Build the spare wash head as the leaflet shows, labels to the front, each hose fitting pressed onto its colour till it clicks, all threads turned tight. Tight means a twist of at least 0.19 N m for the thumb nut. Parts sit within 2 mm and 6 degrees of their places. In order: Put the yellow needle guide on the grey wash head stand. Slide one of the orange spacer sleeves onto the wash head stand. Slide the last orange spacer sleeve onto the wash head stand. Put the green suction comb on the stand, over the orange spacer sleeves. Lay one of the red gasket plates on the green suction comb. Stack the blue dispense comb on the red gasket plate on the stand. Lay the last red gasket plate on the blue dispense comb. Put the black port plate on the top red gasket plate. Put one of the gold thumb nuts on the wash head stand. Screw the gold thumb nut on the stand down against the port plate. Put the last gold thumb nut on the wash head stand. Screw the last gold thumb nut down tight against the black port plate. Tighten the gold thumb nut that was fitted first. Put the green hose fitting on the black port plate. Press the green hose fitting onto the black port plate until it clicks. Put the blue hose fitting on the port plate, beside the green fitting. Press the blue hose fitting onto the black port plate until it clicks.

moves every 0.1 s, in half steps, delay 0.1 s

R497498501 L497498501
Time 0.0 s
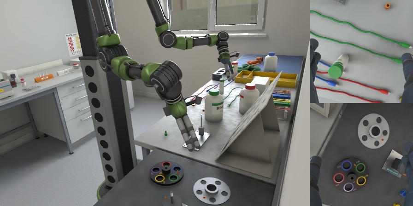C522 R521600408530591473500472404126t500425646i512574647m488574647e453540476 L610601581526596490464500407126t500575645i512426647m488426647e515538595

L498492508500494500500
L497482517500486500500
L494466534498470499500
L490450552497454498500
L486438571493440496500
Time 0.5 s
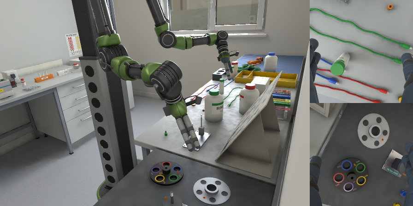C522 R520600408530591473500472404126t500425646i512574647m488574647e453540476 L609598584527596492472500404126t500575645i512426647m488426647e512539595

L478434585493430496500
L474438596491424495500
L470444603491424495500
L466452610490424494500
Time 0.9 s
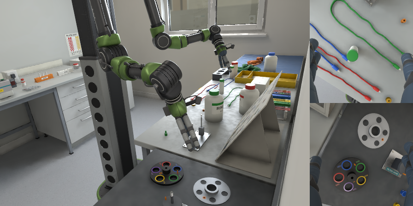C522 R520600408530591473500472404126t500425646i512574647m488574647e453540476 L607588597531595499509496400126t500575645i512426647m488426647e503541595

R500500500 L465458614490424494500
L463464618489424496500
L461466621489424496500
L461468621489426496500
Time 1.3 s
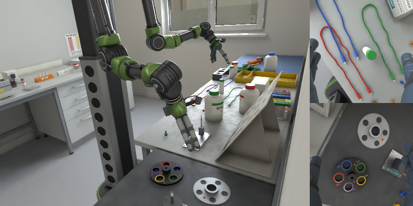C522 R520600407530591473500472404126t500425646i512574647m488574647e453540475 L601582614532595506547490412126t500575645i512426647m488426647e495542595

L460468620489426496500
L460468620490426497500
L460468620492424498500
L459470622492424498500
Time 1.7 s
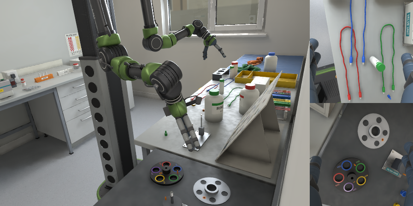C522 R521600408530591473500472404126t500425646i512574647m488574647e453540475 L596577633530595513577484438126t500575645i512426647m488426647e492542594

L459472622494424499500
L459474622496424500500
L460474620497426501500
L462476612497430501500
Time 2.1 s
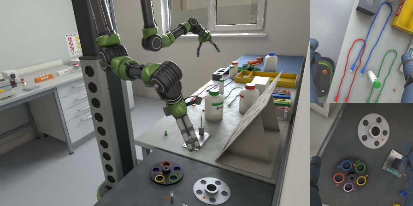C522 R521601407530591473500472404126t500425646i512574647m488574647e453540475 L589573652524595520595482474126t500575645i512426647m488426647e493542595

L464476602497438501500
L471480581498450499500
L478484561500464500500
L485490538500476500500
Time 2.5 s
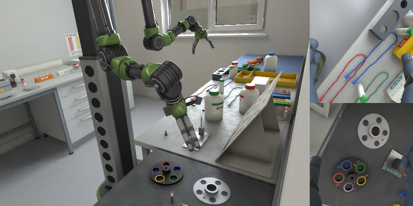C522 R521600408530591473500472404126t500425646i512574647m488574647e453540475 L584570667516596524598482506126t500575645i512426647m488426647e495542598

hold
hold
L496498502
hold
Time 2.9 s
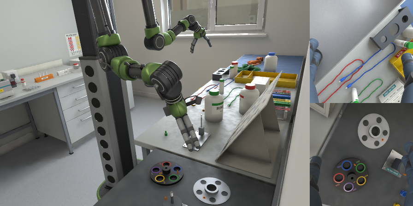C522 R521600408530591473500472404126t500425646i512574647m488574647e453540475 L583569671514596525597482514126t500575645i512426647m488426647e496542598

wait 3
L497498501
hold
hold
B500500499
B500501495
B499503486
B498505476
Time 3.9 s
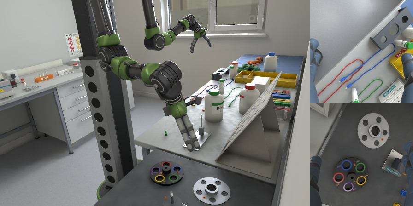C522 R519601407530591473499472404126t500425646i512574647m488574647e452540476 L584569670515596526598482513126t500575645i512426647m488426647e497542598

B497506466
L496500502 B497508458
B496510449
B496511441
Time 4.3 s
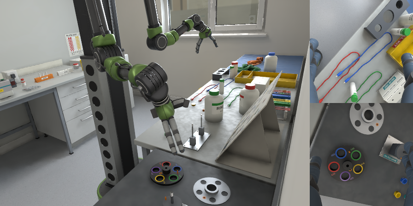C522 R504600403527591470489472405126t500425646i512574647m488574647e443540479 L595569658517596524598482503126t500575645i512426647m488426647e502542595

B496512434
B495513428
B495515423
B494516419
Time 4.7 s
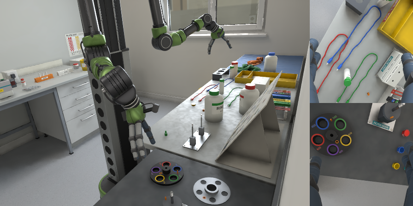C522 R480601400521591466473472408126t500425646i512574647m488574647e433540484 L612569637521596521597482486126t500575645i512426647m488426647e508542591

B495516417
B494516415
B495516414
B494516414
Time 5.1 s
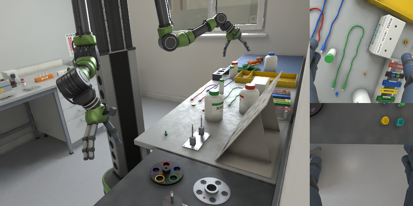C522 R444600404513591462452472417126t500425646i512574647m488574647e419540496 L628569602525596515591482464126t500575645i512426647m488426647e517542582

B495516416
B495516419
B495515423
B495513428
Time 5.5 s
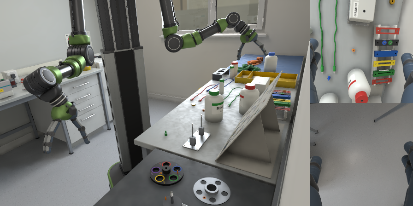C522 R410601415503591460434472431126t500425646i512574647m488574647e408540511 L636569564528596509580482443126t500575645i512426647m488426647e524542571

B495512434
B496511441
B496510448
B497508457
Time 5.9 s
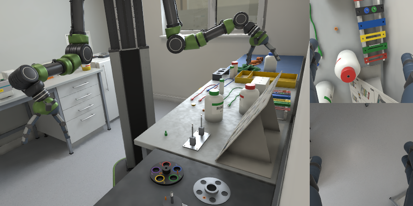C522 R383600432495591460421472446126t500425646i512574647m488574647e401540528 L636569530529596503566482427126t500575645i512426647m488426647e527542559

B498506466
B498505476
B499503485
hold
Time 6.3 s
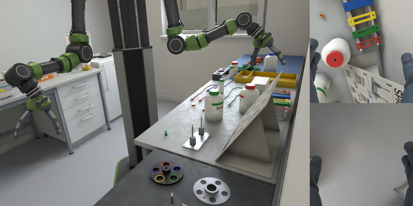C522 R373601441491591461416472454126t500425646i512574647m488574647e399540534 L633569515529596500559482422126t500575645i512426647m488426647e528542555

hold
hold
hold
hold
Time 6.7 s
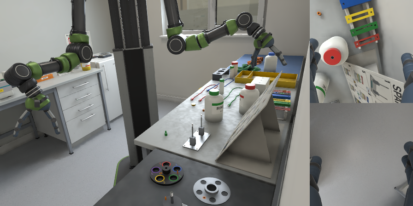C522 R373601441491591461416472454126t500425646i512574647m488574647e399540533 L633569514529596500559482421126t500575645i512426647m488426647e528542555

L511510509497498505500t500498500i500502500m500502500
L523522516497494510500t500495501i500504501m500504501
L546544529494490518500t500482505i500514504m500514504
L565564540491484523500t500495502i500504501m500504501
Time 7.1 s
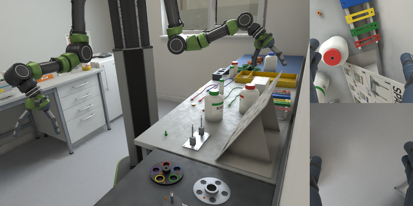C522 R373601441491591461416472454126t500425646i512574647m488574647e399540533 L635571515527596499561483422126t500572646i512429647m488429647e531541554

L580582549491480523500t500484504i500513503m500513503
L587594553492476521500t500503499i500498499m500498499
L584604547496470519500t500491501i500506501m500506501
L574608536499466518500t500511496i500492497m500492497
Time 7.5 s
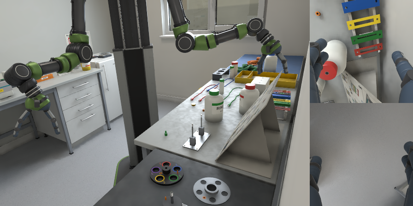C522 R373600441491591461416472454126t500425646i512574647m488574647e399540533 L646584522515599497570487430107t500561649i512437649m488437649e543539553

L554604518502464517500t500510496
L536592502503466518500
L518570492502472517500
L508548491502478513500
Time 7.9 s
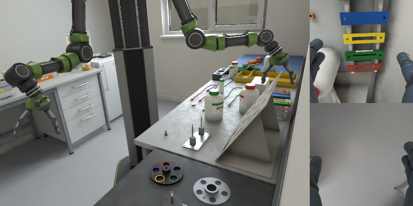C522 R373600441491591461416472454126t500425646i512574647m488574647e399540533 L655600525505600499583496444122t500570646i512431647m488431647e555535551

L501526494
hold
hold
hold
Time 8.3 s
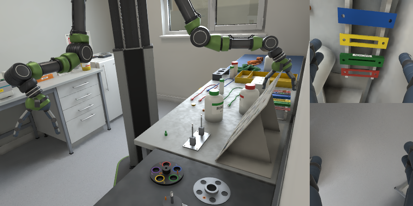C522 R373600441491591461416472454126t500425646i512574647m488574647e399540534 L656604524500600500587500450124t500571645i512431647m488431647e557534550

hold
L500512500499500502500
L501526498
L505546496
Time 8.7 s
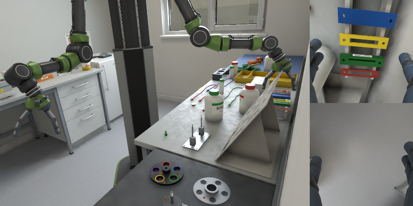C522 R373600441491591461416472454126t500425646i512574647m488574647e399540534 L656605524500600500587500450124t500571645i512431647m488431647e558533550

L508560495
L506568494
L503566495
L501556498
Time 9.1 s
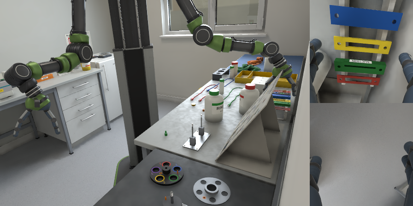C522 R373600441491591461416472454126t500425646i512574647m488574647e399540533 L657614522499600500587501450124t500571645i512431647m488431647e562531549

L500542500
L499526502
hold
hold
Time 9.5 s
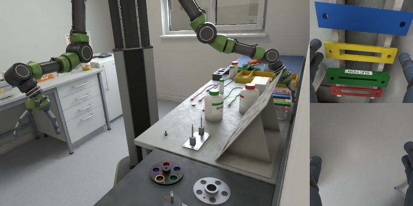C522 R373600441491591461416472454126t500425646i512574647m488574647e399540533 L657621522499600500587500450124t500571645i512431647m488431647e565529548

Lt500495500i500504500m500504500
Li500505500m500505500
Lt500495500
Lt500495500i500504500m500504500
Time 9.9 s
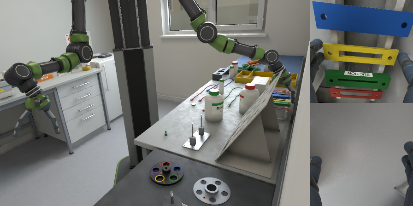C522 R373600441491591461416472454126t500425646i512574647m488574647e399540534 L657622522500600500587500450115t500567645i512435647m488435647e566529548

Lt500495500i500504500m500504500
Lt500500501i500501500m500499500
Lt500492502i500505501m500505501
Lt500483502i500512502m500512502
Lt500476502i500517503m500518503
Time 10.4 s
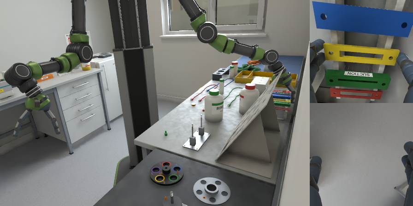C522 R373600441491591461416472454126t500425646i512574647m488574647e399540534 L657622522500600500587500450111t500564646i512436647m488436647e565529548

Li500518503
Li500520502m500519502
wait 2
L496480502501506498500
L492458502500514496500
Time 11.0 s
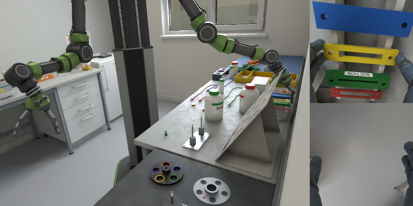C522 R373600441491591461416472454126t500425646i512574647m488574647e399540534 L657622522500600500587500450108t500562646i512437647m488437647e565529548

L480424502502526489500
L464394502500538484500
L446374501500548479500
L427364499502554478500
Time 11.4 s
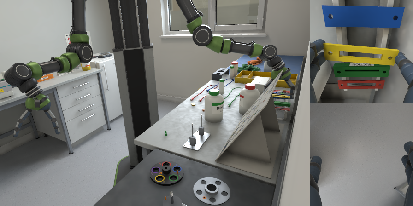C522 R373600441491591461416472454126t500425646i512574647m488574647e399540534 L655611522505600500579496439108t500562646i512437647m488437647e553535551

L409366493500556477500
L396374488499556478500
L380388478498556480500
L369402470497554482500
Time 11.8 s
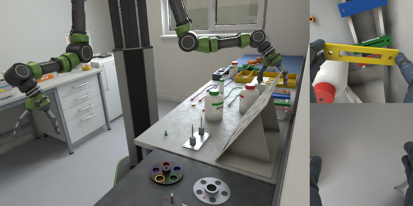C522 R373600441491591461416472454126t500425646i512574647m488574647e399540534 L642591521517598497557488419108t500562646i512437647m488437647e535541555

L359422459496554484500
L354438449495552485500
L350456440494548490500
L348470431495546492500
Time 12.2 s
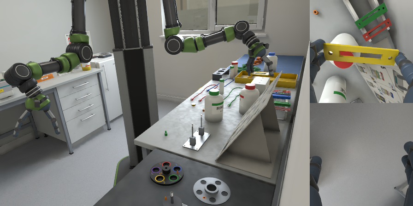C522 R373600441491591461416472454126t500425646i512574647m488574647e399540533 L621578514525596490531482407108t500562646i512437647m488437647e517542558

L349482425496544495500
L350490419497542498500
L355498415499542502500
L357504411501540503500
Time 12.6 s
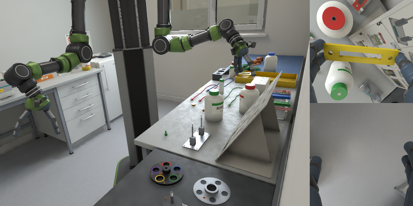C522 R372601441491591461416472454126t500425646i512574647m488574647e399540533 L598575502525595483508480402108t500562646i512437647m488437647e504541565

L359508408503540506500
L358514405505538508500
L361518402506538510500
L363522401508538510500
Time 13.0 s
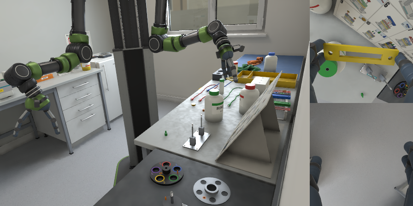C522 R372601441491591461416472454126t500425646i512574647m488574647e399540533 L576576488519596480489482402108t500562646i512437647m488437647e504540572

L366528400510538511500
L366534400512540512500
L371542403518542513500
L377552409522544513500
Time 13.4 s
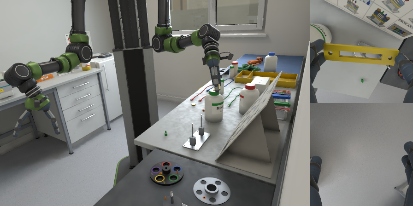C522 R373601441491591461416472454126t500425646i512574647m488574647e399540533 L558580474512598482472486405108t500562646i512437647m488437647e510541572

L395558422525542512500
L415560439526540511500
L443552459521530508500
L465540477515522506500
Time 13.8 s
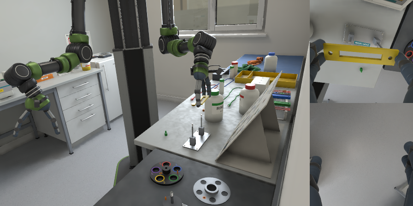C522 R373601441491591461416472454126t500425646i512574647m488574647e399540534 L540590461502600495450497413108t500562646i512437647m488437647e519542558

L483526490
hold
hold
hold
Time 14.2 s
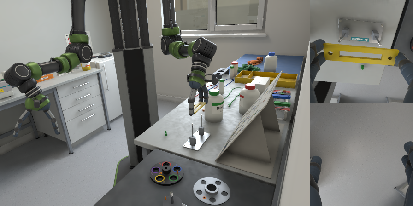C522 R373601441491591461416472454126t500425646i512574647m488574647e399540534 L536594458500600500444500417108t500562646i512437647m488437647e520542555

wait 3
L502498501
hold
hold
L501508503
L500518504
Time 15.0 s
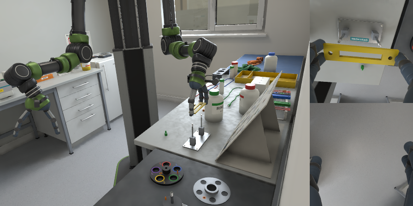C522 R372601441491591461416472454126t500425646i512574647m488574647e399540534 L537594458500600500444500417108t500562646i512437647m488437647e520542555

L498532503
L497542505
L497546505
L497546505
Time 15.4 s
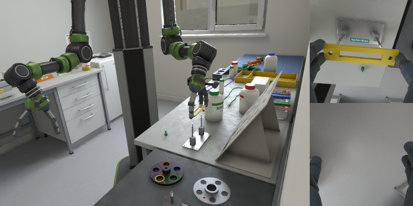C522 R373601441491591461416472454126t500425646i512574647m488574647e399540534 L536599458500600500444500417108t500562646i512437647m488437647e520542555

L497538505
L500528504
L500516504
hold
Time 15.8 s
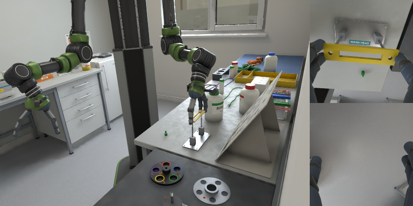C522 R373601441491591461416472454126t500425646i512574647m488574647e399540534 L536605459500600500444500417108t500562646i512437647m488437647e520542556

hold
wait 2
L501500503
L501504503
L501506503
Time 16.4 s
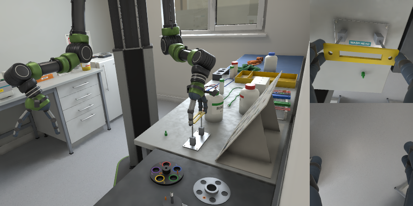C522 R373601441491591461416472454126t500425646i512574647m488574647e399540534 L536606459500600500444500417108t500562646i512437647m488437647e519542556

L501510503
L501510503
L499510502
L499510502
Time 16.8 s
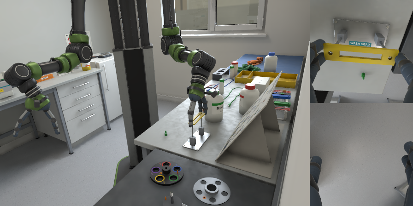C522 R373601441491591461416472454126t500425646i512574647m488574647e399540534 L536607459500600500444500417108t500562646i512437647m488437647e519542556

L499512502
L501512503
L501512503
L501512503
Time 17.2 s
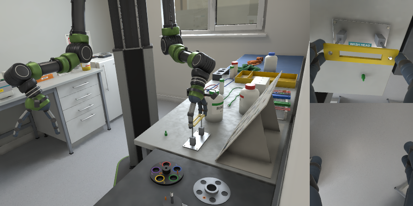C522 R372601441491591461416472454126t500425646i512574647m488574647e399540534 L536609459500600500444500417108t500562646i512437647m488437647e520542556

L501510503
L502508501
hold
hold
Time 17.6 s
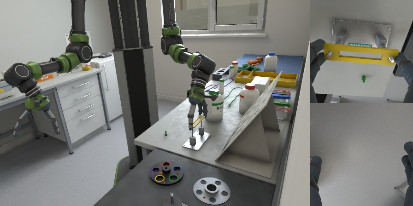C522 R372601441491591461416472454126t500425646i512574647m488574647e399540534 L536611459500600500444500417108t500562646i512437647m488437647e520542555

L499500502
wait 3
L501510503
L501520503
L502532501
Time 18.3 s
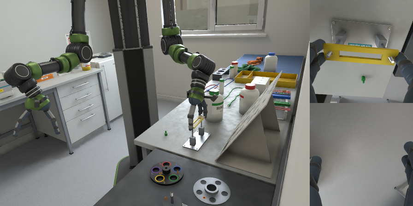C522 R372601441491591461416472454126t500425646i512574647m488574647e399540534 L536612459500600500444500417108t500562646i512437647m488437647e520542555

L502536501
L502538501
L501538503
L500534504
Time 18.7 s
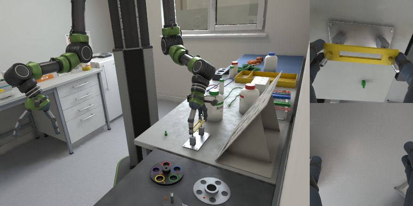C522 R373601441491591461416472454126t500425646i512574647m488574647e399540534 L536617459500600500444500417108t500562646i512437647m488437647e520542554

L499526502
hold
Lt500484502i500515502m500514502
Lt500495501i500505501m500505501
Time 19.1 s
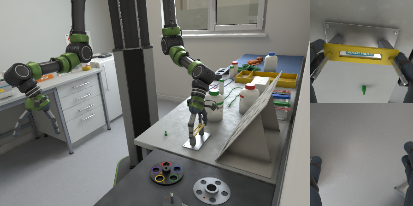C522 R372601441491591461416472454126t500425646i512574647m488574647e399540534 L536621459500600500444500417108t500562646i512437647m488437647e520542553

L501500503t500501500i500499500m500499500
Lt500502500i500498500m500498500
Lt500503500i500497500m500497500
Lt500503500i500496500m500496500
Lt500506500i500495500m500495500
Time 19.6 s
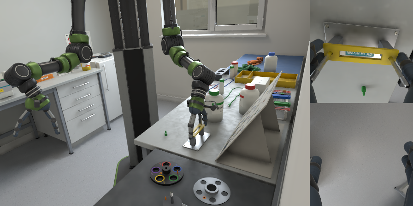C522 R372601441491591461416472454126t500425646i512574647m488574647e399540534 L536621459500600500444500417116t500566645i512434646m488434647e520542553

Lt500506500i500497500m500497500
Lt500505500
Lt500503500
L501496503
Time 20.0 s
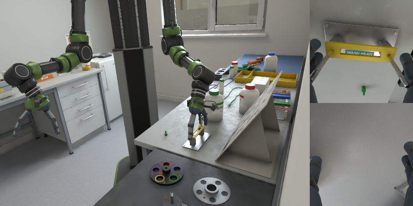C522 R372601441491591461416472454126t500425646i512574647m488574647e399540534 L536621459500600500444500417126t500574645i512430646m488430646e520542553

L501480503t500499501
L501456503t500497501
L501418503500500500500t500497501
L504382505498500499500
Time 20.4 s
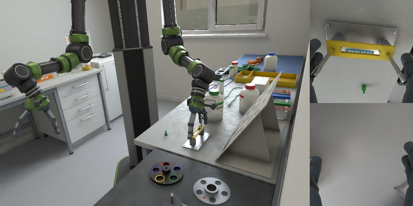C522 R373601441491591461416472454126t500425646i512574647m488574647e399540534 L536618459500600500444500417126t500573645i512430646m488430646e520542555

L521364524490502494500t500499500
L541360545481504489500t500496500i500505500m500505500
L567374572477506484500t500488500i500513500m500512500
L585390592476506481500m500512500
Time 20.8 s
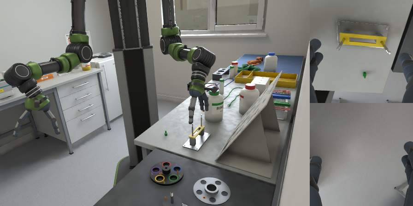C522 R373601441491591461416472454126t500425646i512574647m488574647e399540534 L539598462503600494443497418120t500570646i512433647m488433647e517542563

L601412608481506482500t500489500i500512500m500512500
L609432618485504482500t500489500i500512500m500512500
L614448622490504482500t500489500i500513500m500512500
L613462627492502482500t500489500i500512500m500512500
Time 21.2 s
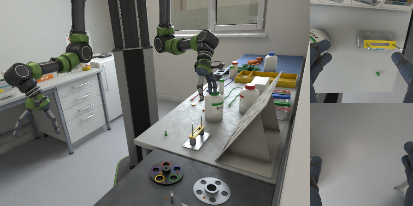C522 R372600442491591461416472454126t500425646i512574647m488574647e399540534 L552585476511598484441493420094t500557646i512446647m488446647e510541571

L614476630496502484500t500489500i500512500m500512500
L612490633498500483500t500489500i500512500m500512500
L611504635502500485500t500489500i500512500m500512500
L610516637506500485500t500489500i500512500m500512500
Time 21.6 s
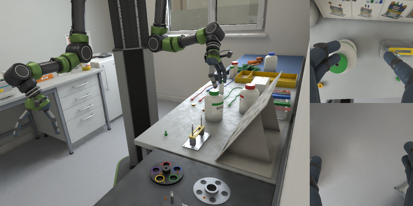C522 R372601441491591461416472454126t500425646i512574647m488574647e399540533 L572580497520596480439496421062t500542646i512463647m488462647e500540569

L607530637510500487500t500488500i500512500m500512500
L606542636513502489500t500488500i500512500m500512500
L601554636517504491500t500487500i500511500m500512500
L598564634519508495500t500492500i500505500m500505500
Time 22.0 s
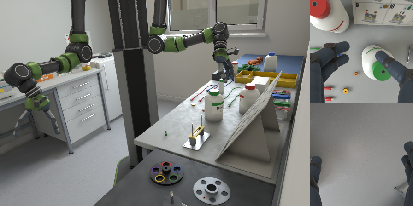C522 R372601441491591461416472454126t500425646i512574647m488574647e399540533 L588585518526595484439503421035t500528646i512477647m488476647e503541562

L595574630520512498500t500494500i500504500m500505500
L594584625520514502500t500496498i500503499m500503499
L594594616519516507500t500491497i500508498m500508498
L597604603518518513500t500496499i500502500m500502500
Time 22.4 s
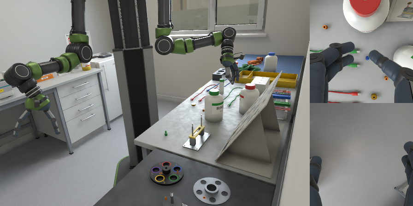C522 R373601441491591461416472454126t500425646i512574647m488574647e399540533 L602596537526596491434511426021t500519645i512482646m488482646e516542558

L603610586518518517500t500492498i500505499m500505499
L607612567518516520500t500503502i500497501m500497501
L602602544518514520500
L592586524517510519500m500497501
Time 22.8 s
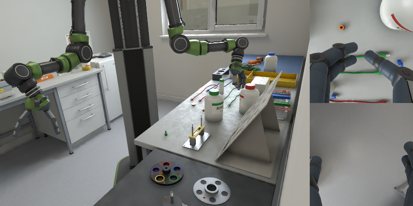C522 R373600441491591461416472454126t500425646i512574647m488574647e399540533 L618613551517599498427512433013t500515644i512485646m488485646e540540559

L572562508514508515500
L550542502512506512500t500501500
L528522500
hold
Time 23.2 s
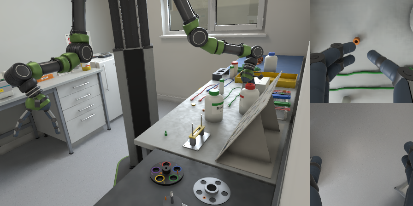C522 R373600441491591461416472454126t500425646i512574647m488574647e399540533 L630623552509599505423510437019t500518646i512483646m488483647e559533559

L503502502502500501500
L499500502
hold
hold
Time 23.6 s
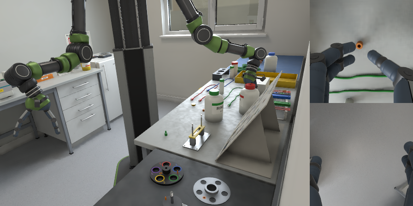C522 R373600441491591461416472454126t500425646i512574647m488574647e399540533 L631624552508599507423510438019t500519646i512483646m488483647e561532559

L501510503
L502520504
L503532506
L503540506
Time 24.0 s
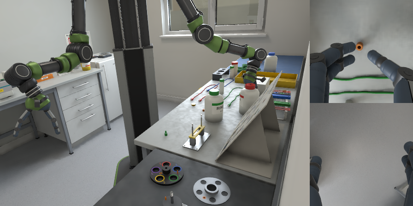C522 R373600441491591461416472454126t500425646i512574647m488574647e399540533 L631626552508599507423510438019t500519646i512483646m488483647e562532559

L501538505
L501532503
L499520502
hold
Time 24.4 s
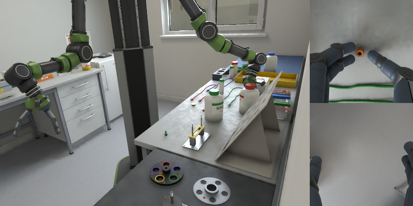C522 R373600441491591461416472454126t500425646i512574647m488574647e399540533 L631632553507600507423510437019t500518645i512483646m488483647e568528559

hold
Lt500497500i500504500m500504500
Lt500496500m500505500
Li500505500m500505500
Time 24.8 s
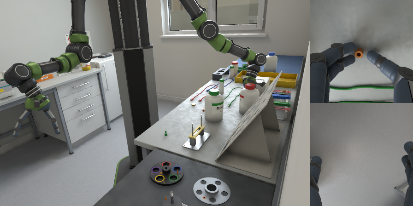C522 R373601441491591461416472454126t500425646i512574647m488574647e399540533 L631632553507600506423510437014t500516645i512485646m488485647e569528559

Lt500496501i500505500m500505500
Lt500497501i500504500
Lt500501501i500501500m500501500
Lt500497499i500503499m500504499
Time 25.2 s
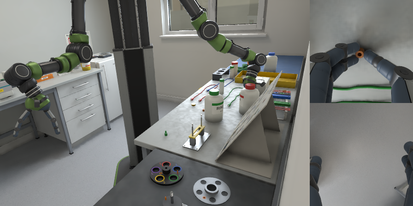C522 R373601441491591461416472454126t500425646i512574647m488574647e399540533 L631632553507600506423510437006t500512645i512489647m488489647e569528559

Lt500494497i500506498m500507497
Lt500491496i500507497m500508497
Lt500493497
hold
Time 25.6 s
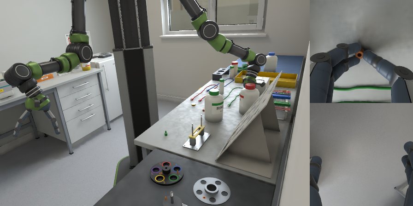C522 R373600441491591461416472454126t500425646i512574647m488574647e399540533 L631633553508600506423510437002t500510644i512491646m488491646e569528559

hold
L499490502499508497500
L498476503499516495500
L495456504498536487500
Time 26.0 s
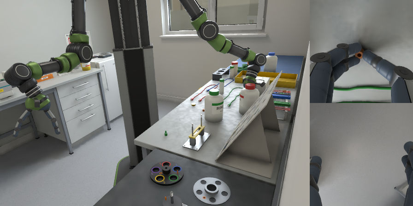C522 R373600441491591461416472454126t500425646i512574647m488574647e399540533 L632632553509599506421511440002t500510644i512491645m488491646e567529559

L487440506499552481500
L475426506503568476500
L463416504506576474500
L452412499509580473500
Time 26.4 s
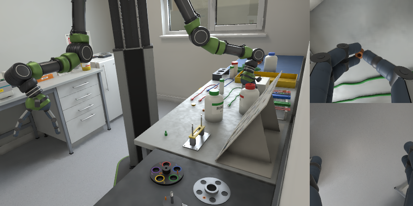C522 R373600441491591461416472454126t500425646i512574647m488574647e399540533 L629622553521598502408520467002t500510644i512491645m488491646e552536558

L442410492512580472500
L435412485513580473500
L432416478516580472500
L427420471518580473500
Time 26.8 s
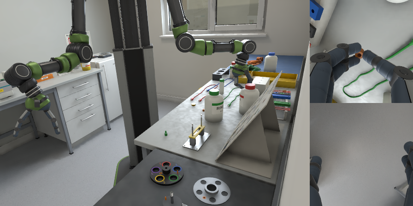C522 R373600441491591461416472454126t500425646i512574647m488574647e399540533 L621609551535594496407535509002t500510644i512491645m488491646e532541557

L425424463519580476500
L424426455519580479500
L424430448520580482500
L423434441519580483500
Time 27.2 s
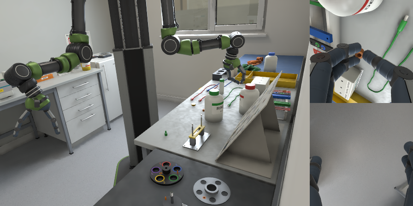C522 R373601441491591461416472454126t500425646i512574647m488574647e399540533 L610597544543590489424543549002t500510644i512491645m488491646e515542559

L420438435520580486500
L420440427519580488500
L418444422518580490500
L418450415517578491500
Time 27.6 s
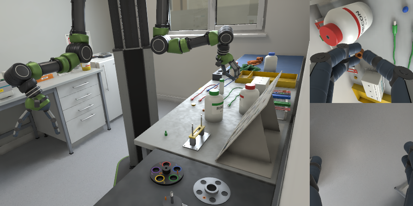C522 R373601441491591461416472454126t500425646i512574647m488574647e399540533 L597588533542588480455540580002t500510644i512491645m488491646e503541565

L418456407516578493500
L416462402515576495500
L416470398514576496500
L415478392513574498500t500494498m500507497
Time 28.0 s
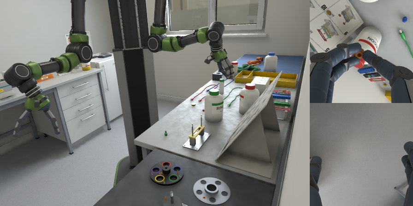C522 R372601441491591461416472454126t500425646i512574647m488574647e399540533 L586582520536589473488534593002t500510644i512491645m488491646e501540571

L414486389514574499500
L411496387513574501500
L409504386513572501500
L408516388515572502500
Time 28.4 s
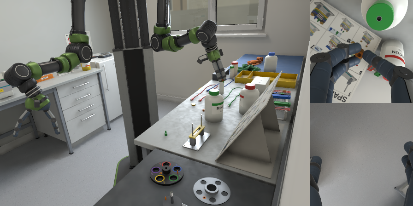C522 R373601441491591461416472454126t500425646i512574647m488574647e399540533 L571580500523592467530525592002t500510644i512491645m488492646e509540575

L407526390517570503500
L409540393519570507500
L412552397523568509500
L418566407528568512500
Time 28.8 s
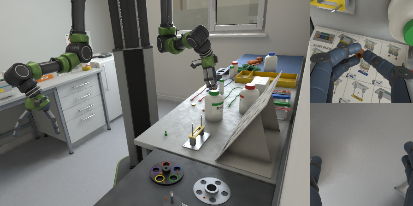C522 R373601441491591461416472454126t500425646i512574647m488574647e399540533 L557585483510595471561517577002t500510644i512491645m488492646e516542568

L426576417531566514500
L441578435533558515500
L455574450531548514500
L470560468523536511500
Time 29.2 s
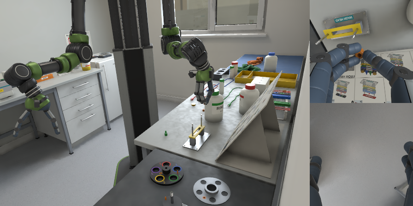C522 R372601441491591461416472454126t500425646i512574647m488574647e399540534 L546597472496599487582511556002t500510644i512491645m488492646e519542554

L482544483517524507500
L491526492
hold
L499504502
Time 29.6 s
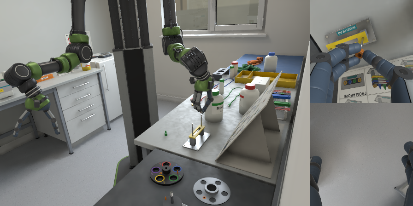C522 R373601441491591461416472454126t500425646i512574647m488574647e399540534 L544603469492600495587510548002t500510644i512491645m488492646e520542549

hold
L501500503
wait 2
L499502502499500502500
L499504502500500504500
L499508502
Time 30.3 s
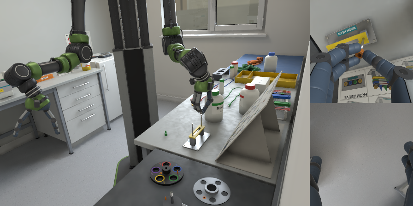C522 R372601441491591461416472454126t500425646i512574647m488574647e399540534 L543604469491599495587510548002t500510644i512491645m488492646e520542549

L499510502
L501510503
L501510503
L501512503
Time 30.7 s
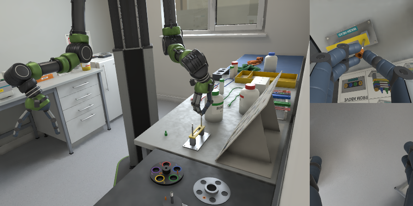C522 R372601441491591461416472454126t500425646i512574647m488574647e399540534 L543605469490599495587511548002t500510644i512491645m488492646e520542549

L501514503
L500514500
L500512500
L499510502
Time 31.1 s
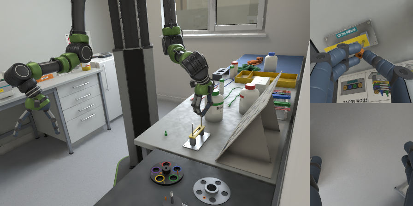C522 R373601441491591461416472454126t500425646i512574647m488574647e399540534 L543607469490599495587511548002t500510644i512491645m488492646e520542549

L499510502
hold
hold
L502498501
hold
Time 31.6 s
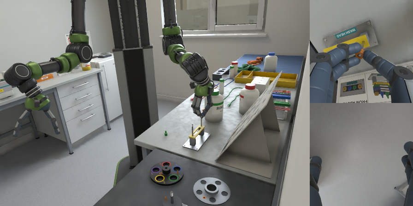C522 R372601441491591461416472454126t500425646i512574647m488574647e399540534 L543608469490599495587511548002t500510644i512492645m488492646e520542549

hold
hold
L499500502
hold
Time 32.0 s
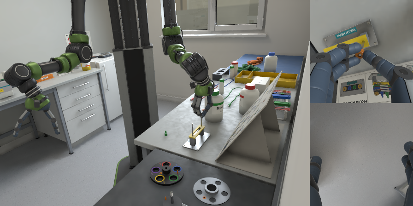C522 R372601441491591461416472454126t500425646i512574647m488574647e399540534 L543608469490599495587511548002t500510644i512492645m488492646e520542549

hold
L499498502
L499500502
L499504502
L499506502
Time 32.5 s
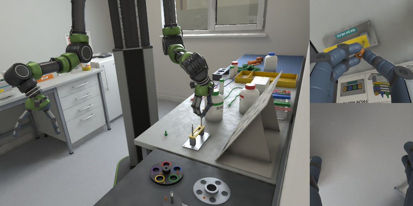C522 R373601441491591461416472454126t500425646i512574647m488574647e399540534 L543608469490599495587511548002t500511644i512492645m488492646e520542549

hold
L499498502
hold
hold
hold
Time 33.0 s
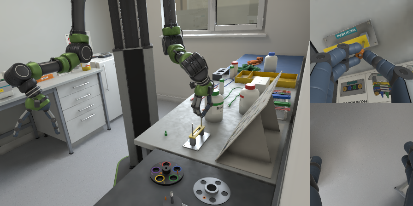C522 R373601441491591461416472454126t500425646i512574647m488574647e399540534 L543608469490599495587511548002t500511644i512492645m488492646e520542549

hold
Li500503499
hold
L501498503
L501500503
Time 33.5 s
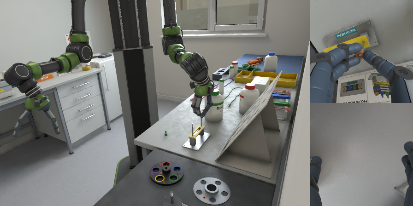C522 R373600441491591461416472454126t500425646i512574647m488574647e399540534 L543608469490599495587511548002t500511644i512492645m488492646e520542549

L501504503
L501506503
hold
L501498503
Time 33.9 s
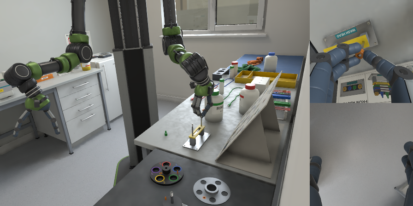C522 R372601441491591461416472454126t500425646i512574647m488574647e399540534 L543608470490599495587511548002t500510644i512491645m488492646e520542549

hold
hold
hold
hold
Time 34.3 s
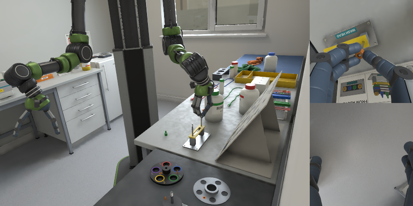C522 R373601441491591461416472454126t500425646i512574647m488574647e399540534 L543608470490599495587511548002t500510644i512491645m488492646e520542549

hold
hold
hold
L500500500
L500502500
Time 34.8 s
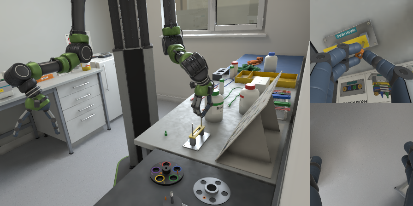C522 R372601441491591461416472454126t500425646i512574647m488574647e399540534 L543608470490599495587511548002t500510644i512491645m488492646e520542549

L500506500
hold
L501500503
hold
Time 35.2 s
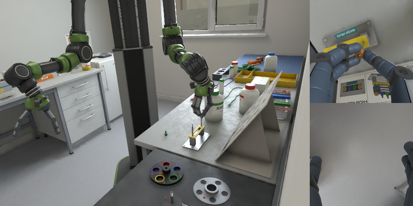C522 R372601441491591461416472454126t500425646i512574647m488574647e399540534 L543608469490599495587511548002t500510644i512491645m488492646e520542549

hold
hold
L499500502
hold
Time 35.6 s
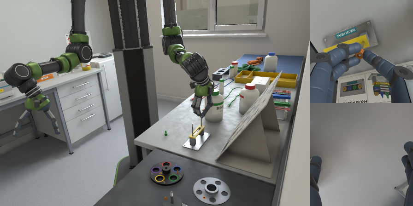C522 R372601441491591461416472454126t500425646i512574647m488574647e399540534 L543608470490599495587511548002t500510644i512491645m488492646e520542549

hold
L500500500
L500498500
L500500500
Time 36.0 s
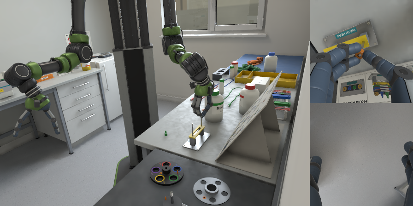C522 R373601441491591461416472454126t500425646i512574647m488574647e399540534 L543608469490599495587511548002t500510644i512491645m488492646e520542549

L500504500
hold
hold
L499498502
hold
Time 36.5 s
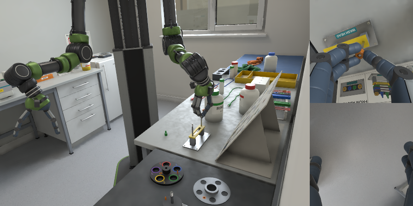C522 R372601441491591461416472454126t500425646i512574647m488574647e399540534 L543608469490599495587511548002t500510644i512492645m488492646e520542549

hold
L500500500
hold
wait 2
L499498502
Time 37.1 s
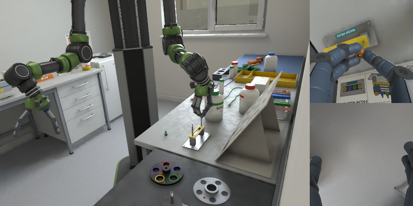C522 R373601441491591461416472454126t500425646i512574647m488574647e399540534 L543608469490599495587511548002t500511644i512492645m488492646e520542549

L499500502
L499504502
L499506502
hold
L499498502
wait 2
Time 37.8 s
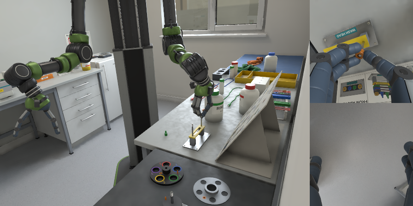C522 R372601441491591461416472454126t500425646i512574647m488574647e399540534 L543608469490599495587511548002t500511644i512492645m488492646e520542549

hold
hold
hold
hold
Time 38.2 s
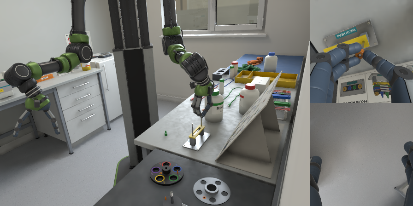C522 R373601441491591461416472454126t500425646i512574647m488574647e399540534 L543608469490599495587511548002t500511644i512492645m488492646e520542549

L502500501
hold
L502502501
L501504503
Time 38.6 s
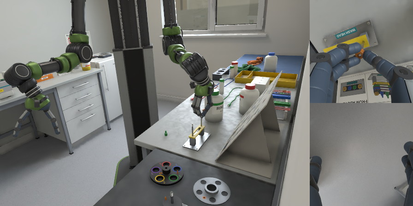C522 R373601441491591461416472454126t500425646i512574647m488574647e399540534 L543608469490599495587511548002t500510644i512492645m488492646e520542549

L501506503
hold
L502500501
hold
hold
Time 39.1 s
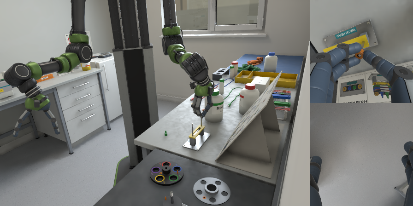C522 R372601441491591461416472454126t500425646i512574647m488574647e399540534 L543608469490599495587511548002t500510644i512492645m488492646e520542549

L501500503
hold
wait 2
L501500503501500498500
L502498501505500496500
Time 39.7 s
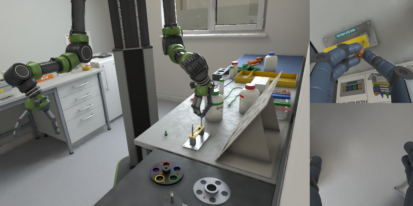C522 R372601441491591461416472454126t500425646i512574647m488574647e399540534 L543608470490599495587511548002t500510644i512492645m488492646e520542549

L500496500506500497500
L500496500
hold
L501502503
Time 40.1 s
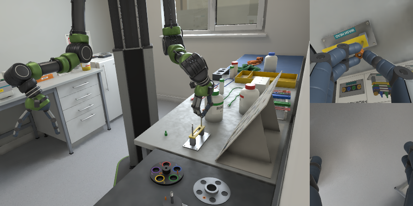C522 R372601441491591461416472454126t500425646i512574647m488574647e399540534 L543608469491600498587509548002t500510644i512491645m488492646e520542547

hold
L502504501
L502504501
L502504501
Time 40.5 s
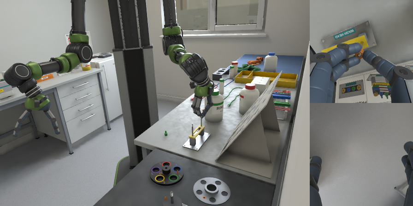C522 R372601441491591461416472454126t500425646i512574647m488574647e399540534 L543608470491600498587509548002t500510644i512491645m488492646e520542547

L499504502
L499504502
hold
hold
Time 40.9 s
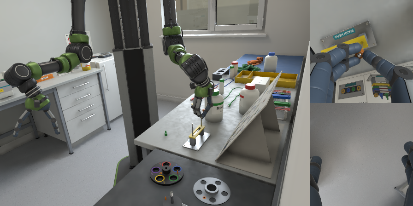C522 R372601441491591461416472454126t500425646i512574647m488574647e399540534 L543609469491600498587509548002t500510644i512491645m488492646e520542547

hold
L502502501
L501510503
L501522503
L501532503
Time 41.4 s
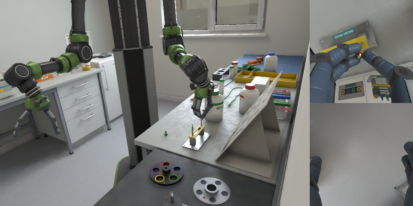C522 R372601441491591461416472454126t500425646i512574647m488574647e399540534 L543611470491600498587509548002t500510644i512491645m488492646e520542547

L501538503
L502538501
L501538503
L499532502
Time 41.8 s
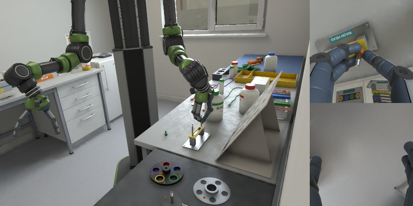C522 R372601441491591461416472454126t500425646i512574647m488574647e399540534 L544617470491600498587509548002t500510644i512491645m488492646e521541546

L499526502
hold
Lt500495498i500503499m500505498
Lt500498500i500501500m500502500
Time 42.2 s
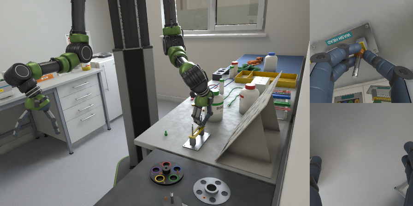C522 R372601441491591461416472454126t500425646i512574647m488574647e399540534 L543620469491600498587509548002t500510644i512491645m488492646e521541545

Lt500501500i500499500m500499500
Lt500502500i500498500m500498500
Lt500504500i500497500m500497500
Lt500504500i500496500m500496500
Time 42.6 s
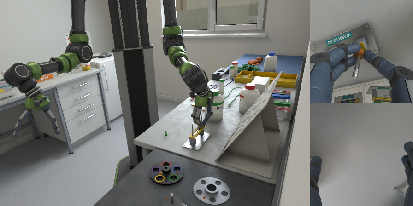C522 R372601441491591461416472454126t500425646i512574647m488574647e399540534 L543620470491600498587509548006t500513644i512489646m488489646e521541545

Li500496500
Lt500501500i500498500
L501496503t500501500i500498500m500497500
L501484503t500502501i500498501m500497500
L502466501t500503501i500497501m500497500
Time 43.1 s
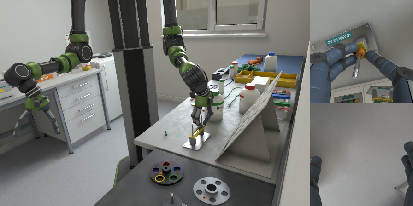C522 R372601441491591461416472454126t500425646i512574647m488574647e399540534 L543620470491600498587509548013t500515644i512486646m488486646e521541545

L502436501
L500410500i500498500
L496388495499504490500m500499500
L491380488496508484500
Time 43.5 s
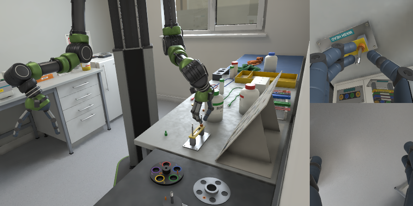C522 R373601441491591461416472454126t500425646i512574647m488574647e399540534 L543610469491600498587509548018t500518645i512483647m488483646e520542547

L485378475491512481500
L481384466484514484500
L479402465475512488500
L481424470468508491500
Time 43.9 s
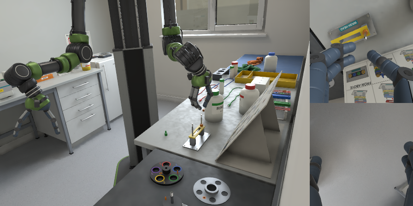C522 R372601441491591461416472454126t500425646i512574647m488574647e399540534 L541592465500600493590503543018t500518645i512483646m488483646e519542548

L486448480469506493500
L491464488475504495500
L496478495483502497500
hold
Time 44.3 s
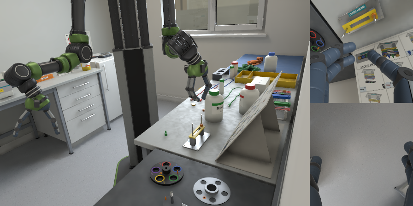C522 R372601441491591461416472454126t500425646i512574647m488574647e399540534 L539584461504597478592505539018t500518645i512483646m488483646e519542553

L500496500
hold
hold
hold
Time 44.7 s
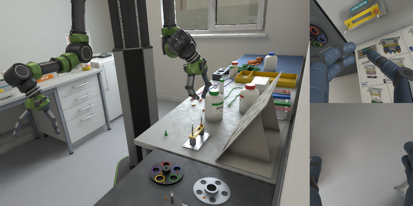C522 R372601441491591461416472454126t500425646i512574647m488574647e399540534 L539583461504597475592506539018t500518645i512483646m488483646e519542553

B500501500
B497507504
B491519510
B484533518
B478545524
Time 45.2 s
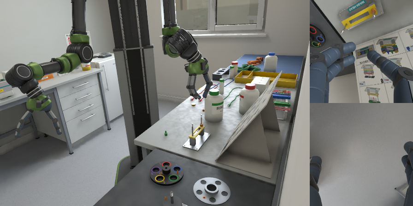C522 R378602441492592461416473452126t500425646i512574647m488574647e407540536 L544583464505597476591505540018t500518645i512483646m488483646e526542558

B474552528
B473556530
B474554529
B476548526
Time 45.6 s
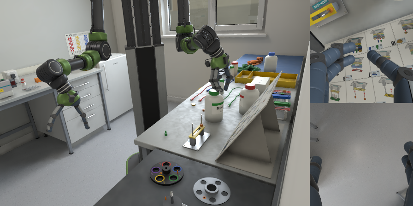C522 R412600448494591460421471446126t500425646i512574647m488574647e432540543 L576583484506597475588506548018t500518645i512483646m488483646e549542576

B481538521
B487527515
B494513508
hold
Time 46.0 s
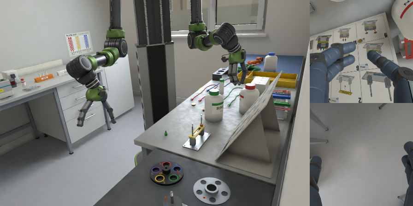C522 R433600454496591460424471442126t500425646i512574647m488574647e445540548 L595583498507597476585506552018t500518645i512483646m488483646e561542586

hold
hold
hold
hold
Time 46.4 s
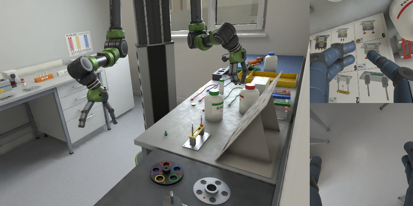C522 R432601452497592460424472442126t500425646i512574647m488574647e445540548 L594583497508597476585506552018t500518645i512483646m488483646e560542586

hold
hold
hold
hold
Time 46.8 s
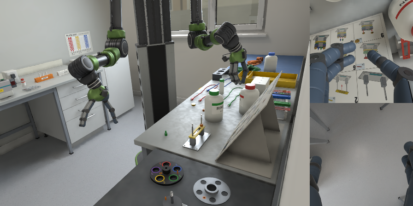C522 R433600453497591460424472442126t500425646i512574647m488574647e445540548 L595583498508597476585506552018t500518645i512483646m488483646e560542586

L493504517501504498500
L488512540501506498500
L481524575500514496500
L475534606501518494500
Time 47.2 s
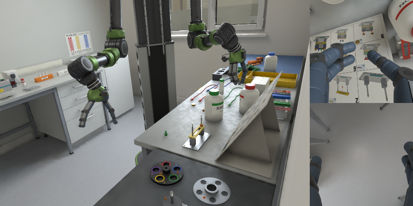C522 R433601453497592460424472442126t500425646i512574647m488574647e445540548 L594584501508597476586505551018t500518645i512483646m488483646e559542591

L464542628501524491500
L457550637501526491500
L446560635500530493500
L438572626503532495500
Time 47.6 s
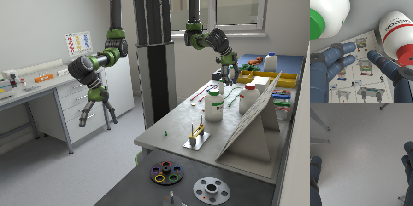C522 R433600453497591460424472442126t500425646i512574647m488574647e445540548 L588591519509597476592501540018t500518645i512483646m488483646e557539614

L427586601506534501500
L416598576512534507500
L410608542520532514500
L407610517527530518500
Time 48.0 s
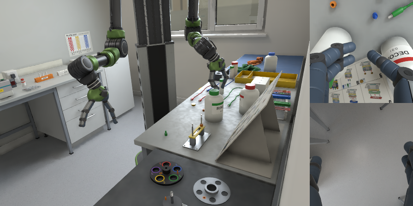C522 R433600453497591460424472442126t500425646i512574647m488574647e445540548 L576604534505597478597500523018t500518645i512483646m488483646e562535627

L413602498529526517500
L425588489529522517500
L443566487524516514500
L459546490519512511500
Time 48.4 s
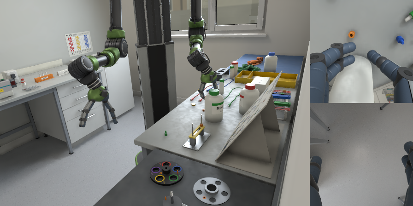C522 R433601453497591460424472442126t500425646i512574647m488574647e445540548 L563620534495600493599506510018t500518645i512483646m488483646e565538617

hold
L488512500
hold
hold
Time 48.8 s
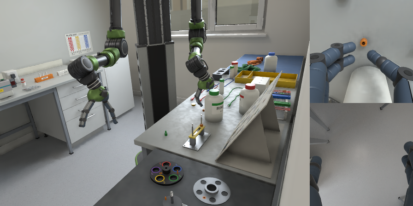C522 R433601453497591460424472442126t500425646i512574647m488574647e445540548 L559624534491600499599509507018t500518645i512483646m488483646e564540613

hold
L502510504
L505520508
L507534509
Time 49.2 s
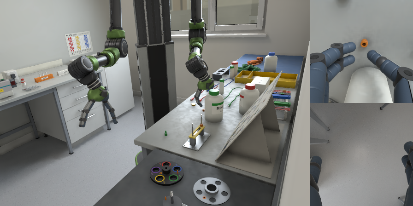C522 R433601453497591460424472442126t500425646i512574647m488574647e445540548 L559625534491600500599509507018t500518645i512483646m488483646e564540613

L508540510
L505538508
L504532505
L501522503
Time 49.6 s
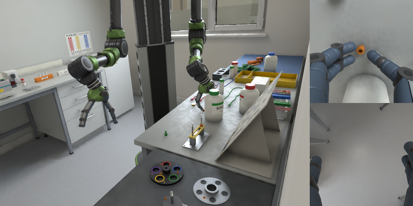C522 R433601453497591460424472442126t500425646i512574647m488574647e445540548 L560631535491600500599509507018t500518645i512483646m488483646e564540612

hold
L501504503
Lt500497500i500504500m500504500
Lt500496500
Li500505500m500504500
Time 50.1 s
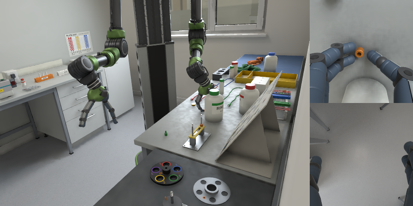C522 R433601453497591460424472442126t500425646i512574647m488574647e445540548 L560632535491600499599509507016t500517645i512484646m488484646e563540611

Lt500496501i500505500m500505500
Lt500497501i500504500
Lt500499500i500501500m500501500
Lt500496499i500504499m500504499
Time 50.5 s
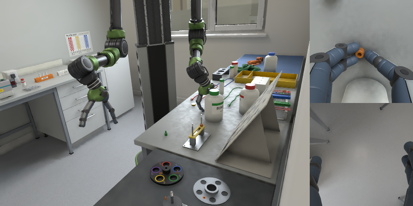C522 R433601453497591460424472442126t500425646i512574647m488574647e445540548 L560632535491600499599509507006t500512645i512489647m488489647e563540611

Lt500493497i500506498m500506498
Lt500492496i500508497m500507497
Lt500492496m500507497
Lt500493497
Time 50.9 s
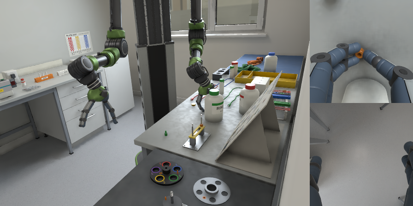C522 R433601453497591460424472442126t500425646i512574647m488574647e445540548 L560633535491600500599509507003t500510644i512491646m488491646e563540611

Lm500506498
hold
hold
L495482501496504500500
L486462504490508497500
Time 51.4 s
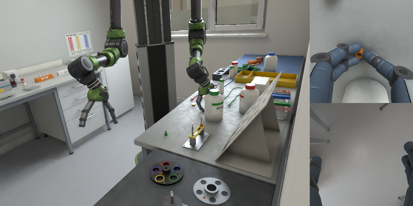C522 R433601453497591460424472442126t500425646i512574647m488574647e445540548 L560632535491600499599510506002t500510644i512491646m488491646e564540611

L470428503482518492500
L455402501472528488500
L436384490467540490500
L422378475467548492500
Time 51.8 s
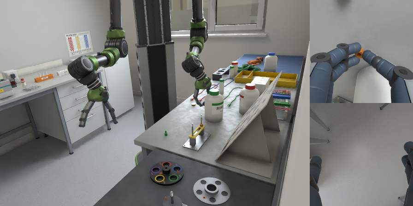C522 R433601453497591460424472442126t500425646i512574647m488574647e445540548 L554620534495599488600504493002t500510644i512491646m488491646e571537618

L409388449471554494500
L406402426475556495500
L410422401476558493500
L422438380480558491500
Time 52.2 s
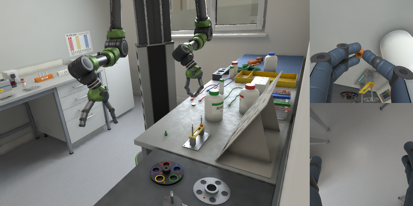C522 R433601453497591460424472442126t500425646i512574647m488574647e445540548 L541604524493597476593498465002t500510644i512491646m488491646e575538615

L437454363484558488500
L454464350488556486500
L469474343493554484500
L481478338498554483500
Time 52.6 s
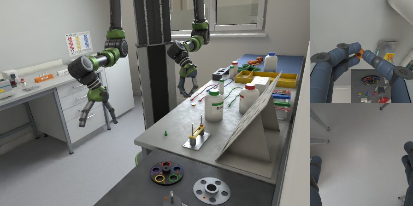C522 R433601453497591460424472442126t500425646i512574647m488574647e445540548 L532598502492596472578489439002t500510644i512491646m488491646e567541603

L490484336505556484500
L495486335509556484500
L497492336514558488500
L495496339519560488500
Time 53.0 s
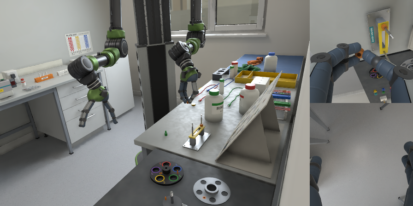C522 R433601453497591460424472442126t500425646i512574647m488574647e445540548 L530596477492597479555487418002t500510644i512491646m488491646e556542584

L494506348526564487500
L494516364530564488500
L497526391533560487500
L497532422532552489500
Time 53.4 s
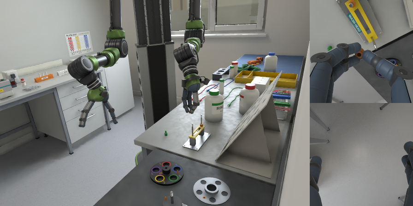C522 R433601453497591460424472442126t500425646i512574647m488574647e445540548 L529599455494600497525498403002t500510644i512491646m488491646e550536557

L498530452526538492500t500494498i500507497
L499526474517526494500
hold
L503508499
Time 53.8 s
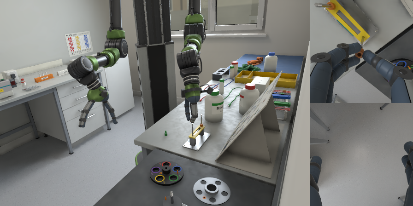C522 R433601453497591460424472442126t500425646i512574647m488574647e445540548 L529603449499600510508510401002t500510644i512491646m488491646e548529544

hold
hold
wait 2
L501502503502500501500
L501504503
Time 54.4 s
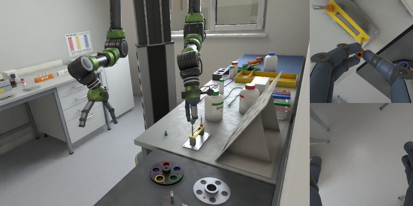C522 R433601453497591460424472442126t500425646i512574647m488574647e445540548 L529604448499600510507510401002t500510644i512491646m488491646e548528543

L502508504
L502508504
L501508503
L501510503
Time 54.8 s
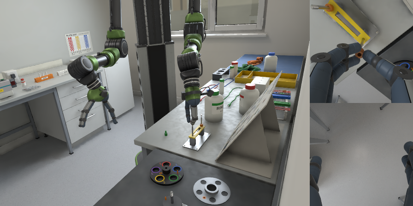C522 R433601453497591460424472442126t500425646i512574647m488574647e445540548 L529605449499599511507511401002t500510644i512491646m488491646e548528542

L501512503
L501514503
L501512503
L501510503
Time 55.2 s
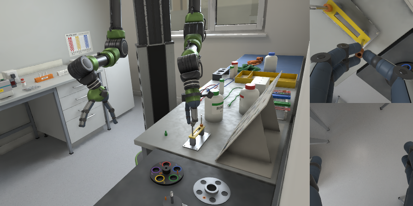C522 R433601453497591460424472442126t500425646i512574647m488574647e445540548 L529607449499599511507511401002t500510644i512491646m488492646e548528542

L501510503
L501508503
L501506503
hold
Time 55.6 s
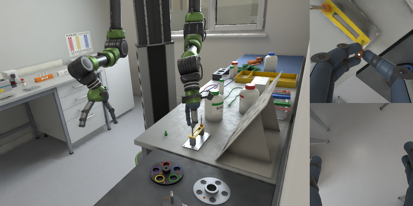C522 R433601453497591460424472442126t500425646i512574647m488574647e445540548 L529609449499599511507511401001t500510644i512491646m488493645e548527541

hold
hold
L501510503
L501522503
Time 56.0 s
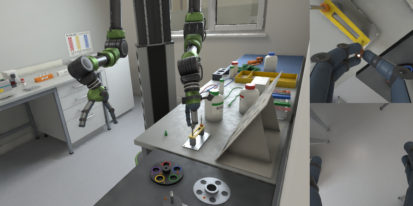C522 R433601453497591460424472442126t500425646i512574647m488574647e445540548 L529609449499599511507511401001t500510644i512491646m488493645e548527541

L501532503
L501538503
L501540503
L501538503
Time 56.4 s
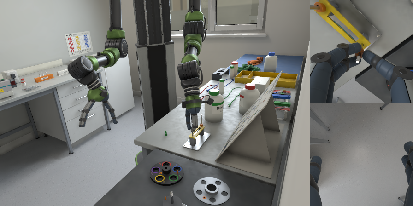C522 R433601453497591460424472442126t500425646i512574647m488574647e445540548 L529615449499599511507511401001t500510644i512491646m488493645e547525539

L501532503500500500500
L501524503
L501514503
Lt500496499i500506498m500503499
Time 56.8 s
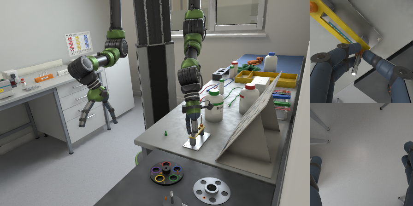C522 R433601453497591460424472442126t500425646i512574647m488574647e445540548 L529619449499599511507511401001t500510644i512491646m488493645e546523536

Lt500499500i500502500m500501500
Lt500501500i500499500m500499500
Lt500502500i500498500m500498500
Lt500503500i500497500m500497500
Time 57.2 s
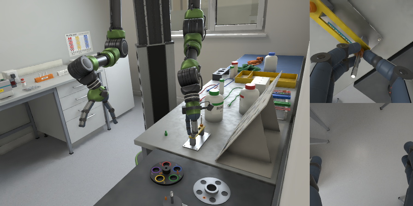C522 R433601453497591460424472442126t500425646i512574647m488574647e445540548 L529620449499599511507511401004t500511645i512490646m488491646e546523535

Lt500505500i500496500m500495500
Li500496500
Lt500505500i500497499
Lt500502500i500498500m500497500
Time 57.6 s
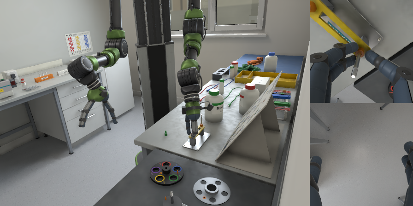C522 R433601453497591460424472442126t500425646i512574647m488574647e445540548 L529620449499599511507511401013t500516644i512486646m488487646e546523535

Li500498500m500497500
L501494503t500501501m500497501
L502480501
L502456501t500506501i500494501m500494501
L502420504t500514500i500486500m500486500
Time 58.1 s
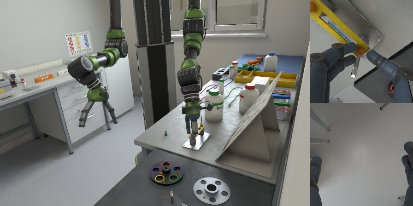C522 R433601453497591460424472442126t500425646i512574647m488574647e445540548 L529619449499599511507511401017t500518645i512484646m488484647e546524537

L507390509497498501500t500521500i500478500m500478500
L525380524485486503500t500525500i500474500m500474500
L548384544470476503500t500527500i500472500m500472500
L574396567463466504500t500528500i500472500m500472500
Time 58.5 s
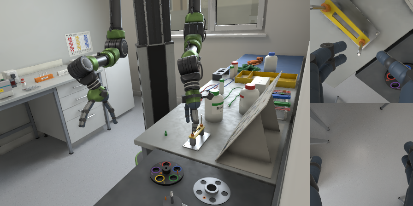C522 R433601453497591460424472442126t500425646i512574647m488574647e445540548 L530603449498600507510507401064t500541646i512460647m488460647e550532549

L593406582461462503500t500526500i500474500m500474500
L609418592464462502500m500483499
L618430595469464501500i500491499m500491499
L624440596475466499500
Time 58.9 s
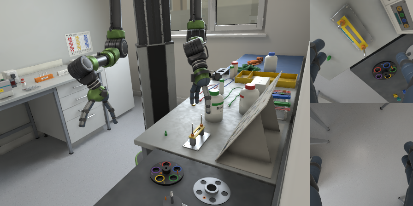C522 R433601453497591460424472442126t500425646i512574647m488574647e445540548 L544589461497599487528488405122t500570646i512431647m488432647e556540573

L628448598478468498500
L630454599481468496500
L630458602484468495500
L630460602489468496500
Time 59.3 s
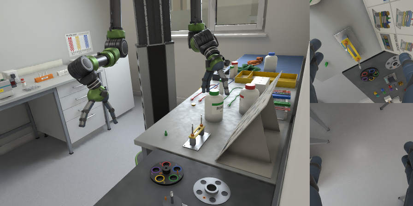C522 R433601453497591460424472442126t500425646i512574647m488574647e445540548 L563581475501597475544477413124t500571646i512430646m488430647e559542593

L631462600490468497500
L632464596493468496500
L634466592498466496500
L637470587502466497500
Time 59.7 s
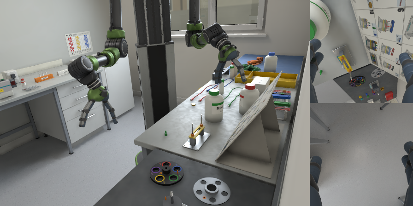C522 R433601453497591460424472442126t500425646i512574647m488574647e445540548 L584575490507595470557472423124t500571646i512430646m488430647e557541606

L641476583505466499500
L647484577510466499500
L651494570513468501500
L655506561518470506500
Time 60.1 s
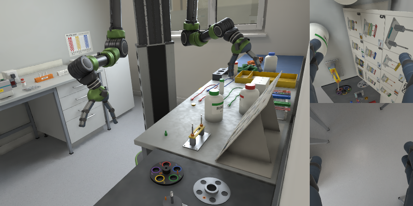C522 R433601453497591460424472442126t500425646i512574647m488574647e445540548 L605572503512596475570473434124t500571646i512430646m488430647e553541605

L656520550520472509500
L655540540521476512500
L651560531522480513500
L634586521520482514500
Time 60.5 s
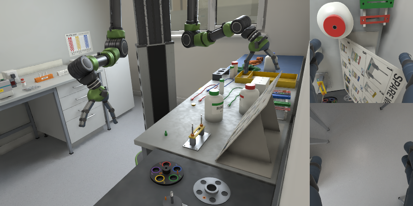C522 R433601453497591460424472442126t500425646i512574647m488574647e445540548 L629575510510598486580483443124t500571646i512430646m488430647e558542593

L615606510520484514500
L585614501516488512500
L558610497513490510500
L535590495509494508500
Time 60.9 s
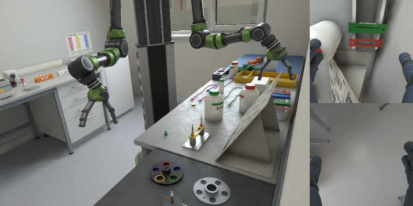C522 R433600453497591460424472442126t500425646i512574647m488574647e445540548 L646591512503600496585496448124t500571646i512430646m488430647e568541583

L518566497
L510540499503498502500
hold
hold
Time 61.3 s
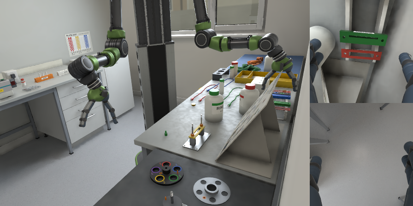C522 R433601453497591460424472442126t500425646i512574647m488574647e445540548 L649602512500600500587500450124t500571646i512430646m488430647e571541580

hold
hold
L500512500
L500526500
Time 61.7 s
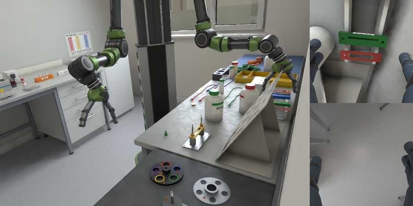C522 R433601453497591460424472442126t500425646i512574647m488574647e445540548 L650602511500600500587500450124t500571646i512430646m488430647e571541580

L503548499
L505564499
L505570499
L505568499
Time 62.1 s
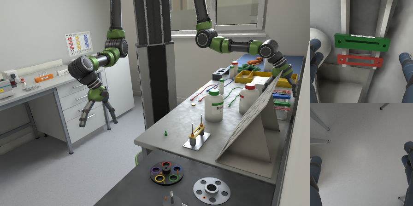C522 R433601453497591460424472442126t500425646i512574647m488574647e445540548 L650611511500600500587500450124t500571646i512430646m488430647e573540578

L502558501
L502544501
L499526502
hold
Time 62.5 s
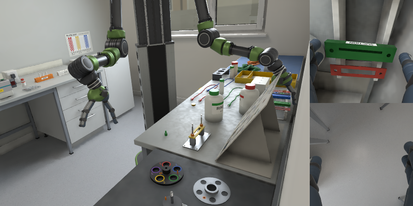C522 R433600453497591460424472442126t500425646i512574647m488574647e445540548 L651619511500600500587500450124t500571646i512430646m488430647e575540577

L499504502
Lt500496500i500505500m500504500
hold
Lt500496500i500505500m500504500
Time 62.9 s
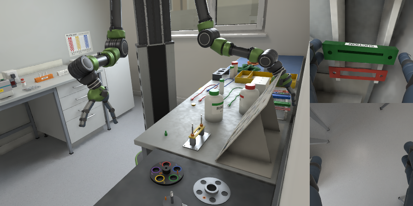C522 R433601453497591460424472442126t500425646i512574647m488574647e445540548 L651620511500600500587500450118t500568646i512434647m488433647e575540576

Lt500496500i500505500m500504500
Lt500496500i500501500m500504500
Lt500496500m500504500
Lt500497501i500504501m500502501
Lt500489502i500511502m500508502
Lt500481503i500517503m500515503
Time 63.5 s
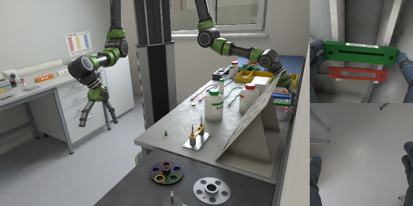C522 R433600453497591460424472442126t500425646i512574647m488574647e445540548 L651620511500600500587500450109t500564646i512438647m488437647e575540576

Lt500478502i500518502m500517502
Li500518502m500518502
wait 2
L499480502
L499458502
L499420502
L498388503
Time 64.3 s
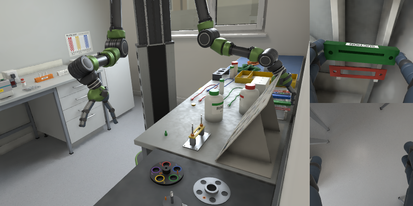C522 R433601453497591460424472442126t500425646i512574647m488574647e445540548 L651617511500600500587500450109t500563646i512438647m488437647e574540577

L495364509493488496500
L486356515484474491500
L469358517478462487500
L447366515474454485500
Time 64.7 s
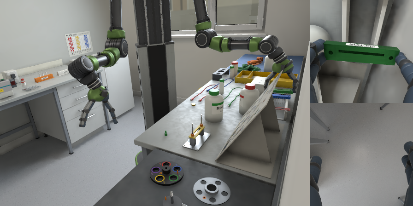C522 R433601453497591460424472442126t500425646i512574647m488574647e445540548 L650597512503600496590495457109t500563646i512438647m488437647e568541582

L421382505471450486500
L396398495471450490500
L377420481472452493500
L367438470475454499500
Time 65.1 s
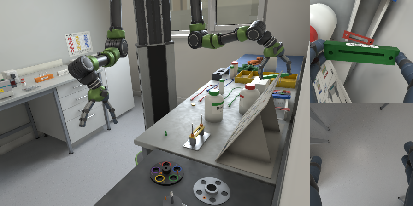C522 R433601453497591460424472442126t500425646i512574647m488574647e445540548 L638579512513598483597484482109t500563646i512438647m488437647e559542591

L361462456479456504500
L361482444483458509500
L362502431492462514500
L367518419499464518500
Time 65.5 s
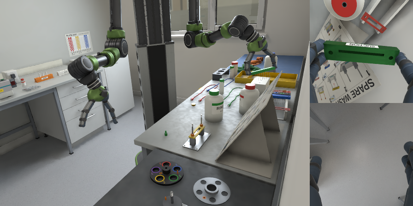C522 R433601453497591460424472442126t500425646i512574647m488574647e445540548 L617573505517596476599485507109t500563646i512438647m488437647e558542594

L374530410504468521500
L379538401508470521500
L386544394514472520500
L393548391517474519500
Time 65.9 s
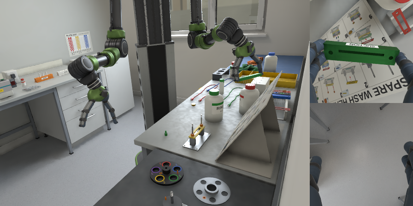C522 R433601453497591460424472442126t500425646i512574647m488574647e445540548 L598577491512597480597494525109t500563646i512438647m488437647e561541579

L398550389520476517500
L403550392520478517500
L412544402520482514500
L422536415518484513500
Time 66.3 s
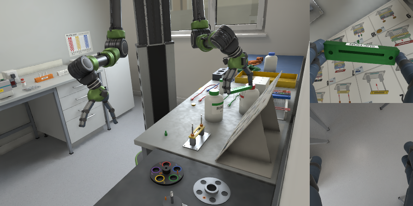C522 R433601453497591460424472442126t500425646i512574647m488574647e445540548 L582586474505600491593499537109t500563646i512438647m488437647e560535556

L440526437514488508500
L458516457510490506500
L474508478
hold
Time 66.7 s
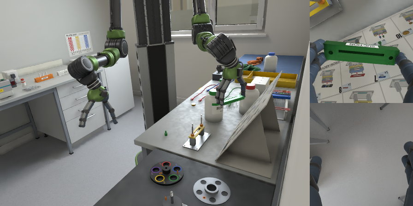C522 R433601453497591460424472442126t500425646i512574647m488574647e445540548 L573590463501600499590499543109t500563646i512438647m488437647e558529542

L496500500
hold
hold
hold
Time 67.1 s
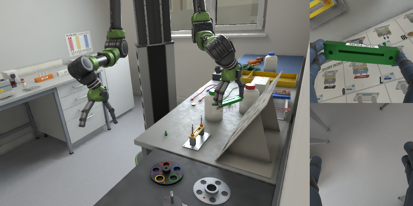C522 R433601453497591460424472442126t500425646i512574647m488574647e445540548 L572591462500600500590500544109t500563646i512438647m488437647e558528541

hold
hold
L502498504
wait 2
B500498501
B500493505
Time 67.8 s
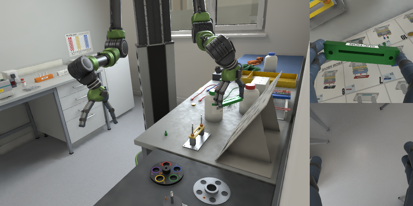C522 R433601453497591460424472442126t500425646i512574647m488574647e445540548 L572591463500600500590500544109t500563646i512438647m488437647e558528541

B501485511
B502476517
B504468522
B504460527
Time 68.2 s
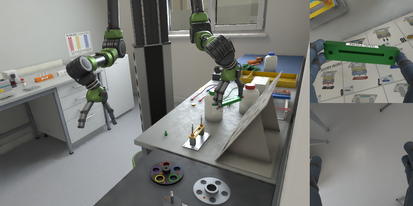C522 R432600448498591459427471438126t500425646i512574647m488574647e439540543 L570591464500600500588500548109t500563646i512438647m488437647e552528541

B505454532
B505448536
B507443540
B507439543
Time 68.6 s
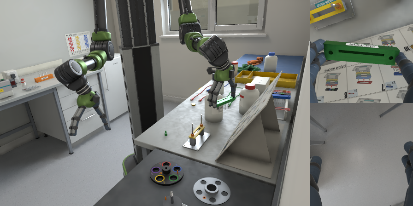C522 R427600435503591460433472431126t500425646i512574647m488574647e425540531 L563591464500600500583500556109t500563646i512438647m488437647e538528540

B508436545
B508435546
B508433546
B508434546
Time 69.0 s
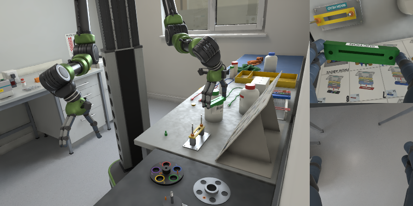C522 R424601417508591460443472423126t500425646i512574647m488574647e409540512 L554591464500600500575500567109t500563646i512438647m488437647e520528536

B508435546
B507438544
B506440542
B506445538
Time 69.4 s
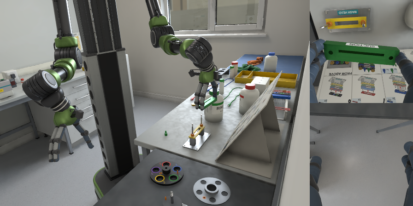C522 R422601400513592462453472416126t500425646i512574647m488574647e396540492 L546591463500600500565500576109t500563646i512438647m488437647e503528530

B506450535
B505457530
L502498504 B504464526
B503471520
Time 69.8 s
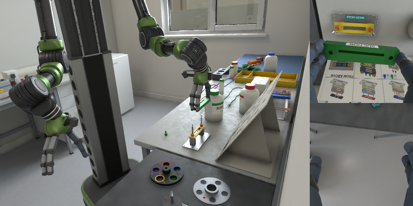C522 R423601387517592463461472412126t500425646i512574647m488574647e389540477 L541591461500600500558500581109t500563646i512438647m488437647e492528525

B502479515
Lt500478503i500517502m500517502 B501487509
hold
hold
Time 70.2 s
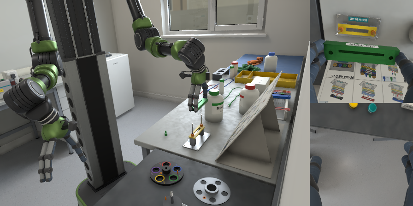C522 R424601383518592464463472411126t500425646i512574647m488574647e387540472 L539591461500600500556500583109t500563646i512438647m488437647e488528523

hold
hold
hold
hold
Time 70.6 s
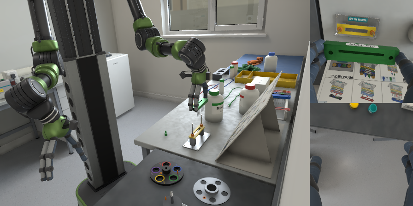C522 R424600384517591464463472411126t500425646i512574647m488574647e387540472 L540591462500600500556500583109t500563646i512438647m488437647e488528523

L492512498
L486526496
L481544493
L480554491
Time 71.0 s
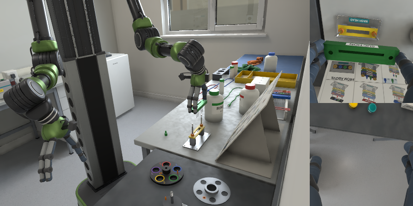C522 R424601383518591464463472411126t500425646i512574647m488574647e387540472 L538594460500600500556500583109t500563646i512438647m488437647e488528522

L485556494
L490550497
L495534501
hold
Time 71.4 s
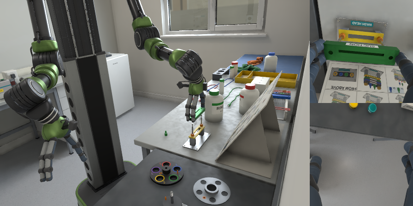C522 R424601383518591464463472411126t500425646i512574647m488574647e387540472 L536601459500600500556500583109t500563646i512438647m488437647e488527520

hold
hold
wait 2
L502502501
L502508501
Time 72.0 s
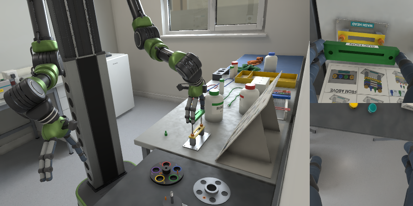C522 R424601383518591464463472411126t500425646i512574647m488574647e387540472 L536603459500600500556500583109t500563646i512438647m488437647e488527520

L502510501
L499510502
L499508502
L499510502
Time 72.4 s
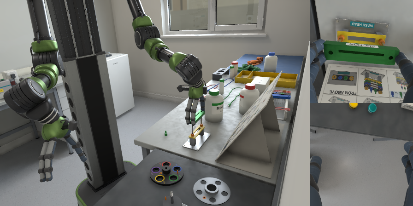C522 R424601383518591464463472411126t500425646i512574647m488574647e387540472 L536605459500600500556500583109t500563646i512438647m488437647e488526519

L499510502
L499514502
L499512502
L499512502
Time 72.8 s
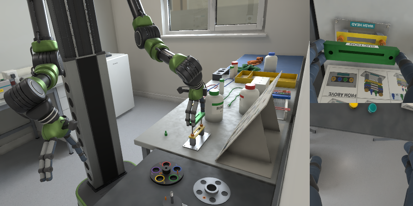C522 R424601383518591464463472411126t500425646i512574647m488574647e387540472 L536607459500600500556500583109t500563646i512438647m488437647e489526518

L499512502
L499512502
L499498502
hold
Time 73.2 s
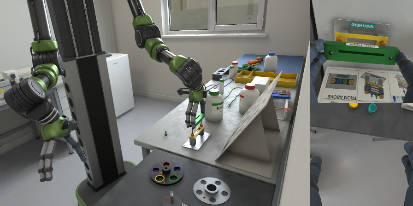C522 R424600384518591464463472411126t500425646i512574647m488574647e387540472 L536608459500600500556500583109t500563646i512438647m488438647e489525518

hold
L501498503
hold
hold
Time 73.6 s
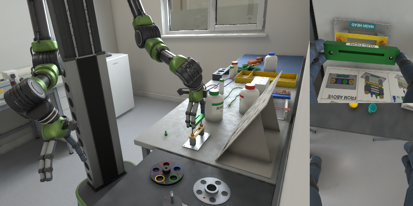C522 R424601383518591464463472411126t500425646i512574647m488574647e387540472 L536608459500600500556500583109t500563646i512438647m488438647e489525518

hold
L500498504
hold
L500500504
L500504504
L498508503
L498510503
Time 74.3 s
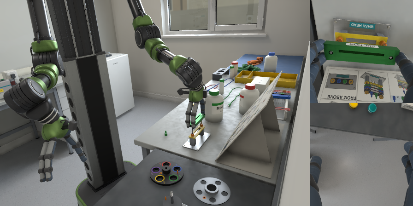C522 R424601383518591464463472411126t500425646i512574647m488574647e387540472 L536609459500600500556500583109t500563646i512438647m488438647e489525518

L499512502
L499514502
L501514503
L501514503
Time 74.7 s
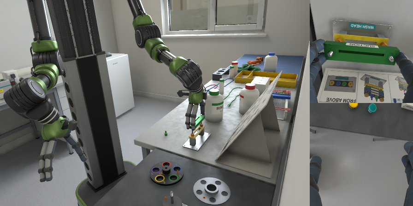C522 R424601383518591464463472411126t500425646i512574647m488574647e387540472 L536611459500600500556500583109t500563646i512438647m488438647e489525517

L500514504
L498514503
L498514503
L499514502
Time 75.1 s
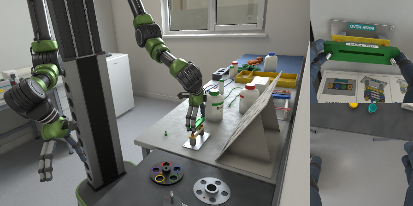C522 R424601383518591464463472411126t500425646i512574647m488574647e387540472 L536613460500600500556500583109t500563646i512438647m488438647e490524516

L499514502
L501514503
L500510504
L500508504
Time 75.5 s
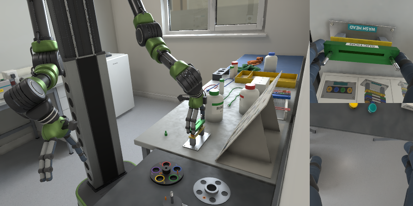C522 R424601383518591464463472411126t500425646i512574647m488574647e387540472 L536616459500600500556500583109t500563646i512438647m488438647e491522514

hold
hold
hold
hold
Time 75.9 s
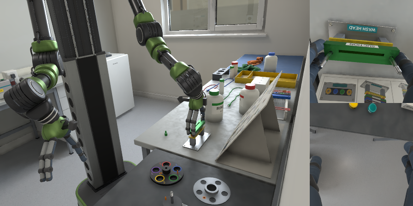C522 R424601383518591464463472411126t500425646i512574647m488574647e387540472 L536617460500600500556500583110t500564646i512437647m488437647e491522514

Lt500487502i500510501m500510501
Lt500498500i500502500m500502500
Lt500501500i500499500m500499500
L499498502t500503500i500498500m500498500
Lt500503501i500497501m500497501
Lt500504501i500495501m500496501
Lt500504500i500496500m500496500
hold
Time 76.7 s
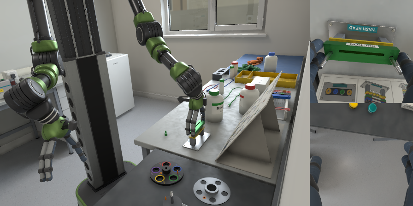C522 R424601383518591464463472411126t500425646i512574647m488574647e387540472 L536617459500600500556500583118t500568646i512433647m488433647e491522514

L500492504
L500472504i500499500
L500450504497496501500t500502500i500498500m500498500
L500428504494486499500
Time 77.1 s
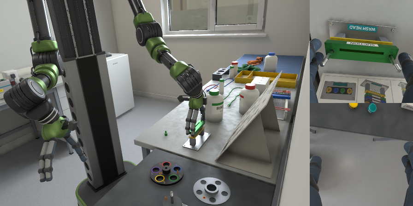C522 R424601383518591464463472411126t500425646i512574647m488574647e387540472 L536614459500600500556500583124t500571646i512430647m488430647e490523516

L499422506483472497500
L497432512474452494500
L497450521465438493500
L498462531460426493500
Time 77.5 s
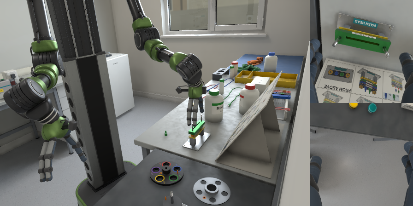C522 R424601383518591464463472411126t500425646i512574647m488574647e387540472 L536603460504599489538509592126t500572646i512429647m488428647e487530525

L500468544459422495500
L500470556459420495500
L499472564460418497500
L500474574462418501500
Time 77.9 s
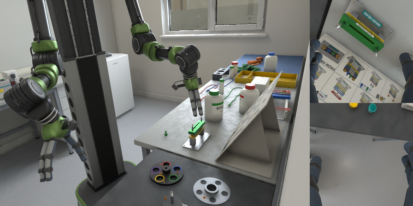C522 R424601383518591464463472411126t500425646i512574647m488574647e387540472 L536599466514595473503527596126t500572646i512429647m488428647e483535535

L501478584463418504500
L502480592466418506500
L505482598468416507500
L507482602472416509500
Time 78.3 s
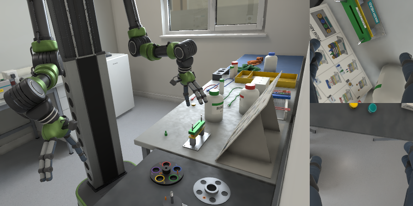C522 R424601383518591464463472411126t500425646i512574647m488574647e387540472 L537595480529589464458545579126t500572646i512429647m488429647e474541554

L510484606473416510500
L512484607477416512500
L512484609479416513500
L516484611482416515500
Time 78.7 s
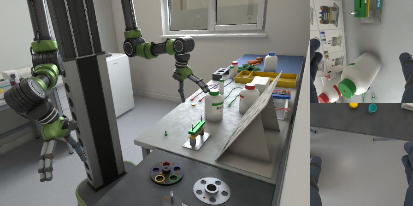C522 R424601384518591464463472411126t500425646i512574647m488574647e387540472 L539593496539586467427551546126t500572646i512429647m488429647e466542564

L518484612484416516500
L521482614484418519500
L523482615485418517500
L526482617487418518500
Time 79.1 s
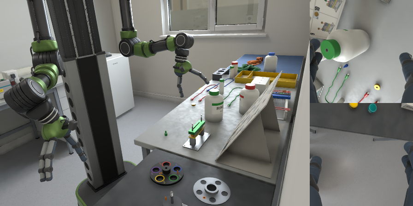C522 R424601384518591464463472411126t500425646i512574647m488574647e387540472 L542590513543587478411545504126t500572646i512429647m488429647e460542569

L526484617488416516500
L528484618487416513500
L530484619487416511500
L531486620488416509500
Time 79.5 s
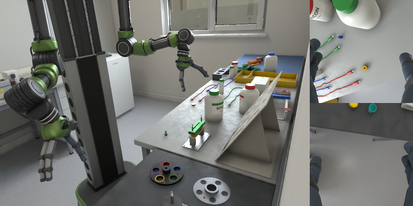C522 R424601384518591464463472411126t500425646i512574647m488574647e387540472 L547588532543590491415537462126t500572646i512429647m488429647e456542569

L531488620487416506500
L531490620489416503500
L531492620488416500500
L530494619490416497500
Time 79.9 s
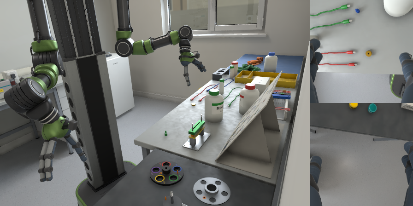C522 R424601384518591464463472411126t500425646i512574647m488574647e387540472 L552586550541591504440531426126t500572646i512429647m488429647e454542567

L529496617490416494500
L529500617492414490500
L529502617493414489500
L529504617494414487500
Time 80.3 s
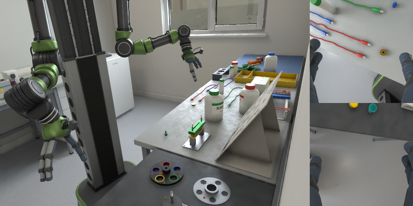C522 R424601384518591464463472411126t500425646i512574647m488574647e387540472 L556586568539590518480527406126t500572646i512429647m488429647e453542565

L524502605495424488500
L515502574498448492500
hold
hold
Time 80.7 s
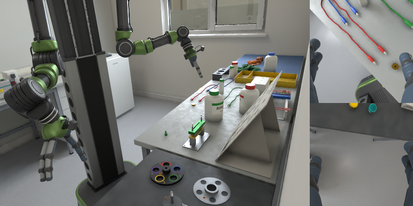C522 R424601384518591464463472411126t500425646i512574647m488574647e387540472 L559587582536589528512525404126t500572646i512429647m488429647e454542564

hold
hold
hold
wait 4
L508502535499476495500
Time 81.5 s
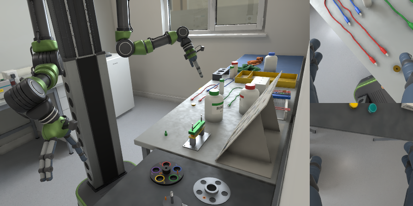C522 R424601384517591464463472411126t500425646i512574647m488574647e387540472 L559587582536589529514526404126t500572646i512429647m488429647e453542564

L517504570496450491500
L525504603495428485500
L528504618494420483500
L530502622495420481500
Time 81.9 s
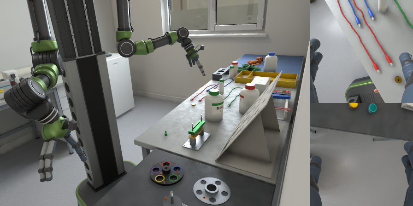C522 R424601384518591464463472411126t500425646i512574647m488574647e387540472 L562588594531588537543522412126t500572646i512429647m488429647e456542563

L529502621496422479500
L527498611496430479500
L523496599498438480500
L517496577498454483500
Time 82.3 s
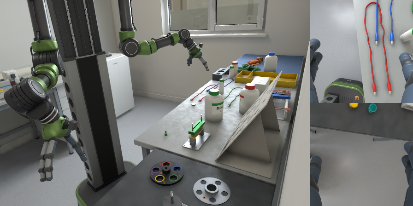C522 R424601384518591464463472411126t500425646i512574647m488574647e387540472 L567588612523586545575514435126t500572646i512429647m488429647e461542565

L511496555498466487500
L507498532
L502498517500490496500
hold
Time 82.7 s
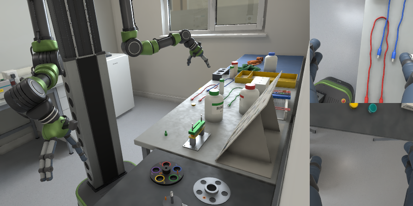C522 R424600384517591464463472411126t500425646i512574647m488574647e387540472 L568587619521585548584509447126t500572646i512429647m488429647e463542566

hold
hold
hold
B500502498
B500509491
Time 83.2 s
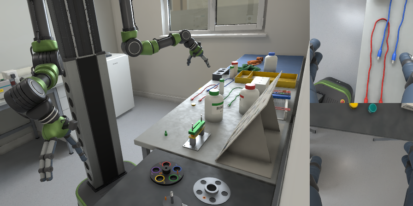C522 R424601384517591464463472411126t500425646i512574647m488574647e387540472 L568587619521585548584509447126t500572646i512429647m488429647e463542566

B500519480
B500529469
B501539460
B501547451
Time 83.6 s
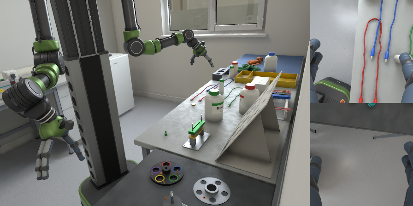C522 R419601388515592463458472414126t500425646i512574647m488574647e389540481 L578587614525585547581509442126t500572646i512429647m488429647e473542568

B502554444
L502502501 B502559438
B503563433
B503566430
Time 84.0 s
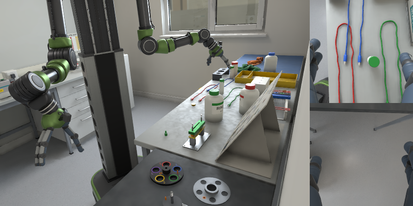C522 R412600403509591461444472422126t500425646i512574647m488574647e398540500 L606587600532585542570509429126t500572646i512429647m488429647e495542572

B503567429
B503566430
B503563433
B503559437
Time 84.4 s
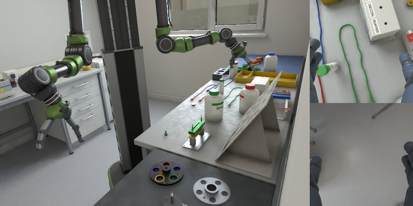C522 R406600420502591460431472433126t500425646i512574647m488574647e407540515 L632587579539585536557509418126t500572646i512429647m488429647e514542571

B502554443
B501547450
B501539458
B501530468
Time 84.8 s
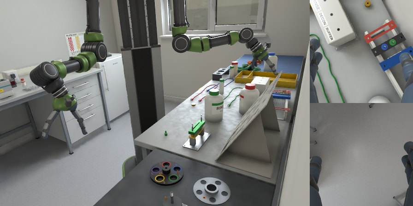C522 R404600437494591460420471447126t500425646i512574647m488574647e423540532 L655588553544585529541509409126t500572646i512429647m488429647e539542566

B500521478
B499510489
hold
hold
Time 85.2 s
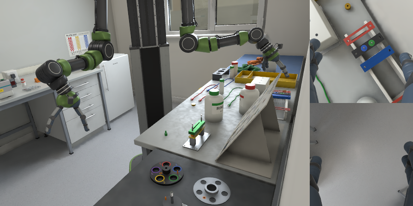C522 R403600443492591460417471451126t500425646i512574647m488574647e426540535 L660588544546585526536509407126t500572646i512429647m488429647e543542565

hold
hold
hold
L507506504494496506500i500501500m500501500
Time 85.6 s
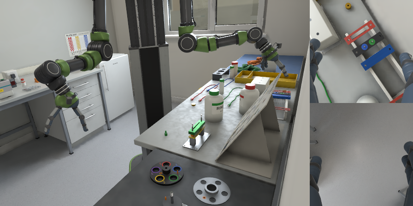C522 R402601443492591460417472451126t500425646i512574647m488574647e426540536 L659587544546585526536509407126t500572646i512429647m488429647e543542565

L509510508488492512500t500498501i500502501m500502501
L512516514477486524500t500491503i500508502m500507502
L518522517469480533500t500498501i500503501m500502501
L524532523462474540500t500491502i500507502m500507502
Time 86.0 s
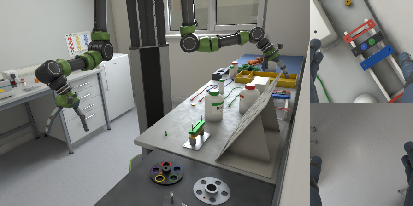C522 R403600443492591460417472451126t500425646i512574647m488574647e426540536 L661589545539589522539505408118t500568648i512433648m488432648e548542564

L530538527459468543500t500485503i500512503m500512503
L537550531461460539500t500483503i500513503m500513503
L543558537465452533500t500507498i500496498m500495498
L547568539475444523500t500516495i500488496m500488496
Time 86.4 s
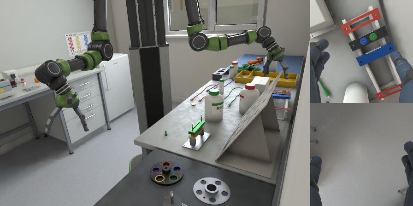C522 R403600443492591460417472451126t500425646i512574647m488574647e426540536 L665596549516599507555497416094t500554651i512444651m488443651e562541564

L547570542485440514500i500487496m500488496
L545566538493442512500
L541558533496448511500
L531544525498460511500
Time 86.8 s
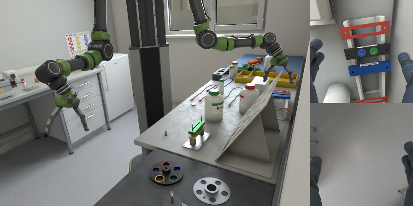C522 R403600443492591460417472451126t500425646i512574647m488574647e426540536 L672607554505600501578496437123t500571646i512431647m488431647e571538565

L521530519499472509500
L512516512499484506500
L505506508
hold
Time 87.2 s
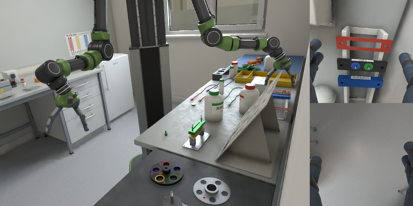C522 R403600443492591460417472451126t500425646i512574647m488574647e426540536 L675612557500600500587500450124t500571645i512431647m488430647e576537565

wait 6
L497498501
hold
hold
hold
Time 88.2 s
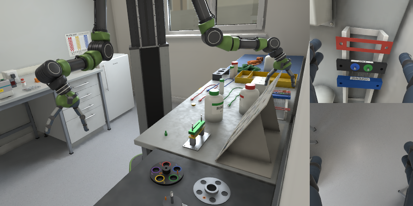C522 R403600443492591460417472451126t500425646i512574647m488574647e426540536 L675612557500600500587500450124t500571645i512430647m488430647e576537565

L502512501
L505524499
L508540495
L509548493500502500500
L505548496
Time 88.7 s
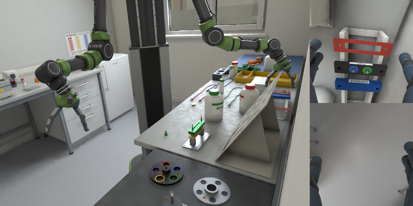C522 R403600443492591460417472451126t500425646i512574647m488574647e426540536 L676616556500600500587500450124t500571645i512430647m488430647e579536565

L503540499
hold
L499512502
hold
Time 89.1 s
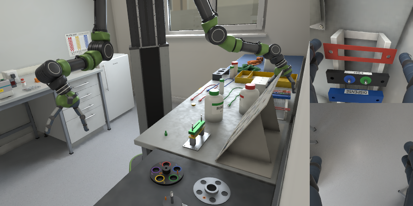C522 R403600443492591460417472451126t500425646i512574647m488574647e426540536 L677622556499600500586501450124t500571645i512430647m488430647e582535565

L499500502t500496500i500504500m500504500
Lt500495500i500505500
Lt500495500i500505500m500504500
Lt500495500i500505500m500504500
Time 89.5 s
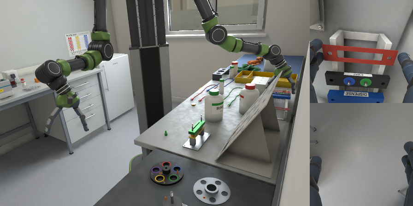C522 R403600443492591460417472451126t500425646i512574647m488574647e426540536 L677622556500600500586500450116t500567646i512435647m488434647e582535565

Lt500495500i500505500m500504500
Lt500500499i500501500m500504500
Lt500496501i500503501m500502500
Lt500487503i500509502m500507502
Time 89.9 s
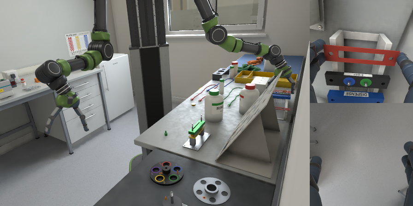C522 R403600443492591460417472451126t500425646i512574647m488574647e426540536 L677622556500600500586500450112t500566645i512437646m488437647e582535565

Lt500478503i500516502m500513502
Lt500477502i500518502m500517502
Lt500478502i500519502m500518502
Li500520502
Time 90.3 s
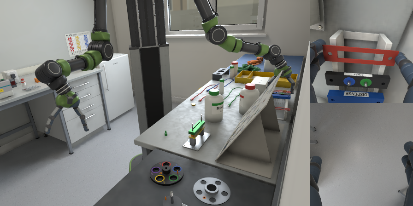C522 R403600443492591460417472451126t500425646i512574647m488574647e426540536 L677622556500600500586500450108t500562646i512437647m488437647e582535565

hold
hold
L494482499499504497500
L487462495500512493500
L472432484501524487500
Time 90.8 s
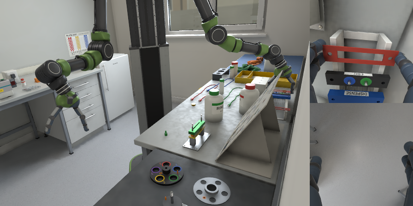C522 R403600443492591460417472451126t500425646i512574647m488574647e426540536 L677621556501600500585499448108t500562646i512438647m488437647e580535565

L454408471499536481500
L435392457500546477500
L419388445500550477500
L405392433502552478500
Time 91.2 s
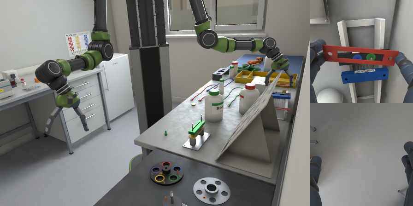C522 R403600443492591460417472451126t500425646i512574647m488574647e426540536 L669606550512599499572491432108t500562646i512438647m488437647e564540564

L394400424500550479500
L386412417500548484500
L382422412499546486500
L379432410497546489500
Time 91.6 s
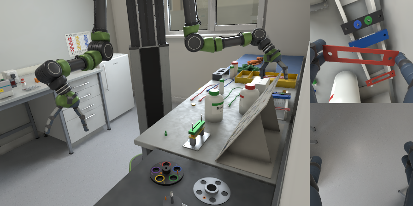C522 R403601443492591460417472451126t500425646i512574647m488574647e426540536 L653592537521598496551485415108t500562646i512438647m488437647e547542564

L375438408496544491500
L372446406496544495500
L370452405495544497500
L370460405496544500500
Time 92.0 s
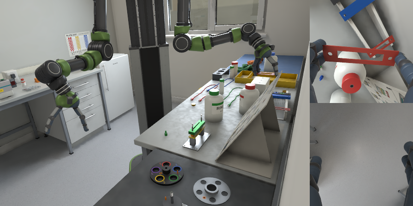C522 R403601443492591460417472451126t500425646i512574647m488574647e426540536 L634583523524597489530482406108t500562646i512438647m488437647e533541567

L370466405497544501500
L368472404496544502500
L368476404497542505500
L368482401498542508500
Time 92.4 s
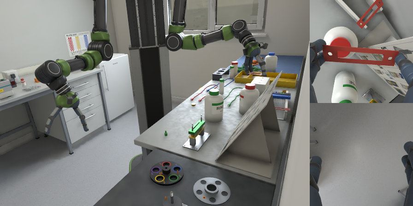C522 R403601443492591460417472451126t500425646i512574647m488574647e426540536 L614578508520596483508481402108t500562646i512438647m488437647e526540574

L368488401499540509500
L365494402502540508500
L364498404504538509500
L361504405504536509500
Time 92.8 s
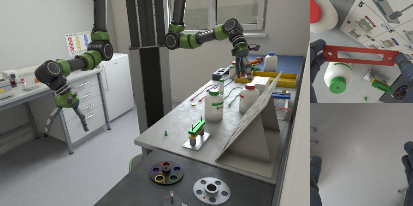C522 R403601443492591460417472451126t500425646i512574647m488574647e426540536 L594576492513597481488483402108t500562646i512438647m488437647e529539581

L361508405505534508500
L359514408507532509500
L357516411508530507500
L355522415508528507500
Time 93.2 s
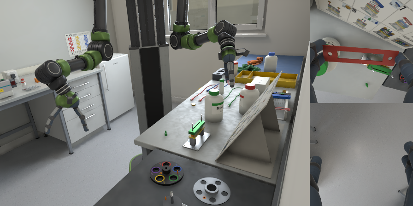C522 R403601443492591460417472451126t500425646i512574647m488574647e426540536 L572578478507598483471486405108t500562646i512438647m488437647e537540581

L352530420510528506500
L354542426513530505500
L361552432516532505500
L381560442519532504500
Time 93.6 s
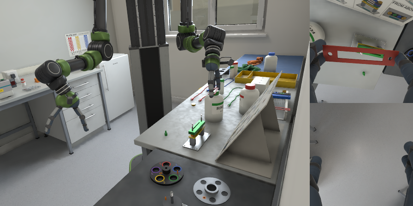C522 R403601443492591460417472451126t500425646i512574647m488574647e426540536 L550583466502599489457491410108t500562646i512438647m488437647e544542573

L403564452521530503500
L433556468518524501500
L458546480512516503500
L479528492
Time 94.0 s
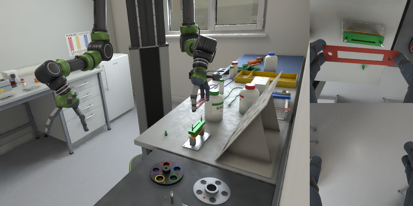C522 R403601442492591460417472451126t500425646i512574647m488574647e426540536 L538593460501600499445500416108t500562646i512438647m488437647e545542562

L492514498503504502500
hold
L499500502
hold
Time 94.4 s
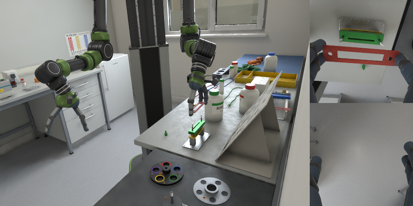C522 R403601443492591460417472451126t500425646i512574647m488574647e426540536 L536594459500600501444500417108t500562646i512438647m488437647e545542560

hold
L499512502
L499526502
L499544502
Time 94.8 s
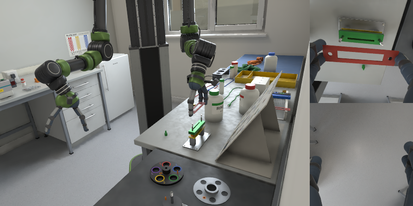C522 R403601443492591460417472451126t500425646i512574647m488574647e426540536 L536596459500600501444500417108t500562646i512438647m488437647e545542560

L499552502
L499552502
L501544503
L501530503
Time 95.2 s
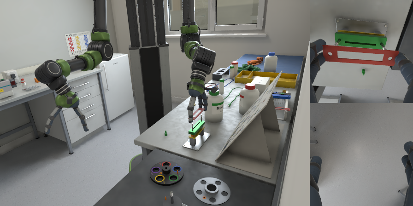C522 R403601443492591460417472451126t500425646i512574647m488574647e426540536 L536603459500600501444501417108t500562646i512438647m488437647e545542560

hold
hold
hold
hold
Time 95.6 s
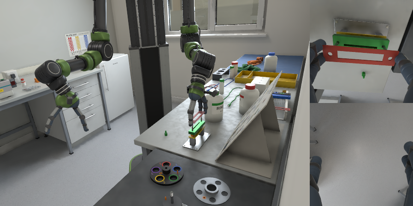C522 R403601443492591460417472451126t500425646i512574647m488574647e426540536 L536606459500600501444500417108t500562646i512438647m488437647e545542560

hold
L501504503498500499500
L502508501497502501500
L501512503
L502512501
L501512503
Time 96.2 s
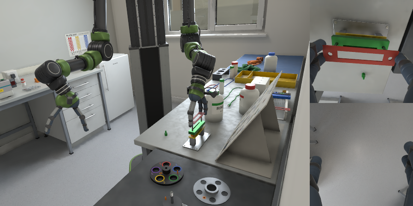C522 R403601443492591460417472451126t500425646i512574647m488574647e426540536 L536607459500600500443499418108t500562646i512438647m488437647e545542560

L501510503
L499512502
L499512502
L500512500m500519502
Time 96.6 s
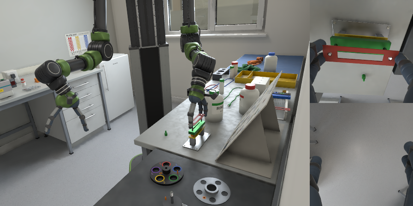C522 R403601443492591460417472451126t500425646i512574647m488574647e426540536 L536609459500600500443499418108t500562646i512438647m488437647e545542560

L502512501
L501512503
L501510503
L501508503
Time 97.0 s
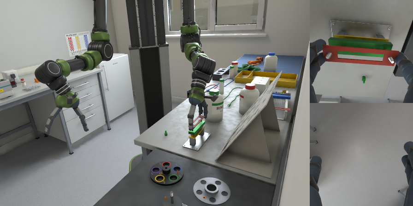C522 R403601443492591460417472451126t500425646i512574647m488574647e426540536 L536611459500600500443499418108t500562646i512438647m488438647e545542559

hold
hold
L499498502
hold
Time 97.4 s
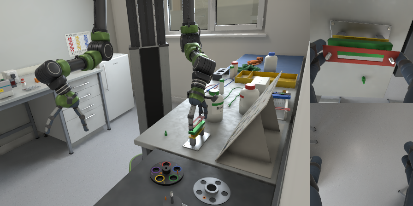C522 R403601443492591460417472451126t500425646i512574647m488574647e426540536 L536611459499600499443499418108t500562646i512438647m488438647e545542560

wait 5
L501500503
hold
L501504503
L501506503
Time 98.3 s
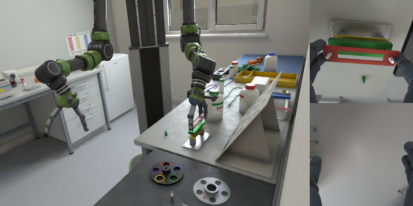C522 R403601443492591460417472451126t500425646i512574647m488574647e426540536 L536611459499600499443499418108t500562646i512438647m488438647e545542560

hold
hold
L501498503500500500500
hold
hold
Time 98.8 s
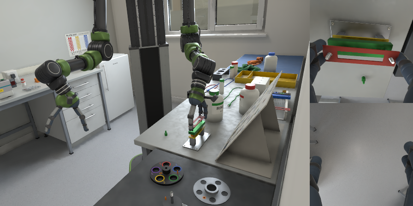C522 R403601443492591460417472451126t500425646i512574647m488574647e426540536 L536611459499600499443499418108t500562646i512438647m488438647e545542560

hold
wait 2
L501500503501500498500
hold
L502500501
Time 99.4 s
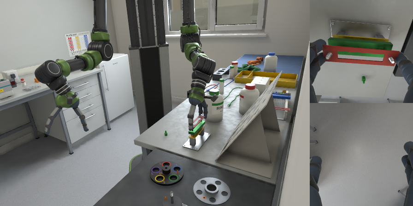C522 R403601443492591460417472451126t500425646i512574647m488574647e426540536 L536611459500600499443499418108t500562646i512438647m488438647e545542560

L502502501
L502506501
hold
hold
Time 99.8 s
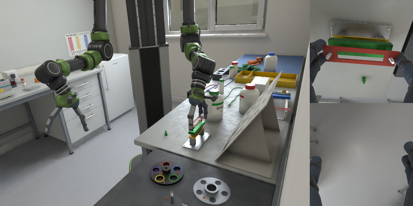C522 R403601443492591460417472451126t500425646i512574647m488574647e426540536 L536612459500600499443499418108t500562646i512438647m488438647e545542560

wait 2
L501502503
L501498503
hold
L500498500
L500500500
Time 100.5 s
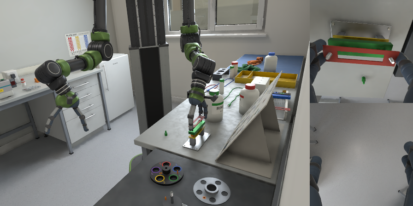C522 R403601443492591460417472451126t500425646i512574647m488574647e426540536 L536611459500600499443499418108t500562646i512438647m488438647e545542560

L500502500
L502504501500498500500
L502506501
L502506501
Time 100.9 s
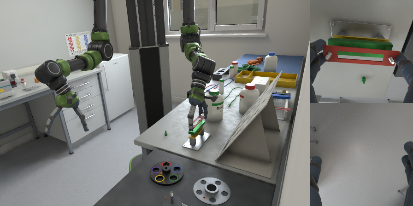C522 R403601443492591460417472451126t500425646i512574647m488574647e426540536 L536612459500600499444499417108t500562646i512438647m488438647e545542559

L501508503
L499510502
L499512502
L499514502
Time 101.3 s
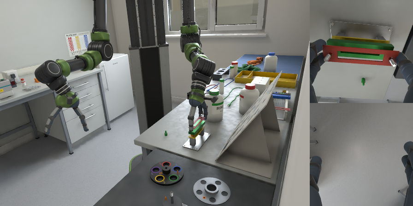C522 R403601443492591460417472451126t500425646i512574647m488574647e426540536 L536613459500600499444499417108t500562646i512438647m488438647e545542559

L502514501
L502512501
L501498503
hold
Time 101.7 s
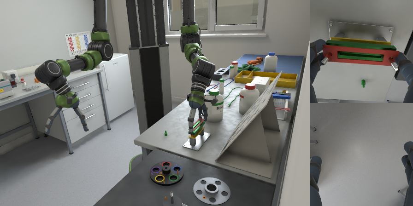C522 R403601443492591460417472451126t500425646i512574647m488574647e426540536 L536615459500600499444500417108t500562646i512438646m488438647e545542559

L499494502
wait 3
L502500501
L502504501
hold
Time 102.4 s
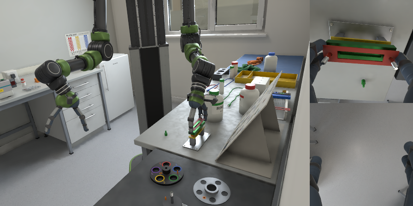C522 R403601443492591460417472451126t500425646i512574647m488574647e426540536 L536615459500600499444499417108t500562646i512438647m488438647e545542559

L499504502t500485502i500514502m500514502
Lt500495501i500505501m500505501
L499502502t500501500i500499500m500499500
Lt500502500i500498500m500498500
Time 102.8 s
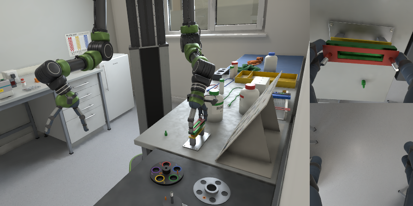C522 R403601443492591460417472451126t500425646i512574647m488574647e426540536 L536615459500600500444500417109t500563645i512437646m488437646e545542559

Lt500503500i500497500m500497500
Lt500504500i500497500m500497500
L502500501500500500500t500506500i500495500m500495500
Lm500497500
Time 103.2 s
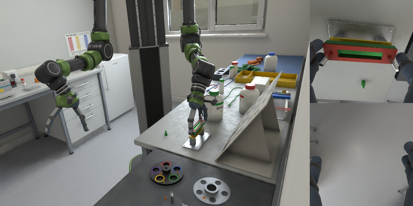C522 R403601443492591460417472451126t500425646i512574647m488574647e426540536 L536615459500600499444499417118t500567645i512433646m488433646e545542559

hold
hold
L501494503
L501478503
L502456504
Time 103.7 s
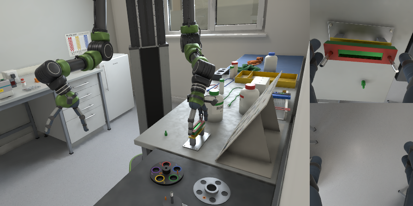C522 R403601443492591460417472451126t500425646i512574647m488574647e426540536 L536615459500600500444500417125t500571645i512429646m488430646e545542559

L510424506495494501500
L523396511488488500500
L549382524481478501500
L575382537477472500500
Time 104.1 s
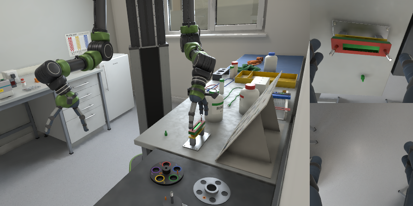C522 R403601443492591460417472451126t500425646i512574647m488574647e426540536 L538604460500600496447497415125t500571645i512430646m488430646e545542564

L605396550476468502500
L622410560478466501500
L634426567484468500500
L638440574489468498500
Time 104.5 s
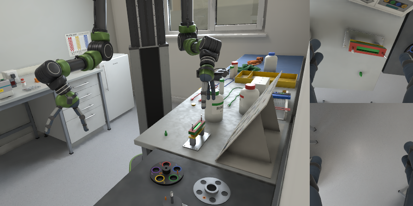C522 R403601443492591460417472451126t500425646i512574647m488574647e426540536 L553588466500599484461485409125t500571645i512430646m488430646e542541577

L641450580492468498500
L639458587495466497500
L638464593495464497500
L636468596495462497500
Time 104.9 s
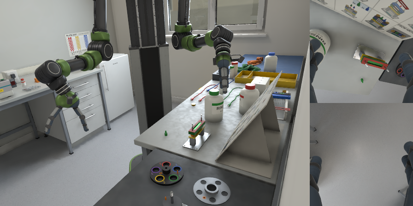C522 R403601443492591460417472451126t500425646i512574647m488574647e426540536 L574580478504598480477481404125t500571645i512429646m488430646e534540582

L633474601498460496500
L632480603498456496500
L628486605500452496500
L627492607502450497500
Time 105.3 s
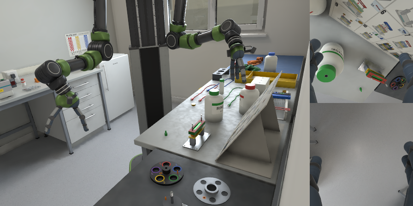C522 R403601443492591460417472451126t500425646i512574647m488574647e426540536 L595576493509597479498479402125t500571645i512429646m488430646e527539580

L626502606504446498500
L626512606505444499500
L624526601506442501500
L624540596507442504500
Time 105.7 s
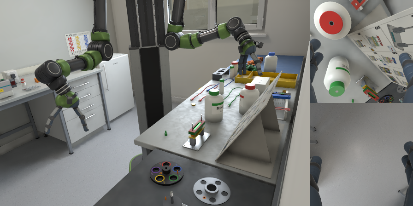C522 R403601443492591460417472451126t500425646i512574647m488574647e426540536 L614576509515597483525480405125t500571645i512429646m488430646e526540573

L625556587508442507500
L623568579508442510500
L623580570508442514500
L621590562507444516500
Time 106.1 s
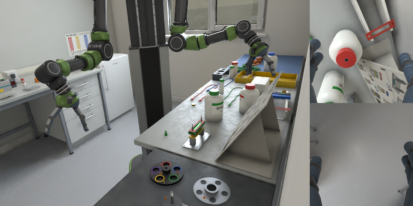C522 R403601443492591460417472451126t500425646i512574647m488574647e426540536 L632584522515599491553485417125t500571645i512430646m488430646e535542567

L622596553506446517500
L617600546506448517500
L605592538504452516500
L590580532505458515500
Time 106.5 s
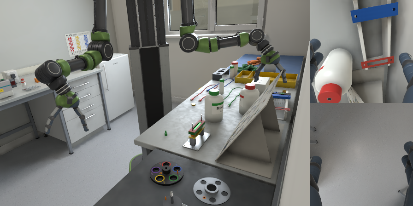C522 R403601443492591460417472451126t500425646i512574647m488574647e426540536 L648597530508600497573492432125t500571645i512430646m488430646e547542564

L569562524503468511500
L550542518503478506500
L528524512502486504500
hold
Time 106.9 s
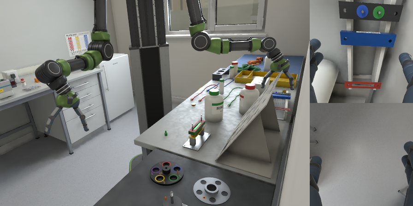C522 R403600443492591460417472451126t500425646i512574647m488574647e426540536 L661608534500600500586500449125t500571645i512430646m488430646e562541561

hold
hold
hold
L503512499
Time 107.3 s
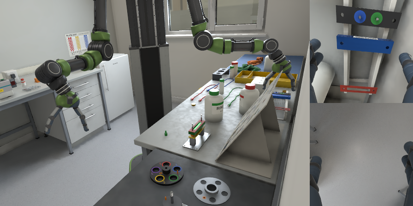C522 R403600443492591460417472451126t500425646i512574647m488574647e426540536 L662609534500600500587500451125t500571645i512430646m488430646e563540560

L506526497
L510542494498502499500
L510550494
L508548498
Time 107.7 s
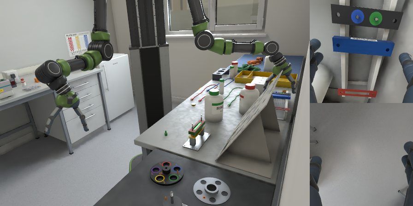C522 R403600443492591460417472451126t500425646i512574647m488574647e426540536 L663613534500600500587500450125t500571645i512430646m488430646e565540560

L503540499
L500526500500500500500
L499512502
hold
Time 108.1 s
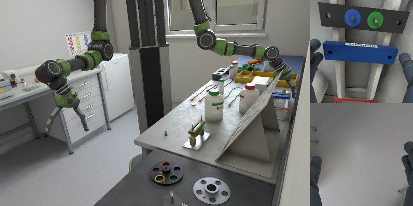C522 R403600443492591460417472451126t500425646i512574647m488574647e426540536 L664620533500600500586500450125t500571645i512430646m488430646e568539559

Lt500495500i500506500m500505500
Lm500506500
Lt500495500i500506500m500506500
Lt500495500i500506500m500506500
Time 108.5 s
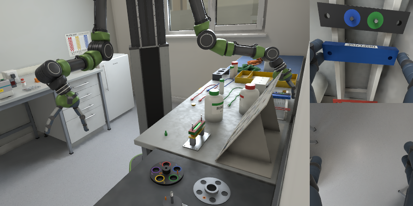C522 R403600443492591460417472451126t500425646i512574647m488574647e426540536 L664620533500600500586500450114t500566645i512435646m488436646e568539559

Lt500495500i500506500m500506500
Lt500496501i500503501m500503501
Lt500488503i500508502m500508502
Lt500479503i500515503m500515503
Lt500477502i500518502m500518502
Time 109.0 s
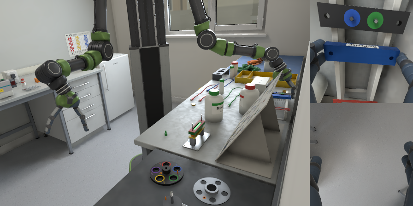C522 R403600443492591460417472451126t500425646i512574647m488574647e426540536 L664620533500600500587500450109t500564646i512437646m488437647e568539559

Lt500477502i500519502m500519502
Lt500478502
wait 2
L499476502
L499452502500502500500
L497414501501508498500
L492390498504518498500
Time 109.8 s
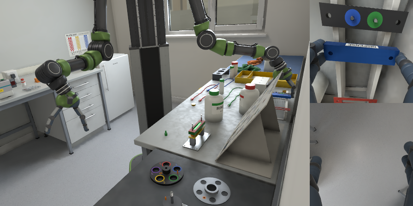C522 R403600443492591460417472451126t500425646i512574647m488574647e426540536 L664616533500600500586500449109t500563646i512437646m488437647e566540560

L482388494506540494500
L472402488511564490500
L466416482513582487500
L462426478512590484500
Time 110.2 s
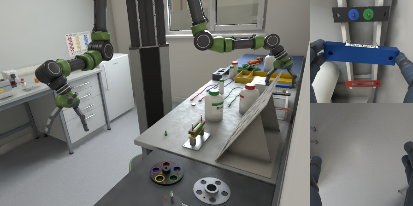C522 R403600443492591460417472451126t500425646i512574647m488574647e426540536 L661600532504600504573500432109t500563646i512437646m488437647e561541561

L460430474511592481500
L453434473509594480500
L446436470509594477500
L439440469509594477500
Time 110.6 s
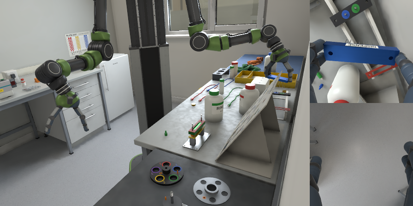C522 R403600443492591460417472451126t500425646i512574647m488574647e426540536 L655590528516599505533500405109t500563646i512437646m488437647e556542562

L429446467509592477500
L423450466510592478500
L415456464510592478500
L408462462509592480500
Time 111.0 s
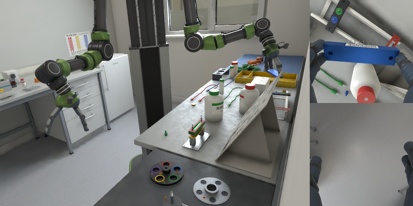C522 R403600443492591460417472451126t500425646i512574647m488574647e426540536 L645581523530595499484504401109t500563646i512437646m488437647e548542563

L402468461509592480500
L400474460511592481500
L397480458512590479500
L396486455512590479500
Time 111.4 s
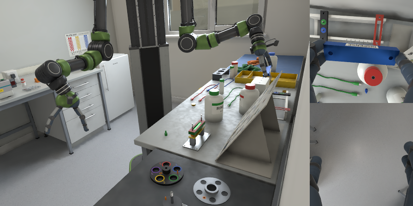C522 R403601443492591460417472451126t500425646i512574647m488574647e426540536 L631576516537592488440514421109t500563646i512437646m488437647e541542566

L397492454513590478500
L401496451511590477500
L404502450511590477500
L409506446510590476500
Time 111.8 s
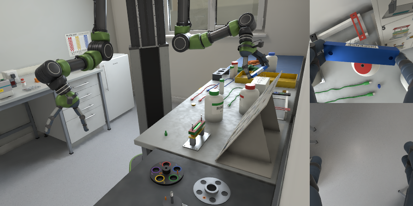C522 R403601443492591460417472451126t500425646i512574647m488574647e426540536 L615575508540588476413528459109t500563646i512437646m488437647e534541570

L412512444511590474500
L416516441511590474500
L420520439512590472500
L424522437512590472500
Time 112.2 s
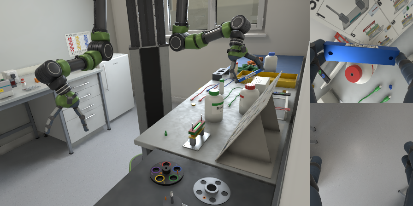C522 R403601443492591460417472451126t500425646i512574647m488574647e426540536 L602577499537585462409542504109t500563646i512437646m488437647e533541575

L427526434512590472500
L432528434512590472500
L436530432513590470500
L438532429514590471500
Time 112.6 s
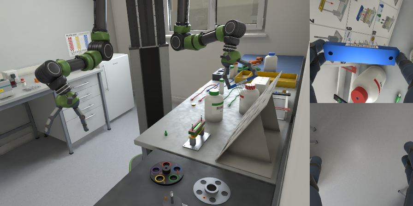C522 R403601443492591460417472451126t500425646i512574647m488574647e426540536 L590581488529582452429553547109t500563646i512437646m488437647e537541575

L440532425514590471500
L444530425515584474500
L458522445513562482500
L474512469
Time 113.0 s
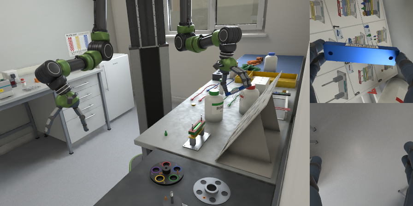C522 R403601443492591460417472451126t500425646i512574647m488574647e426540536 L581586476518583447467556576109t500563646i512437646m488437647e543542570

L490504489503516495500
hold
hold
hold
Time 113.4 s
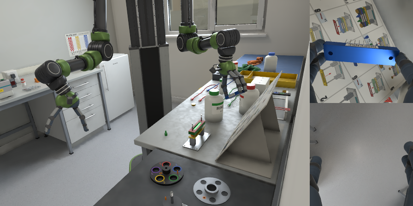C522 R403601443492591460417472451126t500425646i512574647m488574647e426540536 L579588473515584448478555581109t500563646i512437646m488437647e543542568

L485508475507526492500
L468518449515552486500
L453526422521574480500
L448528411527582478500
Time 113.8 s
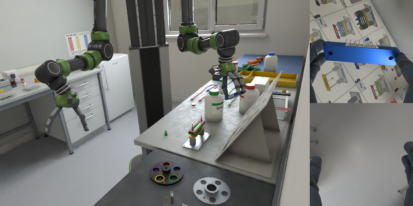C522 R403600443492591460417472451126t500425646i512574647m488574647e426540536 L576589469511585449492552585109t500563646i512437646m488437647e545542562

L445524408529584478500
L444516407534584478500
L443508408535584479500
L442500410539584481500
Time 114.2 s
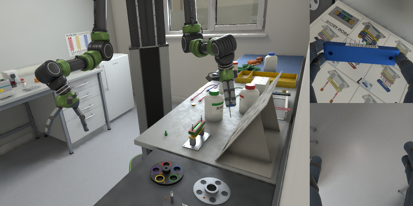C522 R403601442492591460417472451126t500425646i512574647m488574647e426540536 L568594455501592461537536586109t500563646i512437646m488437647e548540544

L442490413540584484500
L442480417541580485500
L448472427539572486500
L455470443535562488500
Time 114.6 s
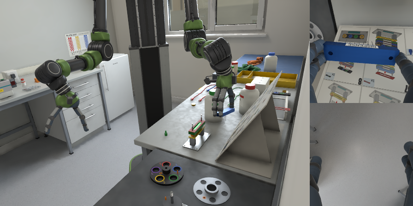C522 R403601443492591460417472451126t500425646i512574647m488574647e426540536 L559593441497598482573514566109t500563646i512437646m488437647e545533524

L466472459528548491500
L476476474520534493500
L487484487
L493490496
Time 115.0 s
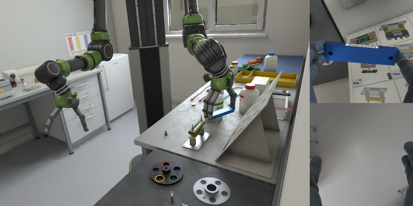C522 R403601443492591460417472451126t500425646i512574647m488574647e426540536 L553589435499600498588501547109t500563646i512437646m488437647e542528514

hold
hold
L501498503500500500500
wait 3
L503498502
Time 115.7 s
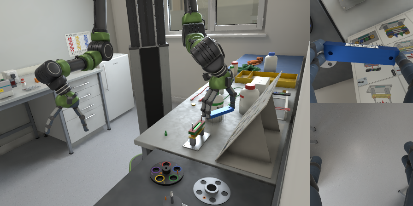C522 R403601443492591460417472451126t500425646i512574647m488574647e426540536 L553588434500600500590500545109t500563646i512437646m488437647e542527513

hold
L505498503
hold
hold
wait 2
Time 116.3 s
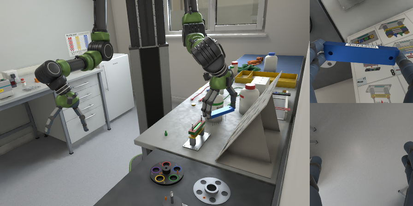C522 R403601443492591460417472451126t500425646i512574647m488574647e426540536 L553588434500600500589500545109t500563646i512437646m488437647e542527513

B500495504
B500486512
B500475522
B499466530
L490496501 B499457537
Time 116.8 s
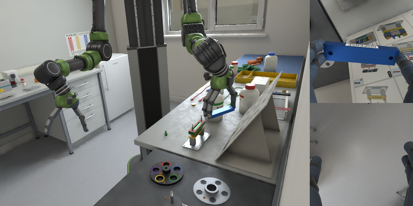C522 R403600439493591460420471448126t500425646i512574647m488574647e420540532 L554589437499600500587501548109t500563646i512437646m488437647e537527516

B500450543
B501444548
B501439552
B501436556
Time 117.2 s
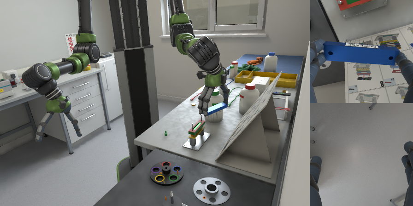C522 R399600427499591459427472438126t500425646i512574647m488574647e405540521 L549588444500600499581500559109t500563646i512437646m488437647e523527520

B501435557
B501436556
B501438554
B501442551
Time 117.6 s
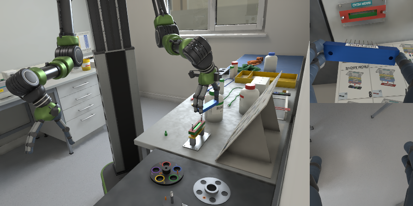C522 R398601411505591460438472427126t500425646i512574647m488574647e389540505 L544588452500600500570500571109t500563646i512437646m488437647e506527523

B500448546
B500455540
B500463533
B500471525
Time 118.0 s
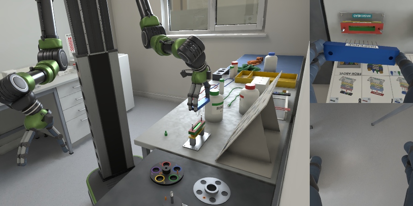C522 R400601398511592461447472420126t500425646i512574647m488574647e380540492 L539588458500600500560500580109t500563646i512437646m488437647e493527524

B499481516
hold
hold
hold
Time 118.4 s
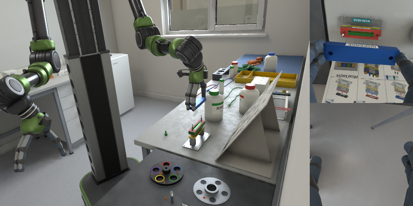C522 R400601395512592462451472418126t500425646i512574647m488574647e377540489 L537588459500600500557500582109t500563646i512437646m488437647e490527524

hold
hold
hold
hold
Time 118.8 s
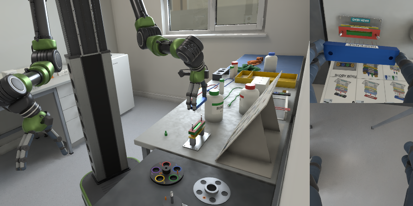C522 R401600395512591461451472418126t500425646i512574647m488574647e377540488 L538589460500600499557500582109t500563646i512437646m488437647e490527524

hold
hold
hold
L500512504
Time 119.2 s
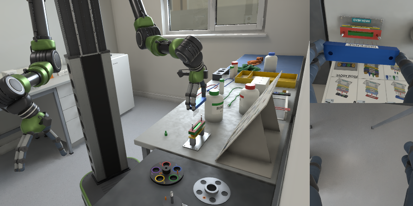C522 R401601395512591461451472418126t500425646i512574647m488574647e377540488 L537588460500600500557500582109t500563646i512437646m488437647e490527524

L498526503500498500500
L495544504
L494554503500498500500
L495554504
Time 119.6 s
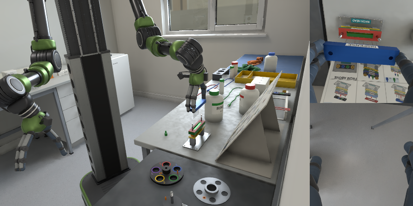C522 R401601395512591461451472418126t500425646i512574647m488574647e377540488 L537593460500600500557500582109t500563646i512437646m488437647e490527523

L496546502
L499528502
L501514503
hold
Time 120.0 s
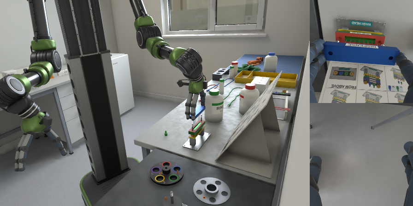C522 R401601395512591461451472418126t500425646i512574647m488574647e377540488 L536600460500600500556500583109t500563646i512437646m488437647e490526522

hold
hold
L499498502
L499502502
L499508502
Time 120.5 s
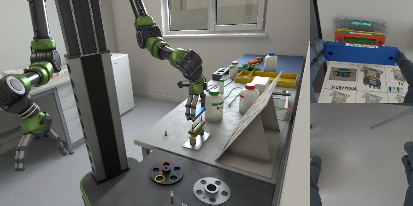C522 R401601395512591461451472418126t500425646i512574647m488574647e377540488 L536600460500600500556500583109t500563646i512437646m488437647e490526522

L499512502
L499514502
L499514502
L499512502
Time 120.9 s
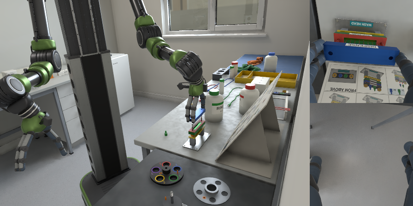C522 R401601395512591461451472418126t500425646i512574647m488574647e377540488 L536603460500600500556500583109t500563646i512437646m488437647e490526522

L499512502
L499512502502500501500
L499510502
L499510502
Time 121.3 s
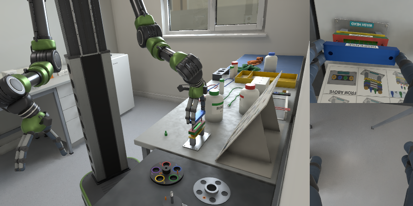C522 R401601395512591461451472418126t500425646i512574647m488574647e377540488 L536605460500600501556500583109t500563646i512437646m488437647e491525520

L499510502
L500512504
L500512504
L500510504
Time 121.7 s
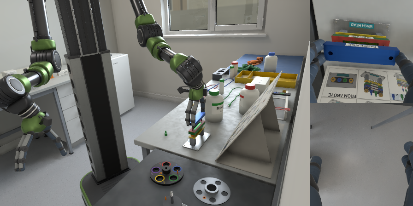C522 R401601395512591461451472418126t500425646i512574647m488574647e377540488 L536607460500600501556500583109t500563646i512437646m488437647e491524519

L501510503
L501512503
L501514503
L501498503
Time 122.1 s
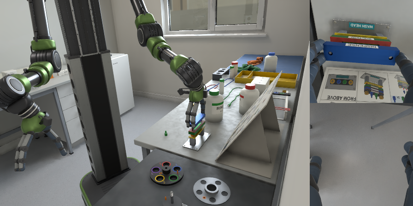C522 R401601395512591461451472418126t500425646i512574647m488574647e377540488 L536609460500600501556500583109t500563646i512437646m488437647e492523519

L501494503
hold
hold
hold
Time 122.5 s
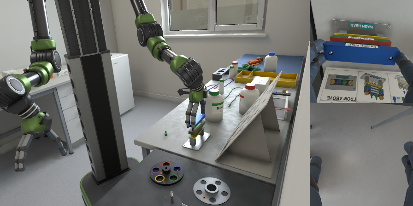C522 R401601395512591461451472418126t500425646i512574647m488574647e377540488 L536608460500600501556500583109t500563646i512437646m488437647e492523519

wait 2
L498498503
L498496503
L498500503
L498504503
L499510502
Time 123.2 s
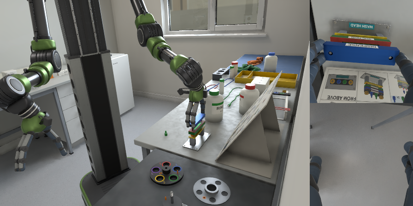C522 R401601395512591461451472418126t500425646i512574647m488574647e377540488 L536608460500600501556500583109t500563646i512437646m488437647e492524519

L499512502
L499514502
L499514502
L499512502
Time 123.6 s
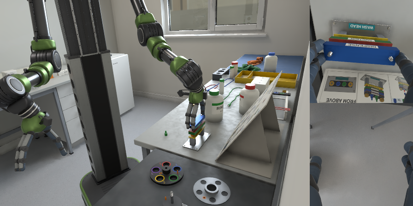C522 R401601395512591461451472418126t500425646i512574647m488574647e377540488 L536611460500600501556500583109t500563646i512437646m488437647e492522517

L501512503
L500512504
hold
hold
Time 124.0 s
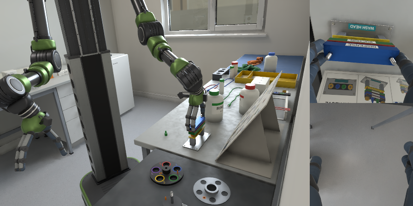C522 R401601395512591461451472418126t500425646i512574647m488574647e377540488 L536613459500600501556500583109t500563646i512437646m488437647e493521516

L499500502
hold
hold
hold
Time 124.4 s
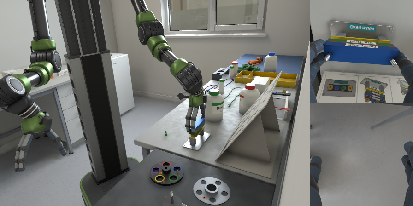C522 R401601395512591461451472418126t500425646i512574647m488574647e377540488 L536613459500600501556500583109t500563646i512437646m488437647e493521516

hold
Lt500488502i500511502m500511502
Lt500499500i500501500m500501500
Lt500501500i500499500m500499500
Lt500502500i500497500m500497500
Lt500503500i500496500m500496500
Lt500506500i500494500m500494500
Li500496500m500496500
hold
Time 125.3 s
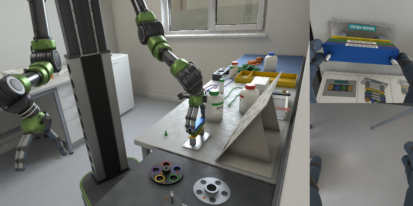C522 R401601395512591461451472418126t500425646i512574647m488574647e377540488 L536613459500600501556500583122t500569645i512431646m488431646e493521516

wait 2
L500490504
L500474504
L501450505495502497500t500501500i500499500m500499500
L506426510489510491500
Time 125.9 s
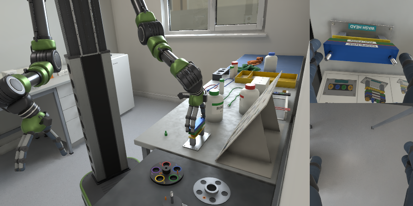C522 R401601395512591461451472418126t500425646i512574647m488574647e377540488 L536611459500600501556500583125t500571645i512430646m488430646e492523518

L512406519480518486500
L523392532475530479500
L538382546473536475500
L553378556478542473500
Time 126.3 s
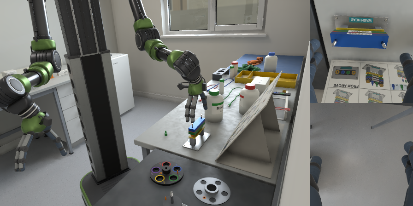C522 R401601395512591461451472418126t500425646i512574647m488574647e377540488 L538598461507599490565503576126t500572645i512429646m488429646e485533534

L566376562484544476500
L571374565492544479500
L575376565494544483500
L574378567491544483500
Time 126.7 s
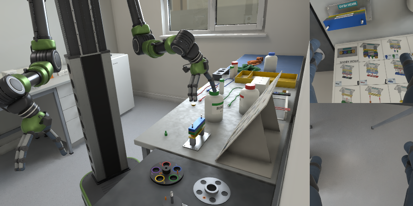C522 R401601395512591461451472418126t500425646i512574647m488574647e377540488 L548579470515597479580501559126t500572645i512429646m488429646e482538546

L574384564489542484500
L567396560483538485500
L556412551482532487500
L541434540485524489500
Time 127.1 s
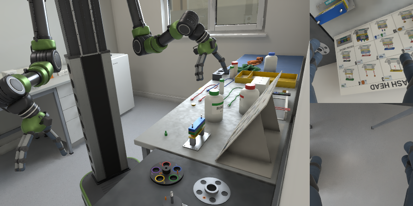C522 R401601395512591461451472418126t500425646i512574647m488574647e377540488 L559562479516594470591497540126t500572645i512429646m488429646e483539553

L528452528489516491500
L516472516
hold
hold
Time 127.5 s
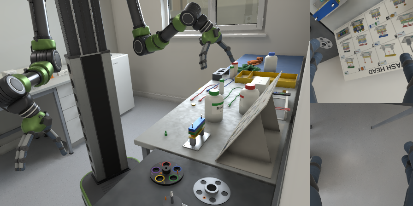C522 R401601395512591461451472418126t500425646i512574647m488574647e377540488 L564554483517591463595495532126t500572645i512429646m488429646e483540555

hold
hold
B500503498
B500510494
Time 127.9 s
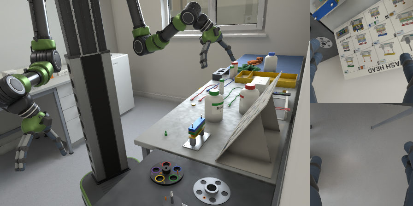C522 R401601395512591461451472418126t500425646i512574647m488574647e377540488 L564554483517591462595495532126t500572645i512429646m488429646e483540555

B500521488
B500531483
B500540477
B500548473
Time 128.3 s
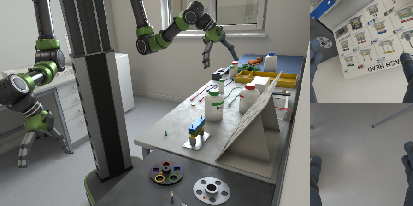C522 R403601402510592461447472420126t500425646i512574647m488574647e384540496 L569554482516591462596495528126t500572645i512429646m488429646e492540558

B501555469
B501560466
B501564463
B501567461
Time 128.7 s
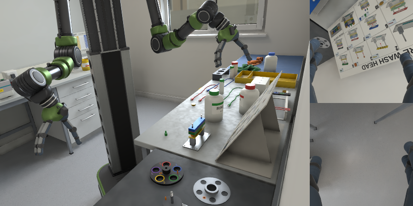C522 R409601416506591460439472426126t500425646i512574647m488574647e399540512 L583554480512591460598495518126t500572645i512429646m488429646e513540562

B501569460
B502569460
B501567461
L501500503 B501563463
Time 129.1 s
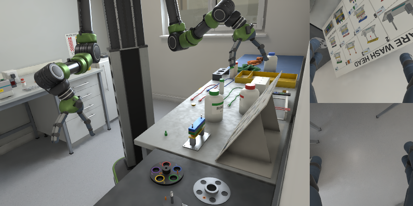C522 R417600432502591459431472433126t500425646i512574647m488574647e418540528 L597554475507591459600495507126t500572645i512429646m488429646e537540565

B501559466
B501553470
B500546474
B500537478
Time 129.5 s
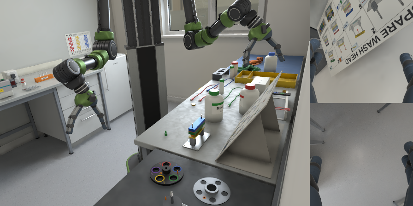C522 R426600443498591460426471439126t500425646i512574647m488574647e435540539 L609554471503591459600496498126t500572645i512429646m488429646e556540566

B500529483
B500519489
B500509495
hold
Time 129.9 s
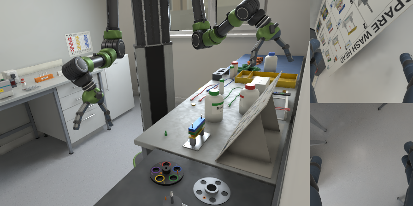C522 R429600448496591460424471442126t500425646i512574647m488574647e441540543 L613554468502591459600496494126t500572645i512429646m488429646e564540565

hold
hold
hold
hold
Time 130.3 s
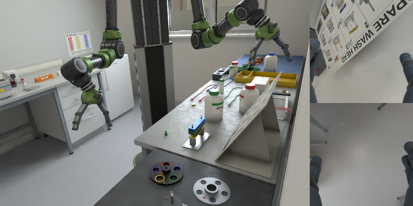C522 R428601447497591460423472442126t500425646i512574647m488574647e441540543 L612554468502591459600495494126t500572645i512429646m488429646e564540565

hold
hold
hold
hold
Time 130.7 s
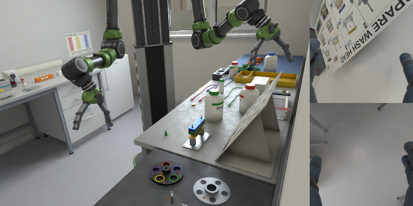C522 R429600448497591460424472442126t500425646i512574647m488574647e441540543 L613554468502591459600495494126t500572645i512429646m488429646e564540565

L504500516504500498500t500497500i500503500m500503500
L515502534509500493500t500494502i500505502m500505502
L530506564514500488500t500499501i500502501m500501501
L544510591521500484500t500499500m500501500
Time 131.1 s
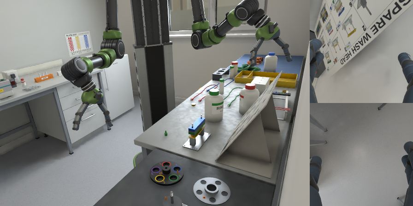C522 R428601447497591460424472442126t500425646i512574647m488574647e441540543 L614555472504592462600493494120t500569646i512432647m488432647e563540567

L556518610525500482500t500501499m500500499
L563526618525502482500
L568542617523504481500
L570560610521508484500
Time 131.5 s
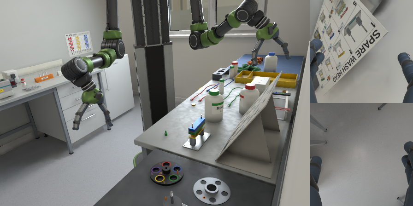C522 R428601448497591460424472442126t500425646i512574647m488574647e441540543 L623558489513596473598484492121t500569645i512431647m488432646e561542575

L570582594519512491500
L568600577518516497500
L568612554519520507500
L567620532520524514500
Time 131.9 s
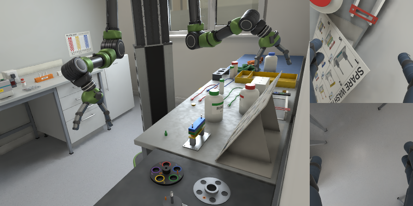C522 R428600448497591460424472442126t500425646i512574647m488574647e441540543 L634572502514597482597483482121t500569645i512431647m488432646e558542581

L559622509522530518500
L551622493524536519500
L532612484522538513500
L518596481518536508500
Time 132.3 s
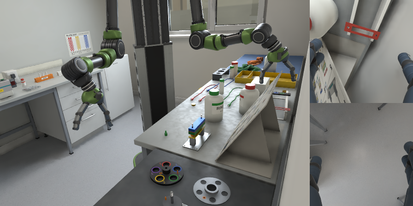C522 R428601447497591460424472442126t500425646i512574647m488574647e441540543 L642591502502600493593496464121t500569645i512431647m488432646e565541575

L506574485514530504500
L502550489509522501500
L499530495504514500500
hold
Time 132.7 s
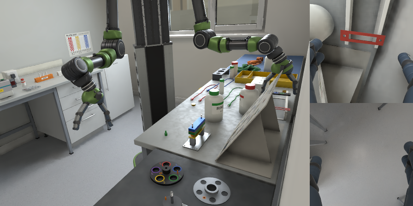C522 R428600448497591460424472442126t500425646i512574647m488574647e441540543 L643601500500600500588500452121t500569645i512431647m488432646e568540572

hold
hold
hold
L499512502
L501530503
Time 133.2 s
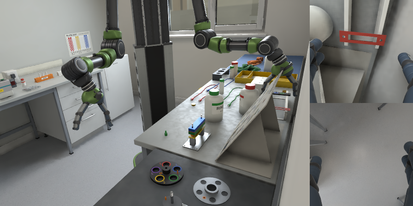C522 R428601448497591460424472442126t500425646i512574647m488574647e441540543 L643602500500600500587500451121t500569645i512431647m488432646e568540571

L502554501
L504572500500502500500
L503580499
L503580499
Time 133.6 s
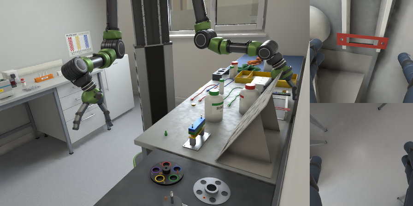C522 R428601448497591460424472442126t500425646i512574647m488574647e441540543 L643609500500600500587500450121t500569645i512431647m488432646e569540571

L502566501
L499552502
L499532502
hold
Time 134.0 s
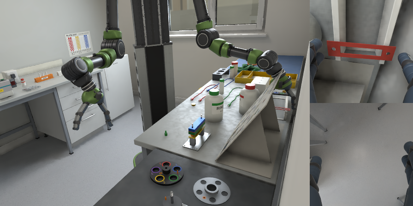C522 R428601447497591460424472442126t500425646i512574647m488574647e441540543 L644621500500600500587501450121t500569645i512431647m488432646e572539568

hold
Lt500495500i500503499m500505500
Lm500506500
Lt500495500i500504499m500506500
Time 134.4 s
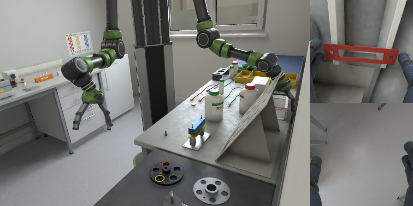C522 R428601448497591460424472442126t500425646i512574647m488574647e441540543 L644622500500600500586500450116t500567645i512433647m488434646e572539568

Lt500495500i500505500m500505500
Lt500500501i500506500m500500501
Lt500498501i500501501m500502501
Lt500490502i500506502m500508502
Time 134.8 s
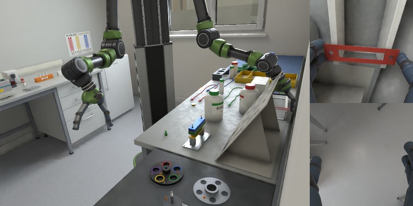C522 R428601448497591460424472442126t500425646i512574647m488574647e441540543 L644622500500600500586500450112t500566645i512437646m488436646e572539568

Lt500480502i500512502m500515502
Lt500475502i500518502m500519502
Lt500477502i500518502m500520502
hold
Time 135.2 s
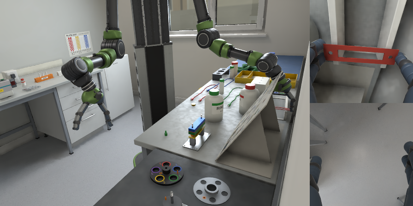C522 R428601448497591460424472442126t500425646i512574647m488574647e441540543 L644622500500600500586500450108t500562646i512437647m488437647e572539568

Li500518502
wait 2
L499476502
L499448502
L499404502
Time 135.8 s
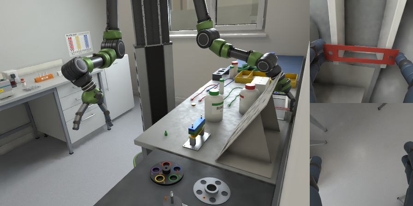C522 R428601448497591460424472442126t500425646i512574647m488574647e441540543 L644621500500600500587500450108t500562646i512437647m488437647e571540569

L498370503500498500500
L496354511496484502500
L490354522492466505500
L482370531486444508500
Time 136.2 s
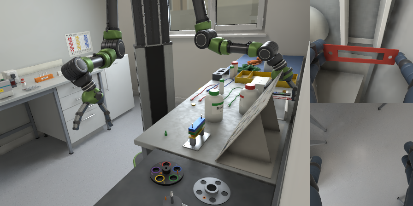C522 R428601448497591460424472442126t500425646i512574647m488574647e441540543 L644602500500600499588500453108t500562646i512437647m488438647e568541572

L473390538481426509500
L464408534478414510500
L453424528475408511500
L443438515473408514500
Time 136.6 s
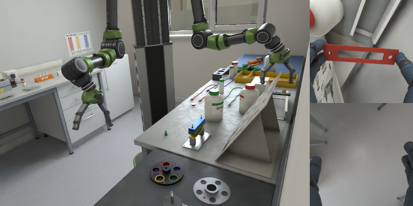C522 R428601448497591460424472442126t500425646i512574647m488574647e441540543 L639585505497599488599501489108t500562646i512437647m488438647e564541576

L433454503472408516500
L426468491469408517500
L419482480468410518500
L413494470469410521500
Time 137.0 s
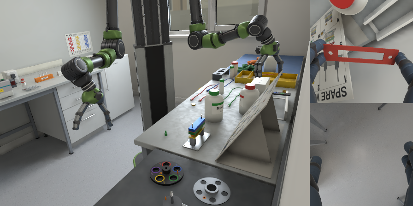C522 R428601448497591460424472442126t500425646i512574647m488574647e441540543 L629578505499596472593511536108t500562646i512437647m488438647e559542580

L411502462468412523500
L408510455469412526500
L407516452468414527500
L407522450471414529500
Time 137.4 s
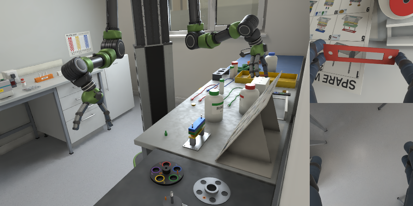C522 R428601448497591460424472442126t500425646i512574647m488574647e441540543 L615578498505590457564530570108t500562646i512437647m488438647e557542582

L407524450472414532500
L408526448474414536500
L406524447476414537500
L406524447479416539500
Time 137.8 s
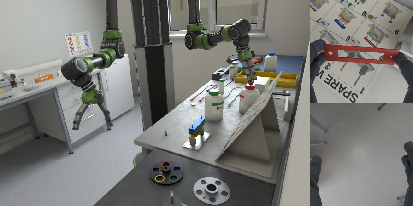C522 R428601448497591460424472442126t500425646i512574647m488574647e441540543 L601582490513584448522549584108t500562646i512437647m488438647e557542582

L404522446483416541500
L404518446486416543500
L402516445488414544500
L401510447493414544500
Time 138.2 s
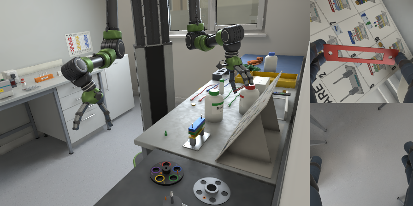C522 R428601448497591460424472442126t500425646i512574647m488574647e441540543 L587586481520583447473556578108t500562646i512437647m488438647e557542578

L400508446495414544500
L399504447500414544500
L398500449502414543500
L398496452505414542500
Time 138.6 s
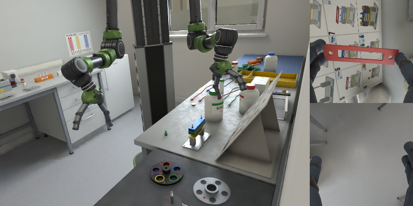C522 R428601448497591460424472442126t500425646i512574647m488574647e441540543 L571587472524587456430547554108t500562646i512437647m488438647e558541571

L401496456506414541500
L405496460509412540500
L413496467509414536500
L436498479508436526500
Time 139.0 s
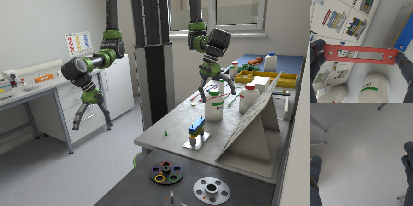C522 R428601447497591460424472442126t500425646i512574647m488574647e441540543 L556587465523593470406528517108t500562646i512437647m488438647e556540564

L462498489
hold
hold
hold
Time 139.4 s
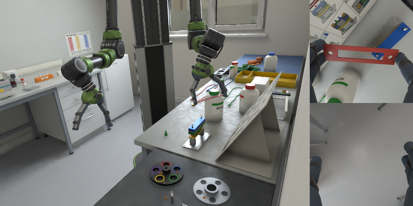C522 R428601447497591460424472442126t500425646i512574647m488574647e441540543 L550587463520595478402520496108t500562646i512437647m488438647e556540563

L502498501499500502500
hold
hold
L481502496504472509500
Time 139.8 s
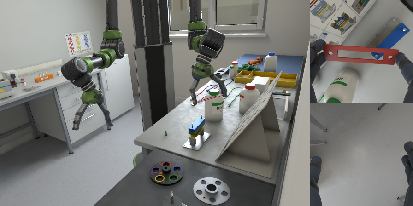C522 R428601448497591460424472442126t500425646i512574647m488574647e441540543 L550587463520595477402519496108t500562646i512437647m488438647e556540563

L461504491509444517500
L447510487514422524500
L445512486513412526500
L452518488512408528500
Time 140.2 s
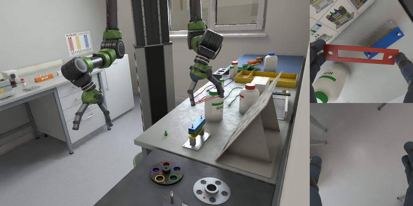C522 R428601448497591460424472442126t500425646i512574647m488574647e441540543 L544588462517598487405512470108t500562646i512437647m488438647e555539560

L458522492510410527500
L467522492508418526500
L475520495506428522500
L484520495503448515500
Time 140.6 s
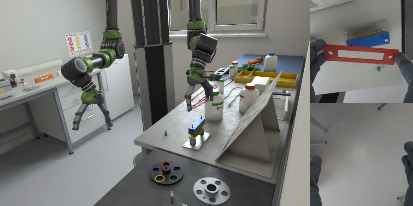C522 R428601447497591460424472442126t500425646i512574647m488574647e441540543 L538591460507600498428504431108t500562646i512437647m488438647e554539560

L489518498500464512500
L494514499
hold
hold
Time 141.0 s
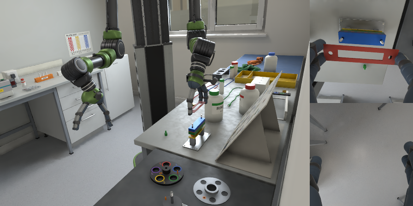C522 R428601448497591460424472442126t500425646i512574647m488574647e441540543 L536594459500600500443500418108t500562646i512437647m488438647e553539560

hold
hold
L502512504
L501526503
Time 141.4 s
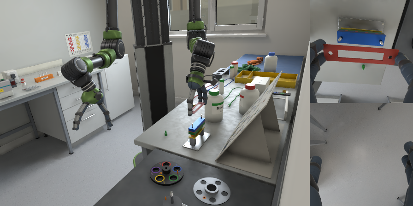C522 R428601448497591460424472442126t500425646i512574647m488574647e441540543 L536595459500600500443500418108t500562646i512437647m488438647e553539560

L501542503
L500552500t500479502m500521502
L502552501
L502544501
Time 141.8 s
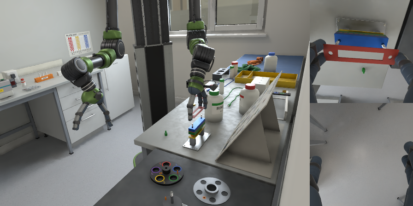C522 R428601448497591460424472442126t500425646i512574647m488574647e441540543 L536602459500600500443500418108t500562646i512437647m488438647e553539560

L501528503
L501514503
hold
hold
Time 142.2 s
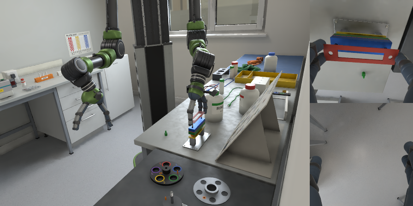C522 R428601447497591460424472442126t500425646i512574647m488574647e441540543 L536606459500600500443500418108t500562646i512437647m488438647e553539560

hold
L501500503
L501504503502500501500
L501508503
L501510503
L501512503
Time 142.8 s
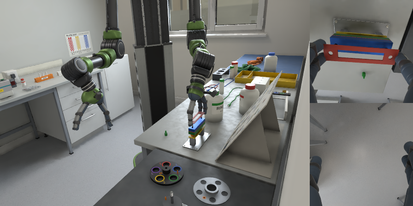C522 R428601448497591460424472442126t500425646i512574647m488574647e441540543 L536607459500600500443500418108t500563646i512437647m488438647e553539559

L502510501
L502510501
L501512503
L501512503
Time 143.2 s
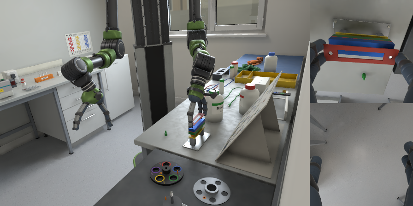C522 R428601448497591460424472442126t500425646i512574647m488574647e441540543 L536608459500600501443500418108t500563646i512438647m488438647e553539559

L501512503
L501510503
L501510503
L501510503
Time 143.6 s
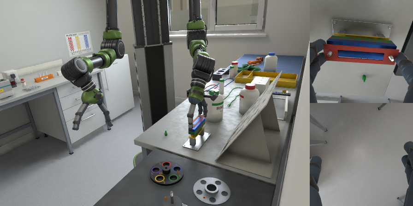C522 R428601447497591460424472442126t500425646i512574647m488574647e441540543 L536611459500600501443500418108t500563646i512438647m488438647e553539559

hold
L501498503
hold
hold
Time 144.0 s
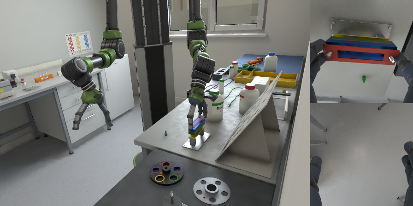C522 R428601448497591460424472442126t500425646i512574647m488574647e441540543 L536611459500600500443500418108t500563646i512438647m488438647e553539559

hold
hold
hold
hold
hold
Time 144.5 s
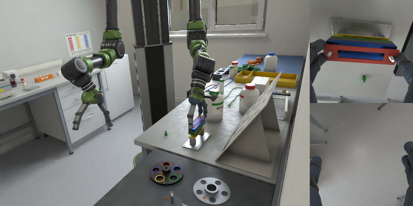C522 R428601448497591460424472442126t500425646i512574647m488574647e441540543 L536611459500600500443500418108t500563646i512438647m488438647e553539559

L502498501
hold
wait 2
L502500501
L502502501
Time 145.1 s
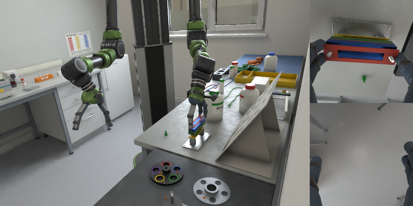C522 R428601447497591460424472442126t500425646i512574647m488574647e441540543 L536611459500600501443500418108t500563646i512438647m488438647e553538558

L501504503
L501504503
L501504503
hold
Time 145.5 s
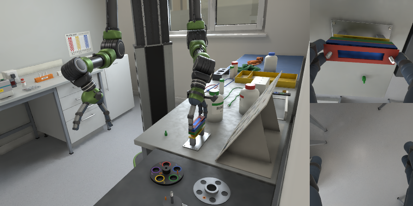C522 R428601448497591460424472442126t500425646i512574647m488574647e441540543 L536611459500600501443500418108t500563646i512438647m488438647e553538558

hold
Lt500480502i500516502m500520502
Lt500490501i500508501m500510501
Lt500501500i500499500m500499500
Lt500501500i500498500m500498500
Lt500502500i500497500m500497500
Lt500503500i500497500m500497500
Lt500506500i500495500m500495500
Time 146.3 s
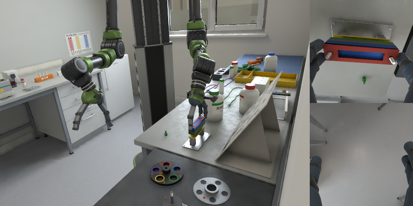C522 R428601447497591460424472442126t500425646i512574647m488574647e441540543 L536612459500600501443500418114t500566645i512435646m488435646e553538558

hold
hold
hold
hold
L501486503
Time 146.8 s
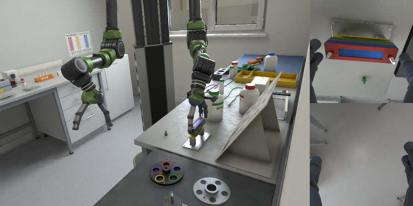C522 R428601448497591460424472442126t500425646i512574647m488574647e441540543 L536612459500600501443500418125t500571645i512430646m488430646e553538558

L501468503
L511438509495494501500
L528412516486482501500
L552396533477468503500
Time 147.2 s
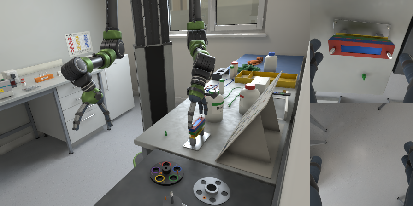C522 R428601447497591460424472442126t500425646i512574647m488574647e441540543 L537605460500600498446498416124t500571645i512430646m488430646e554539562

L577392550472458504500
L600398563472454504500
L617410573473454503500
L627424579476456502500
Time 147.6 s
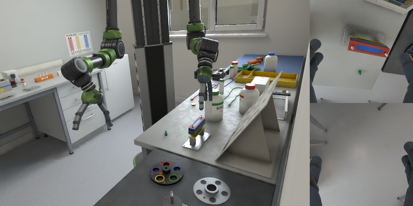C522 R428601448497591460424472442126t500425646i512574647m488574647e441540543 L550589468499599484466484407124t500571645i512430646m488430646e556542579

L633438585481456501500
L637448590486456501500
L638456593489456498500
L639464595492456498500
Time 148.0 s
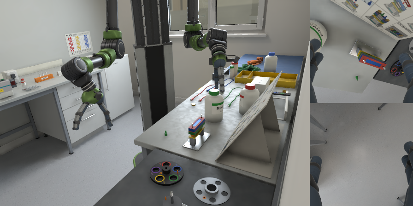C522 R428601448497591460424472442126t500425646i512574647m488574647e441540543 L571580480503597475488475404124t500571645i512430646m488430646e553542595

L641472596495456497500
L639480598497454498500
L641486599499454497500
L640494601503454499500
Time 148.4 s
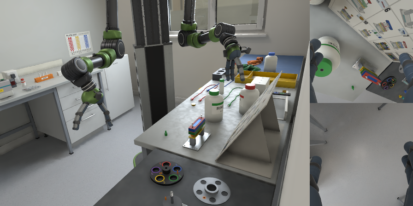C522 R428601448497591460424472442126t500425646i512574647m488574647e441540543 L592576495510596474510473404124t500571645i512430646m488430646e547540603

L637500602504452500500
L637510602506452501500
L637520602508452502500
L636532601510452503500
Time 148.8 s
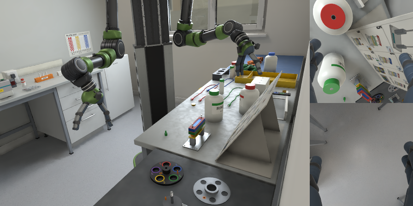C522 R428601448497591460424472442126t500425646i512574647m488574647e441540543 L613577510515597479534475409124t500571645i512430646m488430646e541540601

L634542600510452506500
L634552595511452509500
L632564591512454512500
L630574586511454513500
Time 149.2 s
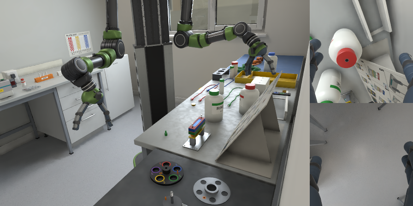C522 R428601448497591460424472442126t500425646i512574647m488574647e441540543 L633584524514598487556481419124t500571645i512430646m488430646e543541593

L628584582511456513500
L627590577510456515500
L624594573510456515500
L617590566510460515500
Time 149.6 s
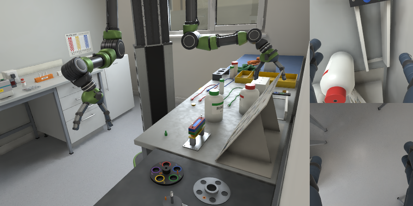C522 R428601448497591460424472442126t500425646i512574647m488574647e441540543 L652597536508600495574490434124t500571645i512430646m488430646e555542585

L602580560508464514500
L583564549507470511500
L559546537507478509500
L537528524504486505500
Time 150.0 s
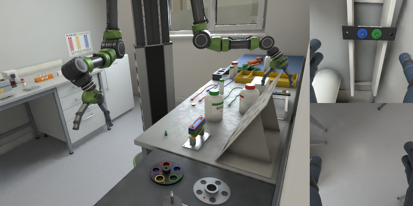C522 R429600448497591460424472442126t500425646i512574647m488574647e441540543 L666608544501600499585499448124t500571645i512430646m488430646e569541580

L519514516
L508506507
L501502503500498500500
hold
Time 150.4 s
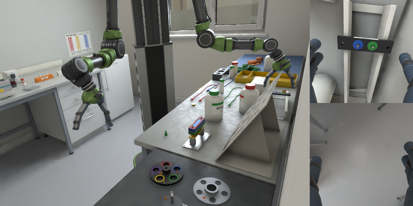C522 R428600448497591460424472442126t500425646i512574647m488574647e441540543 L668610546500600500587500450124t500571645i512430646m488430646e572541580

hold
L500500500
L503510499
L506524497500502500500
L509540496
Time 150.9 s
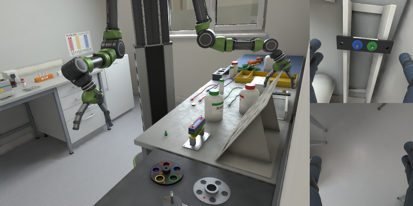C522 R428600448497591460424472442126t500425646i512574647m488574647e441540543 L669611546500600500587500451124t500571645i512430646m488430646e572541580

L510550494
L506550497
L504542498
hold
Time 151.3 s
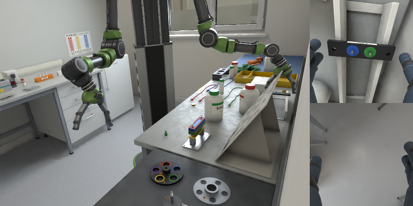C522 R429600448497591460424472442126t500425646i512574647m488574647e441540543 L670619545500600501587501450124t500571645i512430646m488430646e576540578

L499512502
hold
Lt500495500i500505500m500505500
Lt500494500i500506500m500506500
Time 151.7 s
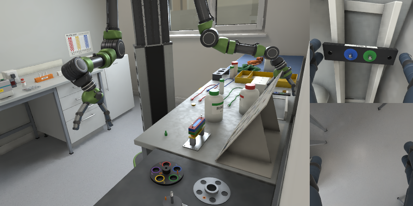C522 R428600448497591460424472442126t500425646i512574647m488574647e441540543 L670621545500600500587500450122t500570645i512431646m488431646e576540578

Lt500494500m500506500
Lt500494500i500505500m500505500
Lt500496500i500505500m500506500
Lt500498501i500501501m500502501
Lt500490503i500506502m500507502
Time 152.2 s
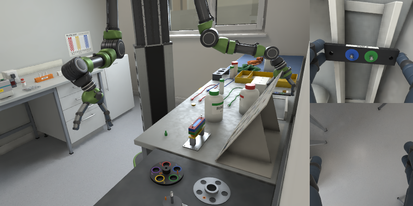C522 R429600448497591460424472442126t500425646i512574647m488574647e441540543 L670621545500600501587500450112t500565645i512437646m488437646e576540578

Lt500481503i500512503m500513503
Lt500475502i500518502m500519502
Lt500477502i500518502
Li500519502
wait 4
L497498501
hold
hold
hold
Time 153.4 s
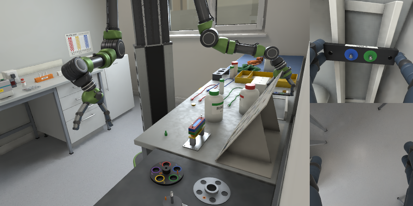C522 R429600448497591460424472442126t500425646i512574647m488574647e441540543 L670621545500600501587500450108t500562646i512437647m488437647e576540578

L499478502
L497458501501506498500
L491442495505526496500
L481434489509548493500
L473430482512570488500
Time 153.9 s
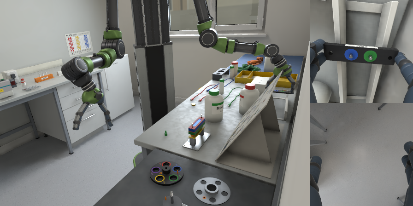C522 R429600448497591460424472442126t500425646i512574647m488574647e441540543 L670615544501600502583500445108t500562646i512437647m488437647e573540579

L468426476511580485500
L465426473510586483500
L463426469508588482500
L457428466506588482500
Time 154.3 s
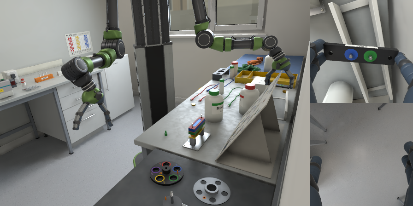C522 R428600448497591460424472442126t500425646i512574647m488574647e441540543 L665604541510599506554499416108t500562646i512437647m488437647e568541580

L452430463504590481500
L447434460504590481500
L441438458504590481500
L435444460505588484500
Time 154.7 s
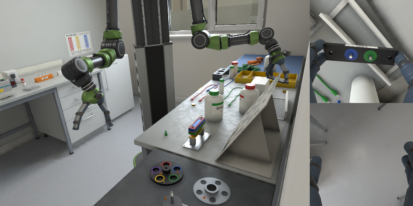C522 R428600448497591460424472442126t500425646i512574647m488574647e441540543 L659595535521598502515499401108t500562646i512437647m488437647e564542582

L429448458505588484500
L424454460505588484500
L420458458505588484500
L416464458506588482500
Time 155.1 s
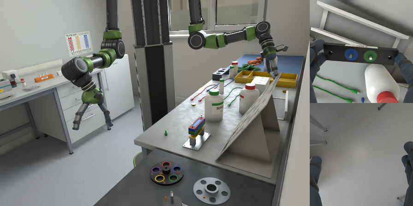C522 R428601448497591460424472442126t500425646i512574647m488574647e441540543 L648586528530595492463503407108t500562646i512437647m488437647e559542583

L413470458507586483500
L413478458508586482500
L412484456509586480500
L413490454508586479500
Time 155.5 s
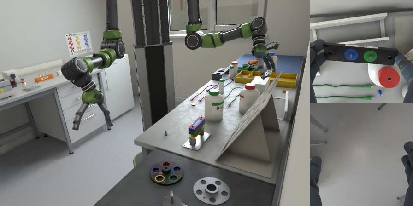C522 R428601448497591460424472442126t500425646i512574647m488574647e441540543 L635581520533593481426513434108t500562646i512437647m488437647e555542585

L414494452507586476500
L417500451508586475500
L418504450509586473500
L422508447507584472500
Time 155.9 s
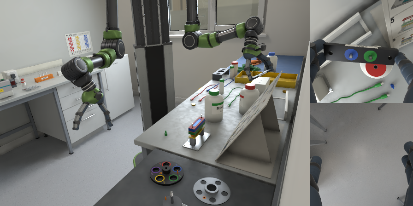C522 R428601448497591460424472442126t500425646i512574647m488574647e441540543 L622581512533589470407526474108t500562646i512437647m488437647e553542587

L425512447507584472500
L428514444508584470500
L431518443508584470500
L434520443509584468500
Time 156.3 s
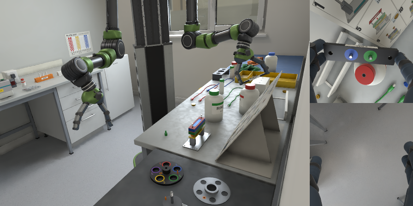C522 R428601448497591460424472442126t500425646i512574647m488574647e441540543 L610582503531586459411541518108t500562646i512437647m488437647e553542588

L437522442509584468500
L438522440511584469500
L440526439513584470500
L441528438514584471500m500520502
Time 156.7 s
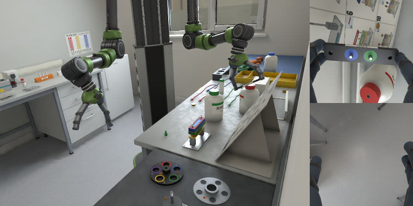C522 R428601448497591460424472442126t500425646i512574647m488574647e441540543 L600586494526583451435552556108t500562646i512437647m488437647e555542585

L447528441515580474500
L461520456511560481500
hold
hold
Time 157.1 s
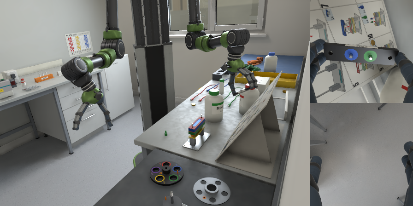C522 R428601447497591460424472442126t500425646i512574647m488574647e441540543 L592590485517584449469554579108t500562646i512437647m488437647e558542580

hold
L499498502
hold
L497500498500504500500
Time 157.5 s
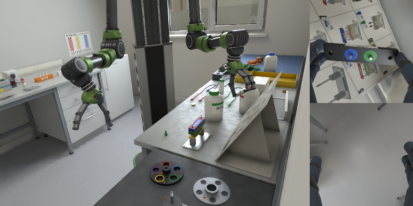C522 R428600448497591460424472442126t500425646i512574647m488574647e441540543 L592590484516584449473553580108t500562646i512437647m488437647e558542579

L484510479507526492500
L470518459515550486500
L460526442523570481500
L453526433527578478500
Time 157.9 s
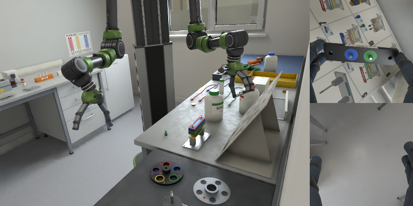C522 R428600448497591460424472442126t500425646i512574647m488574647e441540543 L589592481512586450487551585108t500562646i512437647m488437647e559542574

L453526430530580481500
L452522428532580482500
L454516429535580484500
L453508430538580483500
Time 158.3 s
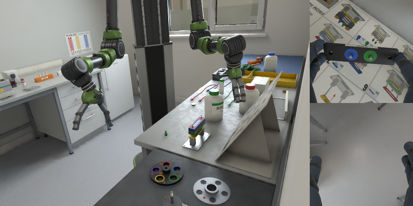C522 R428601447497591460424472442126t500425646i512574647m488574647e441540543 L582597470502592462529536589108t500562646i512437647m488437647e560538558

L453500433541580485500
L454492436543576486500
L460484446539568488500
L465480456536558491500
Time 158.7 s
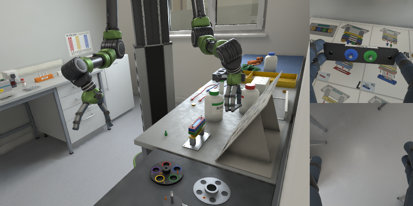C522 R428601447497591460424472442126t500425646i512574647m488574647e441540543 L575597459498599483566514574108t500562646i512437647m488437647e558531540

L473480470527544493500
L481482482519532495500
L489488491511518497500
L497492498505510499500
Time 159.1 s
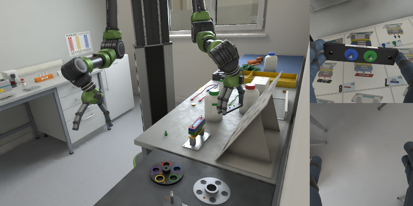C522 R428601447497591460424472442126t500425646i512574647m488574647e441540543 L571595455500600498582501557108t500562646i512437647m488437647e556526531

hold
hold
hold
hold
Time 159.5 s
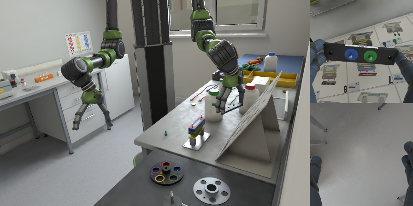C522 R428601447497591460424472442126t500425646i512574647m488574647e441540543 L570594454500600500584500554108t500562646i512437647m488437647e556525530

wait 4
B500498501
B500492505
B500482511
L499498502 B500472518
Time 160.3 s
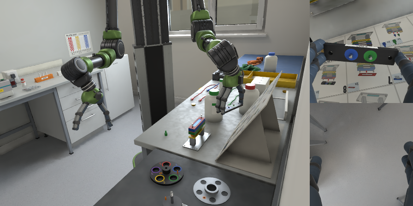C522 R428600446497591460424471441126t500425646i512574647m488574647e439540542 L570594455500600500583500556108t500562646i512437647m488437647e553525531

B500463524
B501456528
B501449532
B502443536
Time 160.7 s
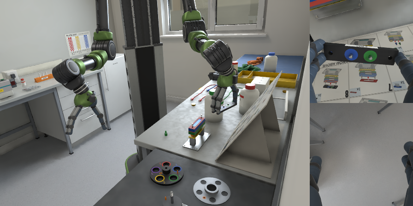C522 R423600439500591459428472436126t500425646i512574647m488574647e430540536 L564594457500600500579500561108t500562646i512437647m488437647e545525531

B502439540
B502437541
B502435542
B502435542
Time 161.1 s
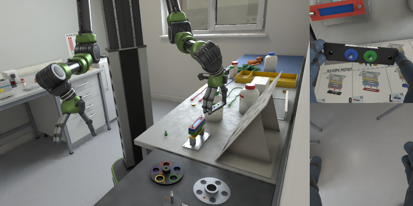C522 R416601423505591460437472428126t500425646i512574647m488574647e409540519 L553594459500600500571500571108t500562646i512437647m488437647e523525530

B502436541
B502440539
B501444536
B501450532
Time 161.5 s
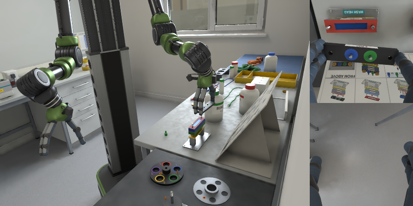C522 R410601409510592461446472421126t500425646i512574647m488574647e393540503 L543594460500600500562500578108t500562646i512437647m488437647e506525528

B501457528
B501465523
B500473517
B500482511
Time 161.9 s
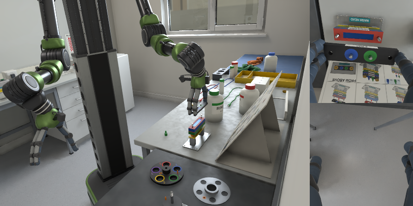C522 R409601400512592462451472417126t500425646i512574647m488574647e385540493 L538594460500600500557500582108t500562646i512437647m488437647e495525525

hold
hold
hold
hold
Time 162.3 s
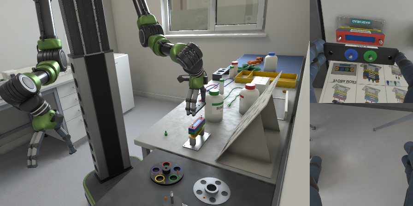C522 R409601399513591462452472417126t500425646i512574647m488574647e384540492 L537594460500600500556500583108t500562646i512437647m488437647e494525525

Lt500479501m500521502
hold
hold
hold
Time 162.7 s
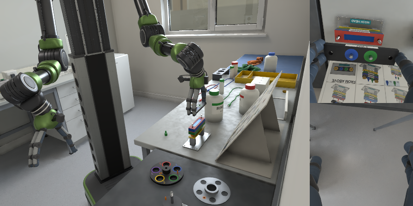C522 R409601399513591462452472417126t500425646i512574647m488574647e384540492 L537594460500600500556500583108t500563645i512437647m488437647e494525525

hold
hold
L500510504
L498522503
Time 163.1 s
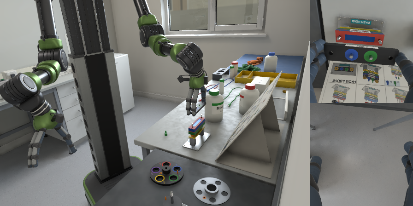C522 R409601399513591462452472417126t500425646i512574647m488574647e384540492 L537595460500600500556500583108t500563645i512437647m488437647e494525525

L495538501
L495546501
L495546501
L499538502
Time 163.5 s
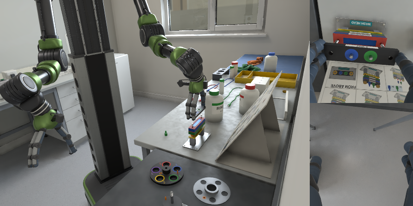C522 R409601399513591462452472417126t500425646i512574647m488574647e384540492 L536601460500600500556500583108t500563645i512437647m488437647e494524523

L499526502
hold
hold
hold
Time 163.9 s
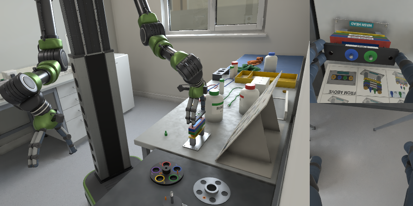C522 R409601399513591462452472417126t500425646i512574647m488574647e384540492 L536604460500600500556500583108t500563645i512437647m488437647e495523522

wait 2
L498502503
L498506503
L499508502
L499508502
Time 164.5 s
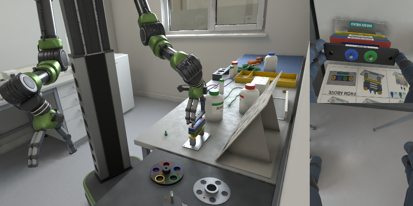C522 R409601399513591462452472417126t500425646i512574647m488574647e384540492 L536605460500600500556500583108t500563645i512437647m488437647e495523522

L499508502
L499510502
L501512503
L501512503
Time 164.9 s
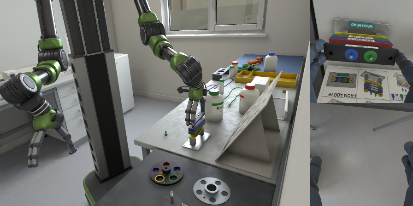C522 R409601399513591462452472417126t500425646i512574647m488574647e384540492 L536607460500600500556500583108t500563645i512437647m488437647e495522521

L500512504
L500510504
L500510504
L501510503
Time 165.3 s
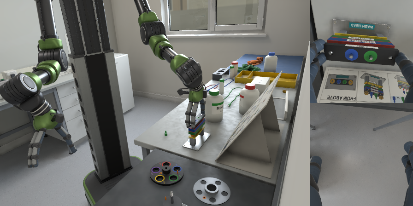C522 R409601399513591462452472417126t500425646i512574647m488574647e384540492 L536609460500600500556500583108t500563645i512437647m488437647e495522520

hold
L500496504
L500496504
hold
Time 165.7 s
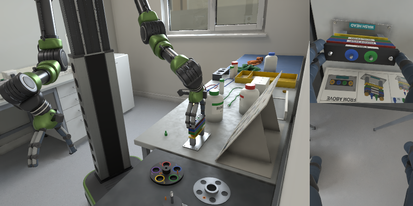C522 R408601399513591462452472417126t500425646i512574647m488574647e384540492 L536609460500600499556501583108t500563645i512437647m488438647e495521520

hold
Li500517502m500520502
hold
hold
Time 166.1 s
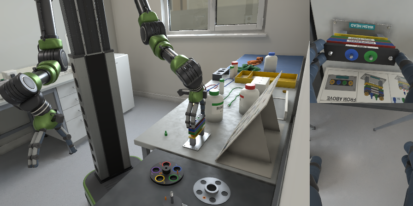C522 R409601399513591462452472417126t500425646i512574647m488574647e384540492 L536609460500600500556500583108t500563645i512437647m488438647e495522520

hold
L500500504
L500504504
L500506504
hold
L500498504
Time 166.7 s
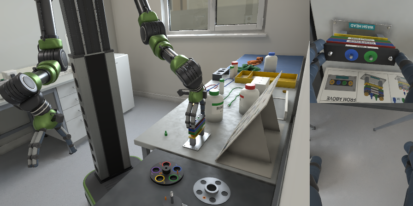C522 R408601399513591462452472417126t500425646i512574647m488574647e384540492 L536609460500600500556500583109t500563645i512437647m488437646e495521520

hold
hold
hold
hold
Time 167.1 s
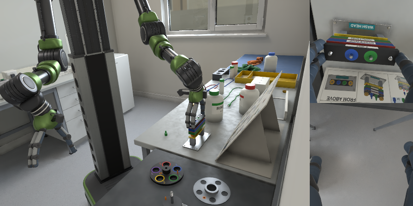C522 R409601399513591462452472417126t500425646i512574647m488574647e384540492 L536609460500600500556500583108t500563645i512437647m488437646e495522520

hold
L500498504
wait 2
L501502505
L501506505
hold
L501498503
hold
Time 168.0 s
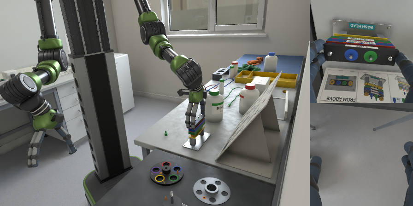C522 R408601399513591462452472417126t500425646i512574647m488574647e384540492 L536609460500600500556500583109t500562645i512437647m488437646e495522520

hold
hold
L500498504
hold
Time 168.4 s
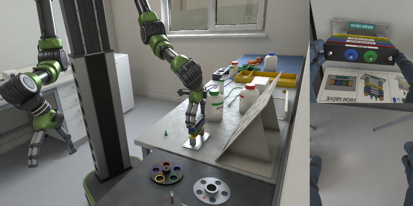C522 R409601399513591462452472417126t500425646i512574647m488574647e384540492 L536609460500600500556500583108t500562645i512437647m488437646e495522520

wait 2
L500498504
L500500504
L500504504
L500506504
hold
L500498504
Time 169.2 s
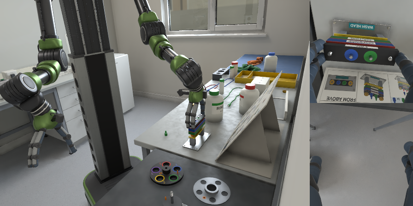C522 R408601399513591462452472417126t500425646i512574647m488574647e384540492 L536609460500600500556500583109t500562645i512437647m488437646e495522520

hold
hold
hold
hold
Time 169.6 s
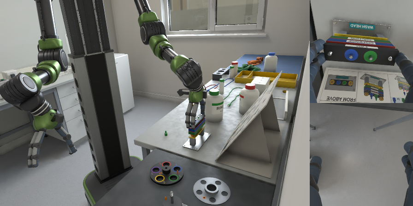C522 R409601399513591462452472417126t500425646i512574647m488574647e384540492 L536609460500600500556500583108t500562645i512437647m488437646e495522520

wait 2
L501498503
hold
L501502503
L501506503
hold
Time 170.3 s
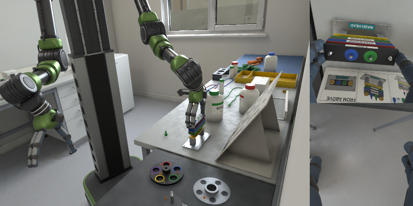C522 R409601399513591462452472417126t500425646i512574647m488574647e384540492 L536609460500600500556500583109t500562645i512437647m488437646e495521520

L501498503
hold
hold
hold
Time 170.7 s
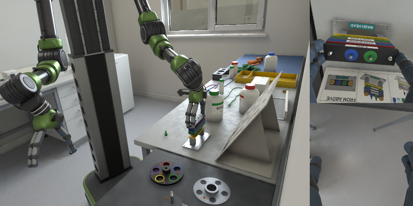C522 R409601399513591462452472417126t500425646i512574647m488574647e384540491 L536609460500600500556500583109t500562645i512437647m488437646e495521520

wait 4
L498498503
L498500503
L498506503
hold
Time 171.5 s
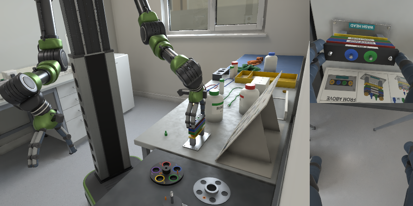C522 R409601399513591462452472417126t500425646i512574647m488574647e384540492 L536609460500600500556500583108t500562645i512437647m488437646e495522520

L501498503
L500496504
hold
hold
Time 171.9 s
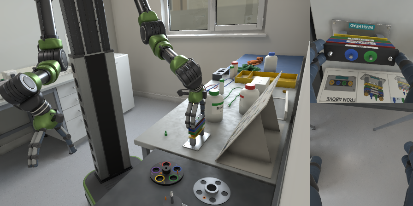C522 R409601399513591462452472417126t500425646i512574647m488574647e384540492 L536609460500600500556500583108t500562645i512437647m488437646e495521520

hold
hold
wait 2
L501498503
L501500503
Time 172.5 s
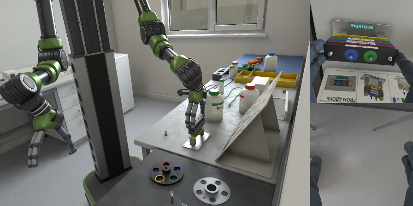C522 R409601399513591462452472417126t500425646i512574647m488574647e384540492 L536609460500600500556500583108t500562645i512437647m488437646e495522520

L501504503
hold
hold
L501498503
hold
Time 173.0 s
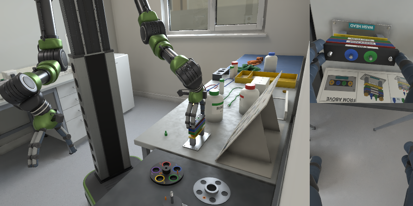C522 R408601399513591462452472417126t500425646i512574647m488574647e384540492 L536609460500600500556500583108t500562645i512437647m488437646e495521519

hold
hold
hold
hold
L501498503
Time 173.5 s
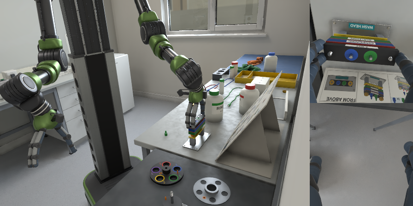C522 R409601399513591462452472417126t500425646i512574647m488574647e384540492 L536609460500600500556500583108t500562645i512437647m488437646e495521520

L501496503
L499494502
hold
L499496502
L498500503
L500504504t500478503i500516502
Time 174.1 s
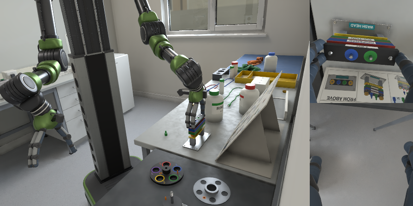C522 R409601399513591462452472417126t500425646i512574647m488574647e384540492 L536609460500600500556500583108t500562645i512437647m488437646e495521520

L501504503
L501506503
L501506503
hold
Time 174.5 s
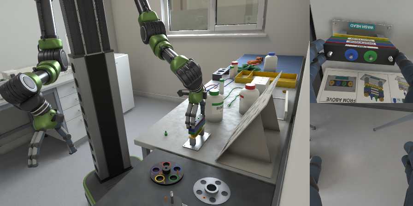C522 R409601399513591462452472417126t500425646i512574647m488574647e384540492 L536610460500600500556500583109t500562645i512437647m488437646e496521519

L499502502
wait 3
Lt500482502i500513502m500516502
Lt500493501i500505501m500506501
Lt500501500i500499500m500499500
Lt500502500i500498500m500498500
Lt500503500i500497500m500497500
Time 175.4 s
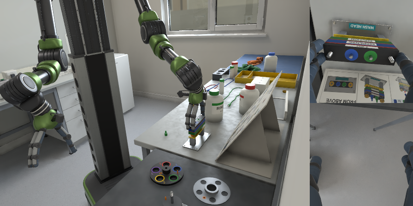C522 R409601399513591462452472417126t500425646i512574647m488574647e384540492 L536611460500600500556500583113t500565645i512435646m488435646e496521519

Lt500504500i500496500m500496500
Lt500506500i500495500m500495500
Li500497500
hold
hold
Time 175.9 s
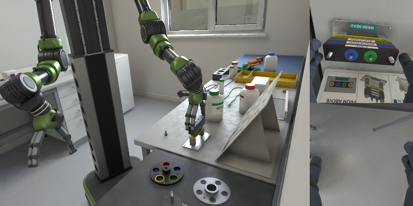C522 R409601399513591462452472417126t500425646i512574647m488574647e384540492 L536611460500600500556500583125t500571645i512430646m488429646e496521519

L500496504
L501482503
L500462504500498500500
L500444516491492495500
L498432536482482492500t500497500i500502500m500503500
L497442572471472486500t500489500i500511500m500511500
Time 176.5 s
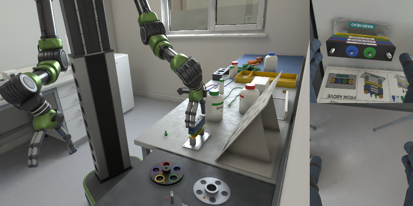C522 R409601399513591462452472417126t500425646i512574647m488574647e384540492 L536605460501600498555501584125t500571645i512430646m488429646e493526525

L496456609466466482500t500487500i500513500m500513500
L499480641466464482500t500487500i500512500m500513500
L501500656470464485500t500487500i500512500m500513500
L504520663478464487500t500487500i500512500m500513500
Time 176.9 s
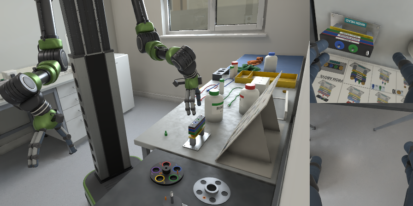C522 R409601399513591462452472417126t500425646i512574647m488574647e384540492 L536599475511598483540511591097t500557645i512443646m488444646e484538550

L507532662484464491500t500487500i500512500m500513500
L509540658491466495500t500487500i500512500m500513500
L513544656498466499500t500488500i500512500m500512500
L516548655502466504500t500488500i500512500m500512500
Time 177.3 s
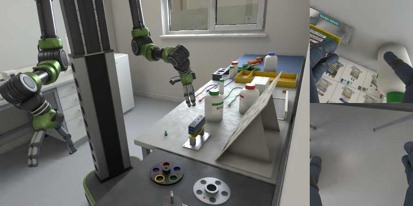C522 R409601399513591462452472417126t500425646i512574647m488574647e384540491 L537604499520595477523518596066t500541645i512458647m488459646e476542570

L518550655507466509500t500488500i500512500m500512500
L521550654511466513500t500490500i500512500m500511500
L523552650511466516500t500497500i500503500m500502500
L527552648513466521500t500499500i500501500m500501500
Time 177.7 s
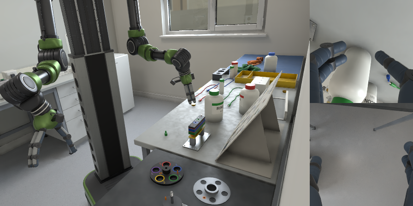C522 R409601399513591462452472417126t500425646i512574647m488574647e384540491 L540612523519597484505516599039t500528645i512471647m488472646e470542577

L532554644514466524500t500498500i500502500m500501500
L533550633514468524500t500490498i500508499m500508499
L532544619512472523500t500498500i500504500m500504500
L526532594509478519500t500494499i500505499m500505499
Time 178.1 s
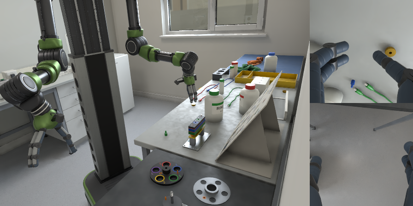C522 R409601399513591462452472417126t500425646i512574647m488574647e384540491 L545620545508599492486509599031t500523645i512475646m488475646e472542575

L519522571507482516500t500503501i500500501m500499501
L511512544
L505506524
Li500499500
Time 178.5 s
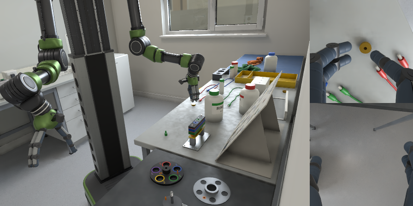C522 R409601399513591462452472417126t500425646i512574647m488574647e384540491 L548624556501600496477504597032t500525645i512476647m488476647e475542573

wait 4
L500500500
hold
hold
hold
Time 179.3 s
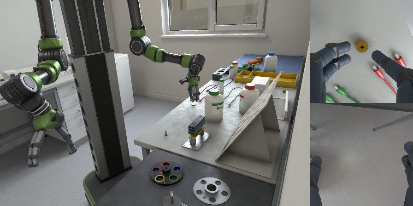C522 R409601399513591462452472417126t500425646i512574647m488574647e384540491 L548624556501600496476504597033t500525645i512475647m488475647e476542573

L501510503
L500522504
L500534507
L500540507
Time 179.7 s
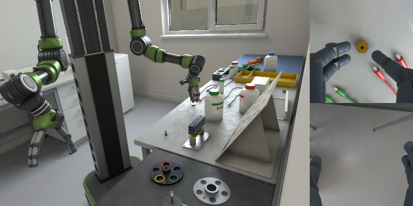C522 R409601399513591462452472417126t500425646i512574647m488574647e384540491 L548626556501600496476504597033t500525645i512475647m488475647e476542573

L499538506
L500532504
L499522502
hold
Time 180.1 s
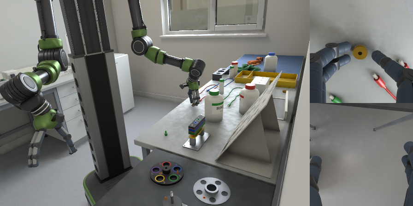C522 R409601399513591462452472417126t500425646i512574647m488574647e384540491 L548632557500600496476504597033t500525645i512475647m488475647e478542572

L499504502
Lt500496500i500505500m500505500
Lt500495500i500506500m500506500
Lt500495500
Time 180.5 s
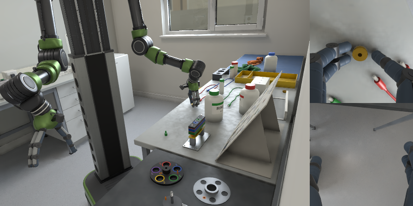C522 R409601399513591462452472417126t500425646i512574647m488574647e384540491 L548632557501600496476504597028t500523645i512478647m488479647e478542572

Lt500495500i500506500m500505500
Lt500499499i500502499m500502499
Lt500494498i500506498m500506498
Lt500488496i500510497m500510497
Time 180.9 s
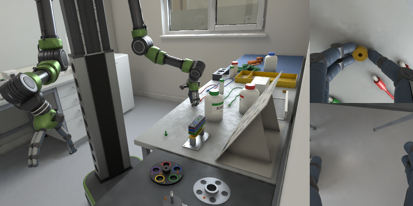C522 R409601399513591462452472417126t500425646i512574647m488574647e384540491 L548633557501600496476504597019t500519645i512483646m488483646e478542572

Lt500484494i500512496m500513496
hold
Li500511496
Lt500487495m500512495
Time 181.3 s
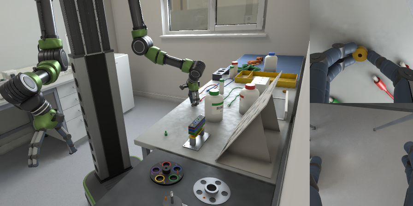C522 R409601399513591462452472417126t500425646i512574647m488574647e384540491 L548633557501600496476504597015t500516644i512485646m488484646e478542572

hold
hold
L499484495499504495500
L496466484497508489500
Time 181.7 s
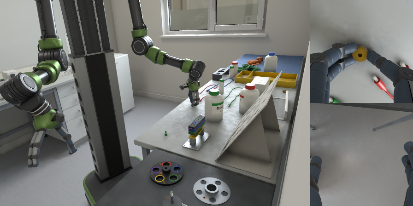C522 R409601399513591462452472417126t500425646i512574647m488574647e384540491 L548632557501600496476504597015t500516644i512485646m488485646e478542572

L491442455495518481500
L484426425491526472500
L478418395489530471500
L474420371487530471500
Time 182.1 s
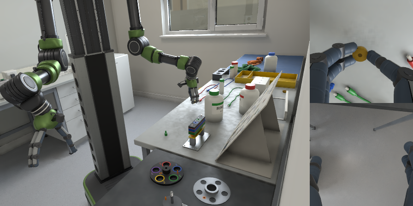C522 R409600399513591462452472417126t500425646i512574647m488574647e384540491 L547623547513599492488509599015t500516644i512485646m488485646e470542576

L469430355485530477500
L467438346487530483500
L466446341488530488500
L465448338489528491500
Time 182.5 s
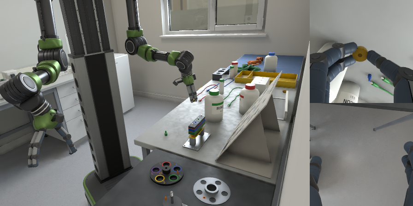C522 R409601399513591462452472417126t500425646i512574647m488574647e384540491 L543612524522596484505515599015t500516644i512485646m488485646e470542577

L465450338491528495500
L466450336492530498500
L469452336497530501500
L472452335501528505500
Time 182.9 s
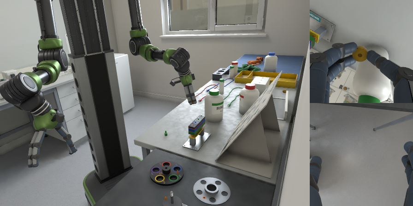C522 R409601399513591462452472417126t500425646i512574647m488574647e384540491 L538606502521595478519518596015t500516644i512485646m488485646e475542571

L472454335507528509500
L473458333511526513500
L470470334516528516500
L472482338521526519500
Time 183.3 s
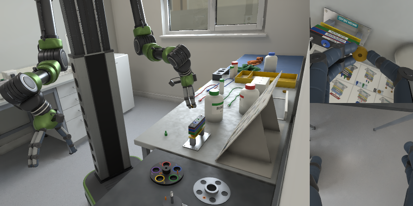C522 R409601399513591462452472417126t500425646i512574647m488574647e384540491 L534600476514597479532516593015t500516644i512485646m488485646e483539553

L476500359526526520500
L483514383527524518500
L488524421521520515500
L492526454516516512500
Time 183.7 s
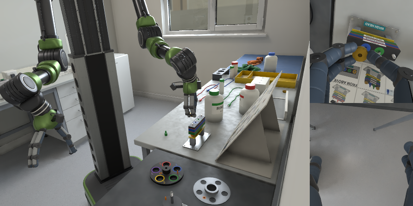C522 R409601398513592462452472417126t500425646i512574647m488574647e384540492 L530601453501600492544506589015t500516644i512485646m488485646e493523520

L494520483
hold
L498504503502502501500
hold
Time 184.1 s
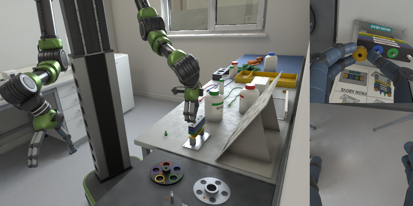C522 R409601399513591462452472417126t500425646i512574647m488574647e384540492 L530603450498600496548504588015t500516644i512485646m488485646e495516513

hold
hold
hold
hold
L500500504
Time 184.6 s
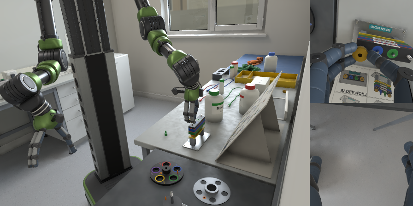C522 R409601399513591462452472417126t500425646i512574647m488574647e384540492 L530604450498600497548504588015t500516644i512485646m488485646e495516513

L500504504
L500508504
L501508503
L500508504
L500508504
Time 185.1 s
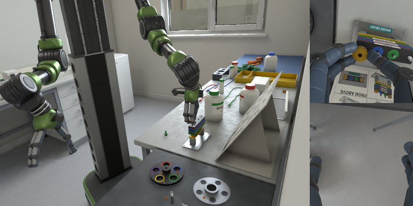C522 R409601399513591462452472417126t500425646i512574647m488574647e384540492 L530605450498600497548504588015t500516644i512485646m488485646e495515512

L500508504501500498500
hold
hold
hold
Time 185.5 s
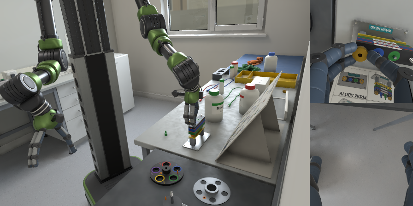C522 R409601399513591462452472417126t500425646i512574647m488574647e384540492 L530606450498600497548503588015t500516644i512485646m488485646e496513510

hold
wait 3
L499496506
hold
hold
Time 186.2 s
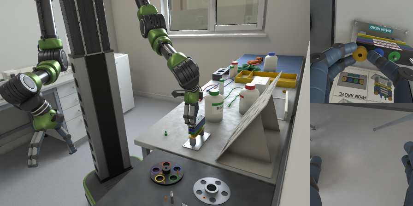C522 R409601399513591462452472417126t500425646i512574647m488574647e384540492 L530606450498600497548503588015t500516644i512485646m488485646e496514511

hold
hold
L499496506500518500500
L500496504500542500500
L500496504499584502500i500512495m500511496
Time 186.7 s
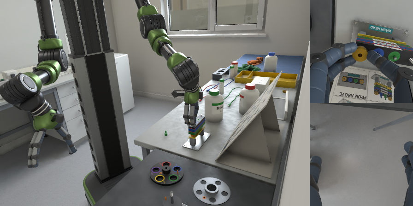C522 R409601399513591462452472417126t500425646i512574647m488574647e384540492 L530606450498600497551503586015t500516644i512485646m488485646e495515512

L501496503499622502500
L500496504500650500500
L500496504498664499500
L498496503499668497500
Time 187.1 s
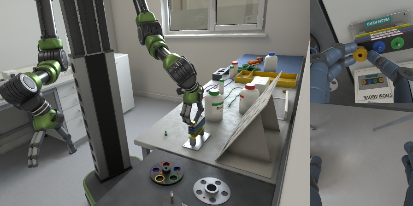C522 R409601399513591462452472417126t500425646i512574647m488574647e384540492 L530606450495600498591505541015t500517644i512486646m488485646e489526525

L500496504499668497500
L500494504498662496500
L500494504497654498500t500487495i500509496
L500494504495628497500t500493498i500504499m500505499
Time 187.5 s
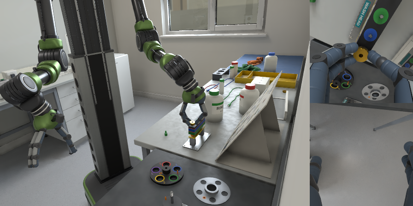C522 R409601398513592462452472417126t500425646i512574647m488574647e384540492 L530606450495600503590506457015t500518644i512487645m488486646e487533537

L501496503495594497500t500499500i500499500m500499500
L501496503497548498500t500501500i500498500m500498500
L502496504498502499500t500502500i500497500m500497500
L501498503500454500500t500501499i500497500m500497500
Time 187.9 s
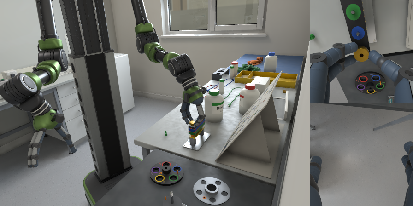C522 R409601399513591462452472417126t500425646i512574647m488574647e384540492 L530606450498600503560504420019t500520645i512485646m488484646e487535541

L501498503500410500500m500498500
L501500503500376500500
L501498503498354499500
L501498503499340497500
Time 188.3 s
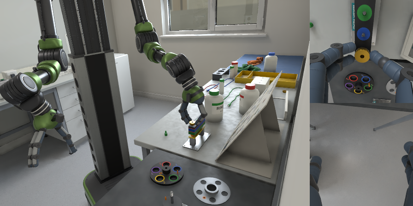C522 R409601399513591462452472417126t500425646i512574647m488574647e384540492 L529606451495600503589505454023t500522645i512483646m488482646e487533536

L502496501499334497500
L502494501502332497500
L502496501502332497500i500498500m500498500
L501494503504346498500t500498501i500501501m500502501
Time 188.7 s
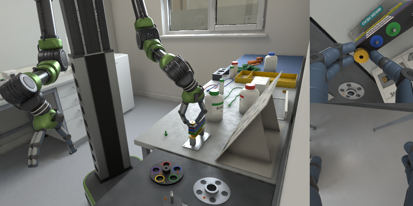C522 R409601399513591462452472417126t500425646i512574647m488574647e384540492 L529606450495600498592505538022t500521644i512483646m488482646e490524522

L501494505504380498500
L502494508503428499500t500497501
L500496507501482498500t500499500i500501500m500502500
L501496505500534500500t500494498i500505498m500506498
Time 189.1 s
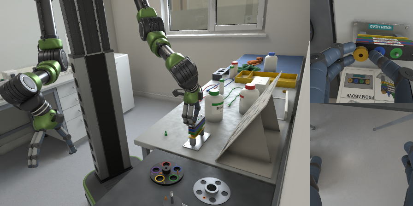C522 R409601398513591462452472417126t500425646i512574647m488574647e384540492 L530606450498600497553503584019t500519645i512483647m488483647e495515512

L501498503499588502500t500489495i500510496m500510496
L501498503499628502500t500488495i500511496m500511495
L501498503500654500500i500509497m500510496
L501496503498666499500t500488495i500509497m500511496
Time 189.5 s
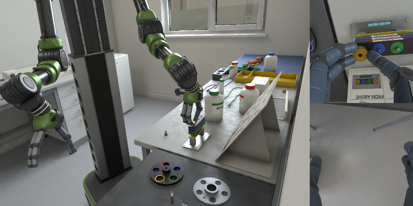C522 R409601399513591462452472417126t500425646i512574647m488574647e384540492 L530606450495600498584505555014t500517644i512486645m488485646e490524522

L500496504499670497500t500487495i500509497
L500496504498668496500
L500496504498660496500
L500496504497648498500t500490496i500506498m500508497
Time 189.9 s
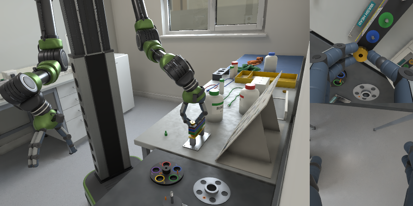C522 R409601399513591462452472417126t500425646i512574647m488574647e384540492 L530606450495600502595506470014t500517644i512487645m488486646e487533536

L500496504497618498500t500496499i500502499m500503499
L501496503495586497500t500500499i500499500m500499500
L501496503497550498500t500501500i500497500m500497500
Lt500502500i500496500m500496500
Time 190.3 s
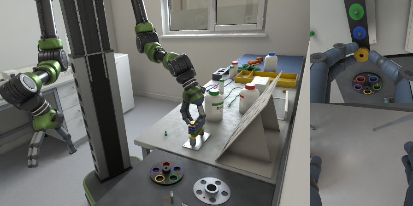C522 R409601399513591462452472417126t500425646i512574647m488574647e384540492 L529606450498600504561504421017t500519645i512486646m488485646e487535541

hold
hold
hold
hold
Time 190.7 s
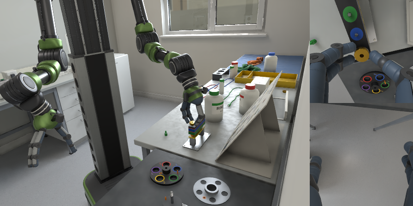C522 R409601399513591462452472417126t500425646i512574647m488574647e384540492 L530606450498600503555504417022t500521645i512483645m488482646e487535541

Lt500499500i500498500m500498500
Lt500500501i500497500m500497500
Lt500501501i500497501
L499500502
Li500498501
Lt500501500
hold
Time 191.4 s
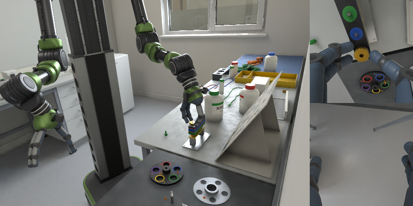C522 R409601399513591462452472417126t500425646i512574647m488574647e384540492 L530606450498600503555504417026t500522646i512479647m488479646e487535541

hold
L501498503500482500500
L501500503500460500500
L500500504500424500500
L501500503500392500500
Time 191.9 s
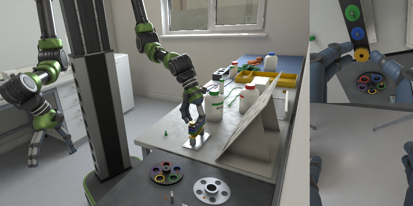C522 R409601399513591462452472417126t500425646i512574647m488574647e384540492 L530606450497600503568505427027t500522646i512479647m488479646e487535540

L501498503500364500500
L500498500499348497500
L502496501499338497500
L502496501500332496500
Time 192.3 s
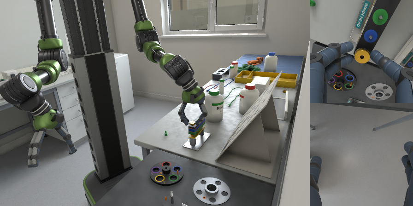C522 R409601399513591462452472417126t500425646i512574647m488574647e384540492 L529607450494600501600506493027t500523646i512479647m488479646e487530531

L503496502500330496500
L501496503502332497500t500498500i500502500m500501500
L501494505504360498500t500495500i500505500m500504500
L500494507503398499500t500495500
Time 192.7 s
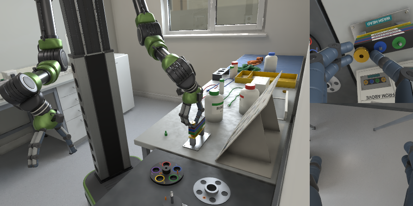C522 R409601399513591462452472417126t500425646i512574647m488574647e384540492 L529607450497600497570505572024t500521646i512480647m488480646e493519516

L500494507503452499500m500504500
L500496504500500500500t500497499m500501500
L501496503500558500500t500492497i500505498m500504499
L501498503499606502500t500487494i500510496m500508497
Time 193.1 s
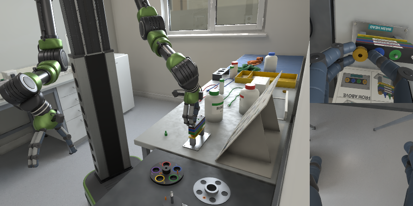C522 R409601399513591462452472417126t500425646i512574647m488574647e384540492 L530606450498600497560504580018t500518645i512483647m488483646e494517513

L501498503500642500500t500488495i500509496
L499496502498660499500t500487495i500509497m500508497
L499496502498668499500t500486495i500510497m500509497
L499496502499670497500m500510497
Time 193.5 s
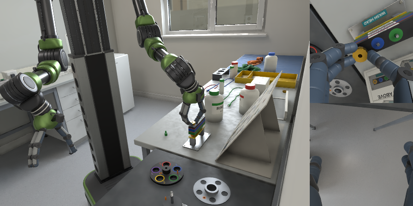C522 R409601399513591462452472417126t500425646i512574647m488574647e384540492 L530607450495600500599505516014t500516645i512486645m488485645e489528527

L499496502498664496500i500509497m500509497
L498496503498656496500t500487495i500507497m500508497
L499496502497636498500t500492497i500504498m500504498
L499496502497604498500t500498500i500501500m500501500
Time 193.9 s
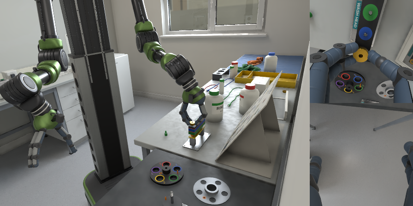C522 R409601399513591462452472417126t500425646i512574647m488574647e384540492 L530607450496600504578505438014t500518645i512487645m488486645e487534538

L499496502496564500500t500501500i500498500m500498500
L499496502496516500500t500502500i500497500m500497500
L501498503497468501500t500502499i500496500m500496500
L500498504500420500500i500497500
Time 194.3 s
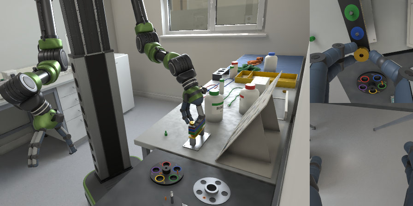C522 R409601399513591462452472417126t500425646i512574647m488574647e384540492 L530606450497600503561504421019t500520645i512485646m488484646e487535541

L501498503500386500500t500501499
L501498503501360498500
L501498503499344497500
L502496501499334497500
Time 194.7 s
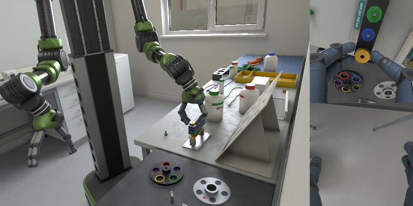C522 R409601399513591462452472417126t500425646i512574647m488574647e384540492 L529607450495600502597506477023t500522644i512482646m488481646e487532534

L502496501500332496500
L502496501502332497500t500499500
L501496503502338497500t500498501i500502501m500502501
L501494505504370498500t500497501m500503501
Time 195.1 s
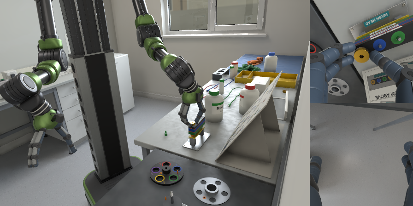C522 R409601399513591462452472417126t500425646i512574647m488574647e384540492 L529607450496600497579505561023t500521645i512482646m488481646e491521518

L502494508503412499500t500497501
L500494507503468499500t500498499i500501499m500501499
L501496505500516500500t500493497i500505498m500504498
L501496503500572500500t500488495i500510496m500509496
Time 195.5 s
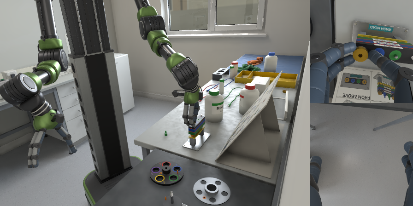C522 R409601399513591462452472417126t500425646i512574647m488574647e384540492 L529607450498600497555503583019t500519645i512484646m488483646e494516512

L501498503499618502500t500488495i500510496m500510496
L501496503500648500500t500487495i500512496m500511496
L501496503498662499500m500510497
L499496502498668499500
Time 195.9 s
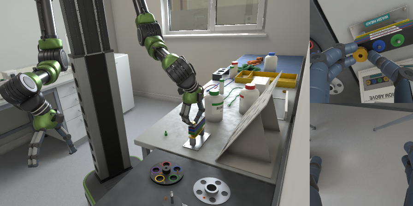C522 R409601399513591462452472417126t500425646i512574647m488574647e384540492 L530607450495600499595505531015t500517644i512486645m488486645e489526524

L499496502497670498500i500509497
L499496502497662498500
L499496502497654498500i500508497m500508497
L499496502495628497500t500494498i500504499m500504499
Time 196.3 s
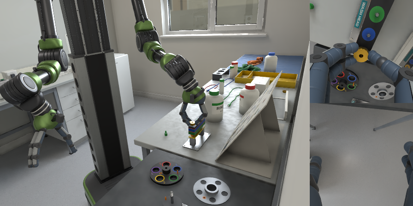C522 R409601399513591462452472417126t500425646i512574647m488574647e384540492 L530607450495600503585506448014t500518644i512487645m488486646e487533537

L499496502495594497500t500499500i500499500m500499500
L499496502495558497500t500501500i500498500m500498500
Lt500502500i500497500m500497500
L501498503498514499500
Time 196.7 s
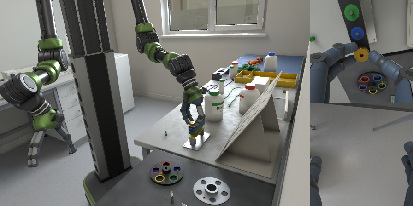C522 R409601399513591462452472417126t500425646i512574647m488574647e384540492 L529606450498600503557504418019t500520645i512485646m488484646e487535541

hold
hold
hold
L499498502500496500500i500496500m500497500
L499498502500482500500m500496500
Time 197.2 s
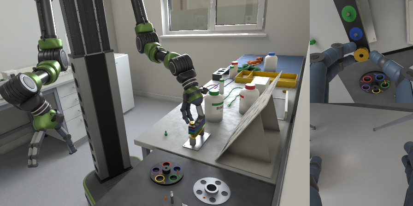C522 R409601399513591462452472417126t500425646i512574647m488574647e384540492 L530606450498600503555503416021t500521645i512484646m488483646e487535542

L499500502500460500500t500501501
L500500504501424503500i500498501
L500500504500392500500
L501498503500364500500
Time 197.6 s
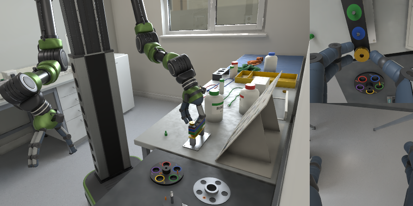C522 R409601399513591462452472417126t500425646i512574647m488574647e384540492 L529607450497600503573505432026t500522645i512480646m488479646e487534539

L502498501501348498500
L502496501499338497500
L502496501500332496500
L502496501500330496500
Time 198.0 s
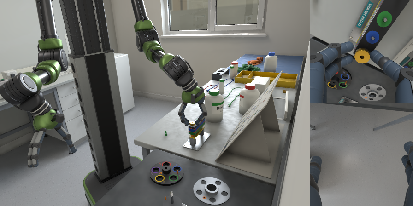C522 R409601399513591462452472417126t500425646i512574647m488574647e384540492 L529607450494600501600506493026t500522646i512479647m488479646e487530531

L502496501502332497500t500498500i500502500m500500501
L501494505503360499500t500495500i500505500m500504501
L503494506503398499500
L502494508503452499500t500499500i500501500m500501500
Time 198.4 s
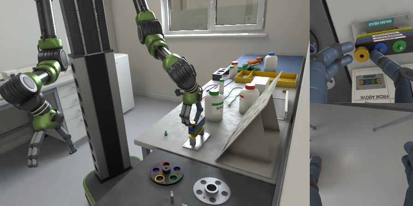C522 R409601399513591462452472417126t500425646i512574647m488574647e384540492 L529607450497600497564504577022t500520646i512482647m488480647e494517513

L500494504500500500500t500495498i500503499m500502499
L498496503500556500500t500498500i500501500m500502500
L499498502500606500500t500497499i500503499m500502499
L501498503500642500500t500492497i500506498m500506498
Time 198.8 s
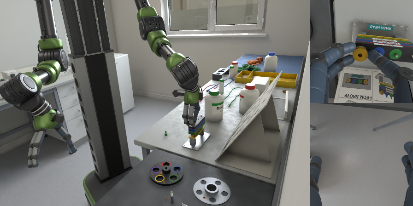C522 R409601399513591462452472417126t500425646i512574647m488574647e384540492 L529607450497600497564504576019t500519646i512483647m488483647e493519516

L501498503498660499500t500487495i500510497m500509497
L501498503498666499500i500508497
L499496502498668499500t500489496i500506498m500507498
L499496502498664496500t500490496i500504498m500505498
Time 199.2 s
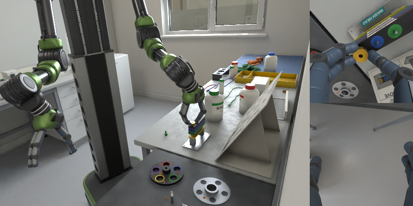C522 R409601399513591462452472417126t500425646i512574647m488574647e384540492 L530607450494600500600505505015t500517645i512487646m488485646e488530531

L499496502497656498500t500491497i500503499
L499496502495636497500t500494498i500502499m500503499
L499496502497604498500t500499500i500501500m500501500
L499496502497562498500t500501500i500499500m500499500
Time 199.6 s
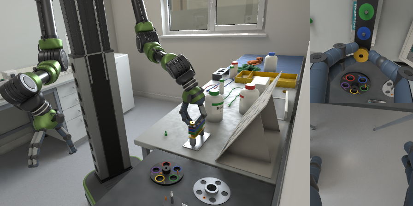C522 R409601399513591462452472417126t500425646i512574647m488574647e384540492 L530607450497600504573505431015t500518645i512487646m488485646e487535540

L499496502497514498500t500502500i500497500m500497500
L501498503497468501500t500503500i500496500m500496500
L501500503499420502500
L501500503499386502500
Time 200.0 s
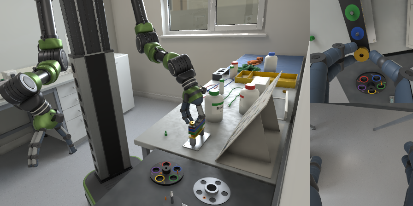C522 R408601399513591462452472417126t500425646i512574647m488574647e384540492 L530606450498600503567504426022t500521646i512484646m488482646e487535540

L501498503500360500500t500500499
L501498503501344498500
L502496501500334496500
L502496501500332496500i500498500m500499500
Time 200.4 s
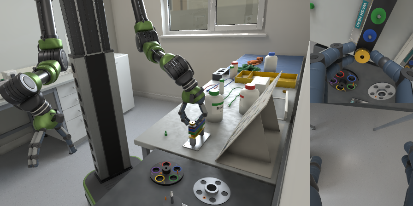C522 R409601399513591462452472417126t500425646i512574647m488574647e384540492 L529607450494600501599506488023t500522645i512483646m488481646e488530530

L502496501502330497500
L502496504501338498500t500498501i500502501m500503501
L501494505503370499500t500497501
L502494508503412499500t500496500m500503500
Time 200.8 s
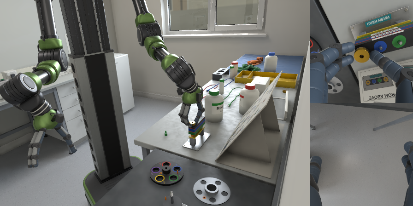C522 R409601399513591462452472417126t500425646i512574647m488574647e384540492 L529607450497600496572505569023t500521645i512482646m488482647e493518515

L500494507503468499500t500498499i500502499m500502499
L500496504501516498500t500494498i500505498m500505498
L501496503500574500500t500490496i500509496m500509496
L501498503500618500500t500486494i500512495m500512495
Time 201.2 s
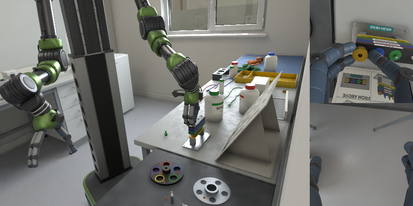C522 R409601399513591462452472417126t500425646i512574647m488574647e384540492 L530607450498600497558503581018t500518645i512484646m488484646e494517514

L501496503500648500500m500511496
L501496503498662499500t500488496i500509497m500509497
L499496502498668499500t500487496i500510497m500510497
L499496502498668499500t500487495
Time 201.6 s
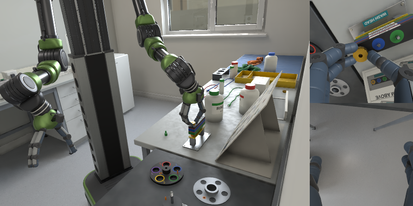C522 R409601399513591462452472417126t500425646i512574647m488574647e384540492 L530607450495600500598505520014t500517644i512486645m488486646e488529528

L499496502498662496500
L499496502497654498500t500488495i500508497m500508497
L499496502495628497500t500494498i500504499m500504499
L501496503497594498500t500499500i500499500m500499500
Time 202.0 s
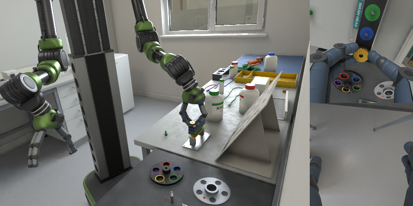C522 R409601399513591462452472417126t500425646i512574647m488574647e384540492 L529607450496600504580506440014t500518645i512487646m488487646e487534539

L501496503497558498500t500501500i500498500m500498500
Lt500502500i500497500m500497500
L499498502497514501500t500502500i500497500m500497500
hold
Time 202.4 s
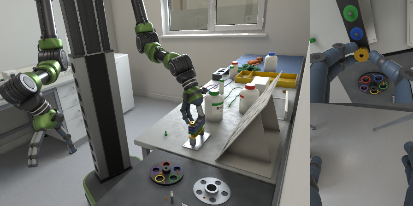C522 R408601399513591462452472417126t500425646i512574647m488574647e384540492 L530606450498600504556504417019t500520645i512485646m488484646e487535541

hold
Li500497500m500497500
L501498503i500496500m500497500
L501498503500488500500t500501500
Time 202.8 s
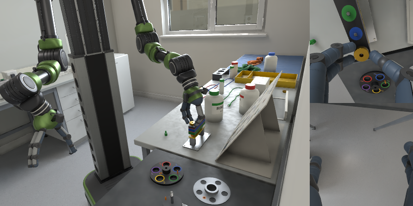C522 R409601399513591462452472417126t500425646i512574647m488574647e384540492 L530606450498600503555504416022t500521645i512483646m488482646e487535541

L501500503500470500500m500498500
L499500502500438500500
L500500504500404500500
L501498503500374500500
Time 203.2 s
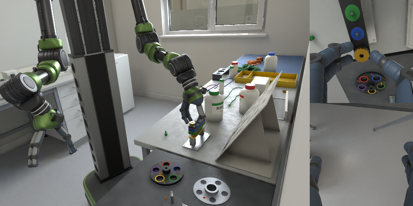C522 R409601399513591462452472417126t500425646i512574647m488574647e384540492 L529607450497600503569504428026t500522645i512479646m488479646e487534540

L501498503501354498500
L502498501501340498500
L502496501500334496500
L502496501500332496500
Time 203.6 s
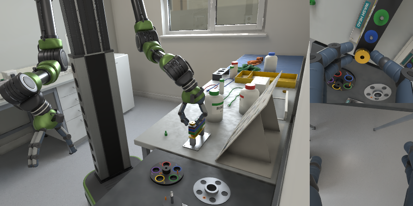C522 R409601399513591462452472417126t500425646i512574647m488574647e384540492 L529607450494600501600506495027t500523645i512479646m488479646e488529529

L501496503502332497500
L501494503501346498500t500496500i500504500m500504500
L501494505503380499500
L503494506503428499500m500504500
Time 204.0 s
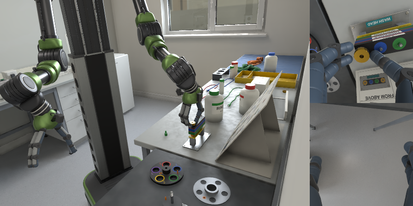C522 R409601399513591462452472417126t500425646i512574647m488574647e384540492 L529607450497600497569505573024t500521645i512481646m488480646e494517514

L500494507503482499500t500499500i500499500m500500499
L500496504500534500500t500495498i500502499m500502499
L499496502500588500500t500490496i500506498m500507498
L501498503500628500500t500484494i500511497m500512497
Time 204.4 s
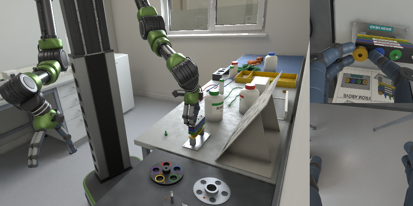C522 R409601399513591462452472417126t500425646i512574647m488574647e384540492 L530607450497600497561504579019t500519645i512483646m488483646e493518515

L502498501498654499500i500510497m500510497
L501498503498666499500m500509497
L499496502498670499500
L499496502499668497500m500509497
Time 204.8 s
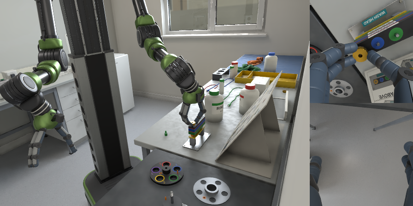C522 R409601399513591462452472417126t500425646i512574647m488574647e384540492 L530607450495600500599505514014t500517644i512486645m488485645e488529529

L498496503498660496500
L498496503497648498500t500489496i500506498m500507498
L498496503495618497500t500496498i500502499m500503499
L499496502495582497500t500500499i500499500m500499500
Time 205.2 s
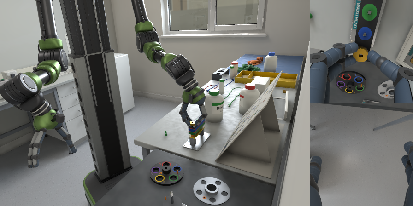C522 R409601398513591462452472417126t500425646i512574647m488574647e384540492 L530607450496600504577506436015t500518645i512487645m488486646e487534539

L499498502497534498500t500501500i500497500m500497500
L501498503498488499500t500501500i500497500m500496500
L501498503499438502500
L501500503500398500500
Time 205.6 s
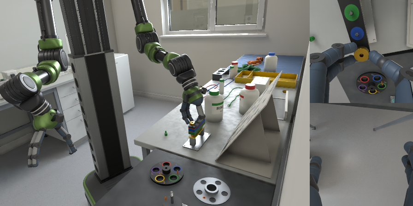C522 R408600399513591462452472417126t500425646i512574647m488574647e384540492 L529607450498600503564504423020t500520645i512484645m488483646e487535540

L501498503500368500500i500499500
L501498503501350498500
L501496503499338497500t500499499
L502496501500332496500t500499499
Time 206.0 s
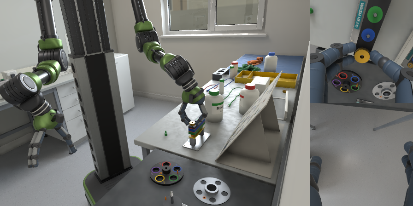C522 R409601399513591462452472417126t500425646i512574647m488574647e384540492 L529607450494600502598506480022t500521645i512483645m488482646e487531532

L501496503500330496500
L501496503502332497500t500502501i500498502m500499501
L501494505502356497500t500501501i500498501
L503494506503394499500t500496499i500503499m500504499
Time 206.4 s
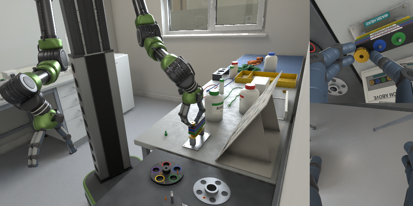C522 R409601399513591462452472417126t500425646i512574647m488574647e384540492 L529607450496600497577505563023t500522645i512482646m488481646e492519516

L503494506503446499500t500488496i500509497m500509497
L501496505502496501500t500498501i500502501m500502501
L500496504500552500500t500501501i500499501m500500501
L499496502500602500500t500495498i500504498m500506498
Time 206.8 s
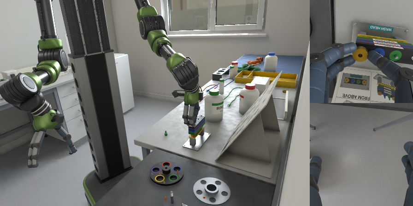C522 R409601399513591462452472417126t500425646i512574647m488574647e384540492 L530607450498600497555504583019t500519645i512483646m488483646e494516513

L501498503498638499500t500488495i500510496m500510496
L501498503498658499500t500487495m500510496
L501496503498666499500t500487495i500509497m500509497
L501496503499670497500m500509497
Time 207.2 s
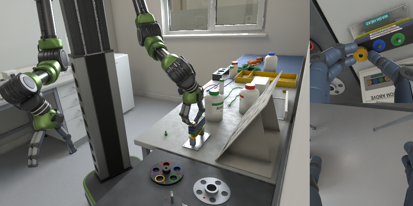C522 R409601399513591462452472417126t500425646i512574647m488574647e384540492 L530607450495600499596505529014t500517644i512486645m488486645e489528527

L499496502499666497500i500508498
L499496502498656496500i500507498
L499496502497640498500t500491497i500505498m500506498
L499496502495608497500t500498499i500501499m500501499
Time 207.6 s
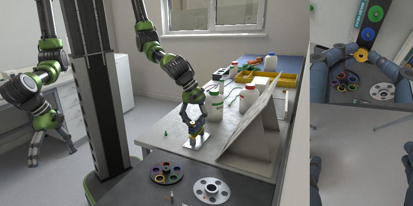C522 R409601399513591462452472417126t500425646i512574647m488574647e384540492 L530607450496600504584506446014t500518644i512487645m488486645e487534538

L501496503496574500500t500501500i500499500m500498500
L501496503496540500500t500502500i500497500m500497500
hold
hold
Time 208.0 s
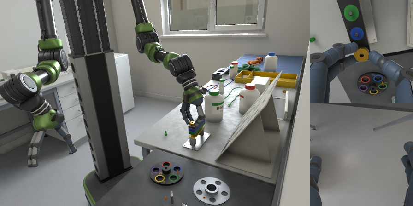C522 R408601399513591462452472417126t500425646i512574647m488574647e384540492 L530606450498600503556504418019t500520644i512485645m488484646e487535541

hold
L499500502
hold
L499500502500496500500t500499500
L499500502500478500500t500498500
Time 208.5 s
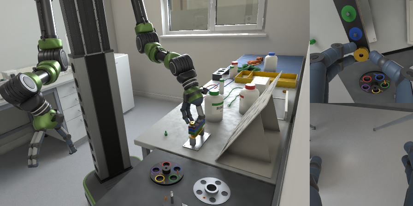C522 R409601399513591462452472417126t500425646i512574647m488574647e384540492 L530607450498600503555504417020t500520644i512484645m488483646e487535541

L501500503500454500500
L500500504500418500500
L500498504500386500500
L500498504500360500500t500498499
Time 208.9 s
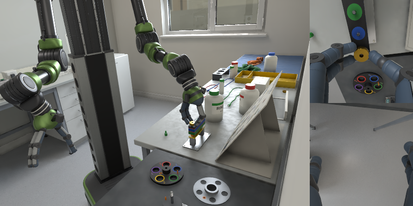C522 R409601399513591462452472417126t500425646i512574647m488574647e384540492 L530607450496600503575504434020t500520645i512484645m488483646e487534539

L500498504501344498500
L502498504501336498500t500497499
L502498504502332497500t500496499
L501496503502330497500
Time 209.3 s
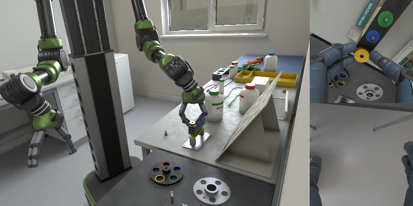C522 R409601399513591462452472417126t500425646i512574647m488574647e384540492 L529607450495600499600506508020t500520644i512484645m488483646e489528527

L501494503502336497500t500502501i500500502m500498501
L500494504504366498500t500499500i500500501m500502500
L500494507503408499500t500492498i500505499m500507498
L500494507503462499500t500486495i500510496m500512496
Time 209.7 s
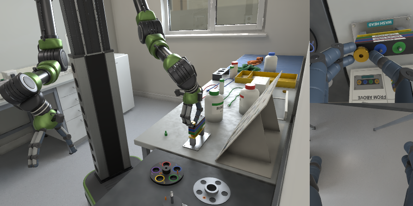C522 R409601399513591462452472417126t500425646i512574647m488574647e384540492 L529607450497600497562504578020t500520645i512484646m488483646e494516513

L500496504500512500500
L501496503500568500500t500487495i500511496m500512496
L501496503499614502500
L501496503500646500500
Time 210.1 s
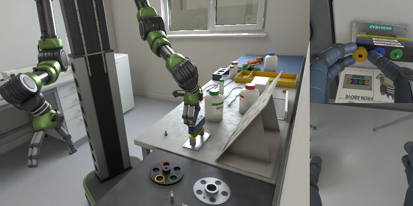C522 R409601399513591462452472417126t500425646i512574647m488574647e384540492 L530607450497600497567504574016t500517644i512485646m488485646e492520516

L501496503498662499500
L499496502499668497500
L499496502498670499500
L499494502497662498500
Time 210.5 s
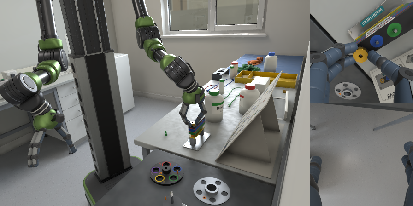C522 R409601399513591462452472417126t500425646i512574647m488574647e384540492 L530607450495600501600505500016t500518644i512486646m488485646e488530531

L499496502497654498500i500508497
L499494502495630497500t500493498i500504499m500505499
L499494502495598497500t500499500i500499500m500499500
L499496502497552498500t500501500i500498500m500498500
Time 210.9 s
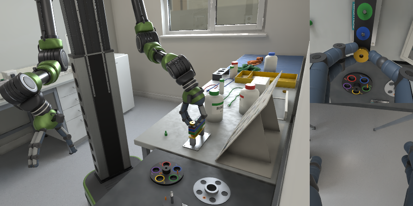C522 R409601399513591462452472417126t500425646i512574647m488574647e384540492 L530607450496600504571505430017t500519645i512486646m488485646e487535540

L501496503497506498500t500502500i500497500m500497500
L501498503497458501500
L501500503500414500500i500499500
L501500503500380500500t500500499
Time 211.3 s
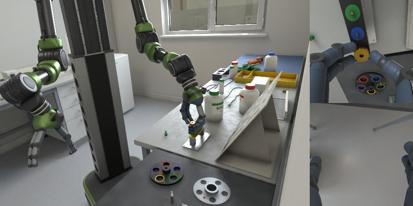C522 R409601399513591462452472417126t500425646i512574647m488574647e384540492 L530607450497600503568504427022t500522645i512483646m488483646e487535540

L499498502500356500500t500499499
L501498503499342497500
L502496501499334497500
L502496501500330496500
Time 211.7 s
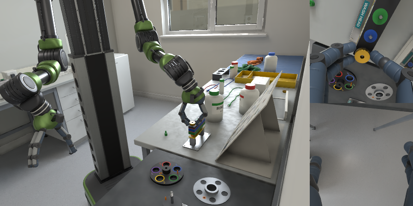C522 R409601399513591462452472417126t500425646i512574647m488574647e384540492 L529607450495600501600505492022t500522644i512483646m488482646e488530530

L502496501502330497500
L501494503504342498500t500498502i500501501m500502501
L501494505503378499500
L502494508503424499500t500499500i500501500m500501500
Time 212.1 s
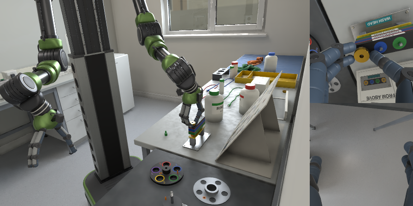C522 R409601399513591462452472417126t500425646i512574647m488574647e384540492 L529607450497600497570505572021t500521645i512483646m488483647e494517514

L500496507501478498500t500495497i500505498m500505498
L501496505500528500500t500493496i500506497m500506497
L501496503500582500500t500496498i500504498m500505498
L501496503499624502500t500494498i500507498m500508497
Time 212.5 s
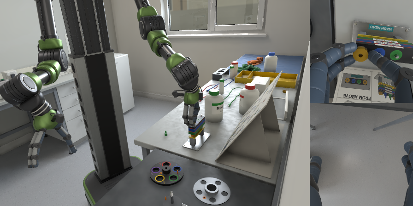C522 R409601399513591462452472417126t500425646i512574647m488574647e384540492 L529607450498600497556504583017t500518644i512485646m488484646e494516513

L501496503500652500500t500492498i500508498m500509497
L501496503498664499500
L501496503499668497500t500490497i500508497m500509497
L501496503498668496500t500488496i500509497m500510497
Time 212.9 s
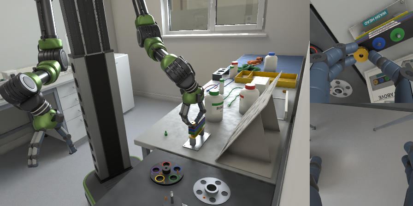C522 R409601399513591462452472417126t500425646i512574647m488574647e384540492 L529607450495600500599505516015t500518644i512487646m488486646e488529529

L501496503497660498500t500487495m500510496
L501496503497650498500t500488496i500508497m500508497
L501496503497620498500t500495499i500503499m500503499
L501496503495586497500t500501500i500499500m500499500
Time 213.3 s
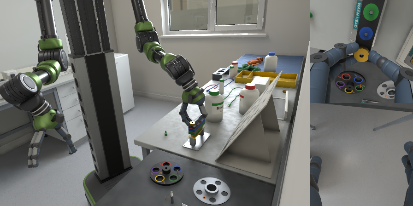C522 R409601399513591462452472417126t500425646i512574647m488574647e384540492 L529607450496600504577506437015t500519644i512488646m488486646e487534539

L501496503496552500500t500502500i500498500m500498500
Lt500502500i500497500m500497500
hold
hold
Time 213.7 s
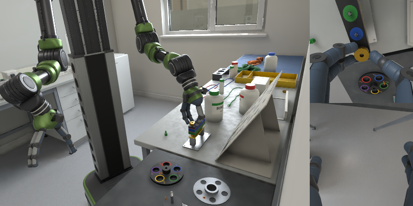C522 R408601399513591462452472417126t500425646i512574647m488574647e384540492 L530607450498600503555504417020t500521645i512485646m488483646e487535541

hold
hold
L499498502500482500500i500496500m500497500
L499500502500458500500i500495500
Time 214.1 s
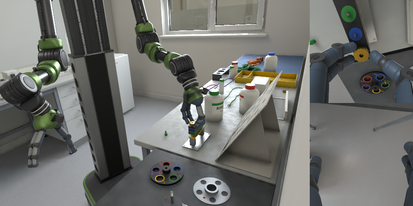C522 R409601399513591462452472417126t500425646i512574647m488574647e384540492 L530607450498600503555504417021t500521645i512484646m488482646e487535541

L498500503500422500500m500497500
L500500504500392500500t500501501m500498500
L501498503501364498500
L502498501501348498500
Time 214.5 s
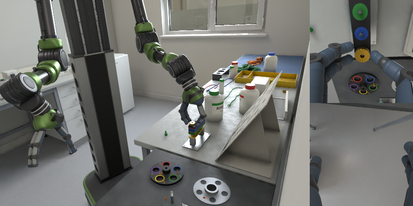C522 R409601399513591462452472417126t500425646i512574647m488574647e384540492 L529607450496600502583505444026t500522645i512479646m488479646e487533537

L502496501499336497500
L502496501500332496500
L503496502502330497500
L501496505504332498500m500501500
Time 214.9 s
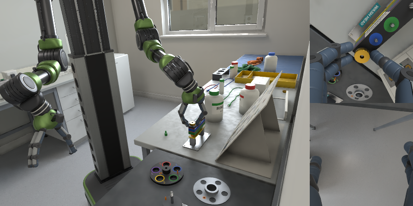C522 R409601399513591462452472417126t500425646i512574647m488574647e384540492 L529607450495600498596505526029t500525646i512479646m488479646e490525523

L497498512503358499500t500497499i500504500m500505500
L491498520504396500500t500497499
L495496513503450499500
L498496508502500501500t500498500i500501500m500501500
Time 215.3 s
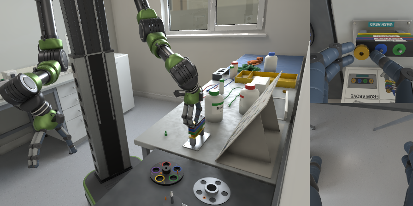C522 R409601399513591462452472417126t500425646i512574647m488574647e384540492 L530607450498600497556504583023t500522645i512482646m488483646e494515512

L502498504501558503500t500492498i500504499m500504498
L502500501499606502500t500486495i500508497m500509496
L502500501499642502500t500485494i500510496m500511495
L501498503498660499500i500508497
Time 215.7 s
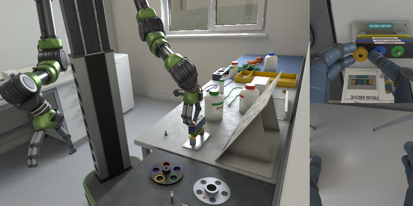C522 R409601399513591462452472417126t500425646i512574647m488574647e384540492 L530607450496600498577504564015t500517644i512485645m488485645e491522519

L499496502498668499500t500488496i500508498m500510497
L498496503499670497500
L498496503498664496500
L499496502497656498500t500487495
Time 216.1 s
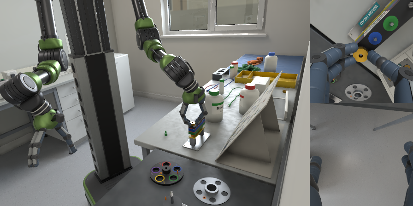C522 R409601399513591462452472417126t500425646i512574647m488574647e384540492 L530607450494600502598506483014t500517644i512487645m488486645e487532534

L499496502495636497500t500492497i500504498m500505498
L499496502495604497500t500498500i500501500m500501500
L501496503495564497500t500501500i500498500m500498500
L501496503497516498500t500502500i500497500m500497500
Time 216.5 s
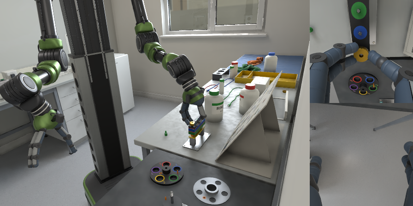C522 R409601399513591462452472417126t500425646i512574647m488574647e384540492 L529607450497600504565504424016t500519645i512487645m488486646e487535541

L501498503497468501500
L501498503499422502500
L501500503499386502500
L501498503500360500500
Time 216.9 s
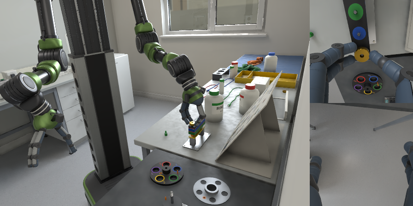C522 R409601399513591462452472417126t500425646i512574647m488574647e384540492 L529607450496600503576504435021t500521645i512484645m488483646e487534539

L501498503501344498500t500499499
L502496501501334498500
L502496501502332497500t500499499
L502496501502330497500
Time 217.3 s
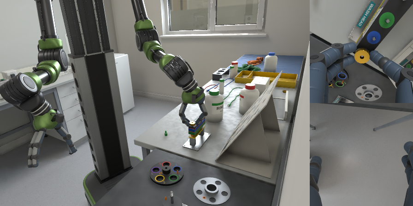C522 R409601399513591462452472417126t500425646i512574647m488574647e384540492 L529607450494600499599506511021t500521644i512484645m488483646e489528527

L501496503502338497500t500503501i500500501m500501501
L501494505502370497500t500498500i500501500m500502500
L500494507504412498500t500492498i500506498m500507498
L500494507503468499500t500485495i500511496m500511496
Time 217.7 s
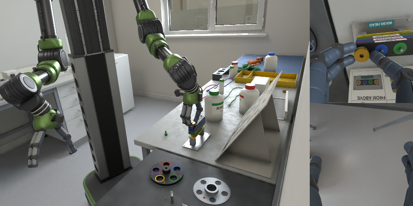C522 R409601398513591462452472417126t500425646i512574647m488574647e384540492 L529607450497600496561504579020t500521644i512484646m488484646e494516513

L501494505500516500500
L501496503499572502500i500510497m500510496
L501496503499618502500i500510497m500511496
L501496503500648500500t500489496
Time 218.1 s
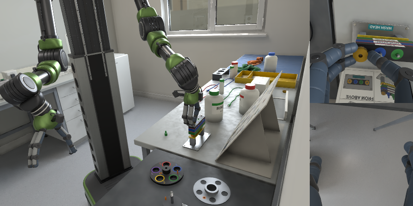C522 R409601399513591462452472417126t500425646i512574647m488574647e384540492 L529607450497600497562504578015t500517643i512486645m488486645e494517514

L501494503499664497500m500510497
L501496503499668497500
L501496503498668496500
L501496503497662498500
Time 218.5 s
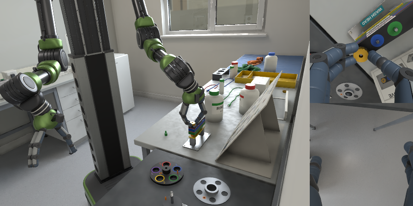C522 R409601399513591462452472417126t500425646i512574647m488574647e384540492 L530607450495600501600505498014t500518644i512487645m488487646e488531531

L499496502497652498500i500508497m500509496
L499496502497628498500t500494498i500504498m500504498
L499496502495594497500t500499500i500499500m500499500
L501496503496558500500t500501500i500498500m500498500
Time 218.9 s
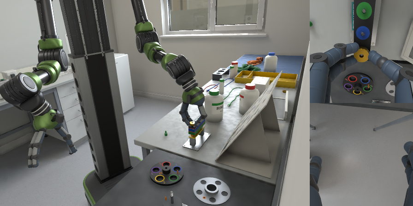C522 R409601399513591462452472417126t500425646i512574647m488574647e384540492 L530607450497600504570505429015t500519644i512487645m488487646e487535540

L501496503496530500500t500502500i500497500m500497500
hold
hold
L500498500500502500500
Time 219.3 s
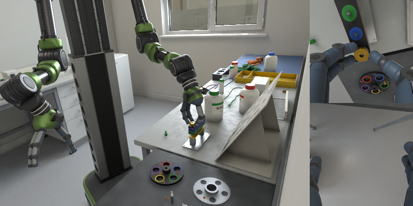C522 R408601399513591462452472417126t500425646i512574647m488574647e384540492 L530607450498600503555503417020t500521644i512485645m488484646e487535542

Lt500499500
L499498502t500497500
hold
L499500502500488500500
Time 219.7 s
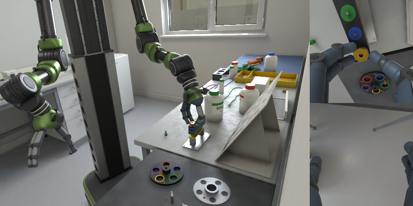C522 R409601399513591462452472417126t500425646i512574647m488574647e384540492 L530607450498600503555504416019t500520644i512484645m488483646e487535541

L500500504500470500500
L500500504500440500500t500499499
L500500504500408500500
L500500504500380500500t500498499
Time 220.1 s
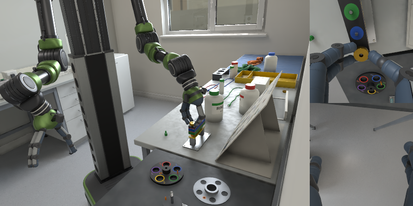C522 R409601399513591462452472417126t500425646i512574647m488574647e384540492 L530607450497600503569504428020t500520644i512484645m488483646e487534540

L501498503500356500500
L502498504501342498500t500497499
L501498503501334498500t500496499
L501496503502332497500
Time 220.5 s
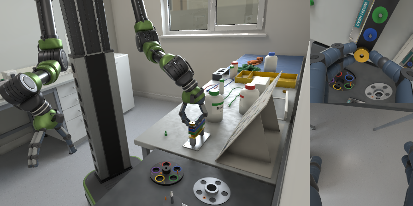C522 R409601399513591462452472417126t500425646i512574647m488574647e384540492 L529607450495600500600505493020t500520644i512484645m488483646e488529529

L501496503502332497500
L500494504502342497500t500502501i500498501m500499501
L500494507502376497500t500496499i500503499m500504499
L500494507503422499500t500490497i500508497m500508497
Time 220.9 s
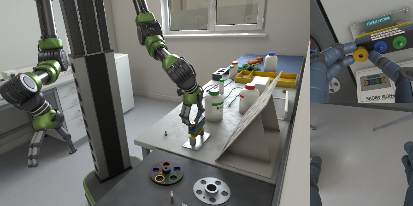C522 R409601399513591462452472417126t500425646i512574647m488574647e384540492 L530607450497600497570505571020t500520644i512483646m488482646e493517514

L500496507502478501500t500486495i500511496m500511496
L500496504500528500500t500489496i500509497
L501496503500584500500t500493498i500506499m500508498
L501496503500626500500
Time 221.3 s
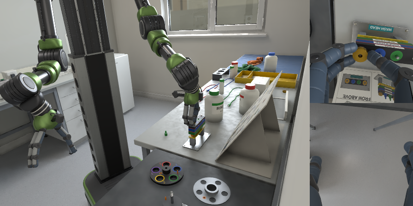C522 R409601399513591462452472417126t500425646i512574647m488574647e384540492 L530607450498600497560504580016t500517644i512485645m488484646e493518514

L501496503500652500500
L501496503498664499500t500490497i500507498m500509497
L501496503498668499500t500488496i500508497m500510497
L499496502498668499500t500487495i500509497m500511496
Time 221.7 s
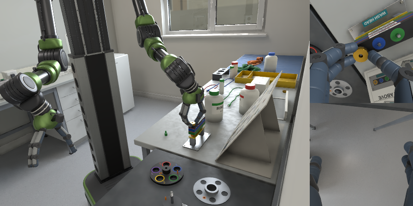C522 R409601399513591462452472417126t500425646i512574647m488574647e384540492 L530607450495600500599505516016t500518644i512486646m488485646e488529529

L499496502497660498500m500510496
L499496502497648498500t500489496i500507498m500508497
L499496502495620497500t500495498i500502499m500503499
L499496502495586497500t500501500i500499500m500499500
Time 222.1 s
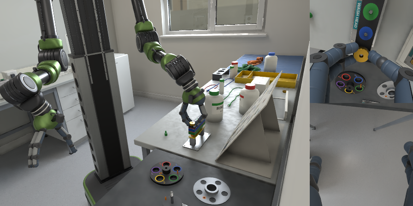C522 R409601399513591462452472417126t500425646i512574647m488574647e384540492 L530607450496600504578506437016t500519644i512487646m488485646e487534539

L501496503497538498500t500502500i500498500m500498500
L501496503497492501500t500502500i500497500m500497500
L501498503499444502500
L501500503499404502500
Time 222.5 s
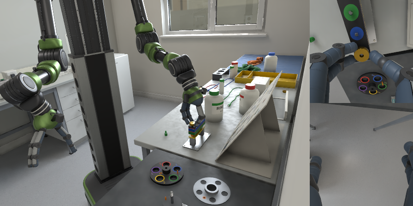C522 R409601399513591462452472417126t500425646i512574647m488574647e384540492 L530607450498600503563504423021t500521645i512484646m488483646e487535540

L499500502500374500500
L499498502501354498500
L502498501499342497500
L502496501500334496500
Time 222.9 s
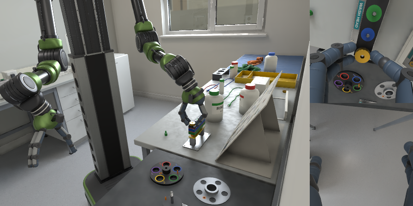C522 R409601399513591462452472417126t500425646i512574647m488574647e384540492 L529607450495600502597506476023t500522645i512483646m488482646e487531532

L503496502500332496500
L501496503502330497500i500499500m500499500
L500496507503348499500t500499500i500500501m500501500
L500496507503384499500t500496499i500504499m500504499
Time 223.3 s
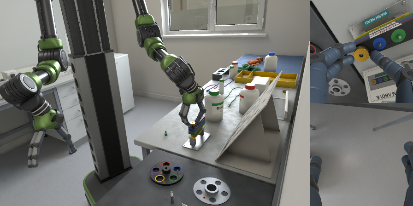C522 R409601399513591462452472417126t500425646i512574647m488574647e384540492 L529607450496600497580505560023t500522645i512483646m488482646e492520517

L502496508503434499500t500495499i500505499m500506499
L500496507503488499500t500494498i500506498m500506498
L501496505500540500500t500494498i500506498m500506498
L501496503500592500500t500494498i500507498m500507498
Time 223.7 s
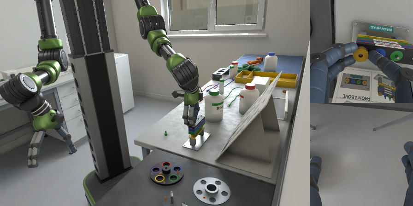C522 R409601398513591462452472417126t500425646i512574647m488574647e384540492 L529607450498600497555503584016t500518644i512485646m488485646e494516512

L501496503500632500500t500494498i500507498
L501496503500656500500t500493498i500508498m500507498
L501496503498666499500t500491498m500507498
L501496503498668499500t500490497i500508497m500508497
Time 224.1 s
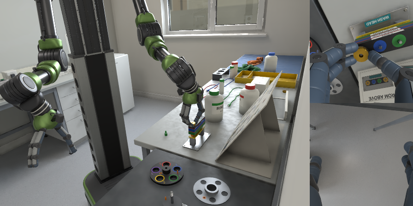C522 R409601399513591462452472417126t500425646i512574647m488574647e384540492 L529607450495600499594505533015t500518644i512487646m488486646e489527526

L501496503497666498500t500488496i500509497m500509497
L501496503497658498500t500487495i500510496
L501496503495644497500t500490496i500507497m500507497
L501496503495614497500t500497499i500502499m500502499
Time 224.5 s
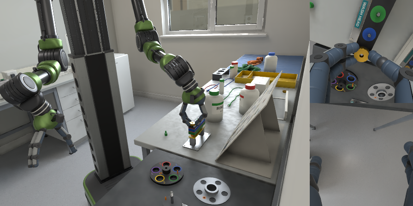C522 R409601399513591462452472417126t500425646i512574647m488574647e384540492 L529607450495600503586506449014t500518644i512488646m488487646e487534538

L502496501495580497500t500501500i500499500m500499500
L502496501497546498500t500502500i500497500m500497500
Lt500503500i500497500m500497500
Lt500502500
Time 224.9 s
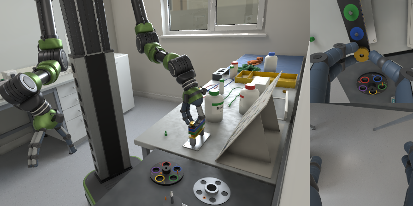C522 R408601399513591462452472417126t500425646i512574647m488574647e384540492 L530607450498600503557504418019t500521644i512486646m488484646e487535541

Lt500501500m500499500
L499500502t500498500i500499500
hold
L498498503500496500500t500498500m500500499
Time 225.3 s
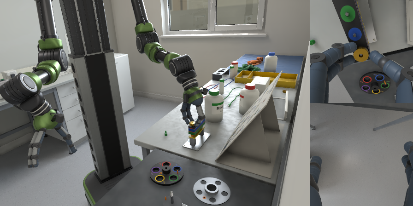C522 R409601399513591462452472417126t500425646i512574647m488574647e384540491 L530607450498600503555503417021t500521644i512484646m488483646e487535541

L498500503500482500500
L500500504500460500500
L500500504501426503500
L501500503500396500500
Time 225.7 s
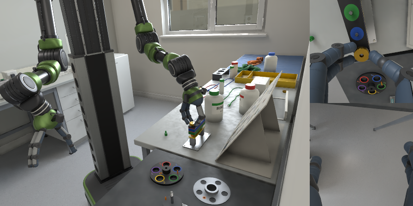C522 R409601399513591462452472417126t500425646i512574647m488574647e384540492 L529607450497600503568504427020t500521645i512484646m488483645e487535540

L501498503500370500500m500500501
L501498503501352498500t500498500
L501498503499338497500t500497499
L502496501499332497500
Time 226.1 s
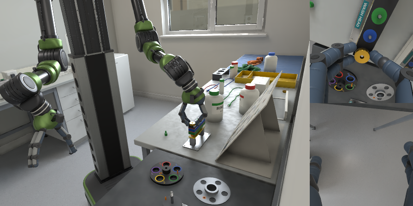C522 R409601399513591462452472417126t500425646i512574647m488574647e384540492 L529607450495600501599505490021t500521645i512484646m488483646e487531532

L502496501502330497500
L499498506503332499500t500499500i500499500
L496498511504356500500i500501500m500501500
L492498521506392501500t500491497i500507498m500505498
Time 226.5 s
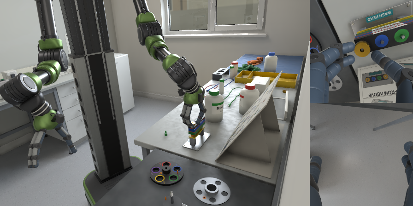C522 R409601398512592462452472417126t500425646i512574647m488574647e384540492 L531607447498600495572505569025t500525646i512482646m488483646e493519515

L484498528506444501500t500485495i500510497m500509497
L478498529505492503500t500483494i500512496m500510496
L473498526504548505500
L486496515501598503500t500491497i500514496m500506499
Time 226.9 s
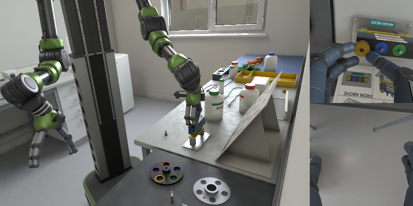C522 R409601399513591462452472417126t500425646i512574647m488574647e383540492 L531607449499600496559504580012t500515643i512481647m488492643e494517513

L489502510502638504500i500517494m500503500
L493504508503658502500t500490497i500515495m500503500
L492504509503668499500t500489496
L493502512501672498500t500490496m500501500
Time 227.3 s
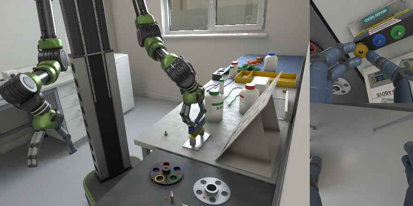C522 R409601398513591462452472417126t500425646i512574647m488574647e383540492 L530607449495600499598505519010t500516644i512483647m488494643e489527526

L495502513501668498500t500491497i500513496m500500501
L497502512499658497500t500491497i500511496m500499501
L500502512499640497500t500494498i500507498
L503502511498610496500t500498499i500501499m500499500
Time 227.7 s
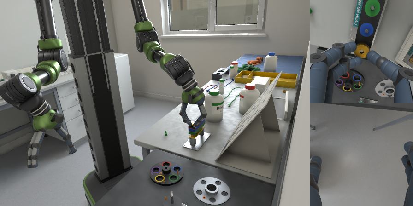C522 R408601398513591462452472417126t500425646i512574647m488574647e383540492 L529607449496600503579505439011t500517644i512484647m488495643e487534538

L506502510497570498500t500500499i500498500m500498500
L507502509497522498500t500501500i500497500m500497500
L507502509498474499500t500502500i500496500m500495501
L508502510500428500500
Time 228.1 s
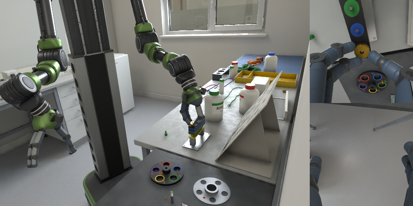C522 R408601399513591462452472417126t500425646i512574647m488574647e383540492 L529607449497600503563504423015t500520644i512481647m488494642e487535541

L508502510500394500500m500495501
L507502509500366500500
L505502508501348498500m500497501
L504500505502338497500m500498501
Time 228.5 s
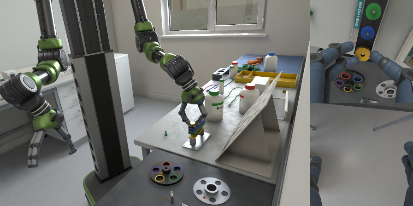C522 R409601399513591462452472417126t500425646i512574647m488574647e384540492 L529607450494600501596506474021t500522644i512479647m488488643e487532534

L504500505502332497500
L503498502502332497500t500498499m500503500
L503496502502334497500t500500501i500504499m500495502
L503496506504362498500t500503501i500502499m500496502
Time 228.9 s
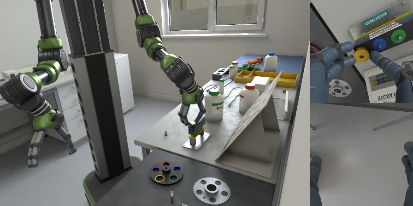C522 R409601399513591462452472417126t500425646i512574647m488574647e384540492 L529607450496600497581505558022t500521644i512480647m488485645e491522519

L502496508503400499500t500498500i500505498m500500501
L499496509503442499500t500491497i500509497m500507498
Lt500486495i500512496m500512496
Lt500490496i500509497m500509496
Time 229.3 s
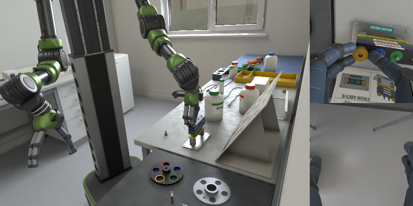C522 R409601399513591462452472417126t500425646i512574647m488574647e384540492 L529607450498600497549503587015t500517643i512485645m488485646e496513510

Lt500494499i500506499m500507498
Lt500493498i500507498m500508497
Lm500508498
Lt500493498
Lt500492498
L500496504500506500500t500489496i500510497m500511496
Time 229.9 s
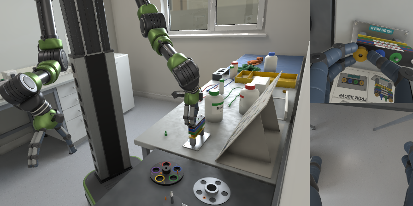C522 R409601399513591462452472417126t500425646i512574647m488574647e384540492 L529607450498600497548503588015t500517644i512486646m488485646e496512510

L500496504500524500500t500483493i500514495m500515494
L500496504498546499500t500483492i500515494
L500496504498572499500t500482492i500516494m500516494
L500496504498592499500i500515494
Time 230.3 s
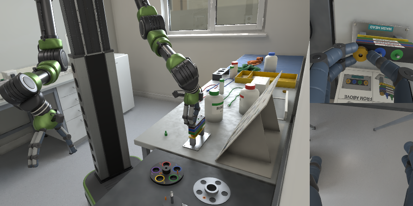C522 R409601399513591462452472417126t500425646i512574647m488574647e384540492 L530607450497600497563504577013t500516644i512487646m488486646e494517514

L501496503500608500500t500480491i500517493m500518493
L501496503500616500500t500478489i500519491m500519491
L501496503500622500500t500476488i500520490m500521490
L501496503498624499500i500520491m500520491
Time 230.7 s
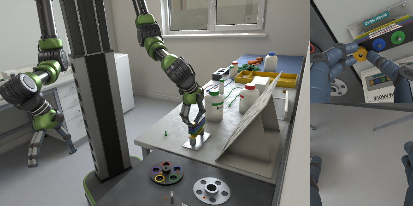C522 R409601399513591462452472417126t500425646i512574647m488574647e384540492 L530607450495600499595505530013t500516643i512487646m488486646e489526524

L498496503498626499500t500477489i500519491
L498496503498626499500
L498496503498626499500
L498496503497624498500
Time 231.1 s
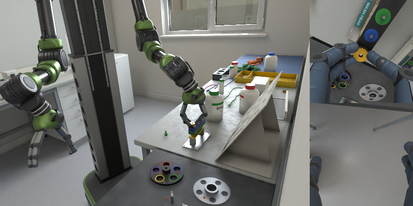C522 R409601399513591462452472417126t500425646i512574647m488574647e384540492 L530607450495600502593505465013t500516644i512487645m488487646e487532535

L498496503497618498500t500478489i500518492m500518492
L500496504497602498500
L501496503497570498500
hold
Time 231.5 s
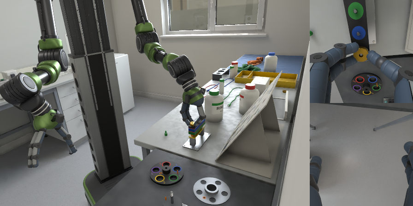C522 R409601399513591462452472417126t500425646i512574647m488574647e384540492 L530607450498600504561504421013t500517644i512488645m488487646e487535541

hold
hold
hold
hold
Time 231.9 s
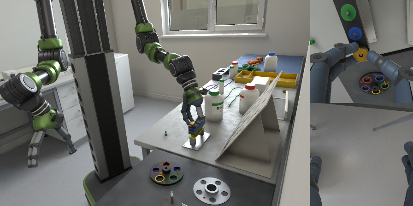C522 R409601399513591462452472417126t500425646i512574647m488574647e384540492 L530607450498600503555503417013t500517644i512487646m488487646e487535541

Lt500486495i500511496m500511496
Lt500498499i500502499m500502499
Lt500501500i500499500m500499500
Lt500502500i500498500m500498500
Lt500502500i500497500m500497500
hold
Lm500499499
hold
L499498502500494500500t500498499
L499498502500476500500
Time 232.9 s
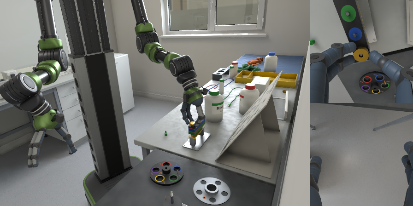C522 R409601399513591462452472417126t500425646i512574647m488574647e384540492 L530607450498600503555503417021t500520644i512483646m488483646e487535541

L498498503500450500500t500498500
L500500504502416501500
L500500504502388501500
L500498504500364500500t500498499
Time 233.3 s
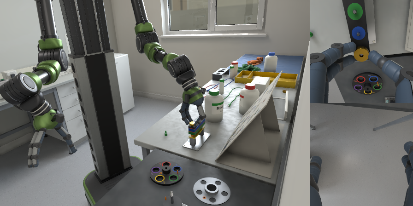C522 R409601399513591462452472417126t500425646i512574647m488574647e384540492 L530607450497600503576504435020t500520644i512483646m488483646e487534538

L500498504501346498500t500497499
L501498503499336497500t500496499
L501496503500332496500
L501496503502332497500t500496499
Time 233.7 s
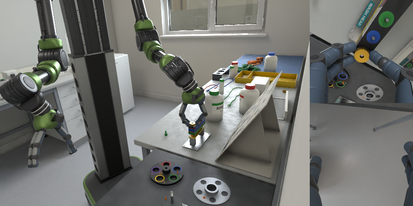C522 R409601399513591462452472417126t500425646i512574647m488574647e384540492 L529607450495600499599505508020t500520644i512483646m488483646e489528527

L500496504504336498500t500502501i500501501m500501501
L499496506503366499500t500493498i500506498m500506498
L500494507503404499500t500482493i500515494m500514495
L500496507503446499500t500472485i500522489m500521490
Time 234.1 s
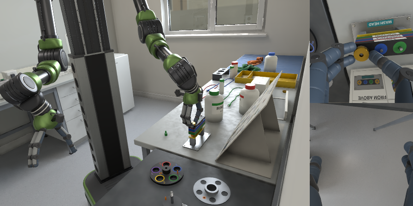C522 R409601399513591462452472417126t500425646i512574647m488574647e384540492 L529608450497600497562504578017t500519644i512485646m488485645e494516512

Lt500475487i500520490m500519491
L500494504500490500500t500477488i500521491m500520492
Lt500478489m500519492
hold
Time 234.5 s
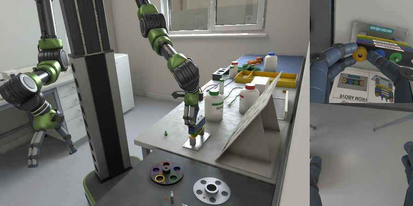C522 R409601399513591462452472417126t500425646i512574647m488574647e384540492 L530608450498600497549503587013t500516643i512486645m488486645e496513510

Lt500478490i500520492
Lt500477489i500520491m500520491
L500494504500516500500t500476488i500521490m500521491
L500494504500536500500i500522490
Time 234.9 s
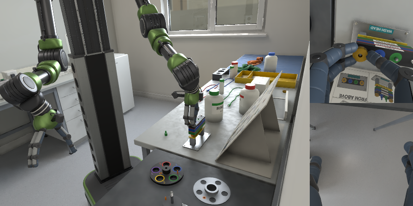C522 R409601399513591462452472417126t500425646i512574647m488574647e384540492 L530608450498600497548504587013t500516643i512486646m488486645e496513510

L500494504500562500500
L500496504500584500500
L500496504500602500500t500478489i500519491m500518492
L500496504498614499500t500475488i500521490m500519491
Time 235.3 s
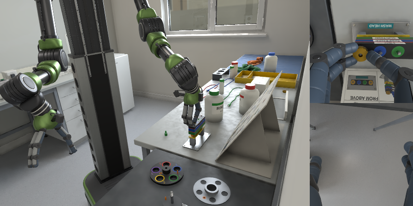C522 R409601399513591462452472417126t500425646i512574647m488574647e384540492 L530608450497600498573504568012t500516643i512486646m488487645e492521517

L500496504498620499500
L500496504498624499500
L498496503499626497500
L498496503499624497500
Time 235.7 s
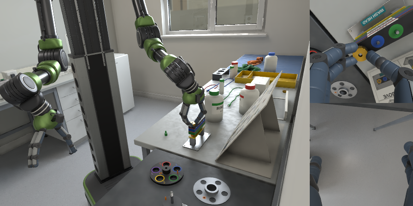C522 R409601399513591462452472417126t500425646i512574647m488574647e384540492 L530607450495600499599505513012t500516643i512486646m488487645e488529529

L499496506499606497500
L499496506499582497500
L500498504500488500500
hold
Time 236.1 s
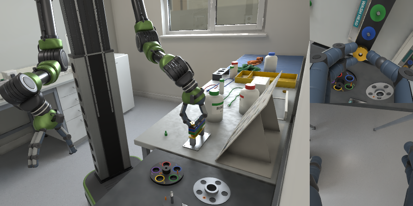C522 R409601398513592462452472417126t500425646i512574647m488574647e384540492 L530607449497600502592504461013t500516644i512486646m488488645e487533535

L500498504
hold
hold
Lt500481491i500517493m500514494
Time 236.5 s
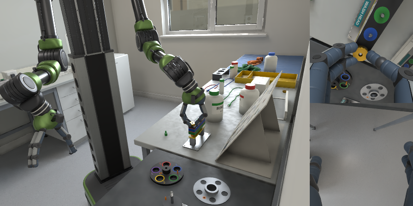C522 R409601399513591462452472417126t500425646i512574647m488574647e384540492 L530607449496600501598504479012t500516643i512486646m488488645e487531533

Lt500493497i500506498m500505498
Lt500501500i500499500m500499500
Lt500502500i500498500m500498500
Lt500503500i500497500m500497500
hold
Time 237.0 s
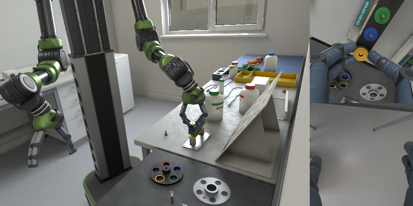C522 R409601399513591462452472417126t500425646i512574647m488574647e384540492 L530607450496600501598504479018t500519644i512484646m488485646e487531533

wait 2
L501496503t500498500
L501480503
L500460507497498498500t500502500i500495500m500495500
L507438527484488491500t500505501i500494500m500492500
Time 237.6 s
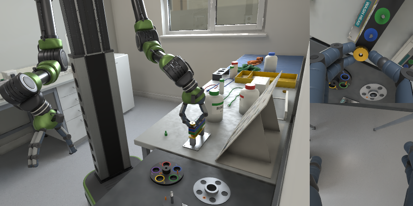C522 R409601399513591462452472417126t500425646i512574647m488574647e384540492 L530606450496600501598504479019t500519644i512482646m488483646e487532533

L515424557473478482500
L527422592465470477500t500504501i500497500m500496501
L539428620466466475500i500498500m500498501
L548440640471466478500t500502501
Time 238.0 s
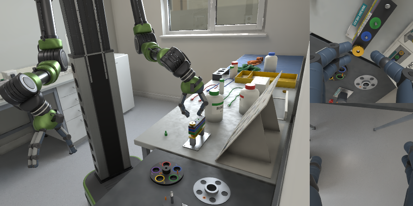C522 R409601399513591462452472417126t500425646i512574647m488574647e384540492 L532596457505599488599494490031t500524645i512477646m488476646e482539550

L554452650476468481500
L555460655483470485500
L557466656488470488500
L557470656494470490500
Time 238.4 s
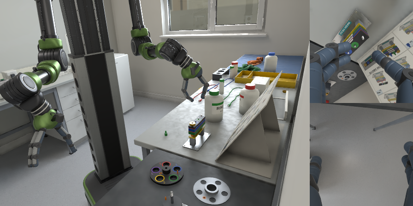C522 R409601399513591462452472417126t500425646i512574647m488574647e384540491 L541588480517596478598484508033t500526646i512476646m488475647e475542570

L558476657498468492500
L558482657501468494500
L559488656505468496500
L559496656505470499500
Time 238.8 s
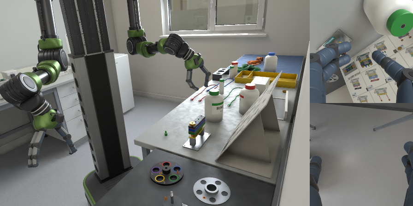C522 R409601399513591462452472417126t500425646i512574647m488574647e384540491 L550584503524595479595481525033t500526646i512476646m488475647e468542581

L559504656507470500500
L562512655507470500500
L562516655507470500500
L563520653507470500500
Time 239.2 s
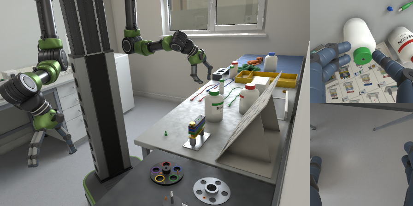C522 R409601399513591462452472417126t500425646i512574647m488574647e384540491 L559585527527595486590480539033t500526646i512476646m488475647e462541583

L561524649507470500500
L557522636507472500500
L548520619505476499500
L539514592503482499500
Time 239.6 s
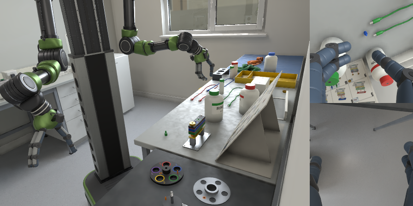C522 R409601399513591462452472417126t500425646i512574647m488574647e384540491 L568588549528596493583479551033t500526646i512476646m488475647e460541580

L526510566503486499500
L514504539
L507502520
hold
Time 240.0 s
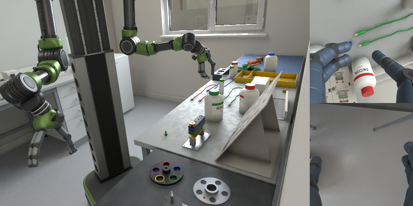C522 R409601399513591462452472417126t500425646i512574647m488574647e384540491 L573590560529596496579478557033t500526646i512476646m488475647e461541578

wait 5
L500500500
hold
hold
hold
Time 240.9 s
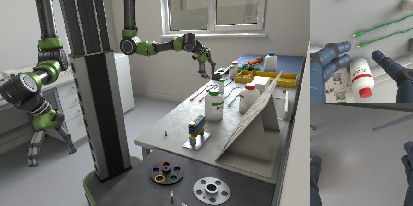C522 R409601399513591462452472417126t500425646i512574647m488574647e384540491 L573590560529596497579478557033t500526646i512476646m488475647e461541578

hold
B500506499
B499517499
B498530498
B497541497
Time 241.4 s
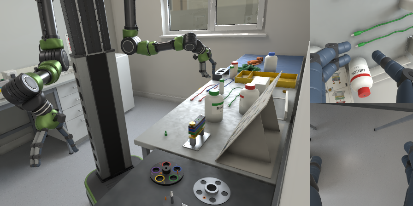C522 R412601401513592462452472417126t500425646i512574647m488574647e388540495 L577589562529596497579477557033t500526646i512476646m488475647e466541582

B496550496
B496558495
B496562495
B496564494
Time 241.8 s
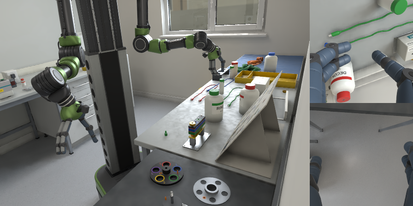C522 R429600417512591461451472418126t500425646i512574647m488574647e405540510 L596590575529596496580478556033t500526646i512476646m488475647e484541595

B496564495
B496561495
B496556495
B496548496
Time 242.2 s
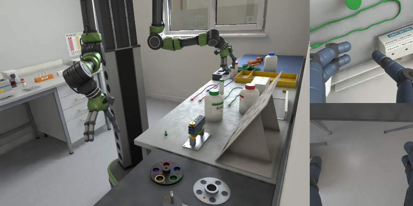C522 R447600432511591461449471419126t500425646i512574647m488574647e425540525 L616590588529596496581478555033t500526646i512476646m488475647e505541610

B497539497
B498527498
B499515498
B503506497
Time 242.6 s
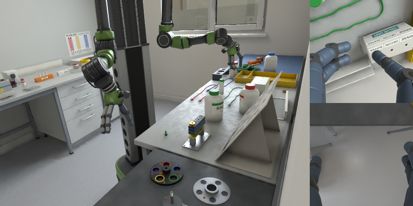C522 R456600440511591461449471419126t500425646i512574647m488574647e434540533 L627590595528596496581478554033t500526646i512476646m488475647e515541617

B512508490
B524516480
B535525469
B544532461
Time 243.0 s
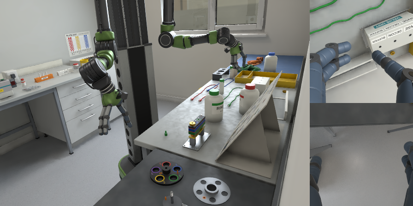C522 R454600436510591460444472422126t500425646i512574647m488574647e440540530 L633589582529595494584477550033t500526646i512476646m488475647e525541610

B549536457
B551537456
B548534458
B542529462
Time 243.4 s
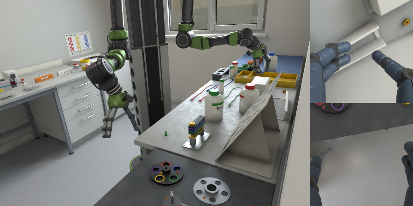C522 R461600429504591460436471429126t500425646i512574647m488574647e455540524 L656591551527596491589478539033t500526646i512476646m488475647e549541593

B532522470
B520514481
B508506492
L495496509
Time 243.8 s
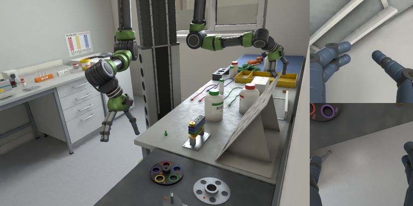C522 R460601424501592460431472433126t500425646i512574647m488574647e461540521 L662590535527596490592478534033t500526646i512476646m488475647e558541584

hold
hold
hold
hold
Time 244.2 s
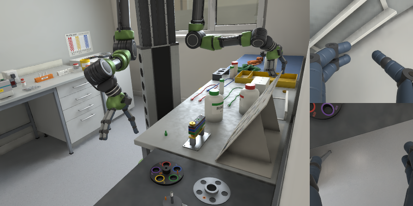C522 R459600426502591459431472433126t500425646i512574647m488574647e460540521 L661590536527596489592478534033t500526646i512476646m488475647e558541584

hold
hold
hold
hold
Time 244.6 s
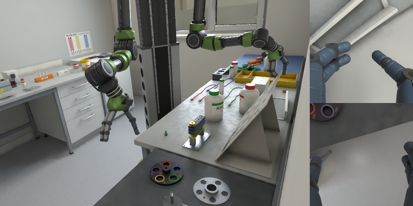C522 R460601425502591460431472433126t500425646i512574647m488574647e461540521 L662590536527596489592478534033t500526646i512476646m488475647e559541584

hold
hold
hold
L511506513500498500500
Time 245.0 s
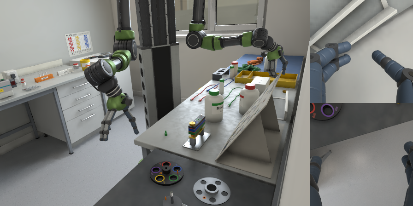C522 R460601425502591460431472433126t500425646i512574647m488574647e461540521 L661590536527596489592478534033t500526646i512476646m488475647e559541584

L523514528500496500500
L541526552502492501500
L560538572502488501500
L574548587502484501500
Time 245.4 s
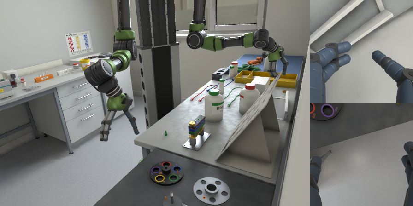C522 R460601425502591460431472433126t500425646i512574647m488574647e461540521 L667593542527596491591478536033t500526646i512476646m488475647e560542582

L582554597503482499500
L587558600504482500500
L586562602504482500500
L586566602503484506500
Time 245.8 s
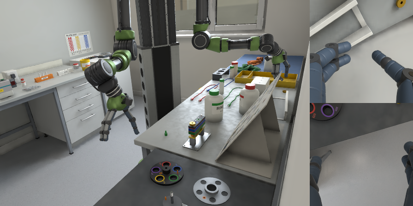C522 R460601425502591460431472433126t500425646i512574647m488574647e461540521 L680602556527596494587478544033t500526646i512476646m488475647e567542577

L584568602504484514500
L580572596502484524500
L575576590502486532500
L567574576502488536500
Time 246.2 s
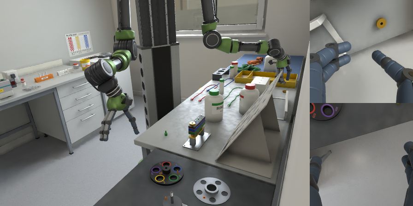C522 R460600425502591460431472433126t500425646i512574647m488574647e461540521 L692614571517598497585487551033t500526646i512476646m488475647e584541575

L555566565501490538500
L539550548501492531500
L524534535500494523500
L510518522
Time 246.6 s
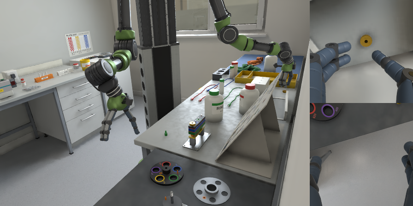C522 R460600425502591460431472433126t500425646i512574647m488574647e461540521 L699623580500600498583501555033t500526646i512476646m488475647e604535575

L503506511500498507500
hold
hold
hold
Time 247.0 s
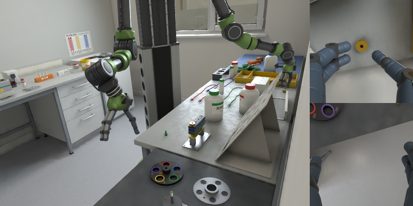C522 R460600425502591460431472433126t500425646i512574647m488574647e461540521 L700624581496600498583504556033t500526646i512476646m488475647e607534575

hold
L499510502
L501520503
L501534503
L502538504
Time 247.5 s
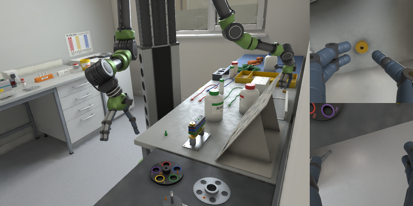C522 R460600425502591460431472433126t500425646i512574647m488574647e461540521 L700627581496600498583504556033t500526646i512476646m488475647e609533575

L501538503
L499532502
hold
hold
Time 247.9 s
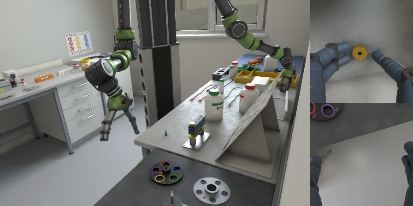C522 R460600425502591460431472433126t500425646i512574647m488574647e461540521 L700632581496600498583504556033t500526646i512476646m488475647e614531575

hold
L497500501t500496500i500504500m500504500
Lt500495500m500505500
Lt500495500i500504500m500505500
Lt500495500i500504500m500505500
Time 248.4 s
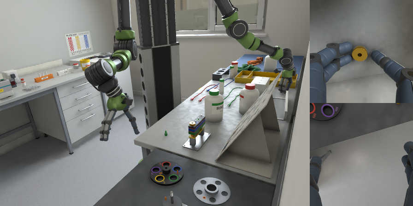C522 R460600425502591460431472433126t500425646i512574647m488574647e461540521 L700632581497600498583504556027t500522645i512479646m488479647e614531575

Lt500495500i500504500m500505500
Lt500499500i500500501m500501500
Lt500495498i500503499m500504499
Lt500490496i500508497m500508497
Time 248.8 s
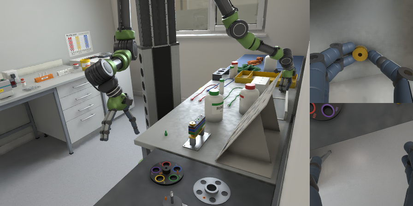C522 R460600425502591460431472433126t500425646i512574647m488574647e461540521 L700632581497600498583504556020t500518645i512481647m488483647e614531575

Lt500484494i500513496m500512496
Lm500512496
hold
Lt500488495m500511496
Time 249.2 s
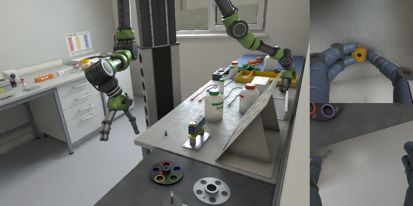C522 R460600425502591460431472433126t500425646i512574647m488574647e461540521 L700633581496600498583504556014t500515644i512483646m488485646e614531575

Lt500490496i500510496m500510496
Lt500491497i500509497m500509497
Lt500492497i500508497m500508497
hold
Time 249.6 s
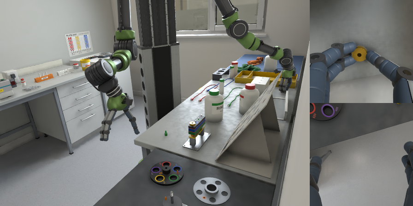C522 R460600425502591460431472433126t500425646i512574647m488574647e461540521 L700633581496600498583504556014t500515644i512484646m488485646e614531575

Lt500492497i500507497m500507497
L497496501i500507498m500507498
L495480497499500497500t500493498
L489458491500498493500t500492497
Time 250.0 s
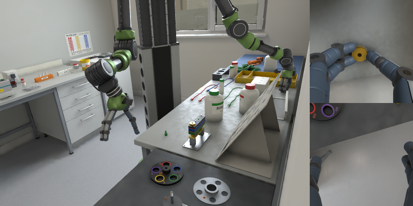C522 R460600425502591460431472433126t500425646i512574647m488574647e461540521 L700632581497600498583504556014t500515644i512483646m488485646e613531575

L471430478498498487500
L450404463498498483500t500493498i500506498m500506498
L426390445496498479500t500494498
L407384429496498479500m500505498
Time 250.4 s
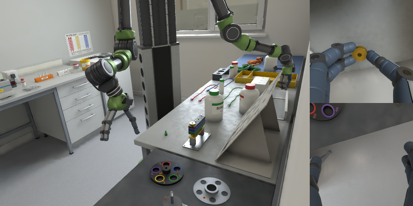C522 R460600425501591460431472433126t500425646i512574647m488574647e461540521 L697622578503600498582499557015t500516645i512483646m488485646e596538575

L394390417493498480500t500494498i500505498
L386400410492500482500t500495498
L380410404491500483500
L377418402492502486500
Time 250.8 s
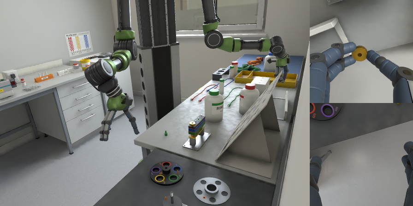C522 R460601425502591460431472433126t500425646i512574647m488574647e461540521 L681606565514599495581491558015t500516645i512483646m488485646e573542576

L375424401491502488500t500493497i500506498m500506498
L372428402491502492500t500491497
L372434402490504494500i500507498m500507498
L369438402489504498500t500491496i500508497m500508497
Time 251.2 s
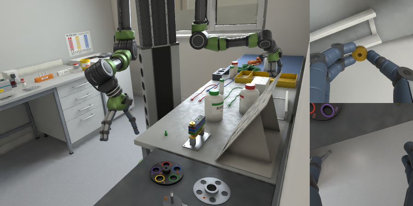C522 R460601425502591460431472433126t500425646i512574647m488574647e461540521 L662594549521597491581488557015t500516644i512484646m488485646e558541583

L368444401490506501500t500491497
L366450400489506503500t500492497m500507497
L366456400490508506500
L364464399490510506500
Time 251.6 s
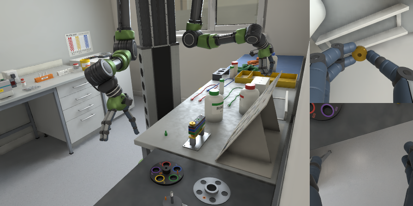C522 R460601425502591460431472433126t500425646i512574647m488574647e461540521 L643585533521597486582490556014t500515644i512484646m488485646e554540592

L362472400490510508500
L359480401490512508500t500490496m500508497
L355488403491512511500
L354496405491512511500
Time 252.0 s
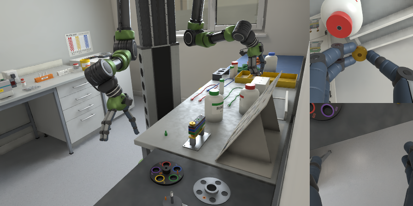C522 R460601425502591460431472433126t500425646i512574647m488574647e461540521 L622581518517596480586495552014t500515644i512484646m488485646e560540597

L353504407493512512500i500509497
L353510407496512511500
L352516408499512513500
L350520407501512514500
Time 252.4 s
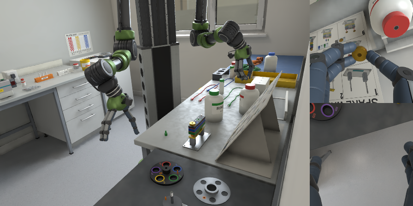C522 R460601425502591460431472433126t500425646i512574647m488574647e461540521 L599581503511596476589501546014t500515644i512484646m488485646e568541592

L349524409503512515500
L351528410504512514500
L350534412506512513500
L352538413509510512500
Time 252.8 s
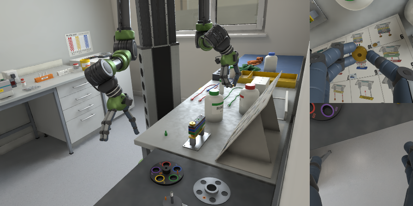C522 R460601425502591460431472433126t500425646i512574647m488574647e461540521 L577585489503597477591507541014t500515644i512484646m488485646e569542577

L355546415515508511500
L360554418520506509500
L379562429524502507500
L401566444527498505500
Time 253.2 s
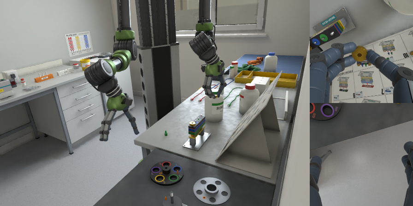C522 R460601425502591460431472433126t500425646i512574647m488574647e461540521 L555593476498599485592508538014t500515644i512484646m488485646e563540558

L432560462524496503500
L458548477518496501500
L479530492511498502500
hold
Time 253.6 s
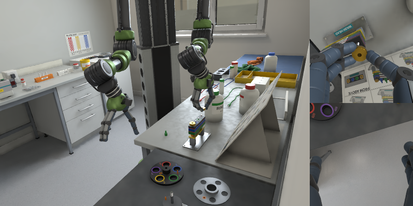C522 R459601425502591460431472433126t500425646i512574647m488574647e461540521 L544602469497600497591504540014t500515644i512484646m488485646e558536545

hold
hold
hold
hold
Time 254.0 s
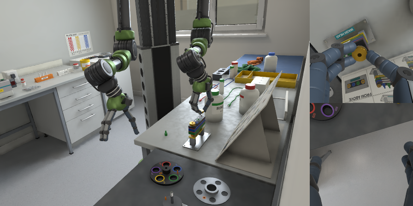C522 R459601425502591460431472433126t500425646i512574647m488574647e461540521 L543603469496600499591504540014t500515644i512484646m488485646e557536544

L502500501
L503502502
L503504502
L503506502498500499500
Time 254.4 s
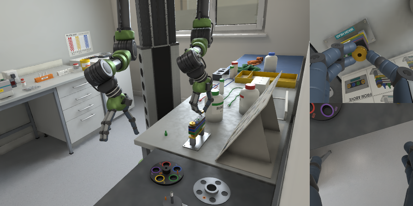C522 R459601425502591460431472433126t500425646i512574647m488574647e461540521 L543604469496600499591504540014t500515644i512484646m488485646e557536544

L503508502
L502508501
L501510503
L501510503
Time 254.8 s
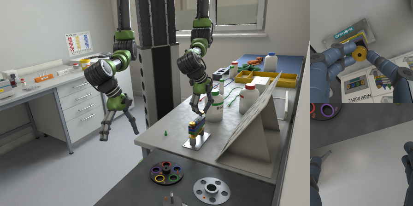C522 R459601425502591460431472433126t500425646i512574647m488574647e461540521 L543605469497600498591504540014t500515644i512484646m488485646e557535544

hold
L501504503
L501502503500500500500
L501500503
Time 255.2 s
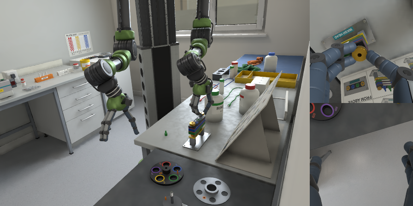C522 R459601425502591460431472433126t500425646i512574647m488574647e461540521 L543606469497600498591504540014t500515644i512484646m488485646e557535544

hold
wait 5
L500496500500518500500
L500496500500542500500
L498496499500584500500
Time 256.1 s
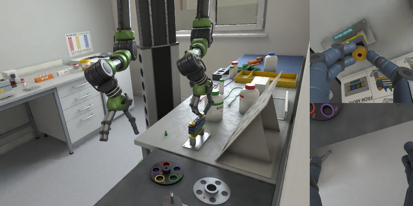C522 R459601425502591460431472433126t500425646i512574647m488574647e461540521 L543606469496600499594504534014t500516644i512484646m488485646e557536544

L500496500500622500500
L500496500500650500500
L499496502498664499500t500489496
L499496502498668499500
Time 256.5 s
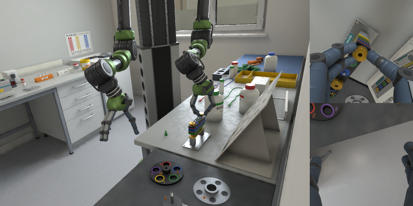C522 R460601425502591460431472433126t500425646i512574647m488574647e461540521 L543606469496600502594505467014t500516644i512484646m488486646e560539554

L499496502498668499500
L499496502496662500500
L501496503496656500500t500490496i500507497m500506498
L501496503495628501500t500495499i500503499m500503499
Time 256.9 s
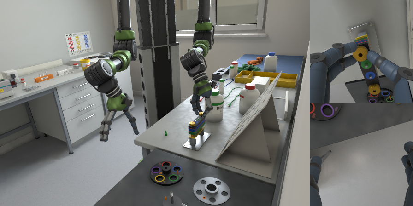C522 R459601425502591460431472433126t500425646i512574647m488574647e461540521 L543606469498600505535506407014t500516645i512485646m488486646e565541564

L502496501496594500500t500501500i500499500m500499500
L502496501496544500500t500502500i500498500m500498500
L503496502497498501500t500503500i500497500m500497500
L503498502499446502500i500497500m500497500
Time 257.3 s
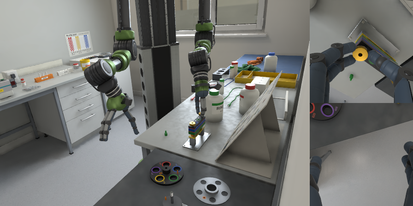C522 R459601425502591460431472433126t500425646i512574647m488574647e461540521 L543606469501600504500504400019t500519645i512483646m488483646e566542567

L502500504502402501500i500498500
L502500501500368500500
L502498501498348499500
L502498501497336498500
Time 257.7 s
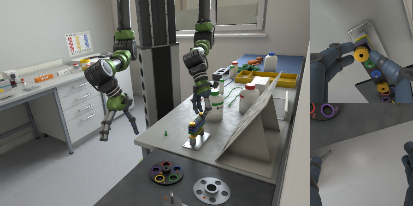C522 R460601425502591460431472433126t500425646i512574647m488574647e461540521 L543606469497600505555505416023t500521645i512481646m488481646e564541563

L502496501497332498500
L502496501499330497500i500499500m500499500
L502496501499332497500t500501500m500498500
L503496502501352498500t500500501m500499500
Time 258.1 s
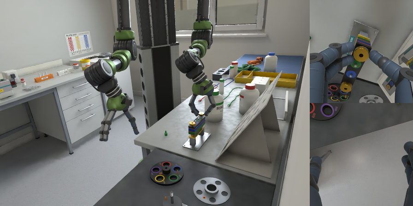C522 R459601425502591460431472433126t500425646i512574647m488574647e461540521 L543606469495600500599505490024t500521645i512480646m488481646e559538551

L503496502502390497500t500496499i500503500m500503500
L504498505502440497500t500490497i500507498m500508498
L502498504501492498500t500497500i500502501m500502501
L501498503500546500500t500498500i500501500m500501500
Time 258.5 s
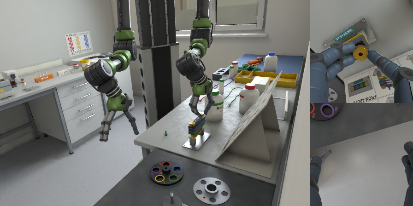C522 R459601425502591460431472433126t500425646i512574647m488574647e461540521 L543606469497600499594503535018t500518645i512482646m488484646e557536544

L499498502501598503500t500493497i500506498m500504498
L500500500500636500500t500486494i500511496m500509496
L502498501500656500500t500486494
L500498500498666499500t500486494m500509497
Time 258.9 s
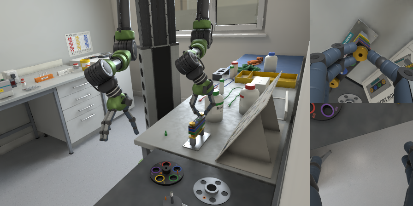C522 R460601425502591460431472433126t500425646i512574647m488574647e461540521 L543606469496600502597505477014t500516644i512485645m488485645e559538552

L500498500498670499500t500486495
L499498502497668501500
L499496502496660500500
L499496502495644501500t500491497i500505499m500505499
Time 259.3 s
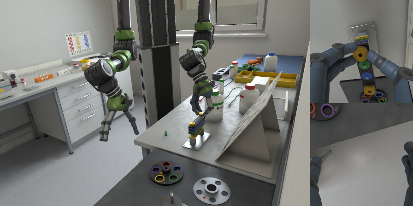C522 R460601425502591460431472433126t500425646i512574647m488574647e461540521 L543606469498600506544506410014t500516644i512485645m488486645e564541563

L502496501495610501500t500498499i500501500m500501500
L502496501495576501500t500501500i500499500m500499500
Lt500502500i500498500m500498500
L502498501497520501500i500498500m500498500
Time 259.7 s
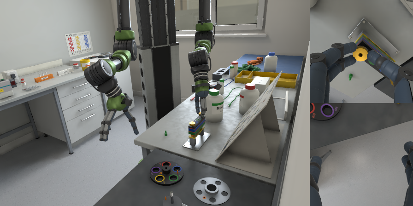C522 R459601425502591460431472433126t500425646i512574647m488574647e461540521 L543606469500600504496504400018t500518645i512484646m488484646e566542567

hold
Lm500499499
hold
Lm500500499
hold
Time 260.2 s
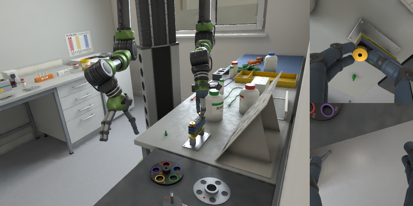C522 R459601425502591460431472433126t500425646i512574647m488574647e461540521 L543606469500600504493504400020t500519644i512482646m488482645e566542567

hold
L502498504
hold
Lm500501500
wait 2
L501500503500482500500
L502500504500460500500
L502500504500422500500
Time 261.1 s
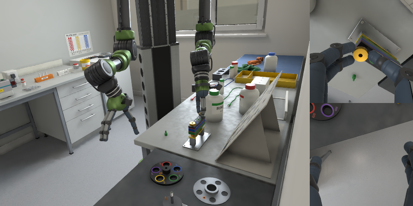C522 R459601425502591460431472433126t500425646i512574647m488574647e461540521 L543606469500600504497504400020t500519645i512482646m488482645e566542567

L502500504500388500500
L501500503500360500500
L502498501498344499500t500499499
L502496501499334497500
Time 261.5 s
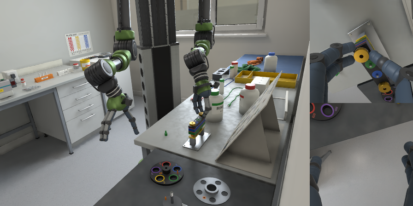C522 R460601425502591460431472433126t500425646i512574647m488574647e461540521 L543607470497600505551505414021t500520645i512482646m488483645e564541562

L503496499498330496500t500498499
L502496501499330497500
L502496501499334497500t500503501i500501501m500499502
L503496502501362498500t500501501m500498501
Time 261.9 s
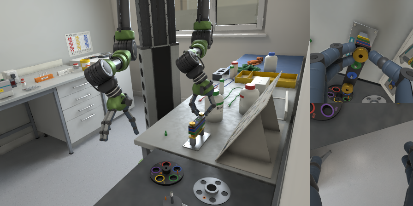C522 R459601425502591460431472433126t500425646i512574647m488574647e461540521 L543607469495600500599505486020t500519644i512482646m488482645e559538550

L502496504502402497500t500494499i500505499m500503500
L502496504502458497500t500487495i500510496m500509497
L502498504501508498500t500487495i500510496m500510497
L502498501500564500500t500492497i500509497m500507498
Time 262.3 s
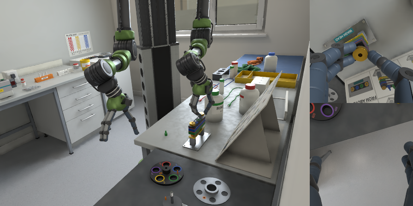C522 R459601425502591460431472433126t500425646i512574647m488574647e461540521 L543606469497600499594503535017t500517644i512484646m488484646e557536545

L502498501499610502500
L502498501500644500500
L502498501500660500500m500504499
L501498503498666499500t500491497i500510497m500506498
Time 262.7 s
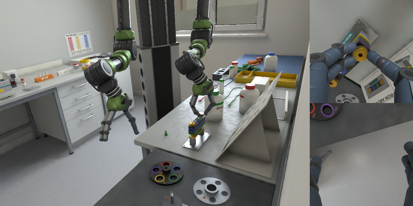C522 R459601425502591460431472433126t500425646i512574647m488574647e461540521 L543607469496600501598505481016t500517644i512484646m488485645e560539553

L501498503498668499500t500489496i500510496
L501496503496664500500t500487495i500511496m500508497
L501496503496658500500
L501496503496634500500t500493498i500505499m500504499
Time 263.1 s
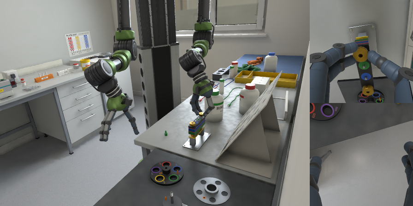C522 R460601425502591460431472433126t500425646i512574647m488574647e461540521 L543607469498600505548505412015t500517644i512486646m488486645e565541564

L502496501496600500500t500499500i500499500m500499500
L502496501497554501500t500501500i500498500m500498500
L502498501497506501500t500502500i500497500m500497500
L502500504499456502500
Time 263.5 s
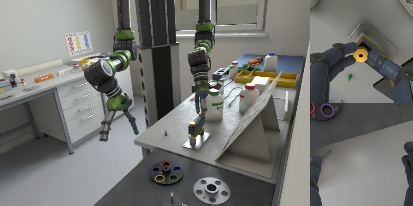C522 R459601425502591460431472433126t500425646i512574647m488574647e461540521 L543606469501600504499504400018t500519644i512485646m488483646e566542567

L502500504499410502500
L502500504499374502500
L502498501500352500500
L502498501498340499500
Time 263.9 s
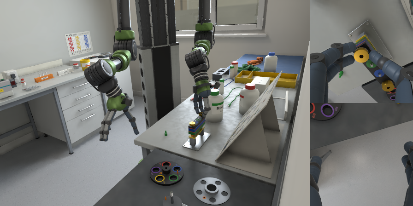C522 R460601425502591460431472433126t500425646i512574647m488574647e461540521 L543607469498600504542505410021t500521644i512483646m488482646e564541564

L500496500499334497500
L502496501499330497500
L502496501499330497500
L503496502500346496500t500498501i500501501m500502501
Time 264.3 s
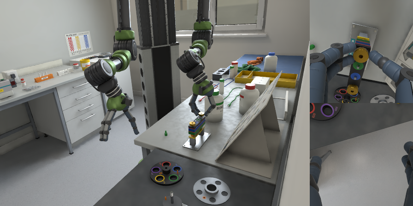C522 R459601425502591460431472433126t500425646i512574647m488574647e461540521 L543607469495600501597505474021t500520644i512483646m488482646e559538552

L503496502500382496500
L502496504502428497500t500497501
L502498504501482498500t500497499i500503499m500502499
L502498501500534500500t500492497i500508497m500506498
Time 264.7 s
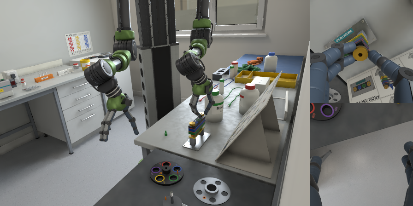C522 R459601425502591460431472433126t500425646i512574647m488574647e461540521 L543606469497600499594503534019t500519646i512483647m488483647e557536544

L502500501499588502500t500491495i500509496m500508496
L502498501499628502500t500492496m500508497
L502498501500654500500t500489496i500511496m500510497
L502496501498664499500t500487496i500512496m500511497
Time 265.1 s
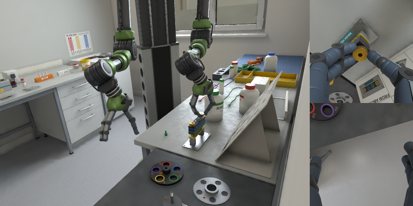C522 R459601425502591460431472433126t500425646i512574647m488574647e461540521 L543607469495600500600505492016t500518644i512484646m488484646e559538552

L502496501498668499500t500486495i500513496
L501498503498668499500
L501498503497662498500i500512496m500510496
L501498503496650500500t500489496i500509497m500507497
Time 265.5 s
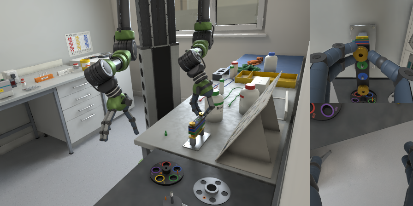C522 R459601425502591460431472433126t500425646i512574647m488574647e461540521 L543606469497600505557506418016t500518644i512486646m488486646e564541563

L502496501495616501500t500496499i500503499m500502499
L502496501495582501500t500501500i500499500m500499500
L502496501496546502500t500502500i500497500m500498500
L502498501t500503500i500497500m500497500
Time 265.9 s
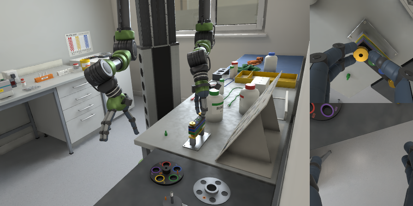C522 R459601425502591460431472433126t500425646i512574647m488574647e461540521 L543606469501600504499504400018t500519645i512484647m488484646e566542568

hold
Lt500501500
Lt500498500
L501500503500500500500t500499500i500497500m500498500
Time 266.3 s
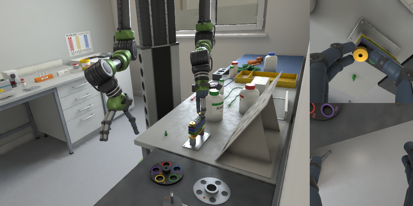C522 R460601425502591460431472433126t500425646i512574647m488574647e461540521 L543606469500600503493503400023t500521645i512482647m488482646e567542568

L501498503500498500500t500500501m500497500
L501500503500482500500
L501500503500460500500t500502500
L502500504500424500500t500501500
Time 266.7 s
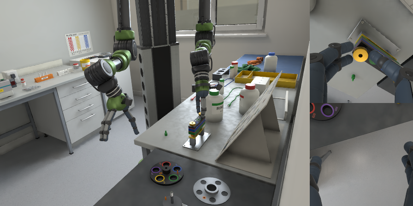C522 R460601425502591460431472433126t500425646i512574647m488574647e461540521 L543606469500600504500504400026t500521646i512479647m488479646e566542567

L502500504500392500500
L502498504500364500500
L502498501499348497500
L500496500499338497500
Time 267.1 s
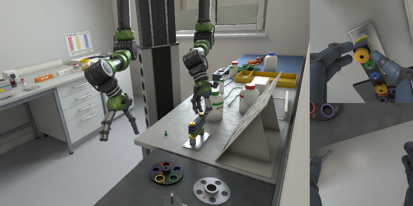C522 R460601425502591460431472433126t500425646i512574647m488574647e461540521 L543607470497600504559505419026t500522645i512479647m488479646e564541563

L501496498499332497500
L502496501499330497500
L502496501499332497500t500498500i500502500m500501500
L503496502500360496500t500495500i500505500m500504500
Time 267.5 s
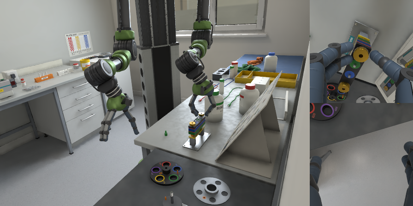C522 R459601425502591460431472433126t500425646i512574647m488574647e461540521 L543607469495600500600505495026t500522645i512479647m488479646e559538550

L502496504502398497500
L502498504501452498500m500504500
L502498504500500500500t500498499i500502499m500501500
L502498501500558500500t500492496i500506497m500504498
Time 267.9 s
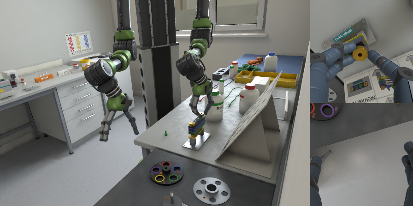C522 R459601425502591460431472433126t500425646i512574647m488574647e461540521 L543606469497600499594503534019t500518646i512483647m488482646e557536545

L502498501500606500500m500505498
L502498501500642500500t500494497i500505498m500504498
L502498501500660500500t500492497i500506498m500505498
L501498503500666500500t500491497i500507498m500506498
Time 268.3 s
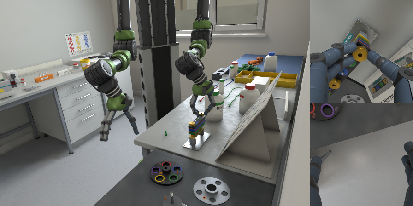C522 R460601425502591460431472433126t500425646i512574647m488574647e461540521 L543607469496600502596505473016t500517644i512484646m488484645e560539553

L501496503498668499500t500489496i500508497m500507498
L501496503497664501500t500487495i500509497m500508497
L501496503496658500500
L501496503496638500500t500493498i500504499m500504499
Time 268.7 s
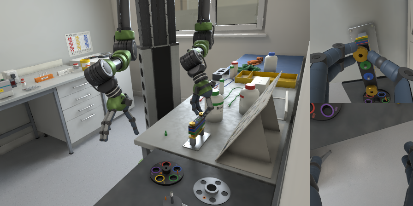C522 R459601425502592460431472433126t500425646i512574647m488574647e461540521 L543607469498600506541506409015t500517644i512486645m488484645e565541564

L501496503495604501500t500499500i500499500m500501500
Lt500501500i500498500m500498500
L503498502497510501500t500502500i500497500m500497500
L503498502499462502500
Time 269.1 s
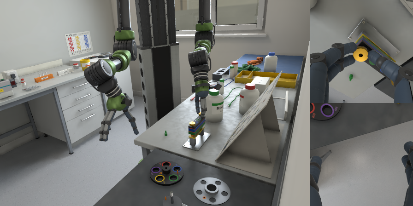C522 R459601425502591460431472433126t500425646i512574647m488574647e461540521 L543606469500600504499504400019t500519645i512484646m488482646e566542567

L502500504500414500500
L501500503500378500500
L501498503498352499500t500500499
L502498501498340499500
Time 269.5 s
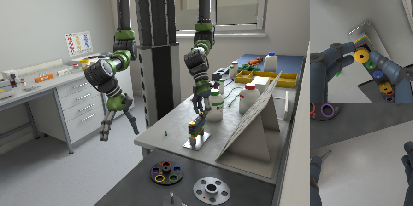C522 R460601425502591460431472433126t500425646i512574647m488574647e461540521 L543607469498600505549505413022t500521645i512483646m488481646e564541564

L502496501497334498500t500499499
L502496501499332497500
L502496501499330497500i500498500
L502496501501342498500t500499502i500501501m500503501
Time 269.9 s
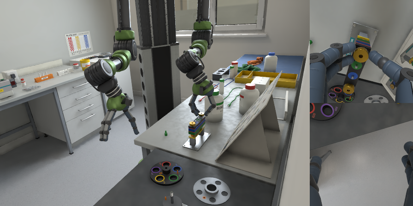C522 R459601425502591460431472433126t500425646i512574647m488574647e461540521 L543607470495600501596505472022t500520644i512483646m488481646e561539555

L503496502502376497500t500501501i500501500m500500501
L503496502502424497500t500495499i500506499m500504499
L502498504501478498500t500500501i500501500m500501500
L502498504500528500500t500498500i500501500m500502500
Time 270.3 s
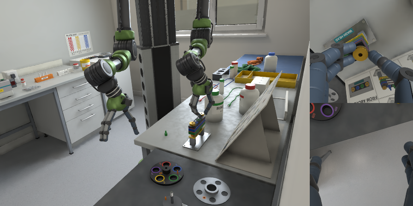C522 R459601425502591460431472433126t500425646i512574647m488574647e461540521 L543606469497600499594503535018t500518645i512483646m488483646e557536544

L502498501499582502500t500494498i500505498m500505499
L502500501500624500500t500491496i500507497m500507497
L502500501500652500500t500493497m500506498
L502498501498664499500t500492497i500507498m500506498
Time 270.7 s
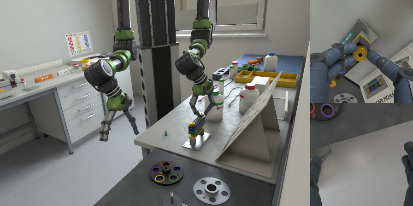C522 R459601425502591460431472433126t500425646i512574647m488574647e461540521 L543607469495600501599505484015t500517644i512485645m488485645e559538551

L501498503498670499500t500491497i500507498m500507498
L501498503498668499500t500489496i500508498m500508497
L501498503496662500500t500488495i500509497m500509497
L501498503496652500500t500490496i500506497m500507497
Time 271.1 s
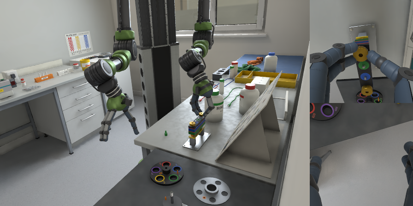C522 R459601425502591460431472433126t500425646i512574647m488574647e461540521 L543607469498600505550506414014t500517644i512486645m488486645e564541563

L502496501495622501500t500496499i500502499m500502499
L502496501495586501500t500501500i500499500m500499500
L502496501497550501500t500502500i500497500m500497500
Lt500502500i500497500m500497500
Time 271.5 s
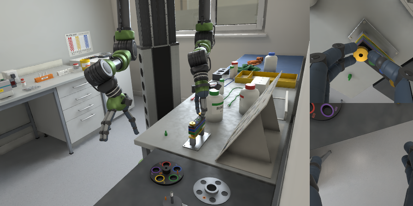C522 R459601425502591460431472433126t500425646i512574647m488574647e461540521 L543606469500600504497504400018t500519644i512485646m488484646e566542567

hold
L502500501499504502500
hold
Lt500499500
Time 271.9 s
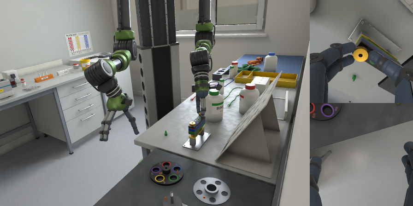C522 R460601425502591460431472433126t500425646i512574647m488574647e461540521 L543606469500600504493504400021t500520644i512483645m488482646e566542568

hold
L501498503500498500500m500501500
L501498503500484500500
L502500504500462500500
L502500504500428500500
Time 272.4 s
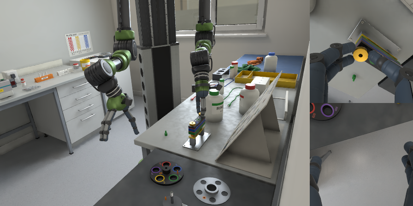C522 R459601425502591460431472433126t500425646i512574647m488574647e461540521 L543606469500600504496504400020t500519644i512483645m488482646e566542567

L502500504500394500500
L501498503500368500500
L501498503498348499500
L502498501499338497500
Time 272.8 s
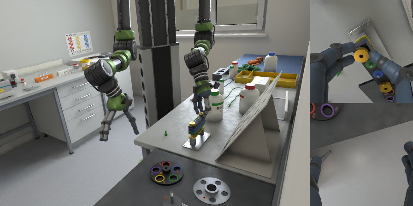C522 R459601425502591460431472433126t500425646i512574647m488574647e461540521 L543607469497600505548505412021t500520645i512483645m488482646e564541563

L502498501498332496500t500498499
L503496499499332497500
L502496501499332497500t500501500i500498501m500499501
L503496502501356498500t500499500i500500501m500501500
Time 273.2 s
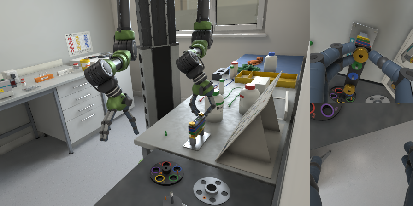C522 R459601425502591460431472433126t500425646i512574647m488574647e461540521 L543607469495600501598505481020t500519644i512483645m488482646e559538551

L502496504502392497500t500494498i500505499m500505498
L502496504502446497500t500487496i500510497m500510497
L502498504501496498500t500487495i500511496m500510496
L502498501500552500500t500488495i500511496m500510497
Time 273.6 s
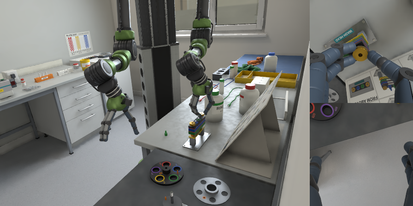C522 R459601425502591460431472433126t500425646i512574647m488574647e461540521 L543607469497600499594503535016t500517644i512483646m488485645e557536544

L502498501499602502500t500488496
L502498501500638500500
L502498501500658500500
L501498503498666499500
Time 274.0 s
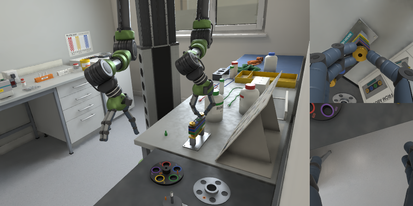C522 R459601425502591460431472433126t500425646i512574647m488574647e461540521 L543607469495600500600505496014t500516644i512485646m488486645e559538550

L501498503498670499500
L501498503497666501500
L501498503496660500500
L501496503496640500500t500492497i500505498m500505498
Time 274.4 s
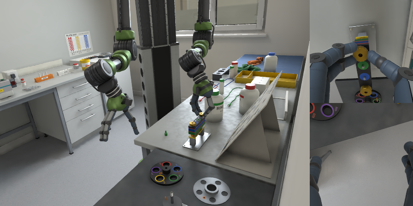C522 R459601425502591460431472433126t500425646i512574647m488574647e461540521 L543607469498600505551506414014t500517644i512486645m488486645e564541564

L501496503496606500500t500499500i500501500m500501500
L502496504496564500500t500501500i500499500m500499500
L503498502497516501500t500502500i500497500m500497500
L503498502499468502500
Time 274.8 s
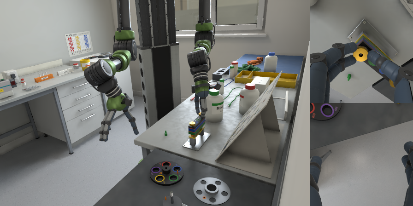C522 R459601425502591460431472433126t500425646i512574647m488574647e461540521 L543606469501600504499504400017t500519645i512485646m488484646e566542567

L502500504499420502500
L502500504500386500500
L501500503500360500500
L502498501498344499500t500499499
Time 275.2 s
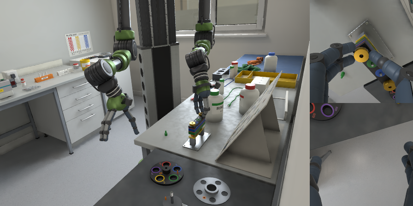C522 R460601425502591460431472433126t500425646i512574647m488574647e461540521 L543607469498600505537505407021t500521645i512483645m488483645e565541564

L502496501498334499500
L503496499498330496500
L502496501499330497500
L502496501499338497500t500503501i500502501m500501501
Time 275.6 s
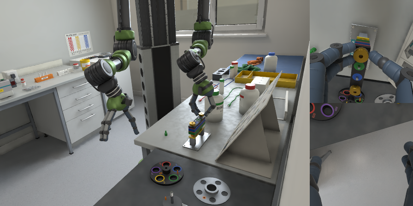C522 R459601425502591460431472433126t500425646i512574647m488574647e461540521 L543607469495600501595505468021t500520644i512482645m488482645e560539553

L503496502501370498500t500498500i500502500m500502500
L502498504502412497500t500492498i500506498m500506498
L502498504501468498500t500486495i500510496m500510496
L502498504501518498500t500490496i500508497m500508497
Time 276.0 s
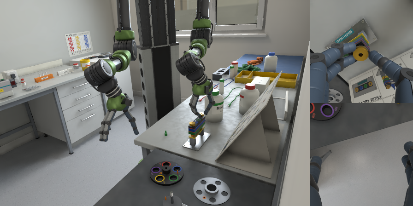C522 R459601425502591460431472433126t500425646i512574647m488574647e461540521 L543607469497600499594504534017t500518644i512484646m488484645e557536544

L502498501500574500500t500493498i500507498m500507498
L502498501500618500500
L502498501500648500500
L502498501500662500500
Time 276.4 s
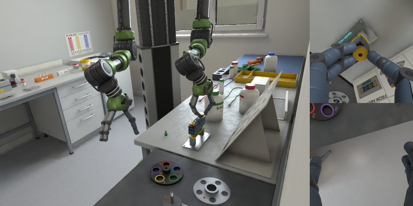C522 R459601425502591460431472433126t500425646i512574647m488574647e461540521 L543607469496600500600504498016t500518644i512484646m488485645e559538551

L502498501498668499500t500491497i500508497
L502498501498668499500t500489496i500509497m500508498
L501498503497662501500t500488495i500510496m500509497
L501498503496654500500t500489496i500509497m500508497
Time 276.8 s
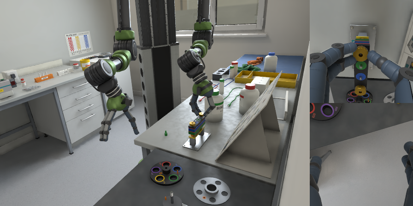C522 R459601425502591460431472433126t500425646i512574647m488574647e461540521 L543607469497600505562505422016t500518644i512485645m488486645e564541562

L502498501495628501500t500495499i500504499m500503499
L502496501495594501500t500501500i500499500m500499500
L503496502496556502500t500502500i500498500m500497500
L502498501497528501500i500498500
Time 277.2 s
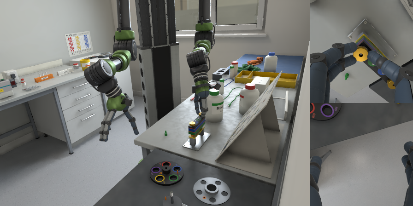C522 R459601425502591460431472433126t500425646i512574647m488574647e461540521 L543607469500600504501504400018t500519644i512484646m488485646e566542567

hold
hold
Lt500499500
hold
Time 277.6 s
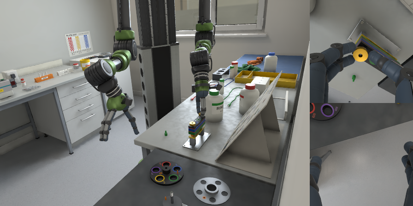C522 R459601425502591460431472433126t500425646i512574647m488574647e461540521 L543606469501600503493503400020t500520644i512483646m488483645e566542568

hold
L502500504500488500500
L502500504500468500500m500501500
L502500504502434501500
L501500503500402500500t500499500
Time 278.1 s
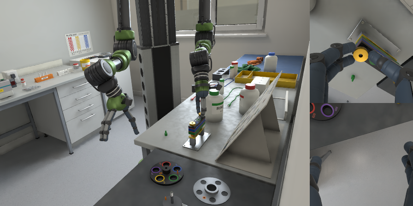C522 R459601425502591460431472433126t500425646i512574647m488574647e461540521 L543607469500600504501504400020t500519644i512483646m488483645e566542567

L502500504500372500500
L501498503498352499500
L502496501498338499500t500498499
L502496501498334499500
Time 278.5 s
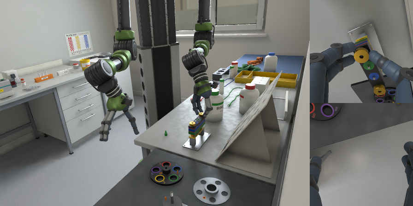C522 R459601425502591460431472433126t500425646i512574647m488574647e461540521 L543607470497600504562505422020t500520644i512483646m488483646e563541561

L502496501499332497500t500497499
L502496501499332497500
L502496501500348496500t500501501m500500501
L503496502502384497500t500496499i500504499m500504499
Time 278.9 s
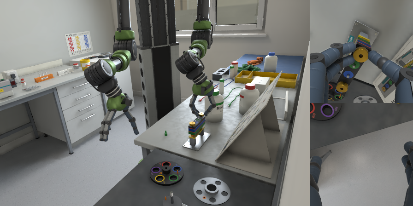C522 R459601425502591460431472433126t500425646i512574647m488574647e461540521 L543607469495600500600505498019t500519644i512483646m488483646e558537548

L502496504502434497500t500490496i500509497m500509497
L502498504501488498500t500487495i500510497m500510496
L502498504500540500500t500488496i500510497m500511496
L502498501499592502500
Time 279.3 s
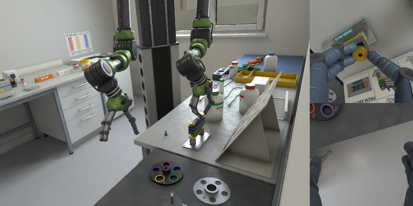C522 R459601425502591460431472433126t500425646i512574647m488574647e461540521 L543607469497600499594503533016t500517643i512485645m488484646e557536545

L502498501499632502500
L502498501500656500500
L502498501498666499500
L502498501498668499500
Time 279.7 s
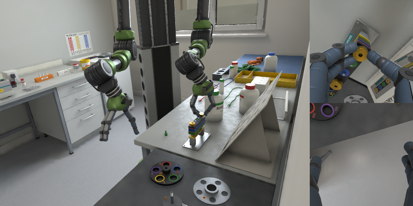C522 R460601425502591460431472433126t500425646i512574647m488574647e461540521 L543607469495600502595505469015t500517644i512486645m488485645e561539555

L501498503497666498500
L501498503496660500500
L501498503496646500500t500492497i500506498m500507498
L502496501496614500500t500497499i500501499m500502499
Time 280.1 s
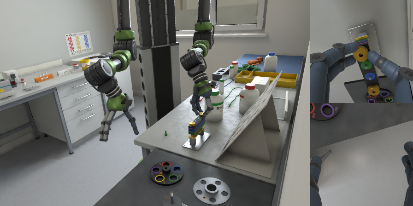C522 R459601425502591460431472433126t500425646i512574647m488574647e461540521 L543607469499600505537505407015t500518644i512486645m488485645e565541565

L502496501496574500500t500501500i500499500m500499500
L502498501497524501500t500502500i500497500m500497500
L503498502499478502500
L502500504499430502500i500499500m500499500
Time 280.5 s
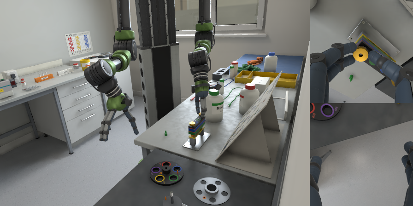C522 R459601425502591460431472433126t500425646i512574647m488574647e461540521 L543607469501600504500504400020t500520644i512484646m488483646e566542567

L502500504499392502500
L501500503500362500500
L502498501498346499500
L502496501498336499500t500499500
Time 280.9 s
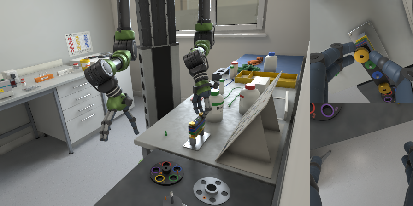C522 R460601425502591460431472433126t500425646i512574647m488574647e461540521 L543607470497600504551505414021t500521644i512483646m488482646e564541562

L502496501498332496500
L502496501499330497500i500498500m500499500
L502496501499334497500t500501501i500500501m500501501
L503496502501362498500t500498501i500501501m500502501
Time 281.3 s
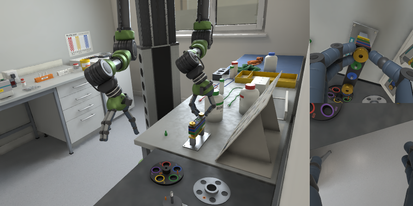C522 R459601425502591460431472433126t500425646i512574647m488574647e461540521 L543607469495600500599505486021t500520644i512482646m488482646e559538550

L503496502501402498500t500498500i500502500m500502500
L502498504501458498500t500490497i500508498m500508498
L502498504501508498500t500485494i500513495m500513495
L501498503500564500500t500490497i500509497m500509497
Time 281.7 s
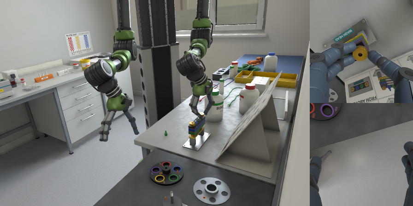C522 R459601425502591460431472433126t500425646i512574647m488574647e461540521 L543607469497600498594504535016t500517644i512484646m488484646e557536545

L502498501500610500500t500492497
L502498501500644500500t500491497i500509497m500508497
L502498501500660500500t500491497m500507498
L501498503498668499500t500490496m500508497
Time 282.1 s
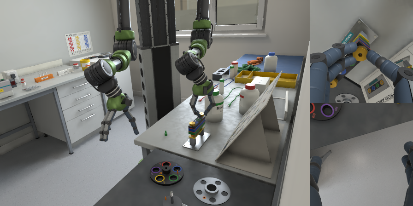C522 R459601425502591460431472433126t500425646i512574647m488574647e461540521 L543607469496600501598505481014t500516644i512485646m488485646e560539553

L501498503498670499500t500488496i500510497m500509497
L501498503497664498500t500488495
L501498503496658500500i500509497
L501498503496634500500t500494498i500504499m500504499
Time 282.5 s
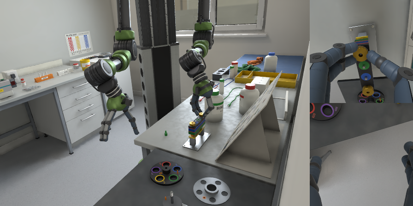C522 R459601425502591460431472433126t500425646i512574647m488574647e461540521 L543607469497600505557505418014t500517644i512486646m488486646e564541562

L502498501495600501500t500499500i500499500m500499500
L503498502496564502500t500501500i500498500m500498500
L503498502497534501500t500502500i500497500m500497500
Lt500503500i500497500m500497500
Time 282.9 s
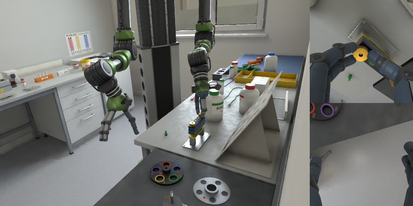C522 R459601425502591460431472433126t500425646i512574647m488574647e461540521 L543607469500600504497504400018t500519645i512484646m488484646e566542567

Li500498500
hold
Lt500499500
hold
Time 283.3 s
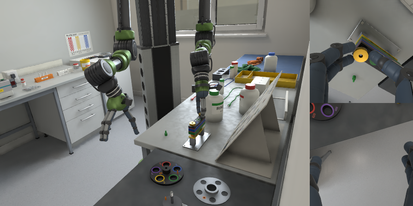C522 R460601425502591460431472433126t500425646i512574647m488574647e461540521 L543607469501600503493504400022t500521645i512482646m488481646e567542568

L501498503500490500500
L501500503500472500500
L501500503500442500500
L501500503500408500500
L501500503500378500500
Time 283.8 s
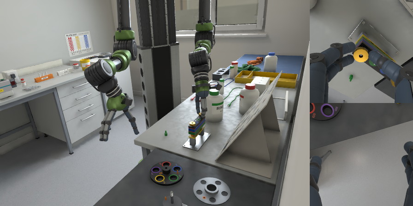C522 R460601425502591460431472433126t500425646i512574647m488574647e461540521 L543607469500600504510504401021t500520645i512482646m488481646e566542567

L502498501500356500500
L502498501498342499500
L502496501497334498500t500498499
L502496501498332496500
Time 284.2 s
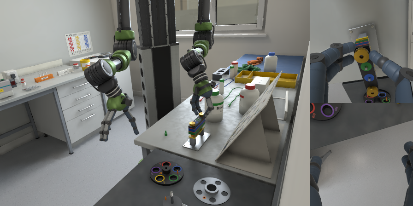C522 R459601425502591460431472433126t500425646i512574647m488574647e461540521 L543607470496600504574505433022t500520645i512482646m488481646e562540558

L502496501499330497500
L503496502501342498500t500502501
L503496502501376498500t500498500i500503499m500503499
L502496504502424497500t500492498i500507498m500508498
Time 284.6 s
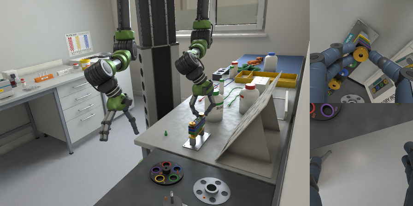C522 R459601425502591460431472433126t500425646i512574647m488574647e461540521 L543607469495600499599505514021t500520645i512482646m488482646e558536546

L502498504501478498500t500485494i500512496m500512496
L502498504500528500500t500490496i500509497m500508497
L502498501500582500500t500492497m500506498
L502498501500626500500t500493498
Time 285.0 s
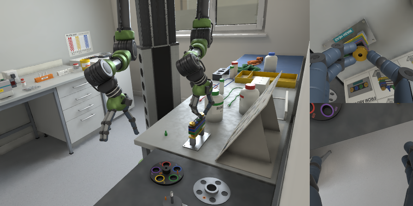C522 R459601425502591460431472433126t500425646i512574647m488574647e461540521 L543607469496600499596504527015t500517644i512484646m488485645e558536546

L502498501500652500500
L502498501498664499500m500506498
L502498501498668499500t500490496i500509497m500507498
L501498503498668499500t500488496i500510497m500508498
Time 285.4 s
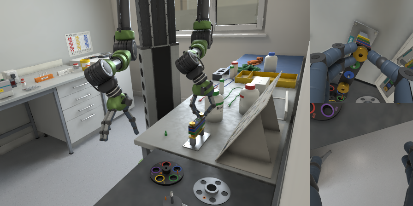C522 R459601425502591460431472433126t500425646i512574647m488574647e461540521 L543607469496600503588505452015t500517644i512485646m488486645e562540558

L501498503497662501500t500487495m500509497
L501498503496652500500t500490496i500508497m500507497
L502498501495620501500t500496499i500503499m500502499
L502498501495584501500t500501500i500499500m500499500
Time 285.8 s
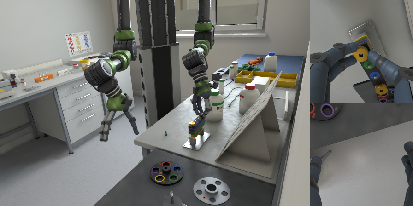C522 R459601425502591460431472433126t500425646i512574647m488574647e461540521 L543607469499600505522505403015t500518644i512486646m488486645e566542566

L503498502497532501500t500502500i500497500m500497500
L503498502497488501500t500502500
L502498504500438500500
L501500503500398500500i500499500
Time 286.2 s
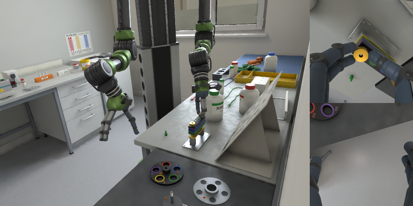C522 R459601425502591460431472433126t500425646i512574647m488574647e461540521 L543607469500600504501504400020t500520644i512484646m488483646e566542567

L501498503500368500500
L502498501498348499500
L502496501498338499500
L503496499497332498500
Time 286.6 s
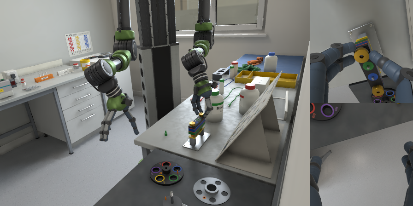C522 R460601425502591460431472433126t500425646i512574647m488574647e461540521 L543607470497600504565505424021t500521645i512483646m488483645e563540560

L502496501499330497500
L502498501499332497500t500501501i500499501m500498501
L503496502501356498500t500497501i500501501m500498501
L503498502502394497500
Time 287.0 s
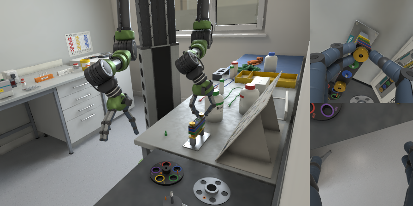C522 R459601425502591460431472433126t500425646i512574647m488574647e461540521 L543607469495600500600505503022t500521645i512482646m488482646e558537548

L502496504501446498500t500499500i500501500m500500501
L502498504501496498500t500495498i500505498m500506499
L501498503500552500500t500492497i500507498m500508498
L502498501500602500500t500494498i500506498m500506498
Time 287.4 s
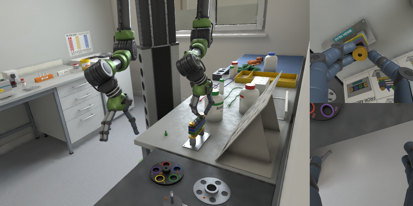C522 R459601425502591460431472433126t500425646i512574647m488574647e461540521 L543607469497600499595503532018t500518645i512483647m488483647e557536545

L502498501500638500500t500494498i500507498m500505498
L502498501500658500500t500492497i500508497m500506498
L501498503498666499500t500490497i500509497m500507498
L501498503498668499500t500489496i500510497m500508498
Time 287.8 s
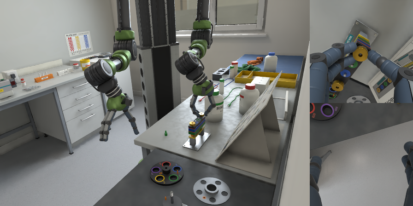C522 R459601425502591460431472433126t500425646i512574647m488574647e461540521 L543607469496600502597505475017t500518645i512484646m488484646e560539553

L501498503497666501500t500487495i500511496m500509497
L501498503497658501500t500486494m500510496
L502496501496640500500t500492497i500506498m500505498
L502496501495608501500t500499500i500501500m500501500
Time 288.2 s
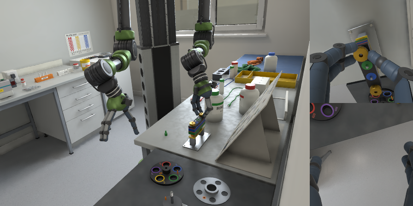C522 R459601425502591460431472433126t500425646i512574647m488574647e461540521 L543607469499600506533506406016t500518645i512486646m488485646e565541565

L502496501495572501500t500501500i500498500m500498500
Lt500502500i500497500m500497500
Lt500503500i500497500m500496500
Li500497500
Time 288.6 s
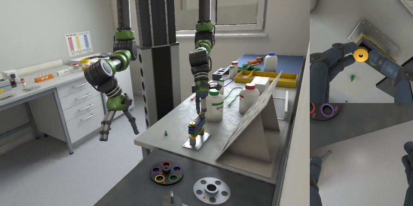C522 R459601425502591460431472433126t500425646i512574647m488574647e461540521 L543607469500600504494504400020t500520645i512484646m488482646e567542568

L501500503500502500500t500501500i500496500
Lm500498500
hold
L501500503500494500500
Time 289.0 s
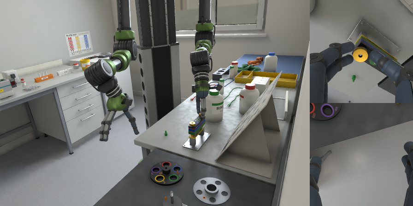C522 R459601425502591460431472433126t500425646i512574647m488574647e461540521 L543607469500600503493503400025t500522645i512480646m488480646e567542568

L501500503500476500500i500499500
L501500503500450500500t500501500
L501500503500414500500
L501498503500384500500
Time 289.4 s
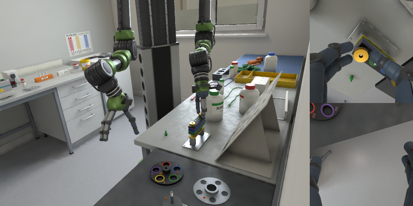C522 R460601425502591460431472433126t500425646i512574647m488574647e461540521 L543607469500600504507504400026t500522645i512479647m488479646e566542567

L502498501500358500500
L502496501498344499500
L502498501498334499500
L502498501498332496500
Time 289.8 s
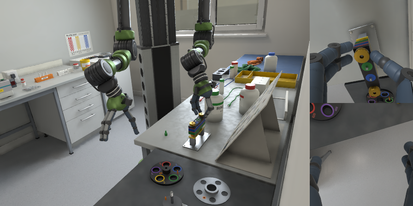C522 R459601425502591460431472433126t500425646i512574647m488574647e461540521 L543607470496600504572505430027t500523645i512479647m488479646e562540559

L502498501499330497500
L502496501499338497500t500497500i500504500m500504500
L503496502501370498500t500496500i500505500m500505500
L503496502501412498500t500496500
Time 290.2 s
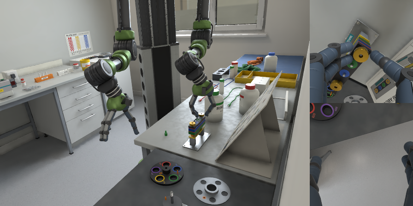C522 R459601425502591460431472433126t500425646i512574647m488574647e461540521 L543607469495600499599505511024t500522645i512480647m488480646e558537547

L503498502501468498500t500499500i500501500m500501500
L502498504501518498500t500495499i500504499m500504499
L501498503500574500500t500490496i500509497m500508497
L501498503500618500500t500485494i500513496m500512496
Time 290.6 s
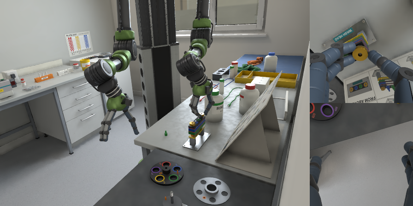C522 R459601425502591460431472433126t500425646i512574647m488574647e461540521 L543607469497600499596504529018t500518645i512483646m488484646e558536546

L502498501500648500500i500511496
L502498501500662500500
L501498503498668499500
L501498503498670499500t500488496i500509497m500509497
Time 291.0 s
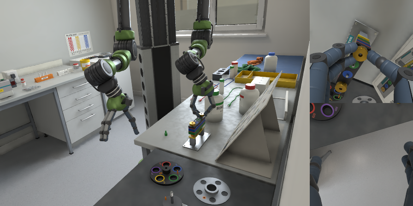C522 R460601425502591460431472433126t500425646i512574647m488574647e461540521 L543607469496600503590505457014t500517644i512486646m488485646e561540557

L501498503497664498500
L501498503496656500500t500490496i500507497m500507497
L502496504496628500500t500495498i500503499m500503499
L503496502495594501500t500500499i500499500m500499500
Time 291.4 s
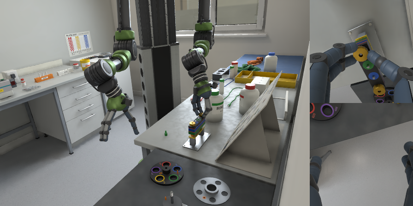C522 R459601425502591460431472433126t500425646i512574647m488574647e461540521 L543607469499600505526505404015t500517645i512486646m488486646e566541566

L503496502496544500500t500501500i500498500m500498500
L503498502497498501500t500502500i500496500m500497500
L503498502499448502500m500497500
L502500504499406502500
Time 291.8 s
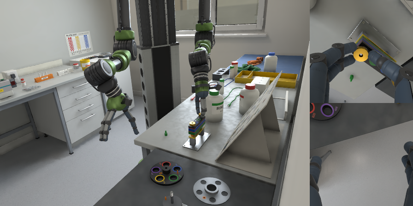C522 R459601425502591460431472433126t500425646i512574647m488574647e461540521 L543607469500600504502504400020t500520645i512483646m488483646e566542567

L502500501500374500500
L502498501498352499500
L502496501498340499500
L502496501498332499500
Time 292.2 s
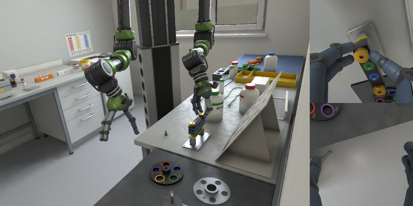C522 R460601425502591460431472433126t500425646i512574647m488574647e461540521 L543607470497600504562505421023t500521645i512482646m488481646e563541561

L502496501499330497500i500498500m500499500
L502498501499330497500t500501500m500498500
L502496501502350497500t500497501i500503501m500503501
L503496502502386497500
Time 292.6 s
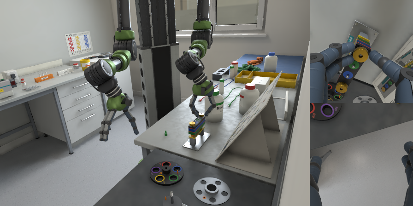C522 R459601425502591460431472433126t500425646i512574647m488574647e461540521 L543607469495600499600505499024t500521645i512480646m488480646e558537548

Li500503500
L502498504501486498500t500497499i500503499m500503499
L501498503500540500500t500498500i500501500m500501500
L502498501499592502500i500502499m500501499
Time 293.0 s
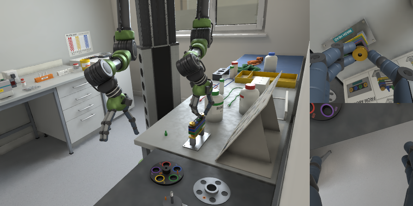C522 R459601425502591460431472433126t500425646i512574647m488574647e461540521 L543607469497600499594503533018t500518645i512483647m488483647e557536545

L502498501499632502500
L502500501500656500500m500501499
L502498501498666499500
L501498503498670499500t500498499i500501500
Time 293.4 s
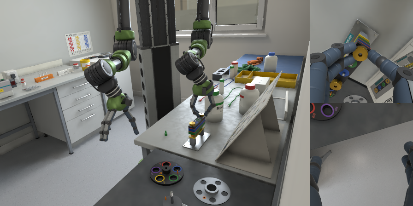C522 R460601425502591460431472433126t500425646i512574647m488574647e461540521 L543607469495600502595505469018t500518646i512484646m488484646e560539555

L501498503498666499500m500501500
L501498503496660500500
L500498500495646501500t500502499i500494500m500496500
L500498500495614501500t500503499m500495500
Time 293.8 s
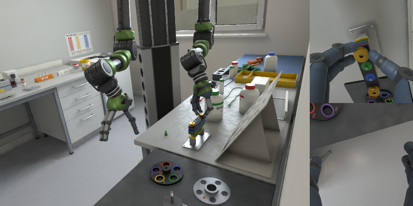C522 R460601425502591460431472433126t500425646i512574647m488574647e461540521 L543607469499600506537506407019t500519646i512484646m488484647e565541565

L498498499495580501500m500495500
hold
L498498499497522501500m500499500
hold
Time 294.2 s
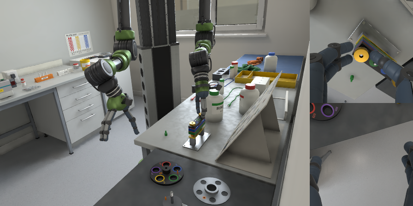C522 R459601425502591460431472433126t500425646i512574647m488574647e461540521 L543607469501600504495504400027t500522645i512479646m488479647e566542568

hold
hold
hold
L502500504500482500500
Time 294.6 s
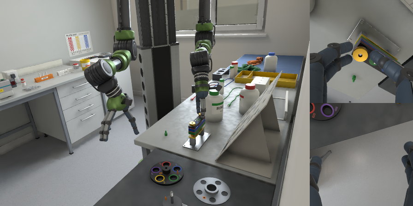C522 R460601425502591460431472433126t500425646i512574647m488574647e461540521 L543607469501600503492503400027t500522645i512478646m488479647e566542568

L502500504500458500500
L501500505502422501500
L501498503500392500500
L502498501500364500500
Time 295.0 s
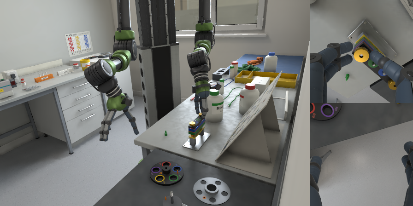C522 R459601425502591460431472433126t500425646i512574647m488574647e461540521 L543607469499600504516505401027t500522645i512478646m488479647e566542567

L502498501498348499500
L503498499498336499500
L503496499498332496500
L502496501499330497500
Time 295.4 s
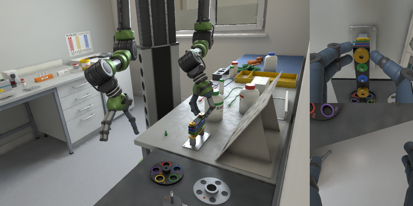C522 R459601425502591460431472433126t500425646i512574647m488574647e461540521 L543607470496600503581505442027t500522645i512478646m488479647e563540560

L502496501499332497500t500499500i500501500m500502500
L502496504501360498500t500496500i500504500m500505500
L502496504502398497500
L502498504502452497500t500496500i500504500m500504500
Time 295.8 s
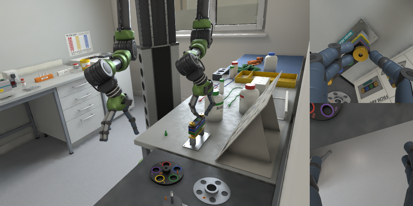C522 R459601425502591460431472433126t500425646i512574647m488574647e461540521 L543607469496600499596504528021t500520645i512481646m488482647e558536546

L502498504501502498500m500502499
L502500501500558500500t500493497i500505498m500507497
L502500501499606502500t500490496i500507497m500509497
L502498501500640500500i500507497
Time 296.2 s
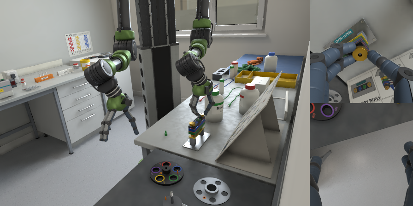C522 R459601425502591460431472433126t500425646i512574647m488574647e461540521 L543607469496600500599504513017t500517644i512483646m488484646e558537547

L502498501500660500500t500490497i500508498m500508498
L501498503498666499500t500488496i500509497m500509497
L501498503498670499500t500486495i500510497m500510497
L501498503498666499500t500486494m500510496
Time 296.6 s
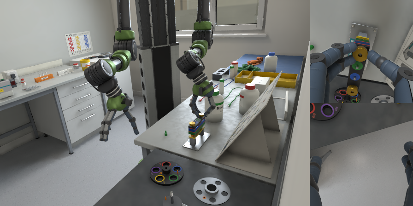C522 R460601425502591460431472433126t500425646i512574647m488574647e461540521 L543607469496600504575505434016t500517645i512484646m488485646e562540559

L501498503497658501500
L501498503496638500500t500492497i500505498m500505498
L501496503495604501500t500499500i500501500m500500501
L502496504495560501500t500501500i500498500m500498500
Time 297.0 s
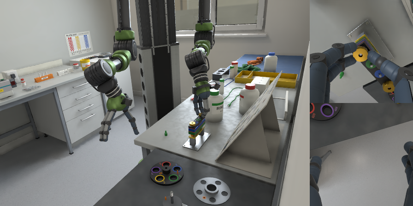C522 R459601425502591460431472433126t500425646i512574647m488574647e461540521 L543607469500600505508505400016t500518645i512485646m488485646e566542566

L503498502497510501500t500502500i500497500m500497500
L502500504499462502500t500502500i500496500m500497500
L501500503500416500500m500498500
L501500503500382500500
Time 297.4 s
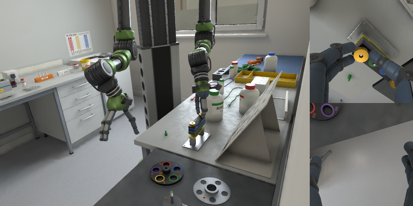C522 R460601425502591460431472433126t500425646i512574647m488574647e461540521 L543607469499600504515504401022t500521645i512481646m488482646e566542567

L502498501500358500500
L502496501498342499500
L502496501498334499500
L502496501498332496500
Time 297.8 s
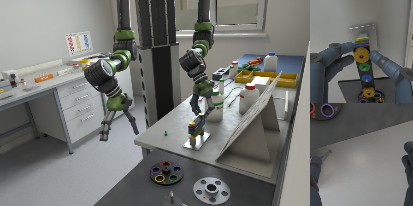C522 R459601425502591460431472433126t500425646i512574647m488574647e461540521 L543607470496600503580505441023t500521645i512481646m488482646e562540559

L502498501499332497500
L502496501500340496500t500496501i500503501m500502501
L503496502502372497500
L503496502502412497500t500499500i500501500m500501500
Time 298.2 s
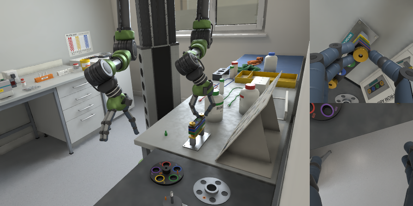C522 R459601425502591460431472433126t500425646i512574647m488574647e461540521 L543607469496600499598504521020t500519646i512482647m488482647e558536546

L502498504501452498500t500494497i500504498m500505498
L502498504t500498499i500502500m500502499
Lt500498499i500501500
Lt500493498i500505499m500506498
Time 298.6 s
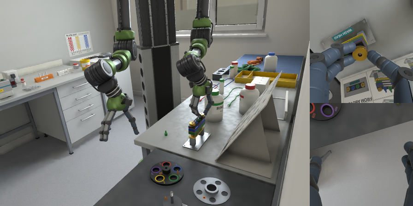C522 R459601425502591460431472433126t500425646i512574647m488574647e461540521 L543607469497600499591503541018t500518645i512483647m488483647e557535543

Lt500487495i500510496m500511496
Lt500485494i500512495m500514495
L501498503500506500500t500483493i500514495m500516494
L501498503500520500500t500478489i500518492m500521491
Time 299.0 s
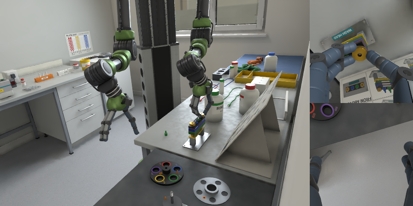C522 R459601425502591460431472433126t500425646i512574647m488574647e461540521 L543607469497600499591503540015t500516644i512484646m488484646e557535543

L501498503500542500500t500477488i500519492
L502498501499568502500
L502496501499588502500t500478489
L499496502500606500500
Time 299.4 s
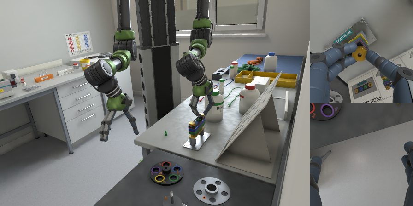C522 R460601425502591460431472433126t500425646i512574647m488574647e461540521 L543607469496600500599504513013t500515644i512485646m488485646e558537547

L499496502500616500500
L499496502498622499500
L501496503498624499500
L501496503498624499500
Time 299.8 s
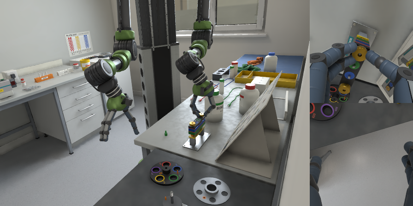C522 R460601425502592460431472433126t500425646i512574647m488574647e461540521 L543607469496600502588504453013t500515644i512485646m488485646e561540556

L500496504498624499500
L500496504498626499500
L500496504497620501500
L502496504497598501500
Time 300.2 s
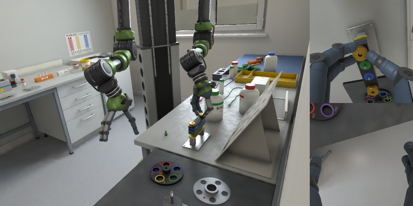C522 R459601425502592460431472433126t500425646i512574647m488574647e461540521 L542607469498600504542505409014t500516644i512484646m488487646e564541564

L506498506497572501500t500476488i500521490m500517492
L507498504497552501500t500477489m500514494
L505498503499542502500
L505498503500538500500t500478490i500518492
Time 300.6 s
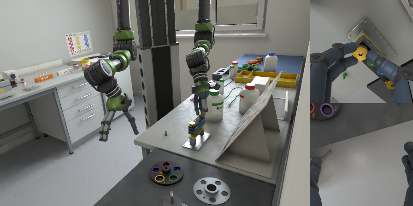C522 R459601425502591460431472433126t500425646i512574647m488574647e461540521 L542607469500600503509503400012t500516644i512485645m488488645e566542567

L505498503500534500500
L505498503500526500500
L501498503500500500500
hold
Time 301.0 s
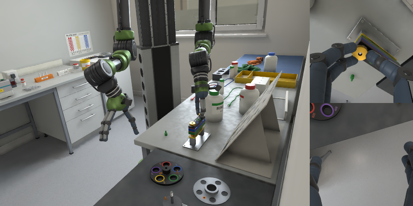C522 R459601425502591460431472433126t500425646i512574647m488574647e461540521 L542607469500600503495503400012t500516644i512485646m488488645e566542567

hold
hold
hold
hold
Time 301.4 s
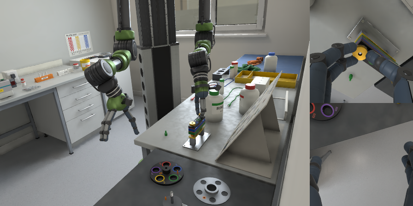C522 R460601425502591460431472433126t500425646i512574647m488574647e461540521 L542607469500600504500504400012t500515644i512485646m488488645e566542567

L505498503t500481492i500517493m500512495
L509498505500496500500t500491497i500508497m500505498
L509498505500482500500t500501500i500499500m500499500
L509500505500460500500t500502500i500498500m500498500
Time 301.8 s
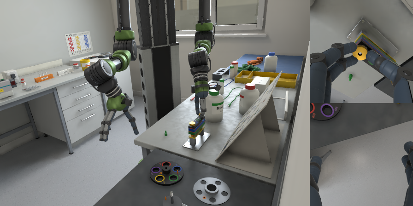C522 R459601425502591460431472433126t500425646i512574647m488574647e461540521 L542607469500600503502503400014t500517644i512484646m488487646e566542567

L509500505500424500500t500503500i500497500m500498500
L506500506502388501500i500497500m500498500
L504500505500360500500i500498500
L502498501498346499500t500500499
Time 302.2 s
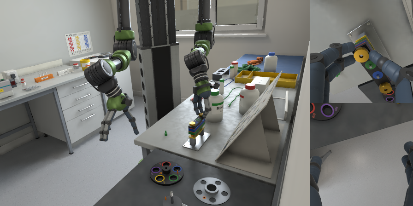C522 R460601425502591460431472433126t500425646i512574647m488574647e461540521 L543607470497600504548505413022t500521645i512481646m488483646e564541564

L502498501499340497500m500500499
L501496498499336497500m500501499
L502496501499336497500t500499500
L502496501501340498500t500500502i500501501m500499501
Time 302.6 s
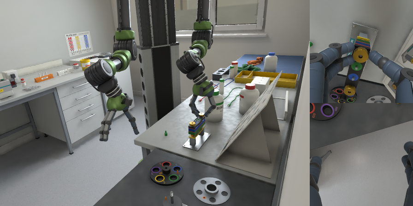C522 R459601425502591460431472433126t500425646i512574647m488574647e461540521 L543607469495600501598505479022t500520644i512481646m488483646e560539553

L503496502502370497500t500499502i500503501m500498501
L503496502502408497500t500498501
L502498504501448498500t500496499i500503499m500504499
L502498504t500485493i500512495m500514495
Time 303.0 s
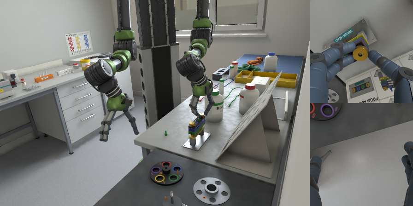C522 R459601425502591460431472433126t500425646i512574647m488574647e461540521 L543607469497600499593504537020t500518645i512482647m488482646e557536544

Lt500479490i500517493m500519493
Lt500486494i500512496m500513496
Lt500486494i500513495m500513495
Lt500484493i500514494m500514494
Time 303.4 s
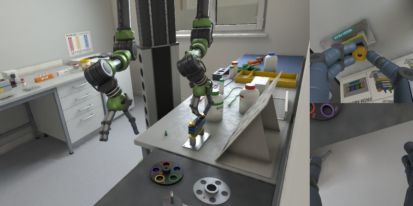C522 R459601425502591460431472433126t500425646i512574647m488574647e461540521 L543607469497600498591504541015t500516644i512484646m488484646e557535544

Lt500483492i500515494m500515494
Lt500483493
hold
L501496503t500484493
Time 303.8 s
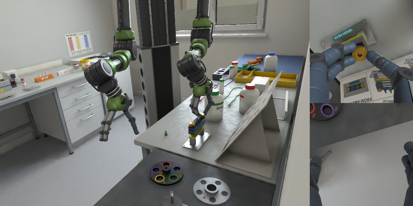C522 R459601425502591460431472433126t500425646i512574647m488574647e461540521 L543607469496600498591504540015t500516644i512484646m488485646e557535544

hold
hold
hold
L502496501500518500500t500481491i500517493m500517493
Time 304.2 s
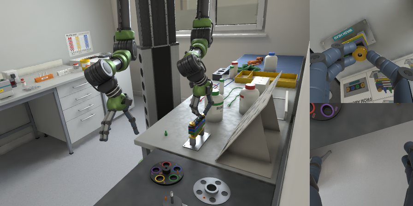C522 R459601425502591460431472433126t500425646i512574647m488574647e461540521 L543607469496600498591504540015t500516644i512484646m488485646e557535544

L502496501500538500500t500476487i500521490m500521490
L502496501500566500500t500475487i500522490m500522490
L502496501500586500500t500474487i500523490m500522490
L502496501500604500500t500477489i500520492m500520492
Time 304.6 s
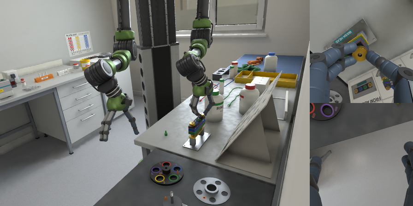C522 R459601425502591460431472433126t500425646i512574647m488574647e461540521 L543607469496600500599504514012t500515643i512485645m488487645e558537547

L501496503498614499500t500482492i500516493m500515494
L500496504498620499500t500479490i500520491m500516493
L501496505498620499500t500477489i500523490m500517492
L502496508499602497500t500476488i500525489m500515493
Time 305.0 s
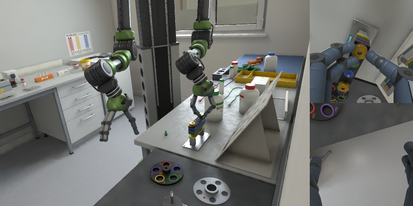C522 R459601425502592460431472433126t500425646i512574647m488574647e461540521 L543607468496600502590504456010t500514643i512482646m488493644e560539555

L505496512499578497500t500478489m500509495
L506500513498558499500t500482492m500501500
L507504511500548500500t500486494i500522491m500504498
L507504511502544501500t500489496i500520493m500501500
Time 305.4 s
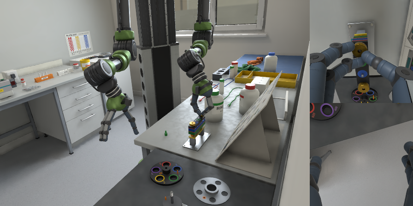C522 R459601425502591460431472433126t500425646i512574647m488574647e461540521 L542606468497600502567503426002t500509641i512481647m488499642e563541561

L507506511503542499500t500492497i500517494m500499500
L507506511503542499500t500495498i500514495m500496501
L506508510500542500500t500498500i500511497m500492503
L506508510500542500500t500500501i500508498m500490504
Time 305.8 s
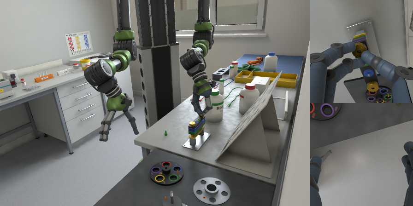C522 R459601425502591460431472433126t500425646i512574647m488574647e461540521 L543606468498600503549503413001t500509642i512484646m488499641e564541563

L504508509500542500500t500501501i500505499
L503508506502542501500t500502501i500502500
L503510506503544499500t500501501
L501510505502560501500t500502502i500504500m500493504
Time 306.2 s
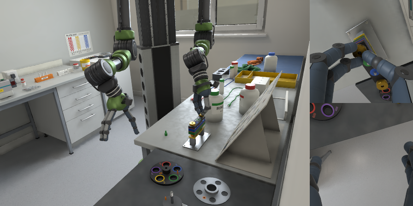C522 R460601425502591460431472433126t500425646i512574647m488574647e461540521 L543606468499600503528503404002t500510642i512485646m488496642e565541566

L501510505502574501500t500503502i500503499m500492504
L500510507500564500500m500491504
L500510507500542500500t500504502i500501500
Lm500491504
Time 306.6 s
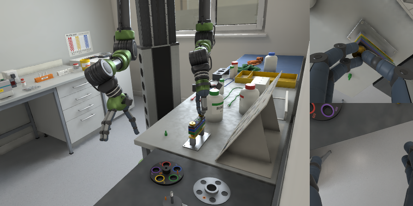C522 R460601425502591460431472433126t500425646i512574647m488574647e461540521 L543605468500600503496503400001t500509643i512487646m488496642e566542567

Lm500493504
Lt500505502
hold
L502500501500500500500
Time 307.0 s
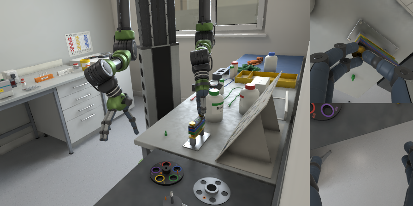C522 R460601425502591460431472433126t500425646i512574647m488574647e461540521 L543605468501600502493502400004t500512644i512487646m488496642e567542568

hold
hold
Li500500499m500492503
Lm500495502
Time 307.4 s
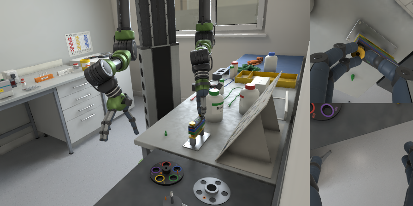C522 R459601425502591460431472433126t500425646i512574647m488574647e461540521 L543605468501600502492502400007t500514645i512486647m488494644e567542568

L501498503500500500500
Li500502500
hold
L501500503
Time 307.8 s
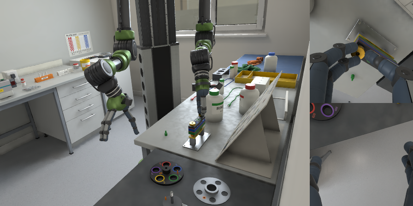C522 R459601425502591460431472433126t500425646i512574647m488574647e461540521 L543605468501600502492502400008t500514645i512486647m488492645e566542568

Li500501500m500497502
Lm500497502
Lt500503501i500497500m500493502
Lt500507501i500494500m500489502
Lt500508501i500493500m500488502
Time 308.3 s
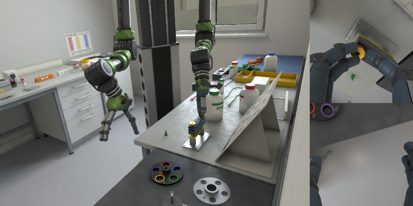C522 R459601425502591460431472433126t500425646i512574647m488574647e461540521 L543605467501600502492502400011t500515645i512485647m488490645e566542567

Lt500506500m500487502
Li500497500m500488502
Lm500488502
Lm500489502
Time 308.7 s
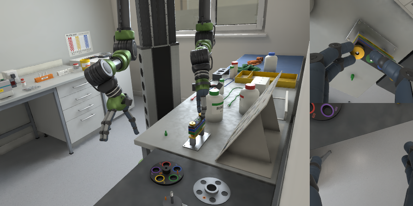C522 R459601425502591460431472433126t500425646i512574647m488574647e461540521 L543605467501600502492502400025t500522646i512479647m488482646e566542567

L501506505502490501500
L499510509503474502500m500501500
L498512511503444502500m500504499
L500510512502410501500m500505499
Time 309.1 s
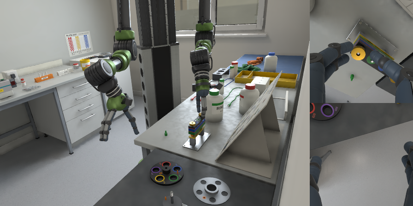C522 R460601425502591460431472433126t500425646i512574647m488574647e461540521 L543606468500600503499503400029t500523645i512479647m488474647e566542567

L500506507500380500500
L502500504498358499500m500502500
L502498501498342499500
L501498498498334499500
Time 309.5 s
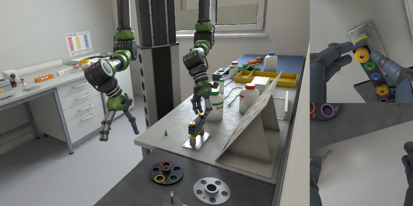C522 R459601425502591460431472433126t500425646i512574647m488574647e461540521 L543607470497600504557505418027t500523645i512479647m488478646e563541562

L503498499499332497500
L502496501499332497500
L503496502502340497500t500495500i500505500m500505500
L502496504502374497500
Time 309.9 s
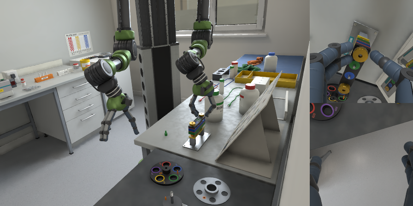C522 R459601425502591460431472433126t500425646i512574647m488574647e461540521 L543607469495600500600505492027t500522645i512479647m488479647e558537549

L502496504501412498500t500498500i500501500m500502500
L502498504501452498500t500492497i500507498m500506498
Lt500487495i500511496m500510497
Lt500491496i500508497m500508497
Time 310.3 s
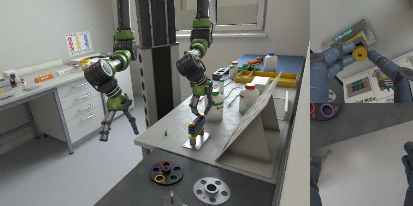C522 R459601425502591460431472433126t500425646i512574647m488574647e461540521 L543607469497600498592504539018t500517645i512483647m488483646e557535544

Lt500490496i500509497m500509497
hold
Li500509497m500509497
L502498501500504500500t500486494i500512495m500512495
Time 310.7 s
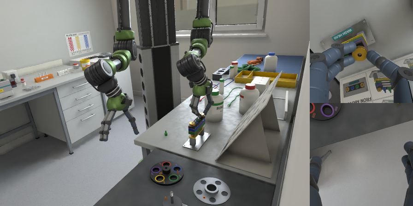C522 R459601425502591460431472433126t500425646i512574647m488574647e461540521 L543607469497600499591503541016t500516644i512484646m488483646e557535543

L502498501500520500500t500480491i500518493m500518493
L502498501500542500500t500478489i500519492m500519492
L502496501499568502500t500477489i500520492m500519492
L502496501499588502500t500477488i500520491m500519492
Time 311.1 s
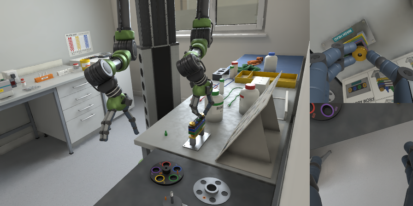C522 R459601425502591460431472433126t500425646i512574647m488574647e461540521 L543607469497600499596503529014t500516644i512484646m488485646e557536546

L502496501500604500500t500477488i500521491
L501496503498614499500t500476488i500522490m500518492
L500498504498622499500t500476487i500524489m500519491
L500498504498620499500t500476488m500517492
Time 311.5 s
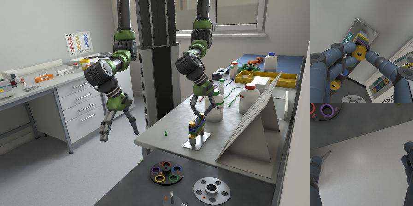C522 R460601425502592460431472433126t500425646i512574647m488574647e461540521 L543607469496600501597504477012t500514643i512484646m488487645e560539553

L501498503500500500500i500524489
Lt500478489i500527488m500512495
Lt500482491i500530485
Lt500480489i500525489m500508496
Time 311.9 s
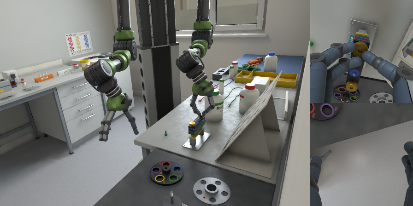C522 R459601425502591460431472433126t500425646i512574647m488574647e461540521 L543606467496600501593504463002t500510642i512483646m488499640e560539553

Lt500480490i500521492m500503499
Lt500484492i500519493m500499500
L502498504500500500500t500488495i500516495m500496502
Lt500492497i500513496m500494503
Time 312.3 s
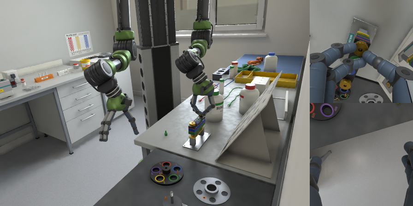C522 R459601425502591460431472433126t500425646i512574647m488574647e461540521 L543606467495600501595505468001t500510642i512484646m488501640e560539553

Lt500496499i500510497m500492503
Lt500499500i500508498m500492503
Lt500502501i500505499m500492503
L501500503500500500500
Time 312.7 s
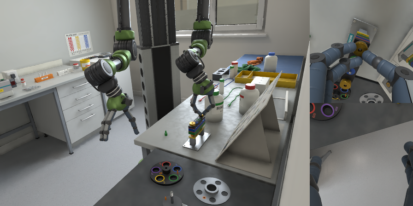C522 R460601425502591460431472433126t500425646i512574647m488574647e461540521 L543606468496600501594504467005t500510643i512484646m488494643e560539553

hold
Lt500501501i500505499m500499501
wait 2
Lt500505501i500501499m500496500
Lt500510502i500495500m500491501
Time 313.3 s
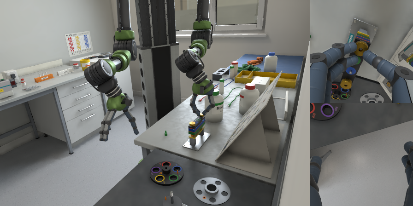C522 R459601425502591460431472433126t500425646i512574647m488574647e461540521 L543605468496600501594504467008t500511643i512484646m488488646e560539553

Lt500513502i500492500m500489501
L502500501t500511502i500492501m500491501
Lt500506501i500493501
Li500498500
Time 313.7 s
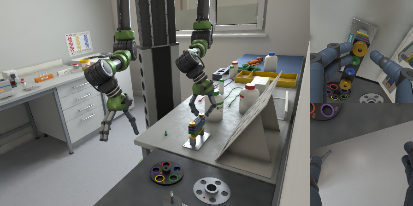C522 R460601425502591460431472433126t500425646i512574647m488574647e461540521 L543606467496600501594504467031t500524646i512476647m488477647e560539553

hold
L501502505500498500500
L504510516501488498500
L507516523502480497500t500499500i500501500m500501500
L507516523502474497500
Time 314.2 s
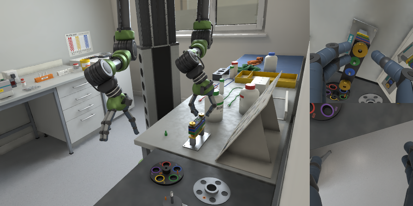C522 R459601425502591460431472433126t500425646i512574647m488574647e461540521 L543607469496600501596504471031t500525646i512476646m488477647e560539553

L505510515501476498500
Li500501500
L501502503500490500500
hold
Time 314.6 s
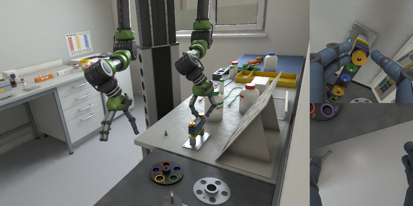C522 R459601425502591460431472433126t500425646i512574647m488574647e461540521 L544608470497600501598503481030t500524646i512477646m488477647e559539553

Lt500498500m500501500
Lt500495498i500503499m500504499
Lt500499500i500501500m500502500
L503500502
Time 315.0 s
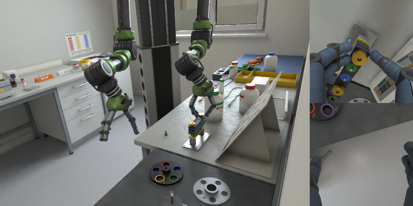C522 R459601425502591460431472433126t500425646i512574647m488574647e461540521 L544608470497600501598503482028t500522646i512478646m488477647e559538552

Lm500502500
hold
Lm500503500
hold
Lm500504499
hold
L502500501m500505499
L501496498498502499500
L500494496497504501500
L499494495m500506499
L498496492
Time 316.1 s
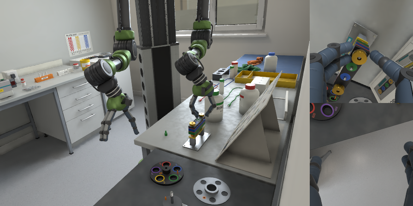C522 R459601425502591460431472433126t500425646i512574647m488574647e461540521 L543608470497600501598504481028t500522646i512478646m488477647e559539553

hold
Lm500507498
hold
Lm500508498
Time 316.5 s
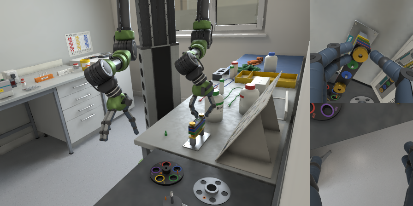C522 R459601425502591460431472433126t500425646i512574647m488574647e461540521 L543608469496600501598504480028t500522646i512478646m488477647e559538552

hold
Lm500508497
Lm500509497
L504496500
L504494500501498498500t500495500i500504501m500505499
Li500504500m500502499
Lt500495500i500505500
Lt500496499i500503499m500503499
Lt500489495i500509497m500510497
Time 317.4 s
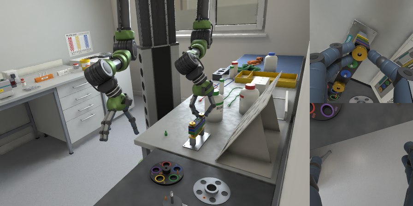C522 R460601425502591460431472433126t500425646i512574647m488574647e461540521 L543607469497600501598503481020t500517646i512482647m488480646e559538551

Lt500484493i500513495m500514496
Lt500490496i500509497m500508498
Lt500489496i500510497m500508498
Lt500487494i500511496m500509497
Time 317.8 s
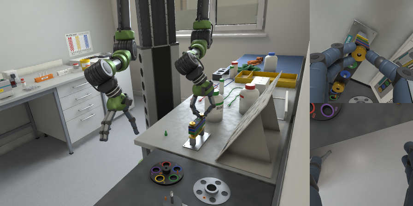C522 R459601425502591460431472433126t500425646i512574647m488574647e461540521 L543607469497600501598503481015t500515644i512483646m488483646e559538551

hold
Lt500487495m500510497
Li500512496
Lt500485494i500513495m500512496
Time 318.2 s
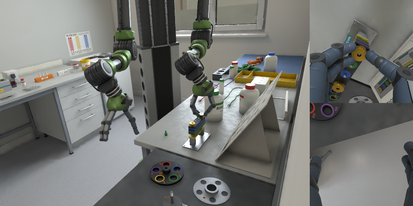C522 R460601425502591460431472433126t500425646i512574647m488574647e461540521 L543607469497600501598503481014t500515644i512484646m488484646e559538551

Lt500488495i500511496m500509497
L501498503500502500500t500486494i500512496m500510497
L501498503500508500500t500485493i500513495m500511496
L501498503500514500500t500484493m500512496
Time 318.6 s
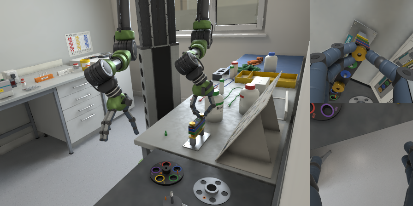C522 R459601425502591460431472433126t500425646i512574647m488574647e461540521 L543607469497600501598503481014t500515644i512484646m488484646e559538551

L501498503499518502500m500511496
L501498503499522502500
L501498503500524500500
L501498503500526500500
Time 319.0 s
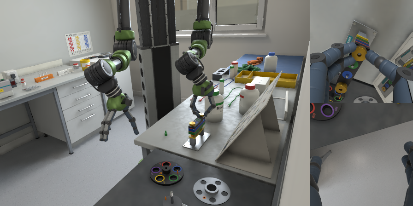C522 R459601425502591460431472433126t500425646i512574647m488574647e461540521 L543607469497600502596504472014t500515644i512484646m488484646e560539553

L501498503498522499500t500485494
L501498503498516499500
L501498503500496500500
hold
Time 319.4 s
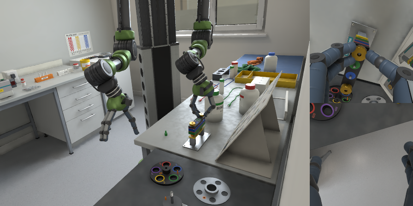C522 R459601425502591460431472433126t500425646i512574647m488574647e461540521 L543607469497600501593503463015t500515645i512483646m488484646e560539554

hold
hold
hold
hold
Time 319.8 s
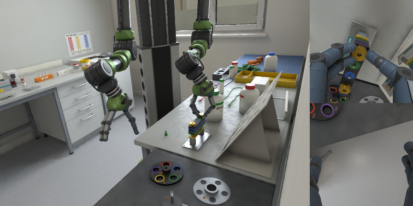C522 R459601425502591460431472433126t500425646i512574647m488574647e461540521 L543607469497600502594504467015t500515645i512483646m488484646e560539554

L500498504500508500500
L500498504497514501500
L499498506497518501500t500486494i500513495
L500498504499518502500m500510496
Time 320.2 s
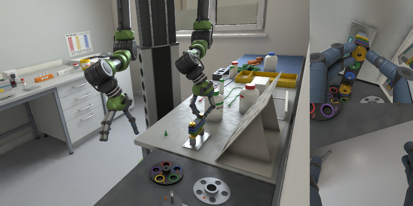C522 R459601425502591460431472433126t500425646i512574647m488574647e461540521 L543607469497600502593504464015t500515645i512483646m488484646e560539555

L500498504500514500500
Lt500485494m500511496
Lt500484493i500514495
hold
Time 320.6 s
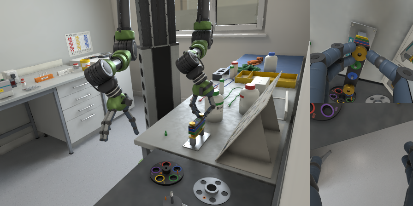C522 R459601425502591460431472433126t500425646i512574647m488574647e461540521 L543607469497600502591503458015t500516645i512484646m488484646e560539555

hold
hold
Lt500478489i500518492m500516493
Lt500477489i500519492m500517493
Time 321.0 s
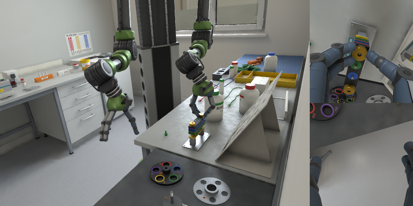C522 R459601425502591460431472433126t500425646i512574647m488574647e461540521 L543607469497600502591503458015t500516645i512484646m488484646e560539555

L500498504500504500500i500520492
L500498504500510500500
L500498504500516500500
L500498504500520500500
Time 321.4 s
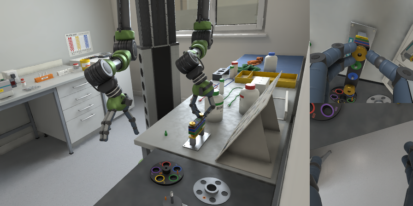C522 R459601425502591460431472433126t500425646i512574647m488574647e461540521 L543607469497600502590503456014t500515644i512484646m488485645e561539556

L501498505500520500500
hold
hold
hold
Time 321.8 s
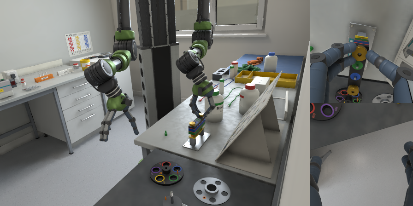C522 R459601425502591460431472433126t500425646i512574647m488574647e461540521 L543607469497600502586503449014t500515645i512484646m488485645e561540557

hold
hold
hold
L501498505500512500500
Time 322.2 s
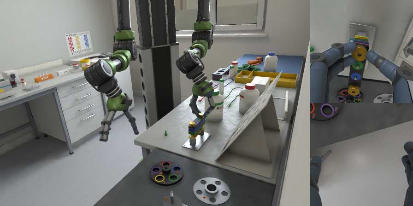C522 R459601425502591460431472433126t500425646i512574647m488574647e461540521 L543607469497600502585503448014t500515644i512484646m488485645e561540557

L501498505500520500500
L501498505500528500500
L501498505500532500500
L501498505500534500500
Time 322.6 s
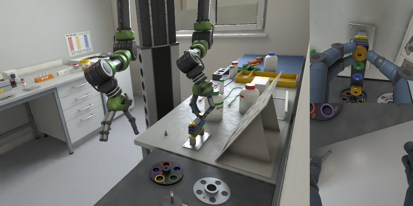C522 R459601425502591460431472433126t500425646i512574647m488574647e461540521 L543607468497600502580503441014t500515645i512483646m488485645e562540558

L502498508500532500500
L504498509500524500500
Lt500477489i500521491
L505500508
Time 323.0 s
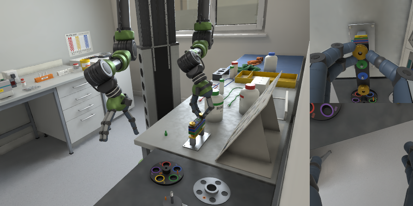C522 R459601425502591460431472433126t500425646i512574647m488574647e461540521 L543607468498600502571503429013t500515644i512483647m488487645e563541560

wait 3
L502498504500500500500
hold
Li500522490m500513494
hold
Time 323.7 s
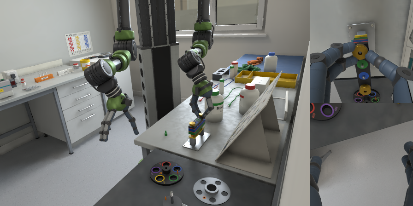C522 R459601425502591460431472433126t500425646i512574647m488574647e461540521 L543607468497600502570503428013t500515644i512482647m488488645e563540560

L501498503500500500500
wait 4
L501498503
Lt500479489i500524489
hold
hold
L502498504t500487494i500515494m500507497
L505498508t500498499i500503499m500501499
L506498510500502500500t500501500i500499500m500499500
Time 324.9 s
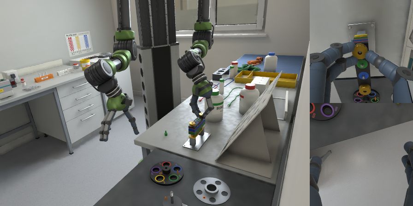C522 R459601425502591460431472433126t500425646i512574647m488574647e461540521 L542607468497600502570503429014t500515644i512482647m488488645e562540560

Lt500502500i500498500m500498500
Lt500503500i500497500m500497500
Li500497500
Li500498500m500498500
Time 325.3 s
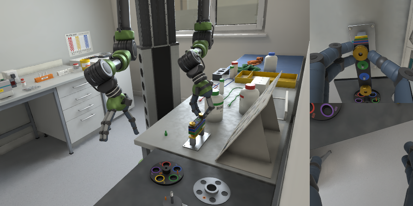C522 R459601425502591460431472433126t500425646i512574647m488574647e461540521 L543607469498600503569504428021t500519645i512479647m488484645e563541561

hold
L501498503500496500500
L502498501500486500500
L501498503500474500500
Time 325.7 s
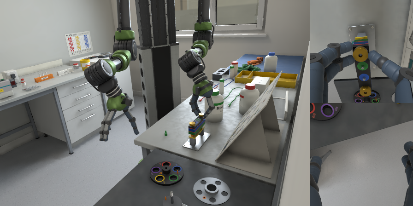C522 R459601425502591460431472433126t500425646i512574647m488574647e461540521 L543607469498600503571504429022t500520645i512478647m488483645e563541560

L501498503500466500500m500501500
L502500504500464500500
L502500504500470500500
L502498501500478500500
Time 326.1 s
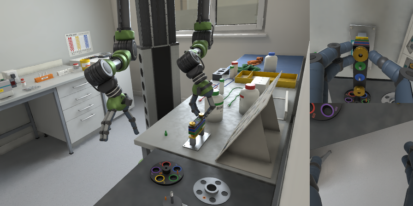C522 R459601425502591460431472433126t500425646i512574647m488574647e461540521 L543607469497600502582504443022t500520645i512478647m488483645e562540558

Lm500501499
hold
hold
hold
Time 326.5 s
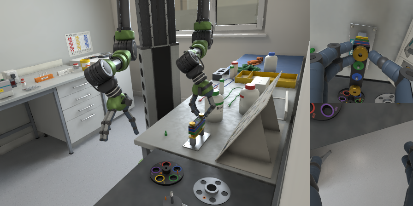C522 R459601425502591460431472433126t500425646i512574647m488574647e461540521 L543607469497600502585504447023t500520645i512478647m488482645e561540557

hold
hold
L502500504m500502499
hold
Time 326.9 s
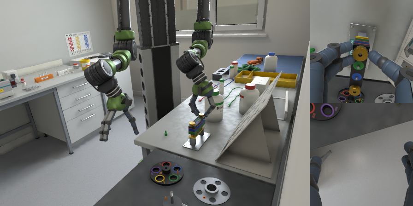C522 R459601425502591460431472433126t500425646i512574647m488574647e461540521 L543607469497600502585504447022t500520645i512478647m488482645e561540557

hold
Lm500502500
hold
Lt500500501i500503500m500497502
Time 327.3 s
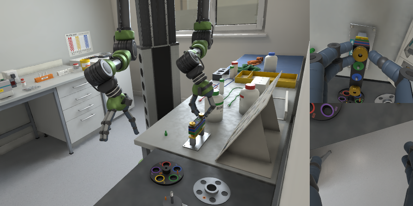C522 R459601425502591460431472433126t500425646i512574647m488574647e461540521 L543607469497600502585504447022t500520645i512478647m488483645e561540557

Lt500497501i500506500m500496502
hold
Lt500496500i500506499
Lt500493497i500505498m500507498
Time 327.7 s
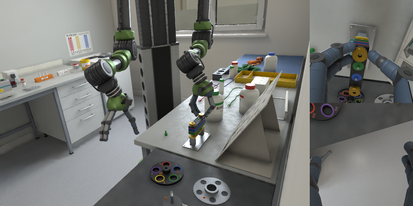C522 R460601425502591460431472433126t500425646i512574647m488574647e461540521 L543607469497600502585504447020t500518646i512483647m488479647e561540557

Lt500484493i500512495m500514495
Lt500486494i500511496
Lt500484493i500512495m500512496
L499498502t500483492i500513495m500513495
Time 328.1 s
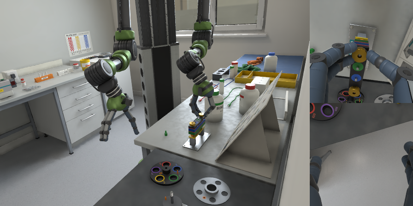C522 R460601425502591460431472433126t500425646i512574647m488574647e461540521 L543607469497600502585504447015t500516644i512485646m488483646e561540557

Lt500482492i500514495m500514495
Lt500480490i500515494m500516494
Lt500478489i500517493m500519493
Lt500475487i500519492m500520492
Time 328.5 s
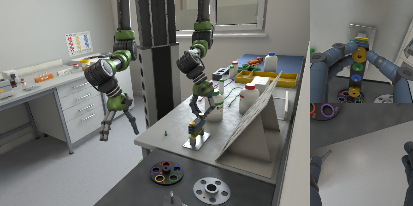C522 R460601425502591460431472433126t500425646i512574647m488574647e461540521 L544608469497600502585504447014t500515644i512486646m488483646e561540557

hold
hold
L499498502500506500500
L498498499500514500500
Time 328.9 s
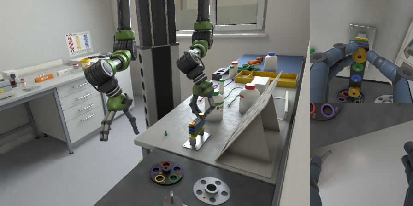C522 R460601425502591460431472433126t500425646i512574647m488574647e461540521 L544608469497600502585504447013t500515644i512487645m488483646e561540557

L498498499497522501500
L497496501497528501500
L497496501497528501500
L497496501500528500500i500515493m500521491
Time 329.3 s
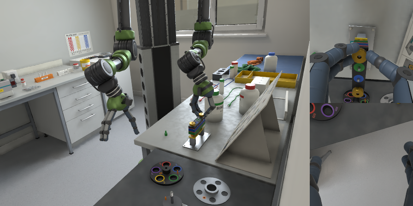C522 R460601425502591460431472433126t500425646i512574647m488574647e461540521 L544608469497600502578504437012t500515644i512489645m488483646e562540559

L497496501500522500500
hold
hold
hold
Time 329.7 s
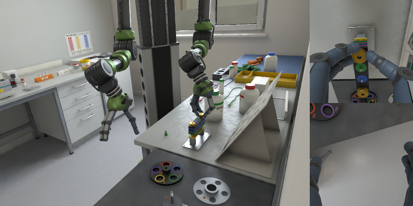C522 R460601425502591460431472433126t500425646i512574647m488574647e461540521 L544608469498600503572504431012t500515644i512489645m488483646e563541560

hold
Lt500476488i500513494
hold
hold
L501498503500500500500
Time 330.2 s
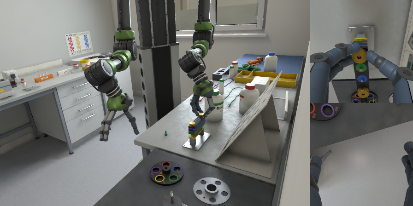C522 R460601425502591460431472433126t500425646i512574647m488574647e461540521 L544608469498600503572504431012t500515644i512489645m488483646e563541560

hold
hold
L499498502
hold
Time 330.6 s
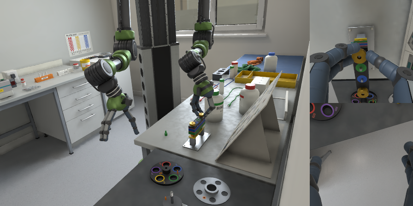C522 R459601425502591460431472433126t500425646i512574647m488574647e461540521 L544608469497600503572504431012t500515644i512490645m488483646e563541560

L501498503500500500500
hold
hold
Lm500523490
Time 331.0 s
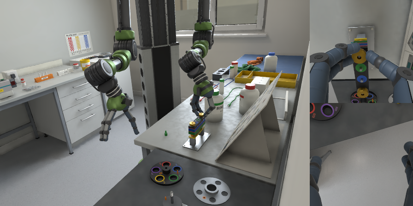C522 R460601425502591460431472433126t500425646i512574647m488574647e461540521 L544608469497600503573504431012t500514644i512490645m488482646e563541560

Lt500485494i500507497m500514495
Lt500497499i500501499m500503499
Lt500501500i500499500m500499500
Lt500502500i500498500m500498500
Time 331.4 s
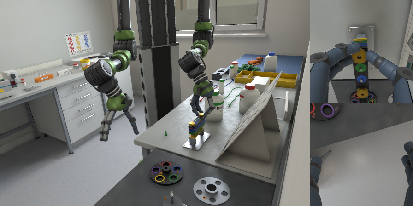C522 R459601425502591460431472433126t500425646i512574647m488574647e461540521 L544608469498600503573504431015t500516644i512488645m488481646e563541560

Lt500503500i500497500m500497500
hold
hold
Lm500501500
L499494502
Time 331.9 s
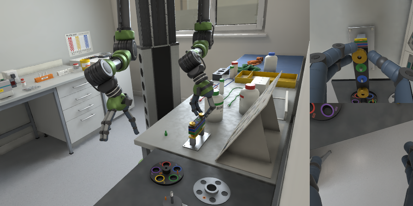C522 R459601425502591460431472433126t500425646i512574647m488574647e461540521 L544607469498600503572504431020t500519644i512485645m488478646e563541560

L497478501499504502500
L491464495497498501500t500501500i500499500
L482454480494484499500
L467458462493466496500t500502500i500495500m500499500
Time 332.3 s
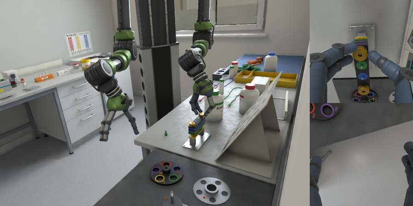C522 R459601425502591460431472433126t500425646i512574647m488574647e461540521 L543604469497600502572504431020t500519644i512485645m488480646e562540560

L450472438495456497500t500503500i500494501
L443490423498454499500t500502501
L443504420502458501500t500502501
L452512428503466502500i500498501
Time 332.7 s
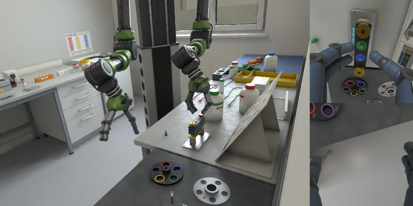C522 R459601425502591460431472433126t500425646i512574647m488574647e461540521 L536601459498600500585501448026t500522645i512480646m488479646e555536546

L467512446503474502500
L479510465502482504500
L490506482
hold
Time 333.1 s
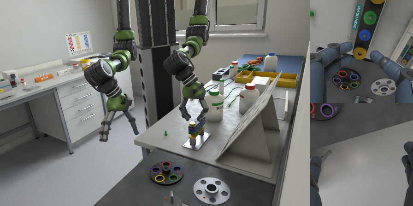C522 R459601425502591460431472433126t500425646i512574647m488574647e461540521 L530603451497600501592503461027t500523645i512478647m488479646e550530534

hold
L499498502500500500500
hold
L501498503
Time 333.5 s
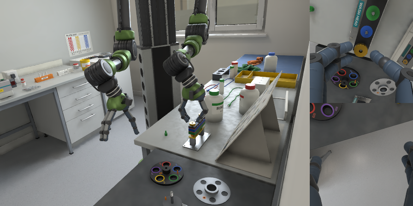C522 R459601425502591460431472433126t500425646i512574647m488574647e461540521 L530603450496600501592504462027t500523645i512478647m488479646e550529534

L502500501
L503508502
L503514502
L502520501
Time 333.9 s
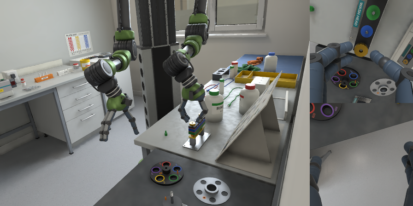C522 R459601425502591460431472433126t500425646i512574647m488574647e461540521 L530604450497600502592504462027t500523645i512478647m488479646e550529533

L502518501
L502516501
hold
hold
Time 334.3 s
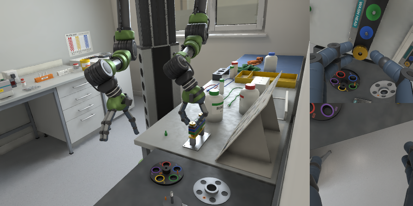C522 R459601425502591460431472433126t500425646i512574647m488574647e461540521 L530607450497600502592504462027t500523645i512478647m488479646e549529532

hold
Lt500498500i500503500m500502500
Lt500495500i500505500m500504500
Li500505500
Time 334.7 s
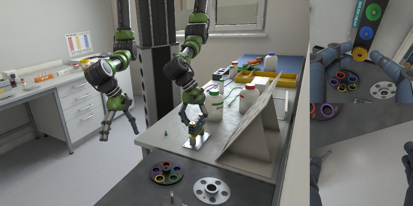C522 R459601425502591460431472433126t500425646i512574647m488574647e461540521 L530607449497600501592504462024t500521645i512480647m488480646e549529532

Lt500495500i500505500m500504500
Lt500496500i500504500m500504500
Lt500497499i500503499m500502500
Lt500487495i500510496m500509497
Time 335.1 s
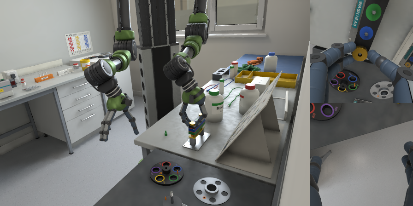C522 R459601425502591460431472433126t500425646i512574647m488574647e461540521 L530607450497600501592504462018t500518646i512483647m488482647e549529532

L501500503t500478489i500517492m500517493
Lt500477488i500519492m500518492
L501498503t500476488i500520492m500520492
Lt500476488m500520492
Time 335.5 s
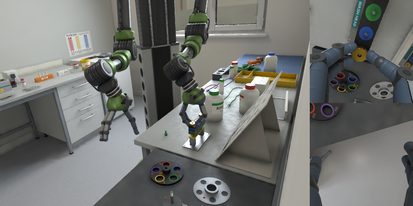C522 R460601425502591460431472433126t500425646i512574647m488574647e461540521 L530607450497600502592504462014t500515644i512485646m488484646e549529532

Li500521491
hold
hold
hold
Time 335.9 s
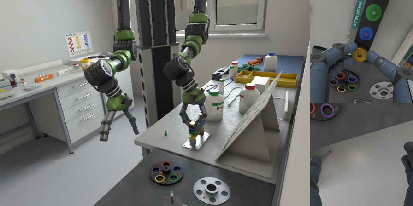C522 R459601425502591460431472433126t500425646i512574647m488574647e461540521 L530607450497600502592504462014t500515644i512485646m488484646e549529532

L501498503500508500500
L501498503500516500500
L501498503500524500500
L501498503500528500500
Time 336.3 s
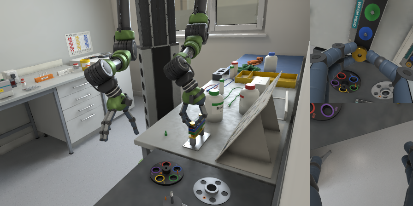C522 R459601425502591460431472433126t500425646i512574647m488574647e461540521 L530607450497600502590504457014t500515644i512485646m488484646e550529533

L501498503500530500500
L501498503498528499500
L499498502498520499500
hold
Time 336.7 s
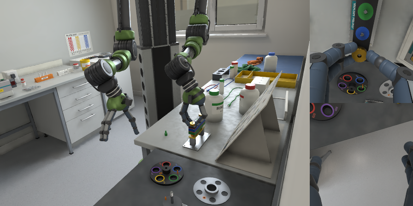C522 R460601425502591460431472433126t500425646i512574647m488574647e461540521 L530608450497600502583504445013t500515644i512487645m488483646e551531535

Li500517493m500521491
hold
Lt500477489i500515494
hold
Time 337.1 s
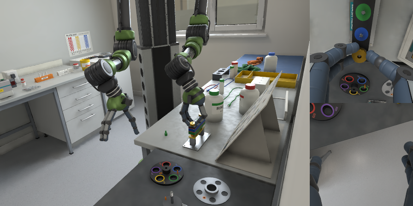C522 R460601425502591460431472433126t500425646i512574647m488574647e461540521 L530608450498600502582503443013t500515644i512488646m488483646e551531536

hold
L501498503500500500500
hold
Lt500478489i500514494m500520491
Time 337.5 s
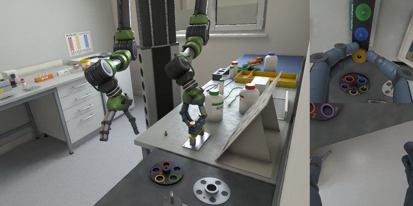C522 R460601425502591460431472433126t500425646i512574647m488574647e461540521 L530607450498600502582503443013t500515644i512488646m488483646e551531536

hold
L501498503
hold
hold
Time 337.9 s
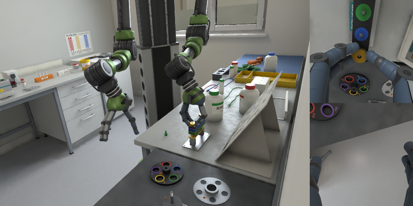C522 R459601425502591460431472433126t500425646i512574647m488574647e461540521 L530607450498600503582503443013t500515644i512488646m488483646e551531536

hold
Lt500479490i500513494
L499498502t500490496i500506498m500510497
L498498499t500501500i500500501m500500501
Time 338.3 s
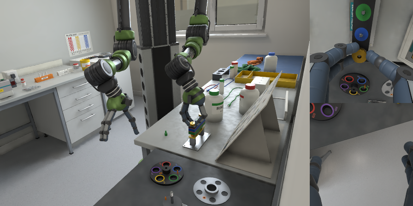C522 R459601425502591460431472433126t500425646i512574647m488574647e461540521 L530607450498600503582503443013t500515644i512488646m488483646e551531536

L498498499499502502500t500502500i500498500m500498500
L498498499t500502500i500498500m500497500
Lt500502499i500497499m500496499
Lt500502500i500497500
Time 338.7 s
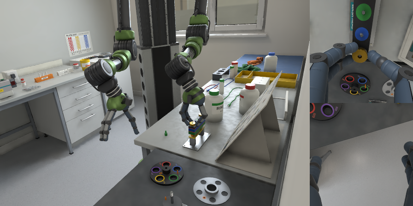C522 R460601425502591460431472433126t500425646i512574647m488574647e461540521 L530607450497600502582504443018t500518645i512486646m488481647e551531536

Li500497500m500499500
Li500498500
L502498501500492500500m500501500
L502498501500482500500
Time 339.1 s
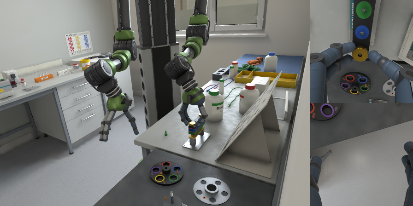C522 R459601425502591460431472433126t500425646i512574647m488574647e461540521 L530607449497600502582504443023t500520645i512482646m488479646e551531536

L502498504500472500500
L502498504500466500500
L502498504500470500500i500501499
L501498503500478500500i500501500
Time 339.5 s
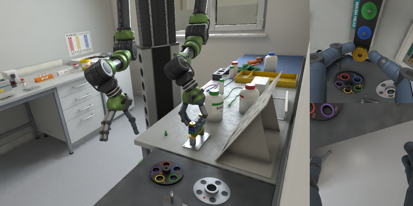C522 R459601425502591460431472433126t500425646i512574647m488574647e461540521 L530607449497600502590504456023t500520645i512482646m488479646e550529533

L501498503500486500500i500498500
hold
hold
Lt500501501i500499501
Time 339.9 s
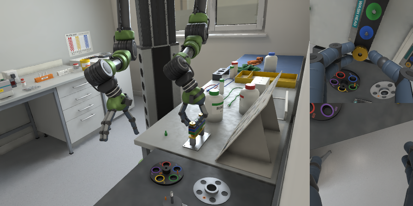C522 R459601425502591460431472433126t500425646i512574647m488574647e461540521 L530607449496600502592504462023t500520645i512480646m488479646e549528532

Lt500497501i500503501m500504501
hold
Lt500495500i500505500m500505500
Lt500499500i500506500m500506500
Lt500492497i500507498m500507498
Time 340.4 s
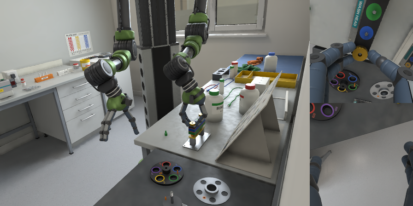C522 R459601425502591460431472433126t500425646i512574647m488574647e461540521 L530607449496600502592504462018t500518646i512484647m488483647e549528532

Lt500477489i500517493m500518493
Lt500466479i500526486m500527486
Lt500467479i500526486
Lt500467480i500527486m500527486
Lt500467479i500529485m500528485
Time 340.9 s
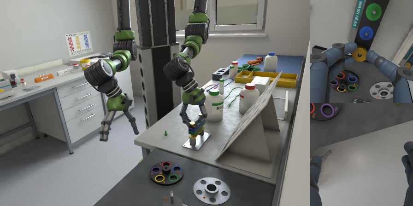C522 R460601425502591460431472433126t500425646i512574647m488574647e461540521 L530608449496600502593504462013t500515644i512485646m488485646e549528532

Lt500466479
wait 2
L501496503498508499500
L501496503498512499500
L501496503498518499500
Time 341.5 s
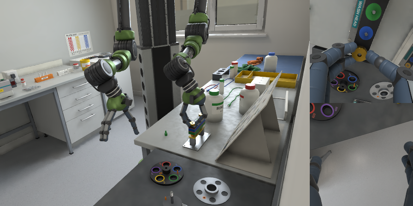C522 R459601425502591460431472433126t500425646i512574647m488574647e461540521 L530608449497600502592504461013t500515644i512485646m488486646e549529532

L501496503500520500500
L501496503500520500500
L501496503500520500500
L500496504500520500500i500531484m500527486
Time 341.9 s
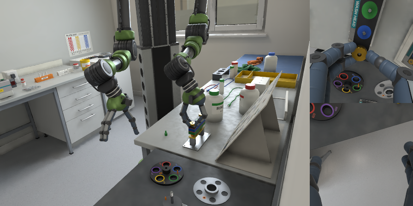C522 R459601425502591460431472433126t500425646i512574647m488574647e461540521 L530608449497600502588504452013t500515644i512484646m488486646e550530534

L501496505500520500500
L502498508501516498500i500533483m500522489
hold
Li500533482m500519490
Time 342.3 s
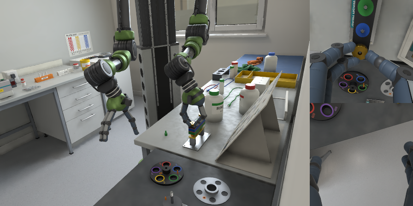C522 R459601425502592460431472433126t500425646i512574647m488574647e461540521 L529607449497600502583504445010t500514644i512483647m488491644e550530535

hold
hold
L502498504500500500500
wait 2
Lt500467480i500534481m500518491
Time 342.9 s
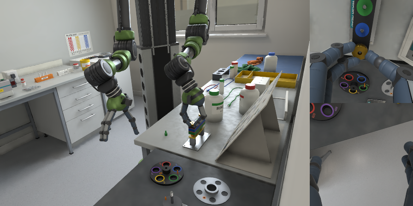C522 R459601425502591460431472433126t500425646i512574647m488574647e461540521 L529607449497600502583504444010t500514644i512483647m488492644e550530534

L501498503
hold
hold
hold
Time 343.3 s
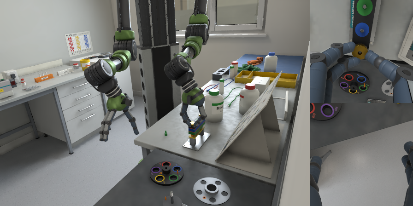C522 R459601425502591460431472433126t500425646i512574647m488574647e461540521 L529607448497600503583504444011t500515644i512482647m488491645e550530534

Lm500516492
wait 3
Lt500473485i500529485m500513494
Lt500489496i500512496m500505498
Lt500501500i500499500m500499500
Lt500502500i500498500m500498500
Lt500503500i500497500m500497500
Lt500503500i500497500m500496500
hold
Lm500497500
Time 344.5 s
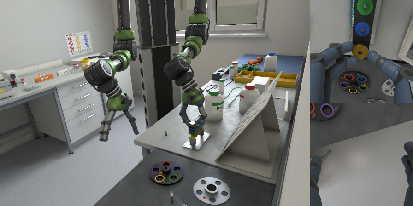C522 R459601425502591460431472433126t500425646i512574647m488574647e461540521 L529607448497600502583504444018t500518644i512479647m488488645e550530534

Lt500500499m500498500
Lm500498500
Lt500499500
L504484505
L503468511497502501500t500503501i500497500m500494501
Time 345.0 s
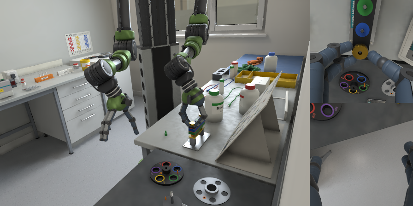C522 R459601425502591460431472433126t500425646i512574647m488574647e461540521 L529607449497600502583504444020t500518644i512478647m488485645e550530534

L487456522490510501500t500505501m500490501
L465454540480520502500t500500502i500505500m500497502
L438466559476528502500t500498500i500505499m500501501
L419488575477530503500t500499501i500504500m500500501
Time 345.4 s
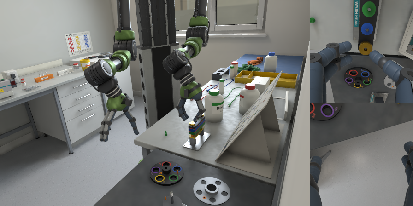C522 R460601425502591460431472433126t500425646i512574647m488574647e461540521 L525601453496600495578500438024t500520645i512479647m488480646e552534543

L411518580487532502500t500498500i500503499m500501500
L414548579499532502500t500492498i500507498m500505499
L423572571511530502500t500498499i500503499m500502499
L434588565520528502500t500493497i500506498m500506498
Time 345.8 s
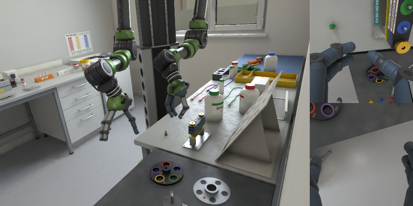C522 R459601425502591460431472433126t500425646i512574647m488574647e461540521 L512606464495600492567498426015t500515644i512484646m488483646e552537552

L447588555522524502500t500504501i500498501m500500501
L457580546522520502500
L469562537521516500500
L478546529516512500500t500502501
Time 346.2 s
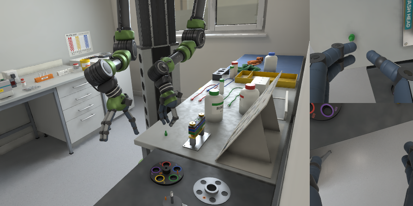C522 R459601425502591460431472433126t500425646i512574647m488574647e461540521 L504619472494600505558507419018t500518645i512483646m488483647e548535549

L487526518
hold
L500504504502502501500
L501500503
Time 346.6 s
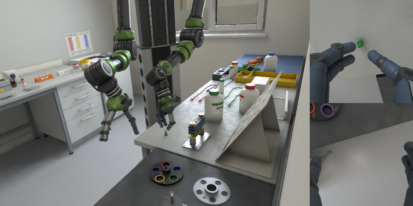C522 R459601425502591460431472433126t500425646i512574647m488574647e461540521 L502623474494599509555511417019t500519645i512483647m488483647e546534548

hold
hold
L501510503
L501522505
L500538507
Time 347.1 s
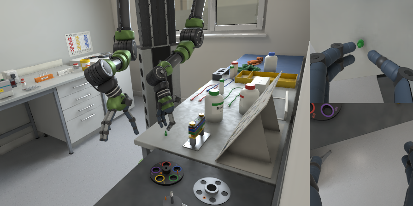C522 R459601425502591460431472433126t500425646i512574647m488574647e461540521 L502623474494599509555511417019t500519645i512483647m488483647e545534547

L502548508
L501546505
L501538505
hold
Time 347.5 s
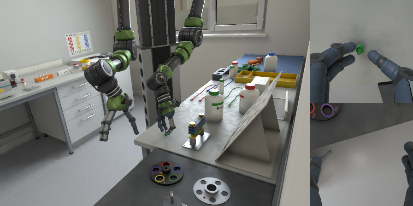C522 R459601425502591460431472433126t500425646i512574647m488574647e461540521 L502630475494599509555511417019t500519645i512483647m488483647e543533544

L502512504
hold
Lt500496500i500504500m500505500
Lt500496500i500505500
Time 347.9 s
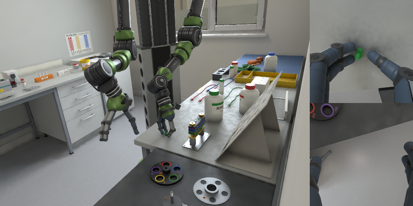C522 R459601425502591460431472433126t500425646i512574647m488574647e461540521 L502632475494599509555511417019t500518645i512483647m488483647e543532544

Lt500496500i500505500m500506500
Lt500496500i500505500m500505500
Lt500496501
Lt500498499i500502499m500502499
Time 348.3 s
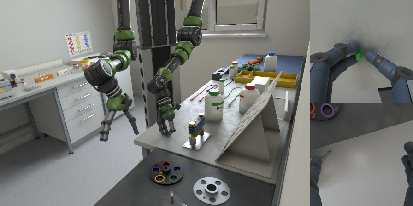C522 R459601425502591460431472433126t500425646i512574647m488574647e461540521 L502632475494599509555511417008t500513645i512488647m488489647e543532544

Lt500495498i500504498m500505498
Lt500492496i500507497m500508497
hold
Li500506498
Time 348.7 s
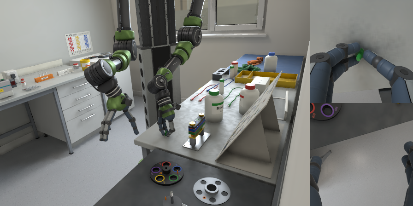C522 R459601425502591460431472433126t500425646i512574647m488574647e461540521 L503633475494599509555511417002t500510644i512491646m488492646e543532544

hold
hold
L502480501497496501500i500506498
L506458501492492502500t500494498
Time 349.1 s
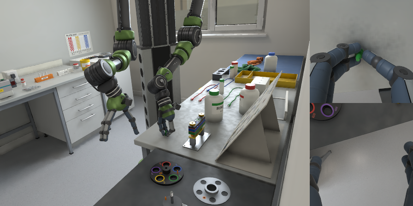C522 R459601425502591460431472433126t500425646i512574647m488574647e461540521 L502632475494599509555511417001t500510644i512491646m488493646e543532544

L518424501482484503500
L534396501475476504500
L553372496470470503500
L571362490473468503500
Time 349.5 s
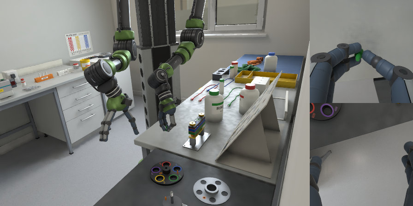C522 R459601425502591460431472433126t500425646i512574647m488574647e461540521 L505621474492600500562504421000t500510644i512491646m488493646e551538554

L591368479478464501500
L608382471488462500500
L624418459502460501500
L632456450515460502500
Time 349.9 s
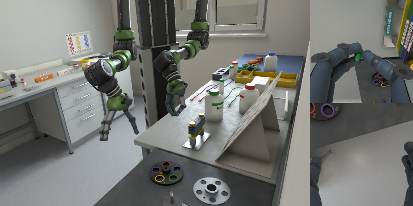C522 R460601425502591460431472433126t500425646i512574647m488574647e461540521 L519602471493599487575497434000t500509644i512491646m488493646e558540561

L619494452526464504500
L597520457531468507500
L566532471527474505500
L538530483521482503500
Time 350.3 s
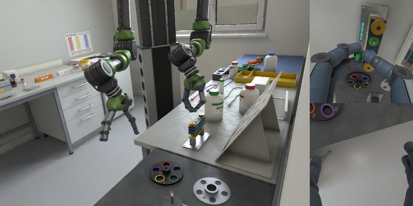C522 R459601425502591460431472433126t500425646i512574647m488574647e461540521 L536600463491600499586507450000t500509644i512491646m488495645e559538552

L517520494
L507510500
hold
hold
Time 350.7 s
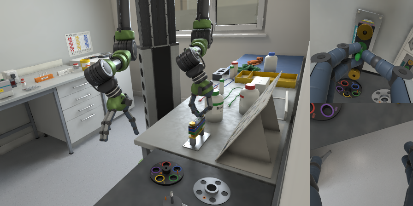C522 R459601425502591460431472433126t500425646i512574647m488574647e461540521 L539604462490599505589511456000t500509644i512491646m488496645e558537548

hold
hold
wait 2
L499500502
hold
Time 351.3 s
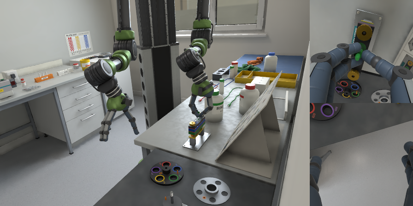C522 R459601425502591460431472433126t500425646i512574647m488574647e461540521 L539604462490599505589511456000t500509644i512491646m488496645e558537548

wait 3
L503500502
L503504502499500502500
L503506502
L502508501
L501510503
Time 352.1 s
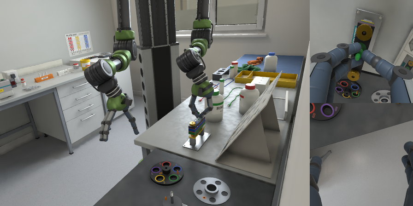C522 R459601425502591460431472433126t500425646i512574647m488574647e461540521 L539605462490599505589511456000t500509644i512491646m488496645e558537548

L501510503
L501508503
L501498503
hold
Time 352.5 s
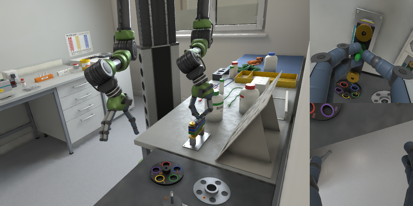C522 R459601425502591460431472433126t500425646i512574647m488574647e461540521 L539606462490599505589511456000t500509644i512491646m488496645e558537547

hold
hold
L502498504
hold
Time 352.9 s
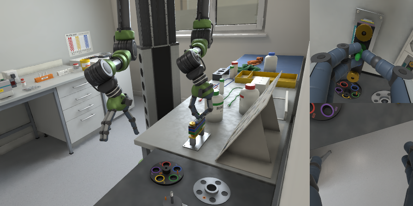C522 R459601425502591460431472433126t500425646i512574647m488574647e461540521 L539606462490599505589512456000t500509644i512491646m488495645e558537548

hold
L502496504
L502494504
L502496504
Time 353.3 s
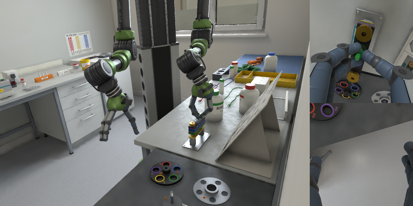C522 R459601425502591460431472433126t500425646i512574647m488574647e461540521 L539605462490599505589511456000t500509644i512491646m488495645e558537548

L502500504
L501506503
L501510503
L501510503
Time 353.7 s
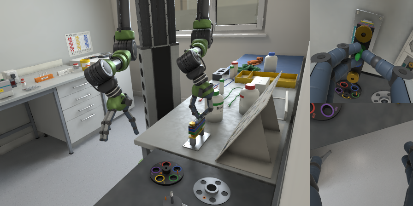C522 R459601425502591460431472433126t500425646i512574647m488574647e461540521 L539606462490599505589512456000t500509644i512491646m488495645e559537548

hold
hold
hold
hold
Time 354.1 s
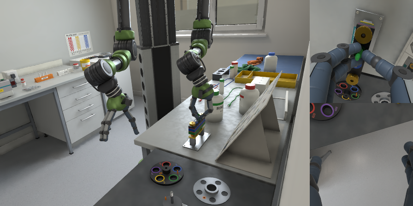C522 R459601425502591460431472433126t500425646i512574647m488574647e461540521 L539607462490599505589511456000t500509644i512491646m488495645e558537548

Lt500497498i500504498m500501499
Lt500507501i500494500m500490501
Lt500520502i500481501m500477502
Lt500524502i500477501m500473502
L501500503i500478500m500473501
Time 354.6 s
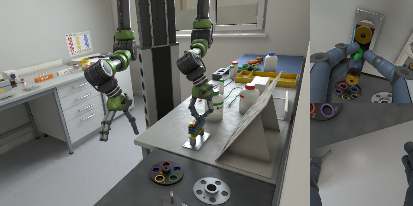C522 R459601425502591460431472433126t500425646i512574647m488574647e461540521 L539607462490599505589512456021t500520645i512482647m488484646e558537548

Li500489500m500487500
Li500496500m500496500
hold
L501506503498498499500t500505500i500496500m500497500
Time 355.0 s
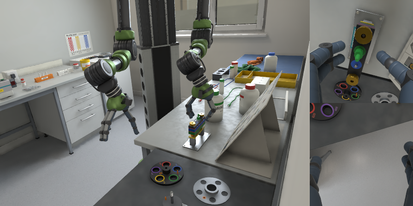C522 R459601425502591460431472433126t500425646i512574647m488574647e461540521 L539607462490599505589511456051t500534646i512466647m488466646e558537548

L500520504498500496500
L499540506493500491500i500497500
L495562509490500485500
L494574510489500484500
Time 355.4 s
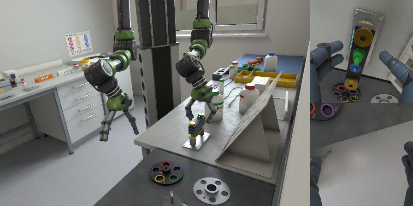C522 R459601425502591460431472433126t500425646i512574647m488574647e461540521 L539612462493600503589507456058t500538646i512463647m488463646e558537548

L495578509491500488500
L497572505
L500558504
L502544504
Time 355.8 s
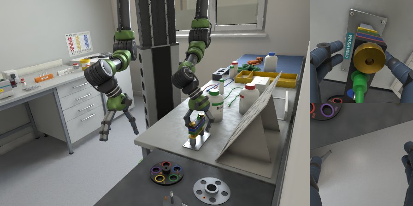C522 R459601425502591460431472433126t500425646i512574647m488574647e461540521 L538624463499600499590501456058t500538646i512463647m488463646e555536545

L501532505
L503526506
L502524508
L504524509
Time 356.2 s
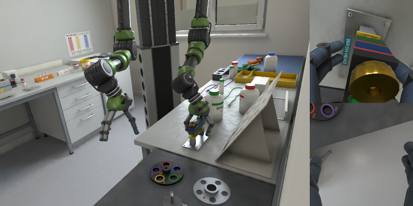C522 R459600425502591460431472433126t500425646i512574647m488574647e461540521 L538627463499600498590500455058t500538646i512463647m488463646e555535544

L506528510
L506528510
hold
hold
hold
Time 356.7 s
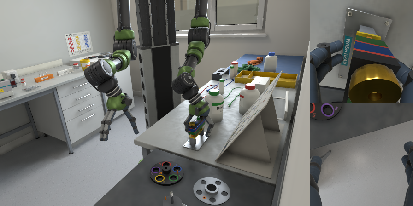C522 R459601425502591459431472433126t500425646i512574647m488574647e461540521 L538628463498600498590500456058t500538646i512463647m488463646e554535543

L504508509
L501486505
L502456504
L502422501
L501384503
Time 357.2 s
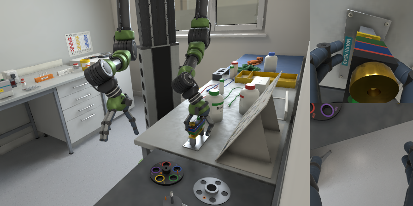C522 R459601425502592460431472433126t500425646i512574647m488574647e461540521 L539625463499600499590501456058t500538646i512463647m488463646e555536546

L500360507498500499500t500496500i500504500m500504500
L507352520492498502500t500488500i500512500m500512500
L516356535481494505500t500488500i500512500
L532376568472492509500t500488500i500513500m500512500
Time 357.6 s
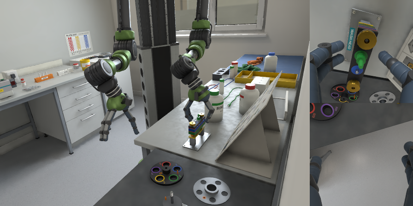C522 R459600425502591460431472433126t500425646i512574647m488574647e461540521 L539605464498600497590500456046t500532646i512469647m488469647e559539554

L547396597466488510500t500492500i500508500m500508500
L560418623467488509500t500488496i500509497m500508498
L565434638471488506500t500497500i500504500m500502500
L567450646477488503500t500493498i500506499m500505499
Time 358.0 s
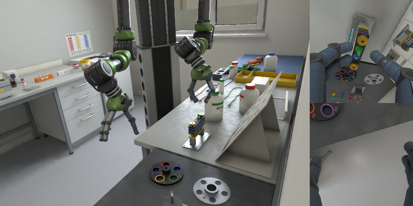C522 R459601425502591460431472433126t500425646i512574647m488574647e461540521 L545589477494598480592497461022t500519644i512481646m488480646e569542577

L568460649483488502500t500481492i500516495m500516495
L571470648488488500500t500499500i500501500m500501500
L573478647493488500500t500490496i500509497m500509497
L577492645499488502500t500511505i500492503m500493503
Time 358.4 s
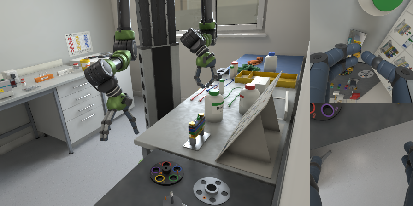C522 R460601425502591460431472433126t500425646i512574647m488574647e461540521 L556583499495595470594495468005t500510641i512489644m488488644e581538602

L582510641506486501500
L584536630514486504500m500494503
L581560619521486503500
L576588600526486504500
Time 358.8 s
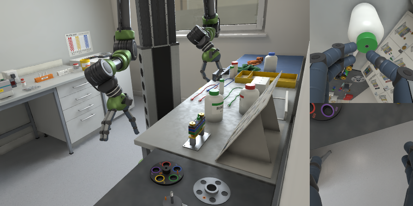C522 R460600425502591460431472433126t500425646i512574647m488574647e461540521 L568585520496596473597497474018t500518645i512484646m488483646e587529621

L567610583529484506500
L561628562531484507500
L555636544530486508500
L548628528527488509500
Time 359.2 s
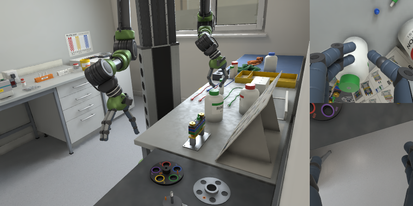C522 R460600425502591460431472433126t500425646i512574647m488574647e461540521 L578602533494599487598503482019t500518645i512483646m488482647e574528626

L543614518523490509500
L533588510517492507500
L525562508511494504500
L515536506
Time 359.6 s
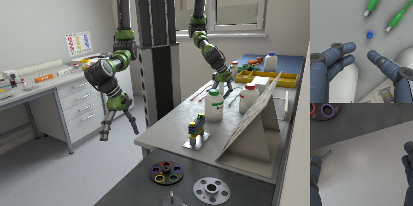C522 R460601425502591460431472433126t500425646i512574647m488574647e461540521 L585619536490599499599510488019t500518645i512483646m488482647e564532619

hold
L502506504502500501500
hold
hold
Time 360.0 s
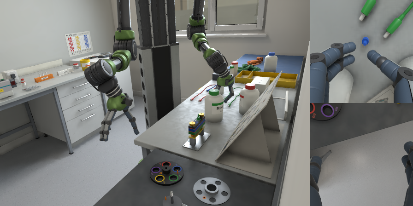C522 R460601425502591460431472433126t500425646i512574647m488574647e461540521 L586622537489599501599511489019t500518645i512483646m488482647e563533617

hold
L504510505
L508524507
L510538511
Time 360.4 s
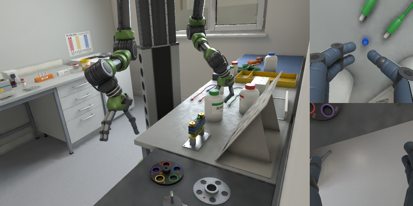C522 R460601425502591460431472433126t500425646i512574647m488574647e461540521 L586623537489599501599511489019t500518645i512483646m488482647e562533617

L512548512
L508546510
L505540508
L502526504
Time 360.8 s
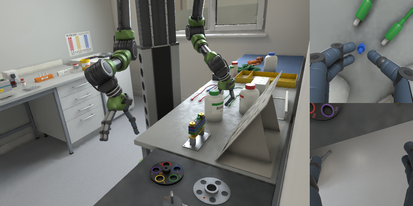C522 R460601425502591460431472433126t500425646i512574647m488574647e461540521 L588630538489599501599511489019t500518645i512483646m488482647e561534615

hold
hold
Lt500497501i500504500m500505500
Lt500497501
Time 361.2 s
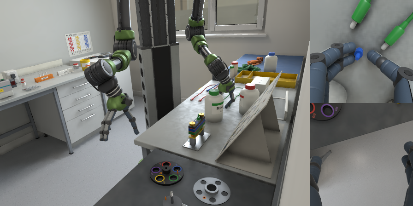C522 R460601425502591460431472433126t500425646i512574647m488574647e461540521 L588632538489599501599511489018t500517645i512483646m488482647e561534614

Lt500496501i500505500m500506500
Lt500495500i500505500m500505500
Lt500498499i500501499m500502499
Lt500495498i500504499m500505498
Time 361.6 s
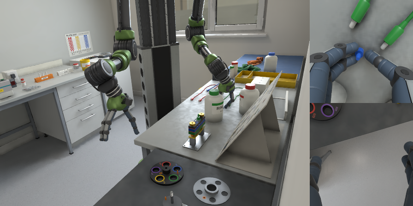C522 R460601425502591460431472433126t500425646i512574647m488574647e461540521 L588632538489599501599511489007t500512645i512488647m488489647e561534614

Lt500492497i500506498m500507497
Lt500491497i500507498m500507498
hold
Lm500506498
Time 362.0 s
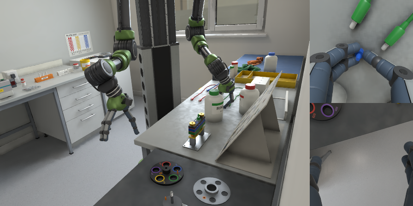C522 R460601425502591460431472433126t500425646i512574647m488574647e461540521 L588633538489599501599511489003t500510644i512490646m488491646e561534614

Li500507497
hold
hold
L497480501497502498500
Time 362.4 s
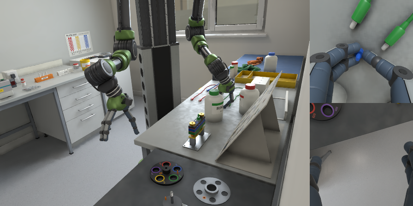C522 R460601425502591460431472433126t500425646i512574647m488574647e461540521 L588633538489599501599511489002t500510644i512490646m488491646e561534614

L495458501494504494500
L487422499487508490500
L481390496482512487500
L475366488476518486500
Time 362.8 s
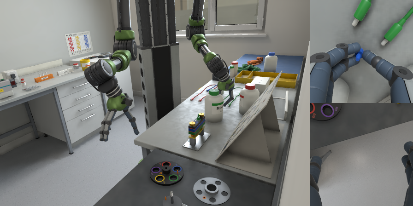C522 R460601425502591460431472433126t500425646i512574647m488574647e461540521 L587626538492600498599508486002t500510644i512490646m488491646e564531620

L472352477473520487500
L466350464472522488500
L459352448473524491500
L447362432475528492500
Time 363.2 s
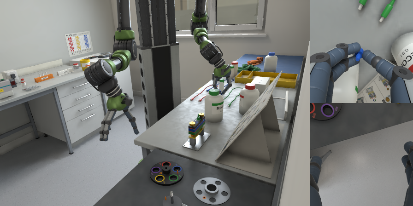C522 R460600425502591460431472433126t500425646i512574647m488574647e461540521 L583604534498599485597498476002t500510644i512490646m488491646e575526630

L438376420476530493500
L427398404480530495500
L419422390484532495500
L411450378489530496500
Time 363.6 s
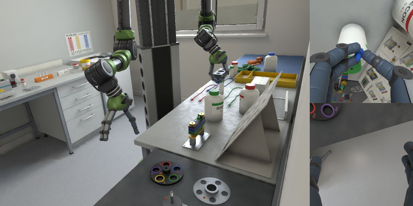C522 R460600425502591460431472433126t500425646i512574647m488574647e461540521 L574585521499596473592490462002t500510644i512490646m488491646e585529622

L410472368493530496500
L412494365498528496500
L414510362503528499500
L417522361507528500500
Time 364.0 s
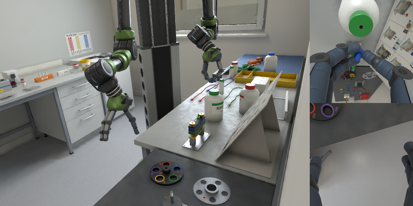C522 R460601425502591460431472433126t500425646i512574647m488574647e461540521 L560581500497595471584487448002t500510644i512490646m488491646e580538602

L420530360512528500500
L423538362519528499500
L424546365523528500500
L427556371528530500500
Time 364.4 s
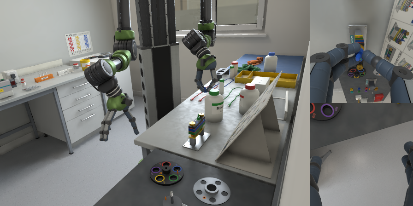C522 R460601425502591460431472433126t500425646i512574647m488574647e461540521 L548586479493597479576491435002t500510644i512490646m488491646e570542578

L432566379533532499500
L443570399536530498500
L456568421534528497500
L473558452527520497500
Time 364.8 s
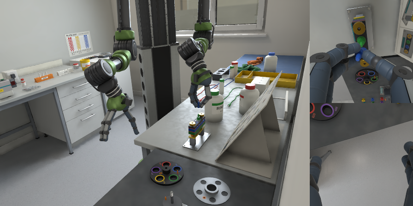C522 R459601425502591460431472433126t500425646i512574647m488574647e461540521 L538597460492600498564503423002t500510644i512490646m488491646e560539554

L484546472519514499500
L494528490
L499514497504504500500
hold
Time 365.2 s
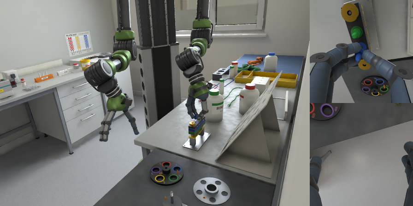C522 R459601425502591460431472433126t500425646i512574647m488574647e461540521 L535604455493599509558511419002t500510644i512490646m488491646e558536546

hold
hold
hold
L501500503
L501502503
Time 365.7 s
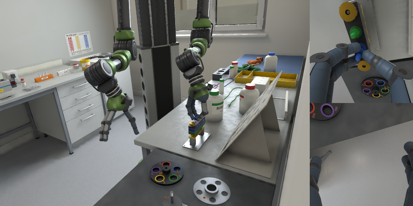C522 R459601425502591460431472433126t500425646i512574647m488574647e461540521 L535604455493599509558511419002t500510644i512490646m488491646e558536545

L501504503
L501506503
L501508503
L501510503
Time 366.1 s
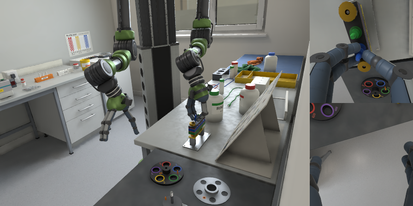C522 R459601425502591460431472433126t500425646i512574647m488574647e461540521 L535605455493599509558511419002t500510644i512490646m488491646e557536545

L501510503
L501508503
hold
L502502504
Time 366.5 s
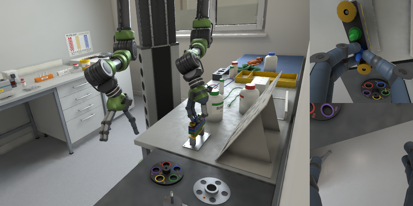C522 R459601425502591460431472433126t500425646i512574647m488574647e461540521 L535607455493599509558511419002t500510644i512490646m488491646e557536545

hold
hold
hold
hold
hold
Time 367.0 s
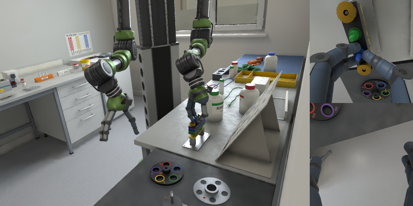C522 R459601425502591460431472433126t500425646i512574647m488574647e461540521 L535607456493599509558511419002t500510644i512490646m488491646e557536545

hold
Lt500496498i500503499m500504498
Lt500507500i500493500m500493500
Lt500520501i500481501m500480501
Lt500523502i500478501m500477501
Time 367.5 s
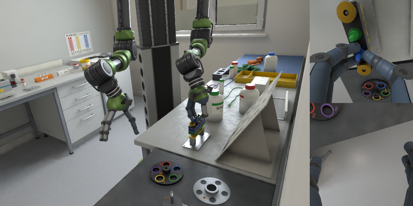C522 R459601425502591460431472433126t500425646i512574647m488574647e461540521 L535607456493599509558511419008t500513644i512487646m488488646e557536545

Lt500518501m500481500
Lm500490500
Lm500496500
Lm500499500
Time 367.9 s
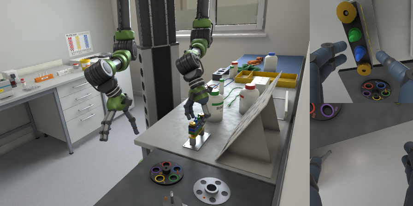C522 R459601425502591460431472433126t500425646i512574647m488574647e461540521 L535607456493599509558511419049t500534646i512468647m488467647e557536545

L501506503498498499500t500504500i500495500m500496500
L500522504496498495500t500504500
L497542505492494493500
L494562506487492487500
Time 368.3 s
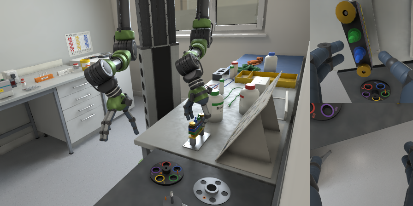C522 R459601425502591460431472433126t500425646i512574647m488574647e461540521 L535610456495600508559509420057t500537646i512464647m488464647e557536545

L492574505487492487500
L494578506
L497570505494498494500
L500558504497498498500
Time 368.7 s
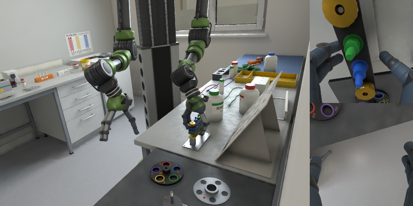C522 R459601425502591460431472433126t500425646i512574647m488574647e461540521 L534621456501600502562501422058t500538646i512463647m488463647e554535543

L502544504
L502532504
L503526506
L503522506
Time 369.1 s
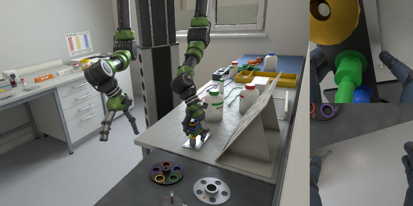C522 R459601425502591460431472433126t500425646i512574647m488574647e461540521 L534627456501600501562500422058t500538646i512463647m488463647e553533541

L504524509
L505528512
L506528513
L506528513
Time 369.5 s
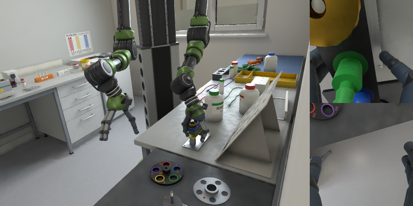C522 R459600425502591459431472433126t500425646i512574647m488574647e461540521 L533628456501600500562500422058t500538646i512463647m488463647e553533540

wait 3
L504506509
L503484506
L502456504
L502422501
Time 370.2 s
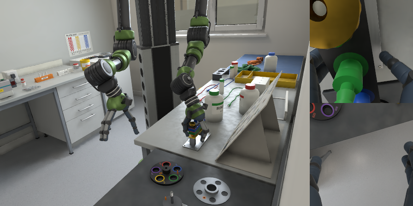C522 R459601425502591460431472433126t500425646i512574647m488574647e461540521 L534627456501600501563501422058t500538646i512463647m488463647e553534541

L502384501
L502360508497500501500t500501500i500499500m500499500
L504350516491500504500
L508352530483500506500
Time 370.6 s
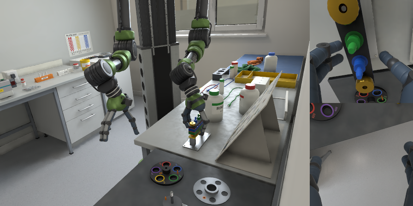C522 R459601425502591460431472433126t500425646i512574647m488574647e461540521 L534611456501600500563500422058t500538646i512463647m488463647e557537548

L518368560480500507500t500501500m500499500
L528384591478500506500
L534396615477500507500
L537406626477500507500
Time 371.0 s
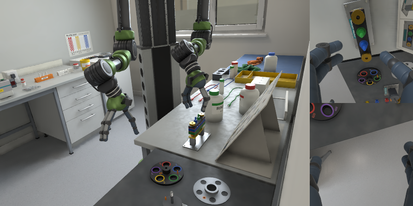C522 R459601425502591460431472433126t500425646i512574647m488574647e461540521 L536591464497599490563494422060t500539646i512462647m488463647e564541565

L535418618472500509500
L533432603469500510500
L524450577472502509500
L516464556477502507500
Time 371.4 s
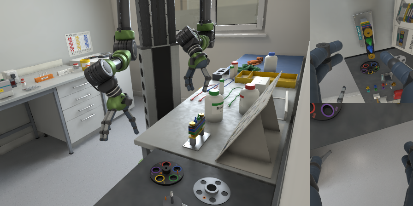C522 R460600425502591460431472433126t500425646i512574647m488574647e461540521 L541578481493597475563485424060t500539646i512462647m488462647e574542586

L510478531
L504488516492500502500
hold
hold
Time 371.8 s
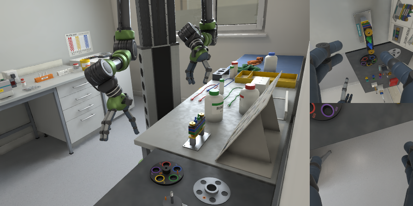C522 R460601425502591460431472433126t500425646i512574647m488574647e461540521 L543574486490594467563480425060t500539646i512462647m488462647e577541592

hold
hold
hold
hold
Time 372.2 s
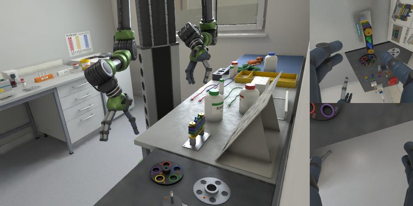C522 R460601425502591460431472433126t500425646i512574647m488574647e461540521 L543574486491594467563480425060t500539646i512462647m488462647e578541592

L501500503
hold
hold
hold
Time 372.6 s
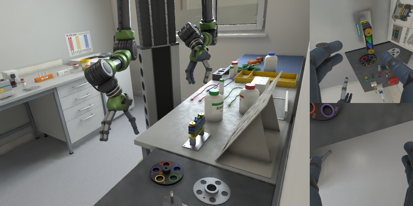C522 R460601425502591460431472433126t500425646i512574647m488574647e461540521 L543574486491594467563480425060t500539646i512462647m488462647e578541592

done
